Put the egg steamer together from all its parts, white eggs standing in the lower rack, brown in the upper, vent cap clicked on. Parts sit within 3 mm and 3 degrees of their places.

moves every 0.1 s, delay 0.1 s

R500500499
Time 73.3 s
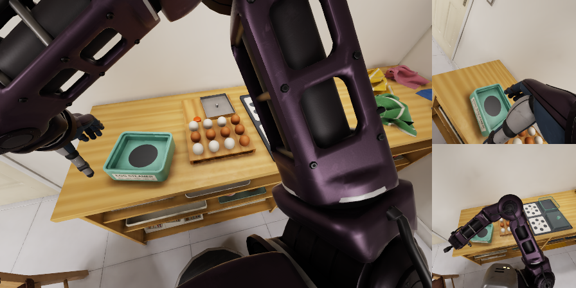C551 R433569301499600500453500588081t513490603i518589604m503590605r489590602l476588586e503499304

B501496504
B502486514
B504472528
B507458541
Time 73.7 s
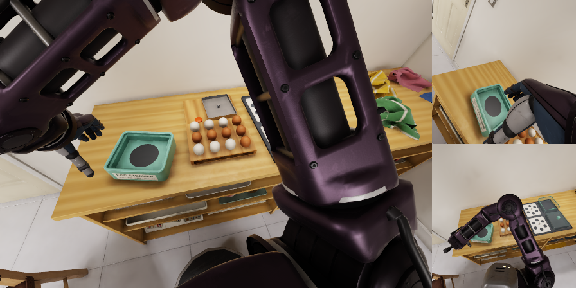C551 R433569301500600500453500588081t513490603i518589604m503590605r489590602l476588586e504499304

B509449549
B510442555
R500500501 B510442556
B510446553
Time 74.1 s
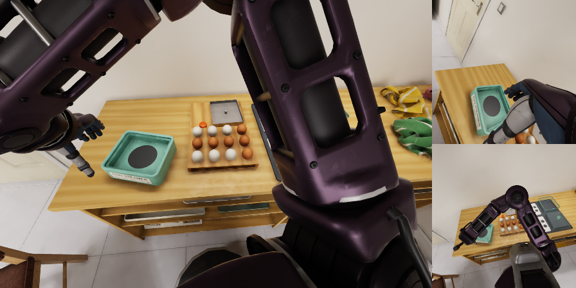C551 R433569301499600500453500588081t513490603i518589604m503590605r489590602l476588586e502499302

B509453547
B506463537
B504476524
hold
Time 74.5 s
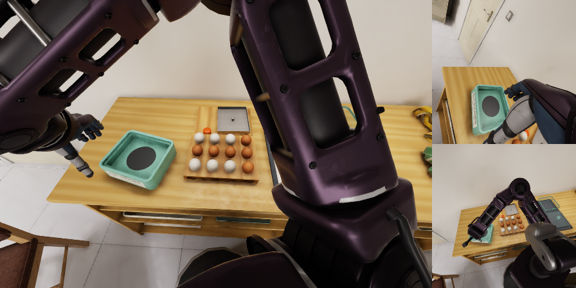C551 R432569300499600499453500588081t513490603i518589604m503590605r489590602l476588586e501499302

hold
hold
hold
hold
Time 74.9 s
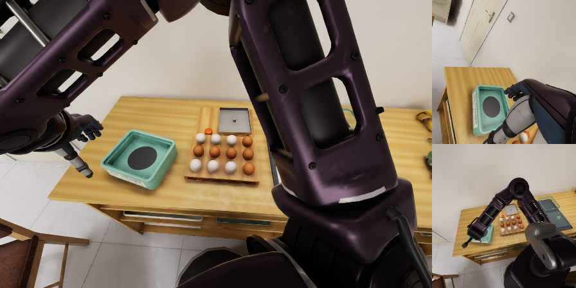C551 R433569300500600500453500588081t513490603i518589604m503590605r489590602l476588586e503499304

hold
hold
hold
hold
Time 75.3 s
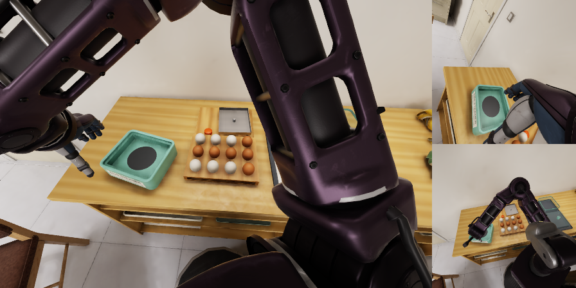C551 R433569301499600500453500588081t513490603i518589604m503590605r489590602l476588586e503499304

Rm500499500
Ri498500500m500484499r500491501l500498501
Ri496500500m500463488r500464495l502480506
Ri496500500m501452468r502446473l505455497
Ri497500500m502463463r502455456l506448474
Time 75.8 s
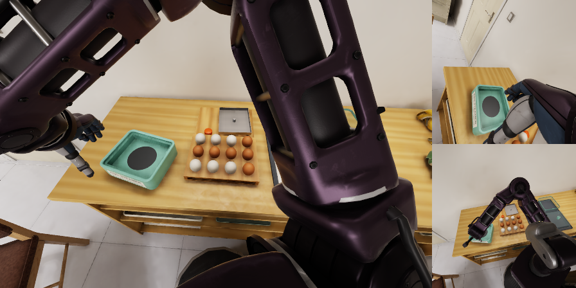C551 R433569301499600500453500588079t513490603i516589604m503573604r489578603l477583588e503499304

Rm502483472l504465460
hold
Rm500498494l500499486
Rt500501500i500499500m500499496r500501495l500501495
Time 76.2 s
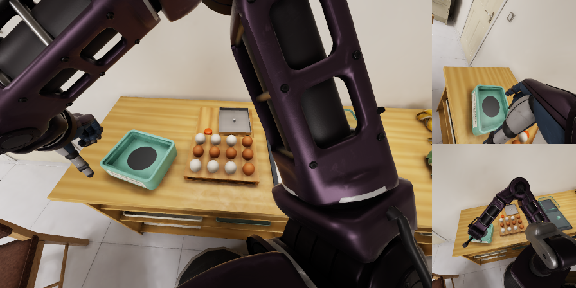C551 R433569301499600500453500588061t513489603i513589604m505537567r491533560l482532555e503499304

R504502503t500511501i500489501
R509505510t500512501i500487501
R519511520t500515501i500485501r500500499
R528516530t500513500i500487500
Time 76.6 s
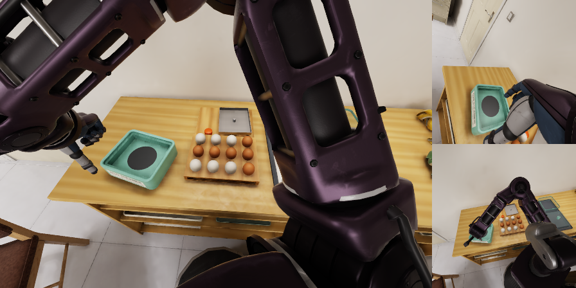C551 R434570302499600500453500588048t513498604i513579605m505536563r491534556l482533550e504500305

R534520537t500513500i500487500
R537521539500501500500t500503500i500498500e537512522
R537521539t500512499i500489499m500500498r500500499l501500499e537513520
R536520539t500503500i500497500m500500499r500499500l501500500e538515518
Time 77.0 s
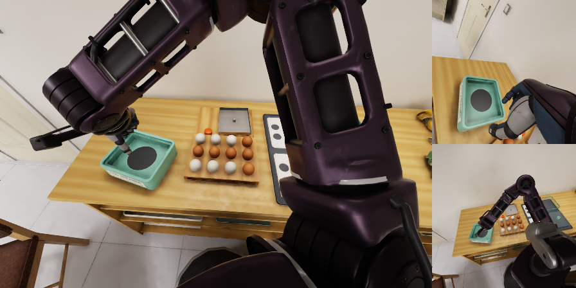C551 R446577316499600499453500588027t513511605i513566605m505536563r491534555l482533550e516504314

R536521539r500499500e539518518
R536522539t500504499i500495499r500500501e542527519
R535521538t501516497i502483496m500500498r500501498l500500498e546538521
R536521539t500505499i500495499m500501500r500501500l500500499e549544518
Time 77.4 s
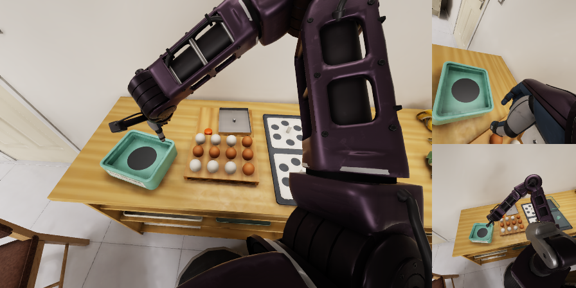C551 R461586332499600499454500589020t513516604i513561605m505536562r492533556l482533550e532511321

R536520539t500496501i499506501l500500501e548543512
R536521539m500500502r500500501l500500501e543537505
R536521538501501499500l500500501e539535501
R535521538
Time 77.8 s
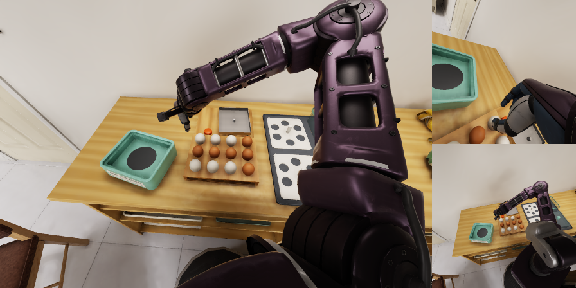C551 R475594348499600499454500589017t513519604i513560605m505537562r492534555l482533550e551528327

R536520539500501500500
R535520539e528524494
R536520538
R536521539
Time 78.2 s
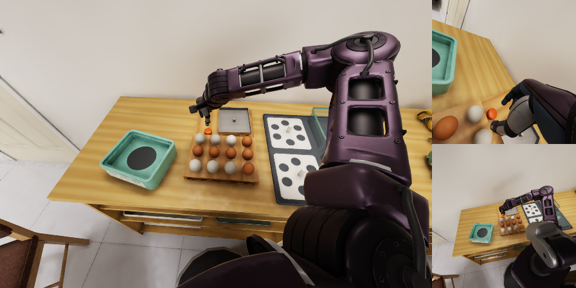C551 R489602363499600499455500589021t513516605i513562605m505536563r492534555l482533550e563538325

R536521539
R535521539501501500500
R534522538e505517499
R533525536
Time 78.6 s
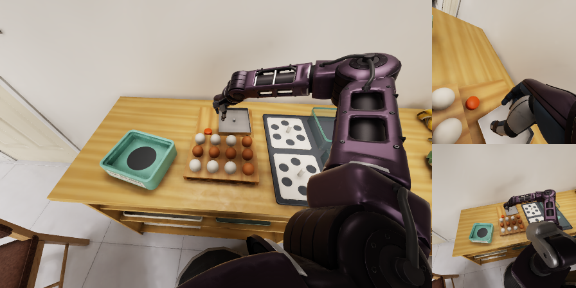C551 R504611379500600499455500589021t513516605i513562605m505536563r492534555l482533550e568545324

R531527533
R526526529
R519521521
R512515514
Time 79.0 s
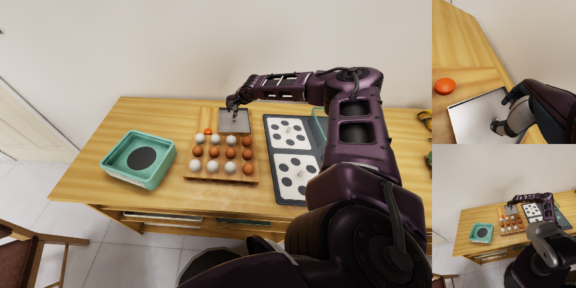C551 R516622393499600499456500590021t513516605i513562605m505536563r492534555l482533550e566552325

R507508507
R503503502
hold
hold
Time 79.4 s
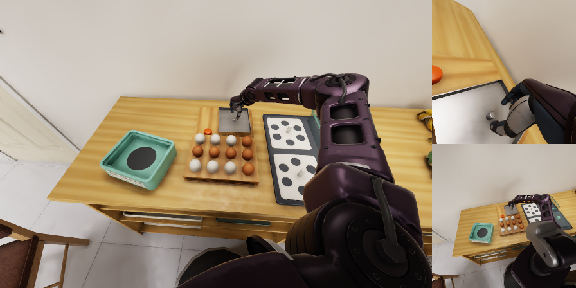C551 R520626397500600500456500590021t513516605i513562605m505536563r492534555l482533550e565555326

hold
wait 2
R499498497
hold
hold
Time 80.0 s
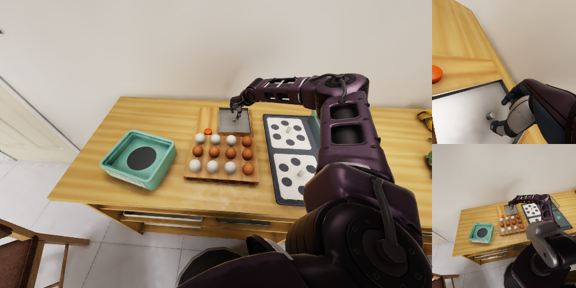C551 R520626397500600500456500590021t513516605i513562605m505536563r492534555l482533550e565555326

hold
R499505499t500506500i500496500
R499510500
R500515500500501499500t500506500i500496500
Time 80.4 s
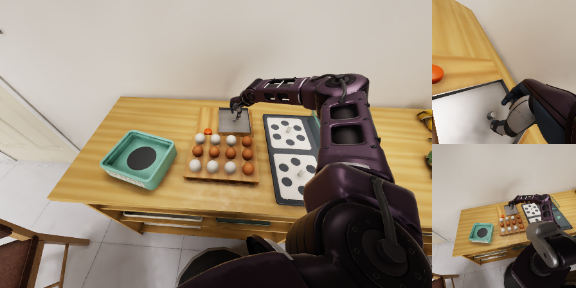C551 R520627397500600500456500590018t513518605i513561605m505536563r492534555l482533550e565555326

R500516500t500505500i500496500
R500515499t500505500i500496500
R499511499i500496500
R499505498t500505500i500496500
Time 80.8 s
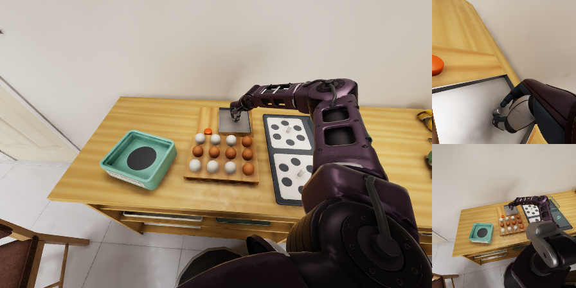C551 R520634397500600500456500590009t513525605i513556605m505536563r492534555l482533550e563558326

Rt499505500i500496500
Ri500496500
Rt500505500i501495500
Rt500503499i500497499
Rt501508497i501493497m500500498r500500498l500500499
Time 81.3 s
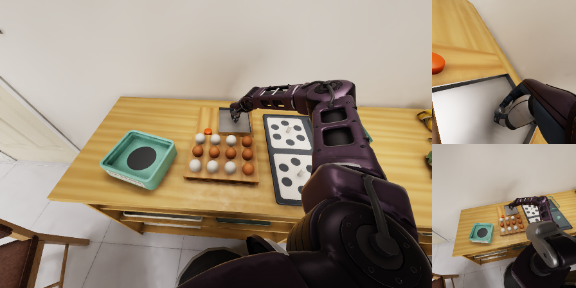C551 R520634397500600500456500590003t512529605i513552606m505536563r492534555l482533550e562559327

Rt502512495i502489495m500500497l501500498
Ri502489496r500500497
Rm500500497l501500498
Rt501511496m500500497r500500498l501500498
Rr500500498
R499494499m500500497r500500498l500500498
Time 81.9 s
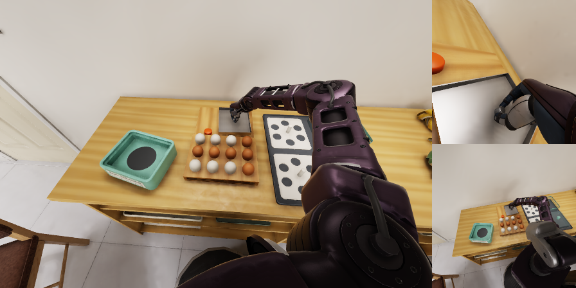C551 R520635397500600500456500590002t513530604i513551605m505537558r492534552l483533547e562559327

R499485498
R499472498m500500497r500500498l500500498e509484496
R497459497501499500500e511479496
R491455493500496500500e510479495
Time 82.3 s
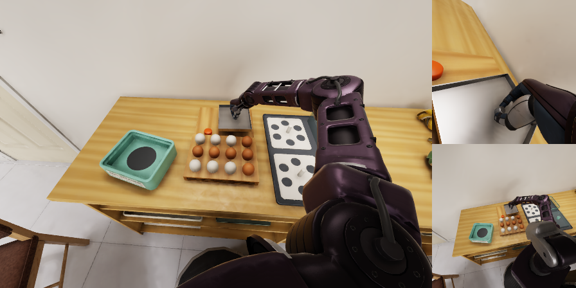C551 R520628397500600500456500590001t513530604i513552605m506537555r492534550l482533545e564556326

R480459486500492500500m500501498r500501498l500501499e508483496
R468470479500488500500e502488499
R459484474500484500500e495491502
R452495471500482500500
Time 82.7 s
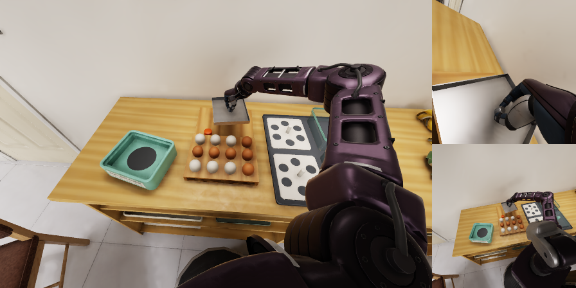C551 R511614392500600501446500584002t513530604i513552605m506537553r492534548l482534544e567549325

R450499469500481500500
R450499469500481500500r500501499l500501499
R451499469499481500500
R451499469499481500500e478498508
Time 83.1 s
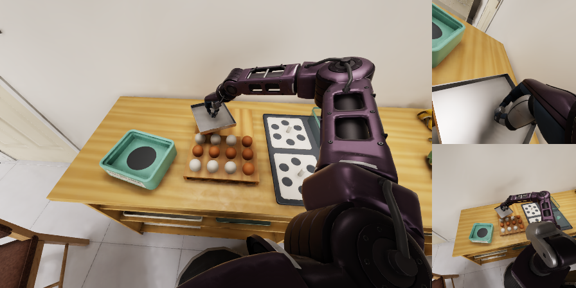C551 R492613380501600501426500568002t513530604i513552605m506538553r492535548l482535543e561547327

R451499469500481500500e476498508
R451499469500481500500e473499508
R450499468500480500500e469500508
R451499469500481500500
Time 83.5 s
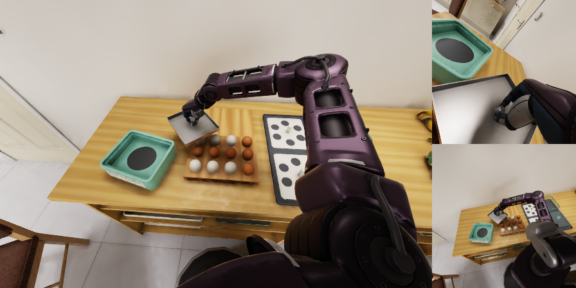C551 R471614367501600500410501543002t513530604i513552605m506538553r492535547l482535543e548547331

R451499469500481500500
R452500469500481500500
R451500469500481501500
R451500469500481501500e461508501
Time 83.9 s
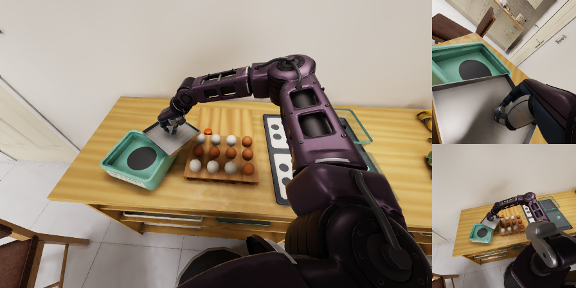C551 R454614357501600501402501521002t513530604i513552605m506538553r492535547l482535543e538549333

R451500469499481500500e457509499
R454500470500482500500e458509497
R459500473500484500500e462510495
R469500480500488500500
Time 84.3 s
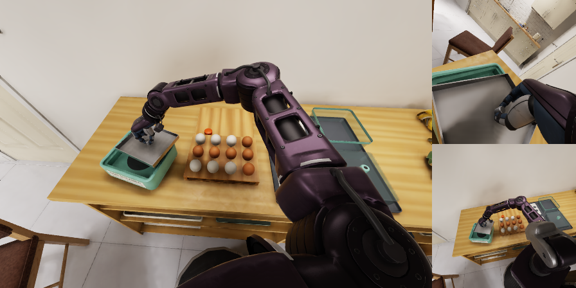C551 R436614345501600501400501496002t513530604i513552605m506538553r492535547l482535543e522552333

R478499485500491500500
R487499491500495500500
R494499495
hold
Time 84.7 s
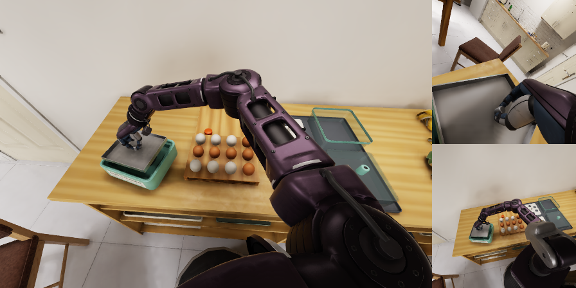C551 R428614340501600500401501485002t513530604i513552605m506538553r492535547l482535543e513555331

hold
hold
hold
hold
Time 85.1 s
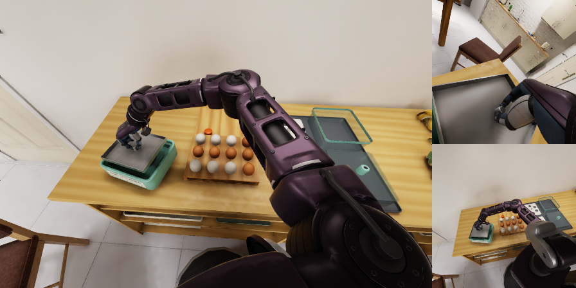C551 R427614340501600500401501485002t513530604i513552605m506538553r492535547l482535543e512555331

R500499499
R500499500
hold
hold
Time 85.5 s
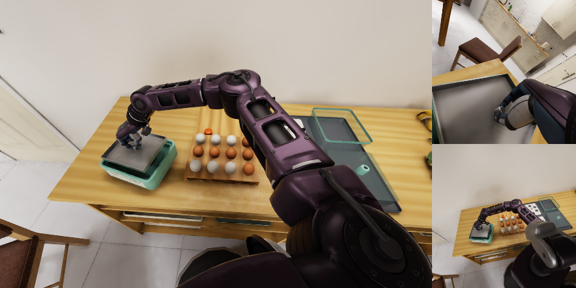C551 R428614341501600500401501485002t513530604i513552605m506538553r492535547l482535543e512555331

hold
R500507498500500502500
R500514499500500503500
R500517499
R499513500
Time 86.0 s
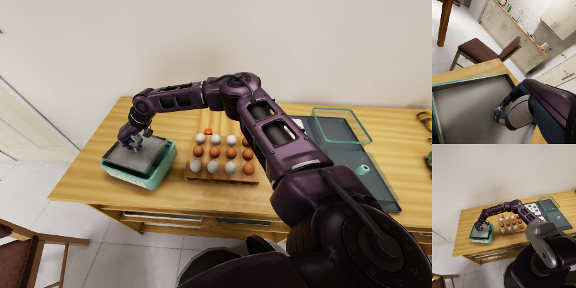C551 R427617341499600500401499485002t513530604i513552605m506538553r492535547l482535543e513558331

R499508498500500501500
hold
hold
hold
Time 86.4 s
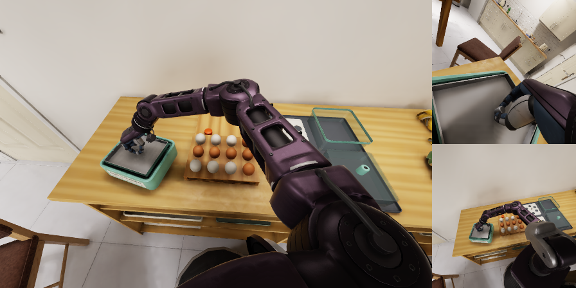C551 R427621341498600500401498485002t513530604i513552605m506538553r492535547l482535543e513561330

R500500499
R500502499500501499500
R500504499
R500505499
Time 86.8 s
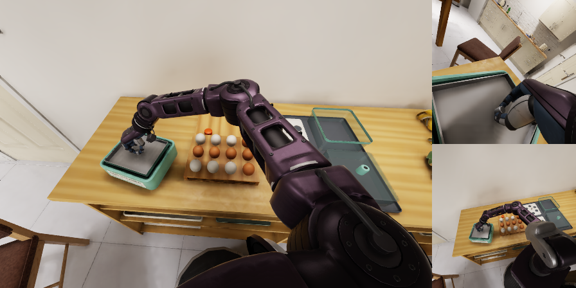C551 R427621341498600500401498486002t513530604i513552605m506538553r492535547l482535543e513561330

R500506499
R500505499
R499505499
R499505498
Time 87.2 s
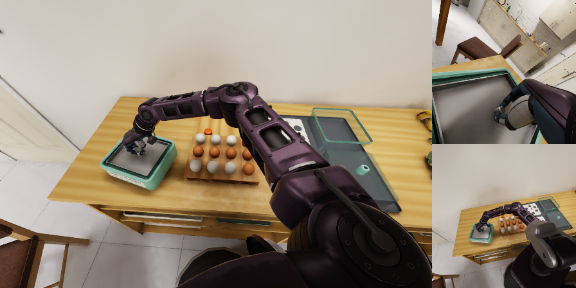C551 R428624341498600500401498486002t513530604i513552605m506538553r492535547l482535543e513562330

R500505498
R500505498
R500505499
R499505499
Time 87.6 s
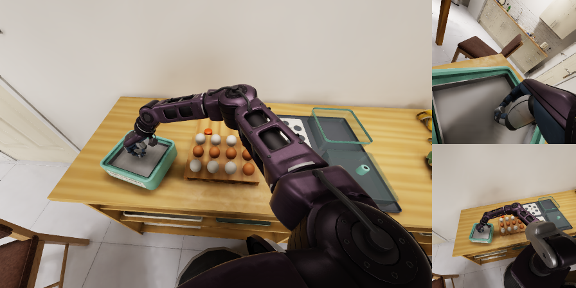C551 R428626341498600500401498486002t513530604i513552605m506538553r492535547l482535543e512564330

R499503499
hold
R500500499
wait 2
Rt501508498i501491498
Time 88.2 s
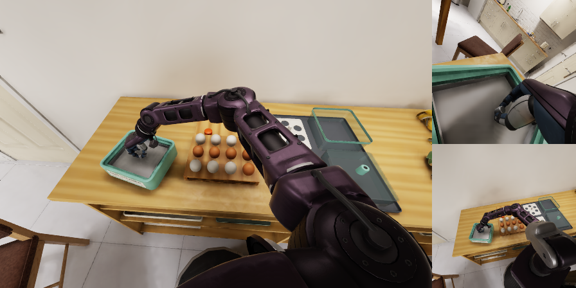C551 R427628341498600500401498486002t513530604i513552605m506538553r492535547l482535543e512565330

R500499499t500503499i500497499
Rt500499500i500501500
Rt500497500i500503500
Rt500495500i500505500
Rt500496500
Rt500495500i500501500m500499503r500500501l500499502
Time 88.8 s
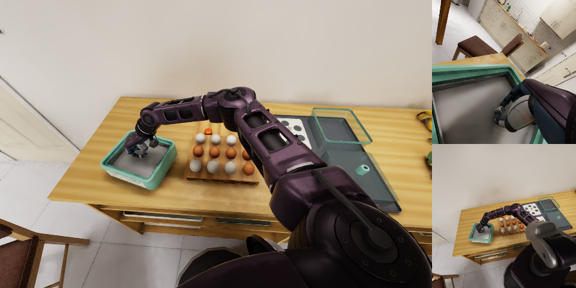C551 R428628341498600500401498486008t513526604i513556605m506538553r492535547l482535543e512565330

Rt500496500i500501500m500499506r500499503l500499503
R499495499m500499507l501498503
R499488499r500499506l500499504e499489502
R499479498m500500504
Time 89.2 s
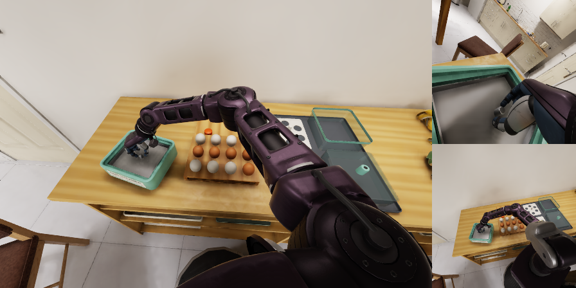C551 R427627341498600500401498486012t513522604i513557605m506536559r492534550l482533546e512565330

R500472498l500500503
R500473498
R500479499r500500502l501500502
R500488499t500499500
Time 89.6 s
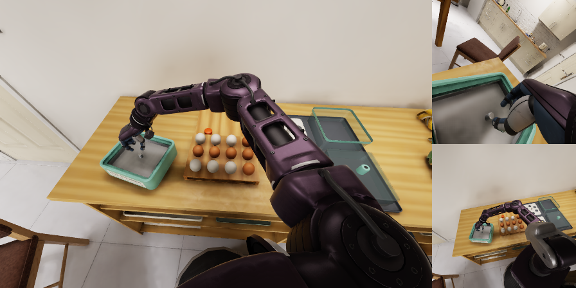C551 R427617341498600500401498486013t513522604i513557605m506536562r492534554l482533549e513558331

R500494499
hold
Rm500500501
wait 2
Rt500497501i500505501m499500503
Rt500487502i500515502m499504518
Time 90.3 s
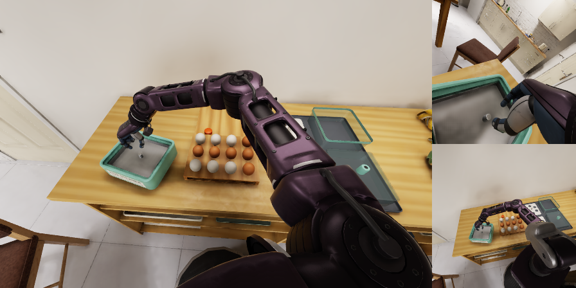C551 R428614341498600500401498486013t513521604i513557605m506536562r492534556l482533550e514556331

Rt500477501i503522501m498521536
Rt500473499i505524499m499542539
Rt500479497i506517497m500549525
Ri505511498m502535509
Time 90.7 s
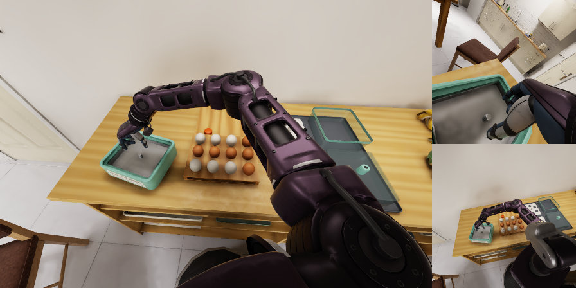C551 R428614341498600500401498486052t512501606i515579607m503553597r492534556l482533550e514556331

Rm502518500
hold
R501499499t500505501i500494500m500495499
R508499499500501500500t500512501i500485501m500489500
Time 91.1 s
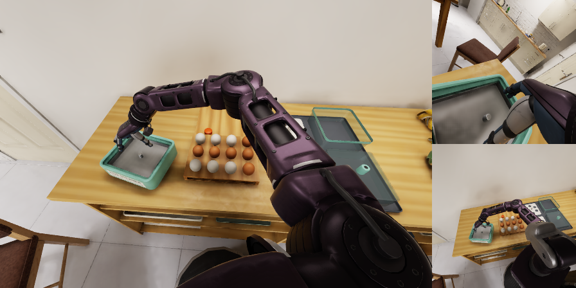C551 R428615341498600500401498486081t512489603i520589604m505589605r492534556l482533550e514556331

R519499499500503500500t500514501i500485501m500488500
R535500500500506500500t500513500i500487500m500488500
R547499501500508500500t500512500i500488500m500488500
R556499501500510500500t500512500i500494500m500488500
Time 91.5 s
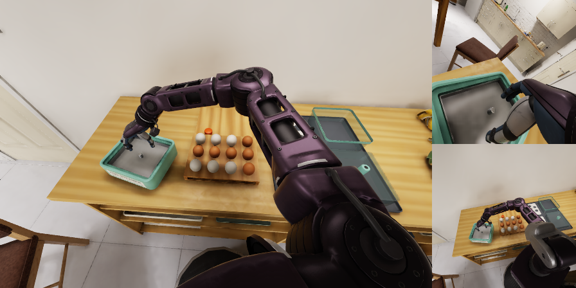C551 R435614341498600500401498490059t512503604i520573605m505576605r492534556l482533550e521554332

R557499500500510499500t500506500i500495500m500495500e553484499
R558500500500510499500t500504500i500497500m500495500e553484495
R556499499500509499500t501500500i500499500m500499500
R556500499500509500500t500505499i500497499m500496499r500500499l500500499
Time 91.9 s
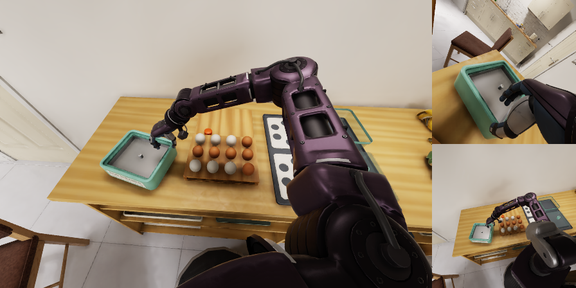C551 R457615342498600501400498504040t512513604i520565605m505566605r492534556l482533550e542549332

R557499498500510500500t500501500i500499500m500499500l500499500
R557500497500510499500t500506499i500496499m500497499l500500499
R556500496499510499500t500501500i500499500m500499500l500500501
R556501496499510499500t500499500i500501500m500501500r500500501
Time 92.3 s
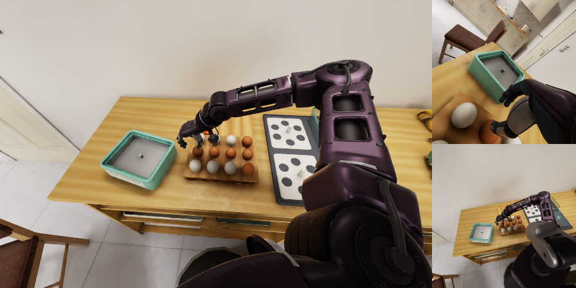C551 R479615342498600501401498517035t513515604i520563605m505563605r492534555l482533550e564549326

R556501495500509499500t500498501i500502501m500501501
R556500494500509499500
R556500493500510499500
R556501492500510500500
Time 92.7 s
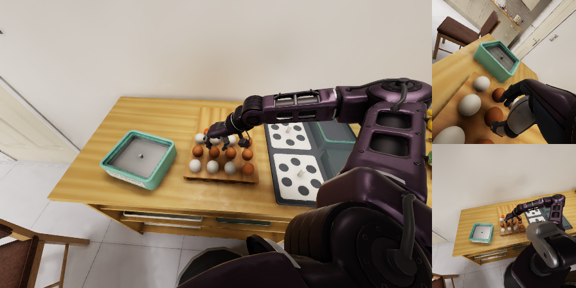C551 R502615340499600501405499530036t513515605i520564605m505563605r492534556l482533551e584552313

R556501491500510500500l500500499
R556501490499510499500e534515443
R555500490499510499500
R554500490500510499500
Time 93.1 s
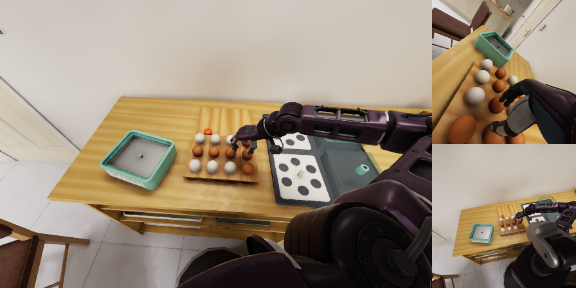C551 R524615337499600501410499543036t513515605i520564606m505563606r492534556l482533550e600556292

R555501489500510499500
R555502488500510499500
R555504487499510500500e507510449
R554507487499510500500e504510451
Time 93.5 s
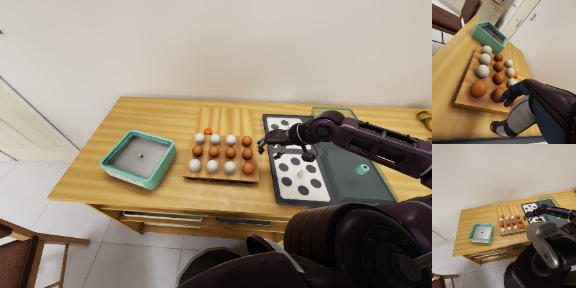C551 R547616333500600501417499555036t513515605i520564606m505563606r492534556l482533550e607561270

R552510487500509500500e501507457
R546511487500508499500e499506464
R539510489500507499500
R527508492500506499500
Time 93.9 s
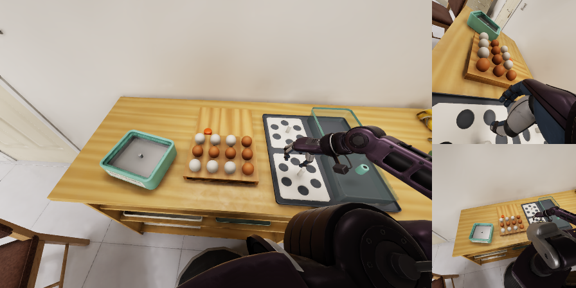C551 R567619328499600501424499565036t513515605i520564606m505563606r492534556l482533550e608565253

R518506495500504499500
R508503498
hold
hold
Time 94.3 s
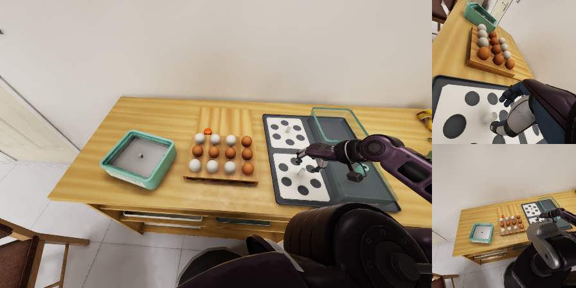C551 R576622325500600501428499569036t513515605i520564606m505563606r492534556l482533550e607566247

hold
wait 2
R498500501
R498500502
hold
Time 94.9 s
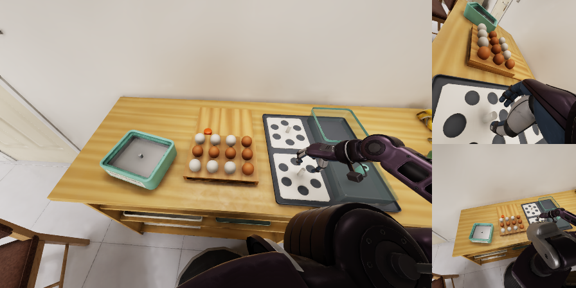C551 R576622325500600501428499569036t513515605i520564606m505563606r492534556l482533550e607566247

hold
hold
R499505500t500506500i500494500m500494500
R499512501499500500500
R499518501t500506500i500494500m500494500
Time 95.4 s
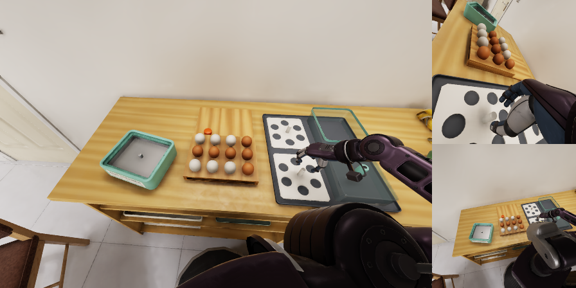C551 R576623326500600501428499569031t513518605i520561606m505561606r492534556l482533550e607566248

R499519501t500506500i500494500m500494500
R499516501t500505500i500494500m500494500
R499512500t500505500i500494500m500494500
R499506500t500505500i500494500m500494500
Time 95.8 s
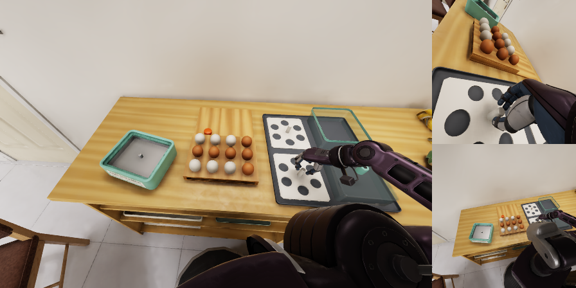C551 R576629326500600500428500569018t513524605i520555606m505554606r492534556l482533550e607567249

Rt500506500i500494500m500494500
Rt500502500i500494500m500494500
Rt500504499i500497499m500498499
Rt500509497i499496498m500496497r500500498l500500499
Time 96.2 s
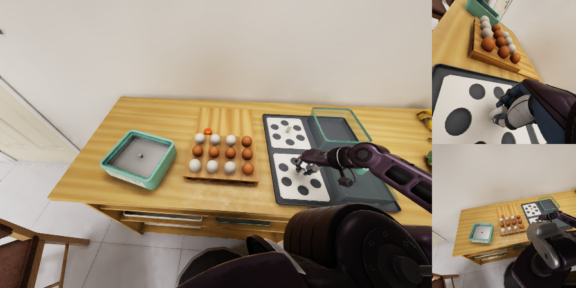C551 R576631326500600500428500569010t513526606i520549606m505549607r492534556l482533550e607568250

Rt501515495i499495498m500495497l500500498
Rt501515495i498495498m500495497r500500497l501500498
Rm499494497l501500498
Rt501513496i498493497r500500498l501501498
Rt501512496r499500498l500500498
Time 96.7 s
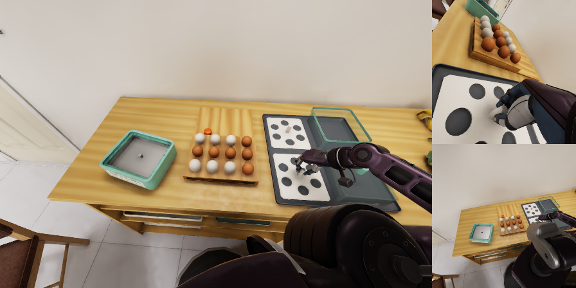C551 R576631326500600500428500569009t513528605i520550606m505549606r492534553l483533547e607568250

Rr499500498l500500498
R498494500e499503499
R498485500r500500498l500500498
R498472500
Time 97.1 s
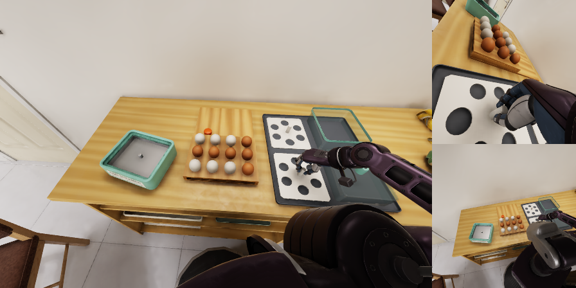C551 R576630326500600500428500569009t513528605i520549605m505549605r491534551l482533545e607568249

R498460500
R490456501500498500500i499494498r500501498l500501499
R477459503500495500500e502491508
R461470504500491500500e502494519
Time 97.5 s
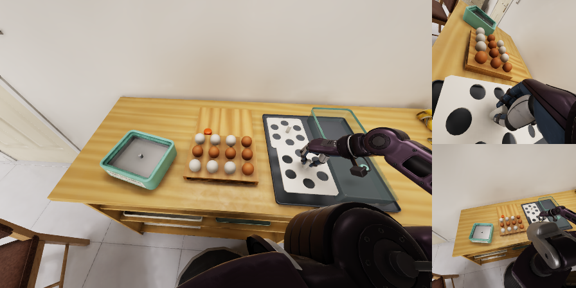C551 R573613326500600500426500567009t513528605i520549605m505549605r492534548l482534544e608563249

R448484506500487500500e502495531
R441494506499485500500e501493541
R439499507499485500500e499495546
R438499506500485500500r500501499l500501499
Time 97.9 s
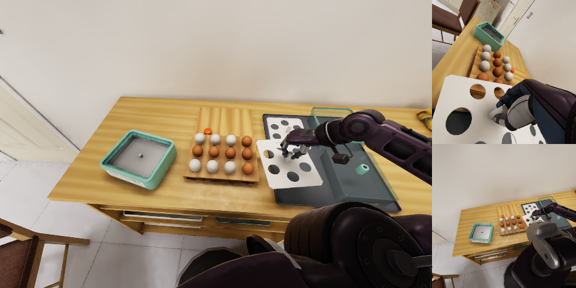C551 R555609328500600500416501555009t513528605i520549605m505549605r492535548l482534543e608561258

R439500506500485500500
R440500506500485500500
R439499506500485501500
R439499506500485501500
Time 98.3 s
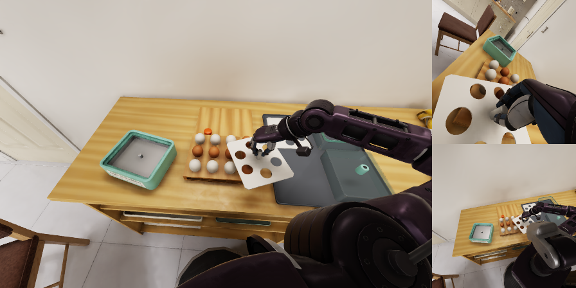C551 R531609331501600500407501536009t513528605i520549605m505549605r492535547l482535543e605558280

R439499506500486500500
R439500506501486500500
R439499505501485500500
R440499505500485501500e453489547
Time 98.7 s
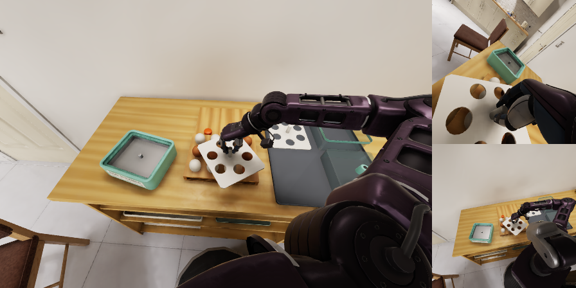C551 R507609333501600500401501517009t513528605i520549605m505549605r492535547l482535543e592553304

R440499506500485501500e447489544
R441499506500485501500
R440499505500485500500
R440499505501485500500
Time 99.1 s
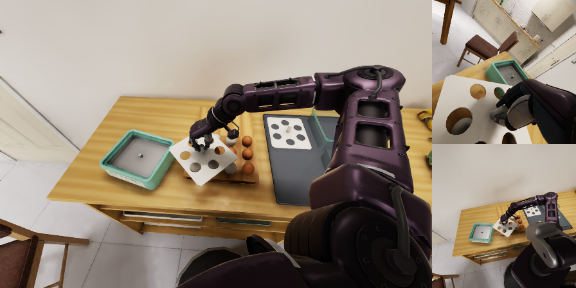C551 R484608335500600499400500496009t513528605i520549605m505549605r492535547l482535543e572549322

R439499505501485500500
R439500505500485501500
R440500505500486501500e439508512
R441500505501486501500e437508507
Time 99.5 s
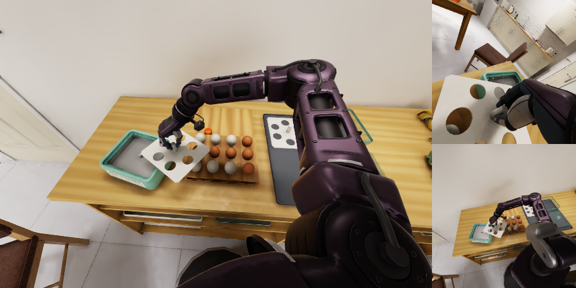C551 R460609338501600499403501476008t513528605i520549605m505549605r492535547l482535543e548550332

R441499505501485501500e433510502
R443501504501486500500
R449499504501488500500
R460499503500490501500t500512496i499493498m500495498r500501500
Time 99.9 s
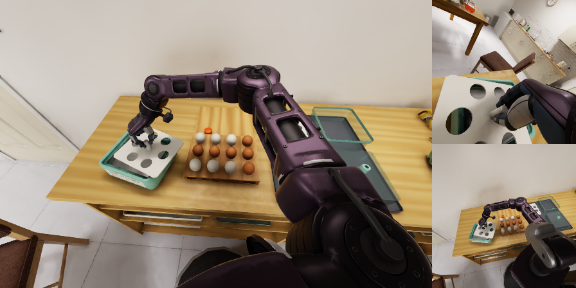C551 R437608340501600499410501457008t513528605i520549605m505549605r492535547l482535543e522554332

R472499502500493501500
R484500501501496500500
R494499500501499500500
hold
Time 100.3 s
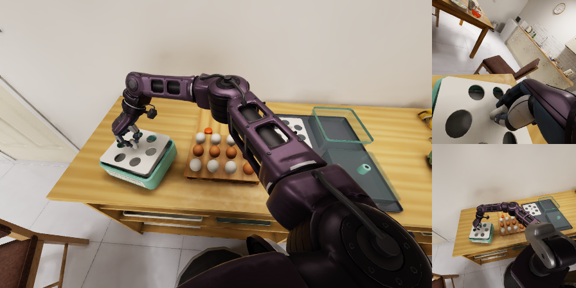C551 R427609341501600499414501449008t512528605i520549606m505549606r492536547l482535543e506557328

hold
hold
R499500499
hold
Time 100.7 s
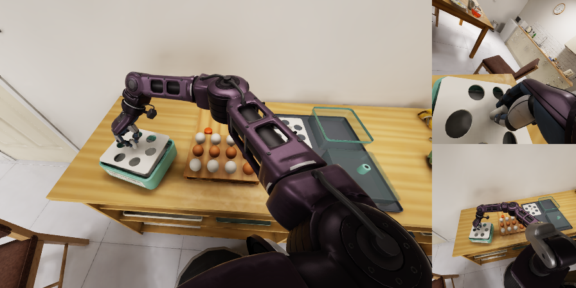C551 R427609341500600499414500449008t512528605i520549606m505549606r492536547l482535543e505557328

R500501499
R500504498499501501500
R500507498499502502500
R500508498498503502500
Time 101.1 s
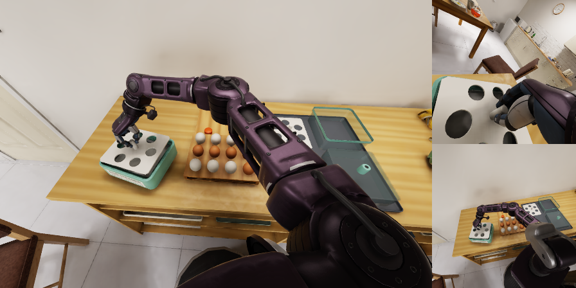C551 R427610341500600499413499450008t512528605i520549606m505549606r492536547l482535543e506558328

R501506499
hold
hold
Rt502512496i498493497
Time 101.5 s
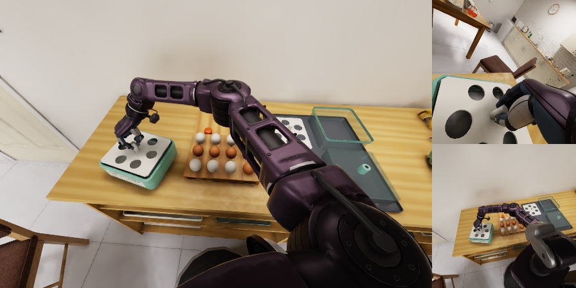C551 R427612341498600497412497452008t512528605i520549606m505549606r492536547l482535543e507560329

hold
hold
hold
R500499498
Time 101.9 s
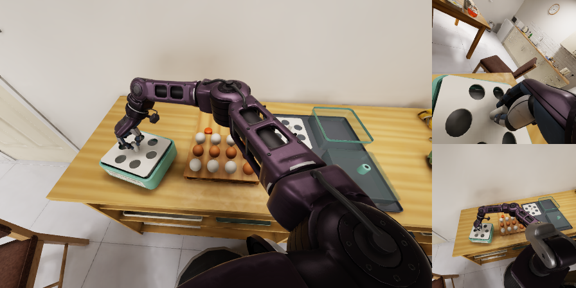C551 R427612341498600497412497452009t512528605i520549605m505549606r492536547l482535543e507560329

R500499497
hold
R500499498
hold
hold
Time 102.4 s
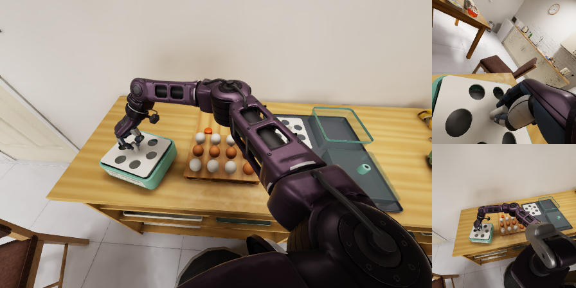C551 R428612340498600497412497452009t512528604i520549605m505549606r492536547l482535543e507560329

hold
R500501499501499500500
R500503499
R500504499501499500500
R500504498
R500505498
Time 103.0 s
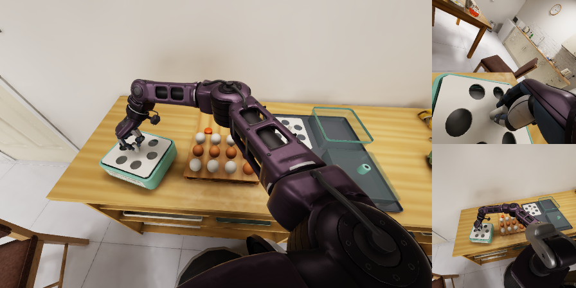C551 R428613341498600498413498451009t512528604i520549605m505549606r492536547l482535543e507561329

R500505498
R499505499
R499504499
hold
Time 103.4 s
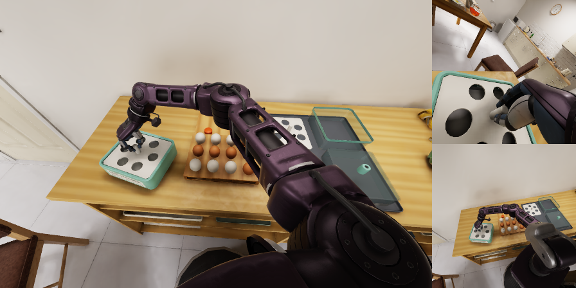C551 R428616340498600498413498451009t512528604i520549605m505549606r492536547l482535543e507562328

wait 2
Rt501507498i499496499m500497499
R500498498t500501500i500499500m500499500
Rt500498500i500502500m500502500
Rt500496500i500504500m500504500
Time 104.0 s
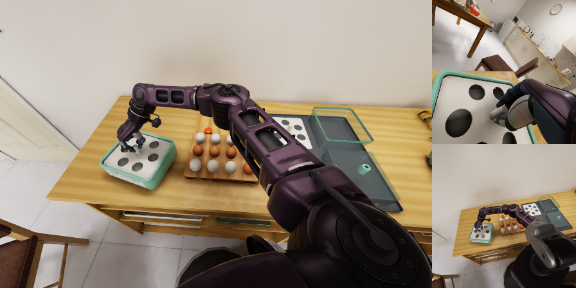C551 R428616340498600498413498451010t512527605i520550606m505550606r492536547l482535543e507562328

Rt500492499i500509499m500510499r500500501l500500501
Rr500498503l500499503
Rt500496500m500506500r500497504l501497504
Ri500502500m500501500r500499504l500499503
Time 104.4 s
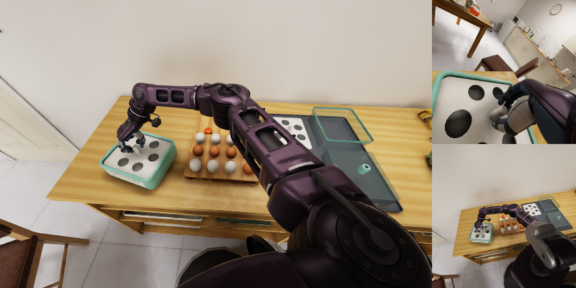C551 R428616340498600498413498451027t512520604i520558605m505559605r492535550l482534545e507562328

R500495499t500490500i500511500m500510500r500500503
R501486498t500482500i500518501m501518500r500500502l500500501
R511479497r500500502l500500502
R527477493e533482511
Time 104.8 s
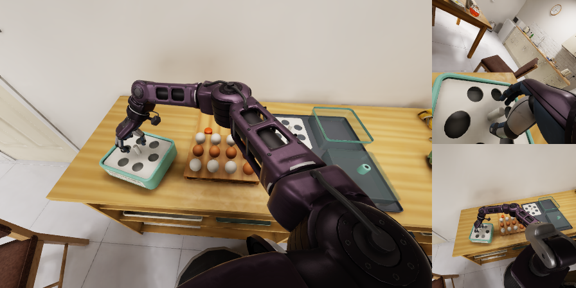C551 R428612340498600498413498451050t512509605i520571606m505571606r492534553l482533547e508561329

R543481491r500500502e550482512
R552488489500499499500l501499502
R556498489
R555507488500499499500r500500501
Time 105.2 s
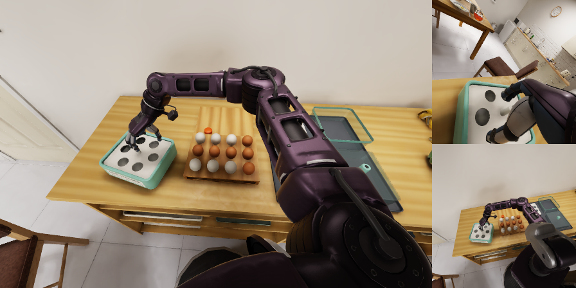C551 R445606337499600499413498450063t512501604i520577606m506577605r492534555l482533549e524555333

R554513488500499499500
R554516488e552504493
R551516489500499499500e546504491
R544514490e539503490
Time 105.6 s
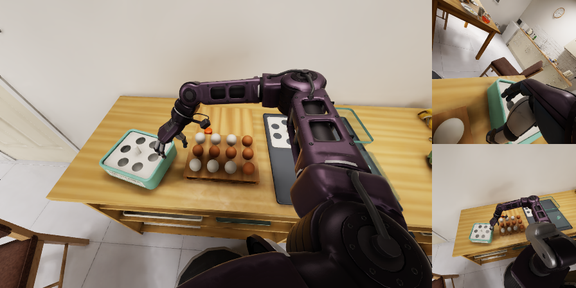C551 R466612333499600500414499450063t512501604i520577606m506577605r492534555l482532550e546556332

R534511492500499499500
R523507495
R513504497
R505502498
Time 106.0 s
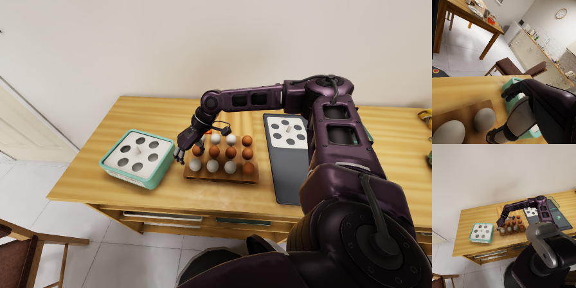C551 R479615331500600500414500449063t512501604i520577606m506577605r492534555l482532550e558557328

hold
hold
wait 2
R499507499t501506500i500497500m500495500
R499514499501500500500
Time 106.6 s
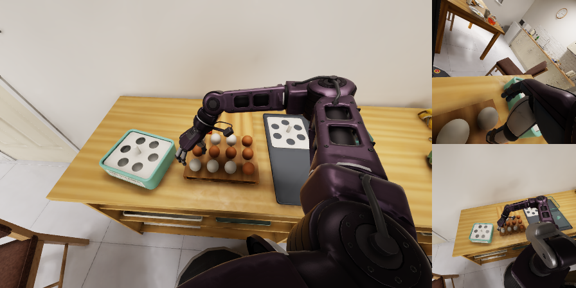C551 R479616331500600500414500449063t512501604i520577606m506577605r492534555l482532550e560557328

R499522499m500495500
R500524499t500505500i500497500m500495500
R500520499t500505500m500495500
R500514499t500505500i500497500m500495500
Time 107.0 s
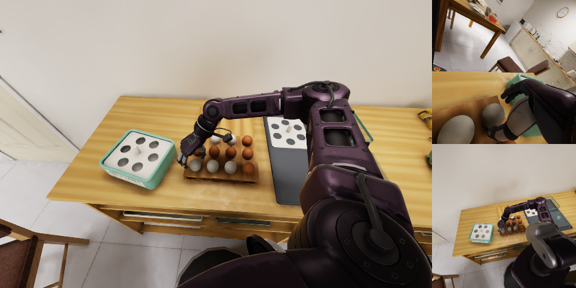C551 R479623331500600500414500449053t513507604i520573606m506572605r492534555l482532550e559561328

R499507499t500505500i500497500m500495500
Rt500504500i500497500m500495500
Rt500504500i500497500m500495500
Rt500499500i500496500m500495500
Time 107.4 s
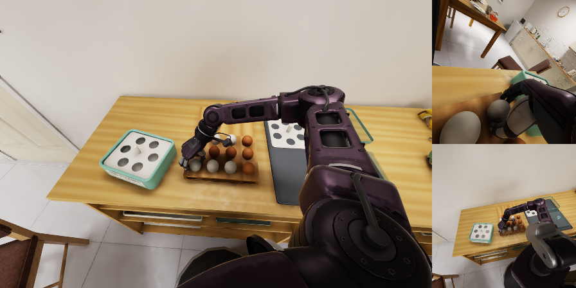C551 R479627331500600500414500449042t513513604i520570606m506565605r492534555l482532550e558563328

Ri500496500m500499500
Ri500495500
Ri500494499
Ri500494499
Rt500502500i500498499m500498499
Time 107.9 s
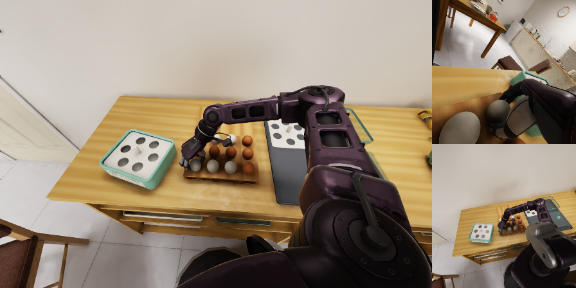C551 R479627331500600500414500449040t513512604i520564606m506564606r492534555l482532550e558563328

Rt500508500i500496500m500496499r500500499
Rt501514498i499494499m500493498r500500497l500500498
Rt501516498i499492499m499492498l501500498
Rt501510499i499494499m499495499
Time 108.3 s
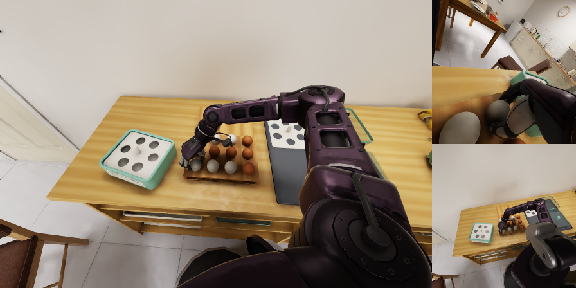C551 R479627331500600500414500449037t513513605i520563605m506563605r492534555l482532550e558563328

R500494499r500500498l501500498
R500484499m500495499r500500498
R497470500r500500498l500500498e502484501
R493457501500502500500e500477502
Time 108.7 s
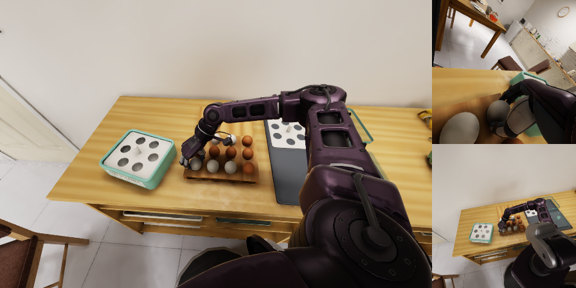C551 R480625331500600500414500449036t513513605i520562605m505562605r492534552l483532547e559562328

R481454506500505500500t500511498i500493499r500500498l500500498
R466462513500509500500t500513497m500494498r500500498
R453472520500512500500t500515497i499492498l500501498
R448479523500514500500r499501498
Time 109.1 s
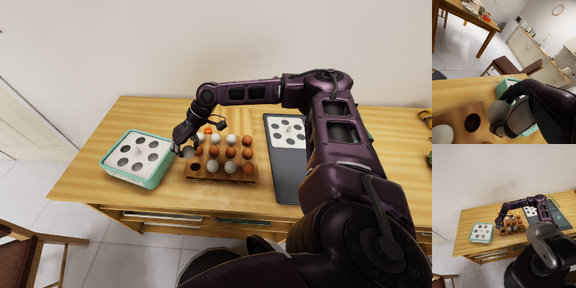C551 R473608334500600500411500454036t513513605i520562605m505562605r492534550l483533545e554554330

R446483523500515500500e453489508
R446485523501515500500l500501499e451488505
R445488523501515500500e448491502
R445493523501515500500e448497498
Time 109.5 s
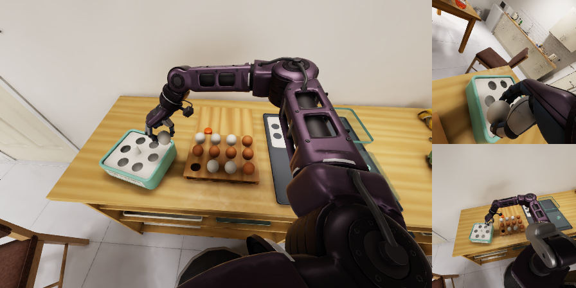C551 R452601343500600500404500472036t512514604i520562605m505562605r491535548l482534544e536549333

R448497522501514501500t502514498r500501499l500501500e449499495
R452499521501513501500
R462500516501511501500
R473502511501508500500
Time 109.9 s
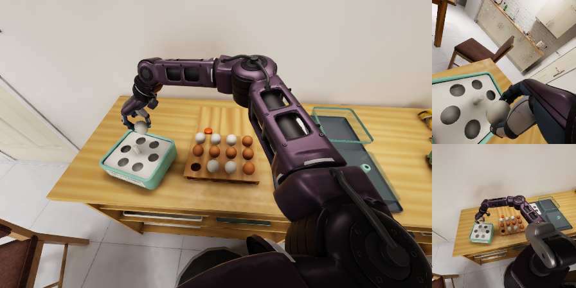C551 R432599352500600500400500491036t512513604i520562605m505562605r491535547l482535543e516549331

R485502506501504500500
R494501502t501512498i500494499m500495499r500501499
Rt500510498i500495499m500496499
R500500499
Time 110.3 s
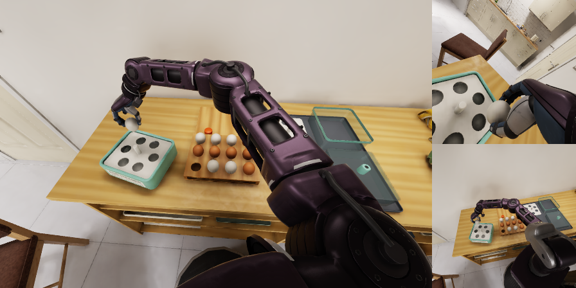C551 R425600355500600500400500498036t513513604i520562605m505561605r491536547l482535543e507550329

hold
R499501498t501510499
R499509498
R499519498
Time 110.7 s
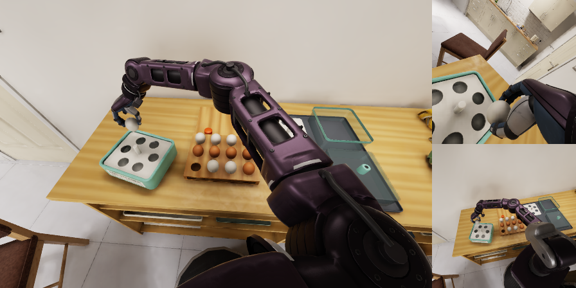C551 R425600355500600500400500498036t512513604i520562605m505562605r492536547l482535543e507550329

R500531499
R500536499501500500500
R500533499
R499526498
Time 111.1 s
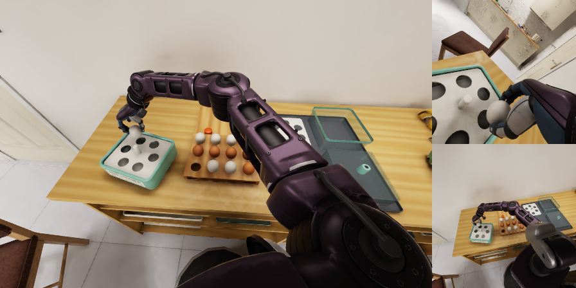C551 R424611355500600500400500498036t512513604i520562605m505562605r492536547l482535543e506557329

R499518498
R500513498
hold
hold
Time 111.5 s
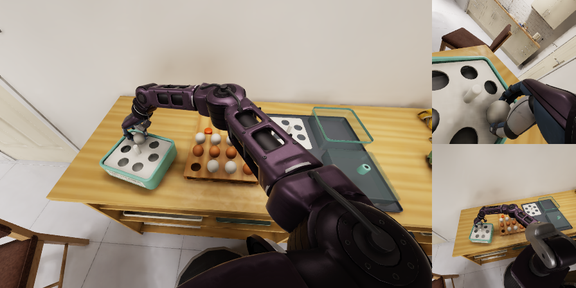C551 R424620355500600501400500498036t512513604i520562605m505562605r492536547l482535543e505562328

R499500499
R499500499
hold
hold
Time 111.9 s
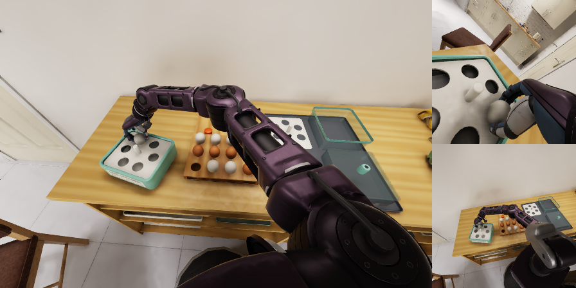C551 R424620355500600501400500498038t512512605i520562605m505562605r492536547l482535543e505563328

Rt500505500i499497500m500498500
Rt499500500i500499500m500499500
R500499499t500498500i500502500m500502500
Rt500496500i500504500m500504500
Rt500494500i500508500m500509500r500500501l500500501
Rt500496500r500497503l500499503
Rt500499500m500505500r500499504
Rr500498506l501498505
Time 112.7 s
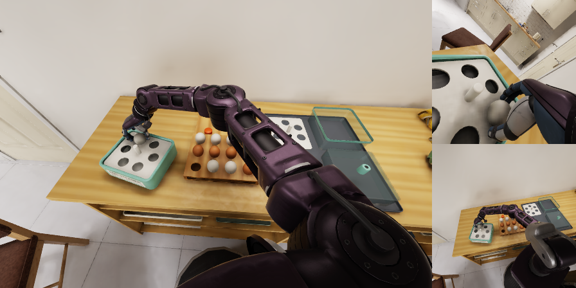C551 R424620355500600501400500498050t512507605i520570605m505570605r492535549l482534545e505563328

Rl500500503
Rr500499504
Rl500500501
Rr500500502
hold
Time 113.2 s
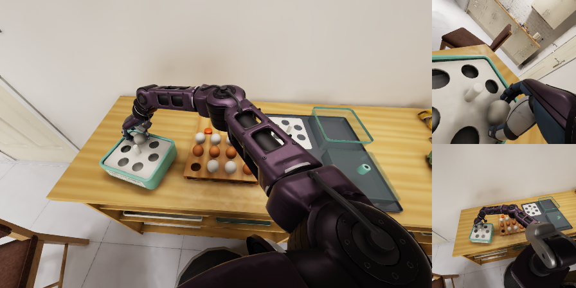C551 R424620355500600501400500498050t512508605i520570605m505571605r492533555l482533549e505563328

R499498498t500494500i500506500m500506500l500500501
R499491498i500507500e500491501
R501482499500501500500
R511472501500503500500
R524468502500506500500m500501500l501499500
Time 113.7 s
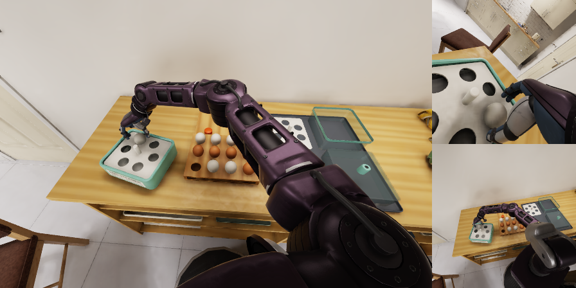C551 R425616355500600501400500499062t512502605i520577605m505576605r492534556l482533550e505560328

R539475503500510500500
R549488504500513500500
R554499505499514500500e553482506
R554504506499514500500
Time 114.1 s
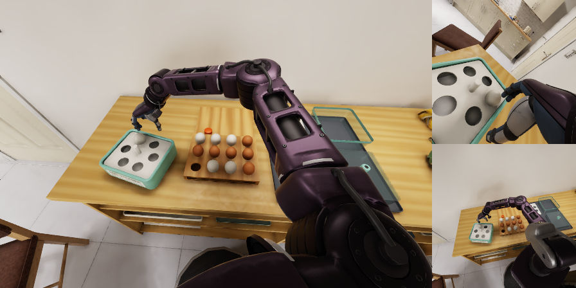C551 R440608357500600501401500513063t512502605i520577605m505577605r492534556l482533550e521551333

R553507505499514500500
R553509505500514499500
R553510505500514499500
R551511505500513500500e541499492
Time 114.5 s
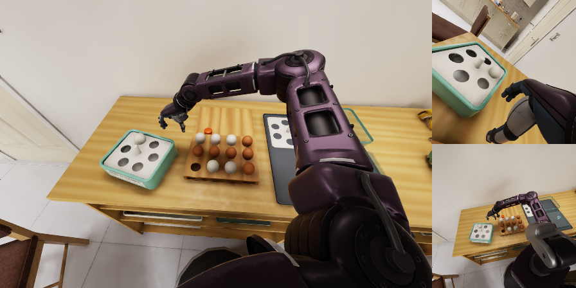C551 R462611360500600501405500532063t512502605i520577605m505577605r492534556l482532550e541546332

R545511504500512500500e536499491
R538509503500510500500
R527506502500507499500
R518504501500505499500
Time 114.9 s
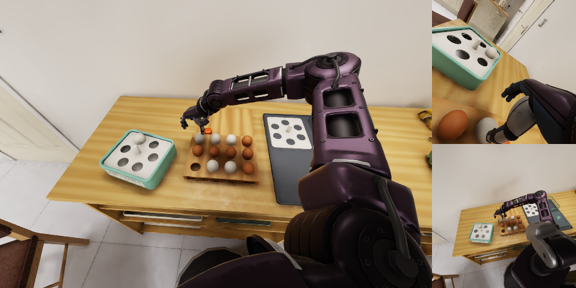C551 R478615362499600501411499546063t512502605i520577605m505577605r492534556l482532550e556546329

R509502500
hold
hold
hold
R499507499t501505500i500494500m500495500
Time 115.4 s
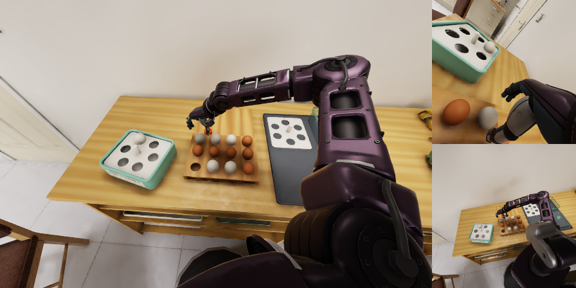C551 R482616362500600500413500549063t512502605i520577605m505577605r492534556l482532550e560547328

R499515499
R499522499i500494500m500495500
R499524499t500505500i500494500m500495500
R499520499i500494500m500495500
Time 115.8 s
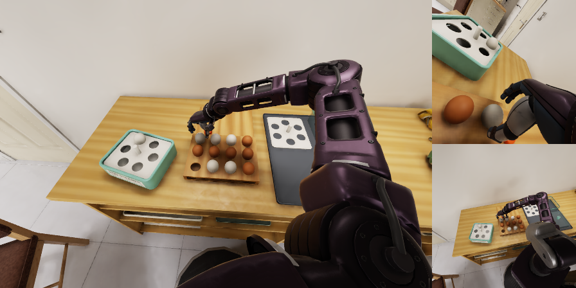C551 R482622362500600500413500549053t513506605i520571605m505572605r492534556l482532550e559549328

R499514499t500504500i500494500m500495500
R499507498500500500500t500504500i500495500m500495500
Rt500504500i500495500m500495500
Rt500504500i500495500m500495500
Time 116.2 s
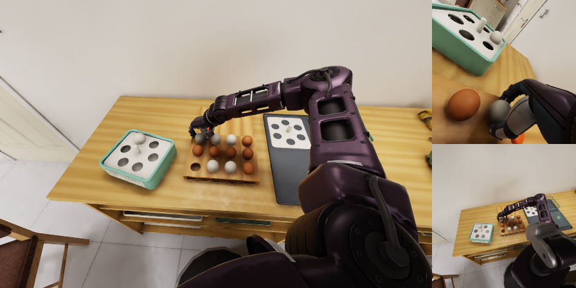C551 R482627362500600500413500549041t513511605i520564605m505566605r492534556l482532550e557553329

R500499499t500504500i500501500m500495500
Rt500502500i500499500m500499500
Rt500508499i499496499m500497499r500500499
Rt500511498i499493499m500496498r500500497l500500498
Ri499494499m500495498l501500498
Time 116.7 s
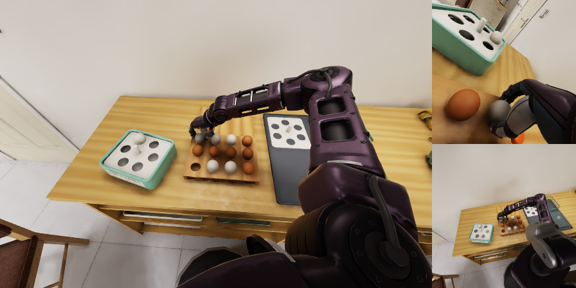C551 R482627362500600500413500549038t513513605i520563605m505563605r492534555l482532550e557553329

Rt501511498i499493499m500494498
Rm500494499r500500498l501500498
Rt501510499r500500498
Rr500500498l500500498
hold
R500494499r500500498l500500498
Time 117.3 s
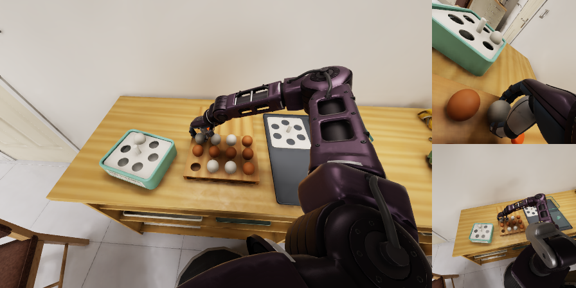C551 R482627362500600500413500549037t513513604i520563605m505563605r492533551l483533546e557553329

R500485499
R497471498e504484498
R493457496r500501498l500501499e502477498
R481454494t500512498
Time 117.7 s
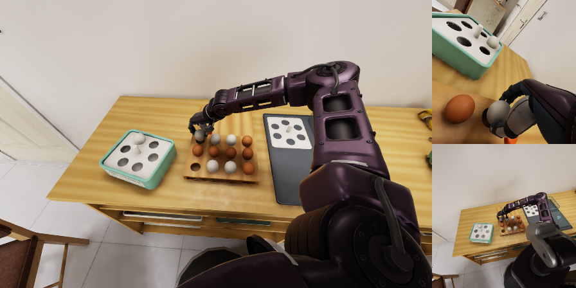C551 R481620362500600500413500549037t513513605i520562605m505562605r492533549l482533544e558550328

R465462490t500514498i500493499
R451472487t501516497m500494498r500501499l500501499
R444480486i499492499m500493498e456487509
R442484485e452489507
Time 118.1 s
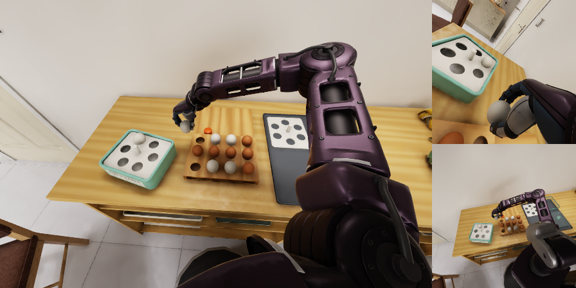C551 R467606359500600500413500549036t512514604i520562605m505562605r492534548l482534543e551542330

R443486485r499501499l500501499e451491504
R443488485e450493501
R443489485
R442494484
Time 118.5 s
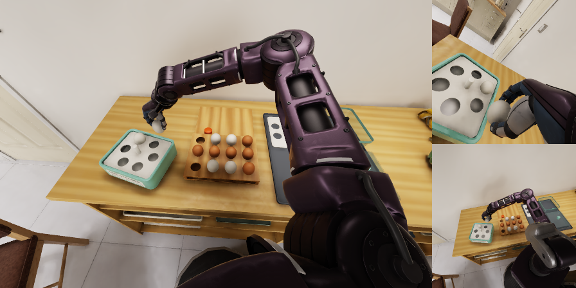C551 R445601353500600500413500549036t512514604i520562605m505562605r491535547l482535542e532538332

R442498484
R445500485
R451500487e453506487
R461500490501499501500e462506488
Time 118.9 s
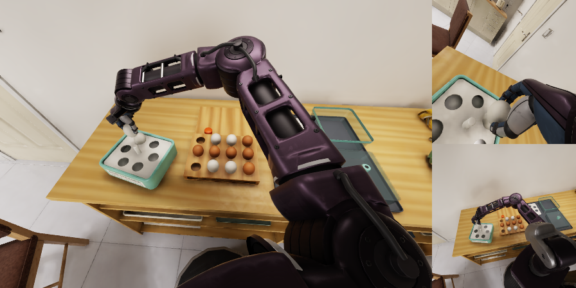C551 R423600348501600499413501549036t512514604i520562605m505562605r491535547l482535542e511540329

R472500492e473504490
R484500495
R493499497500500500500
hold
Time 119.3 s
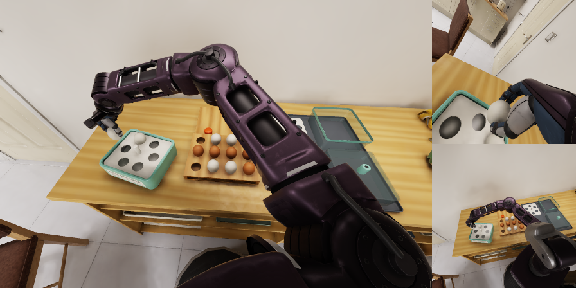C551 R413600345500600500412500548036t512514604i520562605m505562605r491535547l482535542e499542325

Rt501511499i500494499m500495499r500501500
hold
R500501499
R500509499
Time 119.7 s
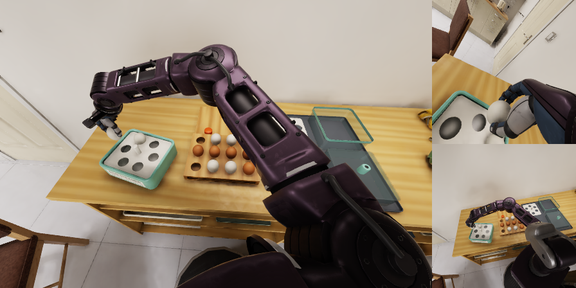C551 R413600345500600500412500548036t512513605i520562605m505562605r491536547l482535542e499542325

R500519499
R500530499501500500500
R500536499
R500534498
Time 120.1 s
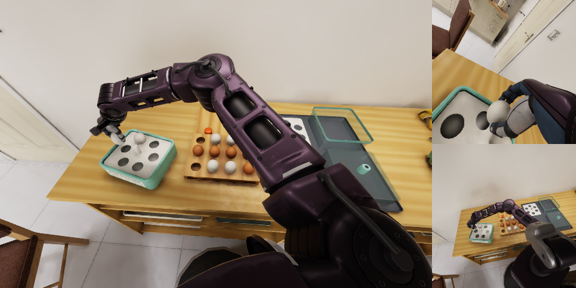C551 R413609345500600500412500548036t512513605i521562605m505562605r491536547l482535542e498546325

R500525499
R500517499
R500512499
R500507498
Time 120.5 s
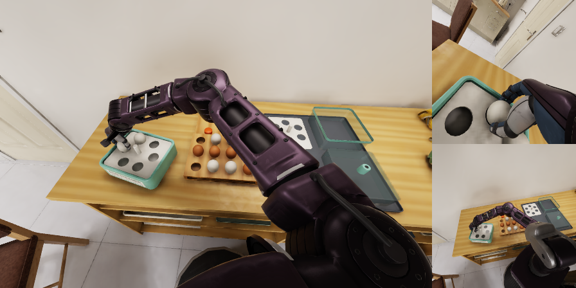C551 R413619345500600500412500548036t512513605i521562605m505562605r491536547l482535542e497553325

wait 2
Rt501509499i499496499m500496499
Rt500503500i500499500m500499500
Rt500499500i500501500m500501500
Rt500497500i500503500m500503500
Rt500495500i500505500m500505500
Rt500493500i500508500m500508500r500499504l500499503
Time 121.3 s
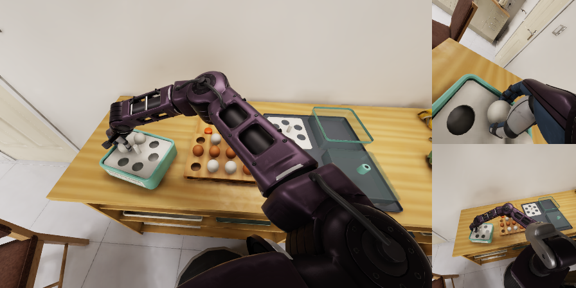C551 R413620345500600501412500548040t512512605i521564605m505564605r491536547l482535542e497554325

Rt500497500i500506500m500506500r500499503
Rm500503500r500498506l501498505
Ri499500500r500500503l500499502
Rr500501503l501498503
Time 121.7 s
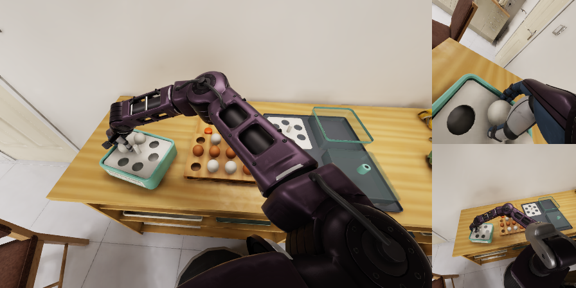C551 R413620345500600501412500548051t512507605i521571605m505571605r491535550l482534545e497554325

Rr500500502
Rr500500502l501499502
hold
Rr500499501
R500494499t500494500i500507500m500506500l500501501e500493500
R500485499
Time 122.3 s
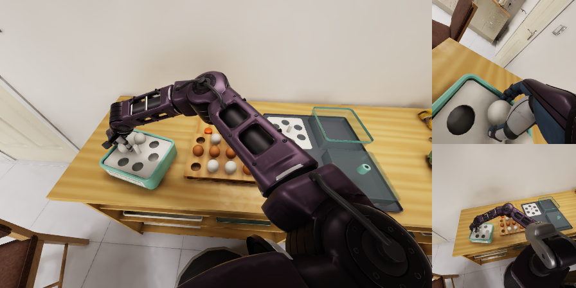C551 R413620345500600501412500548051t512507605i520570605m505571605r492535554l482532549e497554325

R505474497500499500500r500500501
R515465495500496500500
R529466493500491500500
R544478491500486500500e549481515
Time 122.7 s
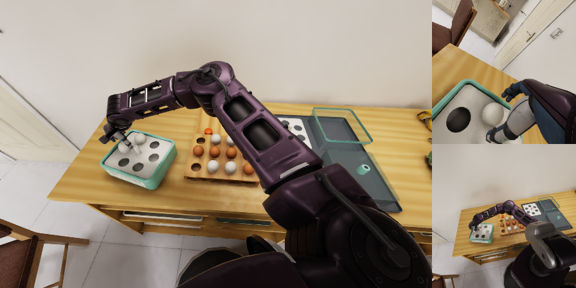C551 R416612345500600501411500546062t512502605i520577606m505576605r492534555l482533550e500548326

R554492489499484500500e556488514
R558499488499483500500e559493511
R558501487499483500500
R557503486499482499500
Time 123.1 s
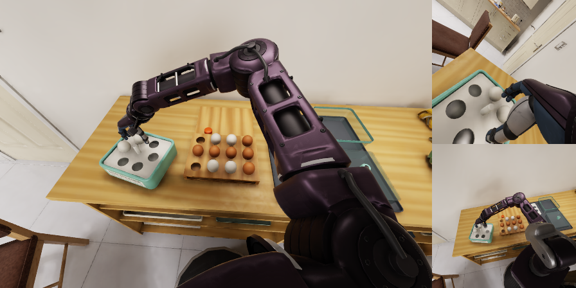C551 R434606341499600501404499528063t512501605i520577605m505577605r492534556l482533550e520541331

R557505487499482499500
R557507487499482499500
R557509487500483500500
R556511487500483500500
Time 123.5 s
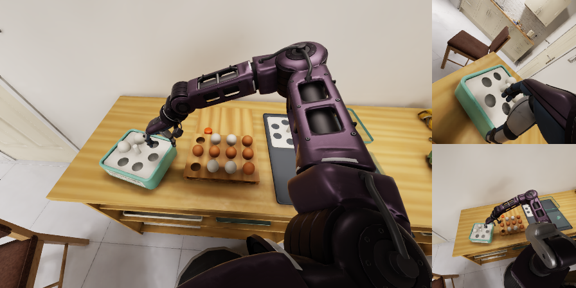C551 R456607337499600500400499505063t512501605i520577605m505577605r492534556l482533550e543543332

R555512487499483499500e548511486
R555512487499483499500
R552511488499484499500
R547511489499485499500
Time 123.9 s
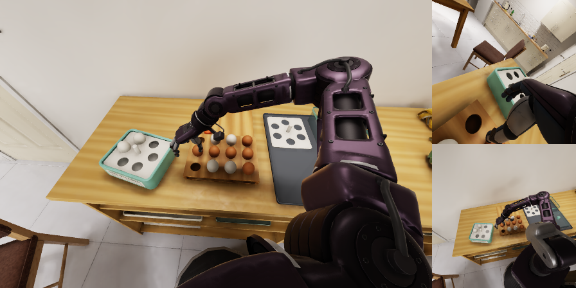C551 R478612332499600500402499482063t512501605i520577605m505577605r492534556l482533550e563548327

R537509492500488499500
R525506494500492500500
R514503496500495500500
hold
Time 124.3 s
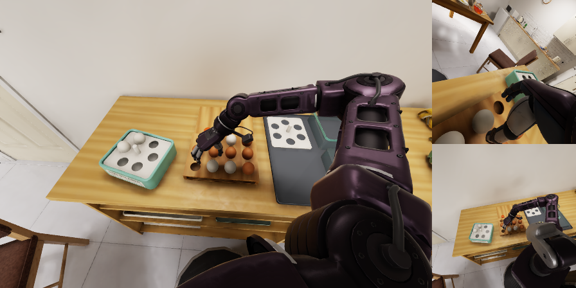C551 R494615329499600500406500466063t512501605i520577605m505577605r492534556l482533550e574552320

hold
hold
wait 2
R500500500
hold
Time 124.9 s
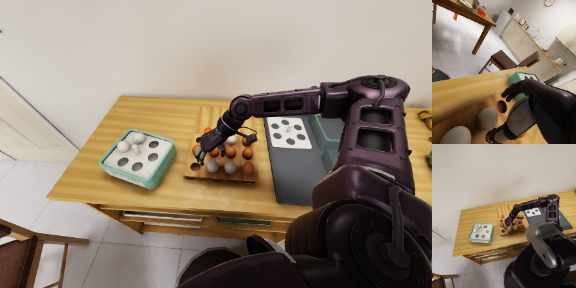C551 R495615329500600500407500464063t512501605i520577605m505577605r492534556l482533550e576552320

R499500500
hold
R499500499
hold
R500501499t500503500i500496500m500495500
R499507499
R499514499t500503500i500496500m500495500
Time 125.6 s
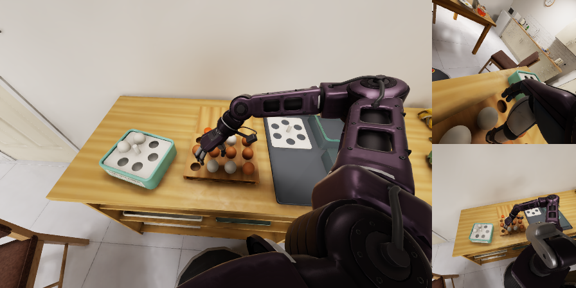C551 R495616329500600500407500464062t512502605i520577605m505576606r492534556l482533550e576553320

R499521499t500503500i500496500m500495500
R500524499t500503500i500496500m500495500
R500521499t500503500i500496500m500495500
R500515499t500503500i500496500m500495500
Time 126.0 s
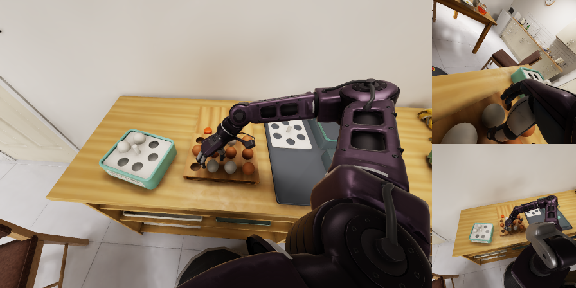C551 R495623329500600500407500464052t512505605i520571605m505569606r492534556l482533550e574555321

R499507499t500503500i500495500m500495500e497499502
Rt500504500i500495500m500495500e498499501
Ri500495500m500499500
Rt500504500i500495500
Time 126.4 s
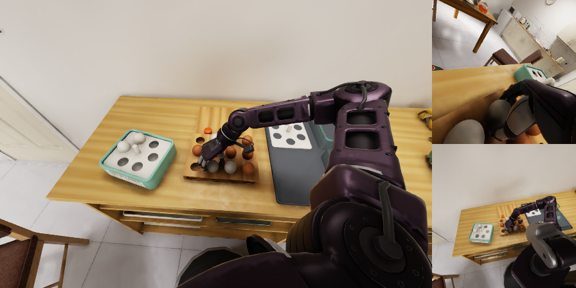C551 R495627329500600500407500464044t512509605i520566606m505564606r492534556l482533550e573556321

Rt500504500i500495500
Rt500504500i500499500
Rt500501500i500499500m500499500
Rt500506499i500496499m500496499r500500499
Rt501511498i499492498m500493498r500500497l500500498
Rt501515497i499490498m500491497
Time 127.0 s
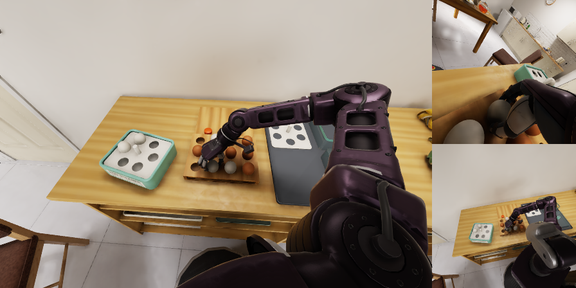C551 R495627329500600500407500464039t512513605i520564606m505564606r492534556l482533550e573557321

Rm500492498l501500498
Rt501513498m500493499r500500498l501501498
Rt500510499i499493499m500495499r500500498
R500494499r500500498l500500498
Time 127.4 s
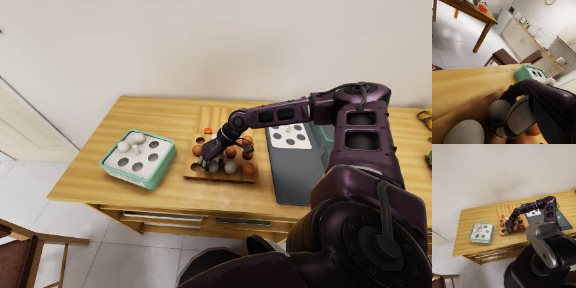C551 R495627329500600500407500464036t513514604i520562605m505563605r492534552l483533547e573557321

R500485499r500500498l500500498
R497471500t501511498r500500498
R492457502
R480455506t501513498r500500498l500501498e489481506
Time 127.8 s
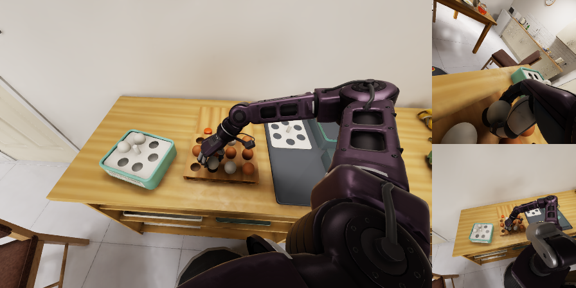C551 R495620329500600500407500464037t512513605i520562605m505562605r492534550l482534545e574555320

R464463512t501514498m500494499
R451476517t502516498i499492499r500501498
R445484519t502516497m500493498l500501499
R443488520
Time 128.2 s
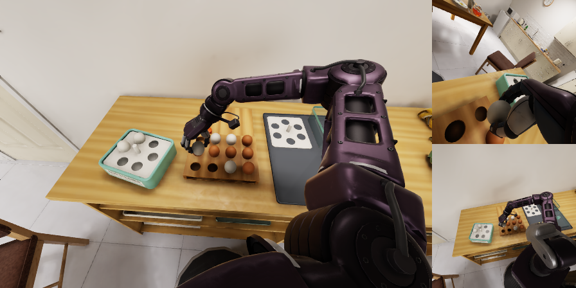C551 R481606335500600500407500464036t512513605i520562605m506562605r492534548l482534543e565548326

R444489519500500500500i499491498r500501499
R444490520e443496512
R443490520
R446491519
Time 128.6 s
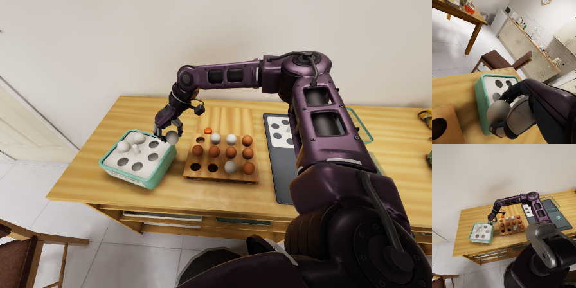C551 R459602343500600499407500464036t513513604i520562605m506562605r492536547l482535543e543547332

R451493516
R461496513
R473500509
R485501505
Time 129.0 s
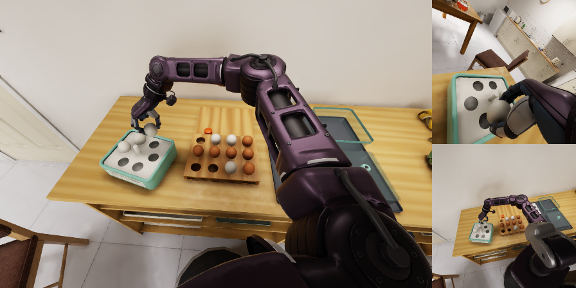C551 R441600349500600499407500464036t513513604i520562605m506562605r492536547l482535543e523548332

R494501501
hold
R500500499
hold
R500501499
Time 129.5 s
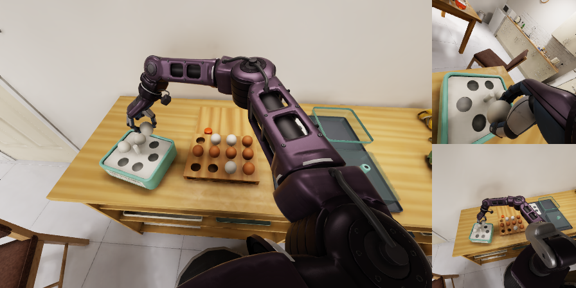C551 R439601350500600500407500464036t513513604i520562605m506562605r492536547l482535543e518550332

R500509499501499500500
R499519499
R499530499
R499536499e495519499
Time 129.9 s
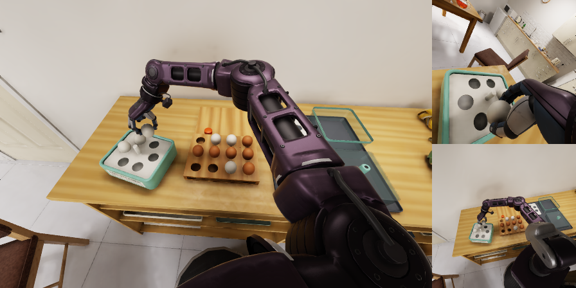C551 R439606350500600500407500463036t513513604i520562605m506562605r492536547l482535543e517554332

R500532499t500514498i500493499m499495499r499501500e498516498
R500524498t500511498i500494499m499496499e497514499
R500517498e498510499
R499513498
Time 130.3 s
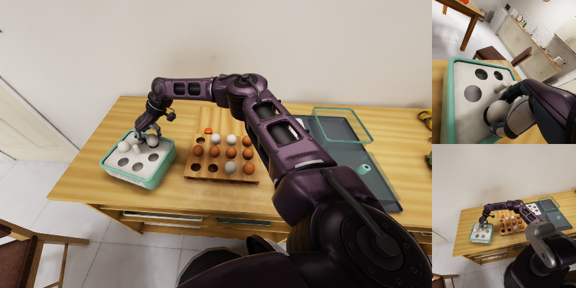C551 R439617350500600500407500463036t512513604i520562605m505562605r491536547l482535543e516558331

R499506499
hold
hold
Rt500506500i499497500m500498500
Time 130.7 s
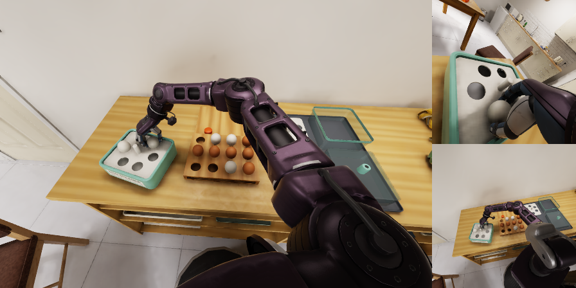C551 R438620350500600500407500463037t512513604i520562605m505562605r491536547l482535543e516560331

Rt500499500i500499500m500499500
Rt500498500i500502500m500502500
Rt500496500i500504500m500504500
Rt500494500i500509500m500508500r500500501l500500501
Rt500495500r500498505l501497503
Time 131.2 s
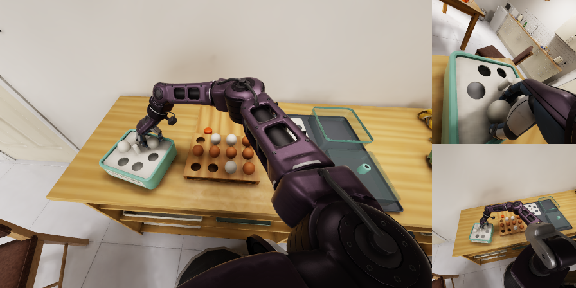C551 R439620351500600500407500463043t513510604i520565606m505565605r491536547l482535543e516560331

Rt500499500i500505500r500499503l500499503
Ri500501500r500498505l500498505
Rr500499504
Rl501499503
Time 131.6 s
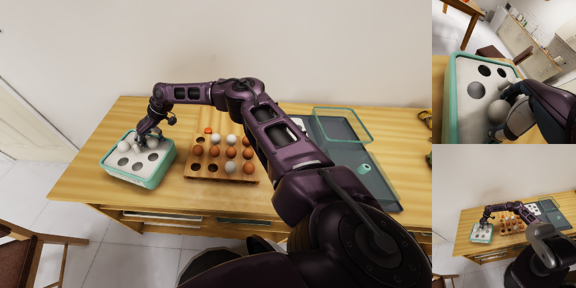C551 R439620350500600500407500463051t513507604i520571606m505571605r491534552l482533547e516560331

hold
Rr500500502l501500501
Rl500500501
hold
hold
R500499498
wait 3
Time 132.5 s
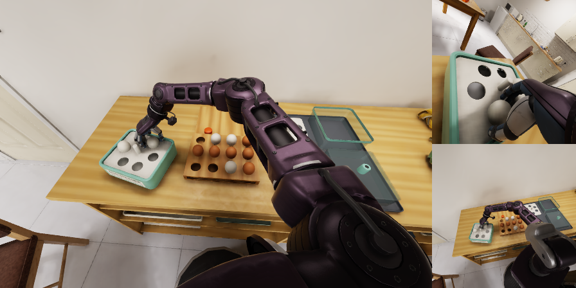C551 R439620350500600500407500463051t513508604i520571606m505571605r491534556l482532550e516560331

R499490498t500494500i500506500m500506500
R501480499
R510468501
R521465502
R537474505e538482505
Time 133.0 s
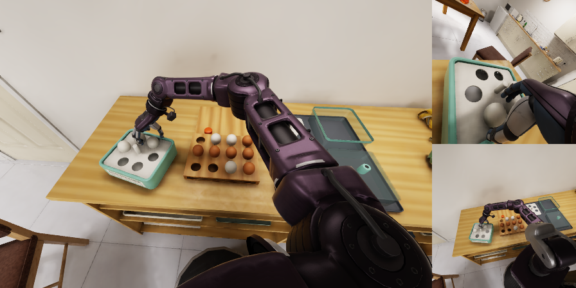C551 R440613351500600501407500463061t512503604i520576606m505576606r491534556l482532550e518556332

R548489507e546491502
R555501509e548497500
R555506509e547503498
R555508509500500500500e545503496
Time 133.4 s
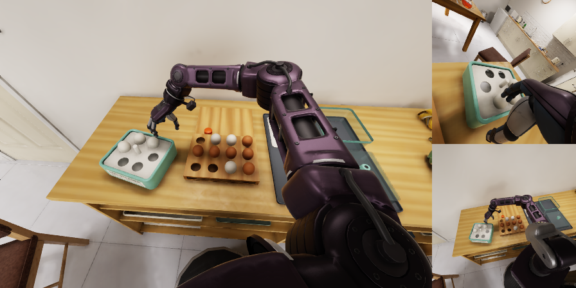C551 R457607354500600501407500463062t512502604i520577606m505577605r491534556l482532550e535552333

R555511508
R554511508
R553511508499500500500
R548510508
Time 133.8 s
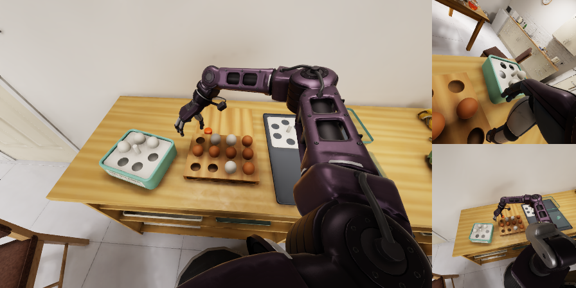C551 R479611358499600501407500463062t512502604i520577606m505577605r491534556l482532550e552554331

R541509507
R529507504e518500492
R519504502
R509501501
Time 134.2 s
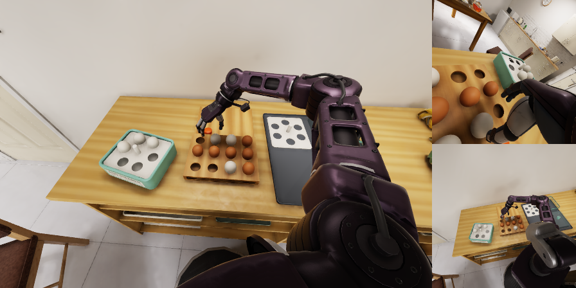C551 R495615361499600500407499464062t512502604i520577606m505577605r491534556l482532550e562556327

R503500500
hold
hold
R499507499500501499500t500506500i499497500m500495500
R499515499e496504501
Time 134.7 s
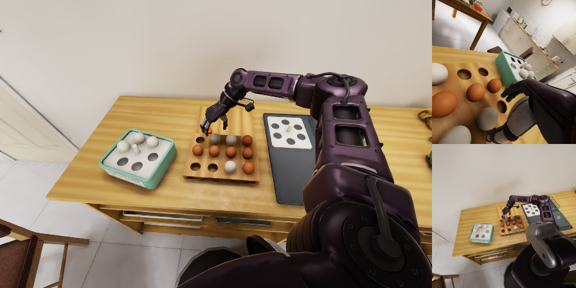C551 R498615361499600500407499463062t512502604i520577606m505577605r491534556l482532550e563556326

R499522499e495506501
R499523499t500505500i500497500m500495500
R500521498t500505500i500497500m500495500
R500514499i500497500m500495500
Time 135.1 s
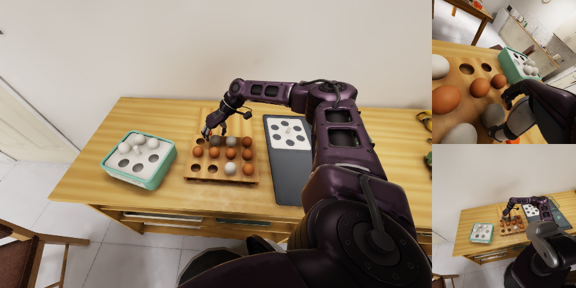C551 R498625361500600500407500464052t513508604i520574606m505571606r491534556l482532550e561560327

R500507499t500504500i500497500m500495500
Rt500504500i500496500m500495500
Rt500504500m500495500
Rt500499500i500496500m500495500
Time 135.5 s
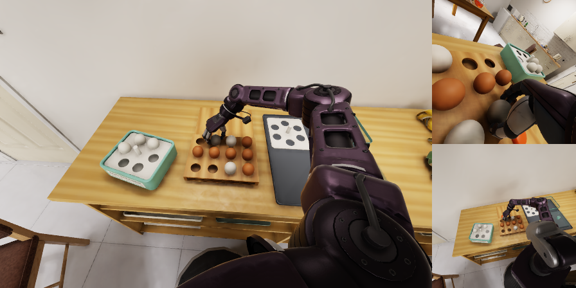C551 R498629361500600500407500464042t513512604i520570606m505565606r491534556l482532550e561562327

Ri500495500m501500500
Ri500495500
Ri500494500
Ri500494499
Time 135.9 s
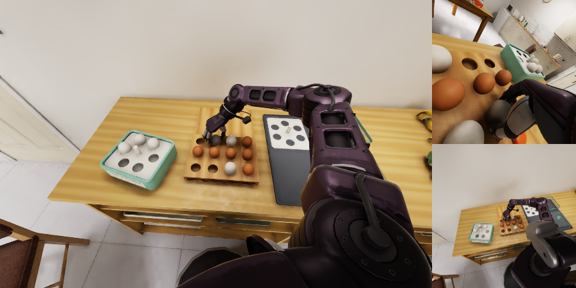C551 R498629361500600500407500464040t513511605i520564606m506564606r491534556l482532550e561562327

Rt500504500i500497499m500497499
Rt501509499i500496499m499495498r500500498l501501498
Rt501508499m499496499
Rt500508499i500496499m500496499r500500497
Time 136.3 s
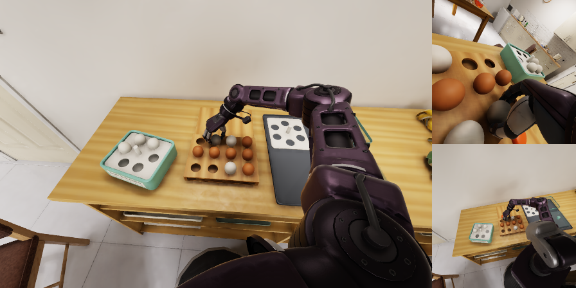C551 R498629361500600500407500464037t513513604i520562605m505563605r491534555l482533549e561562327

Rt500509499i499495499m500495499l500500498
Rt500510499i499494499m500494499r500500498
Rr500500498l500500498
Rm500495499r500500498l501501498
Rr500500498
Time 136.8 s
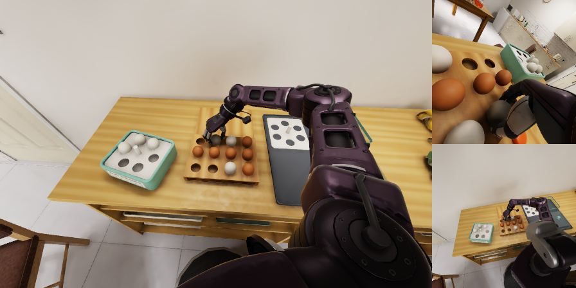C551 R498629361500600500407500464037t512513604i520562605m505562605r491534552l482533546e561562327

hold
Rr500500498l500500498
hold
R500498499
R499491499r500501498l500501499
R499480499
R496466498501501500500
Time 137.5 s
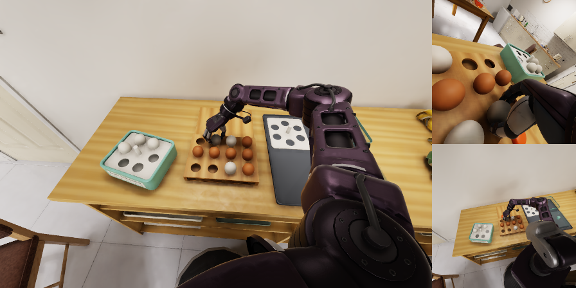C551 R498628361500600500407500464037t512513605i520562605m505562605r492534549l482534543e561562327

R492456496
R478459490500504500500t501512498i500494499m500494498r500501499e499479502
R464468485500506500500t501514498i499493499e491481505
R452477481500508500500t501515497i499492499m500493498e482483507
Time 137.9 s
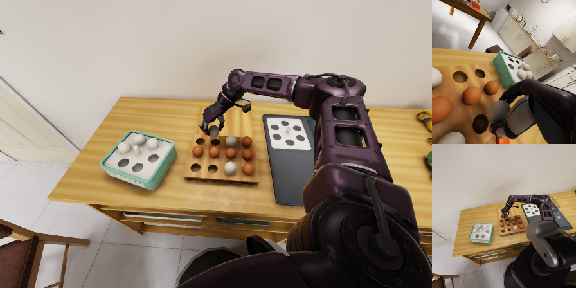C551 R494613360500600501406500466037t512513605i520562605m505562605r492535547l482535543e563555327

R449484480500509500500r500501500
R448488480500510500500
R447488480500510500500
R448489480500509500500e464486508
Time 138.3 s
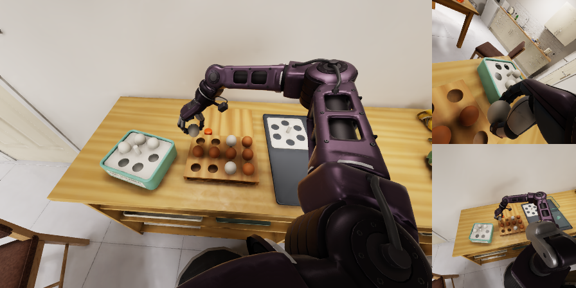C551 R475606353500600501402500478036t512513604i520561605m506562605r492536547l482535543e554549330

R448490479500509500500e462484506
R447492479500510500500e458483504
R447493479500510501500e458483501
R447495479500510501500e453485499
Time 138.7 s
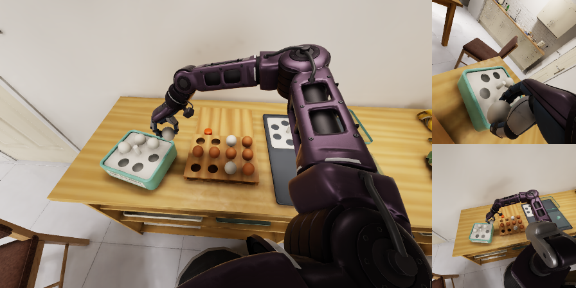C551 R455602345501600500400501490036t512513604i520561605m506562605r492536547l482535543e539543332

R447497479500510500500e451485495
R448499480500510500500e449487492
R449499481501509501500
R454499482501508501500
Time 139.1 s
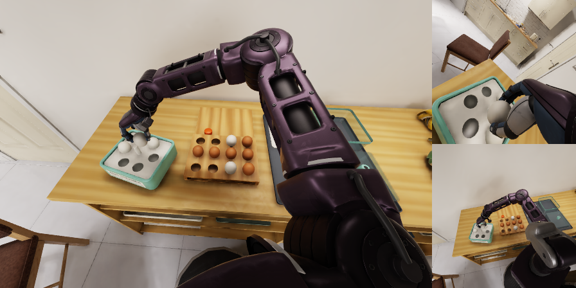C551 R434601337501600500400501504036t512513604i520561605m506562605r492536547l482535543e520537331

R461500484500507500500
R471501488500506500500
R481502492t501513498i499494499m500495499
R491501496t500510499i500495499m500496499
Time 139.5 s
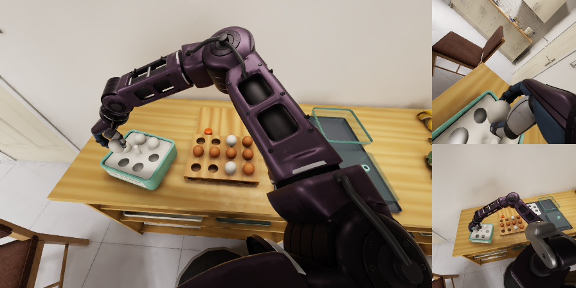C551 R418601331501600500401501513036t512513604i520561605m506562605r492536547l482535543e504536326

hold
hold
Ri499495499
hold
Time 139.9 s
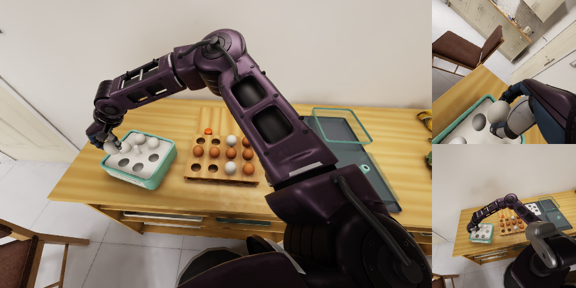C551 R416602331500600500401500514036t512513604i520561605m506562605r492536547l482535543e502536325

R500504498500501500500
R500513498
R499525498e499520503
R499534498500500501500
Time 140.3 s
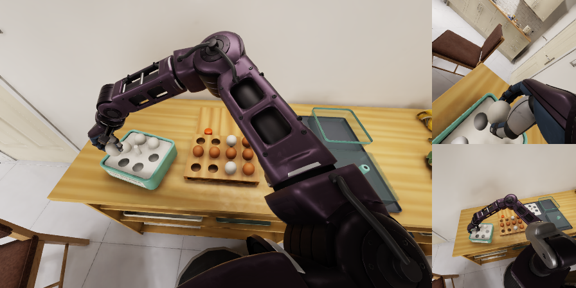C551 R416605331500600500401500515037t512513604i520561605m506562605r492536547l482535543e502537325

R500535499e498531504
R500529499t502511499e498525502
R500521499
R499515498
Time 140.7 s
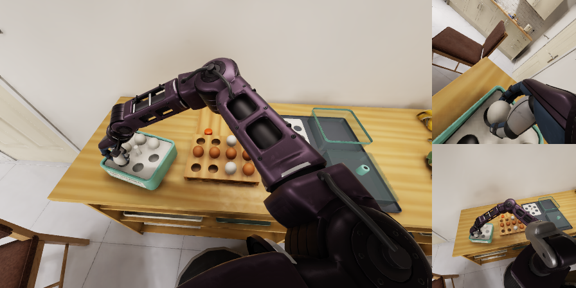C551 R416618331500600500401500515037t512513605i520561605m506562605r492536547l482535543e501548327

R500509498
hold
R500501499
hold
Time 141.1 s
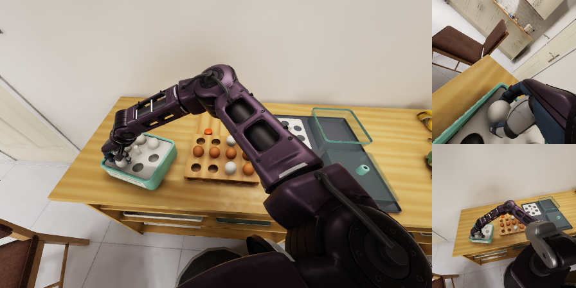C551 R416621331499600500401500515036t513513605i520562605m506562605r492536547l482535543e500551327

hold
Rt500508499i500496499m500497499
Rt500503500i500499500m500499500
Rt500499500i500501500m500501500
Rt500497500i500503500m500503500
Rt500495500i500505500m500505500
Rt500494500i500508500m500508500r500498502l500500502
Rt500497500i500506500m500506500r500498505l500499503
Rr500500504l501498505
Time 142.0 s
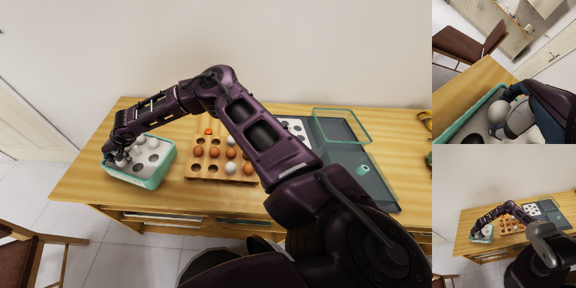C551 R416622331500600500401500515049t513507605i520569605m506569605r492535548l482535544e500551326

Rt500501500r500500503l500498504
Rr500500502l500500502
Rl500500501
Rr500500502l500500501
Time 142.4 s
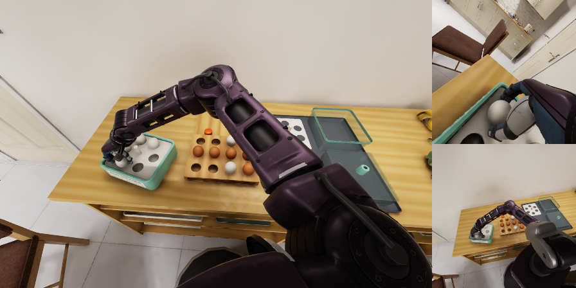C551 R416621331500600500401500515051t513508605i520570605m506571605r492534553l482533548e500551327

Rl500499502
R500499499r500500502l500500501
R500494499t500494500i500507500m500506500l501500501
R500485499
R505474498500499500500i500505500r500499501
R514464498500498500500
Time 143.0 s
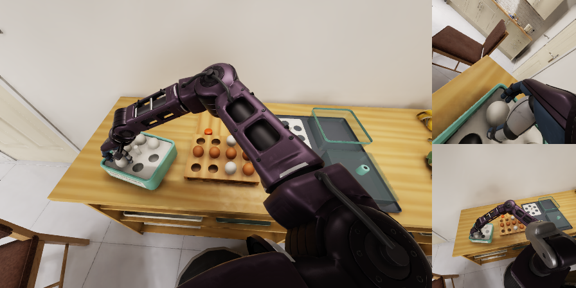C551 R416619331500600500401500515059t513504605i520575605m506575605r492534555l482533550e501550327

R528466498500496500500
R543479497500493500500e541480510
R555493497500491499500
R558499497500491499500
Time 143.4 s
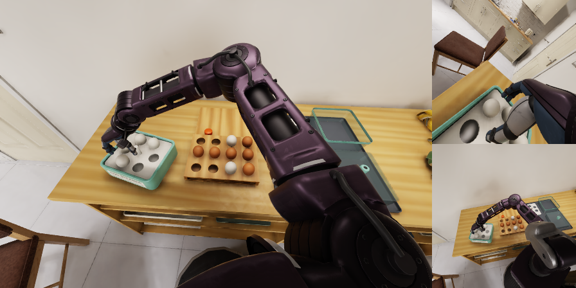C551 R428607330499600500400499509062t513502605i520577605m506577605r492533556l483533550e517540331

R559501497500491499500
R559504497500491499500
R558506497500491499500e556505498
R558508496499490500500e556506494
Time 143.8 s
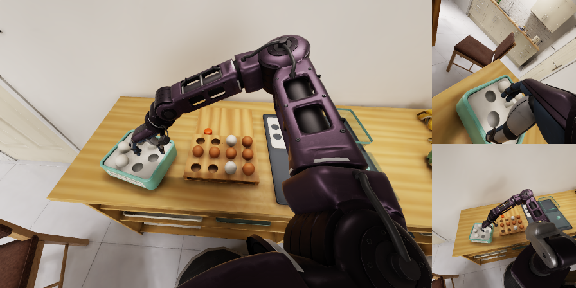C551 R448607330500600501400500498062t513502605i520577605m506577605r492533556l483533550e534541332

R557508496499490500500
R558509497500491499500
R557509497500491499500
R557509497500491499500
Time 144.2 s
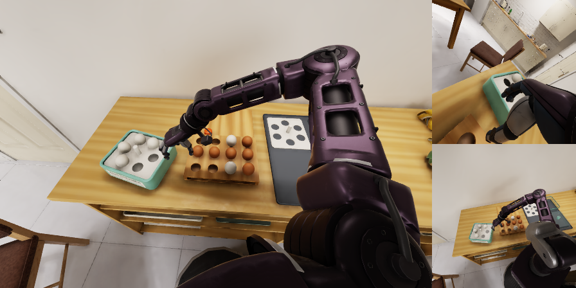C551 R471610329499600501401499486062t513502605i520577605m506577605r492533556l483533550e556544329

R558509497499491499500
R558509497500491499500
R554509497500491499500
R548507498500492500500
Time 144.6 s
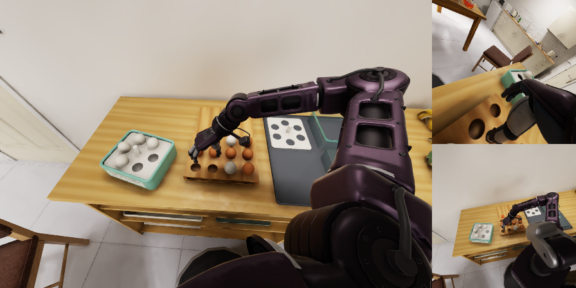C551 R496614328500600501404500472062t513502605i520577605m506577605r492533556l483533550e580551316

R538506498499494499500
R526504499499496499500
R515503499500497499500
hold
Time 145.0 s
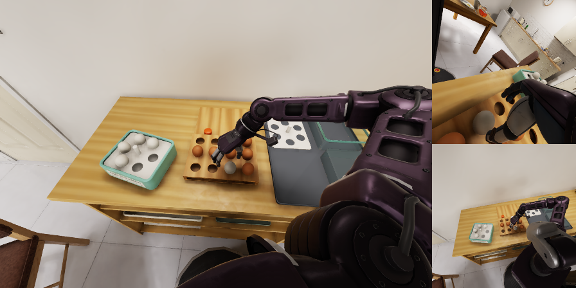C551 R510616328500600500406500465062t513502605i520577605m506577605r492533556l483533550e587553310

hold
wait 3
R499499500
hold
R499500500
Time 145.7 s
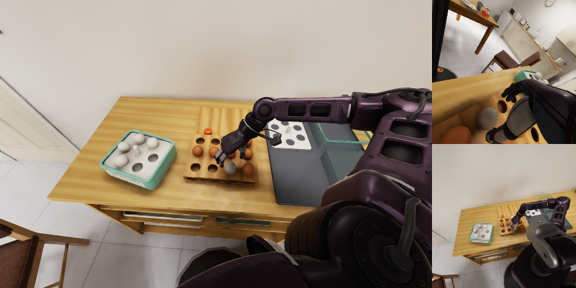C551 R511616328500600500407500464062t513502605i520577605m506577605r492533556l483533550e587553309

hold
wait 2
R499507500t500504500i500495500m500495500
R499515500e496501505
R499522500i500495500m500495500e495502505
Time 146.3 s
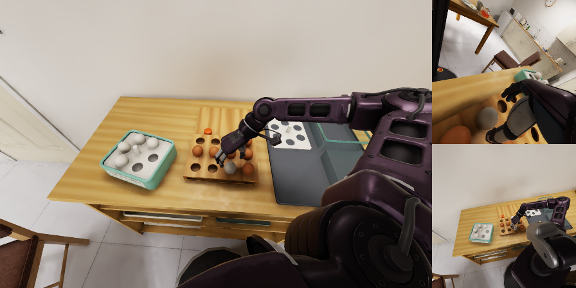C551 R511617328500600500407500464061t513502605i520576605m506576605r492533556l483533550e587553310

R499524500t500503500i500495500m500495500e494503506
R500521499t500503500i500495500m500495500
R500515499t500503500i500495500m500495500
R499507499t500503500i500495500m500495500
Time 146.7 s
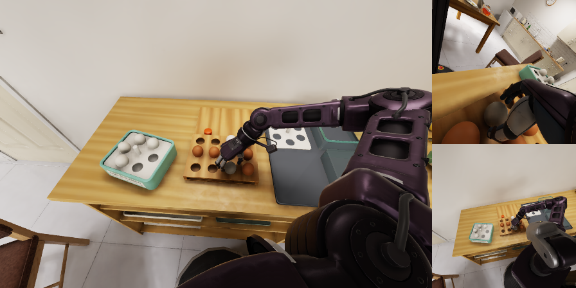C551 R511626328500600500407500464050t513506605i520569605m506569605r492533556l483533550e585554312

Rt500504500i500495500m500495500
Ri500495500m500495500
Rt500504500i500495500m500495500
Rt500504500i500501500m499500500
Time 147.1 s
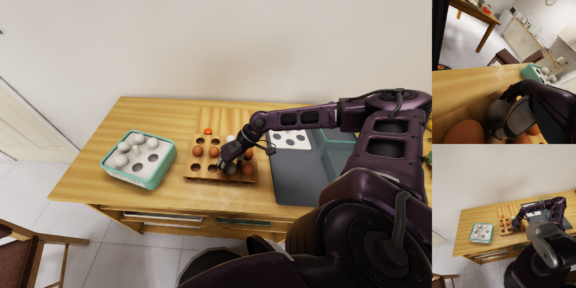C551 R511628328500600500407500464041t513510605i520564605m506564605r492533556l483533550e584555313

Rt500504500i500501500
Ri499497499m500498499
Rt500508499i499493499m500493499r500501498l500500499
Rt501513498i499490499m500490498r500500497l500500498
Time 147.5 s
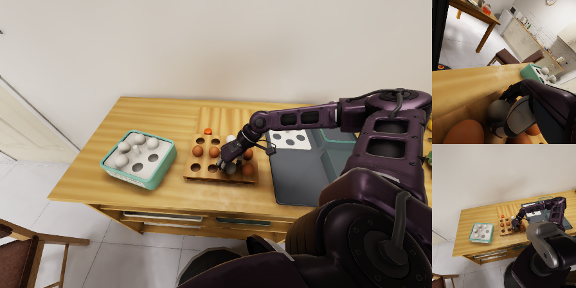C551 R511628328500600500407500464039t513513605i520564605m505564605r492533556l483533550e584555312

Rt501514498
Rt501516497i499491499m500491498r500500498l500500498
Rt500516497r500500498l501500498
Ri499491498r500500498
R500495499t500515497m500491497r500500498l500500498
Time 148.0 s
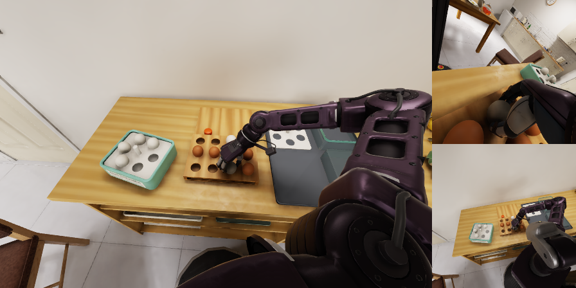C551 R511628328500600500407500464036t513514605i520562606m505562606r492534552l482533547e584555313

R499486499
R494474500r500500498l500500498
R487462501
R475459502
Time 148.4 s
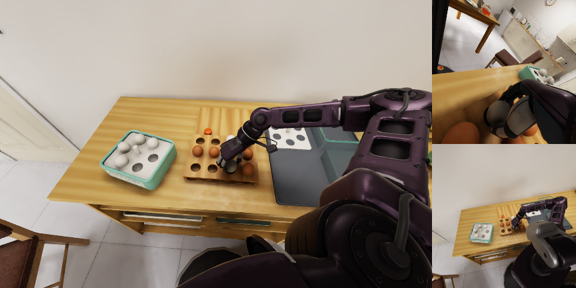C551 R510623328500600501407500464036t512513605i520561605m506561605r492534550l482533545e585554312

R461464503i499493499r499501498l500501499
R450475504e464485528
R445483506e456485530
R444488506e451485528
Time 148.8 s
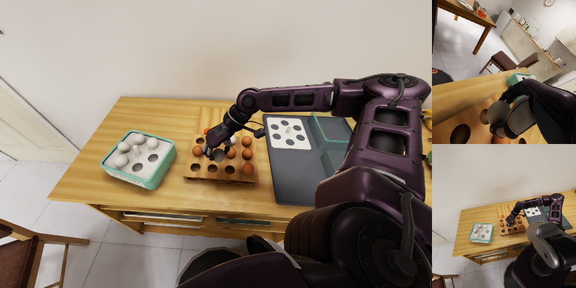C551 R497610330500600500407500464036t512513605i520561605m506561605r492534548l482534544e577549318

R443490505
R443490505
R443490505
R443491505
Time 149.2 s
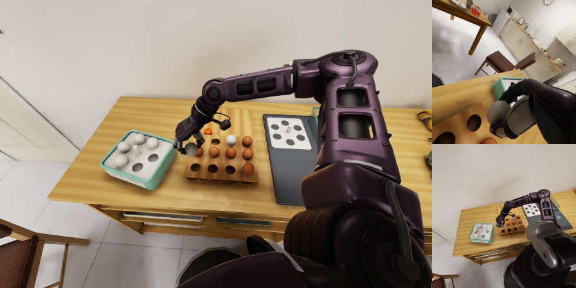C551 R475605332501600500407501464036t512513605i520561606m506561605r491534548l482534544e557544328

R443491505500499501500e448495509
R447493504e448498506
R452495504
R462498503
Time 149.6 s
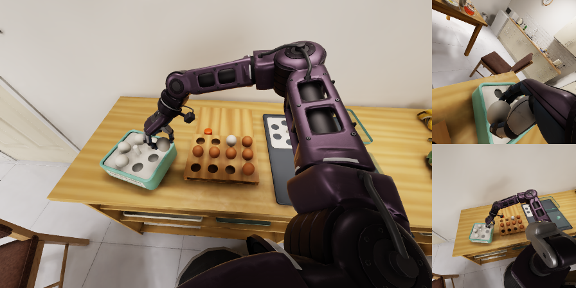C551 R453602334500600499407500463036t512513605i520561606m506561605r491534548l482534544e536542332

R474499502t502516497i499492498r500501499l500501499
R486500500
hold
R498499499
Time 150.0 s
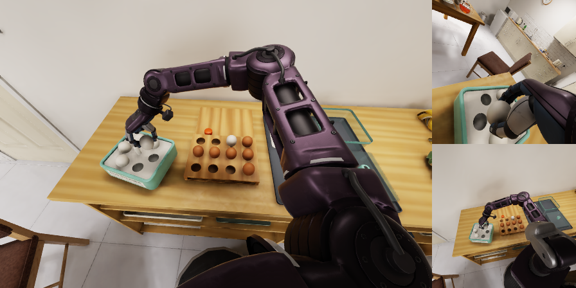C551 R442602336500600499407500463036t513513604i520561605m506561605r491535547l482535543e525544332

hold
hold
R500509499501500500500
R500519498
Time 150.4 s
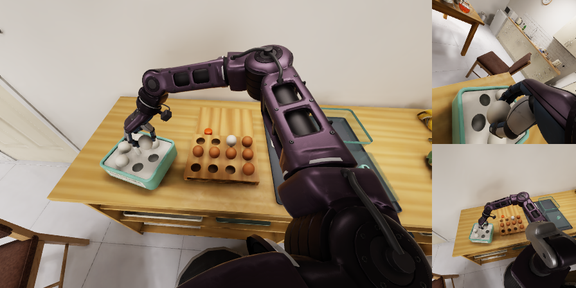C551 R441602336500600500407500463036t513512604i520561605m506561605r491535547l482535543e525544332

R500531498501500499500
R499535498e495516500
R499533498e495516500
R499525499e496513500
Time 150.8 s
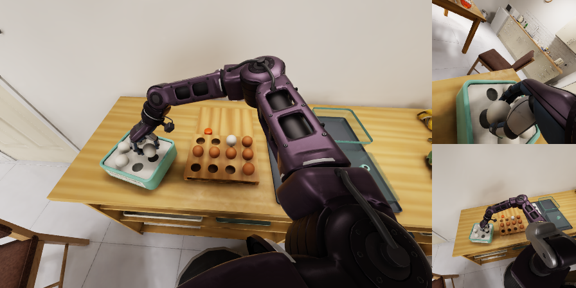C551 R441613335501600501407501463036t513512604i520561605m506561605r491535547l482535543e523549333

R500517499
R500513499
R500507499
R499502499
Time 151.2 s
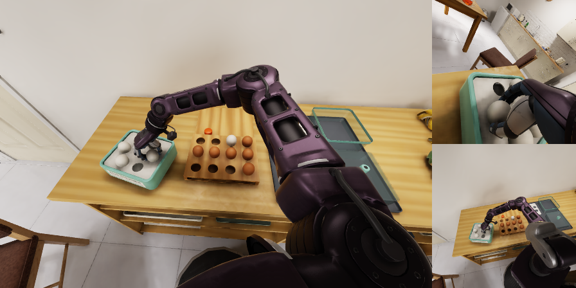C551 R441621336501600501407501463036t513513604i520561605m506561605r491535547l482535543e522554333

Rt500517497r500501500
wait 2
Rt500508499i500496499m500496499
Rt501500500i500499500m500499500r500499500
Rt500498500i500502500m500502500
R500499499t500496500i500504500m500504500
R500499499t500494500i500509500m500509500r500500501l500500501
Rt499495500i500508500r500499505l501498502
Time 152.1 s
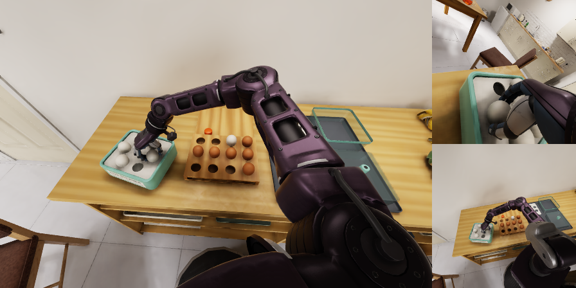C551 R441621336501600501407501463041t513510605i520563605m506563605r492535547l482535543e522555333

Rt499499500r500499504l500498504
Rl500499503
Rt500502500r500500502l500500502
Rl500501503
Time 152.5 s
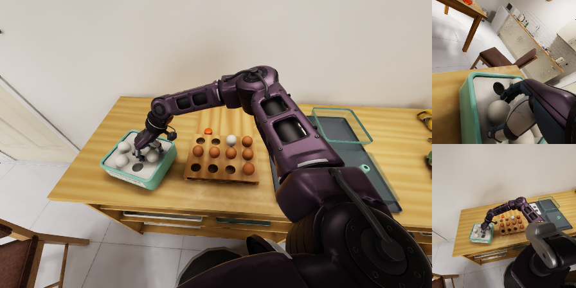C551 R441621336500600501407501463052t512506605i520571605m506571605r492534551l482533546e522554333

Rr500500502
Rr500500502
Rl500500501
Rr500500502
Rl501499501
hold
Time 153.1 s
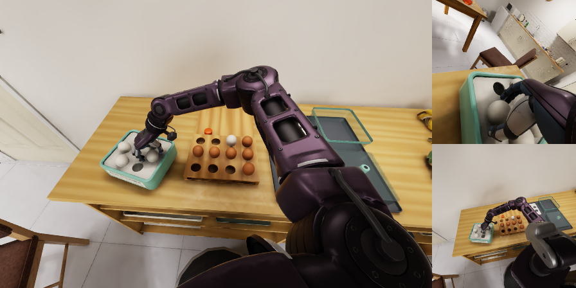C551 R441621336500600501407501463051t513508605i520571605m506571605r492534554l482534549e522554333

R500499498
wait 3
R500490499t500494500i500506500m500506500
R502480499
R513470503500501500500
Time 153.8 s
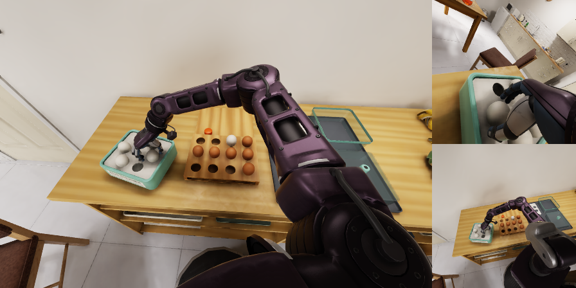C551 R441618335500600501407501463056t513505605i520574605m506573605r492534555l482533550e523554333

R528469508e530479501
R542477513500502500500
R552490516500502500500
R555501517
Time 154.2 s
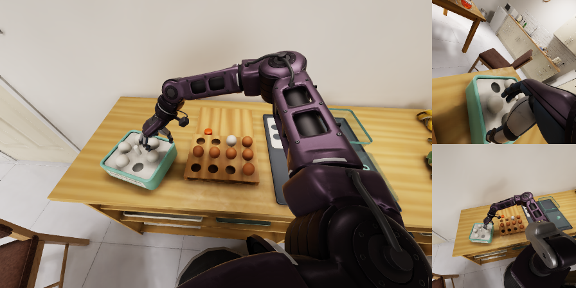C551 R453609340500600501406501465062t513502605i520577605m506576605r492534555l482533550e533547333

R556504518499502500500
R554505517e545506490
R555507517500502499500e542504488
R555508517500502499500e540504486
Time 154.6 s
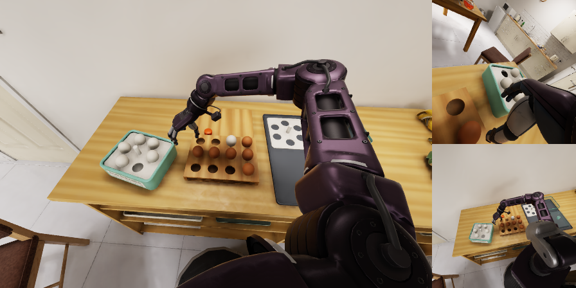C551 R475611347500600500405500468062t513502605i520577605m506576605r492534555l482533550e552550330

R555508517500502500500e536507486
R555508517500502500500
R553508517500502500500
R548508515500502499500
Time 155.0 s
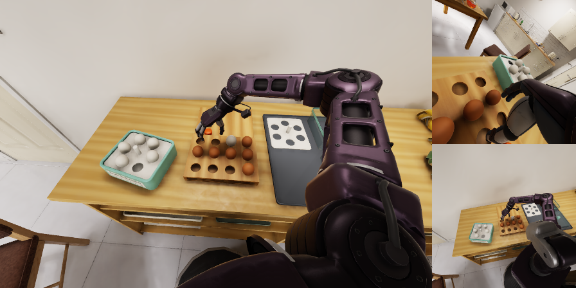C551 R497614354499600500404500470062t513502605i520577605m506576605r492534555l482533550e567552325

R542506513500502499500
R531505509
R520503506500501500500
R509501503
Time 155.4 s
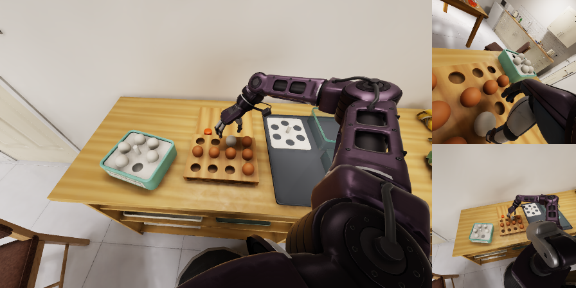C551 R512617359500600500404500472062t513502605i520577605m506576605r492534555l482533550e574555320

hold
hold
hold
hold
R499507499t500505500i500495500m500495500
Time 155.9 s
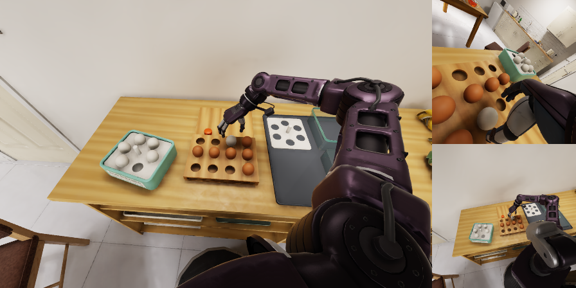C551 R514617360500600500404500473062t513502605i520577605m506576605r492534555l482533550e575555320

R499515499
R499522499i500495500m500495500e496505502
R500524499t500504500i500495500m500495500e494506504
R499520499t500504500i500495500m500495500
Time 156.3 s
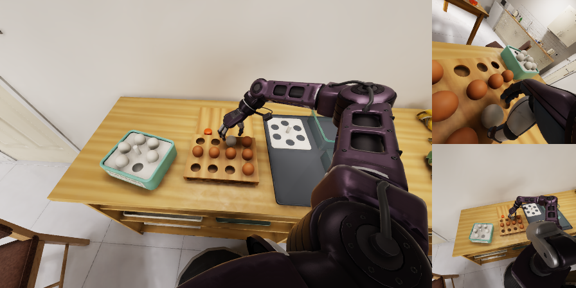C551 R514623360500600500404500473053t513506605i520572605m506572605r492534555l482533550e574557320

R500515499t500504500i500495500m500495500
R500507499t500504500i500495500m500495500
Rt500504500i500495500m500495500
R499500498t500504500i500495500m500495500
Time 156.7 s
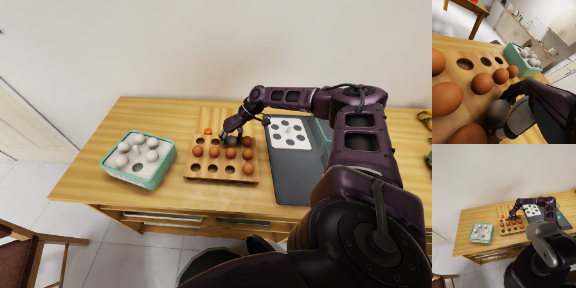C551 R514628360500600500404500473042t513511605i520566605m506566605r492534555l482533550e573558321

Rt500504500i499500500m499500500
Rt500501500m500501500
Rt500505499i499497499m500497499
Rt501510498i500493499m500493498r500500498l500500498
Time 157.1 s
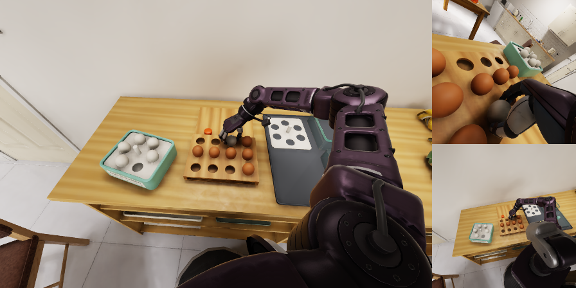C551 R514628360500600500404500473040t513513605i520565605m505565605r492534555l482533550e573558321

Rt501515498i500491499m500491498
Rt501514498r500500497
Rt501515498i499492499m500491498l501500498
Rr500500498
Rr500500498l501500498
Rr500500498l500500498
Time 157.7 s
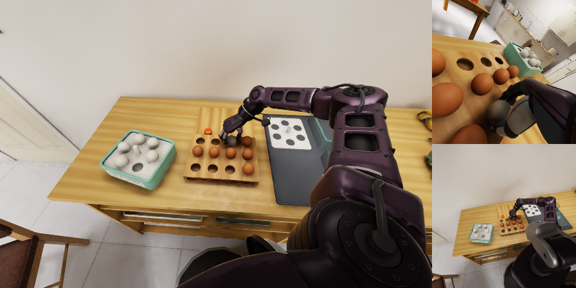C551 R514628360500600500404500473036t513514605i520563605m506563605r492534551l483533547e573558321

R500494499
R499486499r500500498l500500498
R498472499
R495459497
R485456493m499493498r500501498l500501499
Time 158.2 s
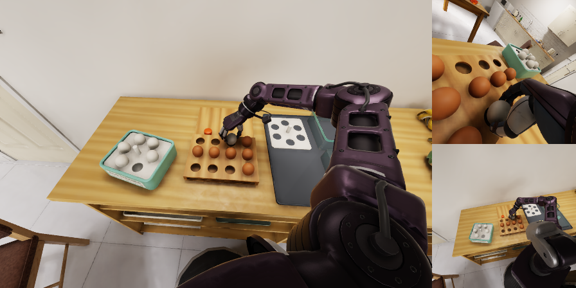C551 R514623360500600500404500473036t513514605i520562605m506563605r492534549l482533544e574557320

R469463486
R455475481500499499500e485487509
R448484479e478488513
R446489478r499501499l500501499e473489515
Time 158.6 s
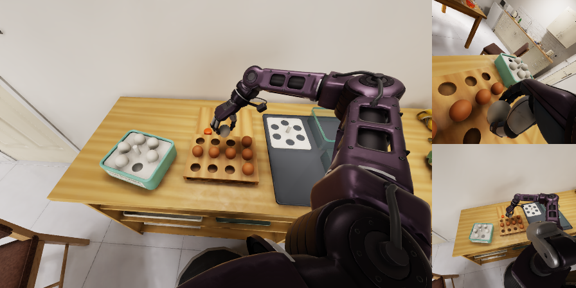C551 R503609356500600500404500473036t513514605i520562605m505563605r492534548l482534543e572552321

R446491478e472493514
R447492478e468491514
R447493477e466492513
R447492477e462490512
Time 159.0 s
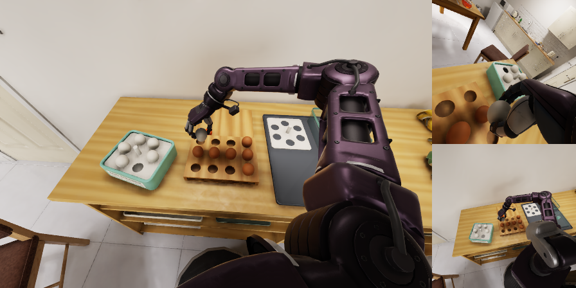C551 R482606347501600500404501472036t513514605i520562605m505563605r491535547l482535543e561548327

R447492477e461490510
R447493478e458489508
R447494478
R447495478t500515497r500501500
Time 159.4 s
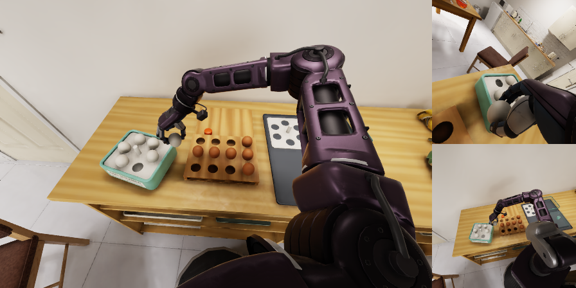C551 R462602339501600500404501472036t513514605i520562605m505563605r491535547l482535543e545543331

R446495477
R450497478e453494498
R455499480
R465501485
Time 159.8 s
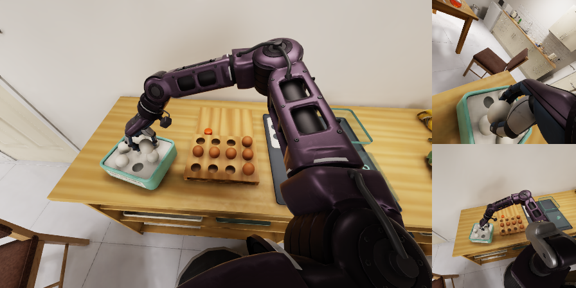C551 R441601330501600500404501472036t512514605i520562605m505563605r491536547l482535543e526541332

R475501489
R486501493
hold
R499499498
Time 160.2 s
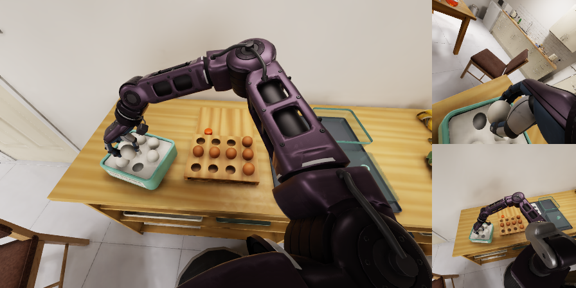C551 R430602326501600500404501472036t512514605i520562605m505563605r491536547l482535543e515541331

R500499499
hold
R500501499
R500509498
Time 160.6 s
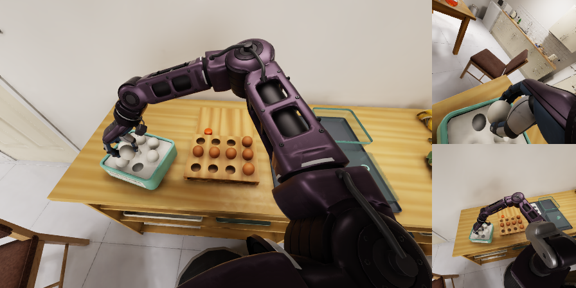C551 R430602326500600500404500472036t512514605i520562605m505563605r491536547l482535543e515541331

R500519498
R500530498e496516501
R499535499501500501500e495519501
R499532499e494516500
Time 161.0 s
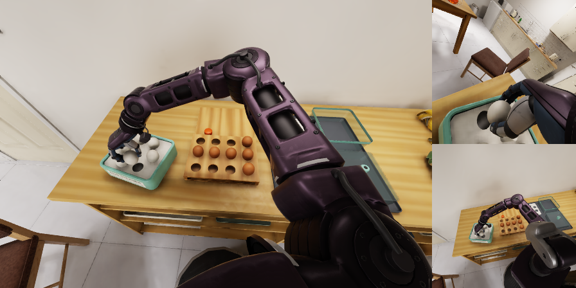C551 R430610326500600500404500472036t512514605i520562605m505563605r491536547l482535543e515545331

R500525498
R500518498
R500512499
R500507499
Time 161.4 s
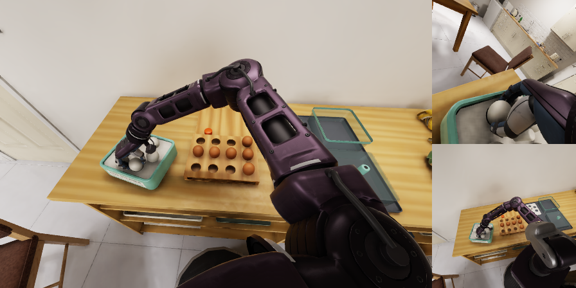C551 R430620326500600501404500472036t512514605i520562605m505563605r491536547l482535543e513550331

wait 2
Rt500508499i500496499m500496499
Rt501500500i500499500m500499500
Rt500498500i500502500m500502500
Rt500496500i500504500m500504500
Rt500494500i500508500m500507500r500500501l500500501
Rr500497503l501498502
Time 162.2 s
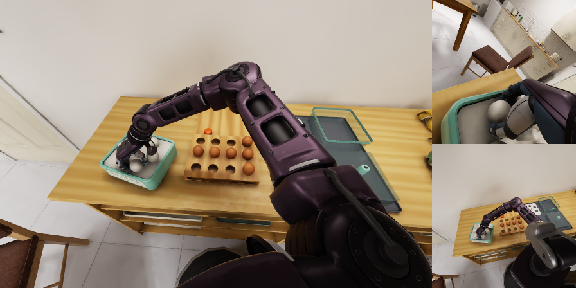C551 R430621326500600501404500472040t513511605i520564605m505565605r491536547l482535543e513552331

Rt500498500r500498505l500498504
Rr500499503l500499503
Rr500500502l500499502
Rr500501503l501500504
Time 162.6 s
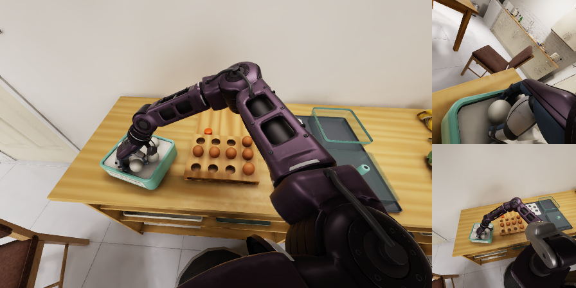C551 R430621326500600501404500472050t512508605i520571605m505570605r492534551l482533546e513552331

hold
Rr500501503
Rr500500502l500500501
R499498498
R499491498r500499501
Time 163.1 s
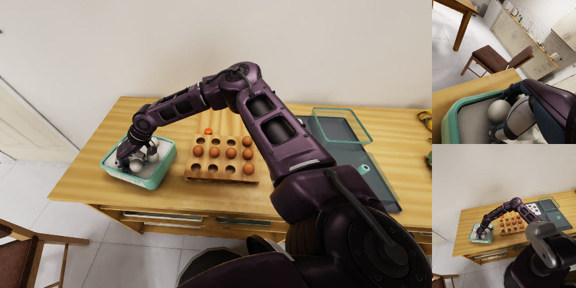C551 R430621326500600501404500472050t512508605i520571605m505570605r492535555l482533550e513552331

R500483499
R500474499
R500470499
R500474498e501483499
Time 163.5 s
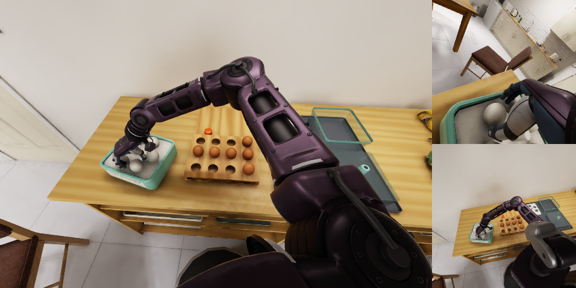C551 R430615326499600501404500472050t512508605i520571605m505570605r492534556l482533550e514549331

R500482499
R499491498
hold
hold
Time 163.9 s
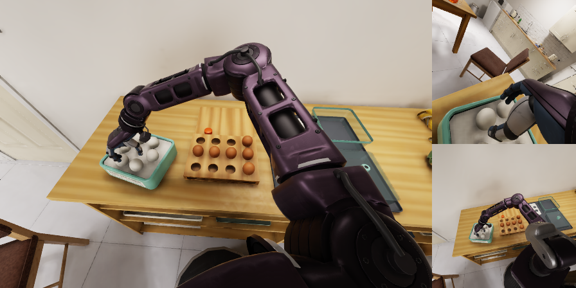C551 R430607326499600501404500472050t512508605i520571605m505570605r492534556l482533550e515543331

R500500499
hold
B499498505
B495493519
B489485537
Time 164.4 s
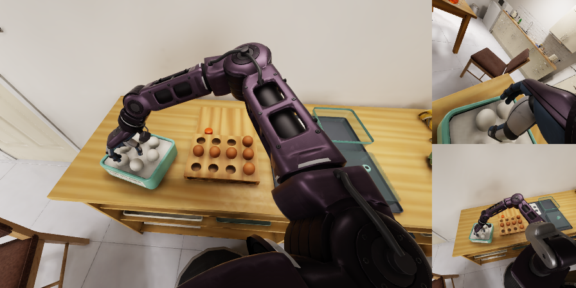C551 R430607326500600501404500472050t512508605i520571605m505570605r492534556l482533550e515543331

B485478552
B484475557
B485477554
B488483542
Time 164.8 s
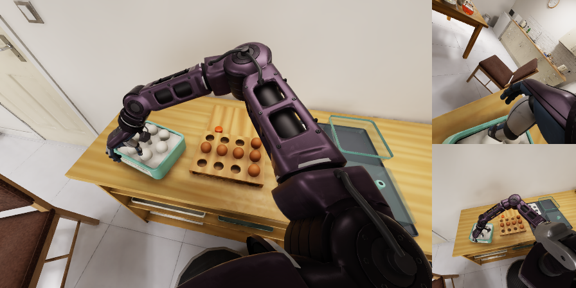C551 R430607326499600501404500472050t512508605i520571605m505570605r492534556l482533550e514543331

B493491523
B496495514
B492493521
B486486540
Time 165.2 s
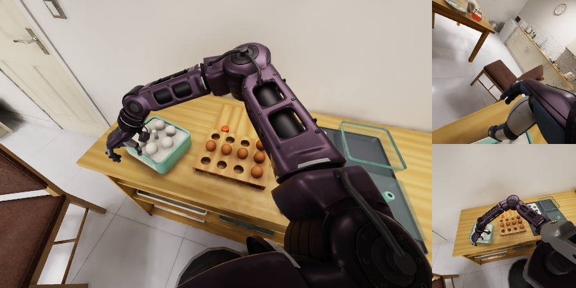C551 R430607326500600501404500472050t512508605i520571605m505570605r492534556l482533550e515543331

B480480554
B479479558
B480481552
B486487537
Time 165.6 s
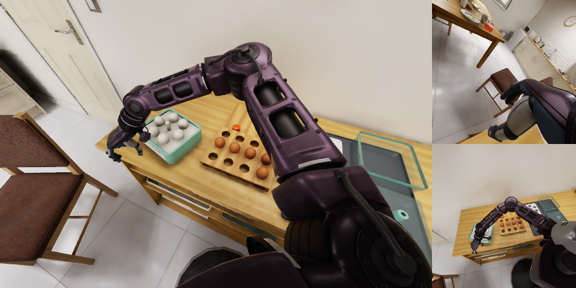C551 R430607326499600501404500472050t512508605i520571605m505570605r492534556l482533550e515543331

B494494517
hold
hold
hold
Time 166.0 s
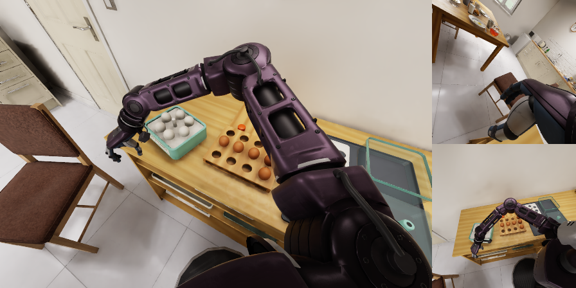C551 R430607326500600501404500472050t512508605i520571605m505570605r492534556l482533550e514543331

hold
hold
hold
hold
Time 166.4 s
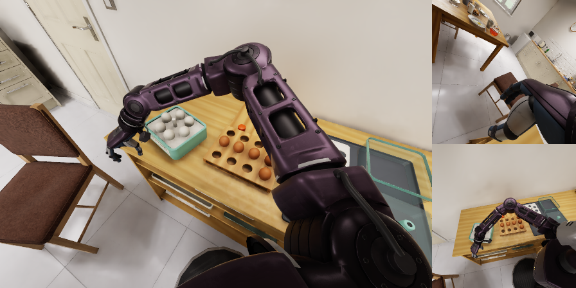C551 R430607326499600501404500472050t512508605i520571605m505570605r492534556l482533550e515543331

hold
R509500500501501500500t500505500i500495500m501495500
R522500502501502499500
R539499504502504499500i500495500m500495500
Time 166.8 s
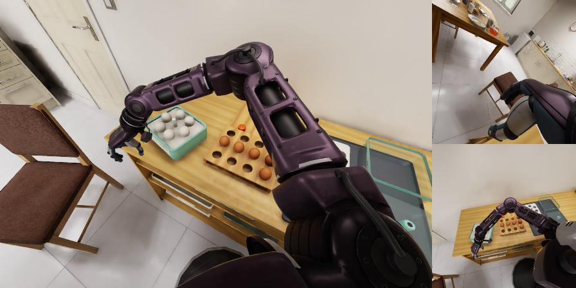C551 R432607326500600501404500473046t512510605i520569605m505568605r492534556l482533550e516543331

R550499506502505498500t500504500i500495500m500496500e543484502
R557500507502506498500t500502500i500499500m500499500e549482499
R558500507502506497500t500507499i499497499m500497499r500500499l500500499e551488497
R559501507503506497500t500502500i500498500m500498500r500500499l501500500e554493494
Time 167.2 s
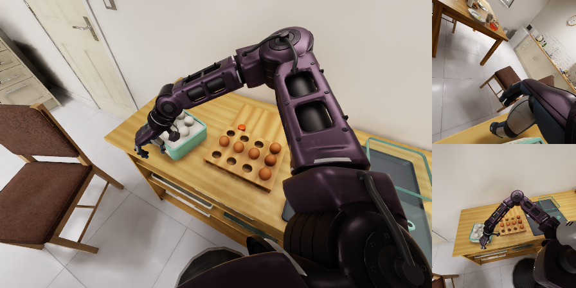C551 R455607330502600504402503481037t513515604i520564605m505564605r492534555l482533550e537536331

R558500507503506497500t500507499i500495499m500496499l500500499e558502491
R558501507503506497500t500499500i500500501m500500501r500500501l500500501e558510488
R558500507502506497500i500501500e562516483
R559501507502505497500
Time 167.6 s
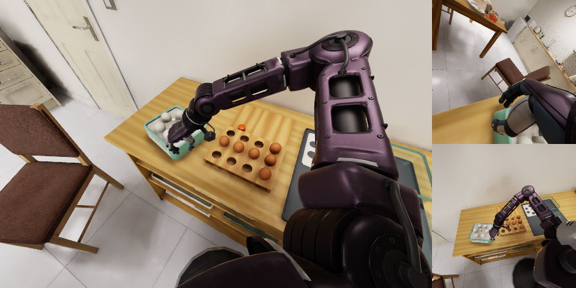C551 R475608332505600508401506488031t513518604i520562605m505562605r492534555l482533550e554537328

R559501506502505497500m500501500
R559501505503506497500
R558500505503506497500
R558501504503506497500
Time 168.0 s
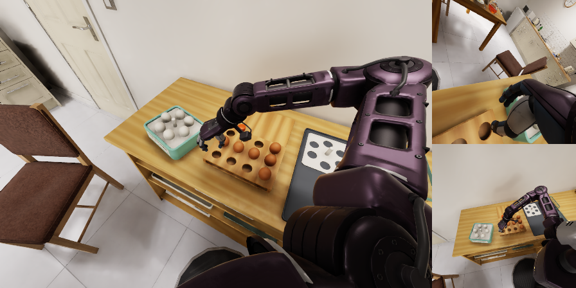C551 R499608335509599510400509496034t513516604i520563605m505563605r492534556l482533550e576543318

R559501504502506497500
R559501503502506497500
R559501503503506497500
R559501503503506497500
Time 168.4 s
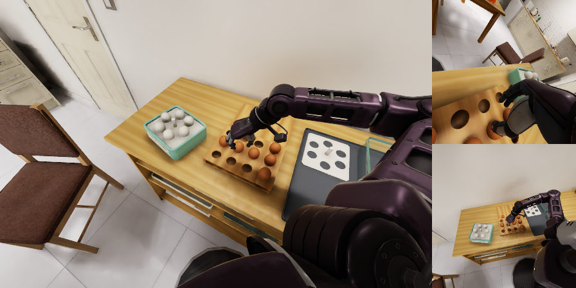C551 R522608337513598513401512505034t513516604i520563605m505563605r492534556l482533550e594552302

R559501503503506497500
R559501502502506497500
R559501501503506497500
R559501501503506497500
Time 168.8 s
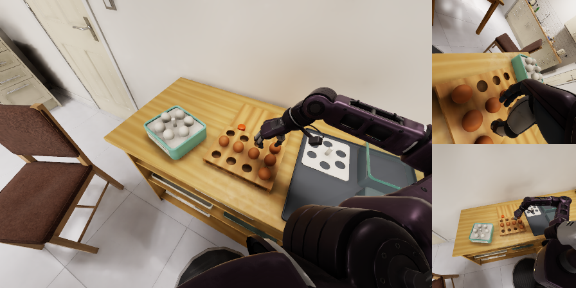C551 R546609338517597515402515514034t513516604i520563605m505563605r492534556l482533550e603561283

R559501501503506497500
R558501500502506497500
R558501499502506497500e505496472
R559502499503506497500e504492476
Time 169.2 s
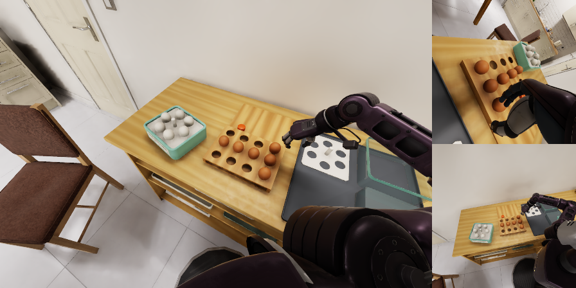C551 R569609338521596517404517522034t513516604i520563605m505563605r492534556l482533550e607565269

R559502498503506497500e503493479
R558502498503506497500e502493483
R558501497503506497500e501494487
R558501497503507497500
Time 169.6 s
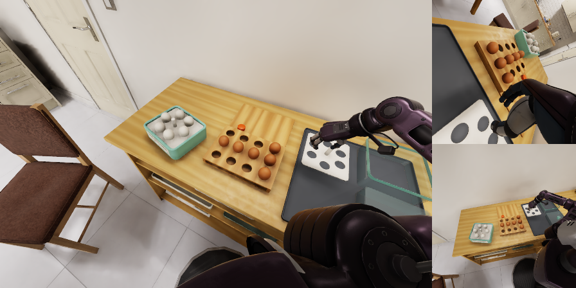C551 R593610337525595519407519531034t513516604i520563605m505563605r492534556l482533550e608563260

R558502496503507497500
R558503496502506497500e501494501
R558502497502506497500e501493506
R552501498502506497500
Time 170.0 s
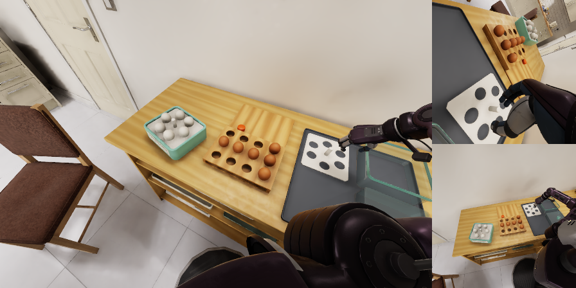C551 R617612336530593520410520539034t513516604i520563605m505563605r492534556l482533550e608562257

R544501498503505498500
R532501498502504498500
R520500499
R509499500
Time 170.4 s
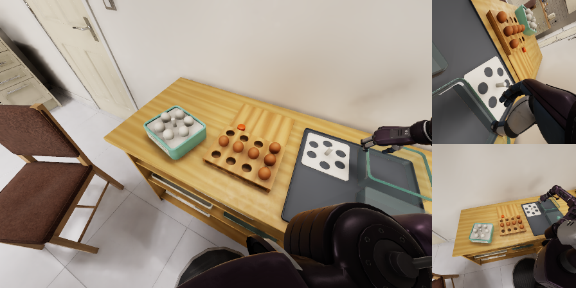C551 R634612335533592521413521545034t513516604i520563605m505563605r492534556l482533550e608561260

Re500496504
hold
hold
hold
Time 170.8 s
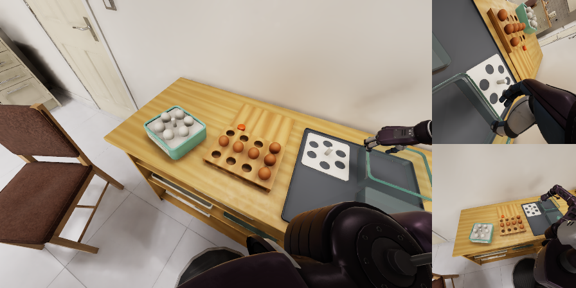C551 R635612335534592520414522546034t513516604i520563605m505563605r492534556l482533550e608560261

R499500500
R499501500t500504500i500496500m500495500
R498509501
R498518501501501500500t500504500i500496500m500495500
R498526501t500503500i500496500m500495500
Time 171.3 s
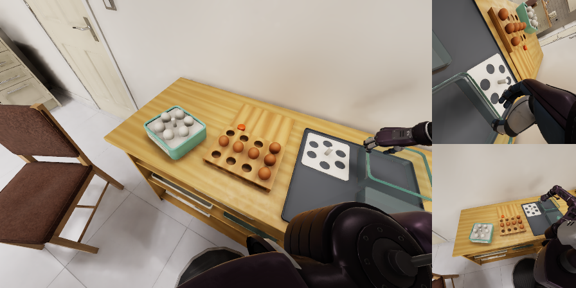C551 R635614335534592520414522546028t513519604i520560605m505559605r492534556l482533550e608560262

R499529500t500503500i500496500m500495500
R498525500t500503500i500496500m500495500
R499517500t500503500i500496500m500494499
R498508500t500503500i500496500m500494500
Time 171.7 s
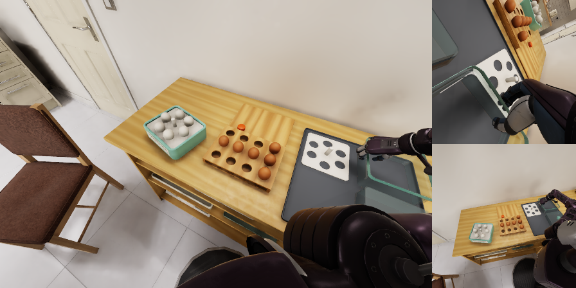C551 R635624335534592521414521547019t513522604i520555605m505553605r492534556l482533550e607564263

Rt500503500i500496500m500495500
Rt500498500i500496500m500495500
Ri500496500m500495500
Ri500496500m500495500
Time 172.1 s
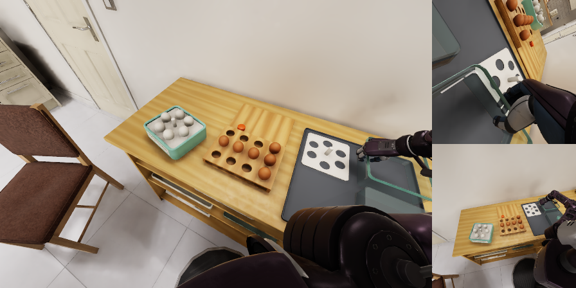C551 R635626335534592521414521547013t513524604i520551605m505547605r492534556l482533550e607565263

Ri500496500m500495500
Ri500495500
Ri500495500
Rt500501500
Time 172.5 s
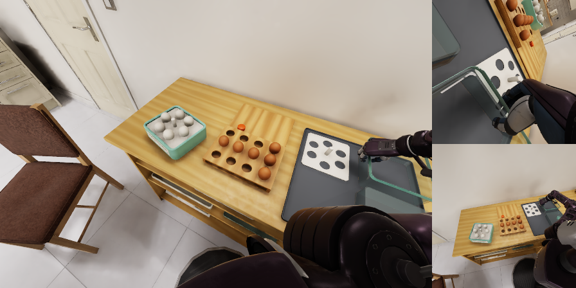C551 R635626335534592521414521547010t513522604i520546605m506543606r492534556l482533550e607565263

Rt501511498i499497498m499495497r500500499l500500499
Rt502524492i497491495m499489493r500500497l501500498
Rt504534484i496486492m498484489
Rt504532483i497486492m498483489l501500498
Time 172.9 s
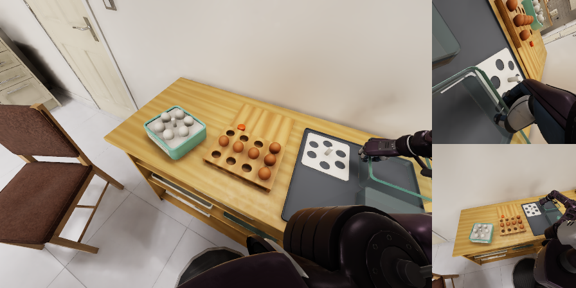C551 R635626335534592521414521547000t513528603i519541604m504540604r492534554l482533549e607565263

Rr500500498l501500498
R499499500500500499500i497486493m498483489r500500498
R499499500r500500498l500500498
Rr500500498l500500498
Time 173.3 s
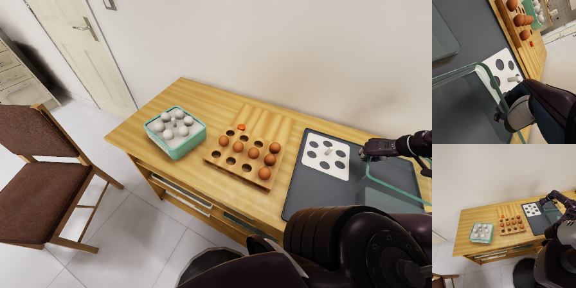C551 R636626335534592521414521546000t514529603i518541604m505539605r492534552l483533547e607565263

R498496500
R498491500t502530484r500500498l500500498
R498483500
R499473499
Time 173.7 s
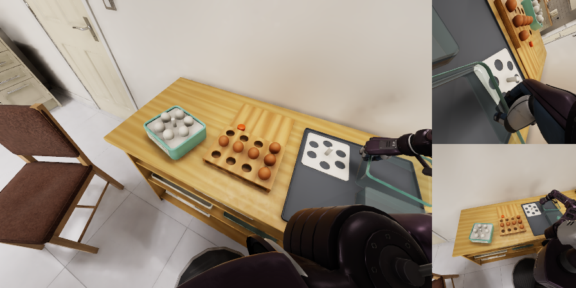C551 R635624335534592521414521546000t515529603i519541604m505539604r492534550l482533545e607565263

R495465500500499500500r500501498l500501499
R488460500500498500500
R475464502499495500500t500531483
R460474504499492499500
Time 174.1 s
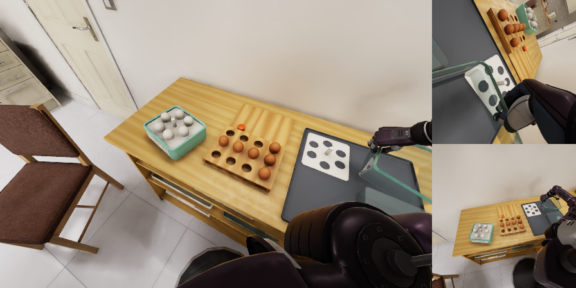C551 R633610335533592522413521545000t515529603i519541604m505538604r492534548l482534543e608560260

R448485506500490499500
R443492506500489500500t499531483r499501499l500501499
R442495507500488500500
R441496507500488500500
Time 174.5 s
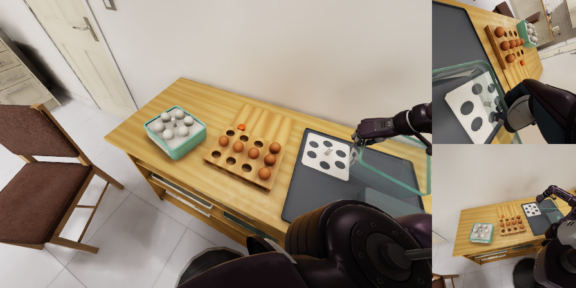C551 R613605337531591526408522533000t515529603i519541604m505538604r492535547l482534543e609557257

R442495507500488500500
R442495507499488500500
R441495507499488500500
R442496507500488500500e498500522
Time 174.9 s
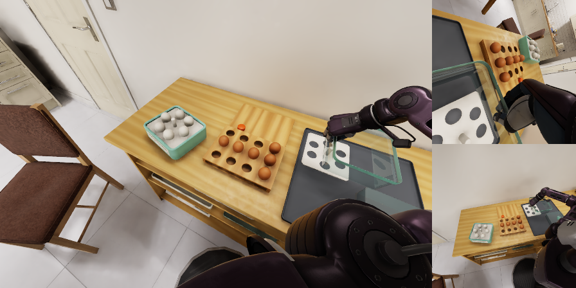C551 R591603340527591531404522517000t515529603i519541604m505538604r491535547l482535543e609555259

R442496507500488500500e498501523
R442495507500488500500e496501528
R442495507500488500500t498531483i497486492r500501500
R442495507500488500500
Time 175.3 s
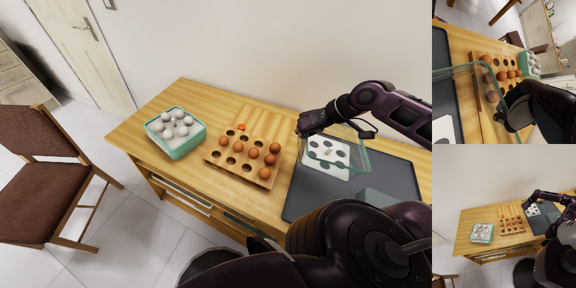C551 R568602343521591535402522501000t515529603i519541604m505538604r491535547l482535543e608555268

R442496506500488500500t497531483m498486490
R443495506500488500500
R443495506500488500500i497487493
R442495507500488500500
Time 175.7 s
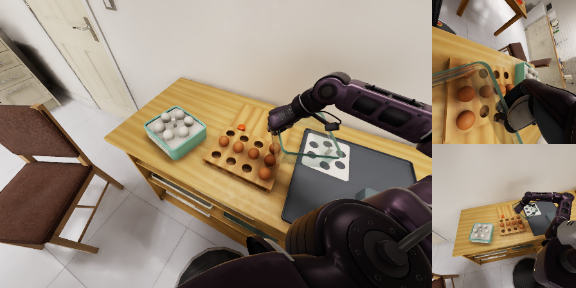C551 R546600346515591538404522485000t514528603i519541604m505538604r491536547l482535543e604554283

R441495507500488500500
R442495507500489500500
R443495506500488500500
R443495506500488500500
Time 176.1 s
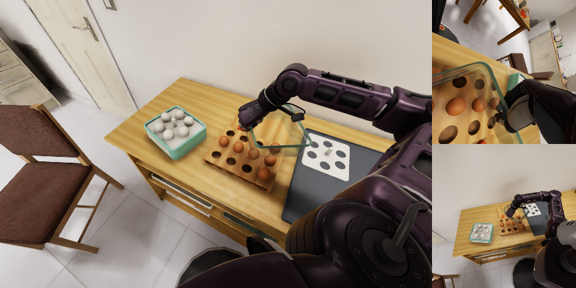C551 R523599348509592539407522470000t514529603i519541604m505538604r491536547l482535543e595553301

R443495506500488500500
R443495506501488500500
R442494506501488500500
R443495506501488499500
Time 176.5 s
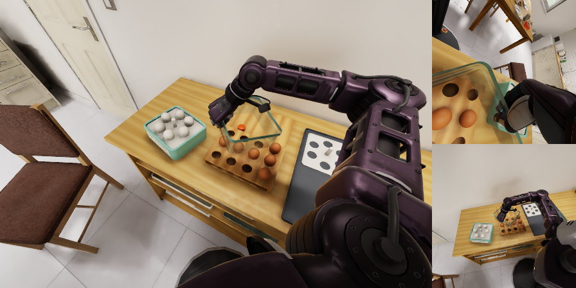C551 R500597351502592540413522455000t514529603i519541604m505538604r491536547l482535542e579552317

R443495505500488499500
R443496505501489500500
R442497506501489500500
R443499506501488500500t497531483m498485489
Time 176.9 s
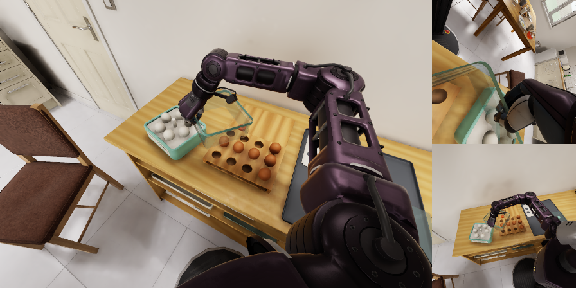C551 R477595354496592540422522442000t514529603i519541604m505538604r491536547l482535542e560552328

R445499505500488500500
R449499505501489500500
R455498504501491500500
R461498504501492500500
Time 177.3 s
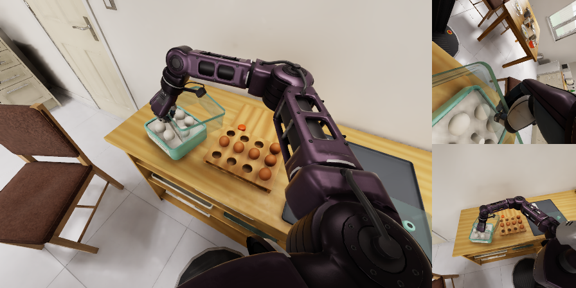C551 R456596356490592538432522430000t514529603i519541604m505538604r491536547l482535542e538553333

R467499503501493500500
R473500502501494500500
R480500501501496500500
R486500500501497500500
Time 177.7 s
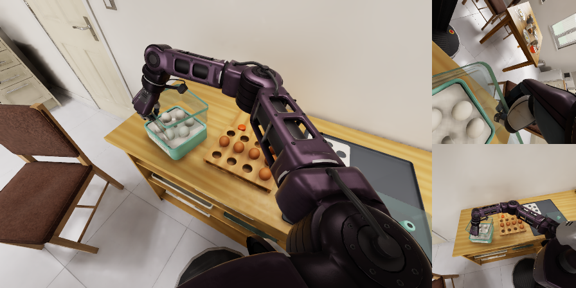C551 R444596358486592537439522424000t514529603i519541604m505538604r491536547l482535542e522554332

R492500500
R496500499
Rt496531484i497488494
hold
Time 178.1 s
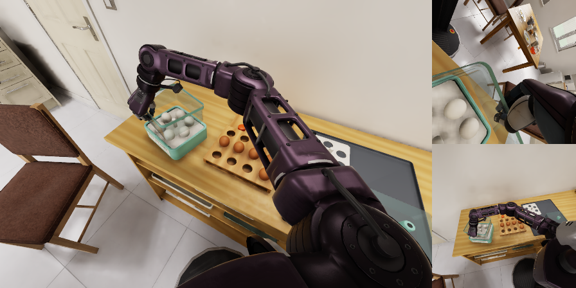C551 R441596358486592537440522423000t513529603i519541604m505538604r491536547l482535542e517554332

hold
R500502498502499499500t497532483i497492496
R500506498503497498500i497496498
R500511498504495496500t501533483i498498499m498483488e496492500
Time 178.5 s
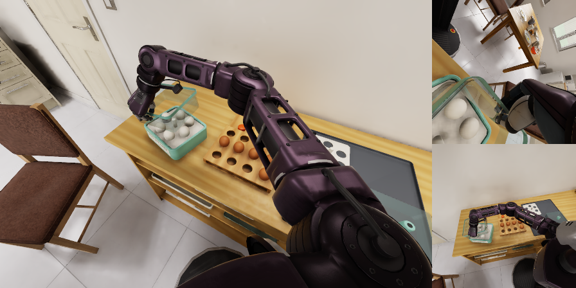C551 R441597358486591538441523423000t510528604i521538603m505539605r491536547l482535542e517555332

R500516497505494495500e495493499
R500519497505495496500t501532483i497493496e497500499
R500521497503496498500e496509500
R500517499t500531483i497490494m498482487
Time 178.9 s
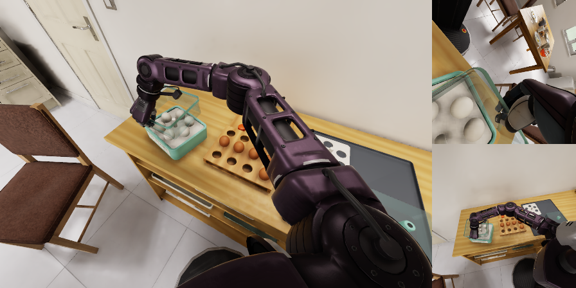C551 R441604358487590542448530420000t511529603i518541604m505540605r491536547l482535542e516553331

R500512499i498488493
hold
Ri497489495
Rt500531483i497492496
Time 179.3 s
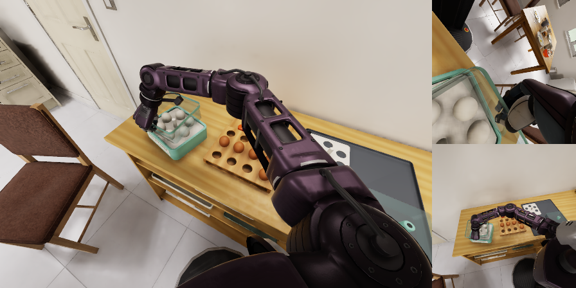C551 R441608358487590542449530420000t511529604i520540603m505539605r491536547l482535542e515557331

Ri497493497
hold
Rt501531483i497492496
R499500498501501500500
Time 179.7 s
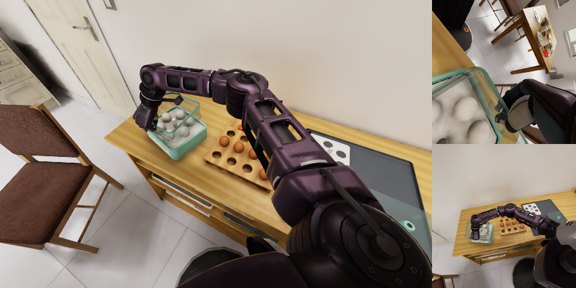C551 R441608358487590542449530420000t511529603i520540604m505539605r491536547l482535542e515557331

R499500498501502500500
R499500498500502500500
R500499499500502500500
R500499499500502501500
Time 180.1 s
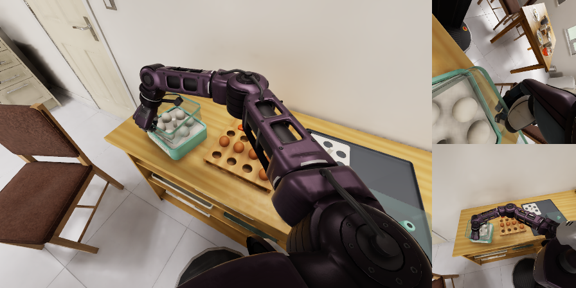C551 R441609358488590542447530421000t512529603i520541604m505539605r491536547l482535542e516557331

R500499499501502501500
R499499498501502501500
R499499498500502500500
R499499498500502500500t501531483i497491495
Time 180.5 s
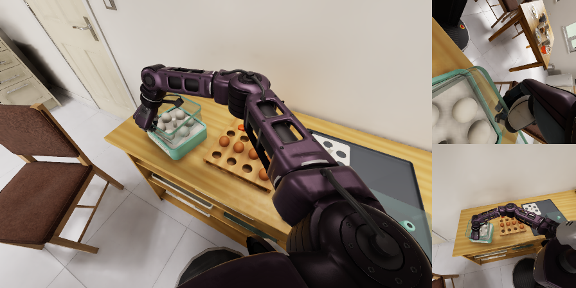C551 R441609358487589543444529423000t512529603i520541604m505539605r491536547l482535542e516557331

R499500498500502500500
R499500498501502501500
Rt502532483i496493497
R500499499500502501500
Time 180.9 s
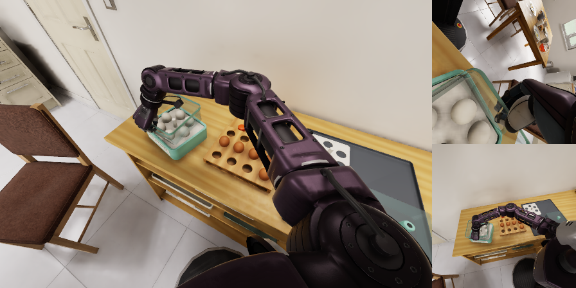C551 R441609358488589543442529424000t512528604i521539603m505539605r491536547l482535542e517557332

R500500499500502500500
R499500499500502500500i496490495
R499499498501502500500
R499499498501502501500
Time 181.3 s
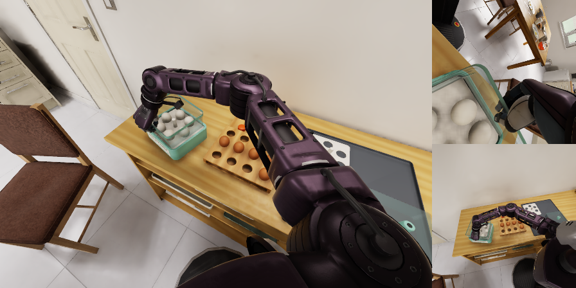C551 R441609358488590543440528425000t513529604i520541604m505539605r491536547l482535542e517557332

R500499499501502501500
R500500499500502501500
R500499499500502500500
R499499498500502500500
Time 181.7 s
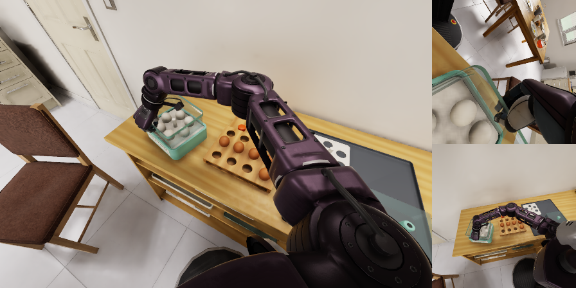C551 R441609358488589543437527427000t513529604i520541604m505539605r491536547l482535542e518557332

R499499498501502500500
R499500498501502501500
hold
R500501499500501500500
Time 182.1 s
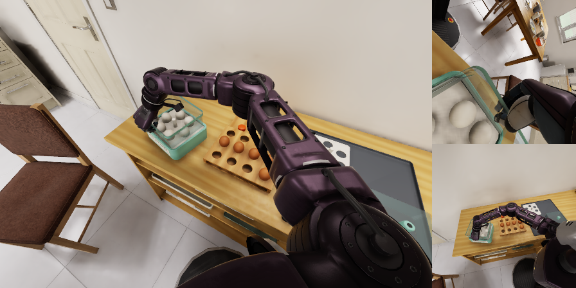C551 R440609358488589544435527429000t513529604i520540604m505539605r491536547l482535542e519558332

R500502499500501500500
R499504498
R499504499500500501500
R499503500499500501500
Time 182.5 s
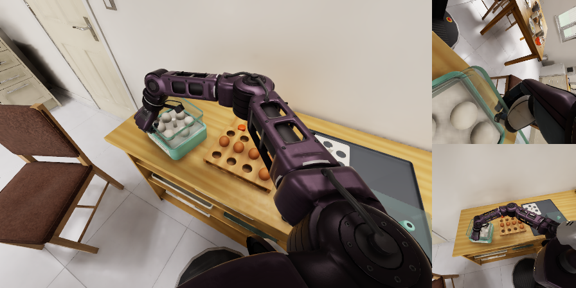C551 R440611358488589544434526429000t513529604i520540604m505539605r491536547l482535542e519558332

R499499499500500500500
hold
hold
R499500499
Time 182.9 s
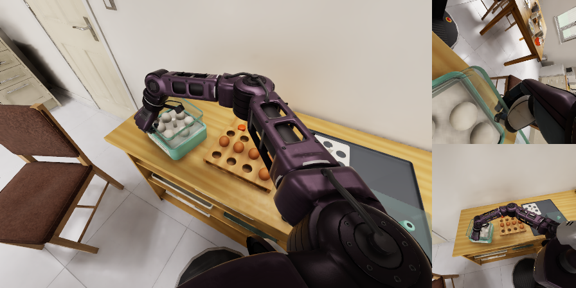C551 R440611358488589543434525429000t513529604i520540604m505539604r491536547l482535542e519559332

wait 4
Rt502532483
hold
hold
R498498500499501500500
R498496500498501500500
R498494500
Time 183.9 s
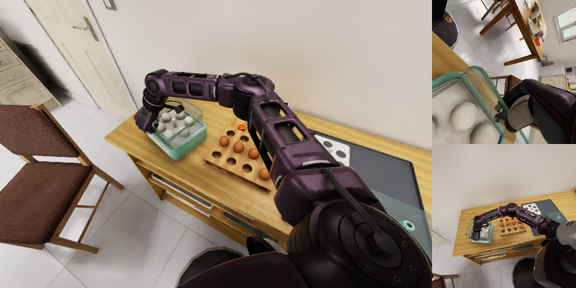C551 R440610358488590543434525429000t513529604i520540604m505539605r491536547l482535542e519559332

R499494499499500499500
hold
hold
hold
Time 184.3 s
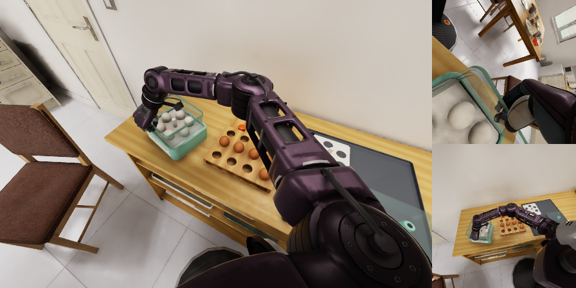C551 R440609358489591541434524429000t513529604i520540604m505539605r491536547l482535542e518558332

hold
hold
hold
R500499498501500499500t503532482m498482486
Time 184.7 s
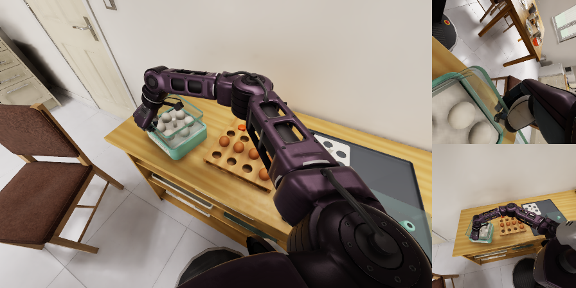C551 R440609358489591541434524429000t513529604i520540604m505539605r491536547l482535542e518558332

hold
R500499498502499498500
R500500498
R500500498502499498500
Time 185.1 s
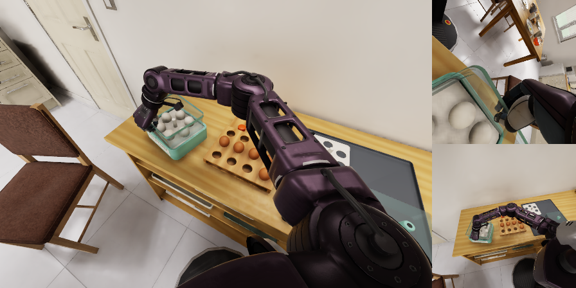C551 R440609358489590542434525429000t513528604i520540604m505539604r491536547l482535542e518558332

R500500499501499498500
R500500499
R500502498501499499500
R500503498
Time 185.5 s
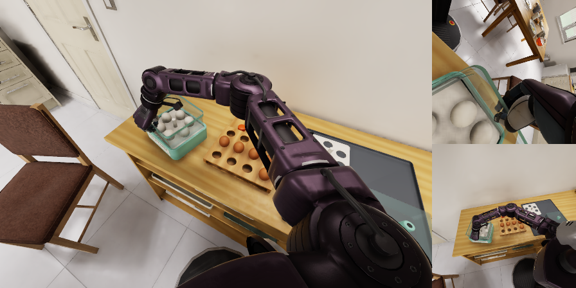C551 R441609358491590543436527428000t513529604i520540604m505539604r491536547l482535542e517558332

R500504499
R500503499500500501500
R500501499499500501500
R500500499499500501500
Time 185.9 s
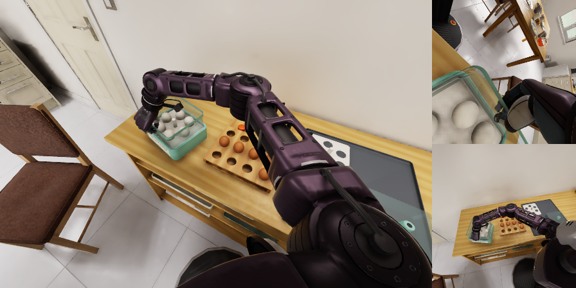C551 R441611358490590543436527428000t513529604i520540604m505539604r491536547l482535542e518559332

R500500499499500501500
R500500499499500501500
R501500500499500501500
hold
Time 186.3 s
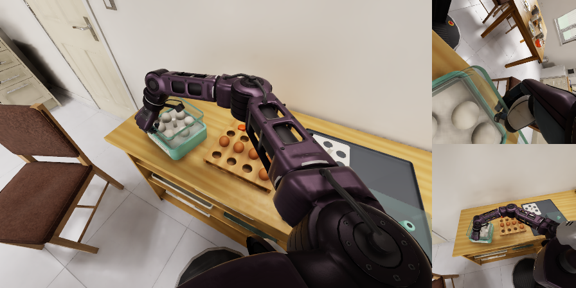C551 R441611358488591541436525427000t513529604i520540604m505539604r491536547l482535542e518559332

R500500499
hold
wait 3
Ri496489494m498483487
hold
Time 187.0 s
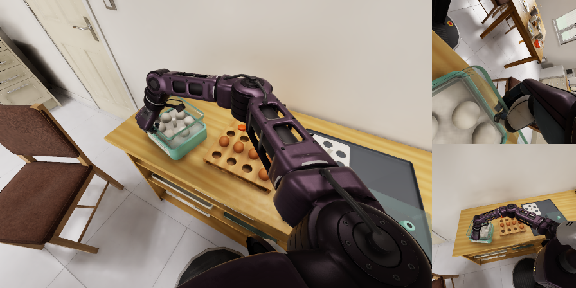C551 R441611358488591540436524427000t513528604i520540604m505539604r491536547l482535542e518560332

R499500499500500500500t502526488i497492496m498486491
Rt500509497i500497498m500495497
Rt500499500i502501500m500501500
Rt500497500i502503500m500503500
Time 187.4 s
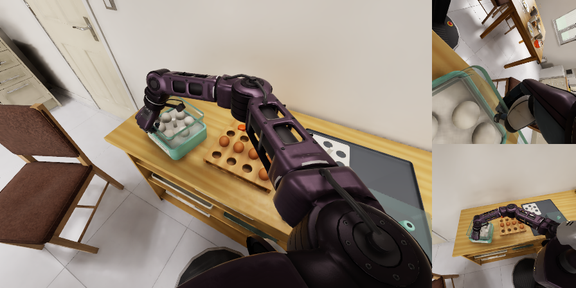C551 R441611358488591540436524427000t513527604i519541604m506539604r491536547l482535542e518560332

R500499499t500496499i502505500m499505500
Rt500488500i502518501m500520501r500499504l500499503
Rt499488500r500499503
Rt499495501r500498506l500498505
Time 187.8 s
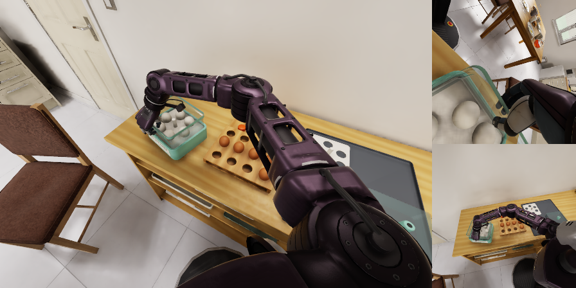C551 R441611358488591540436524427018t513520604i522551604m505550605r491535549l482534544e518560332

Rt500501501i498505501m500505500r500500503l500499502
Rr500500503
R499494499t500499500i499504500m500504500r500500502l501500501
R499485499
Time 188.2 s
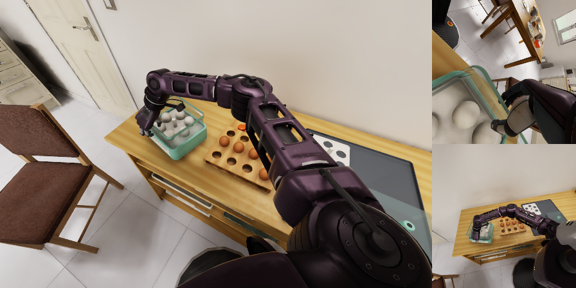C551 R441611358488591540436524427029t513518605i520560606m505560605r491535553l481533547e518560332

R503472498500502501500i500503500r500500502
R510460498499504501500r500500501l500500501
R524462497499508502500l500500501
R540478496497513502500r500499501l500500501
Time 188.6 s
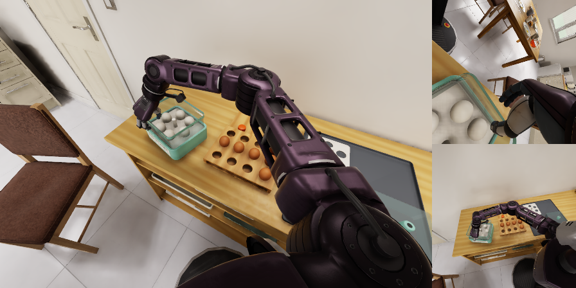C551 R444599358488591540433523429035t513515604i520563605m505563605r492534555l482533548e521555332

R551493496496518503500l500500502
R555500496496520503500
R555501495496519503500
R555502495496519503500
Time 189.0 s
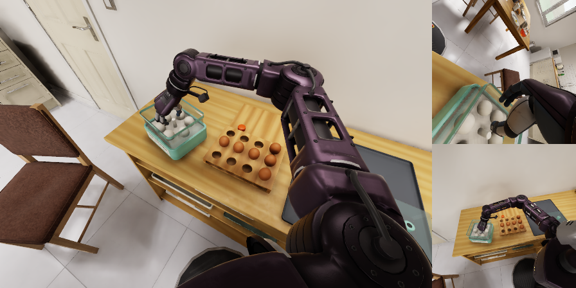C551 R463596357494592538417517447035t513515604i520563605m505563605r492533556l482533550e542553332

R555502495496519503500
R555502496496519503500
R555503496496519503500
R554505496496519503500
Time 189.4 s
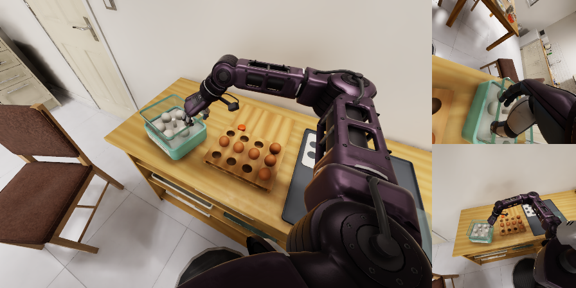C551 R486597356499594534405510469035t513515604i520563605m505563605r492533556l482533550e565554326

R554507495496520503500e547494468
R556509495496520503500
R556510496496519503500
R555512496496519503500
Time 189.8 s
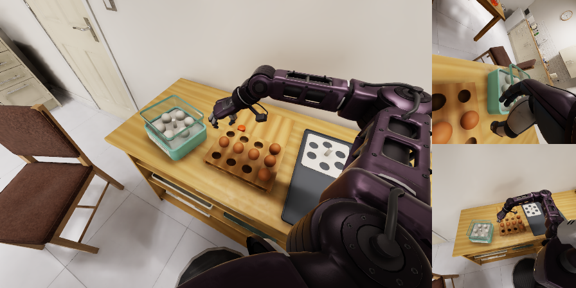C551 R508601354503596529400504495035t513515604i520563605m505563605r492533556l482533550e584554313

R555512497496519503500
R555512496496520503500
R556512496496520503500e525500459
R555511496496519503500e521501462
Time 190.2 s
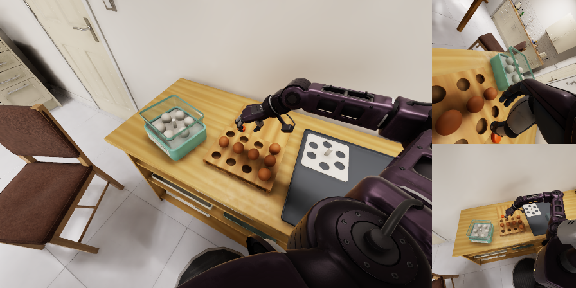C551 R530606353505597523402500522035t513515604i520563605m505563605r492533556l482533550e597554297

R556511497496519503500
R555511497496519503500
R555512497496520502500
R554512497496519502500
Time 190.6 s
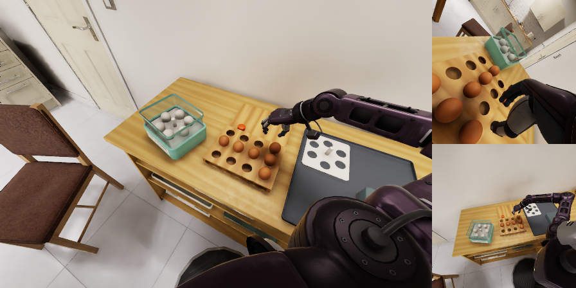C551 R552609352505599516411497546035t513515604i520563605m505563605r492533556l482533550e604552283

R555511497496519503500e508503474
R555511497497519503500e506506476
R555511497497520503500e505506480
R555512497496520503500e504503485
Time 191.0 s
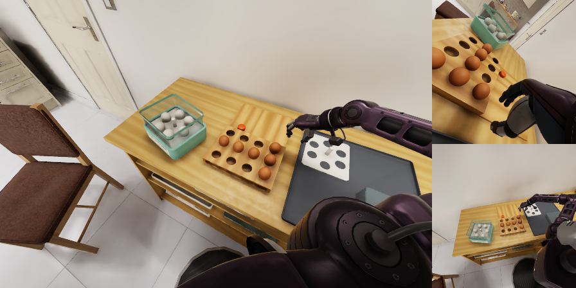C551 R574614350505599510427497568035t513515604i520563605m505563605r492533556l482533550e607552272

R556512497496520503500
R555512497496519502500
R552510497497518502500
R546509497497516502500
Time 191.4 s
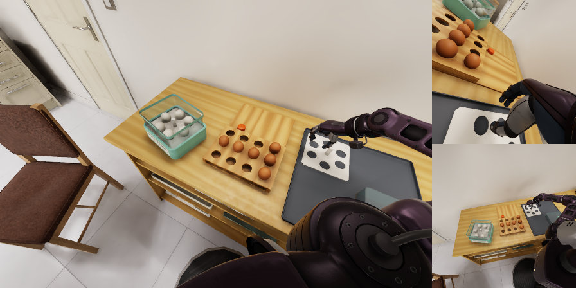C551 R597619349502600503448498585035t513515604i520563605m505563605r492533556l482533550e608553267

R536507498498513502500
R524505499498509501500
R513503500499505500500
R505501500
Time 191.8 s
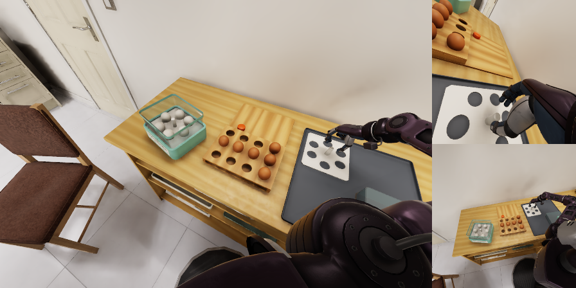C551 R610622348499600500462500593035t513515604i520563605m505563605r492533556l482533550e608555266

hold
hold
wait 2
R498499501
R497499501
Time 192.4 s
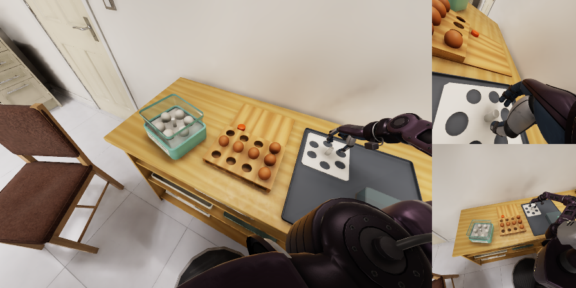C551 R611622348499600500463500593035t513515604i520563605m505563605r492533556l482533550e608555267

hold
hold
hold
R499506501t500505500i500495500m500495500
R499512501
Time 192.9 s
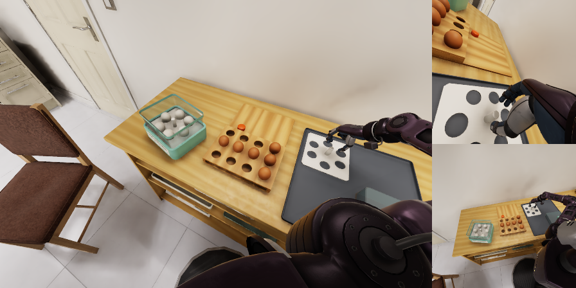C551 R611622348499600500463500593035t513515604i520563605m505563605r492533556l482533550e608555267

R499518501i500495500m500495500
R499519501t500504500i500494500m500495500
R499516500t500504500i500495500m500495500
R499511500i500494500m500495500
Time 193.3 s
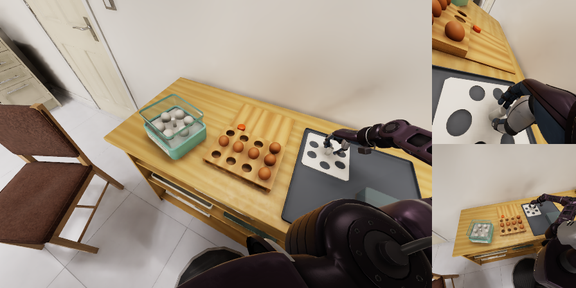C551 R611629349499600500463500593023t513521604i520556606m505557605r492533556l482533550e607558269

R499506499t500504500i500494500m500495500
Rt500504500i500494500m500495500
Rt500504500i500494500m500495500
Rt500504500i500494500m500494500
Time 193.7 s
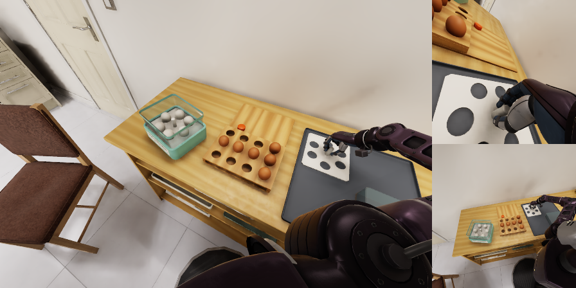C551 R611631349499600500463500593012t513525604i520549606m505551606r492533556l482533550e607559270

Rt500499500i500493500m500499500
Rt500504499i499498499m500498499
Rt501510497i499497498m500496497r500500498l501500498
Rt501513496
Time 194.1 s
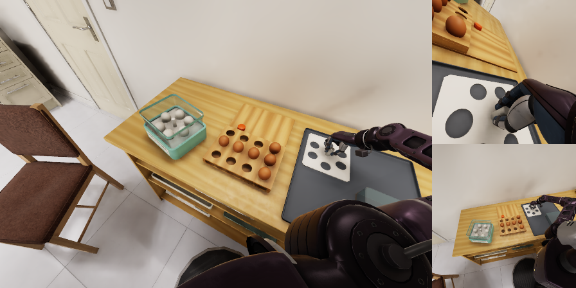C551 R611631349499600500463500593010t513525605i520546606m505549606r492533556l482533550e607559270

Rt501510497r500500497
Rt501508498l501500498
Ri498496498m499495498r500500498
R498494500r500500498l500500498
R497485500
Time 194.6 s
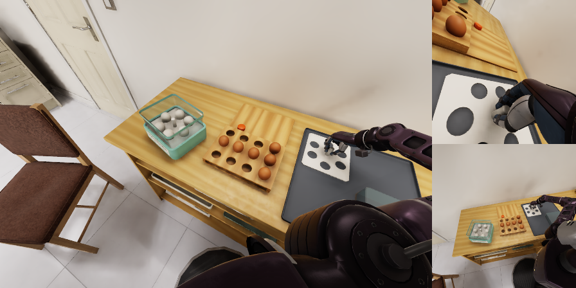C551 R611631349499600500463500593009t513527604i520547605m506550605r492533553l483533547e607559270

R492473501500499500500r500500498l500500498
R485462502500497500500
R474458504500494500500t500508498i500496499m500496499r500500498l500501498
R464459506500491500500t500509497m500496498r500501498
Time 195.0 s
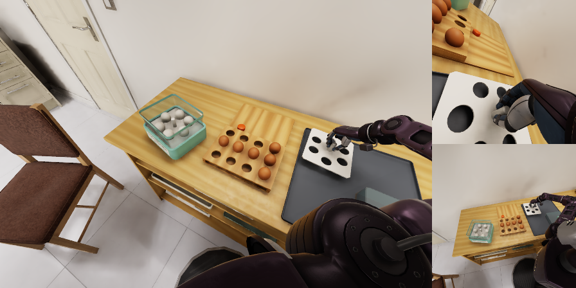C551 R608622349499600500461500592009t513526604i519547605m505549605r492533551l482533545e608555268

R455466508500489500500t500511497i499495499m500495498
R449473509500488500500t500512496i499494498m500494497l500501499
R446479509500488500500r500501499l500501499
R445483509500487500500
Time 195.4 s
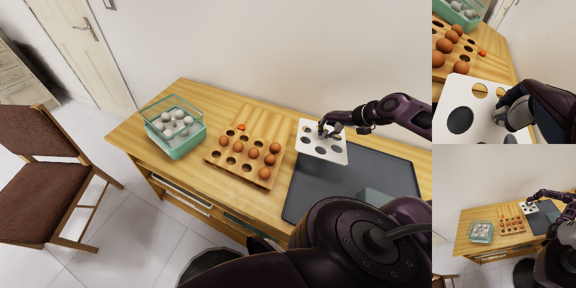C551 R593609352500600500449500586009t513527604i520547606m505549605r492534549l482534544e608550268

R444486509500487500500t501511497r500501499
R443487510500486501500
R443487510500486501500
R444487509500487500500
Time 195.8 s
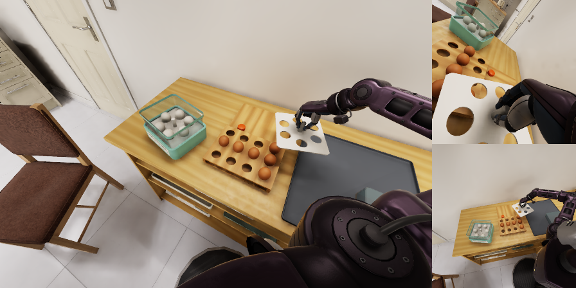C551 R571603355500600500435500576008t513527604i521546605m505549605r492535548l482535543e606549276

R443486509500487500500i498495498r499501499
R444486509500487500500
R443486509500486501500
R443487509500486500500
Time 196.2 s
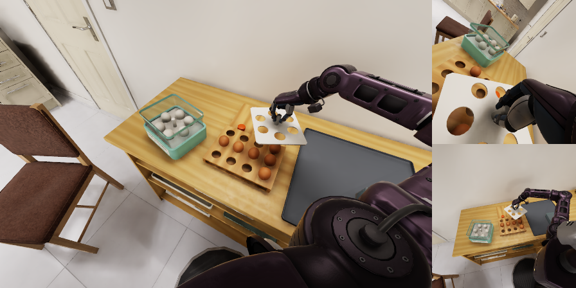C551 R549597359500600500422500563008t513527604i520546605m505549605r491536547l482535543e601551289

R444488509500487500500
R444489509500487500500
R443492509501487501500
R442495509501486501500e466498538
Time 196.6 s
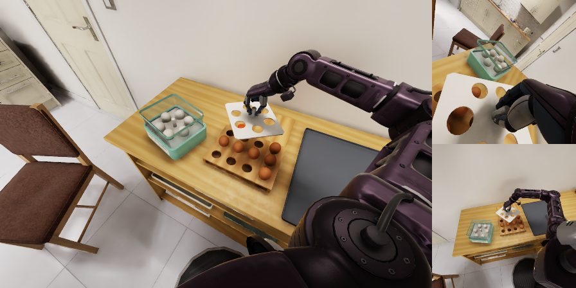C551 R528593363500600499412500547008t513527604i520547605m505549605r491536547l482535543e592553304

R443499509500486500500e463495536
R443499509500486500500
R442500509501486500500
R443499508501487501500
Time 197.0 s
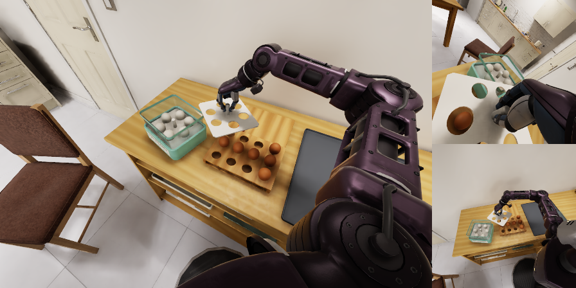C551 R505593367500600499404500530008t513527604i520547605m505549605r491536547l482535543e577553318

R443500508501487500500
R443500508500487500500
R443499508500486500500
R443499508501486500500
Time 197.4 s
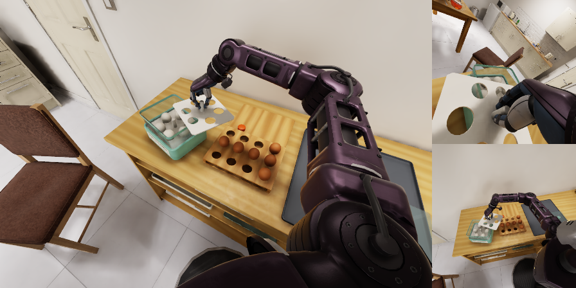C551 R483593371500600499401500512008t513527604i520547605m505549605r491536547l482535543e557555329

R446499507501487501500
R452499507501489501500
R463499505501492500500
R475499503501494500500
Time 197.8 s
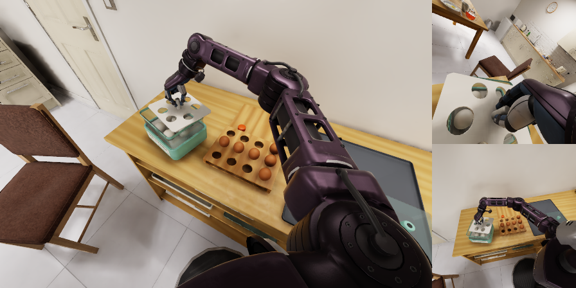C551 R462593374499600499400499493008t513527604i520547605m505549605r491536547l482535543e533556333

R486499501
R494499500
hold
hold
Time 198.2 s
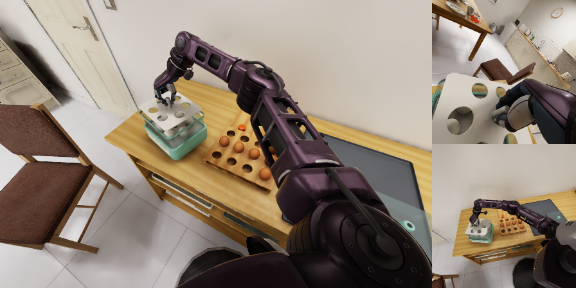C551 R455593375499600500401499488008t513527604i520547605m505549605r491536547l482535543e523555332

hold
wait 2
R501499498
R502499497
hold
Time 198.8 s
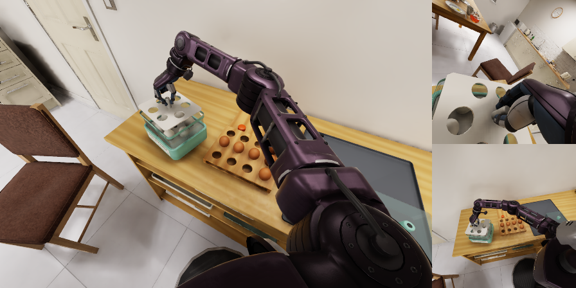C551 R455593375499600500401499488008t513527604i520547605m505549605r491536547l482535543e523555333

hold
hold
R499502498499499500500
R500506497498498500500
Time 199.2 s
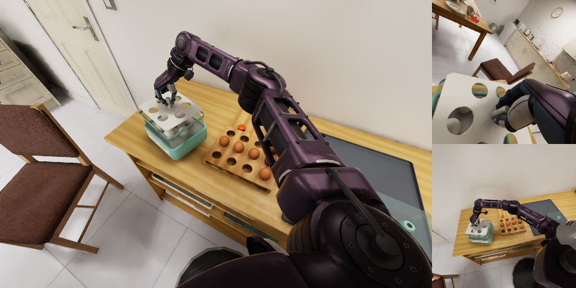C551 R455593375499600500401499488008t513527604i520547605m505549605r491536547l482535543e524555333

R500508497497498500500
R500506498498498501500
hold
R500500498
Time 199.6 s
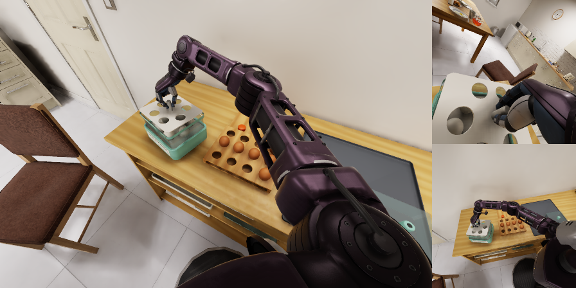C551 R455596374499600497401498485008t513527604i520547605m505549605r491536547l482535543e522557332

hold
hold
hold
R499500499499500499500
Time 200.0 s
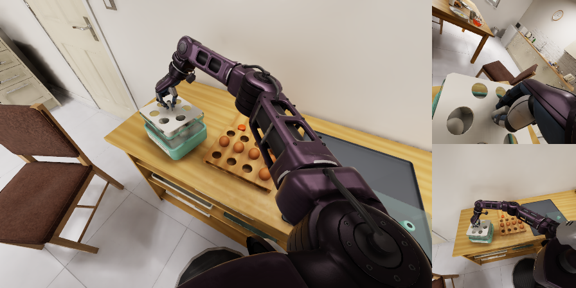C551 R455596374498600497401498485008t513527604i520547605m505549605r491536547l482535543e522557332

R499501499
R499502498
R500503498
R500503500500501500500
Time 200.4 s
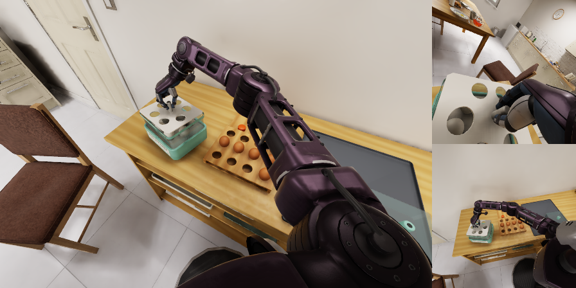C551 R455597374499600495401499485008t513527604i520547605m505549605r491536547l482535543e521557332

R500502502
R499502502
R499503500
R500505498501500500500
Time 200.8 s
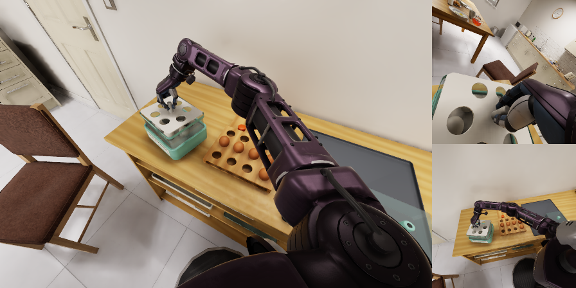C551 R455598375499600495401499486008t513527604i520547605m505549605r491536547l482535543e520558332

R500505497503500500500t500512496i499496498e507500502
R500505497504500499500
R500504496504500500500
R499504495
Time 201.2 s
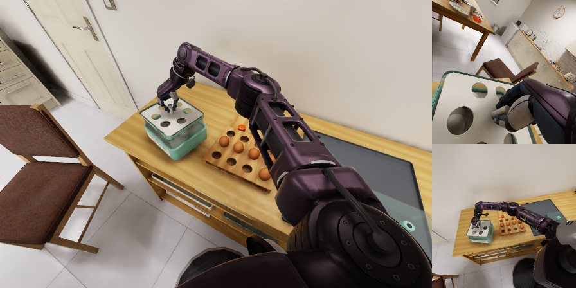C551 R455601375500600499401500486008t512527604i520547605m506550605r491536547l482535543e522558332

R500502497501500500500
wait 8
Rt500507498i500497499m500496498
R499498499t500501500i500499500m500499500
Rt500498500i500502500m500502500
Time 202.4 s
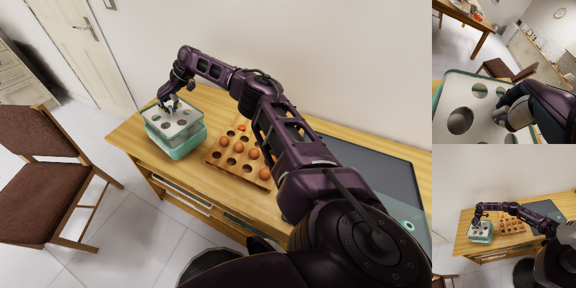C551 R455602375500600500401500486009t512527604i520547605m506550605r491536547l482535543e523559332

Rt500496500i500504500m500504500
Rt500493500i501511500m500509500r500499501l500500501
Rt500493500i500510500m500508500r501498503l500499503
Rt500497500m500505500r500499505
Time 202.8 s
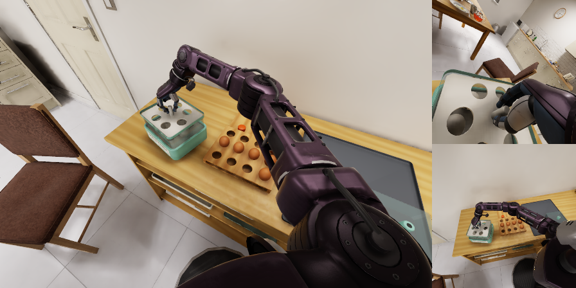C551 R455601375500600500401500486017t512523604i520551605m506554605r491536547l482535543e523559332

Rr500499503l501498504
R501494498t500491500i500510500m500509500r500500502l501499503
R501485498t500482500i500518500m500518500r500500502l500500502
R510476495l500500501
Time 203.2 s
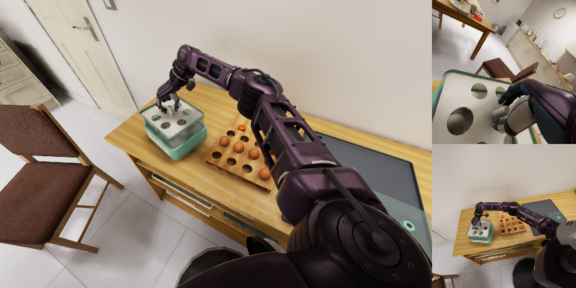C551 R455601375500600500401500486029t512519604i520560605m506560605r491534551l482533547e523559332

R525473490500501500500r500500502l500500501
R542476486500503500500r500500502
R553486483500504500500l500500501
R556498481r500500502e564500490
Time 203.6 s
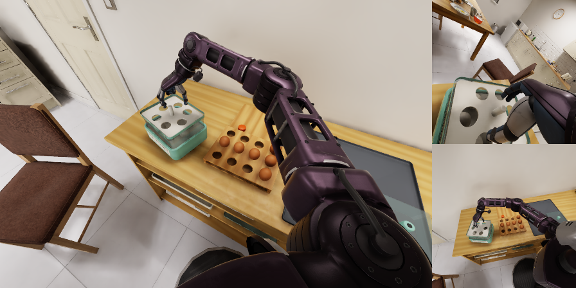C551 R464592372500600501401500488062t512502604i520576605m506577605r492534554l482533549e536555333

R555507480499503499500l501500501e561501485
R554513480499503499500
R554517481499504499500
R551523483499503500500
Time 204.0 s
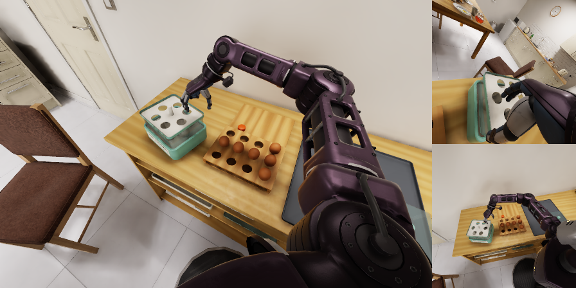C551 R485593365500600501400500492062t512502604i520576605m506577605r492534556l482533550e559555328

R545530485499503500500
R534537488
R520541492
R510537495
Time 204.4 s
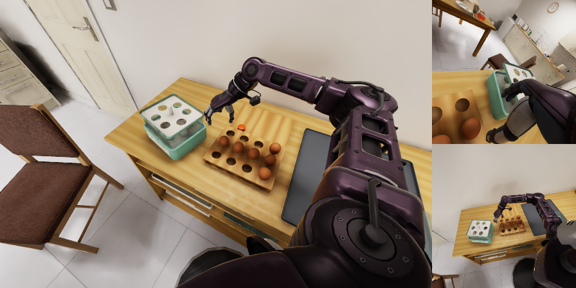C551 R503604360500600500400500496062t512502604i520576605m506577605r492534556l482533550e576559319

R504527498
R502516499
hold
hold
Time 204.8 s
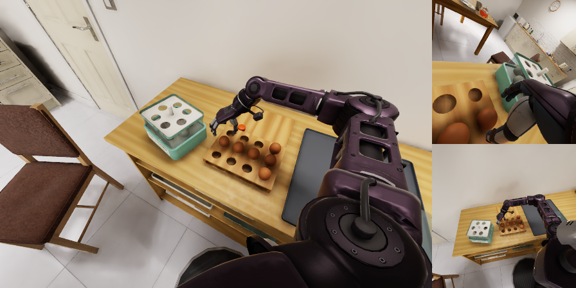C551 R507616358500600500400500496062t512502604i520576605m506577605r492534556l482533550e577562317

R499499499501501500500
hold
hold
R499507499t500506500i500495500m500495500
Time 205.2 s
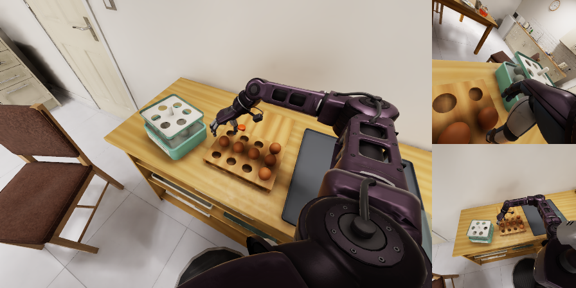C551 R507616359500600501400500497062t512502604i520576605m506577605r492534556l482533550e578563317

R499515499499500500500
R499522499i500495500m500495500e496505502
R499524499t500505500i500495500m500495500
R500520499t500505500i500495500m500495500
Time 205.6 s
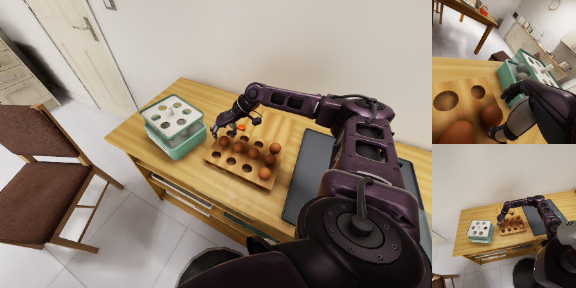C551 R507621358500600499400500497053t512507604i520572605m506572605r492534556l482533550e577564318

R500514499t500505500i500495500m500495500
R500507499t500505500i500495500m500495500
Rt500504500i500495500m500495500
R499500499t500504500i500495500m500495500
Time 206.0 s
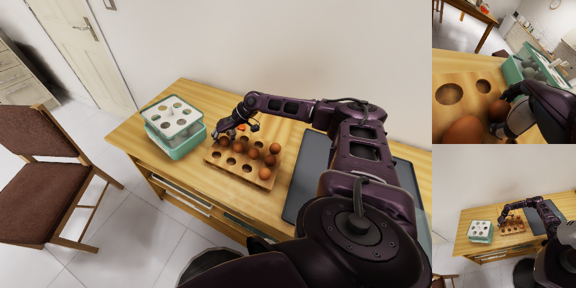C551 R507628358500600500400500497040t513513604i520565605m506566605r492534556l482533550e576566318

Rt501500500i500499500m500499500
Rt501506500i499498500m500497499r500500499
Rt501512498i499495499m500495498r500500497l500500498
Rt501516497i499493499m499493498
hold
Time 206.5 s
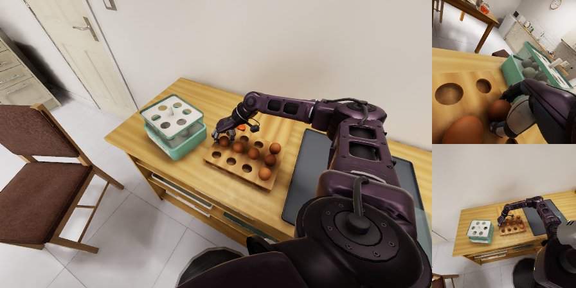C551 R507628359500600500400500497037t513514604i520564605m506564605r492534554l482533549e576566318

R499499499t500516497i499492499m500492498r500500498l501500498
Rt500515497r500500498
Rt500513498r500500498l501500498
Rt500510499i500494499m500494499r500500498l500500498
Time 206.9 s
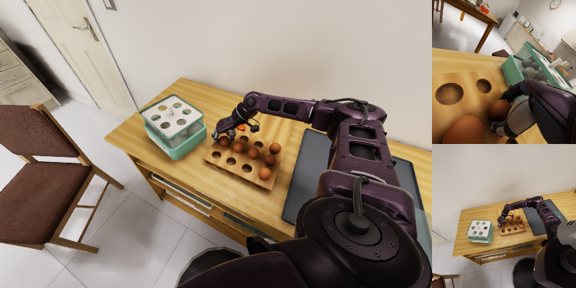C551 R507628358500600500400500497036t513515604i520563605m506564605r492534552l483533547e576566318

Rr500500498
Rt500511498r500500498l500500498
Ri499495499r500500498
R499499500
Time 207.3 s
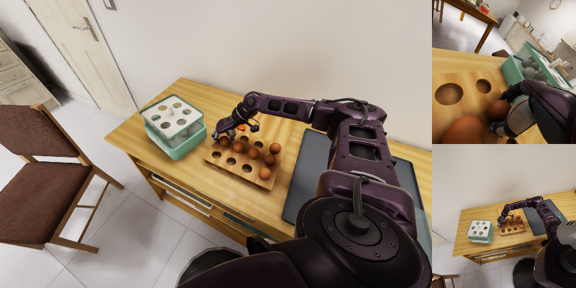C551 R507628359500600500400500497037t512514605i520563605m506563605r492534549l482533545e576566318

hold
hold
hold
R499491499
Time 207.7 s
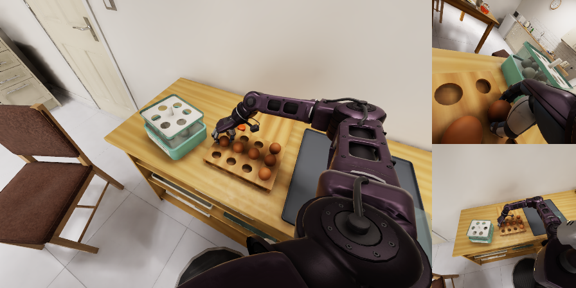C551 R507628359500600500400500497037t512514604i520563605m506563605r492534549l482533544e575566318

R498480500
R495465502500501500500
R492456504500503500500
R487449507500504500500t501513498r500501499l500501499
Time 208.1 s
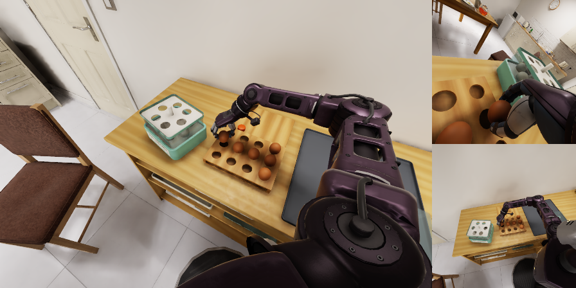C551 R505619359500600500400500498037t512514604i520563605m506563605r492534549l482533544e576564318

R483448510500505500500t501515497i499494499m500493498
R477450513500507499500t501516497i499493499e483481513
R471454517500508499500m499492498r499501499l500501500
R465461521500510500500
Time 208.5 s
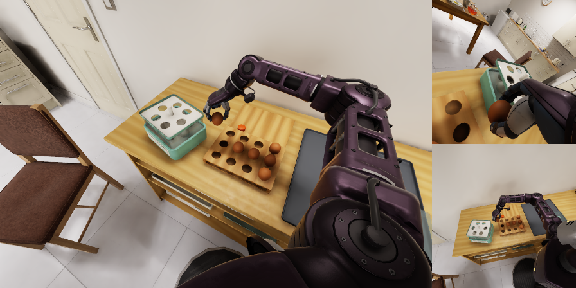C551 R498599364500600500400500506036t512514604i520563605m506563605r492534548l482534543e572558321

R459469525500512500500l500501500
R455476527501514500500
R453481529501515500500
R452487529501515500500
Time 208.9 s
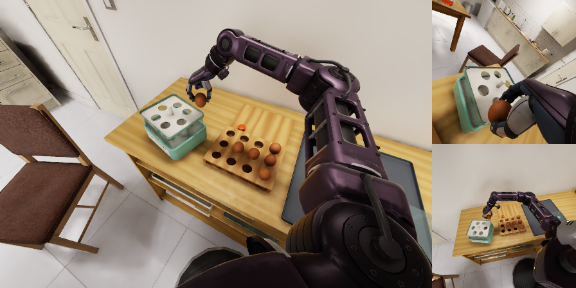C551 R482587374500600499403501522036t512514604i520563605m505563605r491535547l482535543e558552329

R452490529501515500500
R457495526501513500500
R463498523501512500500e452493502
R473502517501509500500
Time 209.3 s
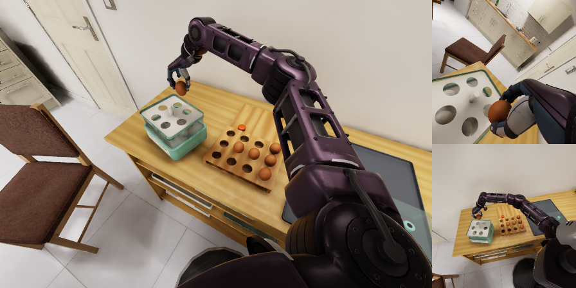C551 R465584385500600499409501540036t512514604i520563605m505563605r491535547l482535543e537549333

R482502511502506500500
R491502505
Rt500511499i500495500m501495499r500501500
hold
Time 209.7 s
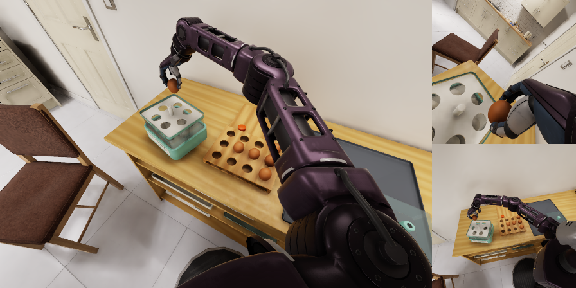C551 R459585390500600500412500547036t512514604i520563605m505563605r491535547l482535543e525548333

Rt500511498i500495499
hold
hold
R500499498
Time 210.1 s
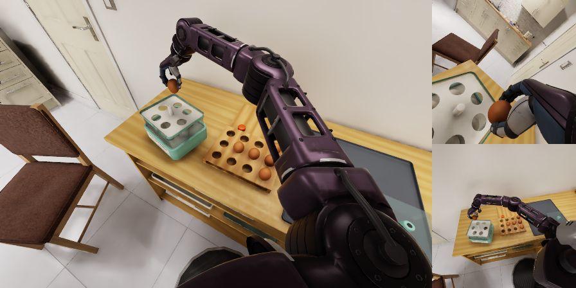C551 R459585390500600500412500547037t511514604i520563605m506564605r491536547l482535543e525548333

R500499497
Rt502512498
hold
hold
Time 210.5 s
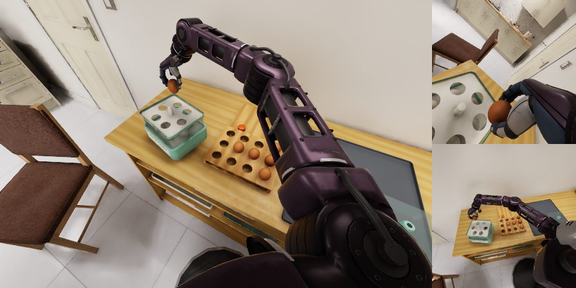C551 R459585390500600500412500547037t512514604i520563605m506564605r491536547l482535543e526548333

R499508498
R499519498499500501500
R500531498
R500536498
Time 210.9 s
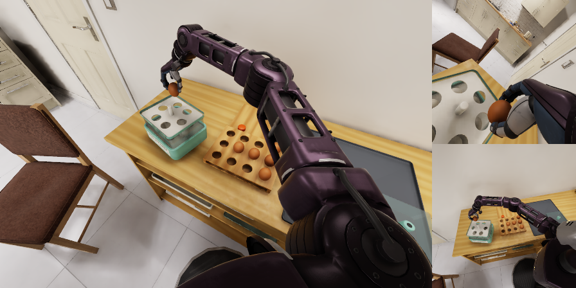C551 R459590390500600499412500547037t512514604i520563605m506564605r491536547l482535543e526550333

R499533498
R499526498
R499517499
R500512498
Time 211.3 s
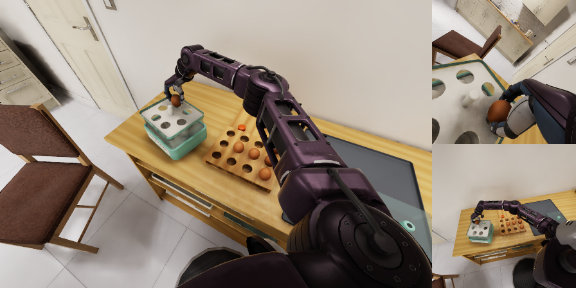C551 R458602389499600499412500547037t512514604i520563605m506564605r491536547l482535543e526557333

R500506498
hold
hold
R499500499t501509499i499496500m499496499
Rt500503500i500499500m500498500
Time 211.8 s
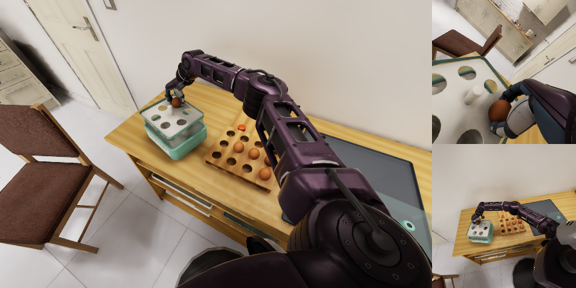C551 R459604389499600499412500547037t512514604i520563605m506564605r491536547l482535543e526559333

Rt500499500i500501500m500501500
Rt500497500i500503500m501503500
Rt500495500i500505500m500505500
R500499498t500494500i500506500m500507500r500500501l500498502
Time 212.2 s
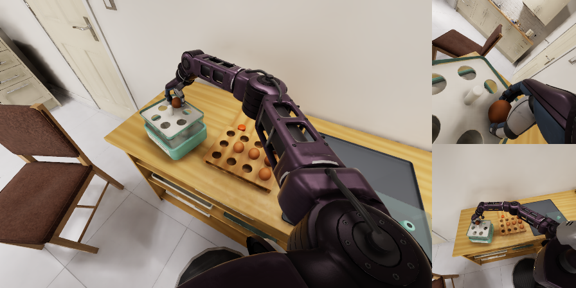C551 R458604390499600499412500547041t513511604i520565605m506565606r491536547l482535543e526559333

Rt500496500m500505500r500498505l500499502
Rt500499500m500502500r500499504l500498505
Rl500499503
Rr500499503l500500501
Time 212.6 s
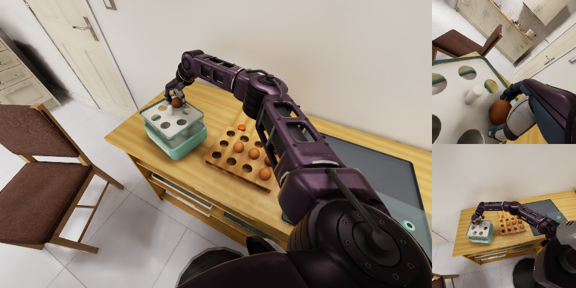C551 R459604389499600499412500547051t512507604i520570605m506571606r491534551l481533546e526559333

Rl501500501
Rr500499503
hold
Rl500500501
R499494499t500494500i500507500m499506500r500500501l500500501
R499486499l500500501
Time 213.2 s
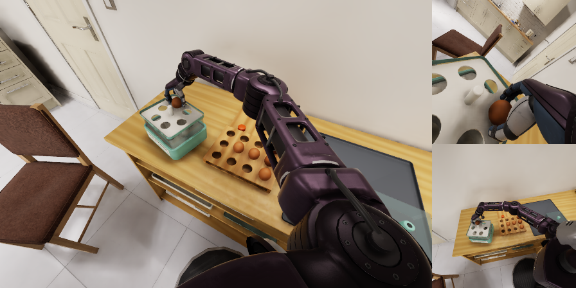C551 R459604389499600499412500547050t512508604i520570605m506571606r491533555l482533548e526559333

R503475496501501500500l500500501e508485502
R511465491500502500500e521478502
R523465485500505500500
R536478477500507499500l501500501
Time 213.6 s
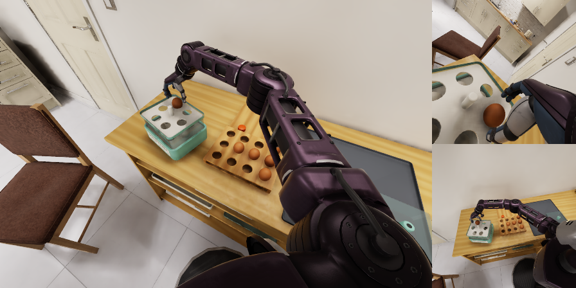C551 R460596388499600500412500548062t512502604i520577605m505576606r491533555l482533549e530554333

R544492471500509499500
R547501469500510500500
R547506469500510500500
R546509470500509500500
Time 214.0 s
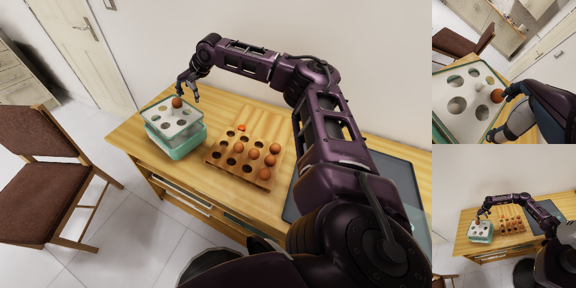C551 R476591379500600500418499558062t512502604i520577605m505576606r491533555l482533550e552551331

R546513469499509499500
R546514470499509499500
R545517471499509499500
R543521472500509500500
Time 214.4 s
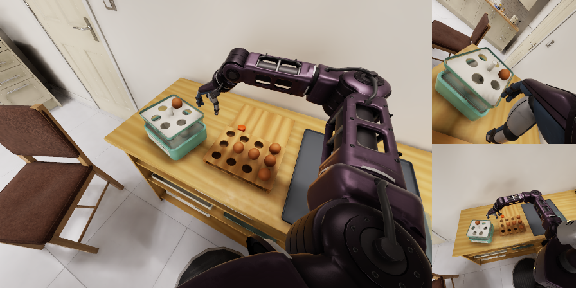C551 R494595367500600501426500567062t512502604i520577605m505576606r491533555l482533550e571552322

R541527473500508500500
R538531475500508499500
R534533478499507499500
R527530481499506499500
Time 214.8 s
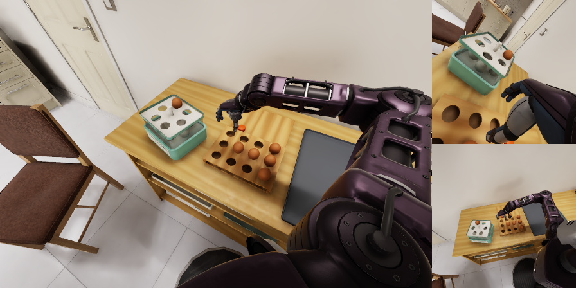C551 R510605357500600501435499576062t512502604i520577605m505576606r491533555l482533550e586555311

R521525485500504500500
R514517490500503500500
R508510495
hold
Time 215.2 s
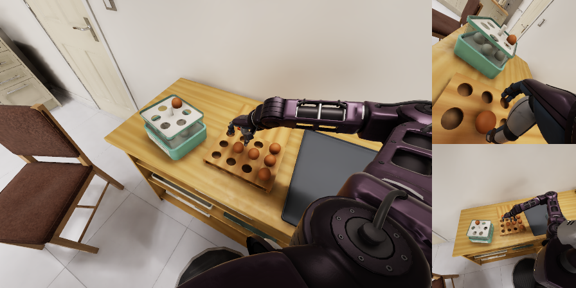C551 R520615351500600501440500580062t512502604i520577605m505576606r491533555l482533550e592556304

hold
R499499499
hold
R499501499t500505500i499495500m500495500
R499507500
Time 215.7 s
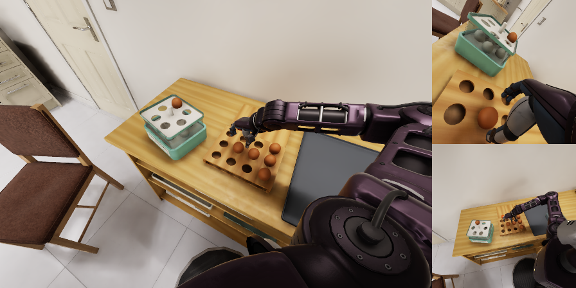C551 R521616351500600500440500580062t512502604i520577605m505576606r491533555l482533550e593556303

R499515500t500505500i500495500
R499522500t500505500i500495500m500495500
R499525499t500505500i500495500m500495500
R499521499i500495500m500495500
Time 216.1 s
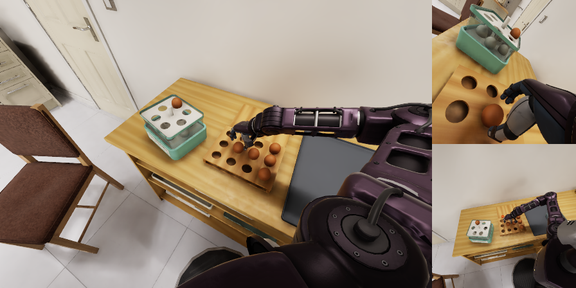C551 R520623351500600500440500580050t513508604i520570605m505570606r491533555l482533550e592557304

R499514499t500504500i500495500m501495500
R499507500t500504500i500495500m501494500
Rt500504500i500495500m500494500
Rt500504500i500495500m500499500
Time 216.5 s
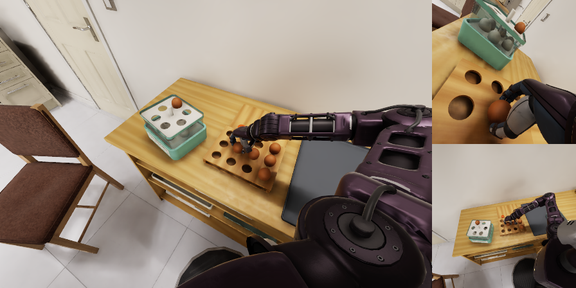C551 R520628351500600500440500580039t513512604i520565605m506564606r491533555l482533550e591559305

Rt500503500i500499500m500498499
Rt501509499i500497499m500495498r500501498l500500499
Rt501514498i499494499m500492498r500500497l500500498
Rt501515497i499493499
Rt501516497i499492499m500491498r500500498l501500498
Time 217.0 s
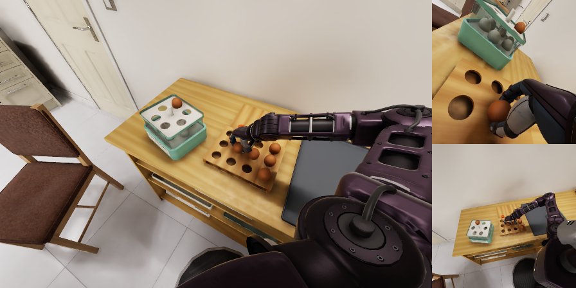C551 R520628351500600500440500580037t513514604i520563605m505563605r492534553l482533549e591559305

Rr500500498l501500498
Rr500500498
Rr500500498l500500498
hold
Ri499492499r500500498l500500498
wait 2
R499500500r500501498l500501499
hold
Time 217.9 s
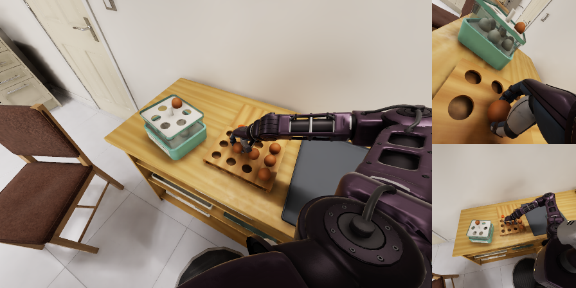C551 R520628351500600500440500580036t512514604i520563605m506562605r492534548l482534544e591559305

hold
R498491500
R497481500500501500500r500501499l500501499
R491467503500502500500
R484459506500503500500
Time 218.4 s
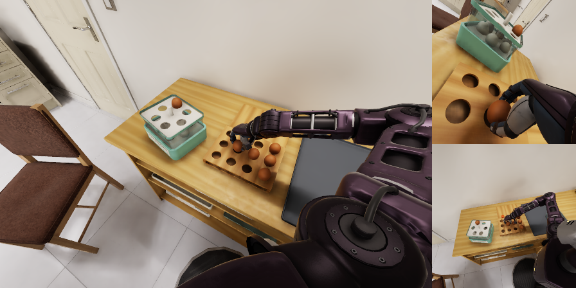C551 R520624351500600500441500580036t512514604i520563606m506562605r492535547l482535543e591559305

R475455510500504500500e488491516
R469456513500506500500e480489523
R466457515500507500500
R463458516500507500500
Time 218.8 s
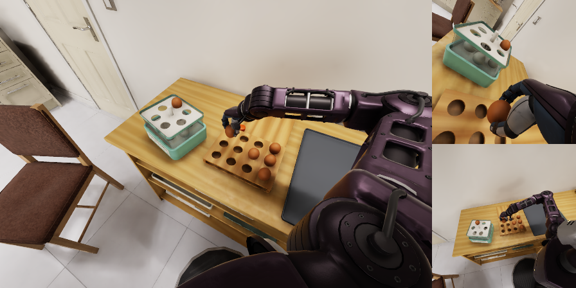C551 R508604357500600500447500585036t512514604i520563606m506562605r492535547l482535543e584554313

R460462517500507499500
R457467518500508499500
R453473520500509500500
R451477521501509500500e450481524
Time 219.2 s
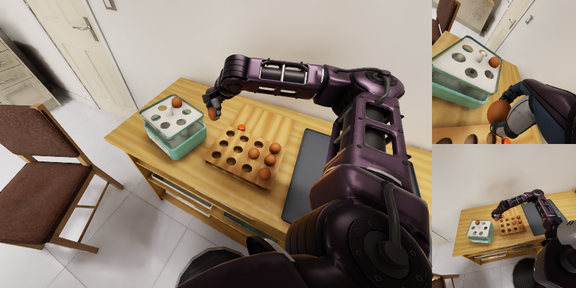C551 R494592363501600499455501589036t512514604i520563606m506562605r492535547l482535543e572551322

R451482521501509500500e447471519
R450483521501510500500e444467514
R449488522501510500500e439476511
R449494522501510500500e439482506
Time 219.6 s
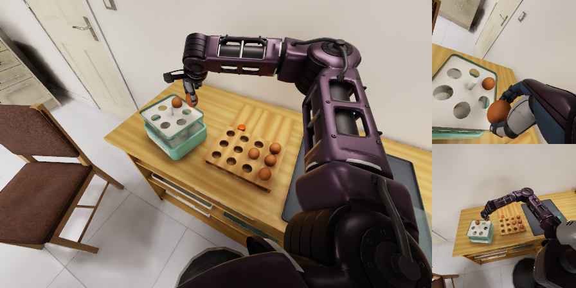C551 R473584373501600499469501595036t512514604i520563606m506562605r492535547l482535543e545539331

R448499523501510500500e435491503
R449500522501510500500e436499498
R454501520501509500500e438506495
R460502517501508501500
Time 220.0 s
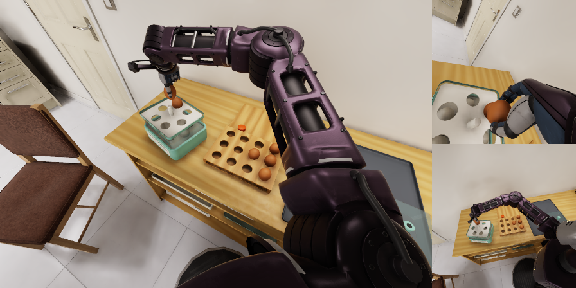C551 R455584381501600499480501598036t512514604i520563606m506562605r492535547l482535543e525536331

R471501512501506501500
R482501507
R492501503501501500500
hold
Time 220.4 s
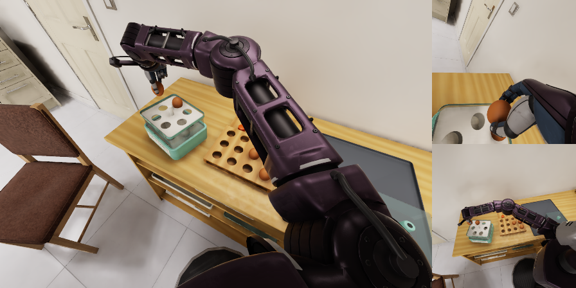C551 R445584386500600499487501599036t512514604i520563606m506562605r492535547l482535543e508539328

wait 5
R500499498
hold
hold
R500508497
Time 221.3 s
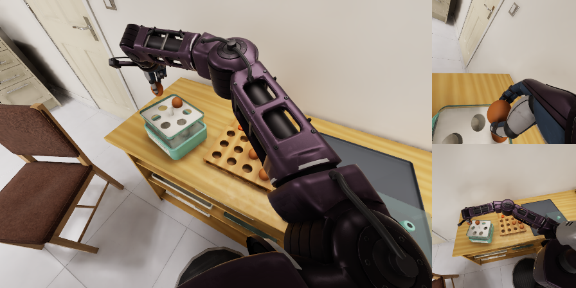C551 R445585386500600500487500599036t512514604i520563606m506562605r492535547l482535543e507540328

R499519497
R499531497
R499536498
R499533498
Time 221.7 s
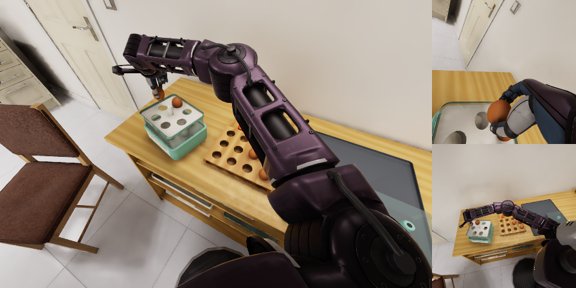C551 R444591385500600500487500599036t512514604i520563606m506562605r492535547l482535543e507543328

R499525498
R500517498
R500512498
R500506499
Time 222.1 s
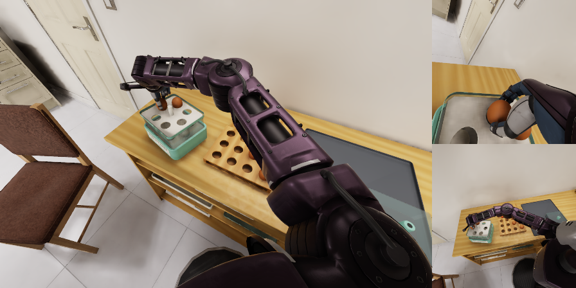C551 R444602385500600500487500599036t513514604i520563606m506562605r492535547l482535543e507549329

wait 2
Rt501512498i499494499m500494499r500501500
Rt500504500i500498500m500498500
Rt500499500i500501500m500501500r500499500
Rt500497500i500503500m500503500r500499500
Rt500495500i500505500m500505500
Rt500494500i500508500m500508500r500500503l501498502
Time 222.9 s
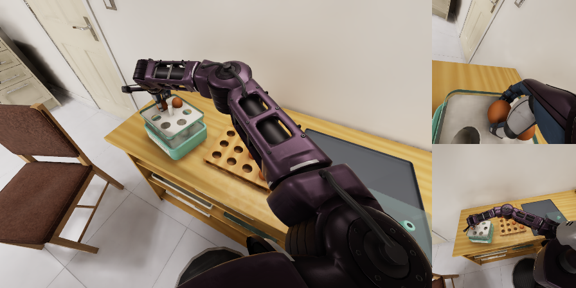C551 R444604385500600500487500599040t512512605i520564606m506564606r492535547l482535543e506550329

Rt500496500i500505500m500506500r500499503l501498503
Rt500499500r500499506l500499504
Rl500499503
hold
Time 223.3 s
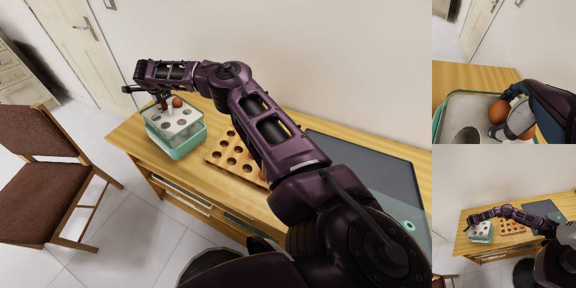C551 R444604385500600500487500599051t512507605i520571606m506571606r492534550l482533546e506550329

Rm500499500r500500502l500500501
Rl500500501
Rr500500502l500500501
Rl500500502
R500494498t500494500i500506500m500507500e499493500
R500486498
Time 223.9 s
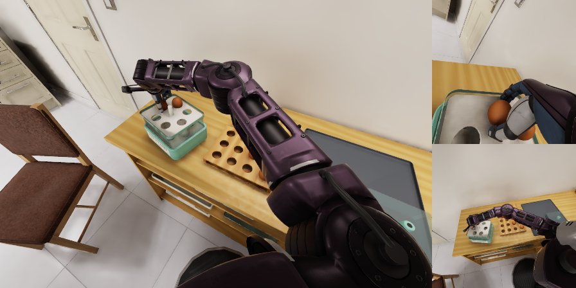C551 R444604385500600500487500599050t512508605i520571606m506570606r492533555l482533549e506550329

R504474496500498500500
R511464493500495500500
R522466489500490500500
R534478483500485500500
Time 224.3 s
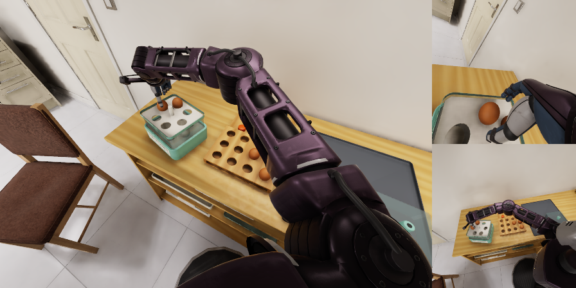C551 R449592383500600500481500598062t512502605i520576606m506577606r492534555l482533550e515542331

R542491479500482500500
R544498478499481500500e563495502
R544501478499480500500e561497497
R544502477499480499500
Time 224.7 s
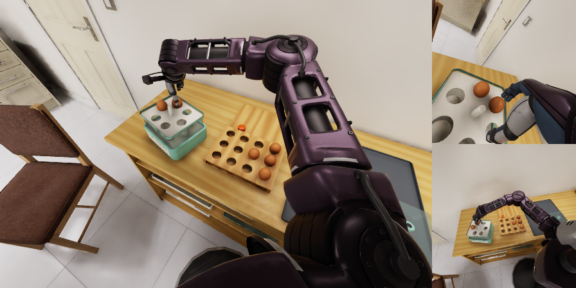C551 R463590377500600501460499592062t512502605i520576606m506577606r492534555l482533550e533540332

R544504477499480500500
R544507478499480500500
R544510478500480500500
R544512478500480500500
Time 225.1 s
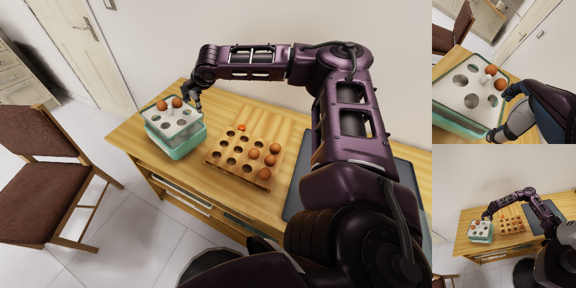C551 R480592368500600500437500578062t512502605i520576606m506577606r492534555l482533550e556541328

R543513478499481500500
R543514478499481499500
R544516478499480499500
R544518478500480500500
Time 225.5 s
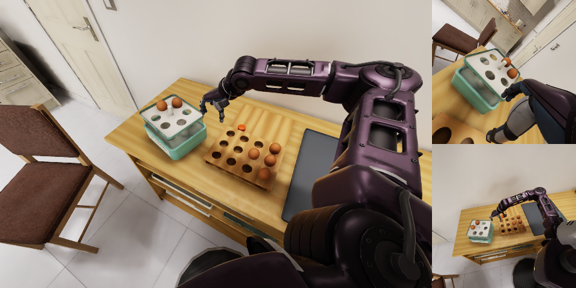C551 R498597360500600501419500559062t512502605i520576606m506577606r492534555l482533550e575547320

R543520479500481500500
R543522479500480500500
R543522479499480500500
R543523479499480500500
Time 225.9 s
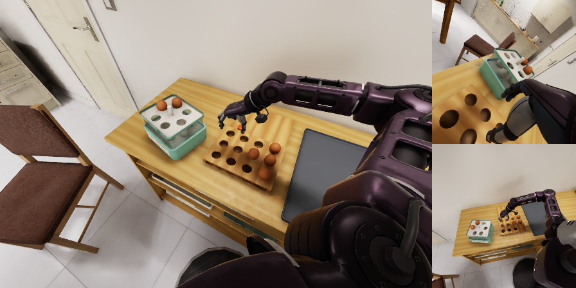C551 R515606352500600501406499535062t512502605i520576606m506577606r492534555l482533550e588552308

R540522480500482499500
R536520482500484499500
R528516486500487500500
R519511490500490500500
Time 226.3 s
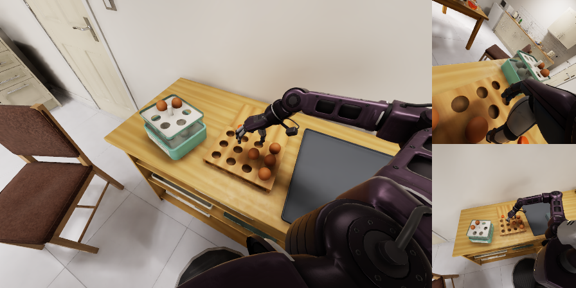C551 R530614345500600500401500513062t512502605i520576606m506577606r492534555l482533550e596554298

R510506495
R504503497500497499500
R500501499
hold
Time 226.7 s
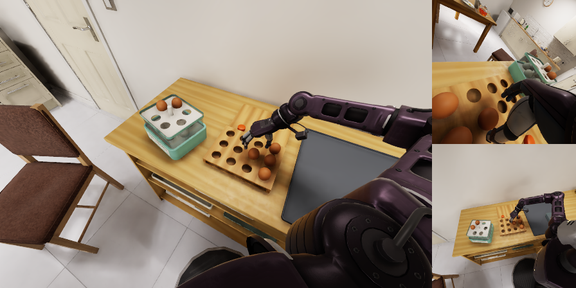C551 R535616343500600500400500505062t512502605i520576606m506577606r492534555l482533550e598555295

hold
R499499500
hold
R499499501
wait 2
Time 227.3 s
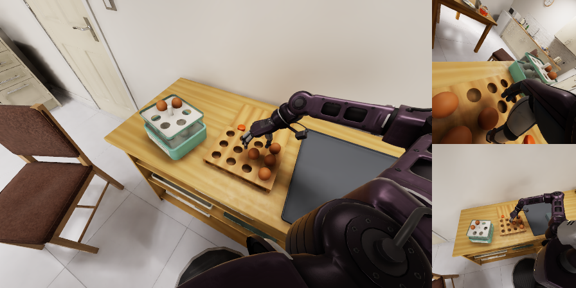C551 R535616343500600500400500505062t512502605i520576606m506577606r492534555l482533550e598555296

hold
R498507500t500504500i500497500m500496500
R498515500
R499522500t500504500i500496500m500495500
R499524500500501500500t500504500i500497500m500495500
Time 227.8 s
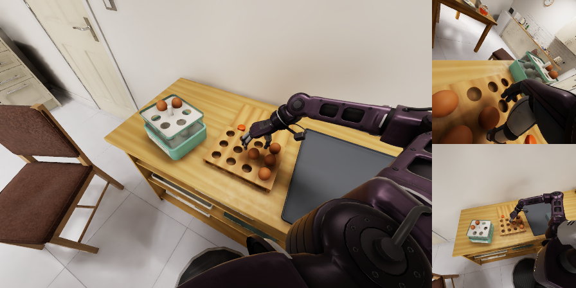C551 R534619344500600500400500505058t512504605i520574606m506575606r492534555l482533550e597555297

R499521500t500504500i500496500m500495500
R499515499t500504500i500496500m500495500
R500508499t500504500i500496500m500495500
Rt500504500i500496500m500494500
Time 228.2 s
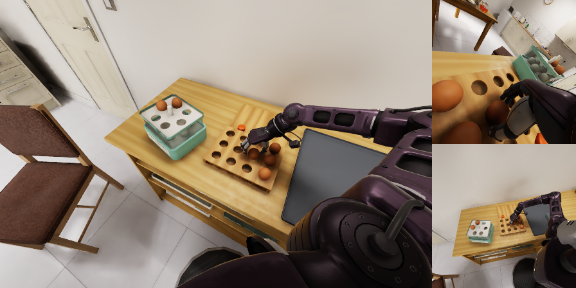C551 R534627344500600500400500506048t512509605i520570606m506569606r492534555l482533550e596556299

Rt500504500i500495500m500494500
Rt500504500i500495500m500494500
Rt500504500i500495500m500499500
Rt500499500i500494500m500499499
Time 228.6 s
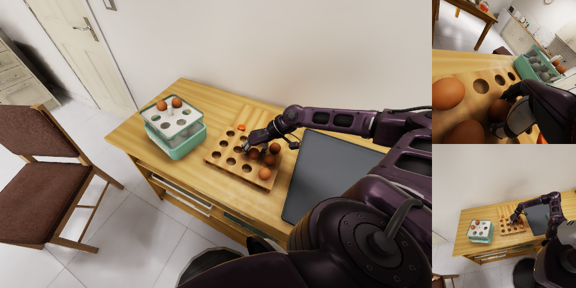C551 R534628344500600500400500506039t512512605i520564606m506563606r492534555l482533550e596556299

Rt500503500i500498500m500496499
Rt501509499i499496499m500493498r500500499l501500499
Rt501512498i499495499m500493498r500500497l501500498
Rt501512498
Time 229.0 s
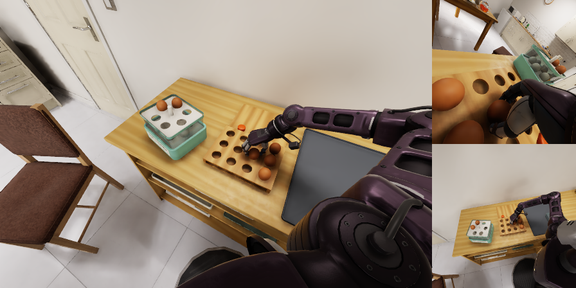C551 R534628344500600500400500506038t513512605i520563606m506562606r492534555l482533549e596556299

Rt500512498i500494499m499493498l501500498
Rr500500498l500500498
Rr500500498
R498494500
R498486500r500500498l500500498
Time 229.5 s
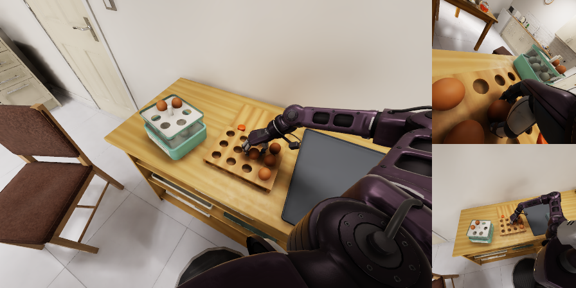C551 R534628344500600500400500506037t513513604i520562605m505562605r492533551l482533546e596556299

R493475502
R486466506r499500498
R475461512t501513498i499494499m500492498r499501498l500501499
R467463518t501515498i499493499l500501499
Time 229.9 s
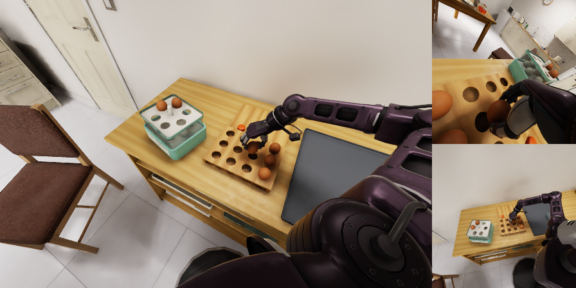C551 R531617346500600500400500506037t512513604i520562605m505562605r492533549l482533545e596555299

R461466521t501517497i499492499m500491498
R458468522r500501499l500501499
R457468522
R458469522500499500500r500501499
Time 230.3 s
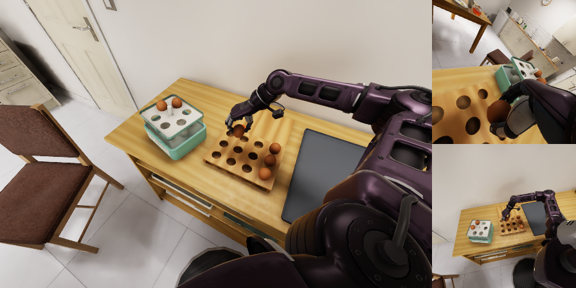C551 R516604353500600500400500506036t512513605i520562606m505562606r491535548l482534543e588553308

R457470523e464477528
R456472523
R455474524
R454480524501500500500
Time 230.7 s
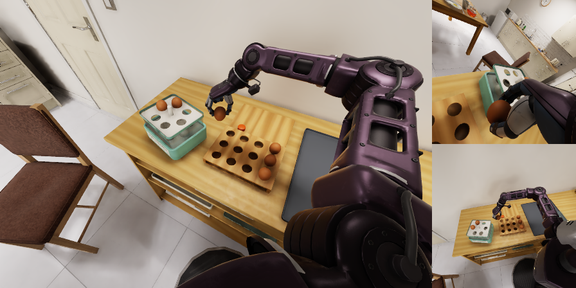C551 R499593363500600500400500505036t512513605i520562606m505562606r491535547l482535543e574546320

R453483525
R452484525
R455486523e449494515
R460490520e451494511
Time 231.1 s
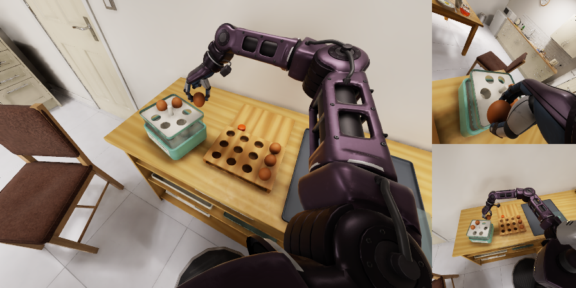C551 R481586373500600500400500505036t512513605i520562606m505562606r491535547l482535543e555542329

R469494516
R479499511
R488501506
hold
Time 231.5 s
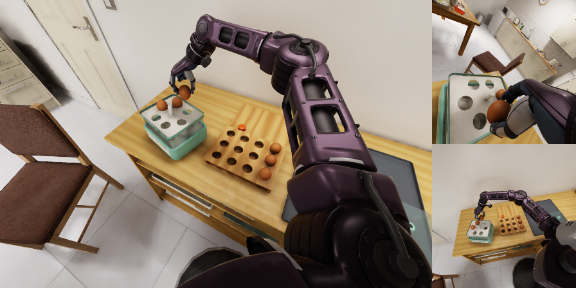C551 R470584379500600500400500505036t512513605i520562606m505562606r491535547l482535543e539541332

hold
hold
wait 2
R499499498
R500499497
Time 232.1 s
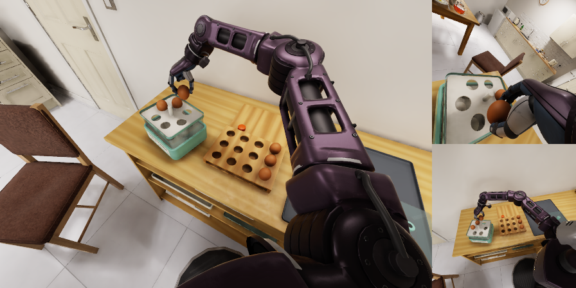C551 R469585380500600500400500505036t512513605i520562606m505562606r491535547l482535543e537542332

hold
hold
hold
R499509498
R499519498
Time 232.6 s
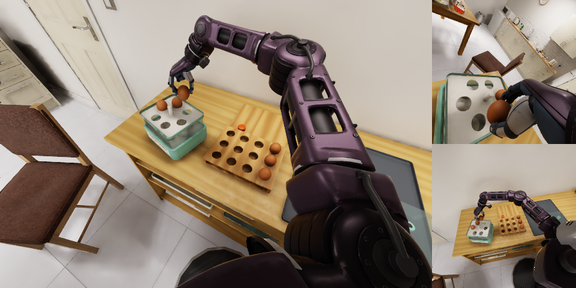C551 R469584379500600500400500505036t512513605i520562606m505562606r491535547l482535543e537542332

R500531499
R500535499t500514497i499494498m500493498r500501499
R500533498t500512498i499495499m500494499
R500525498
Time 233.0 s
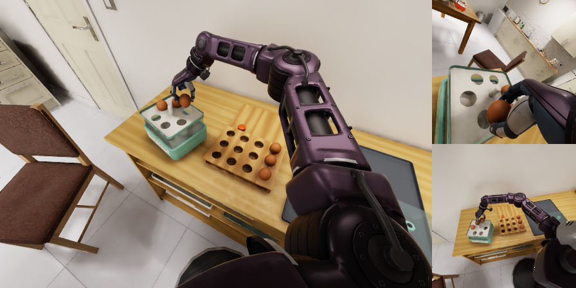C551 R469597379500600500400500505036t512513604i520562605m505562606r492536547l482535543e538549333

R500517498
R499512499
R499506499
hold
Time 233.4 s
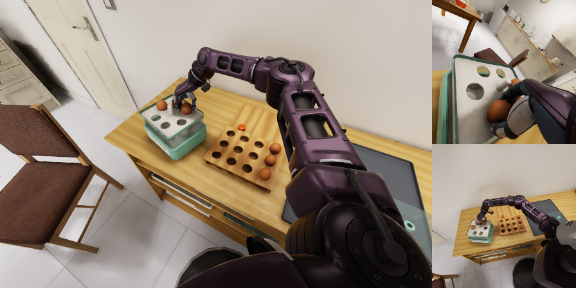C551 R469603379500600500400500505037t512513604i520562605m505562606r492536547l482535543e538552333

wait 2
Rt500506499i500497499m500497499
Rt500499500i500499500m500499500
Rt500498500i500502500m500502500
Rt500496500i500504500m500504500
Rt500494500i500509500m500510499r500500501l500500501
Ri500507500m500508499r500497503l500499503
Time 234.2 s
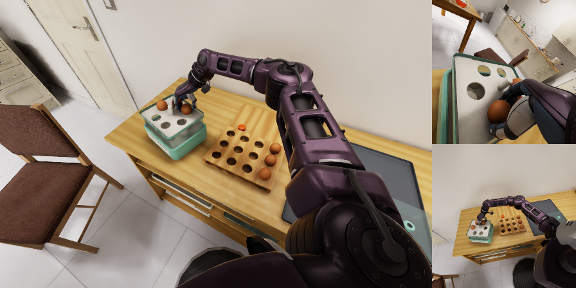C551 R469604380500600500400500505041t512510604i520564605m505564606r492536547l482535543e538552333

Rt501499500m500505499r500498505
Ri500501500m500501500r500499503l501499505
Rr500500502l500500503
Rt500501500m500499500r500501503
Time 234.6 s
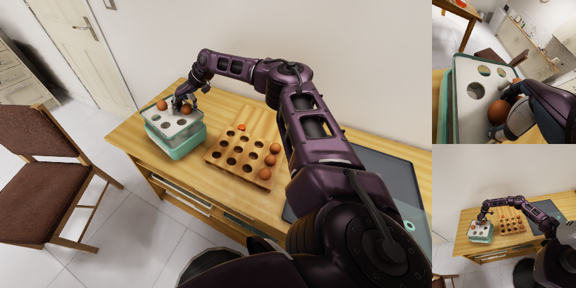C551 R469604380500600500400500505052t512507604i520571605m505571605r492534551l482534546e538552333

Rl500500501
Rr500501503
Rr500500502
R499497498t500494500i500506500m500506500l500500501
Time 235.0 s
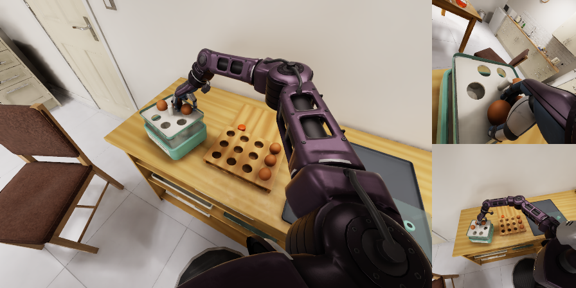C551 R469604380500600500400500505051t513508604i520571605m505571605r492535554l482534549e537552333

R499490498e501492499
R501480497r500499501e504487499
R508469492e515481497
R517464485m500501500l501499501e527480495
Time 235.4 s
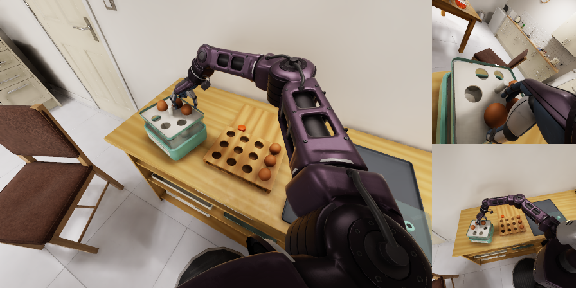C551 R470600379500600500400500505062t513502604i520576606m505576605r492534555l481534549e538550333

R530474475e543483491
R539490467e554491486
R544502463e556499483
R545508462e556504478
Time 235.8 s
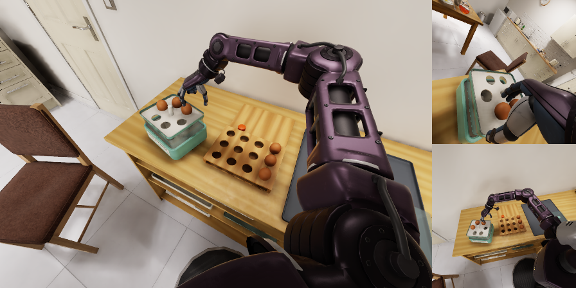C551 R482591369500600501400500505063t513502604i520577605m505577605r492534556l482533550e553543330

R543513463e551507476
R542516464
R542518464
R543520463
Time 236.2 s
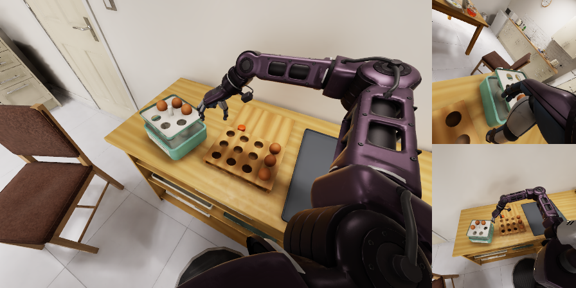C551 R499597355500600501400500505063t513502604i520577605m505577605r492534556l482533550e574545320

R542519464
R541519465
R541520465
R541520465
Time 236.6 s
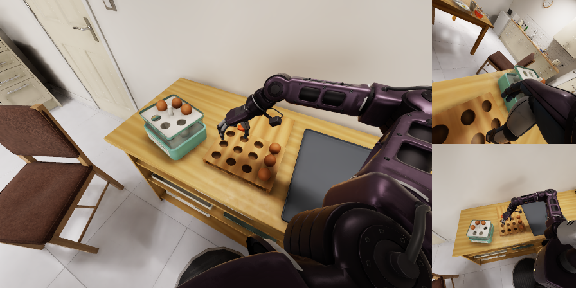C551 R518605340500600501400500505063t513502604i520577605m505577605r492534556l482533550e594553302

R541520465
R540519467e524514451
R537518469
R530515474499500500500
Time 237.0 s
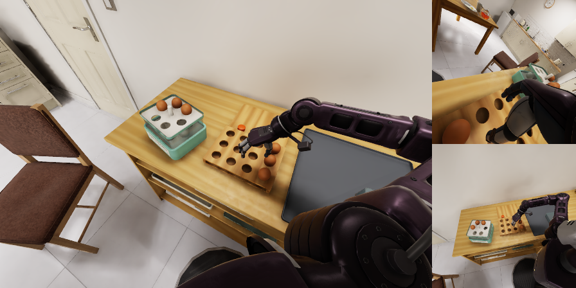C551 R534613327500600501400499505063t513502604i520577605m505577605r492534556l482533550e604558283

R522511481
R514507487
R507503494
hold
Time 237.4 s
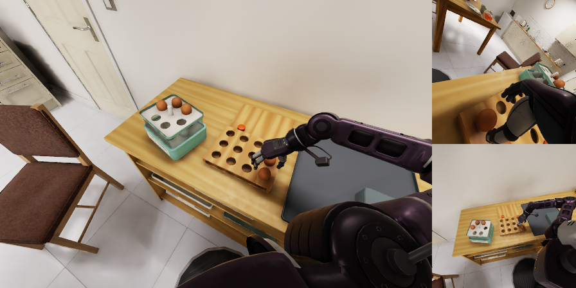C551 R540616322500600500400500505063t513502604i520577605m505577605r492534556l482533550e606559275

hold
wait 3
R498500500
R498500501
hold
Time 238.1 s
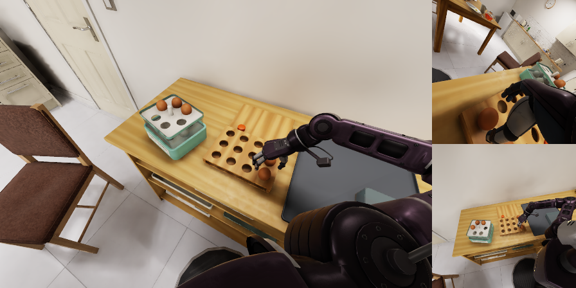C551 R541616322500600500400500505063t513502604i520577605m505577605r492534556l482533550e606559274

R499500501
hold
hold
R499507500t500506500i500496500m500495500
R499515500
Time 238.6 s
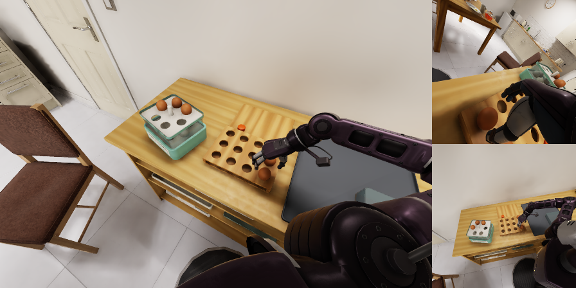C551 R541616322500600500400500505063t513502604i520577605m505577605r492534556l482533550e606559275

R499523500i500496500m500495500
R499525500t500505500i500496500m500495500
R499521500t500505500i500496500m500495500
R499514499t500505500i500496500m500495500
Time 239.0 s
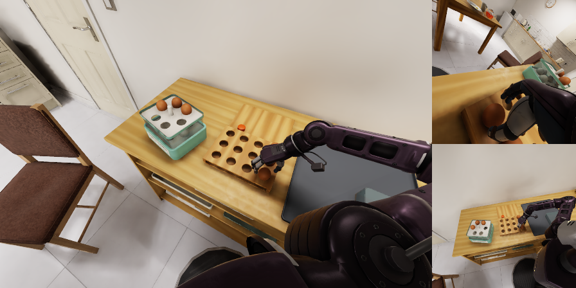C551 R541624322500600500400500505052t513508604i520572605m505571605r492534556l482533550e606558277

R499507499t500505500i500495500m500495500
Rt500504500i500495500m500495500
R499500500t500504500i500495500m500495500
Rt500499500i500495500m500495500
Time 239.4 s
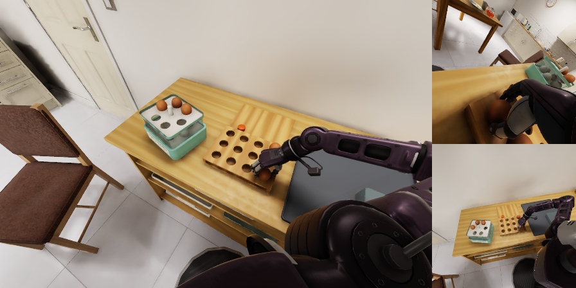C551 R541628322500600500400500505041t513513604i520566606m505565605r492534556l482533550e605558279

Ri500495500m500500499
Rt500503500i500499500m500498500
Rt500511499i500497499m500496499r500500498l500500498
Rt501516498i499496499m500494499
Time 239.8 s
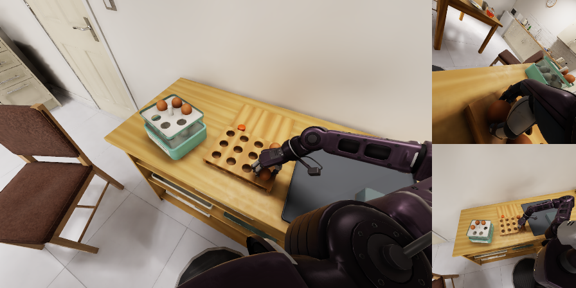C551 R541628322500600500400500505039t513512604i520563606m505564605r492534556l482533550e605558279

Rt500511498r500500497l501500498
Rt500511498i499494499m500493498l501500498
Rr500500498
Rr500500498l500500498
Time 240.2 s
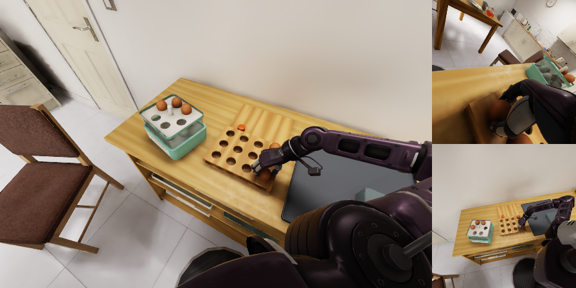C551 R541628322500600500400500505037t513514604i520563605m505563605r492533553l483533548e605558279

Rr500500498l500500498
R499495500
R498487500m500494499r500500498l500500498e502504493
R492476503500501499500
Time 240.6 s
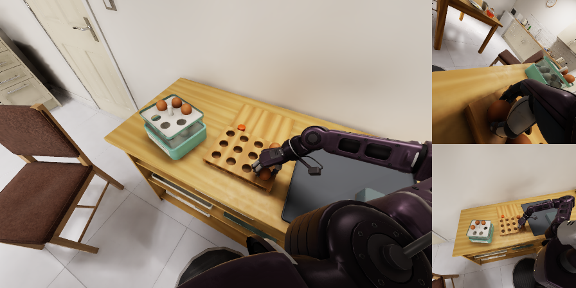C551 R541627322500600500400500505037t513514604i520563605m505563605r492533551l482533546e605558279

R482468508500503499500
R470466514500505500500r500501498l500501499
R460470519500506500500t501513498m500493498
R455475522500506500500t501515498i500493499
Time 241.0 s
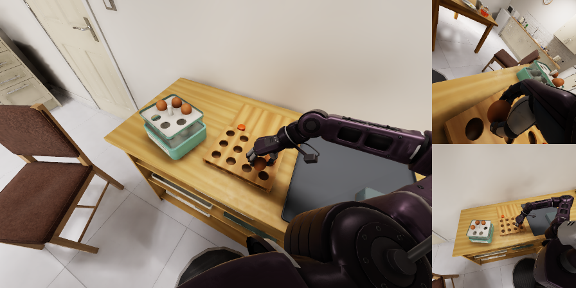C551 R533615326500600500401500510037t513514604i520563605m505563605r492534549l482533544e604558281

R452478523500506500500t501516497m499492498r500501499l500501499
R451478523500507500500i499493499
R452478522500507500500
R452477522501507500500r499501499
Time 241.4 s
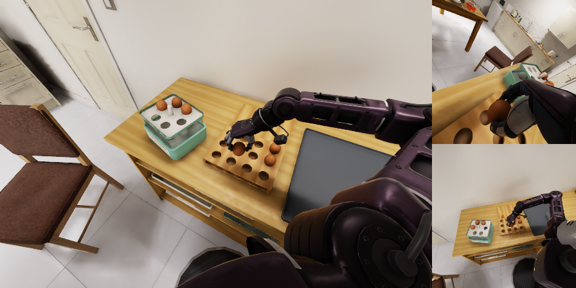C551 R515606335501600500402501519036t513514604i520563605m505563605r492535548l482534543e596554298

R452478522501507500500e466481537
R453478522501508501500e463480534
R453478523500508501500e461480531
R452478522500507500500e459486529
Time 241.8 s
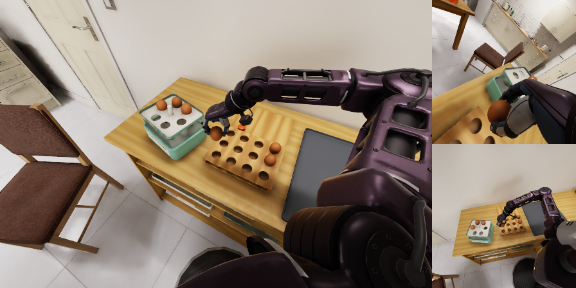C551 R496597344501600500404500528036t513514604i520563605m505563605r491535547l482535543e582547314

R452479522501507500500e456485526
R452480522501507500500e456485522
R452481523501507501500e453486519
R451482523501507501500e452487516
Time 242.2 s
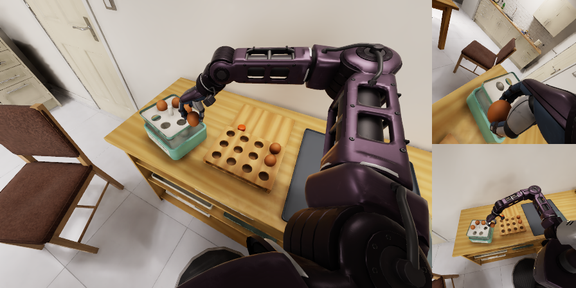C551 R477589353501600500407501537036t513514604i520563605m505563605r491535547l482535543e565541325

R451485523501507500500
R450489523501507500500
R450496524500508500500
R453500523501507500500
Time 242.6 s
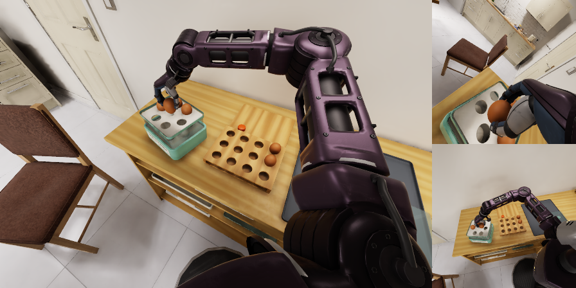C551 R458584362501600500411501546036t513514604i520563605m505563605r491535547l482535543e545537330

R458501520501506500500
R467501515501505501500
R478501510501504501500
R488501506
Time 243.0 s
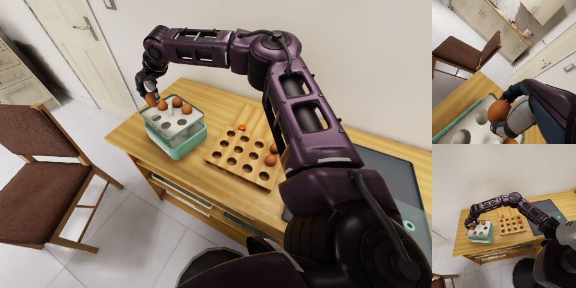C551 R442585370500600499415500553036t513514604i520563605m505563605r491535547l482535543e523539331

hold
hold
hold
hold
hold
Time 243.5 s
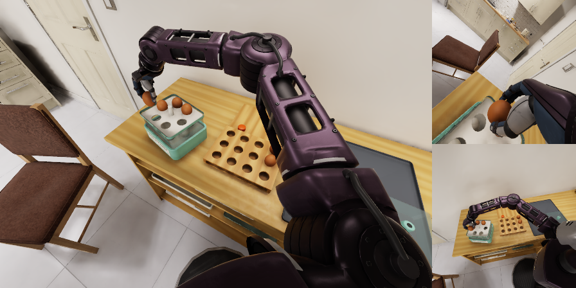C551 R441585371500600500416500554036t513514604i520563605m505563605r491535547l482535543e521539331

R500498498
hold
hold
R500499498
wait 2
R500509498e500500500
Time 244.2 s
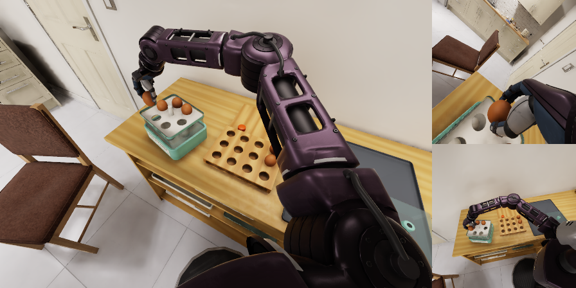C551 R441585371500600500416500554036t513514604i520563605m505563605r491535547l482535543e522539331

R500519497
R499531497
R500536498t500513498i500494499m501493498r500501500l500501500
R500533499t500511498i500495499m501494498
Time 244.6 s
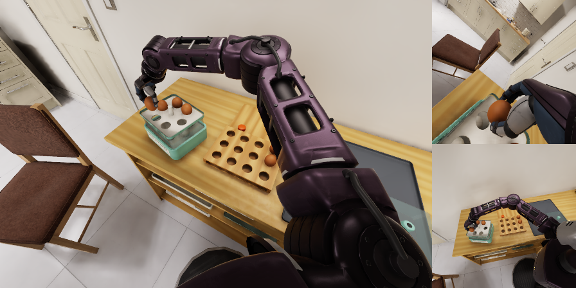C551 R441591371500600500416500554036t513514604i520563605m505563605r491535547l482535543e522541332

R500524499
R499517498
R500512498m500494499
R500506498
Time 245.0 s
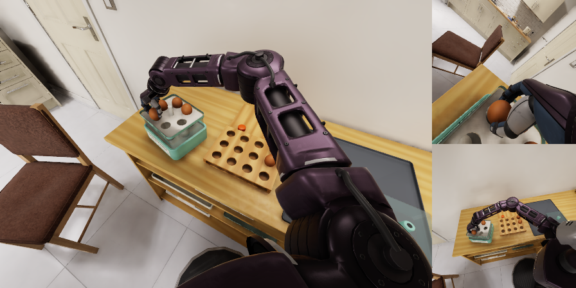C551 R441603370500600500416500554036t512514604i520563605m506563605r491536547l481536543e521547332

R500502499
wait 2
Rt500508499i499496500m500495499
Rt500503500i500499500m500498500
Rt500499500i500501500m500501500
Rt500497500i500503500m500503500
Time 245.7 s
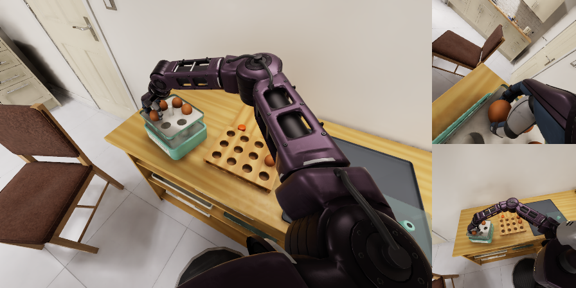C551 R441604371500600500416500554038t512513605i520564605m506564606r491536547l481536543e521548332

Rt500495500i500505500m500505500
Rt500494500i500507500m500507500r500498502l501498502
Rt500496500i500505500m500505500r500499503l500499502
Rr500498506l500499504
Rl500499502
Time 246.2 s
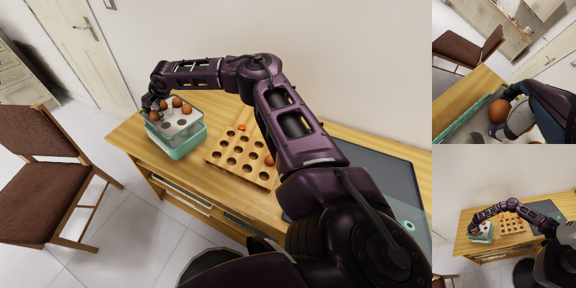C551 R441604371500600500416500554050t512508604i520570605m506570606r491535549l482534544e521548332

Rt500501500r500500502l501498503
Rr500500502l501499503
Rl501500503
Rl500500502
Rr500500501
R499494499t500493500i500506500m500506500r500500501
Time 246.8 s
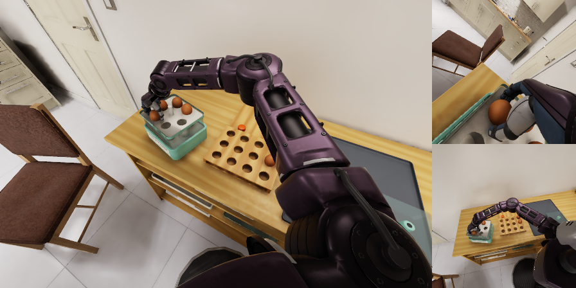C551 R441604371500600500416500554050t512508604i520571605m506571606r492534554l482533549e521548332

R499485499
R504473497
R512464494500499500500e517478499
R526466490500497500500e531477499
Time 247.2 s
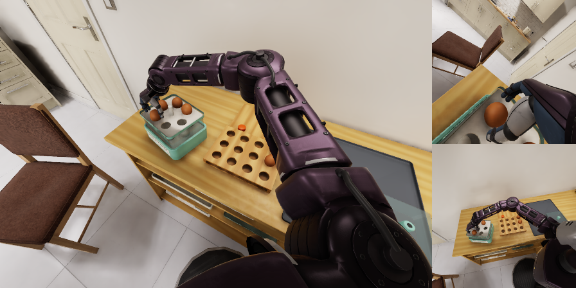C551 R442597370500600500416500554062t512502605i520576605m506577606r492534555l482533550e524543332

R541479485500495500500
R552492482500494499500
R555498481500494500500
R554500481500494500500
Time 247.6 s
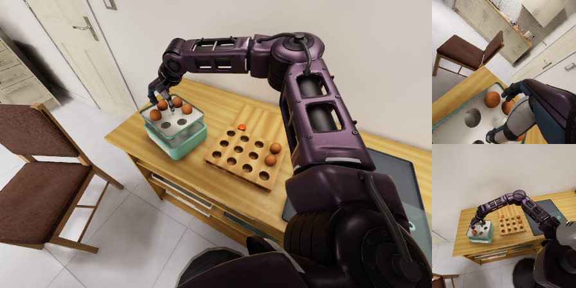C551 R456590366500600501413500549063t512501604i520576605m506577606r492534555l482533550e539539332

R554502480499493500500
R553506481499493499500
R553512481499494499500e551510480
R553517481500494499500e548511477
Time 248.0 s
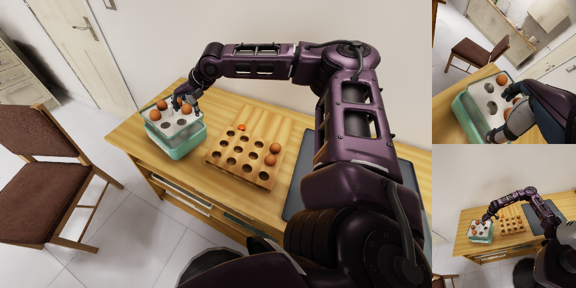C551 R477591359500600501409499541063t512501604i520576605m506577606r492534555l482533550e560541327

R551518482500494500500
R551518482500494500500
R551518482499494499500
R552518482499494499500
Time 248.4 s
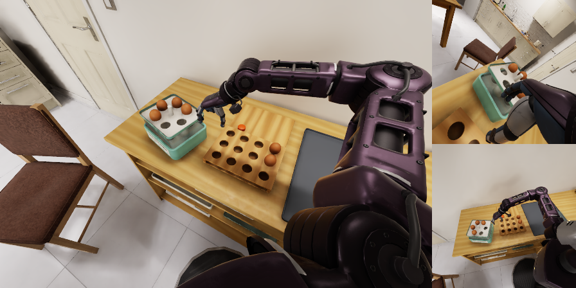C551 R497598352499600501406499534063t512501604i520576605m506577606r492534555l482533550e579547317

R552518482499494499500
R551518482500494500500
R551518482500494500500
R550518482500494500500
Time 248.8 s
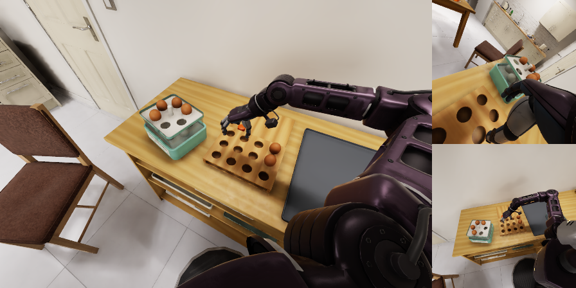C551 R518605346500600501404500526063t512501604i520576605m506577606r492534555l482533550e593553302

R551518482499494499500
R548517484500494499500
R542515486500495499500e513509468
R533512489500496500500
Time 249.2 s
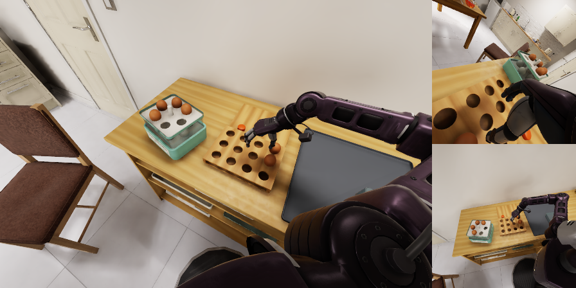C551 R538612339500600501402500519063t512501604i520576605m506577606r492534555l482533550e602556287

R522508492499497500500
R512505495
R504502498
hold
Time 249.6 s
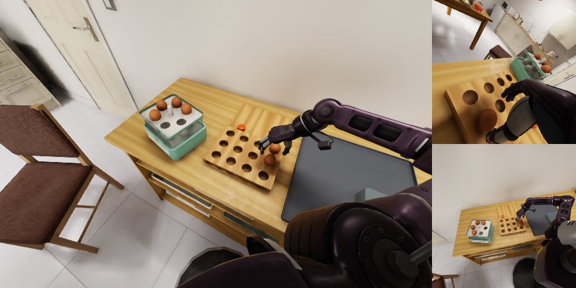C551 R548616336500600500401500514063t512501604i520576605m506577606r492534555l482533550e605558280

hold
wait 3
R498500501
hold
hold
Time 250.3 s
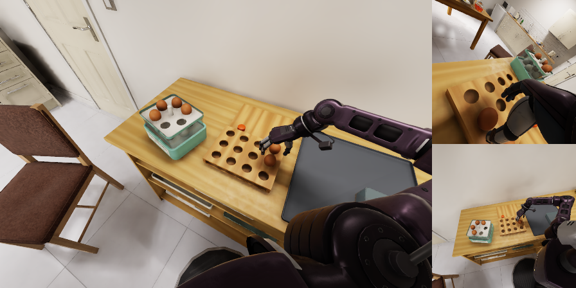C551 R548616336500600500401500514063t512501604i520576605m506577606r492534555l482533550e605558280

hold
R499507500t500505500i500495500m499495500
R500515500
R500523500t500505500i500495500
R499525500t500505500i500495500m500495500
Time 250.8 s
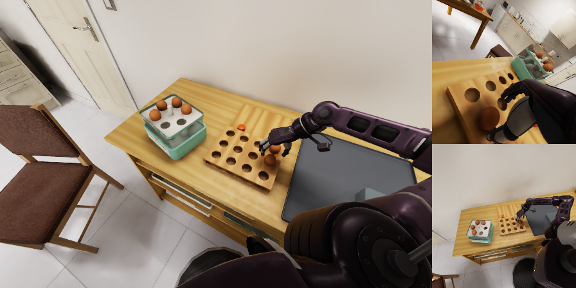C551 R548619336500600500401500515056t512504605i520573605m505573606r492534555l482533550e605558281

R499521500t500504500i500495500m500495500
R499515500t500504500i500495500m500495500
R499507500t500504500i500495500m500495500
Rt500504500i500495500m500494500
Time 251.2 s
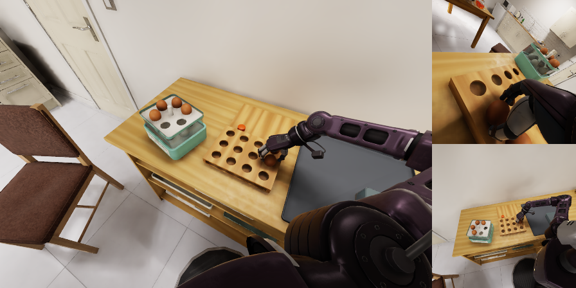C551 R549627336500600500401500514046t512509605i520567605m505568606r492534555l482533550e604558283

Rt500504500i500495500m500494500
Rt500504500i499500500m500497500
Rt500501500m500500499
Rt500505500i499497500m500496499
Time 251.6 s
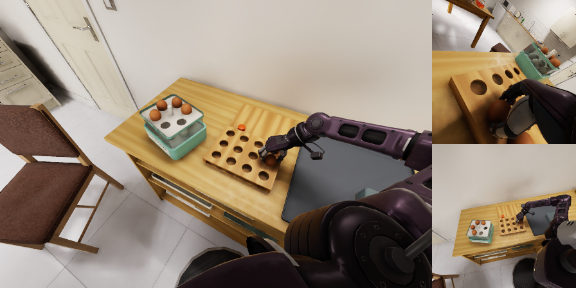C551 R549628336500600500401500514039t512512605i520564605m505564606r492534555l482533550e604558284

Rt501511499i500493499m500493498r500500498l501501498
Rt501515497i500490498m500491497
Rr500500497
Rt500515497i499491499m500491498l500500498
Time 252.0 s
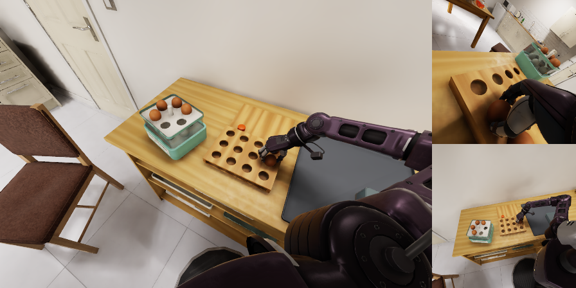C551 R549628336500600500401500514037t513514605i520563605m505563605r492534554l482533548e604558284

Rr500500498l500500498
Rr500500498
Rr500500498l500500498
R499495500
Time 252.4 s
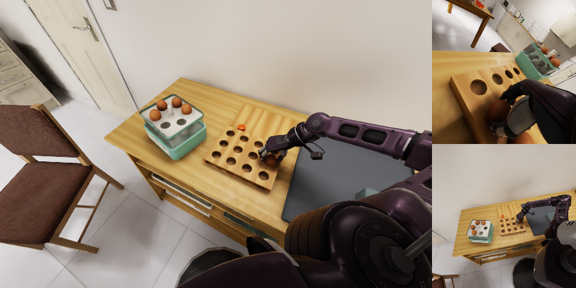C551 R549628336500600500401500514036t513514604i520563606m505562605r492534551l482533546e604558284

R498487500r500500498l500501498
R492476502
R481468505
R469466510t501516497r500501498l500501499
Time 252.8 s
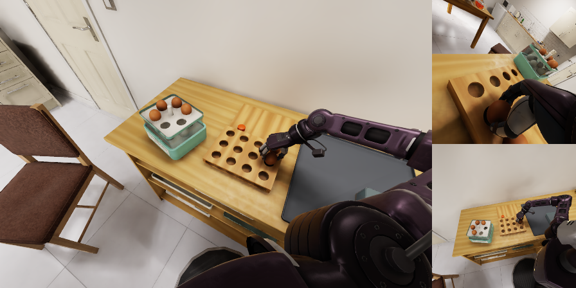C551 R548623336500600500401500515036t512514604i520562606m505562605r492534549l482534544e604558283

R459469513
R454474516
R452476516500499500500
R451477517
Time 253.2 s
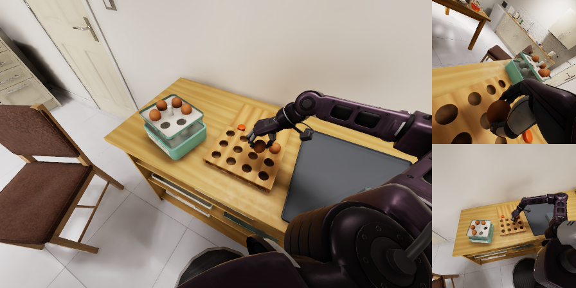C551 R534611341500600500401500514036t512514604i520562606m505562605r492535548l482535543e600555292

R451477516
R450477517e470485536
R451477516e467482535
R451477516
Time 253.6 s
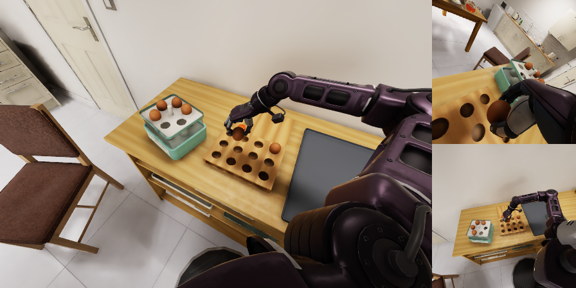C551 R512601349500600500401500514036t512514604i520562606m505562605r492535548l482535543e586549311

R451477516501500500500
R451477517
R451477516
R451478516
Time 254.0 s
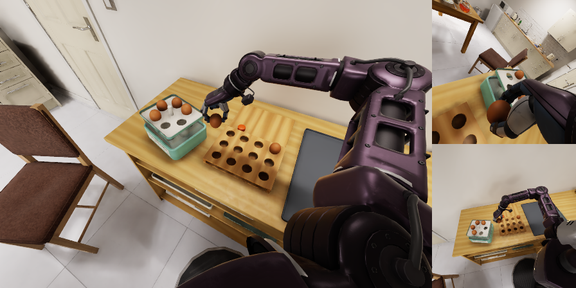C551 R495593355501600500401500513036t512514604i520562606m505562605r492535548l482535543e575544320

R451480516
R453485515
R457490513e458492513
R466496510e466495509
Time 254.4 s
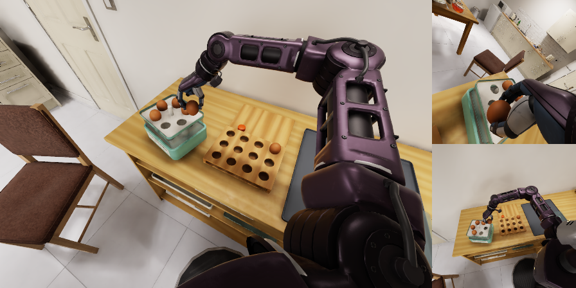C551 R476586361500600500401500513036t512514604i520562606m505562605r492535548l482535543e557540328

R476499507
R487500503
R495499501
R499499499
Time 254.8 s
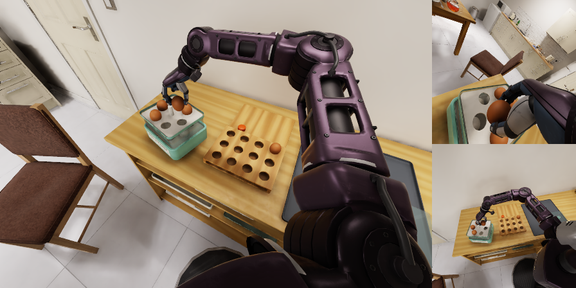C551 R466585365500600500401500513036t512514604i520562606m505562605r492535548l482535543e546539330

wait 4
R500499498
hold
R500499498
R500499498
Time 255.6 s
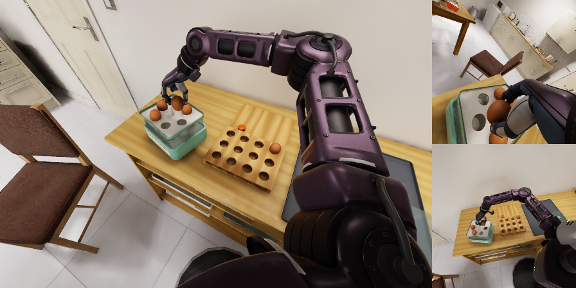C551 R466585365500600500401500513036t512514604i520562606m505562605r492535548l482535543e546539331

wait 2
R500508498
R500519499500499500500
R500531499
R499535499
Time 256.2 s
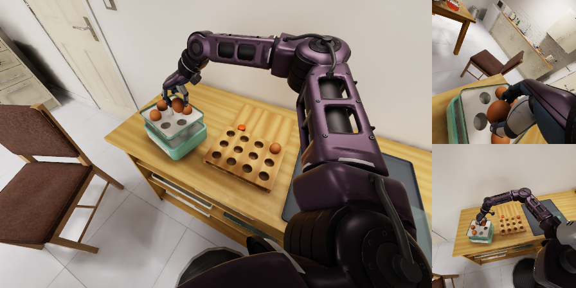C551 R466588365500600500401500513036t512514604i520562606m505562605r492535548l482535543e546540331

R500533498i499492498m500492498r500501499l500500499e499514502
R500524498e499508501
R500517498
R499512498
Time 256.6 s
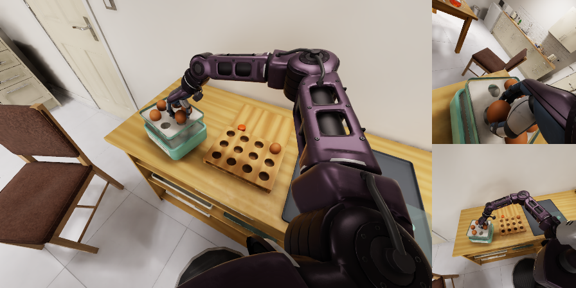C551 R466601365500600500401500513036t512514604i520562605m505562605r492535547l481535543e546546331

R499507499
hold
hold
Rt501512498i499494499m500494499
Rt500504500i500498500m500498500
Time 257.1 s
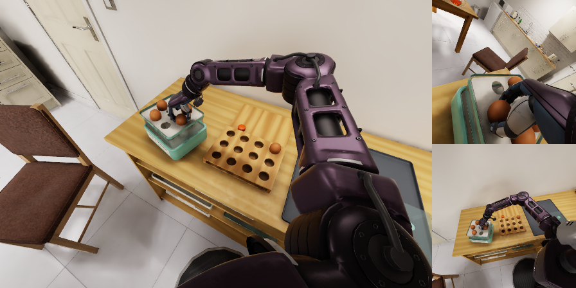C551 R466604365500600500401500513036t512514604i520562605m505562605r492536547l481535542e545547332

R500499499t500499500i500501500m500501500
Rt500497500i500503500m500503500
Rt500495500i500505500m500505500
Rt500494500i500508500m500508500r500500503l500499503
Rt500497500i500506500m500506500r500499503
Rr500498506l501498505
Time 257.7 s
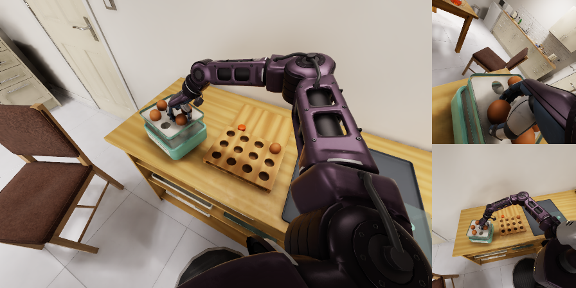C551 R466604365500600500401500513046t512509605i520567605m505568606r492536547l481535543e545547332

Rr500500504l500499502
Rr500499503l501498503
Rr500500502l501499502
hold
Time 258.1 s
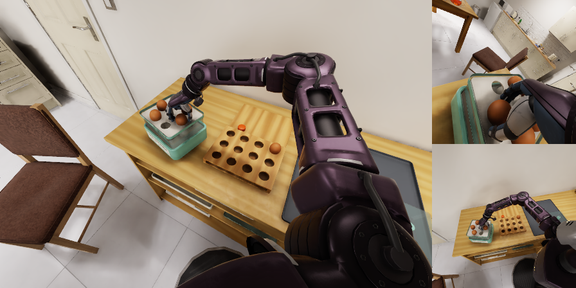C551 R466604365500600500401500513051t512508605i520571605m505571606r492534553l482532548e546547332

Rr500500502l500500501
Rl500500501
R499494498t500494500i499506500m500506500
R499486498
R506476497l500501501
R519468495500501500500i500502500
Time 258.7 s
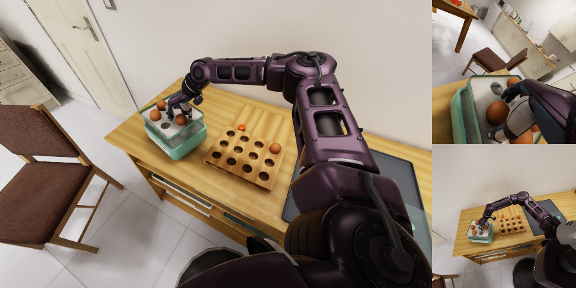C551 R466602365500600500401500513059t512504605i520575605m505575606r492534555l482532549e546546332

R534470493
R546482491500502500500
R552496490e545499483
R555504489499502499500
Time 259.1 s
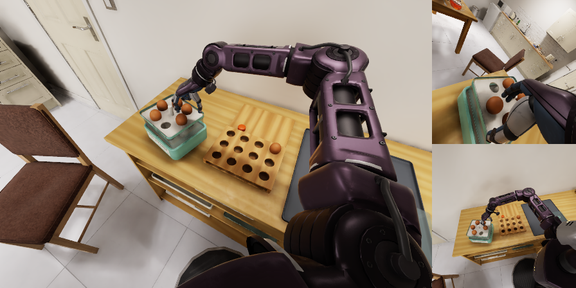C551 R477592363500600501401500514063t512502605i520577605m505577606r492534555l482533550e558543328

R554509489
R553513489499502500500
R553516490
R553518490500502500500
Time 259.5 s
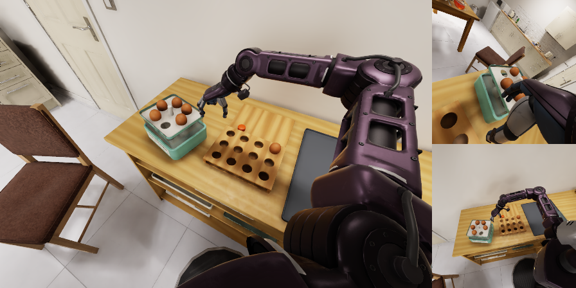C551 R499595359500600500401500517063t512502605i520577605m505577606r492534555l482533550e576546319

R551518490
R551519490500502499500
R551519490
R551519490
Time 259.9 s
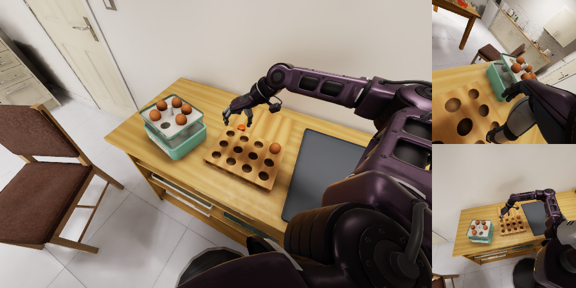C551 R520602356500600500402500519063t512502605i520577605m505577606r492534555l482533550e589551307

R552519490500502500500
R551519491
R548518491500502499500
R542516492
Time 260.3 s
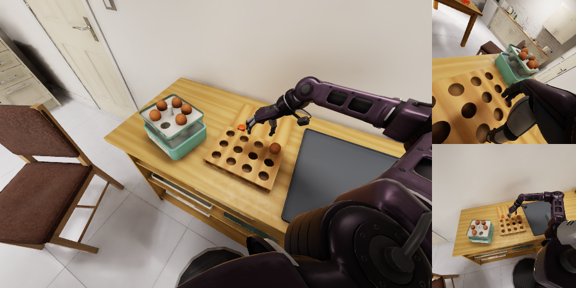C551 R541610352500600501402500521063t512502605i520577605m505577606r492534555l482533550e598555295

R533512494e507506482
R523509496499501500500
R512504498
R505502499
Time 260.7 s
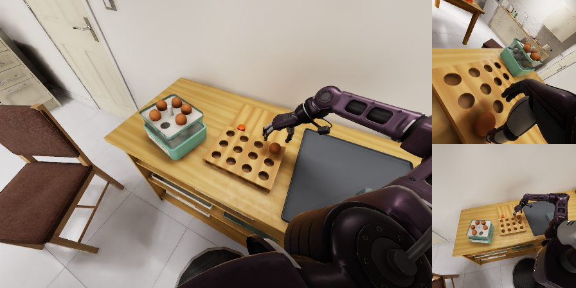C551 R555615350500600500403500522063t512502605i520577605m505577606r492534555l482533550e602557288

hold
hold
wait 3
R498500500
R498500501
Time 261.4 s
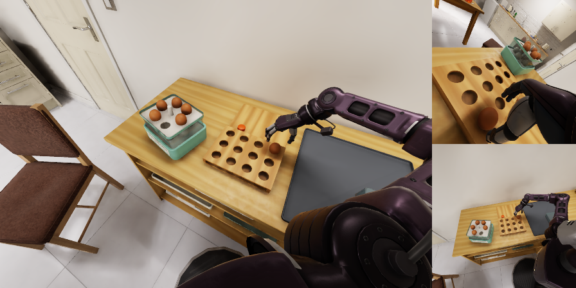C551 R556616350500600500403500523063t512502605i520577605m505577606r492534555l482533550e602557287

hold
hold
hold
R499507499501500500500t500505500i500495500m500495500
R499515499
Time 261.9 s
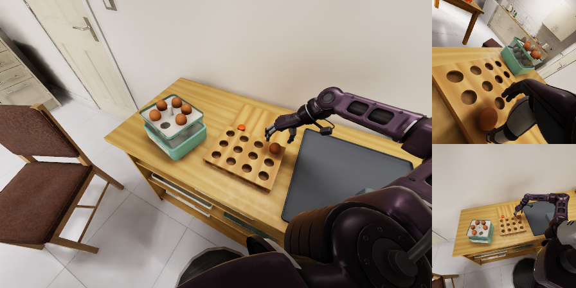C551 R556616350500600500403500523063t512502605i520577605m505577606r492534555l482533550e602557288

R499522499
R499524500t500504500i500495500m500495500
R500521500t500504500i500495500m500495500
R500515499t500504500m500495500
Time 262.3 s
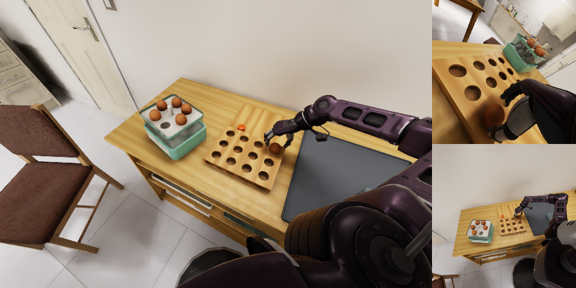C551 R556624350500600500403500523053t512507605i520572605m505572606r492534555l482533550e601557289

R500507499t500504500i500495500m500494500
Rt500504500i500495500m500494500
Rt500504500i500495500m500494500
Rt500504500i500498500m500499499
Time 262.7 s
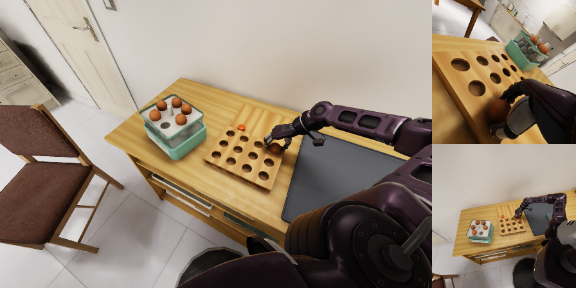C551 R556628350500600500403500523042t512511605i520566605m505565606r492534555l482533550e600557291

Rt500504500i500501500
Ri500498500m500497499
Rt501509499i500494499m500493499r500500498l500500498
Rt501514498i499491499m500490498
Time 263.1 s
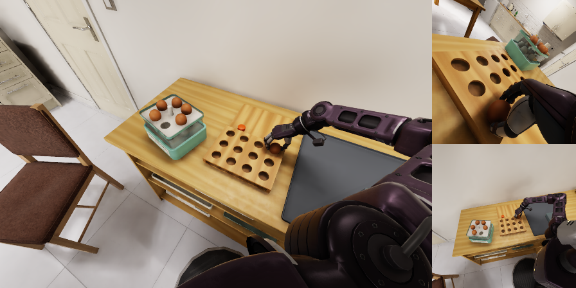C551 R556628350500600500403500523039t512514605i520565606m505565605r492534555l482533550e600557291

Rt501514497r500500497l501500498
Rt501515497i499491499m500490498l501500498
Rr500500498
Rt501515497r500500498l500500498
Rr500500498l500500498
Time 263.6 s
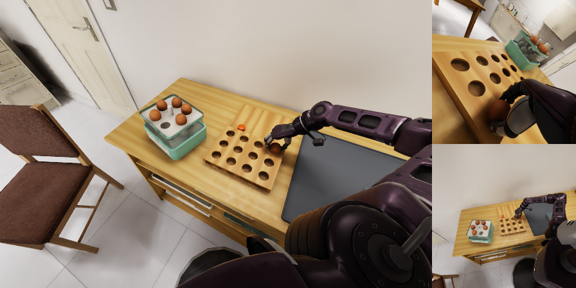C551 R556628350500600500403500523036t513514605i520563606m505562606r492534551l483533547e601557291

R498495499
R498485499r500500498l500500498
R490474500
R479466502
R465464503t501516497m500492497r499501498l500501499
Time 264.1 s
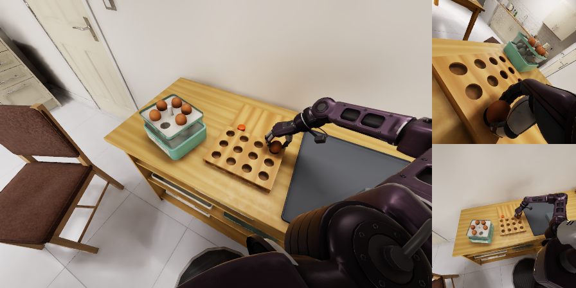C551 R555623350500600501403500523036t513514604i520562606m505562606r492534549l482533545e601556289

R454467505
R448472505
R446475505
R446475505
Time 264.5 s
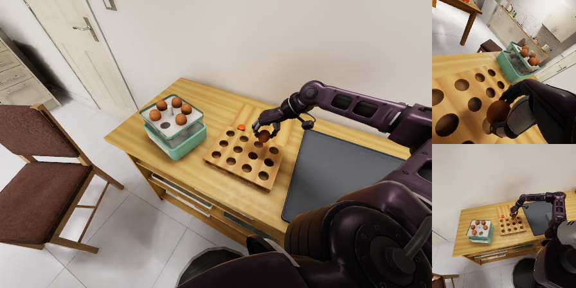C551 R539610352500600500403500523036t513514604i520562606m505562605r491535547l482534544e598555295

R446475505
R446475505m500492498r500501499l500501499e474487531
R446475505500499500500e471484531
R446475505
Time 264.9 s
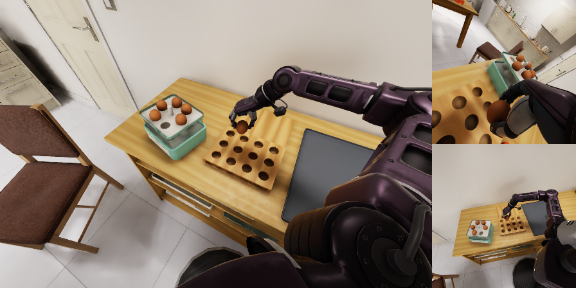C551 R518600354500600500403500523036t513514604i520562606m505562605r491535547l482534543e590551307

R446475505
R445476505
R445478504
R443481504
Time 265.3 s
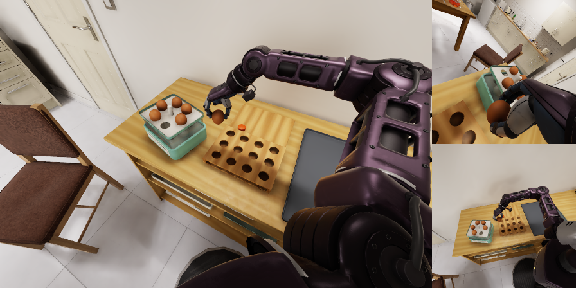C551 R497591356501600500402501522036t513514604i520562606m505562605r491536547l482535543e576544318

R443485505501500500500e454484521
R443490505e450486519
R442494505e448490516
R444497504e449496513
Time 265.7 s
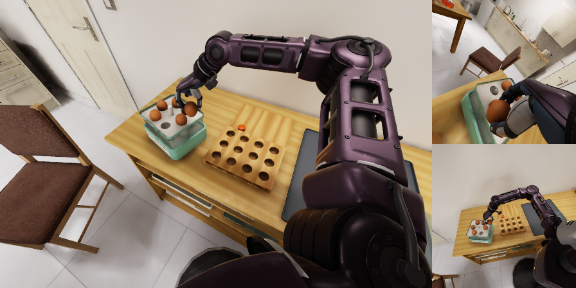C551 R472585359501600500402501522036t513514604i520562606m505562605r491536547l482535543e552538329

R450499504e454498509
R461500503
R474502502
R485501500
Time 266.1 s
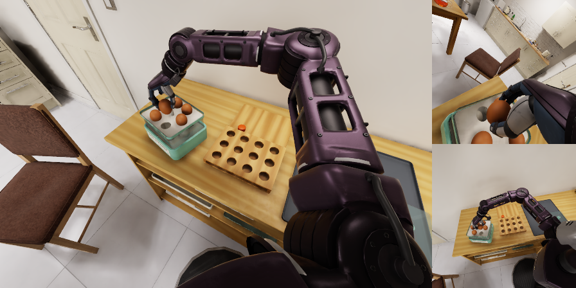C551 R455584360501600500402501522036t513514604i520562606m505562605r491536547l482535543e539537331

Rt500514498i499493499m500494499r500501500
R498500499t500512498i499495499m500495499
hold
hold
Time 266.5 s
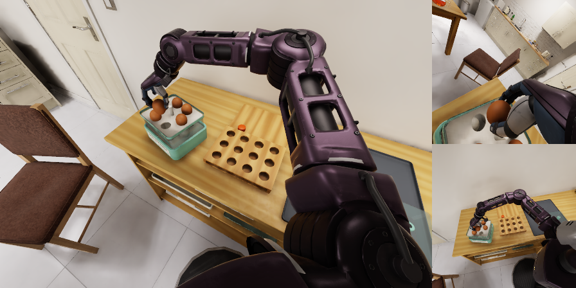C551 R451585361500600500402500522036t512514605i520563606m505562606r491536547l482535543e535538332

Ri499494499
hold
R501499498
R501498497
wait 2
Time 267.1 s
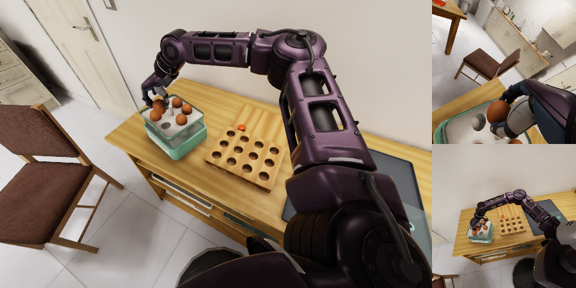C551 R452585360500600500402500522036t512514604i520563606m505562606r491536547l482535543e536538332

hold
R499509499
R499519499
R500531499
R500536499
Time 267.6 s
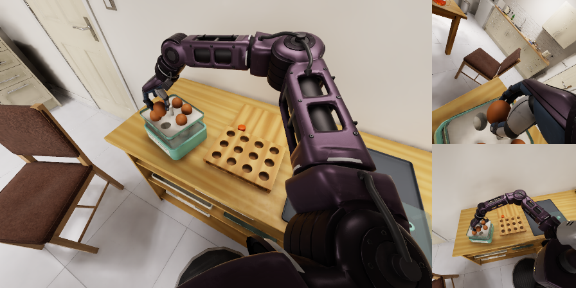C551 R451588361500600500402500522036t512514604i520563606m505562606r491536547l482535543e535539332

R500533499e498514502
R500525498e499510501
R500516498e499508501
R500512498e499507501
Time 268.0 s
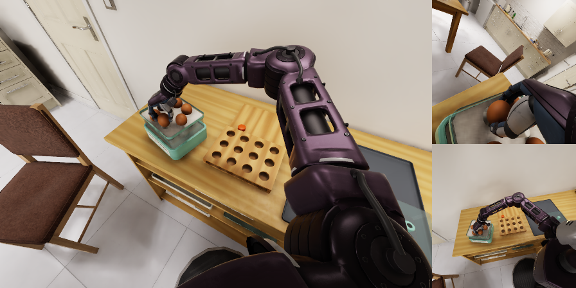C551 R452601361500600500402500522036t512514604i520563606m505562606r491536547l482535543e535545333

R499506499e500503500
Re500501500
hold
hold
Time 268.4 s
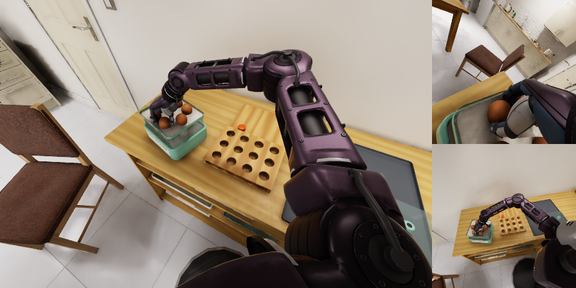C551 R452604361500600501402500522036t512514604i520563606m505562606r491536547l482535543e535547333

hold
Rt501506499i500497499m500497499
Rt500499500i500499500m500499500
Rt500498500i500502500m500502500
Rt500496500i500504500m500504500
Rt500494500i500508500m500509500r500500501l500500501
Rr500497503l501498503
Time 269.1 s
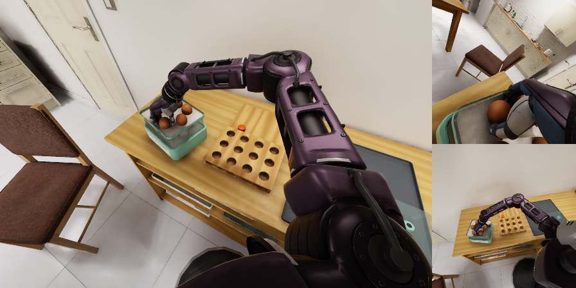C551 R452604361500600500402500522042t512510604i520566605m505565606r491536547l482535543e535547333

Rt500498500i500504500r500499504l500499503
Rm500503499r500497504l501498505
Rr500500505
Rl501499503
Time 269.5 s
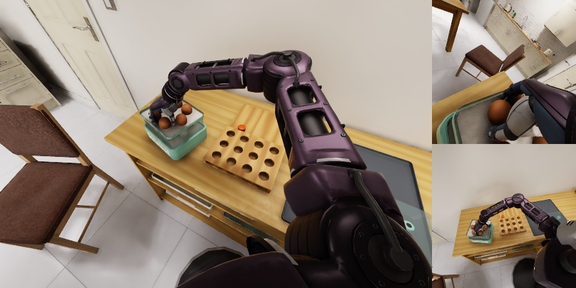C551 R452604361500600500402500522051t512507604i520571605m505571605r492533552l482533548e535547333

hold
Rm500501500r500500502l500500501
Rl500500501
R499498499
R499490499
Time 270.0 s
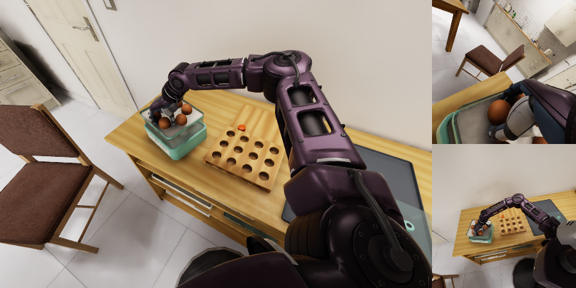C551 R452604361500600500402500522051t512507604i520571605m505571605r492534555l482533550e535547333

R500481499
R500471498
R500467498m500499500
R499471498
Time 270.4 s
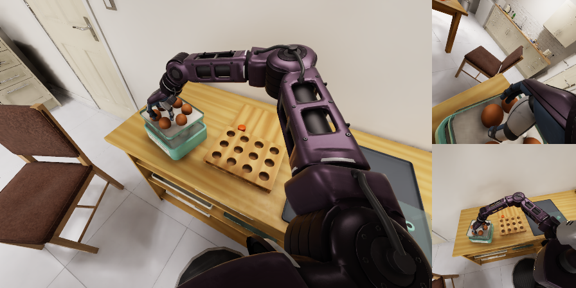C551 R452595361500600501402500522051t512507604i520571605m505571605r492534555l482533550e536543332

R499480499e501490498
R499490499e499494499
Re500496499
R500499498
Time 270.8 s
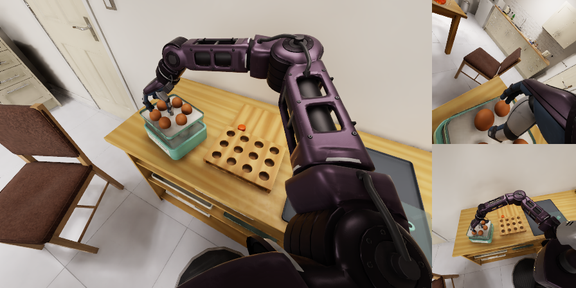C551 R451589361500600501402500522051t512507604i520571605m505571605r492534555l482533550e536540332

hold
hold
B502502495
B509508481
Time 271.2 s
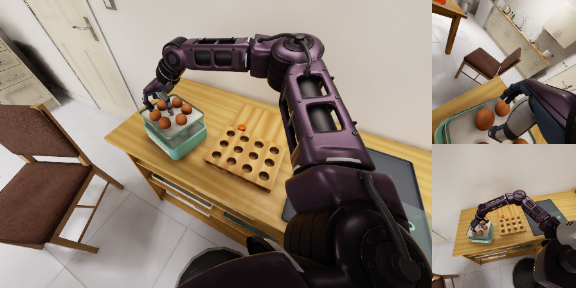C551 R452589360500600500402500522051t512507604i520571605m505571605r492534555l482533550e536539332

B519515462
R497501500500500500500 B527520447
B530522443
B528521446
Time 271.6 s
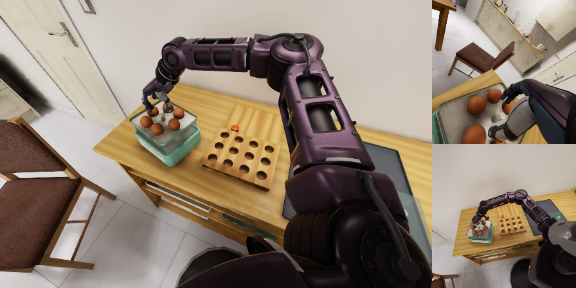C551 R451589360500600501402500522051t512507604i520571605m505571605r492534555l482533550e535539332

B520516460
B510509478
B505506487
B509511477
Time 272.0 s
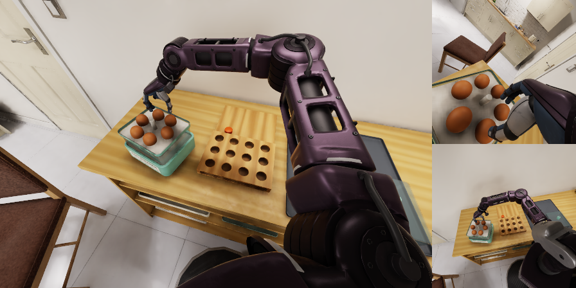C551 R452589360500600500402500522051t512507604i520571605m505571605r492534555l482533550e537539331

B517520458
R495501500 B523526445
B524528442
B521524450
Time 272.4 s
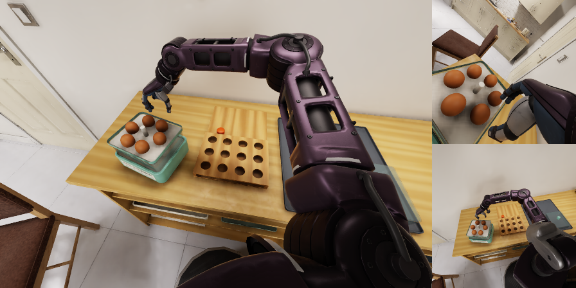C551 R451589360500600501402500522051t512507604i520571605m505571605r492534555l482533550e535539332

B514517465
B506507484
hold
hold
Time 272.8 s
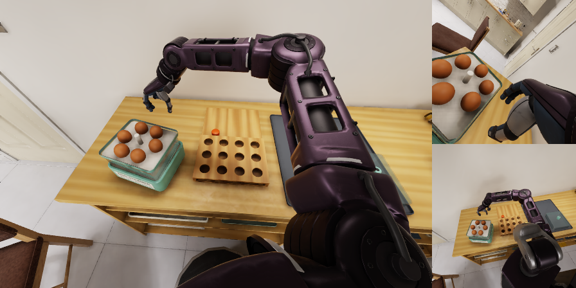C551 R452589360500600500402500522051t512507604i520571605m505571605r492534555l482533550e537539332

hold
hold
hold
hold
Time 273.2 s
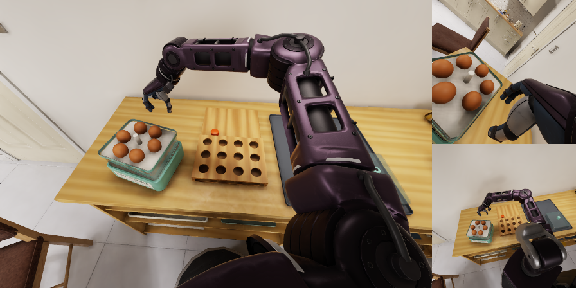C551 R452589360500600500402500522051t512507604i520571605m505571605r492534555l482533550e536539332

hold
R510500496500501500500t501501500
R521502493500503500500t501506500i500497500m500498500
R537504490500505500500t500503500m500497500
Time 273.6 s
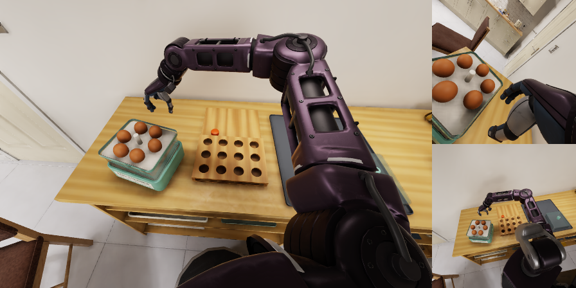C551 R454589360500600500403500523050t512508604i520571605m505571605r492534555l482533550e537539332

R550506488500506500500t500506500
R557507486500507500500t499500500i500499500m500500501
R558507485500508500500t500499500m500500501e556502481
R558507485500508499500t500498500
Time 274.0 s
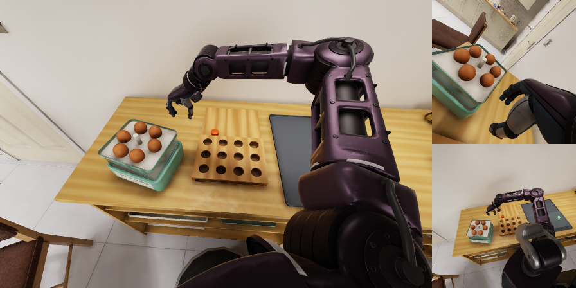C551 R473592356500600501405499531044t512512604i520568605m505569605r492534555l482533550e555540328

R557507485500508499500m500499500
R558507486499507499500
R558507486499507500500
R558507486500507500500
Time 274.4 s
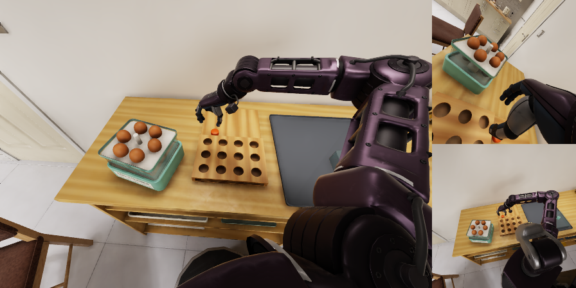C551 R496595350500600501409500541045t512511604i520568605m505568606r492534555l482533550e576543318

R558507485500508500500
R558507485500508499500
R557507486499508499500
R557507487499507499500
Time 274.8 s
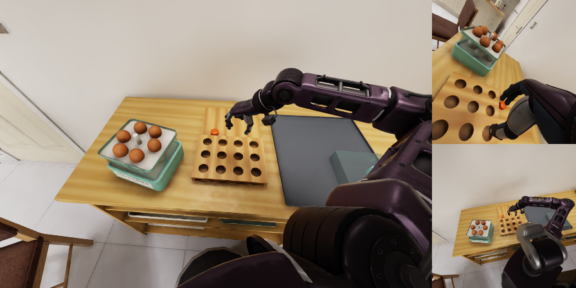C551 R519598345499600501414499551045t512511604i520568605m505568606r492534555l482533550e594552301

R558508487500507499500e524527446
R558508486500507500500e519526445
R557508486500508500500e514524446
R557507487499508499500e509517452
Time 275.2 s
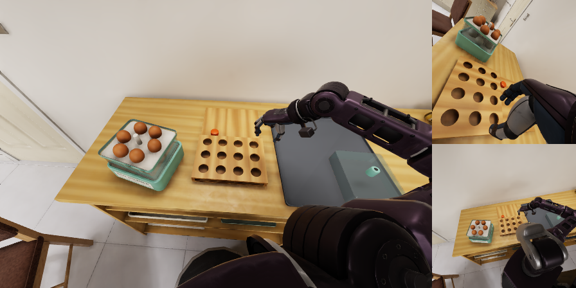C551 R542601340499600501419499559045t512511604i520568605m505568606r492534555l482533550e604562280

R557507487500508499500e505517453
R557507487500507499500e502514458
R557507487500507500500e500511462
R557507487499508500500e499507467
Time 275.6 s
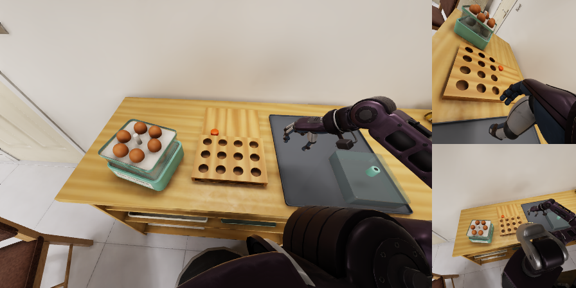C551 R566604335500600501426499567045t512511604i520568605m505568606r492534555l482533550e607569261

R557508487499508500500e500496470
R556508488500508499500e499496477
R557507488500508499500e500491481
R556507487500508499500e500492486
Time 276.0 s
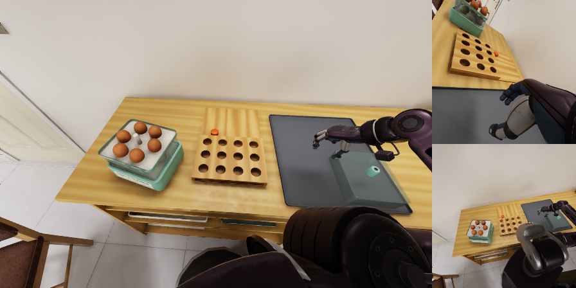C551 R589607330499600501434499575045t512511604i520568605m505568606r492534555l482533550e607569249

R558507487500508499500e501490491
R557507487500507499500e501490495
R556507488500507499500e502492502
R551506489500507499500e502495506
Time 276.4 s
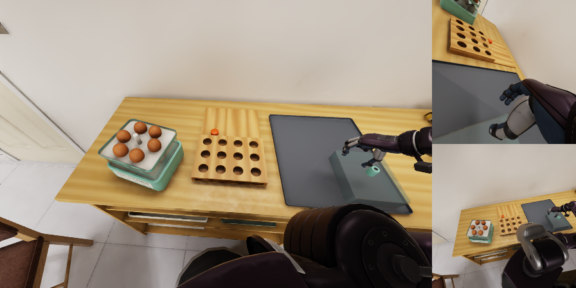C551 R615610324500600501443499582045t512511604i520568605m505568606r492534555l482533550e607565244

R544506491500507500500e502494508
R532504493e502493509
R521503496499503499500e502495509
R509500499e500501505
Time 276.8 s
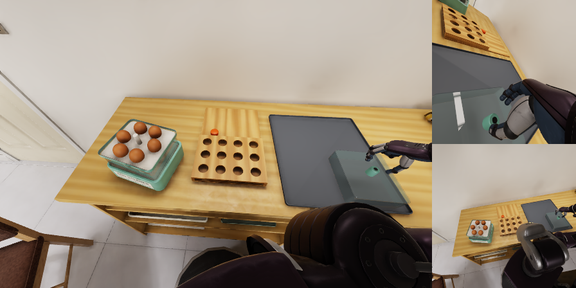C551 R629612321499600501448499585045t512511604i520568605m505568606r492534555l482533550e607563246

R502500500e499501501
hold
hold
hold
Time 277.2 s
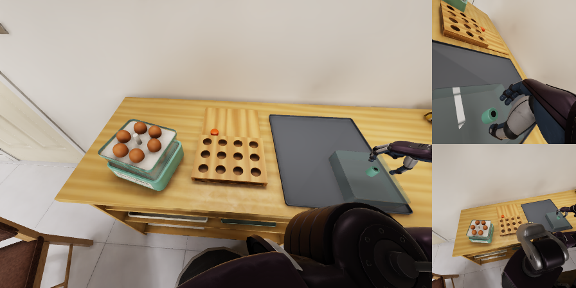C551 R630612320500600500449500586045t512511604i520568605m505568606r492534555l482533550e607563247

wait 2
R498499502
hold
R497500502
R498500501
hold
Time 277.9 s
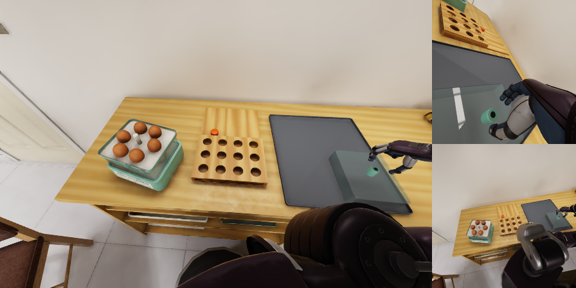C551 R630612321500600500449500586045t512511604i520568605m505568606r492534555l482533550e607563248

hold
R498504500t500505500i500495500m500494500
R498510499
R498515499t500505500i500495500m500494500
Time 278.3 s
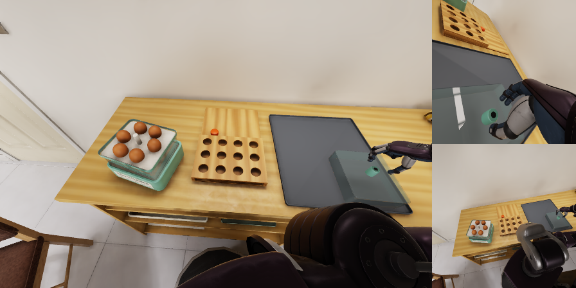C551 R630613321500600500449500586041t512512605i520566606m505565606r492534555l482533550e607563248

R498516499t500504500i500494500m500494500
R498514499t500504500i500494500m500494500
R498510500t500504500i500494500m500494500
R499505500t500504500i500494500m500494500
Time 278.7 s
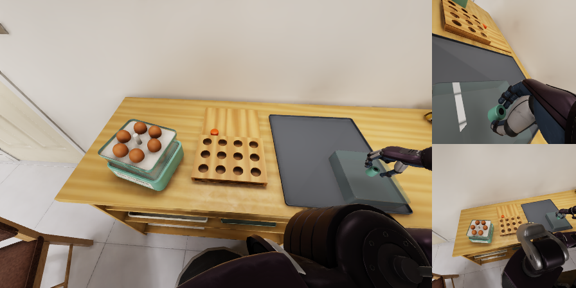C551 R630619320500600500449500586028t513518605i520559606m505558606r492534555l482533550e607566248

Rt500504500i500494500m500494500
Rt500504500i500494500m500499500
Rt500501500i500498500m500498499
Rt501509498i499496499m500495498r500500499
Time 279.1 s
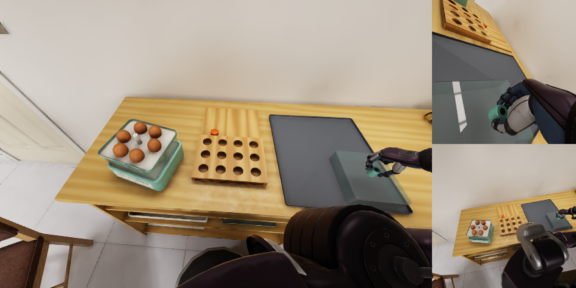C551 R630620320500600500449500586022t513520605i520554606m505554606r492534555l482533550e607567248

Rt501516495i498493497m500491496r500500497l500500498
Rm500492497l501500498
Rt501516496i499492497m500492497
Rr500500498l501501498
Rt502516496i499491498m499491497r500500498
Rt502517496r500500498l500500498
R497495501t502518495r500500498l500500498
R496486501i498491497r500500498
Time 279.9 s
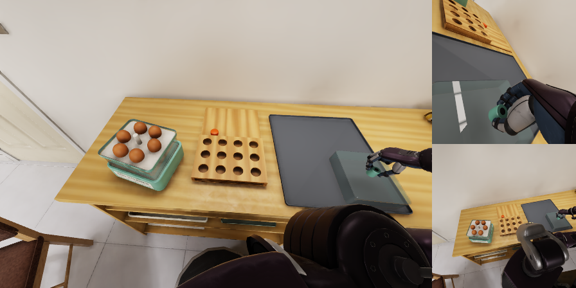C551 R630620320500600500449500586019t513521605i520553606m505552606r492534551l482533546e607567248

R487477503500498499500r500500498l500500498
R474470505500495499500t501519494r500501498l500501498
R460470508500492500500t501520494i499490497m500491496
R451475510500490500500t502522493i499489496m500490495
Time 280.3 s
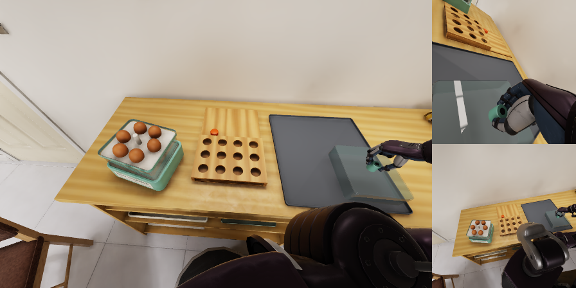C551 R623611322501600500445500584019t513521605i520553606m504552606r492534548l482534544e607563246

R446481511500490501500r500501499l500501499
R444483511500489501500
R444484511500489501500m500490496
R444484512500489500500
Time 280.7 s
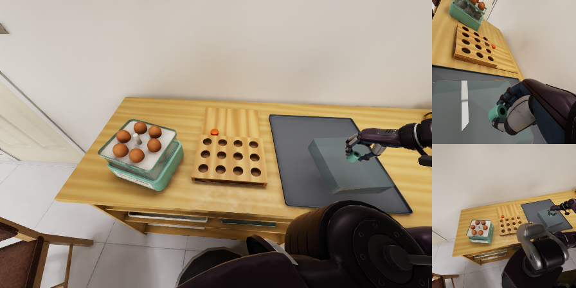C551 R603604326500600500434500575018t513521605i521552605m505552605r492535547l482535543e608559245

R444484512500489500500
R444484511500489500500
R444484510500489501500
R444484510500489501500
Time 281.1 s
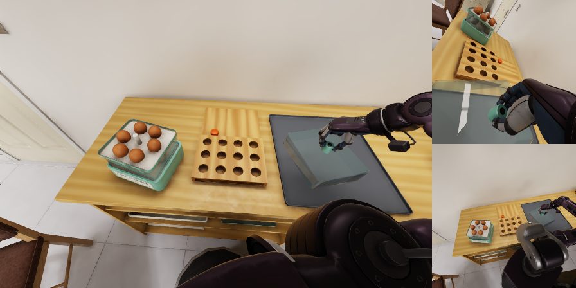C551 R581598330501600500423500564019t513521605i521553605m505552606r492535547l482535543e608556250

R444484509500489501500
R444485509500489500500
R444485508500489500500e497498537
R443485508501489500500e494500541
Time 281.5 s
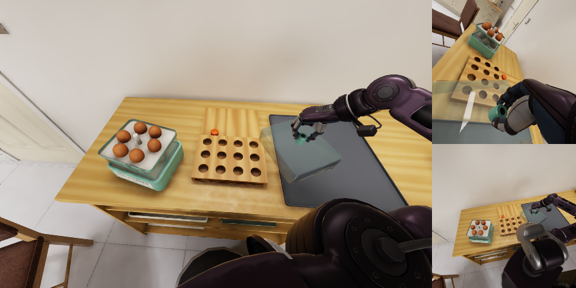C551 R560592334501600500414500552019t513521605i521553605m505552606r492535547l482535543e608553262

R444484507501489501500e491500543
R443484506500489501500e488498546
R443484505500489500500e484498549
R444485505500489500500
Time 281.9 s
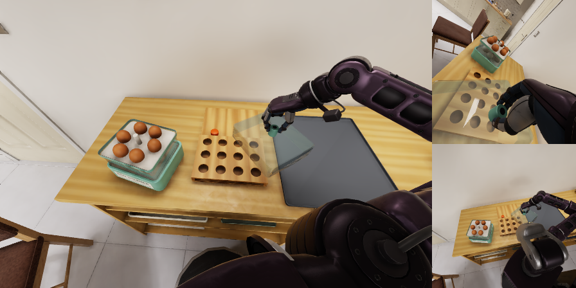C551 R538586336500600501408500538019t513521605i521553605m505552606r492535547l482535543e605553279

R444485505500489500500
R444485504500489501500
R443485504500489500500
R443485503501489500500
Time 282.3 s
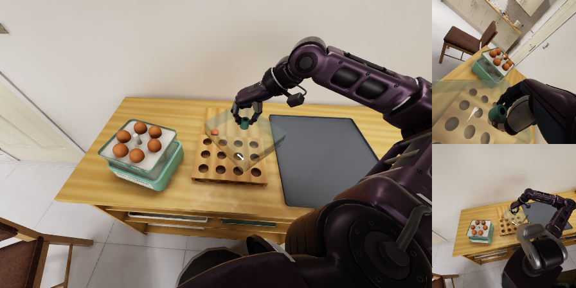C551 R516580338500600500403500524019t513521605i521553605m505552606r492535547l482535543e596551299

R443486503501489500500
R443487502500489501500
R444489502500490501500
R442491501500489501500e451492531
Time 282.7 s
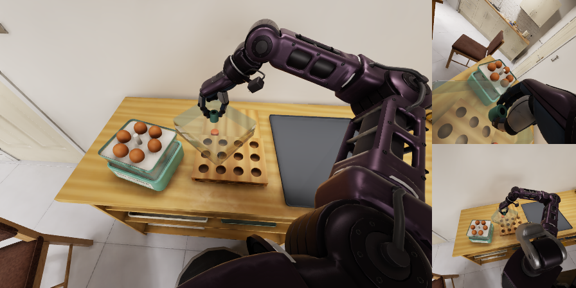C551 R494575340500600500400500509019t513521605i521553605m505552606r492535547l482535543e579549317

R442493501501489500500e449491527
R442496500501489500500
R443498499501489500500
R442499498500489501500
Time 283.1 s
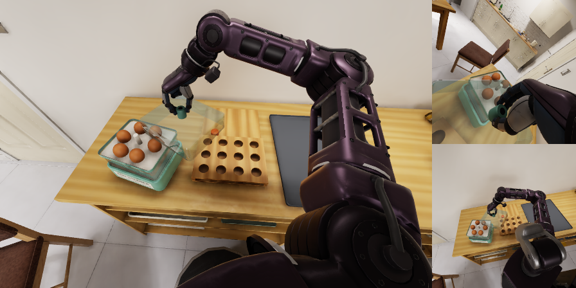C551 R471573340500600501400500494019t513521605i521553605m505552606r492535547l482535543e559546328

R442500498500489501500
R443501498501489501500
R446501498501490500500e445497502
R452500497501491500500e451497498
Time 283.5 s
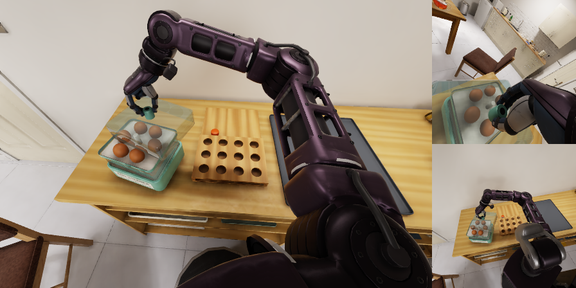C551 R449573340500600500402500479019t513521605i521553605m505552606r492535547l482535543e536546333

R462500497501493501500e460498497
R474500498501495501500
R486499499
R494499499500499500500
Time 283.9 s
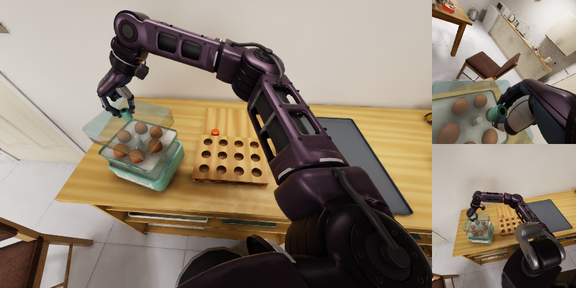C551 R435574340500600501405500470019t513521605i521553605m505552606r492535547l482535543e520545332

hold
hold
hold
hold
R500499498
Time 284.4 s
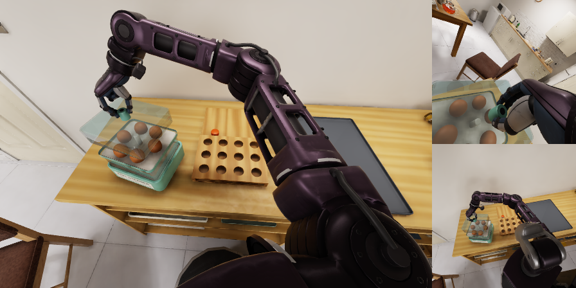C551 R434574340500600501405500469019t513521605i521553605m505552606r492535547l482535543e517545331

R501499497
hold
hold
hold
R500506498
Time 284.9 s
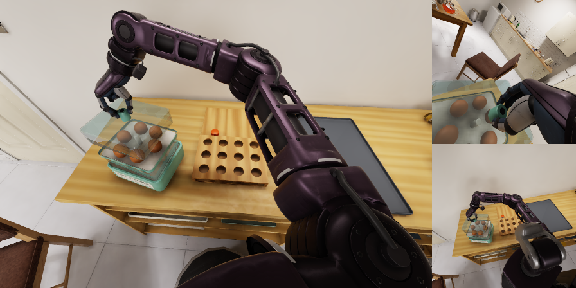C551 R434574339500600501405500469019t513521605i521553605m505552606r492535547l482535543e518545332

R500514498
R500521498501499500500
R499522498
R499519498
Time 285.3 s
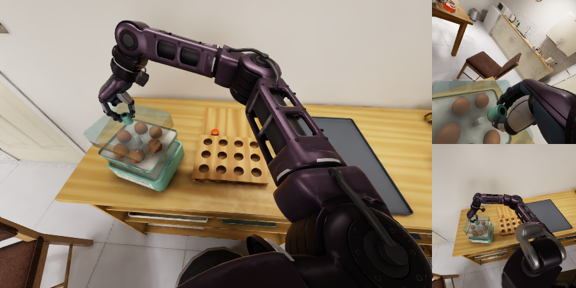C551 R434579339500600501405500469019t513521605i521553605m505552606r492535547l482535543e519548332

R500515498
R500507499
hold
R499499498
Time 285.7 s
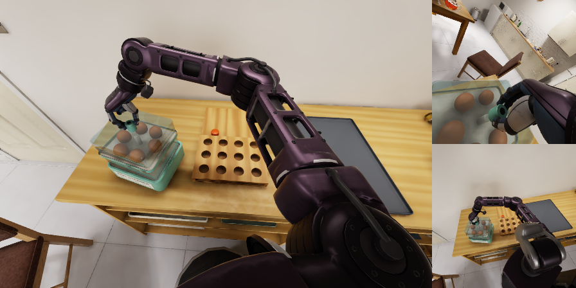C551 R434586339499600501405500468019t513521605i521553605m505552606r492535547l482535543e519552332

hold
hold
hold
hold
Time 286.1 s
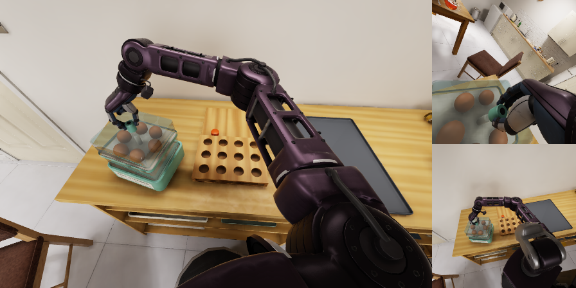C551 R434586339499600501405500468019t513521605i521553605m505552606r492535547l482535543e519552332

R500501499i497488496m500491496r499501500
R500503499
R500504499500500501500
R499504498
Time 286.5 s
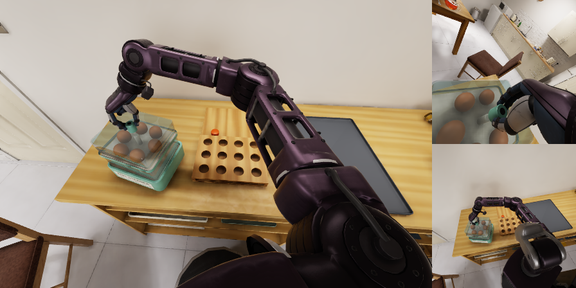C551 R434586339499600501405500468019t513521605i520553606m505552606r491536547l482535543e519552332

R499504498
R499504498
R500502499
hold
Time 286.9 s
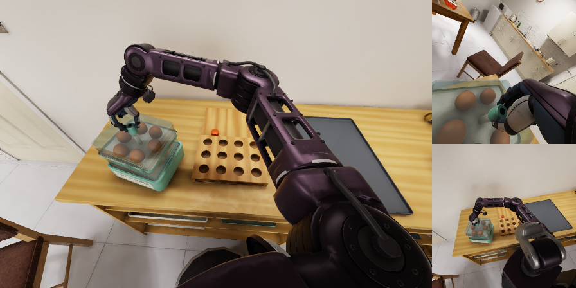C551 R434588339499600501405499468019t513521605i520553606m505552606r491536547l482535543e519554332

R500499499
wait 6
Rt501512497i499494498m500495498
Rt500501500i500499500m500499500
Rt500498500i500502500m500502500
Rt500496500i500504500m500504500
Rt500493499i500510499m500511499r500500501l500500501
Rr500500503l500498504
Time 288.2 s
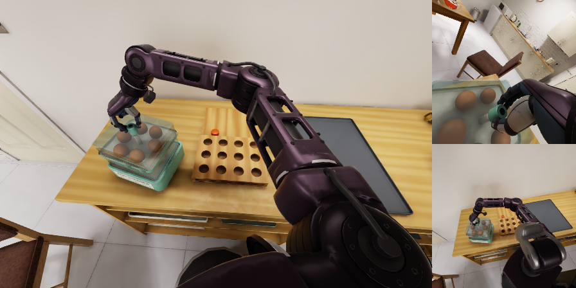C551 R434589339498600501405499468024t513519605i520555606m505554606r491536547l482535543e519554332

Rt500498500i500506500m500506500r500499504l500499503
Rt500501500i500501500m500501500r501497504l501499505
R501494499t500491500i500510500m500510500r500498504
R503486500t500491500i500510500r500499504l501499503
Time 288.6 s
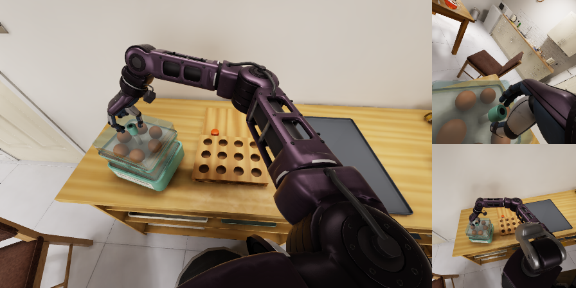C551 R434589339498600501405499468037t513514604i520563605m505563605r491535551l482534546e519554332

R513480507500501500500l500499502e511486501
R529480516500503499500l500500501
R543484525500505499500r500500501l500500501
R550491529500505500500
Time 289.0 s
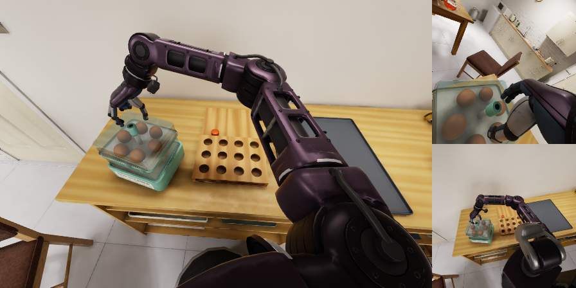C551 R440583343499600501405499470055t512506604i520573605m505573605r492534555l482533550e524550333

R550500529500505500500
R549507529500505499500
R548513528500505499500e535507497
R547518527500505499500e532507496
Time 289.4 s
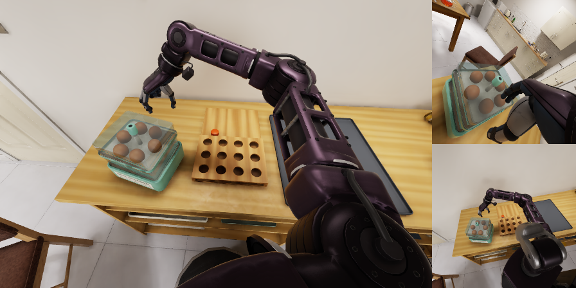C551 R459582354499600501403499477055t513505604i520573605m505573605r492534555l482533550e539551333

R544525526500504499500e529510494
R541534524500504499500
R535540521500504500500
R531545518500503500500
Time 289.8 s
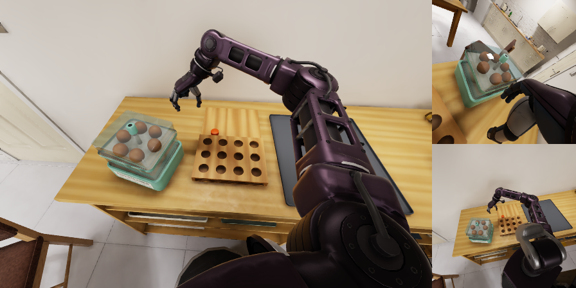C551 R477591365500600501402500483056t513505604i520573605m505573605r492534555l482533550e550555331

R529548516500503499500
R527550515500503499500
R525547514
R522542512500502500500
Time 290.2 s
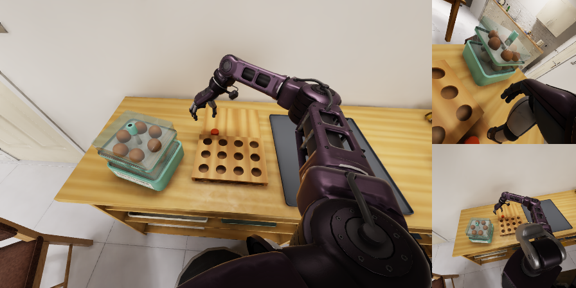C551 R489610372500600500401500487056t513505604i520573605m505573605r492534555l482533550e555564329

R517532509500502500500e499511498
R512523506
R506512504501501500500
hold
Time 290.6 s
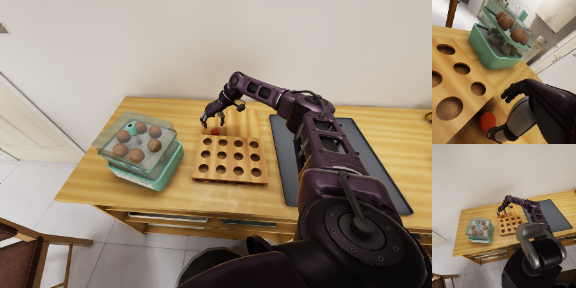C551 R496624377500600500401500489056t513505604i520573605m505573605r492534555l482533550e555569328

hold
hold
R500505499t500506500i500495500m500495500
R500512499
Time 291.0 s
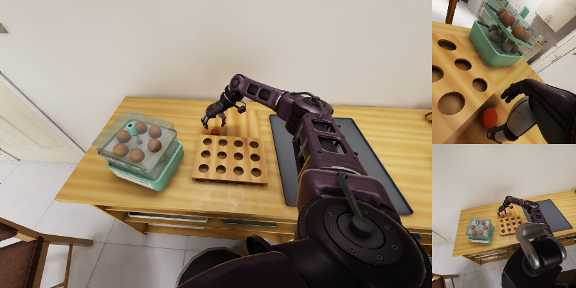C551 R497625378500600500401500490055t513505604i520573605m505573605r492534555l482533550e555570328

R500518499i500495500m500495500
R499519499t500505500i500495500m500495500
R499516499t500504500i500495500m500495500
R499511499t500504500i500495500m500495500
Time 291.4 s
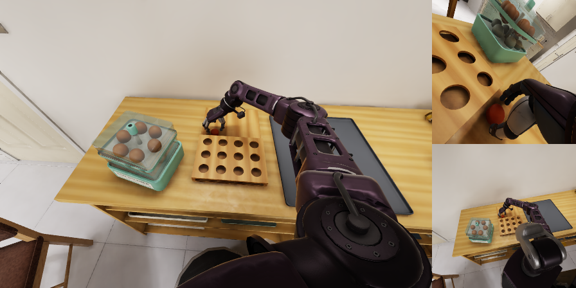C551 R497632378500600500401500490042t513512604i520567605m505567605r492534555l482533550e553573327

R500505499t500504500i500495500m500495500
R500502498t500504500i500495500m500495500
Rt500504500i500495500m500495500
Rt500499500i500495500m500495500
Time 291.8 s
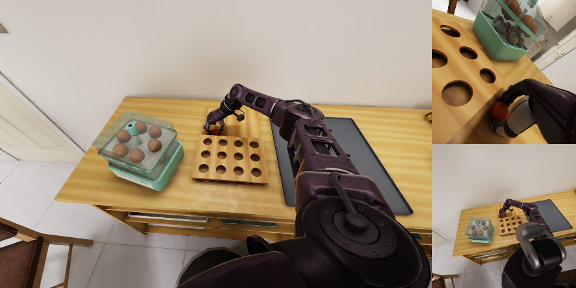C551 R497635378500600500401500490033t513516604i520561605m505561605r492534555l482533550e552575327

Rt500503500i500499500m500499500
Rt501510498i499497499m500497498r500500498l500500498
Rt501517497i499496499m500496498l501500498
Ri499494499m500494498r500500497
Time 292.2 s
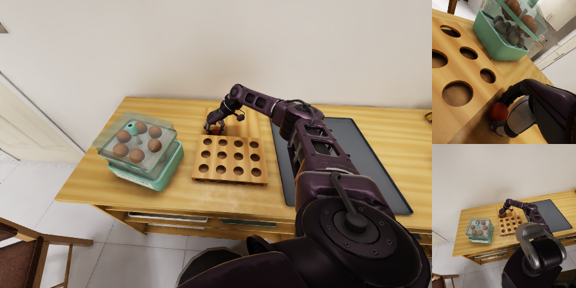C551 R497635378500600500401500490031t513516604i520560605m505560605r492534554l482533549e552575327

Rt501516497i499492498m500492498l501501498
R499499499t501515497i499491498r500500498l501500498
Rr500500498
Rr500500498l500500498
hold
R500494499r500500498l500500498
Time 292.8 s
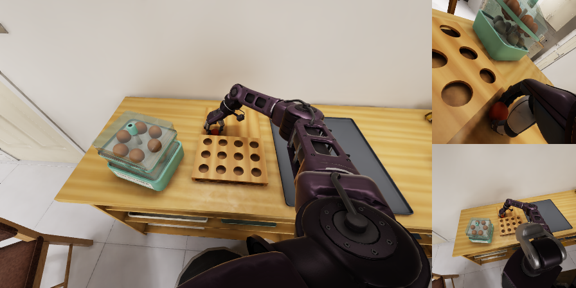C551 R497635378500600500401500490030t513517604i520559605m506559605r492534551l482533546e552575327

R500486499
R497474497
R493462494r500501498l500501499
R487455490e509477503
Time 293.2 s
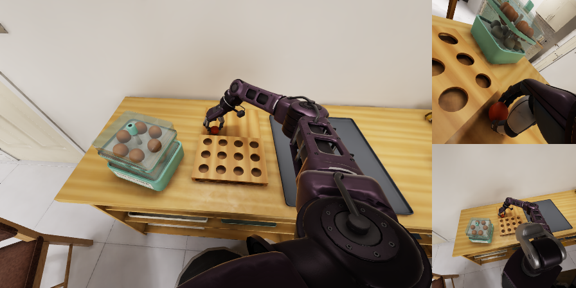C551 R496628377500600501401500490030t513517604i520559605m506559605r492533549l482533544e553573327

R481453487
R475453484
R472454482
R471453481
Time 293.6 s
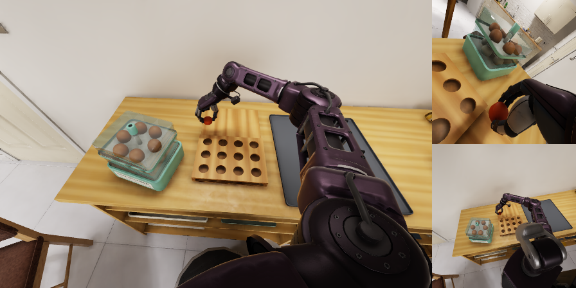C551 R487608372500600501401500490030t513517604i520559605m506559605r492534548l482534544e556563329

R470453481
R469456480
R467459479
R464466476e482481506
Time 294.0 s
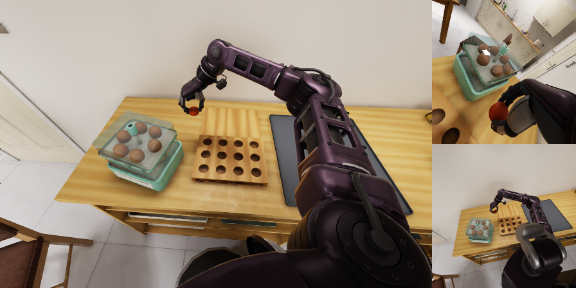C551 R477592365500600501400500490030t513517604i520559605m506559605r492534548l482534544e553557330

R458474473
R454481470
R453485470
R452487470500500500500
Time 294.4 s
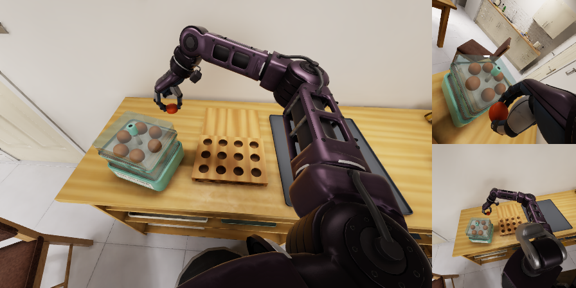C551 R461583355500600500401500490030t513517604i520559605m506559605r492534548l482534544e544551332

R452491470e466488501
R455495471e466490500
R460498473
R469500479
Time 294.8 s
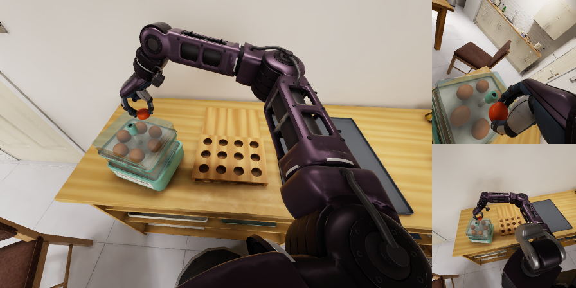C551 R443579344500600500401501490030t513517604i520559605m506559605r492534548l482534544e530547333

R478502485
R487502492
R494501495
hold
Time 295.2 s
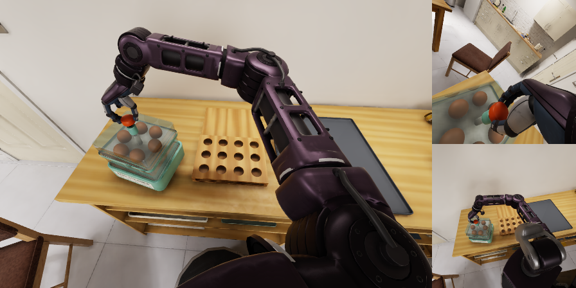C551 R435580339500600500401500490030t513517604i520559605m506559605r492534548l482534544e522547332

R500499498
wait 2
R499501499
R499504499
R499505499
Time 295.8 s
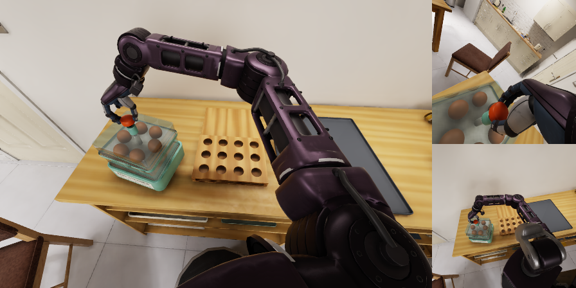C551 R435581339500600500401500490030t513517604i520559605m506559605r492534548l482534544e522547332

R499505499
R499505499
R500506499
R500505499
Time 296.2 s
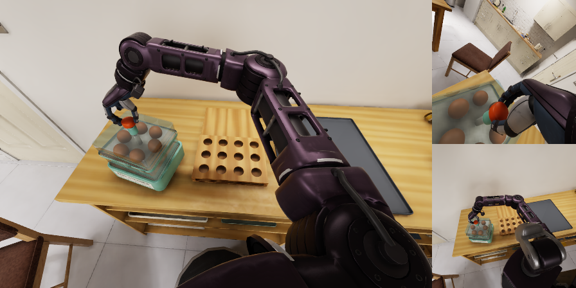C551 R434583339500600500401500490030t513517604i520559605m506559605r492534548l482534544e522549332

R500505499
R499505498
R499505498
hold
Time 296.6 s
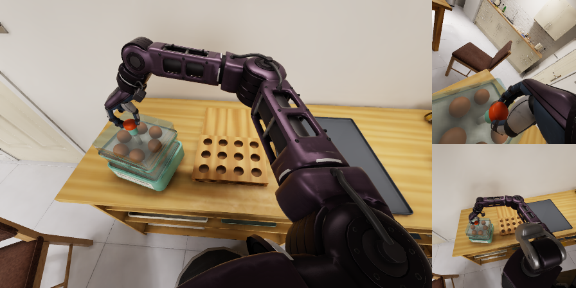C551 R434585339500600500401500490030t513517604i520559605m506559605r492534548l482534544e522550333

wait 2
Rt501508499i500496499m500496499
Rt500501500i500499500m500499500
Rt500498500i500502500m500502500
Rt500496500i500504500m500504500
Rt500493500i500509500m500509500r500500502l500500501
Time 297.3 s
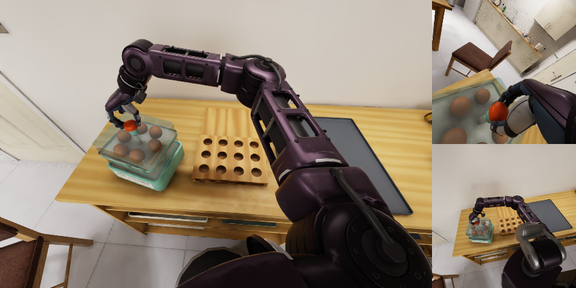C551 R434586339500600500401500490033t512515605i520561605m506561605r492534548l482534544e522550333

Rt500493500m500509500l500499503
Rt500496500m500505500r500499505
Rt500499500r500500503l501498503
Rt500501500r500500502l501499502
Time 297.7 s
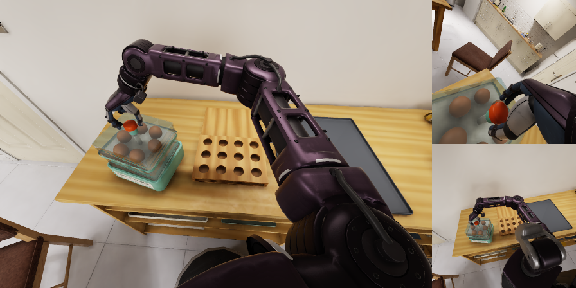C551 R434586339500600500401500490047t512509605i520569605m506569605r492534551l482533546e522550333

Rr500500502l501499502
R500497498
R500493498l500500501
R500489499r500500502
R499488499l500501501
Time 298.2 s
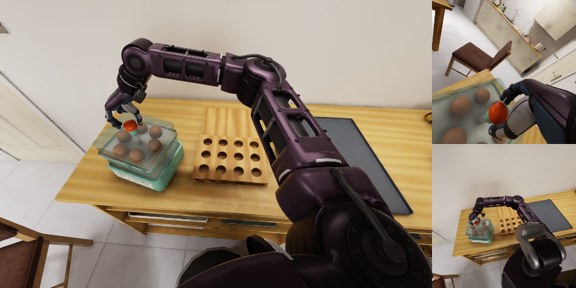C551 R434585339500600500401500490047t512510605i520569605m506569605r492533554l483532549e522550332

R499491498
hold
Rl500500501
hold
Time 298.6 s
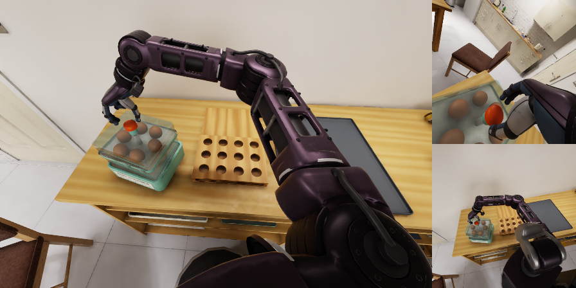C551 R434581339500600500401500490047t512510605i520569605m506569605r492534555l482533550e522548332

hold
Rt500505500i500495500m500495500
hold
R499500499i500495500m500495500
Rt500504500i500494500m500495500
Rt500504500i500495500m500495500
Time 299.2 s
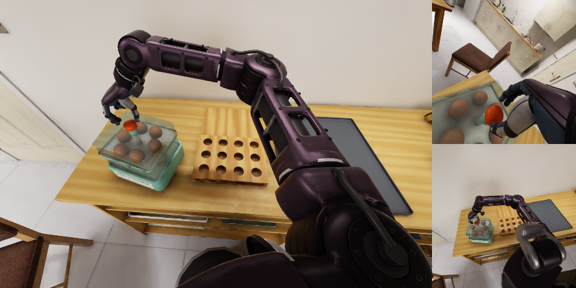C551 R434581339500600500401500490038t512514605i520564605m506564605r492533555l482532550e521548332

Rt500504500i500494500m500495500
Rt500505500i500494500m500495500
Rt500505500i500494500m500495500
Rt500505500i500494500m500495500
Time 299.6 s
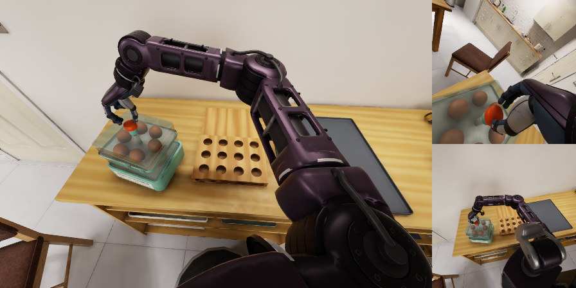C551 R434582339500600500401500490027t513518605i520558606m506558605r492533555l482532550e521548332

Rt500505500i500494500m500495500
Rt500505500i500494500m500495500
Rt500505500i500495500m500494500
Rt500506500
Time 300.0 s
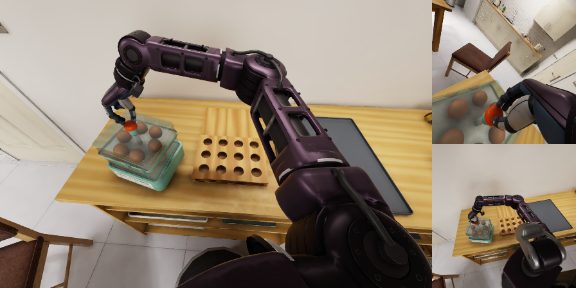C551 R434582339500600500401500490015t513524605i520551606m506552605r492533555l482532550e521548332

Rt500506500
Rt500504499i499498499m499498499
Rt501508497i499496498m499495498r500500499l500501498
Rt500501500i499500500m500499500r499500500l500501500
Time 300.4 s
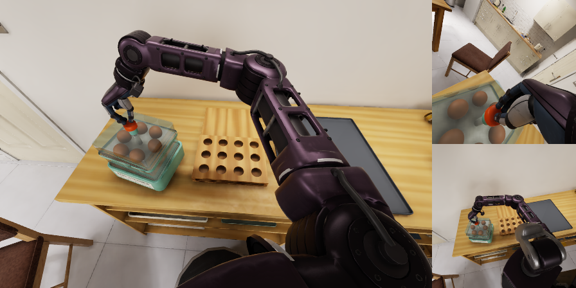C551 R434582339500600500401500490005t513530605i520547605m506548605r492533555l482532550e521548332

Ri500501501
Rr500500501l500500501
R500500498
Rm500501500
hold
R499500499
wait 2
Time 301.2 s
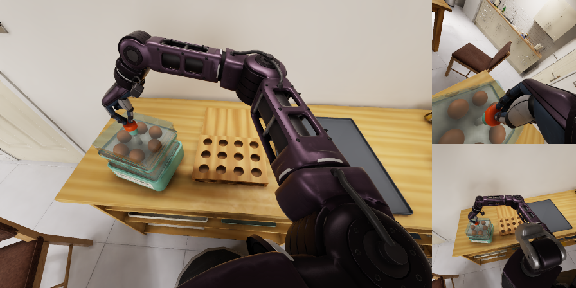C551 R434582339500600500401500490003t513531605i520547606m505547605r492533556l482533550e521548332

R499500498
R500500498501500500500
R500501498
R500502499
R499504499
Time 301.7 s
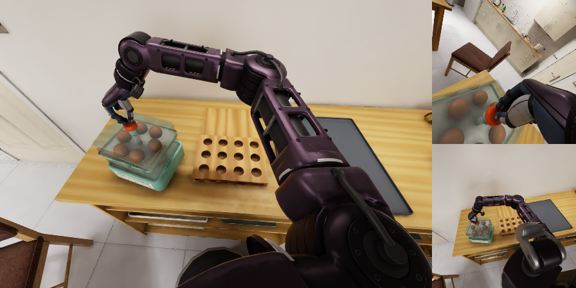C551 R434582339500600501401500490003t513531605i520547606m505547605r492533556l482533550e522548332

R499506499
R499509499
R499512499
R499514499i500501499
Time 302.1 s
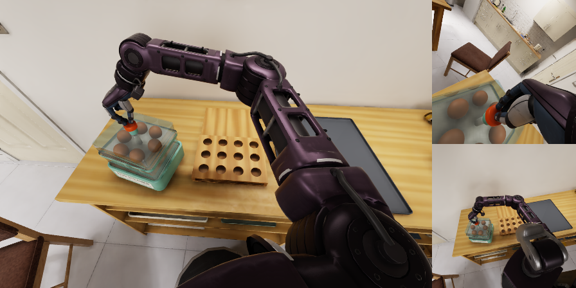C551 R434583340499600501401499490003t513531605i520546606m505547605r492533556l482533550e521549333

R499515500t500501499
hold
Rt501500500
Ri500502500
Rt502505499i500499500m500498499r500500499l500500499
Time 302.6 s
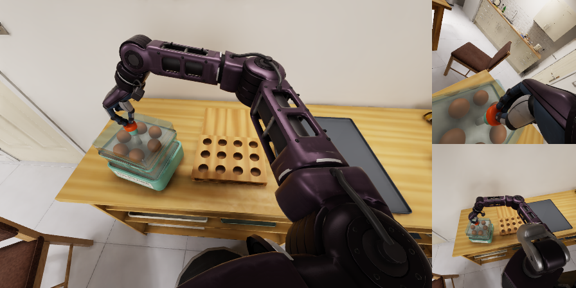C551 R434583340499600502401500490003t512532604i520548604m505547605r492534556l482533550e520549333

R498513500t502507498i500498500m500497499r500500498l500500498
R498506500t501496502i501508503m500507502l500500499
R500497500500500499500t500474503i501525503m500528504r499500500
R506486499t501462501i501538501m500540502r500500501l500500501e509489500
R516477497501500500500t501461498i500539498m500535500e519484500
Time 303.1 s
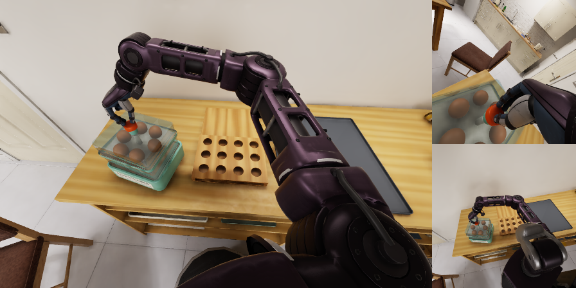C551 R435582339500600502400501490027t512520607i520560608m506560608r492533554l482533549e521549333

R530475495m500523496
R541481494i499508497m500509497
R547485495t500497499m500503499
R547488495
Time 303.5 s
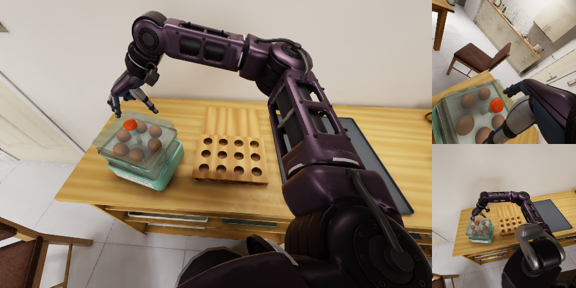C551 R447573338500600503400500490081t513490603i520587605m506590605r492533555l482533550e532543333

R543490495
R537491495500500500500
R527493496
R518496497
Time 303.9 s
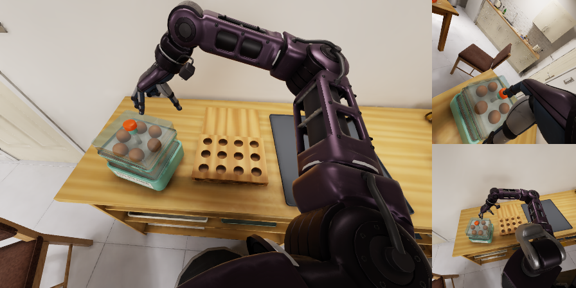C551 R463569337499600503400499490081t513490603i519586605m506590605r492533555l482533550e548543331

R508498499
R502499499
hold
hold
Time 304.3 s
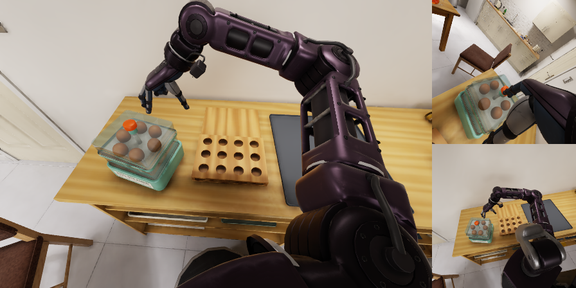C551 R467568337499600503400500490081t513490603i519586605m506590605r492533555l482533550e552543330

hold
hold
hold
hold
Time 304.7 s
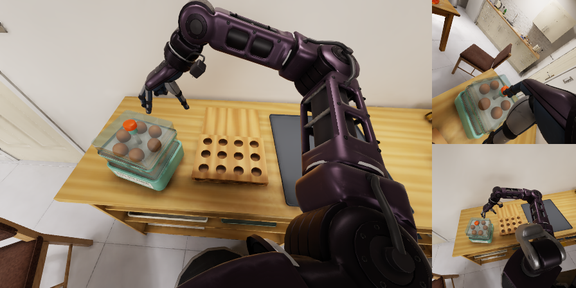C551 R467568337500600502400500490081t513490603i519586605m506590605r492533555l482533550e552543330

hold
hold
hold
hold
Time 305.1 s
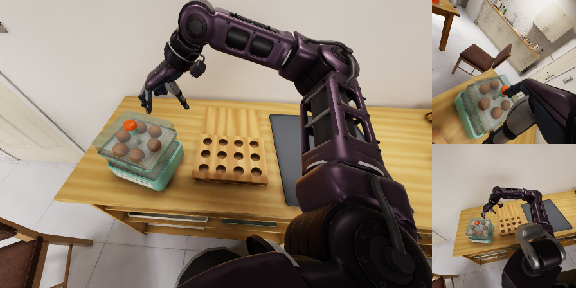C551 R467568337500600502400500490081t513490603i519586605m506590605r492533555l482533550e552543330

done
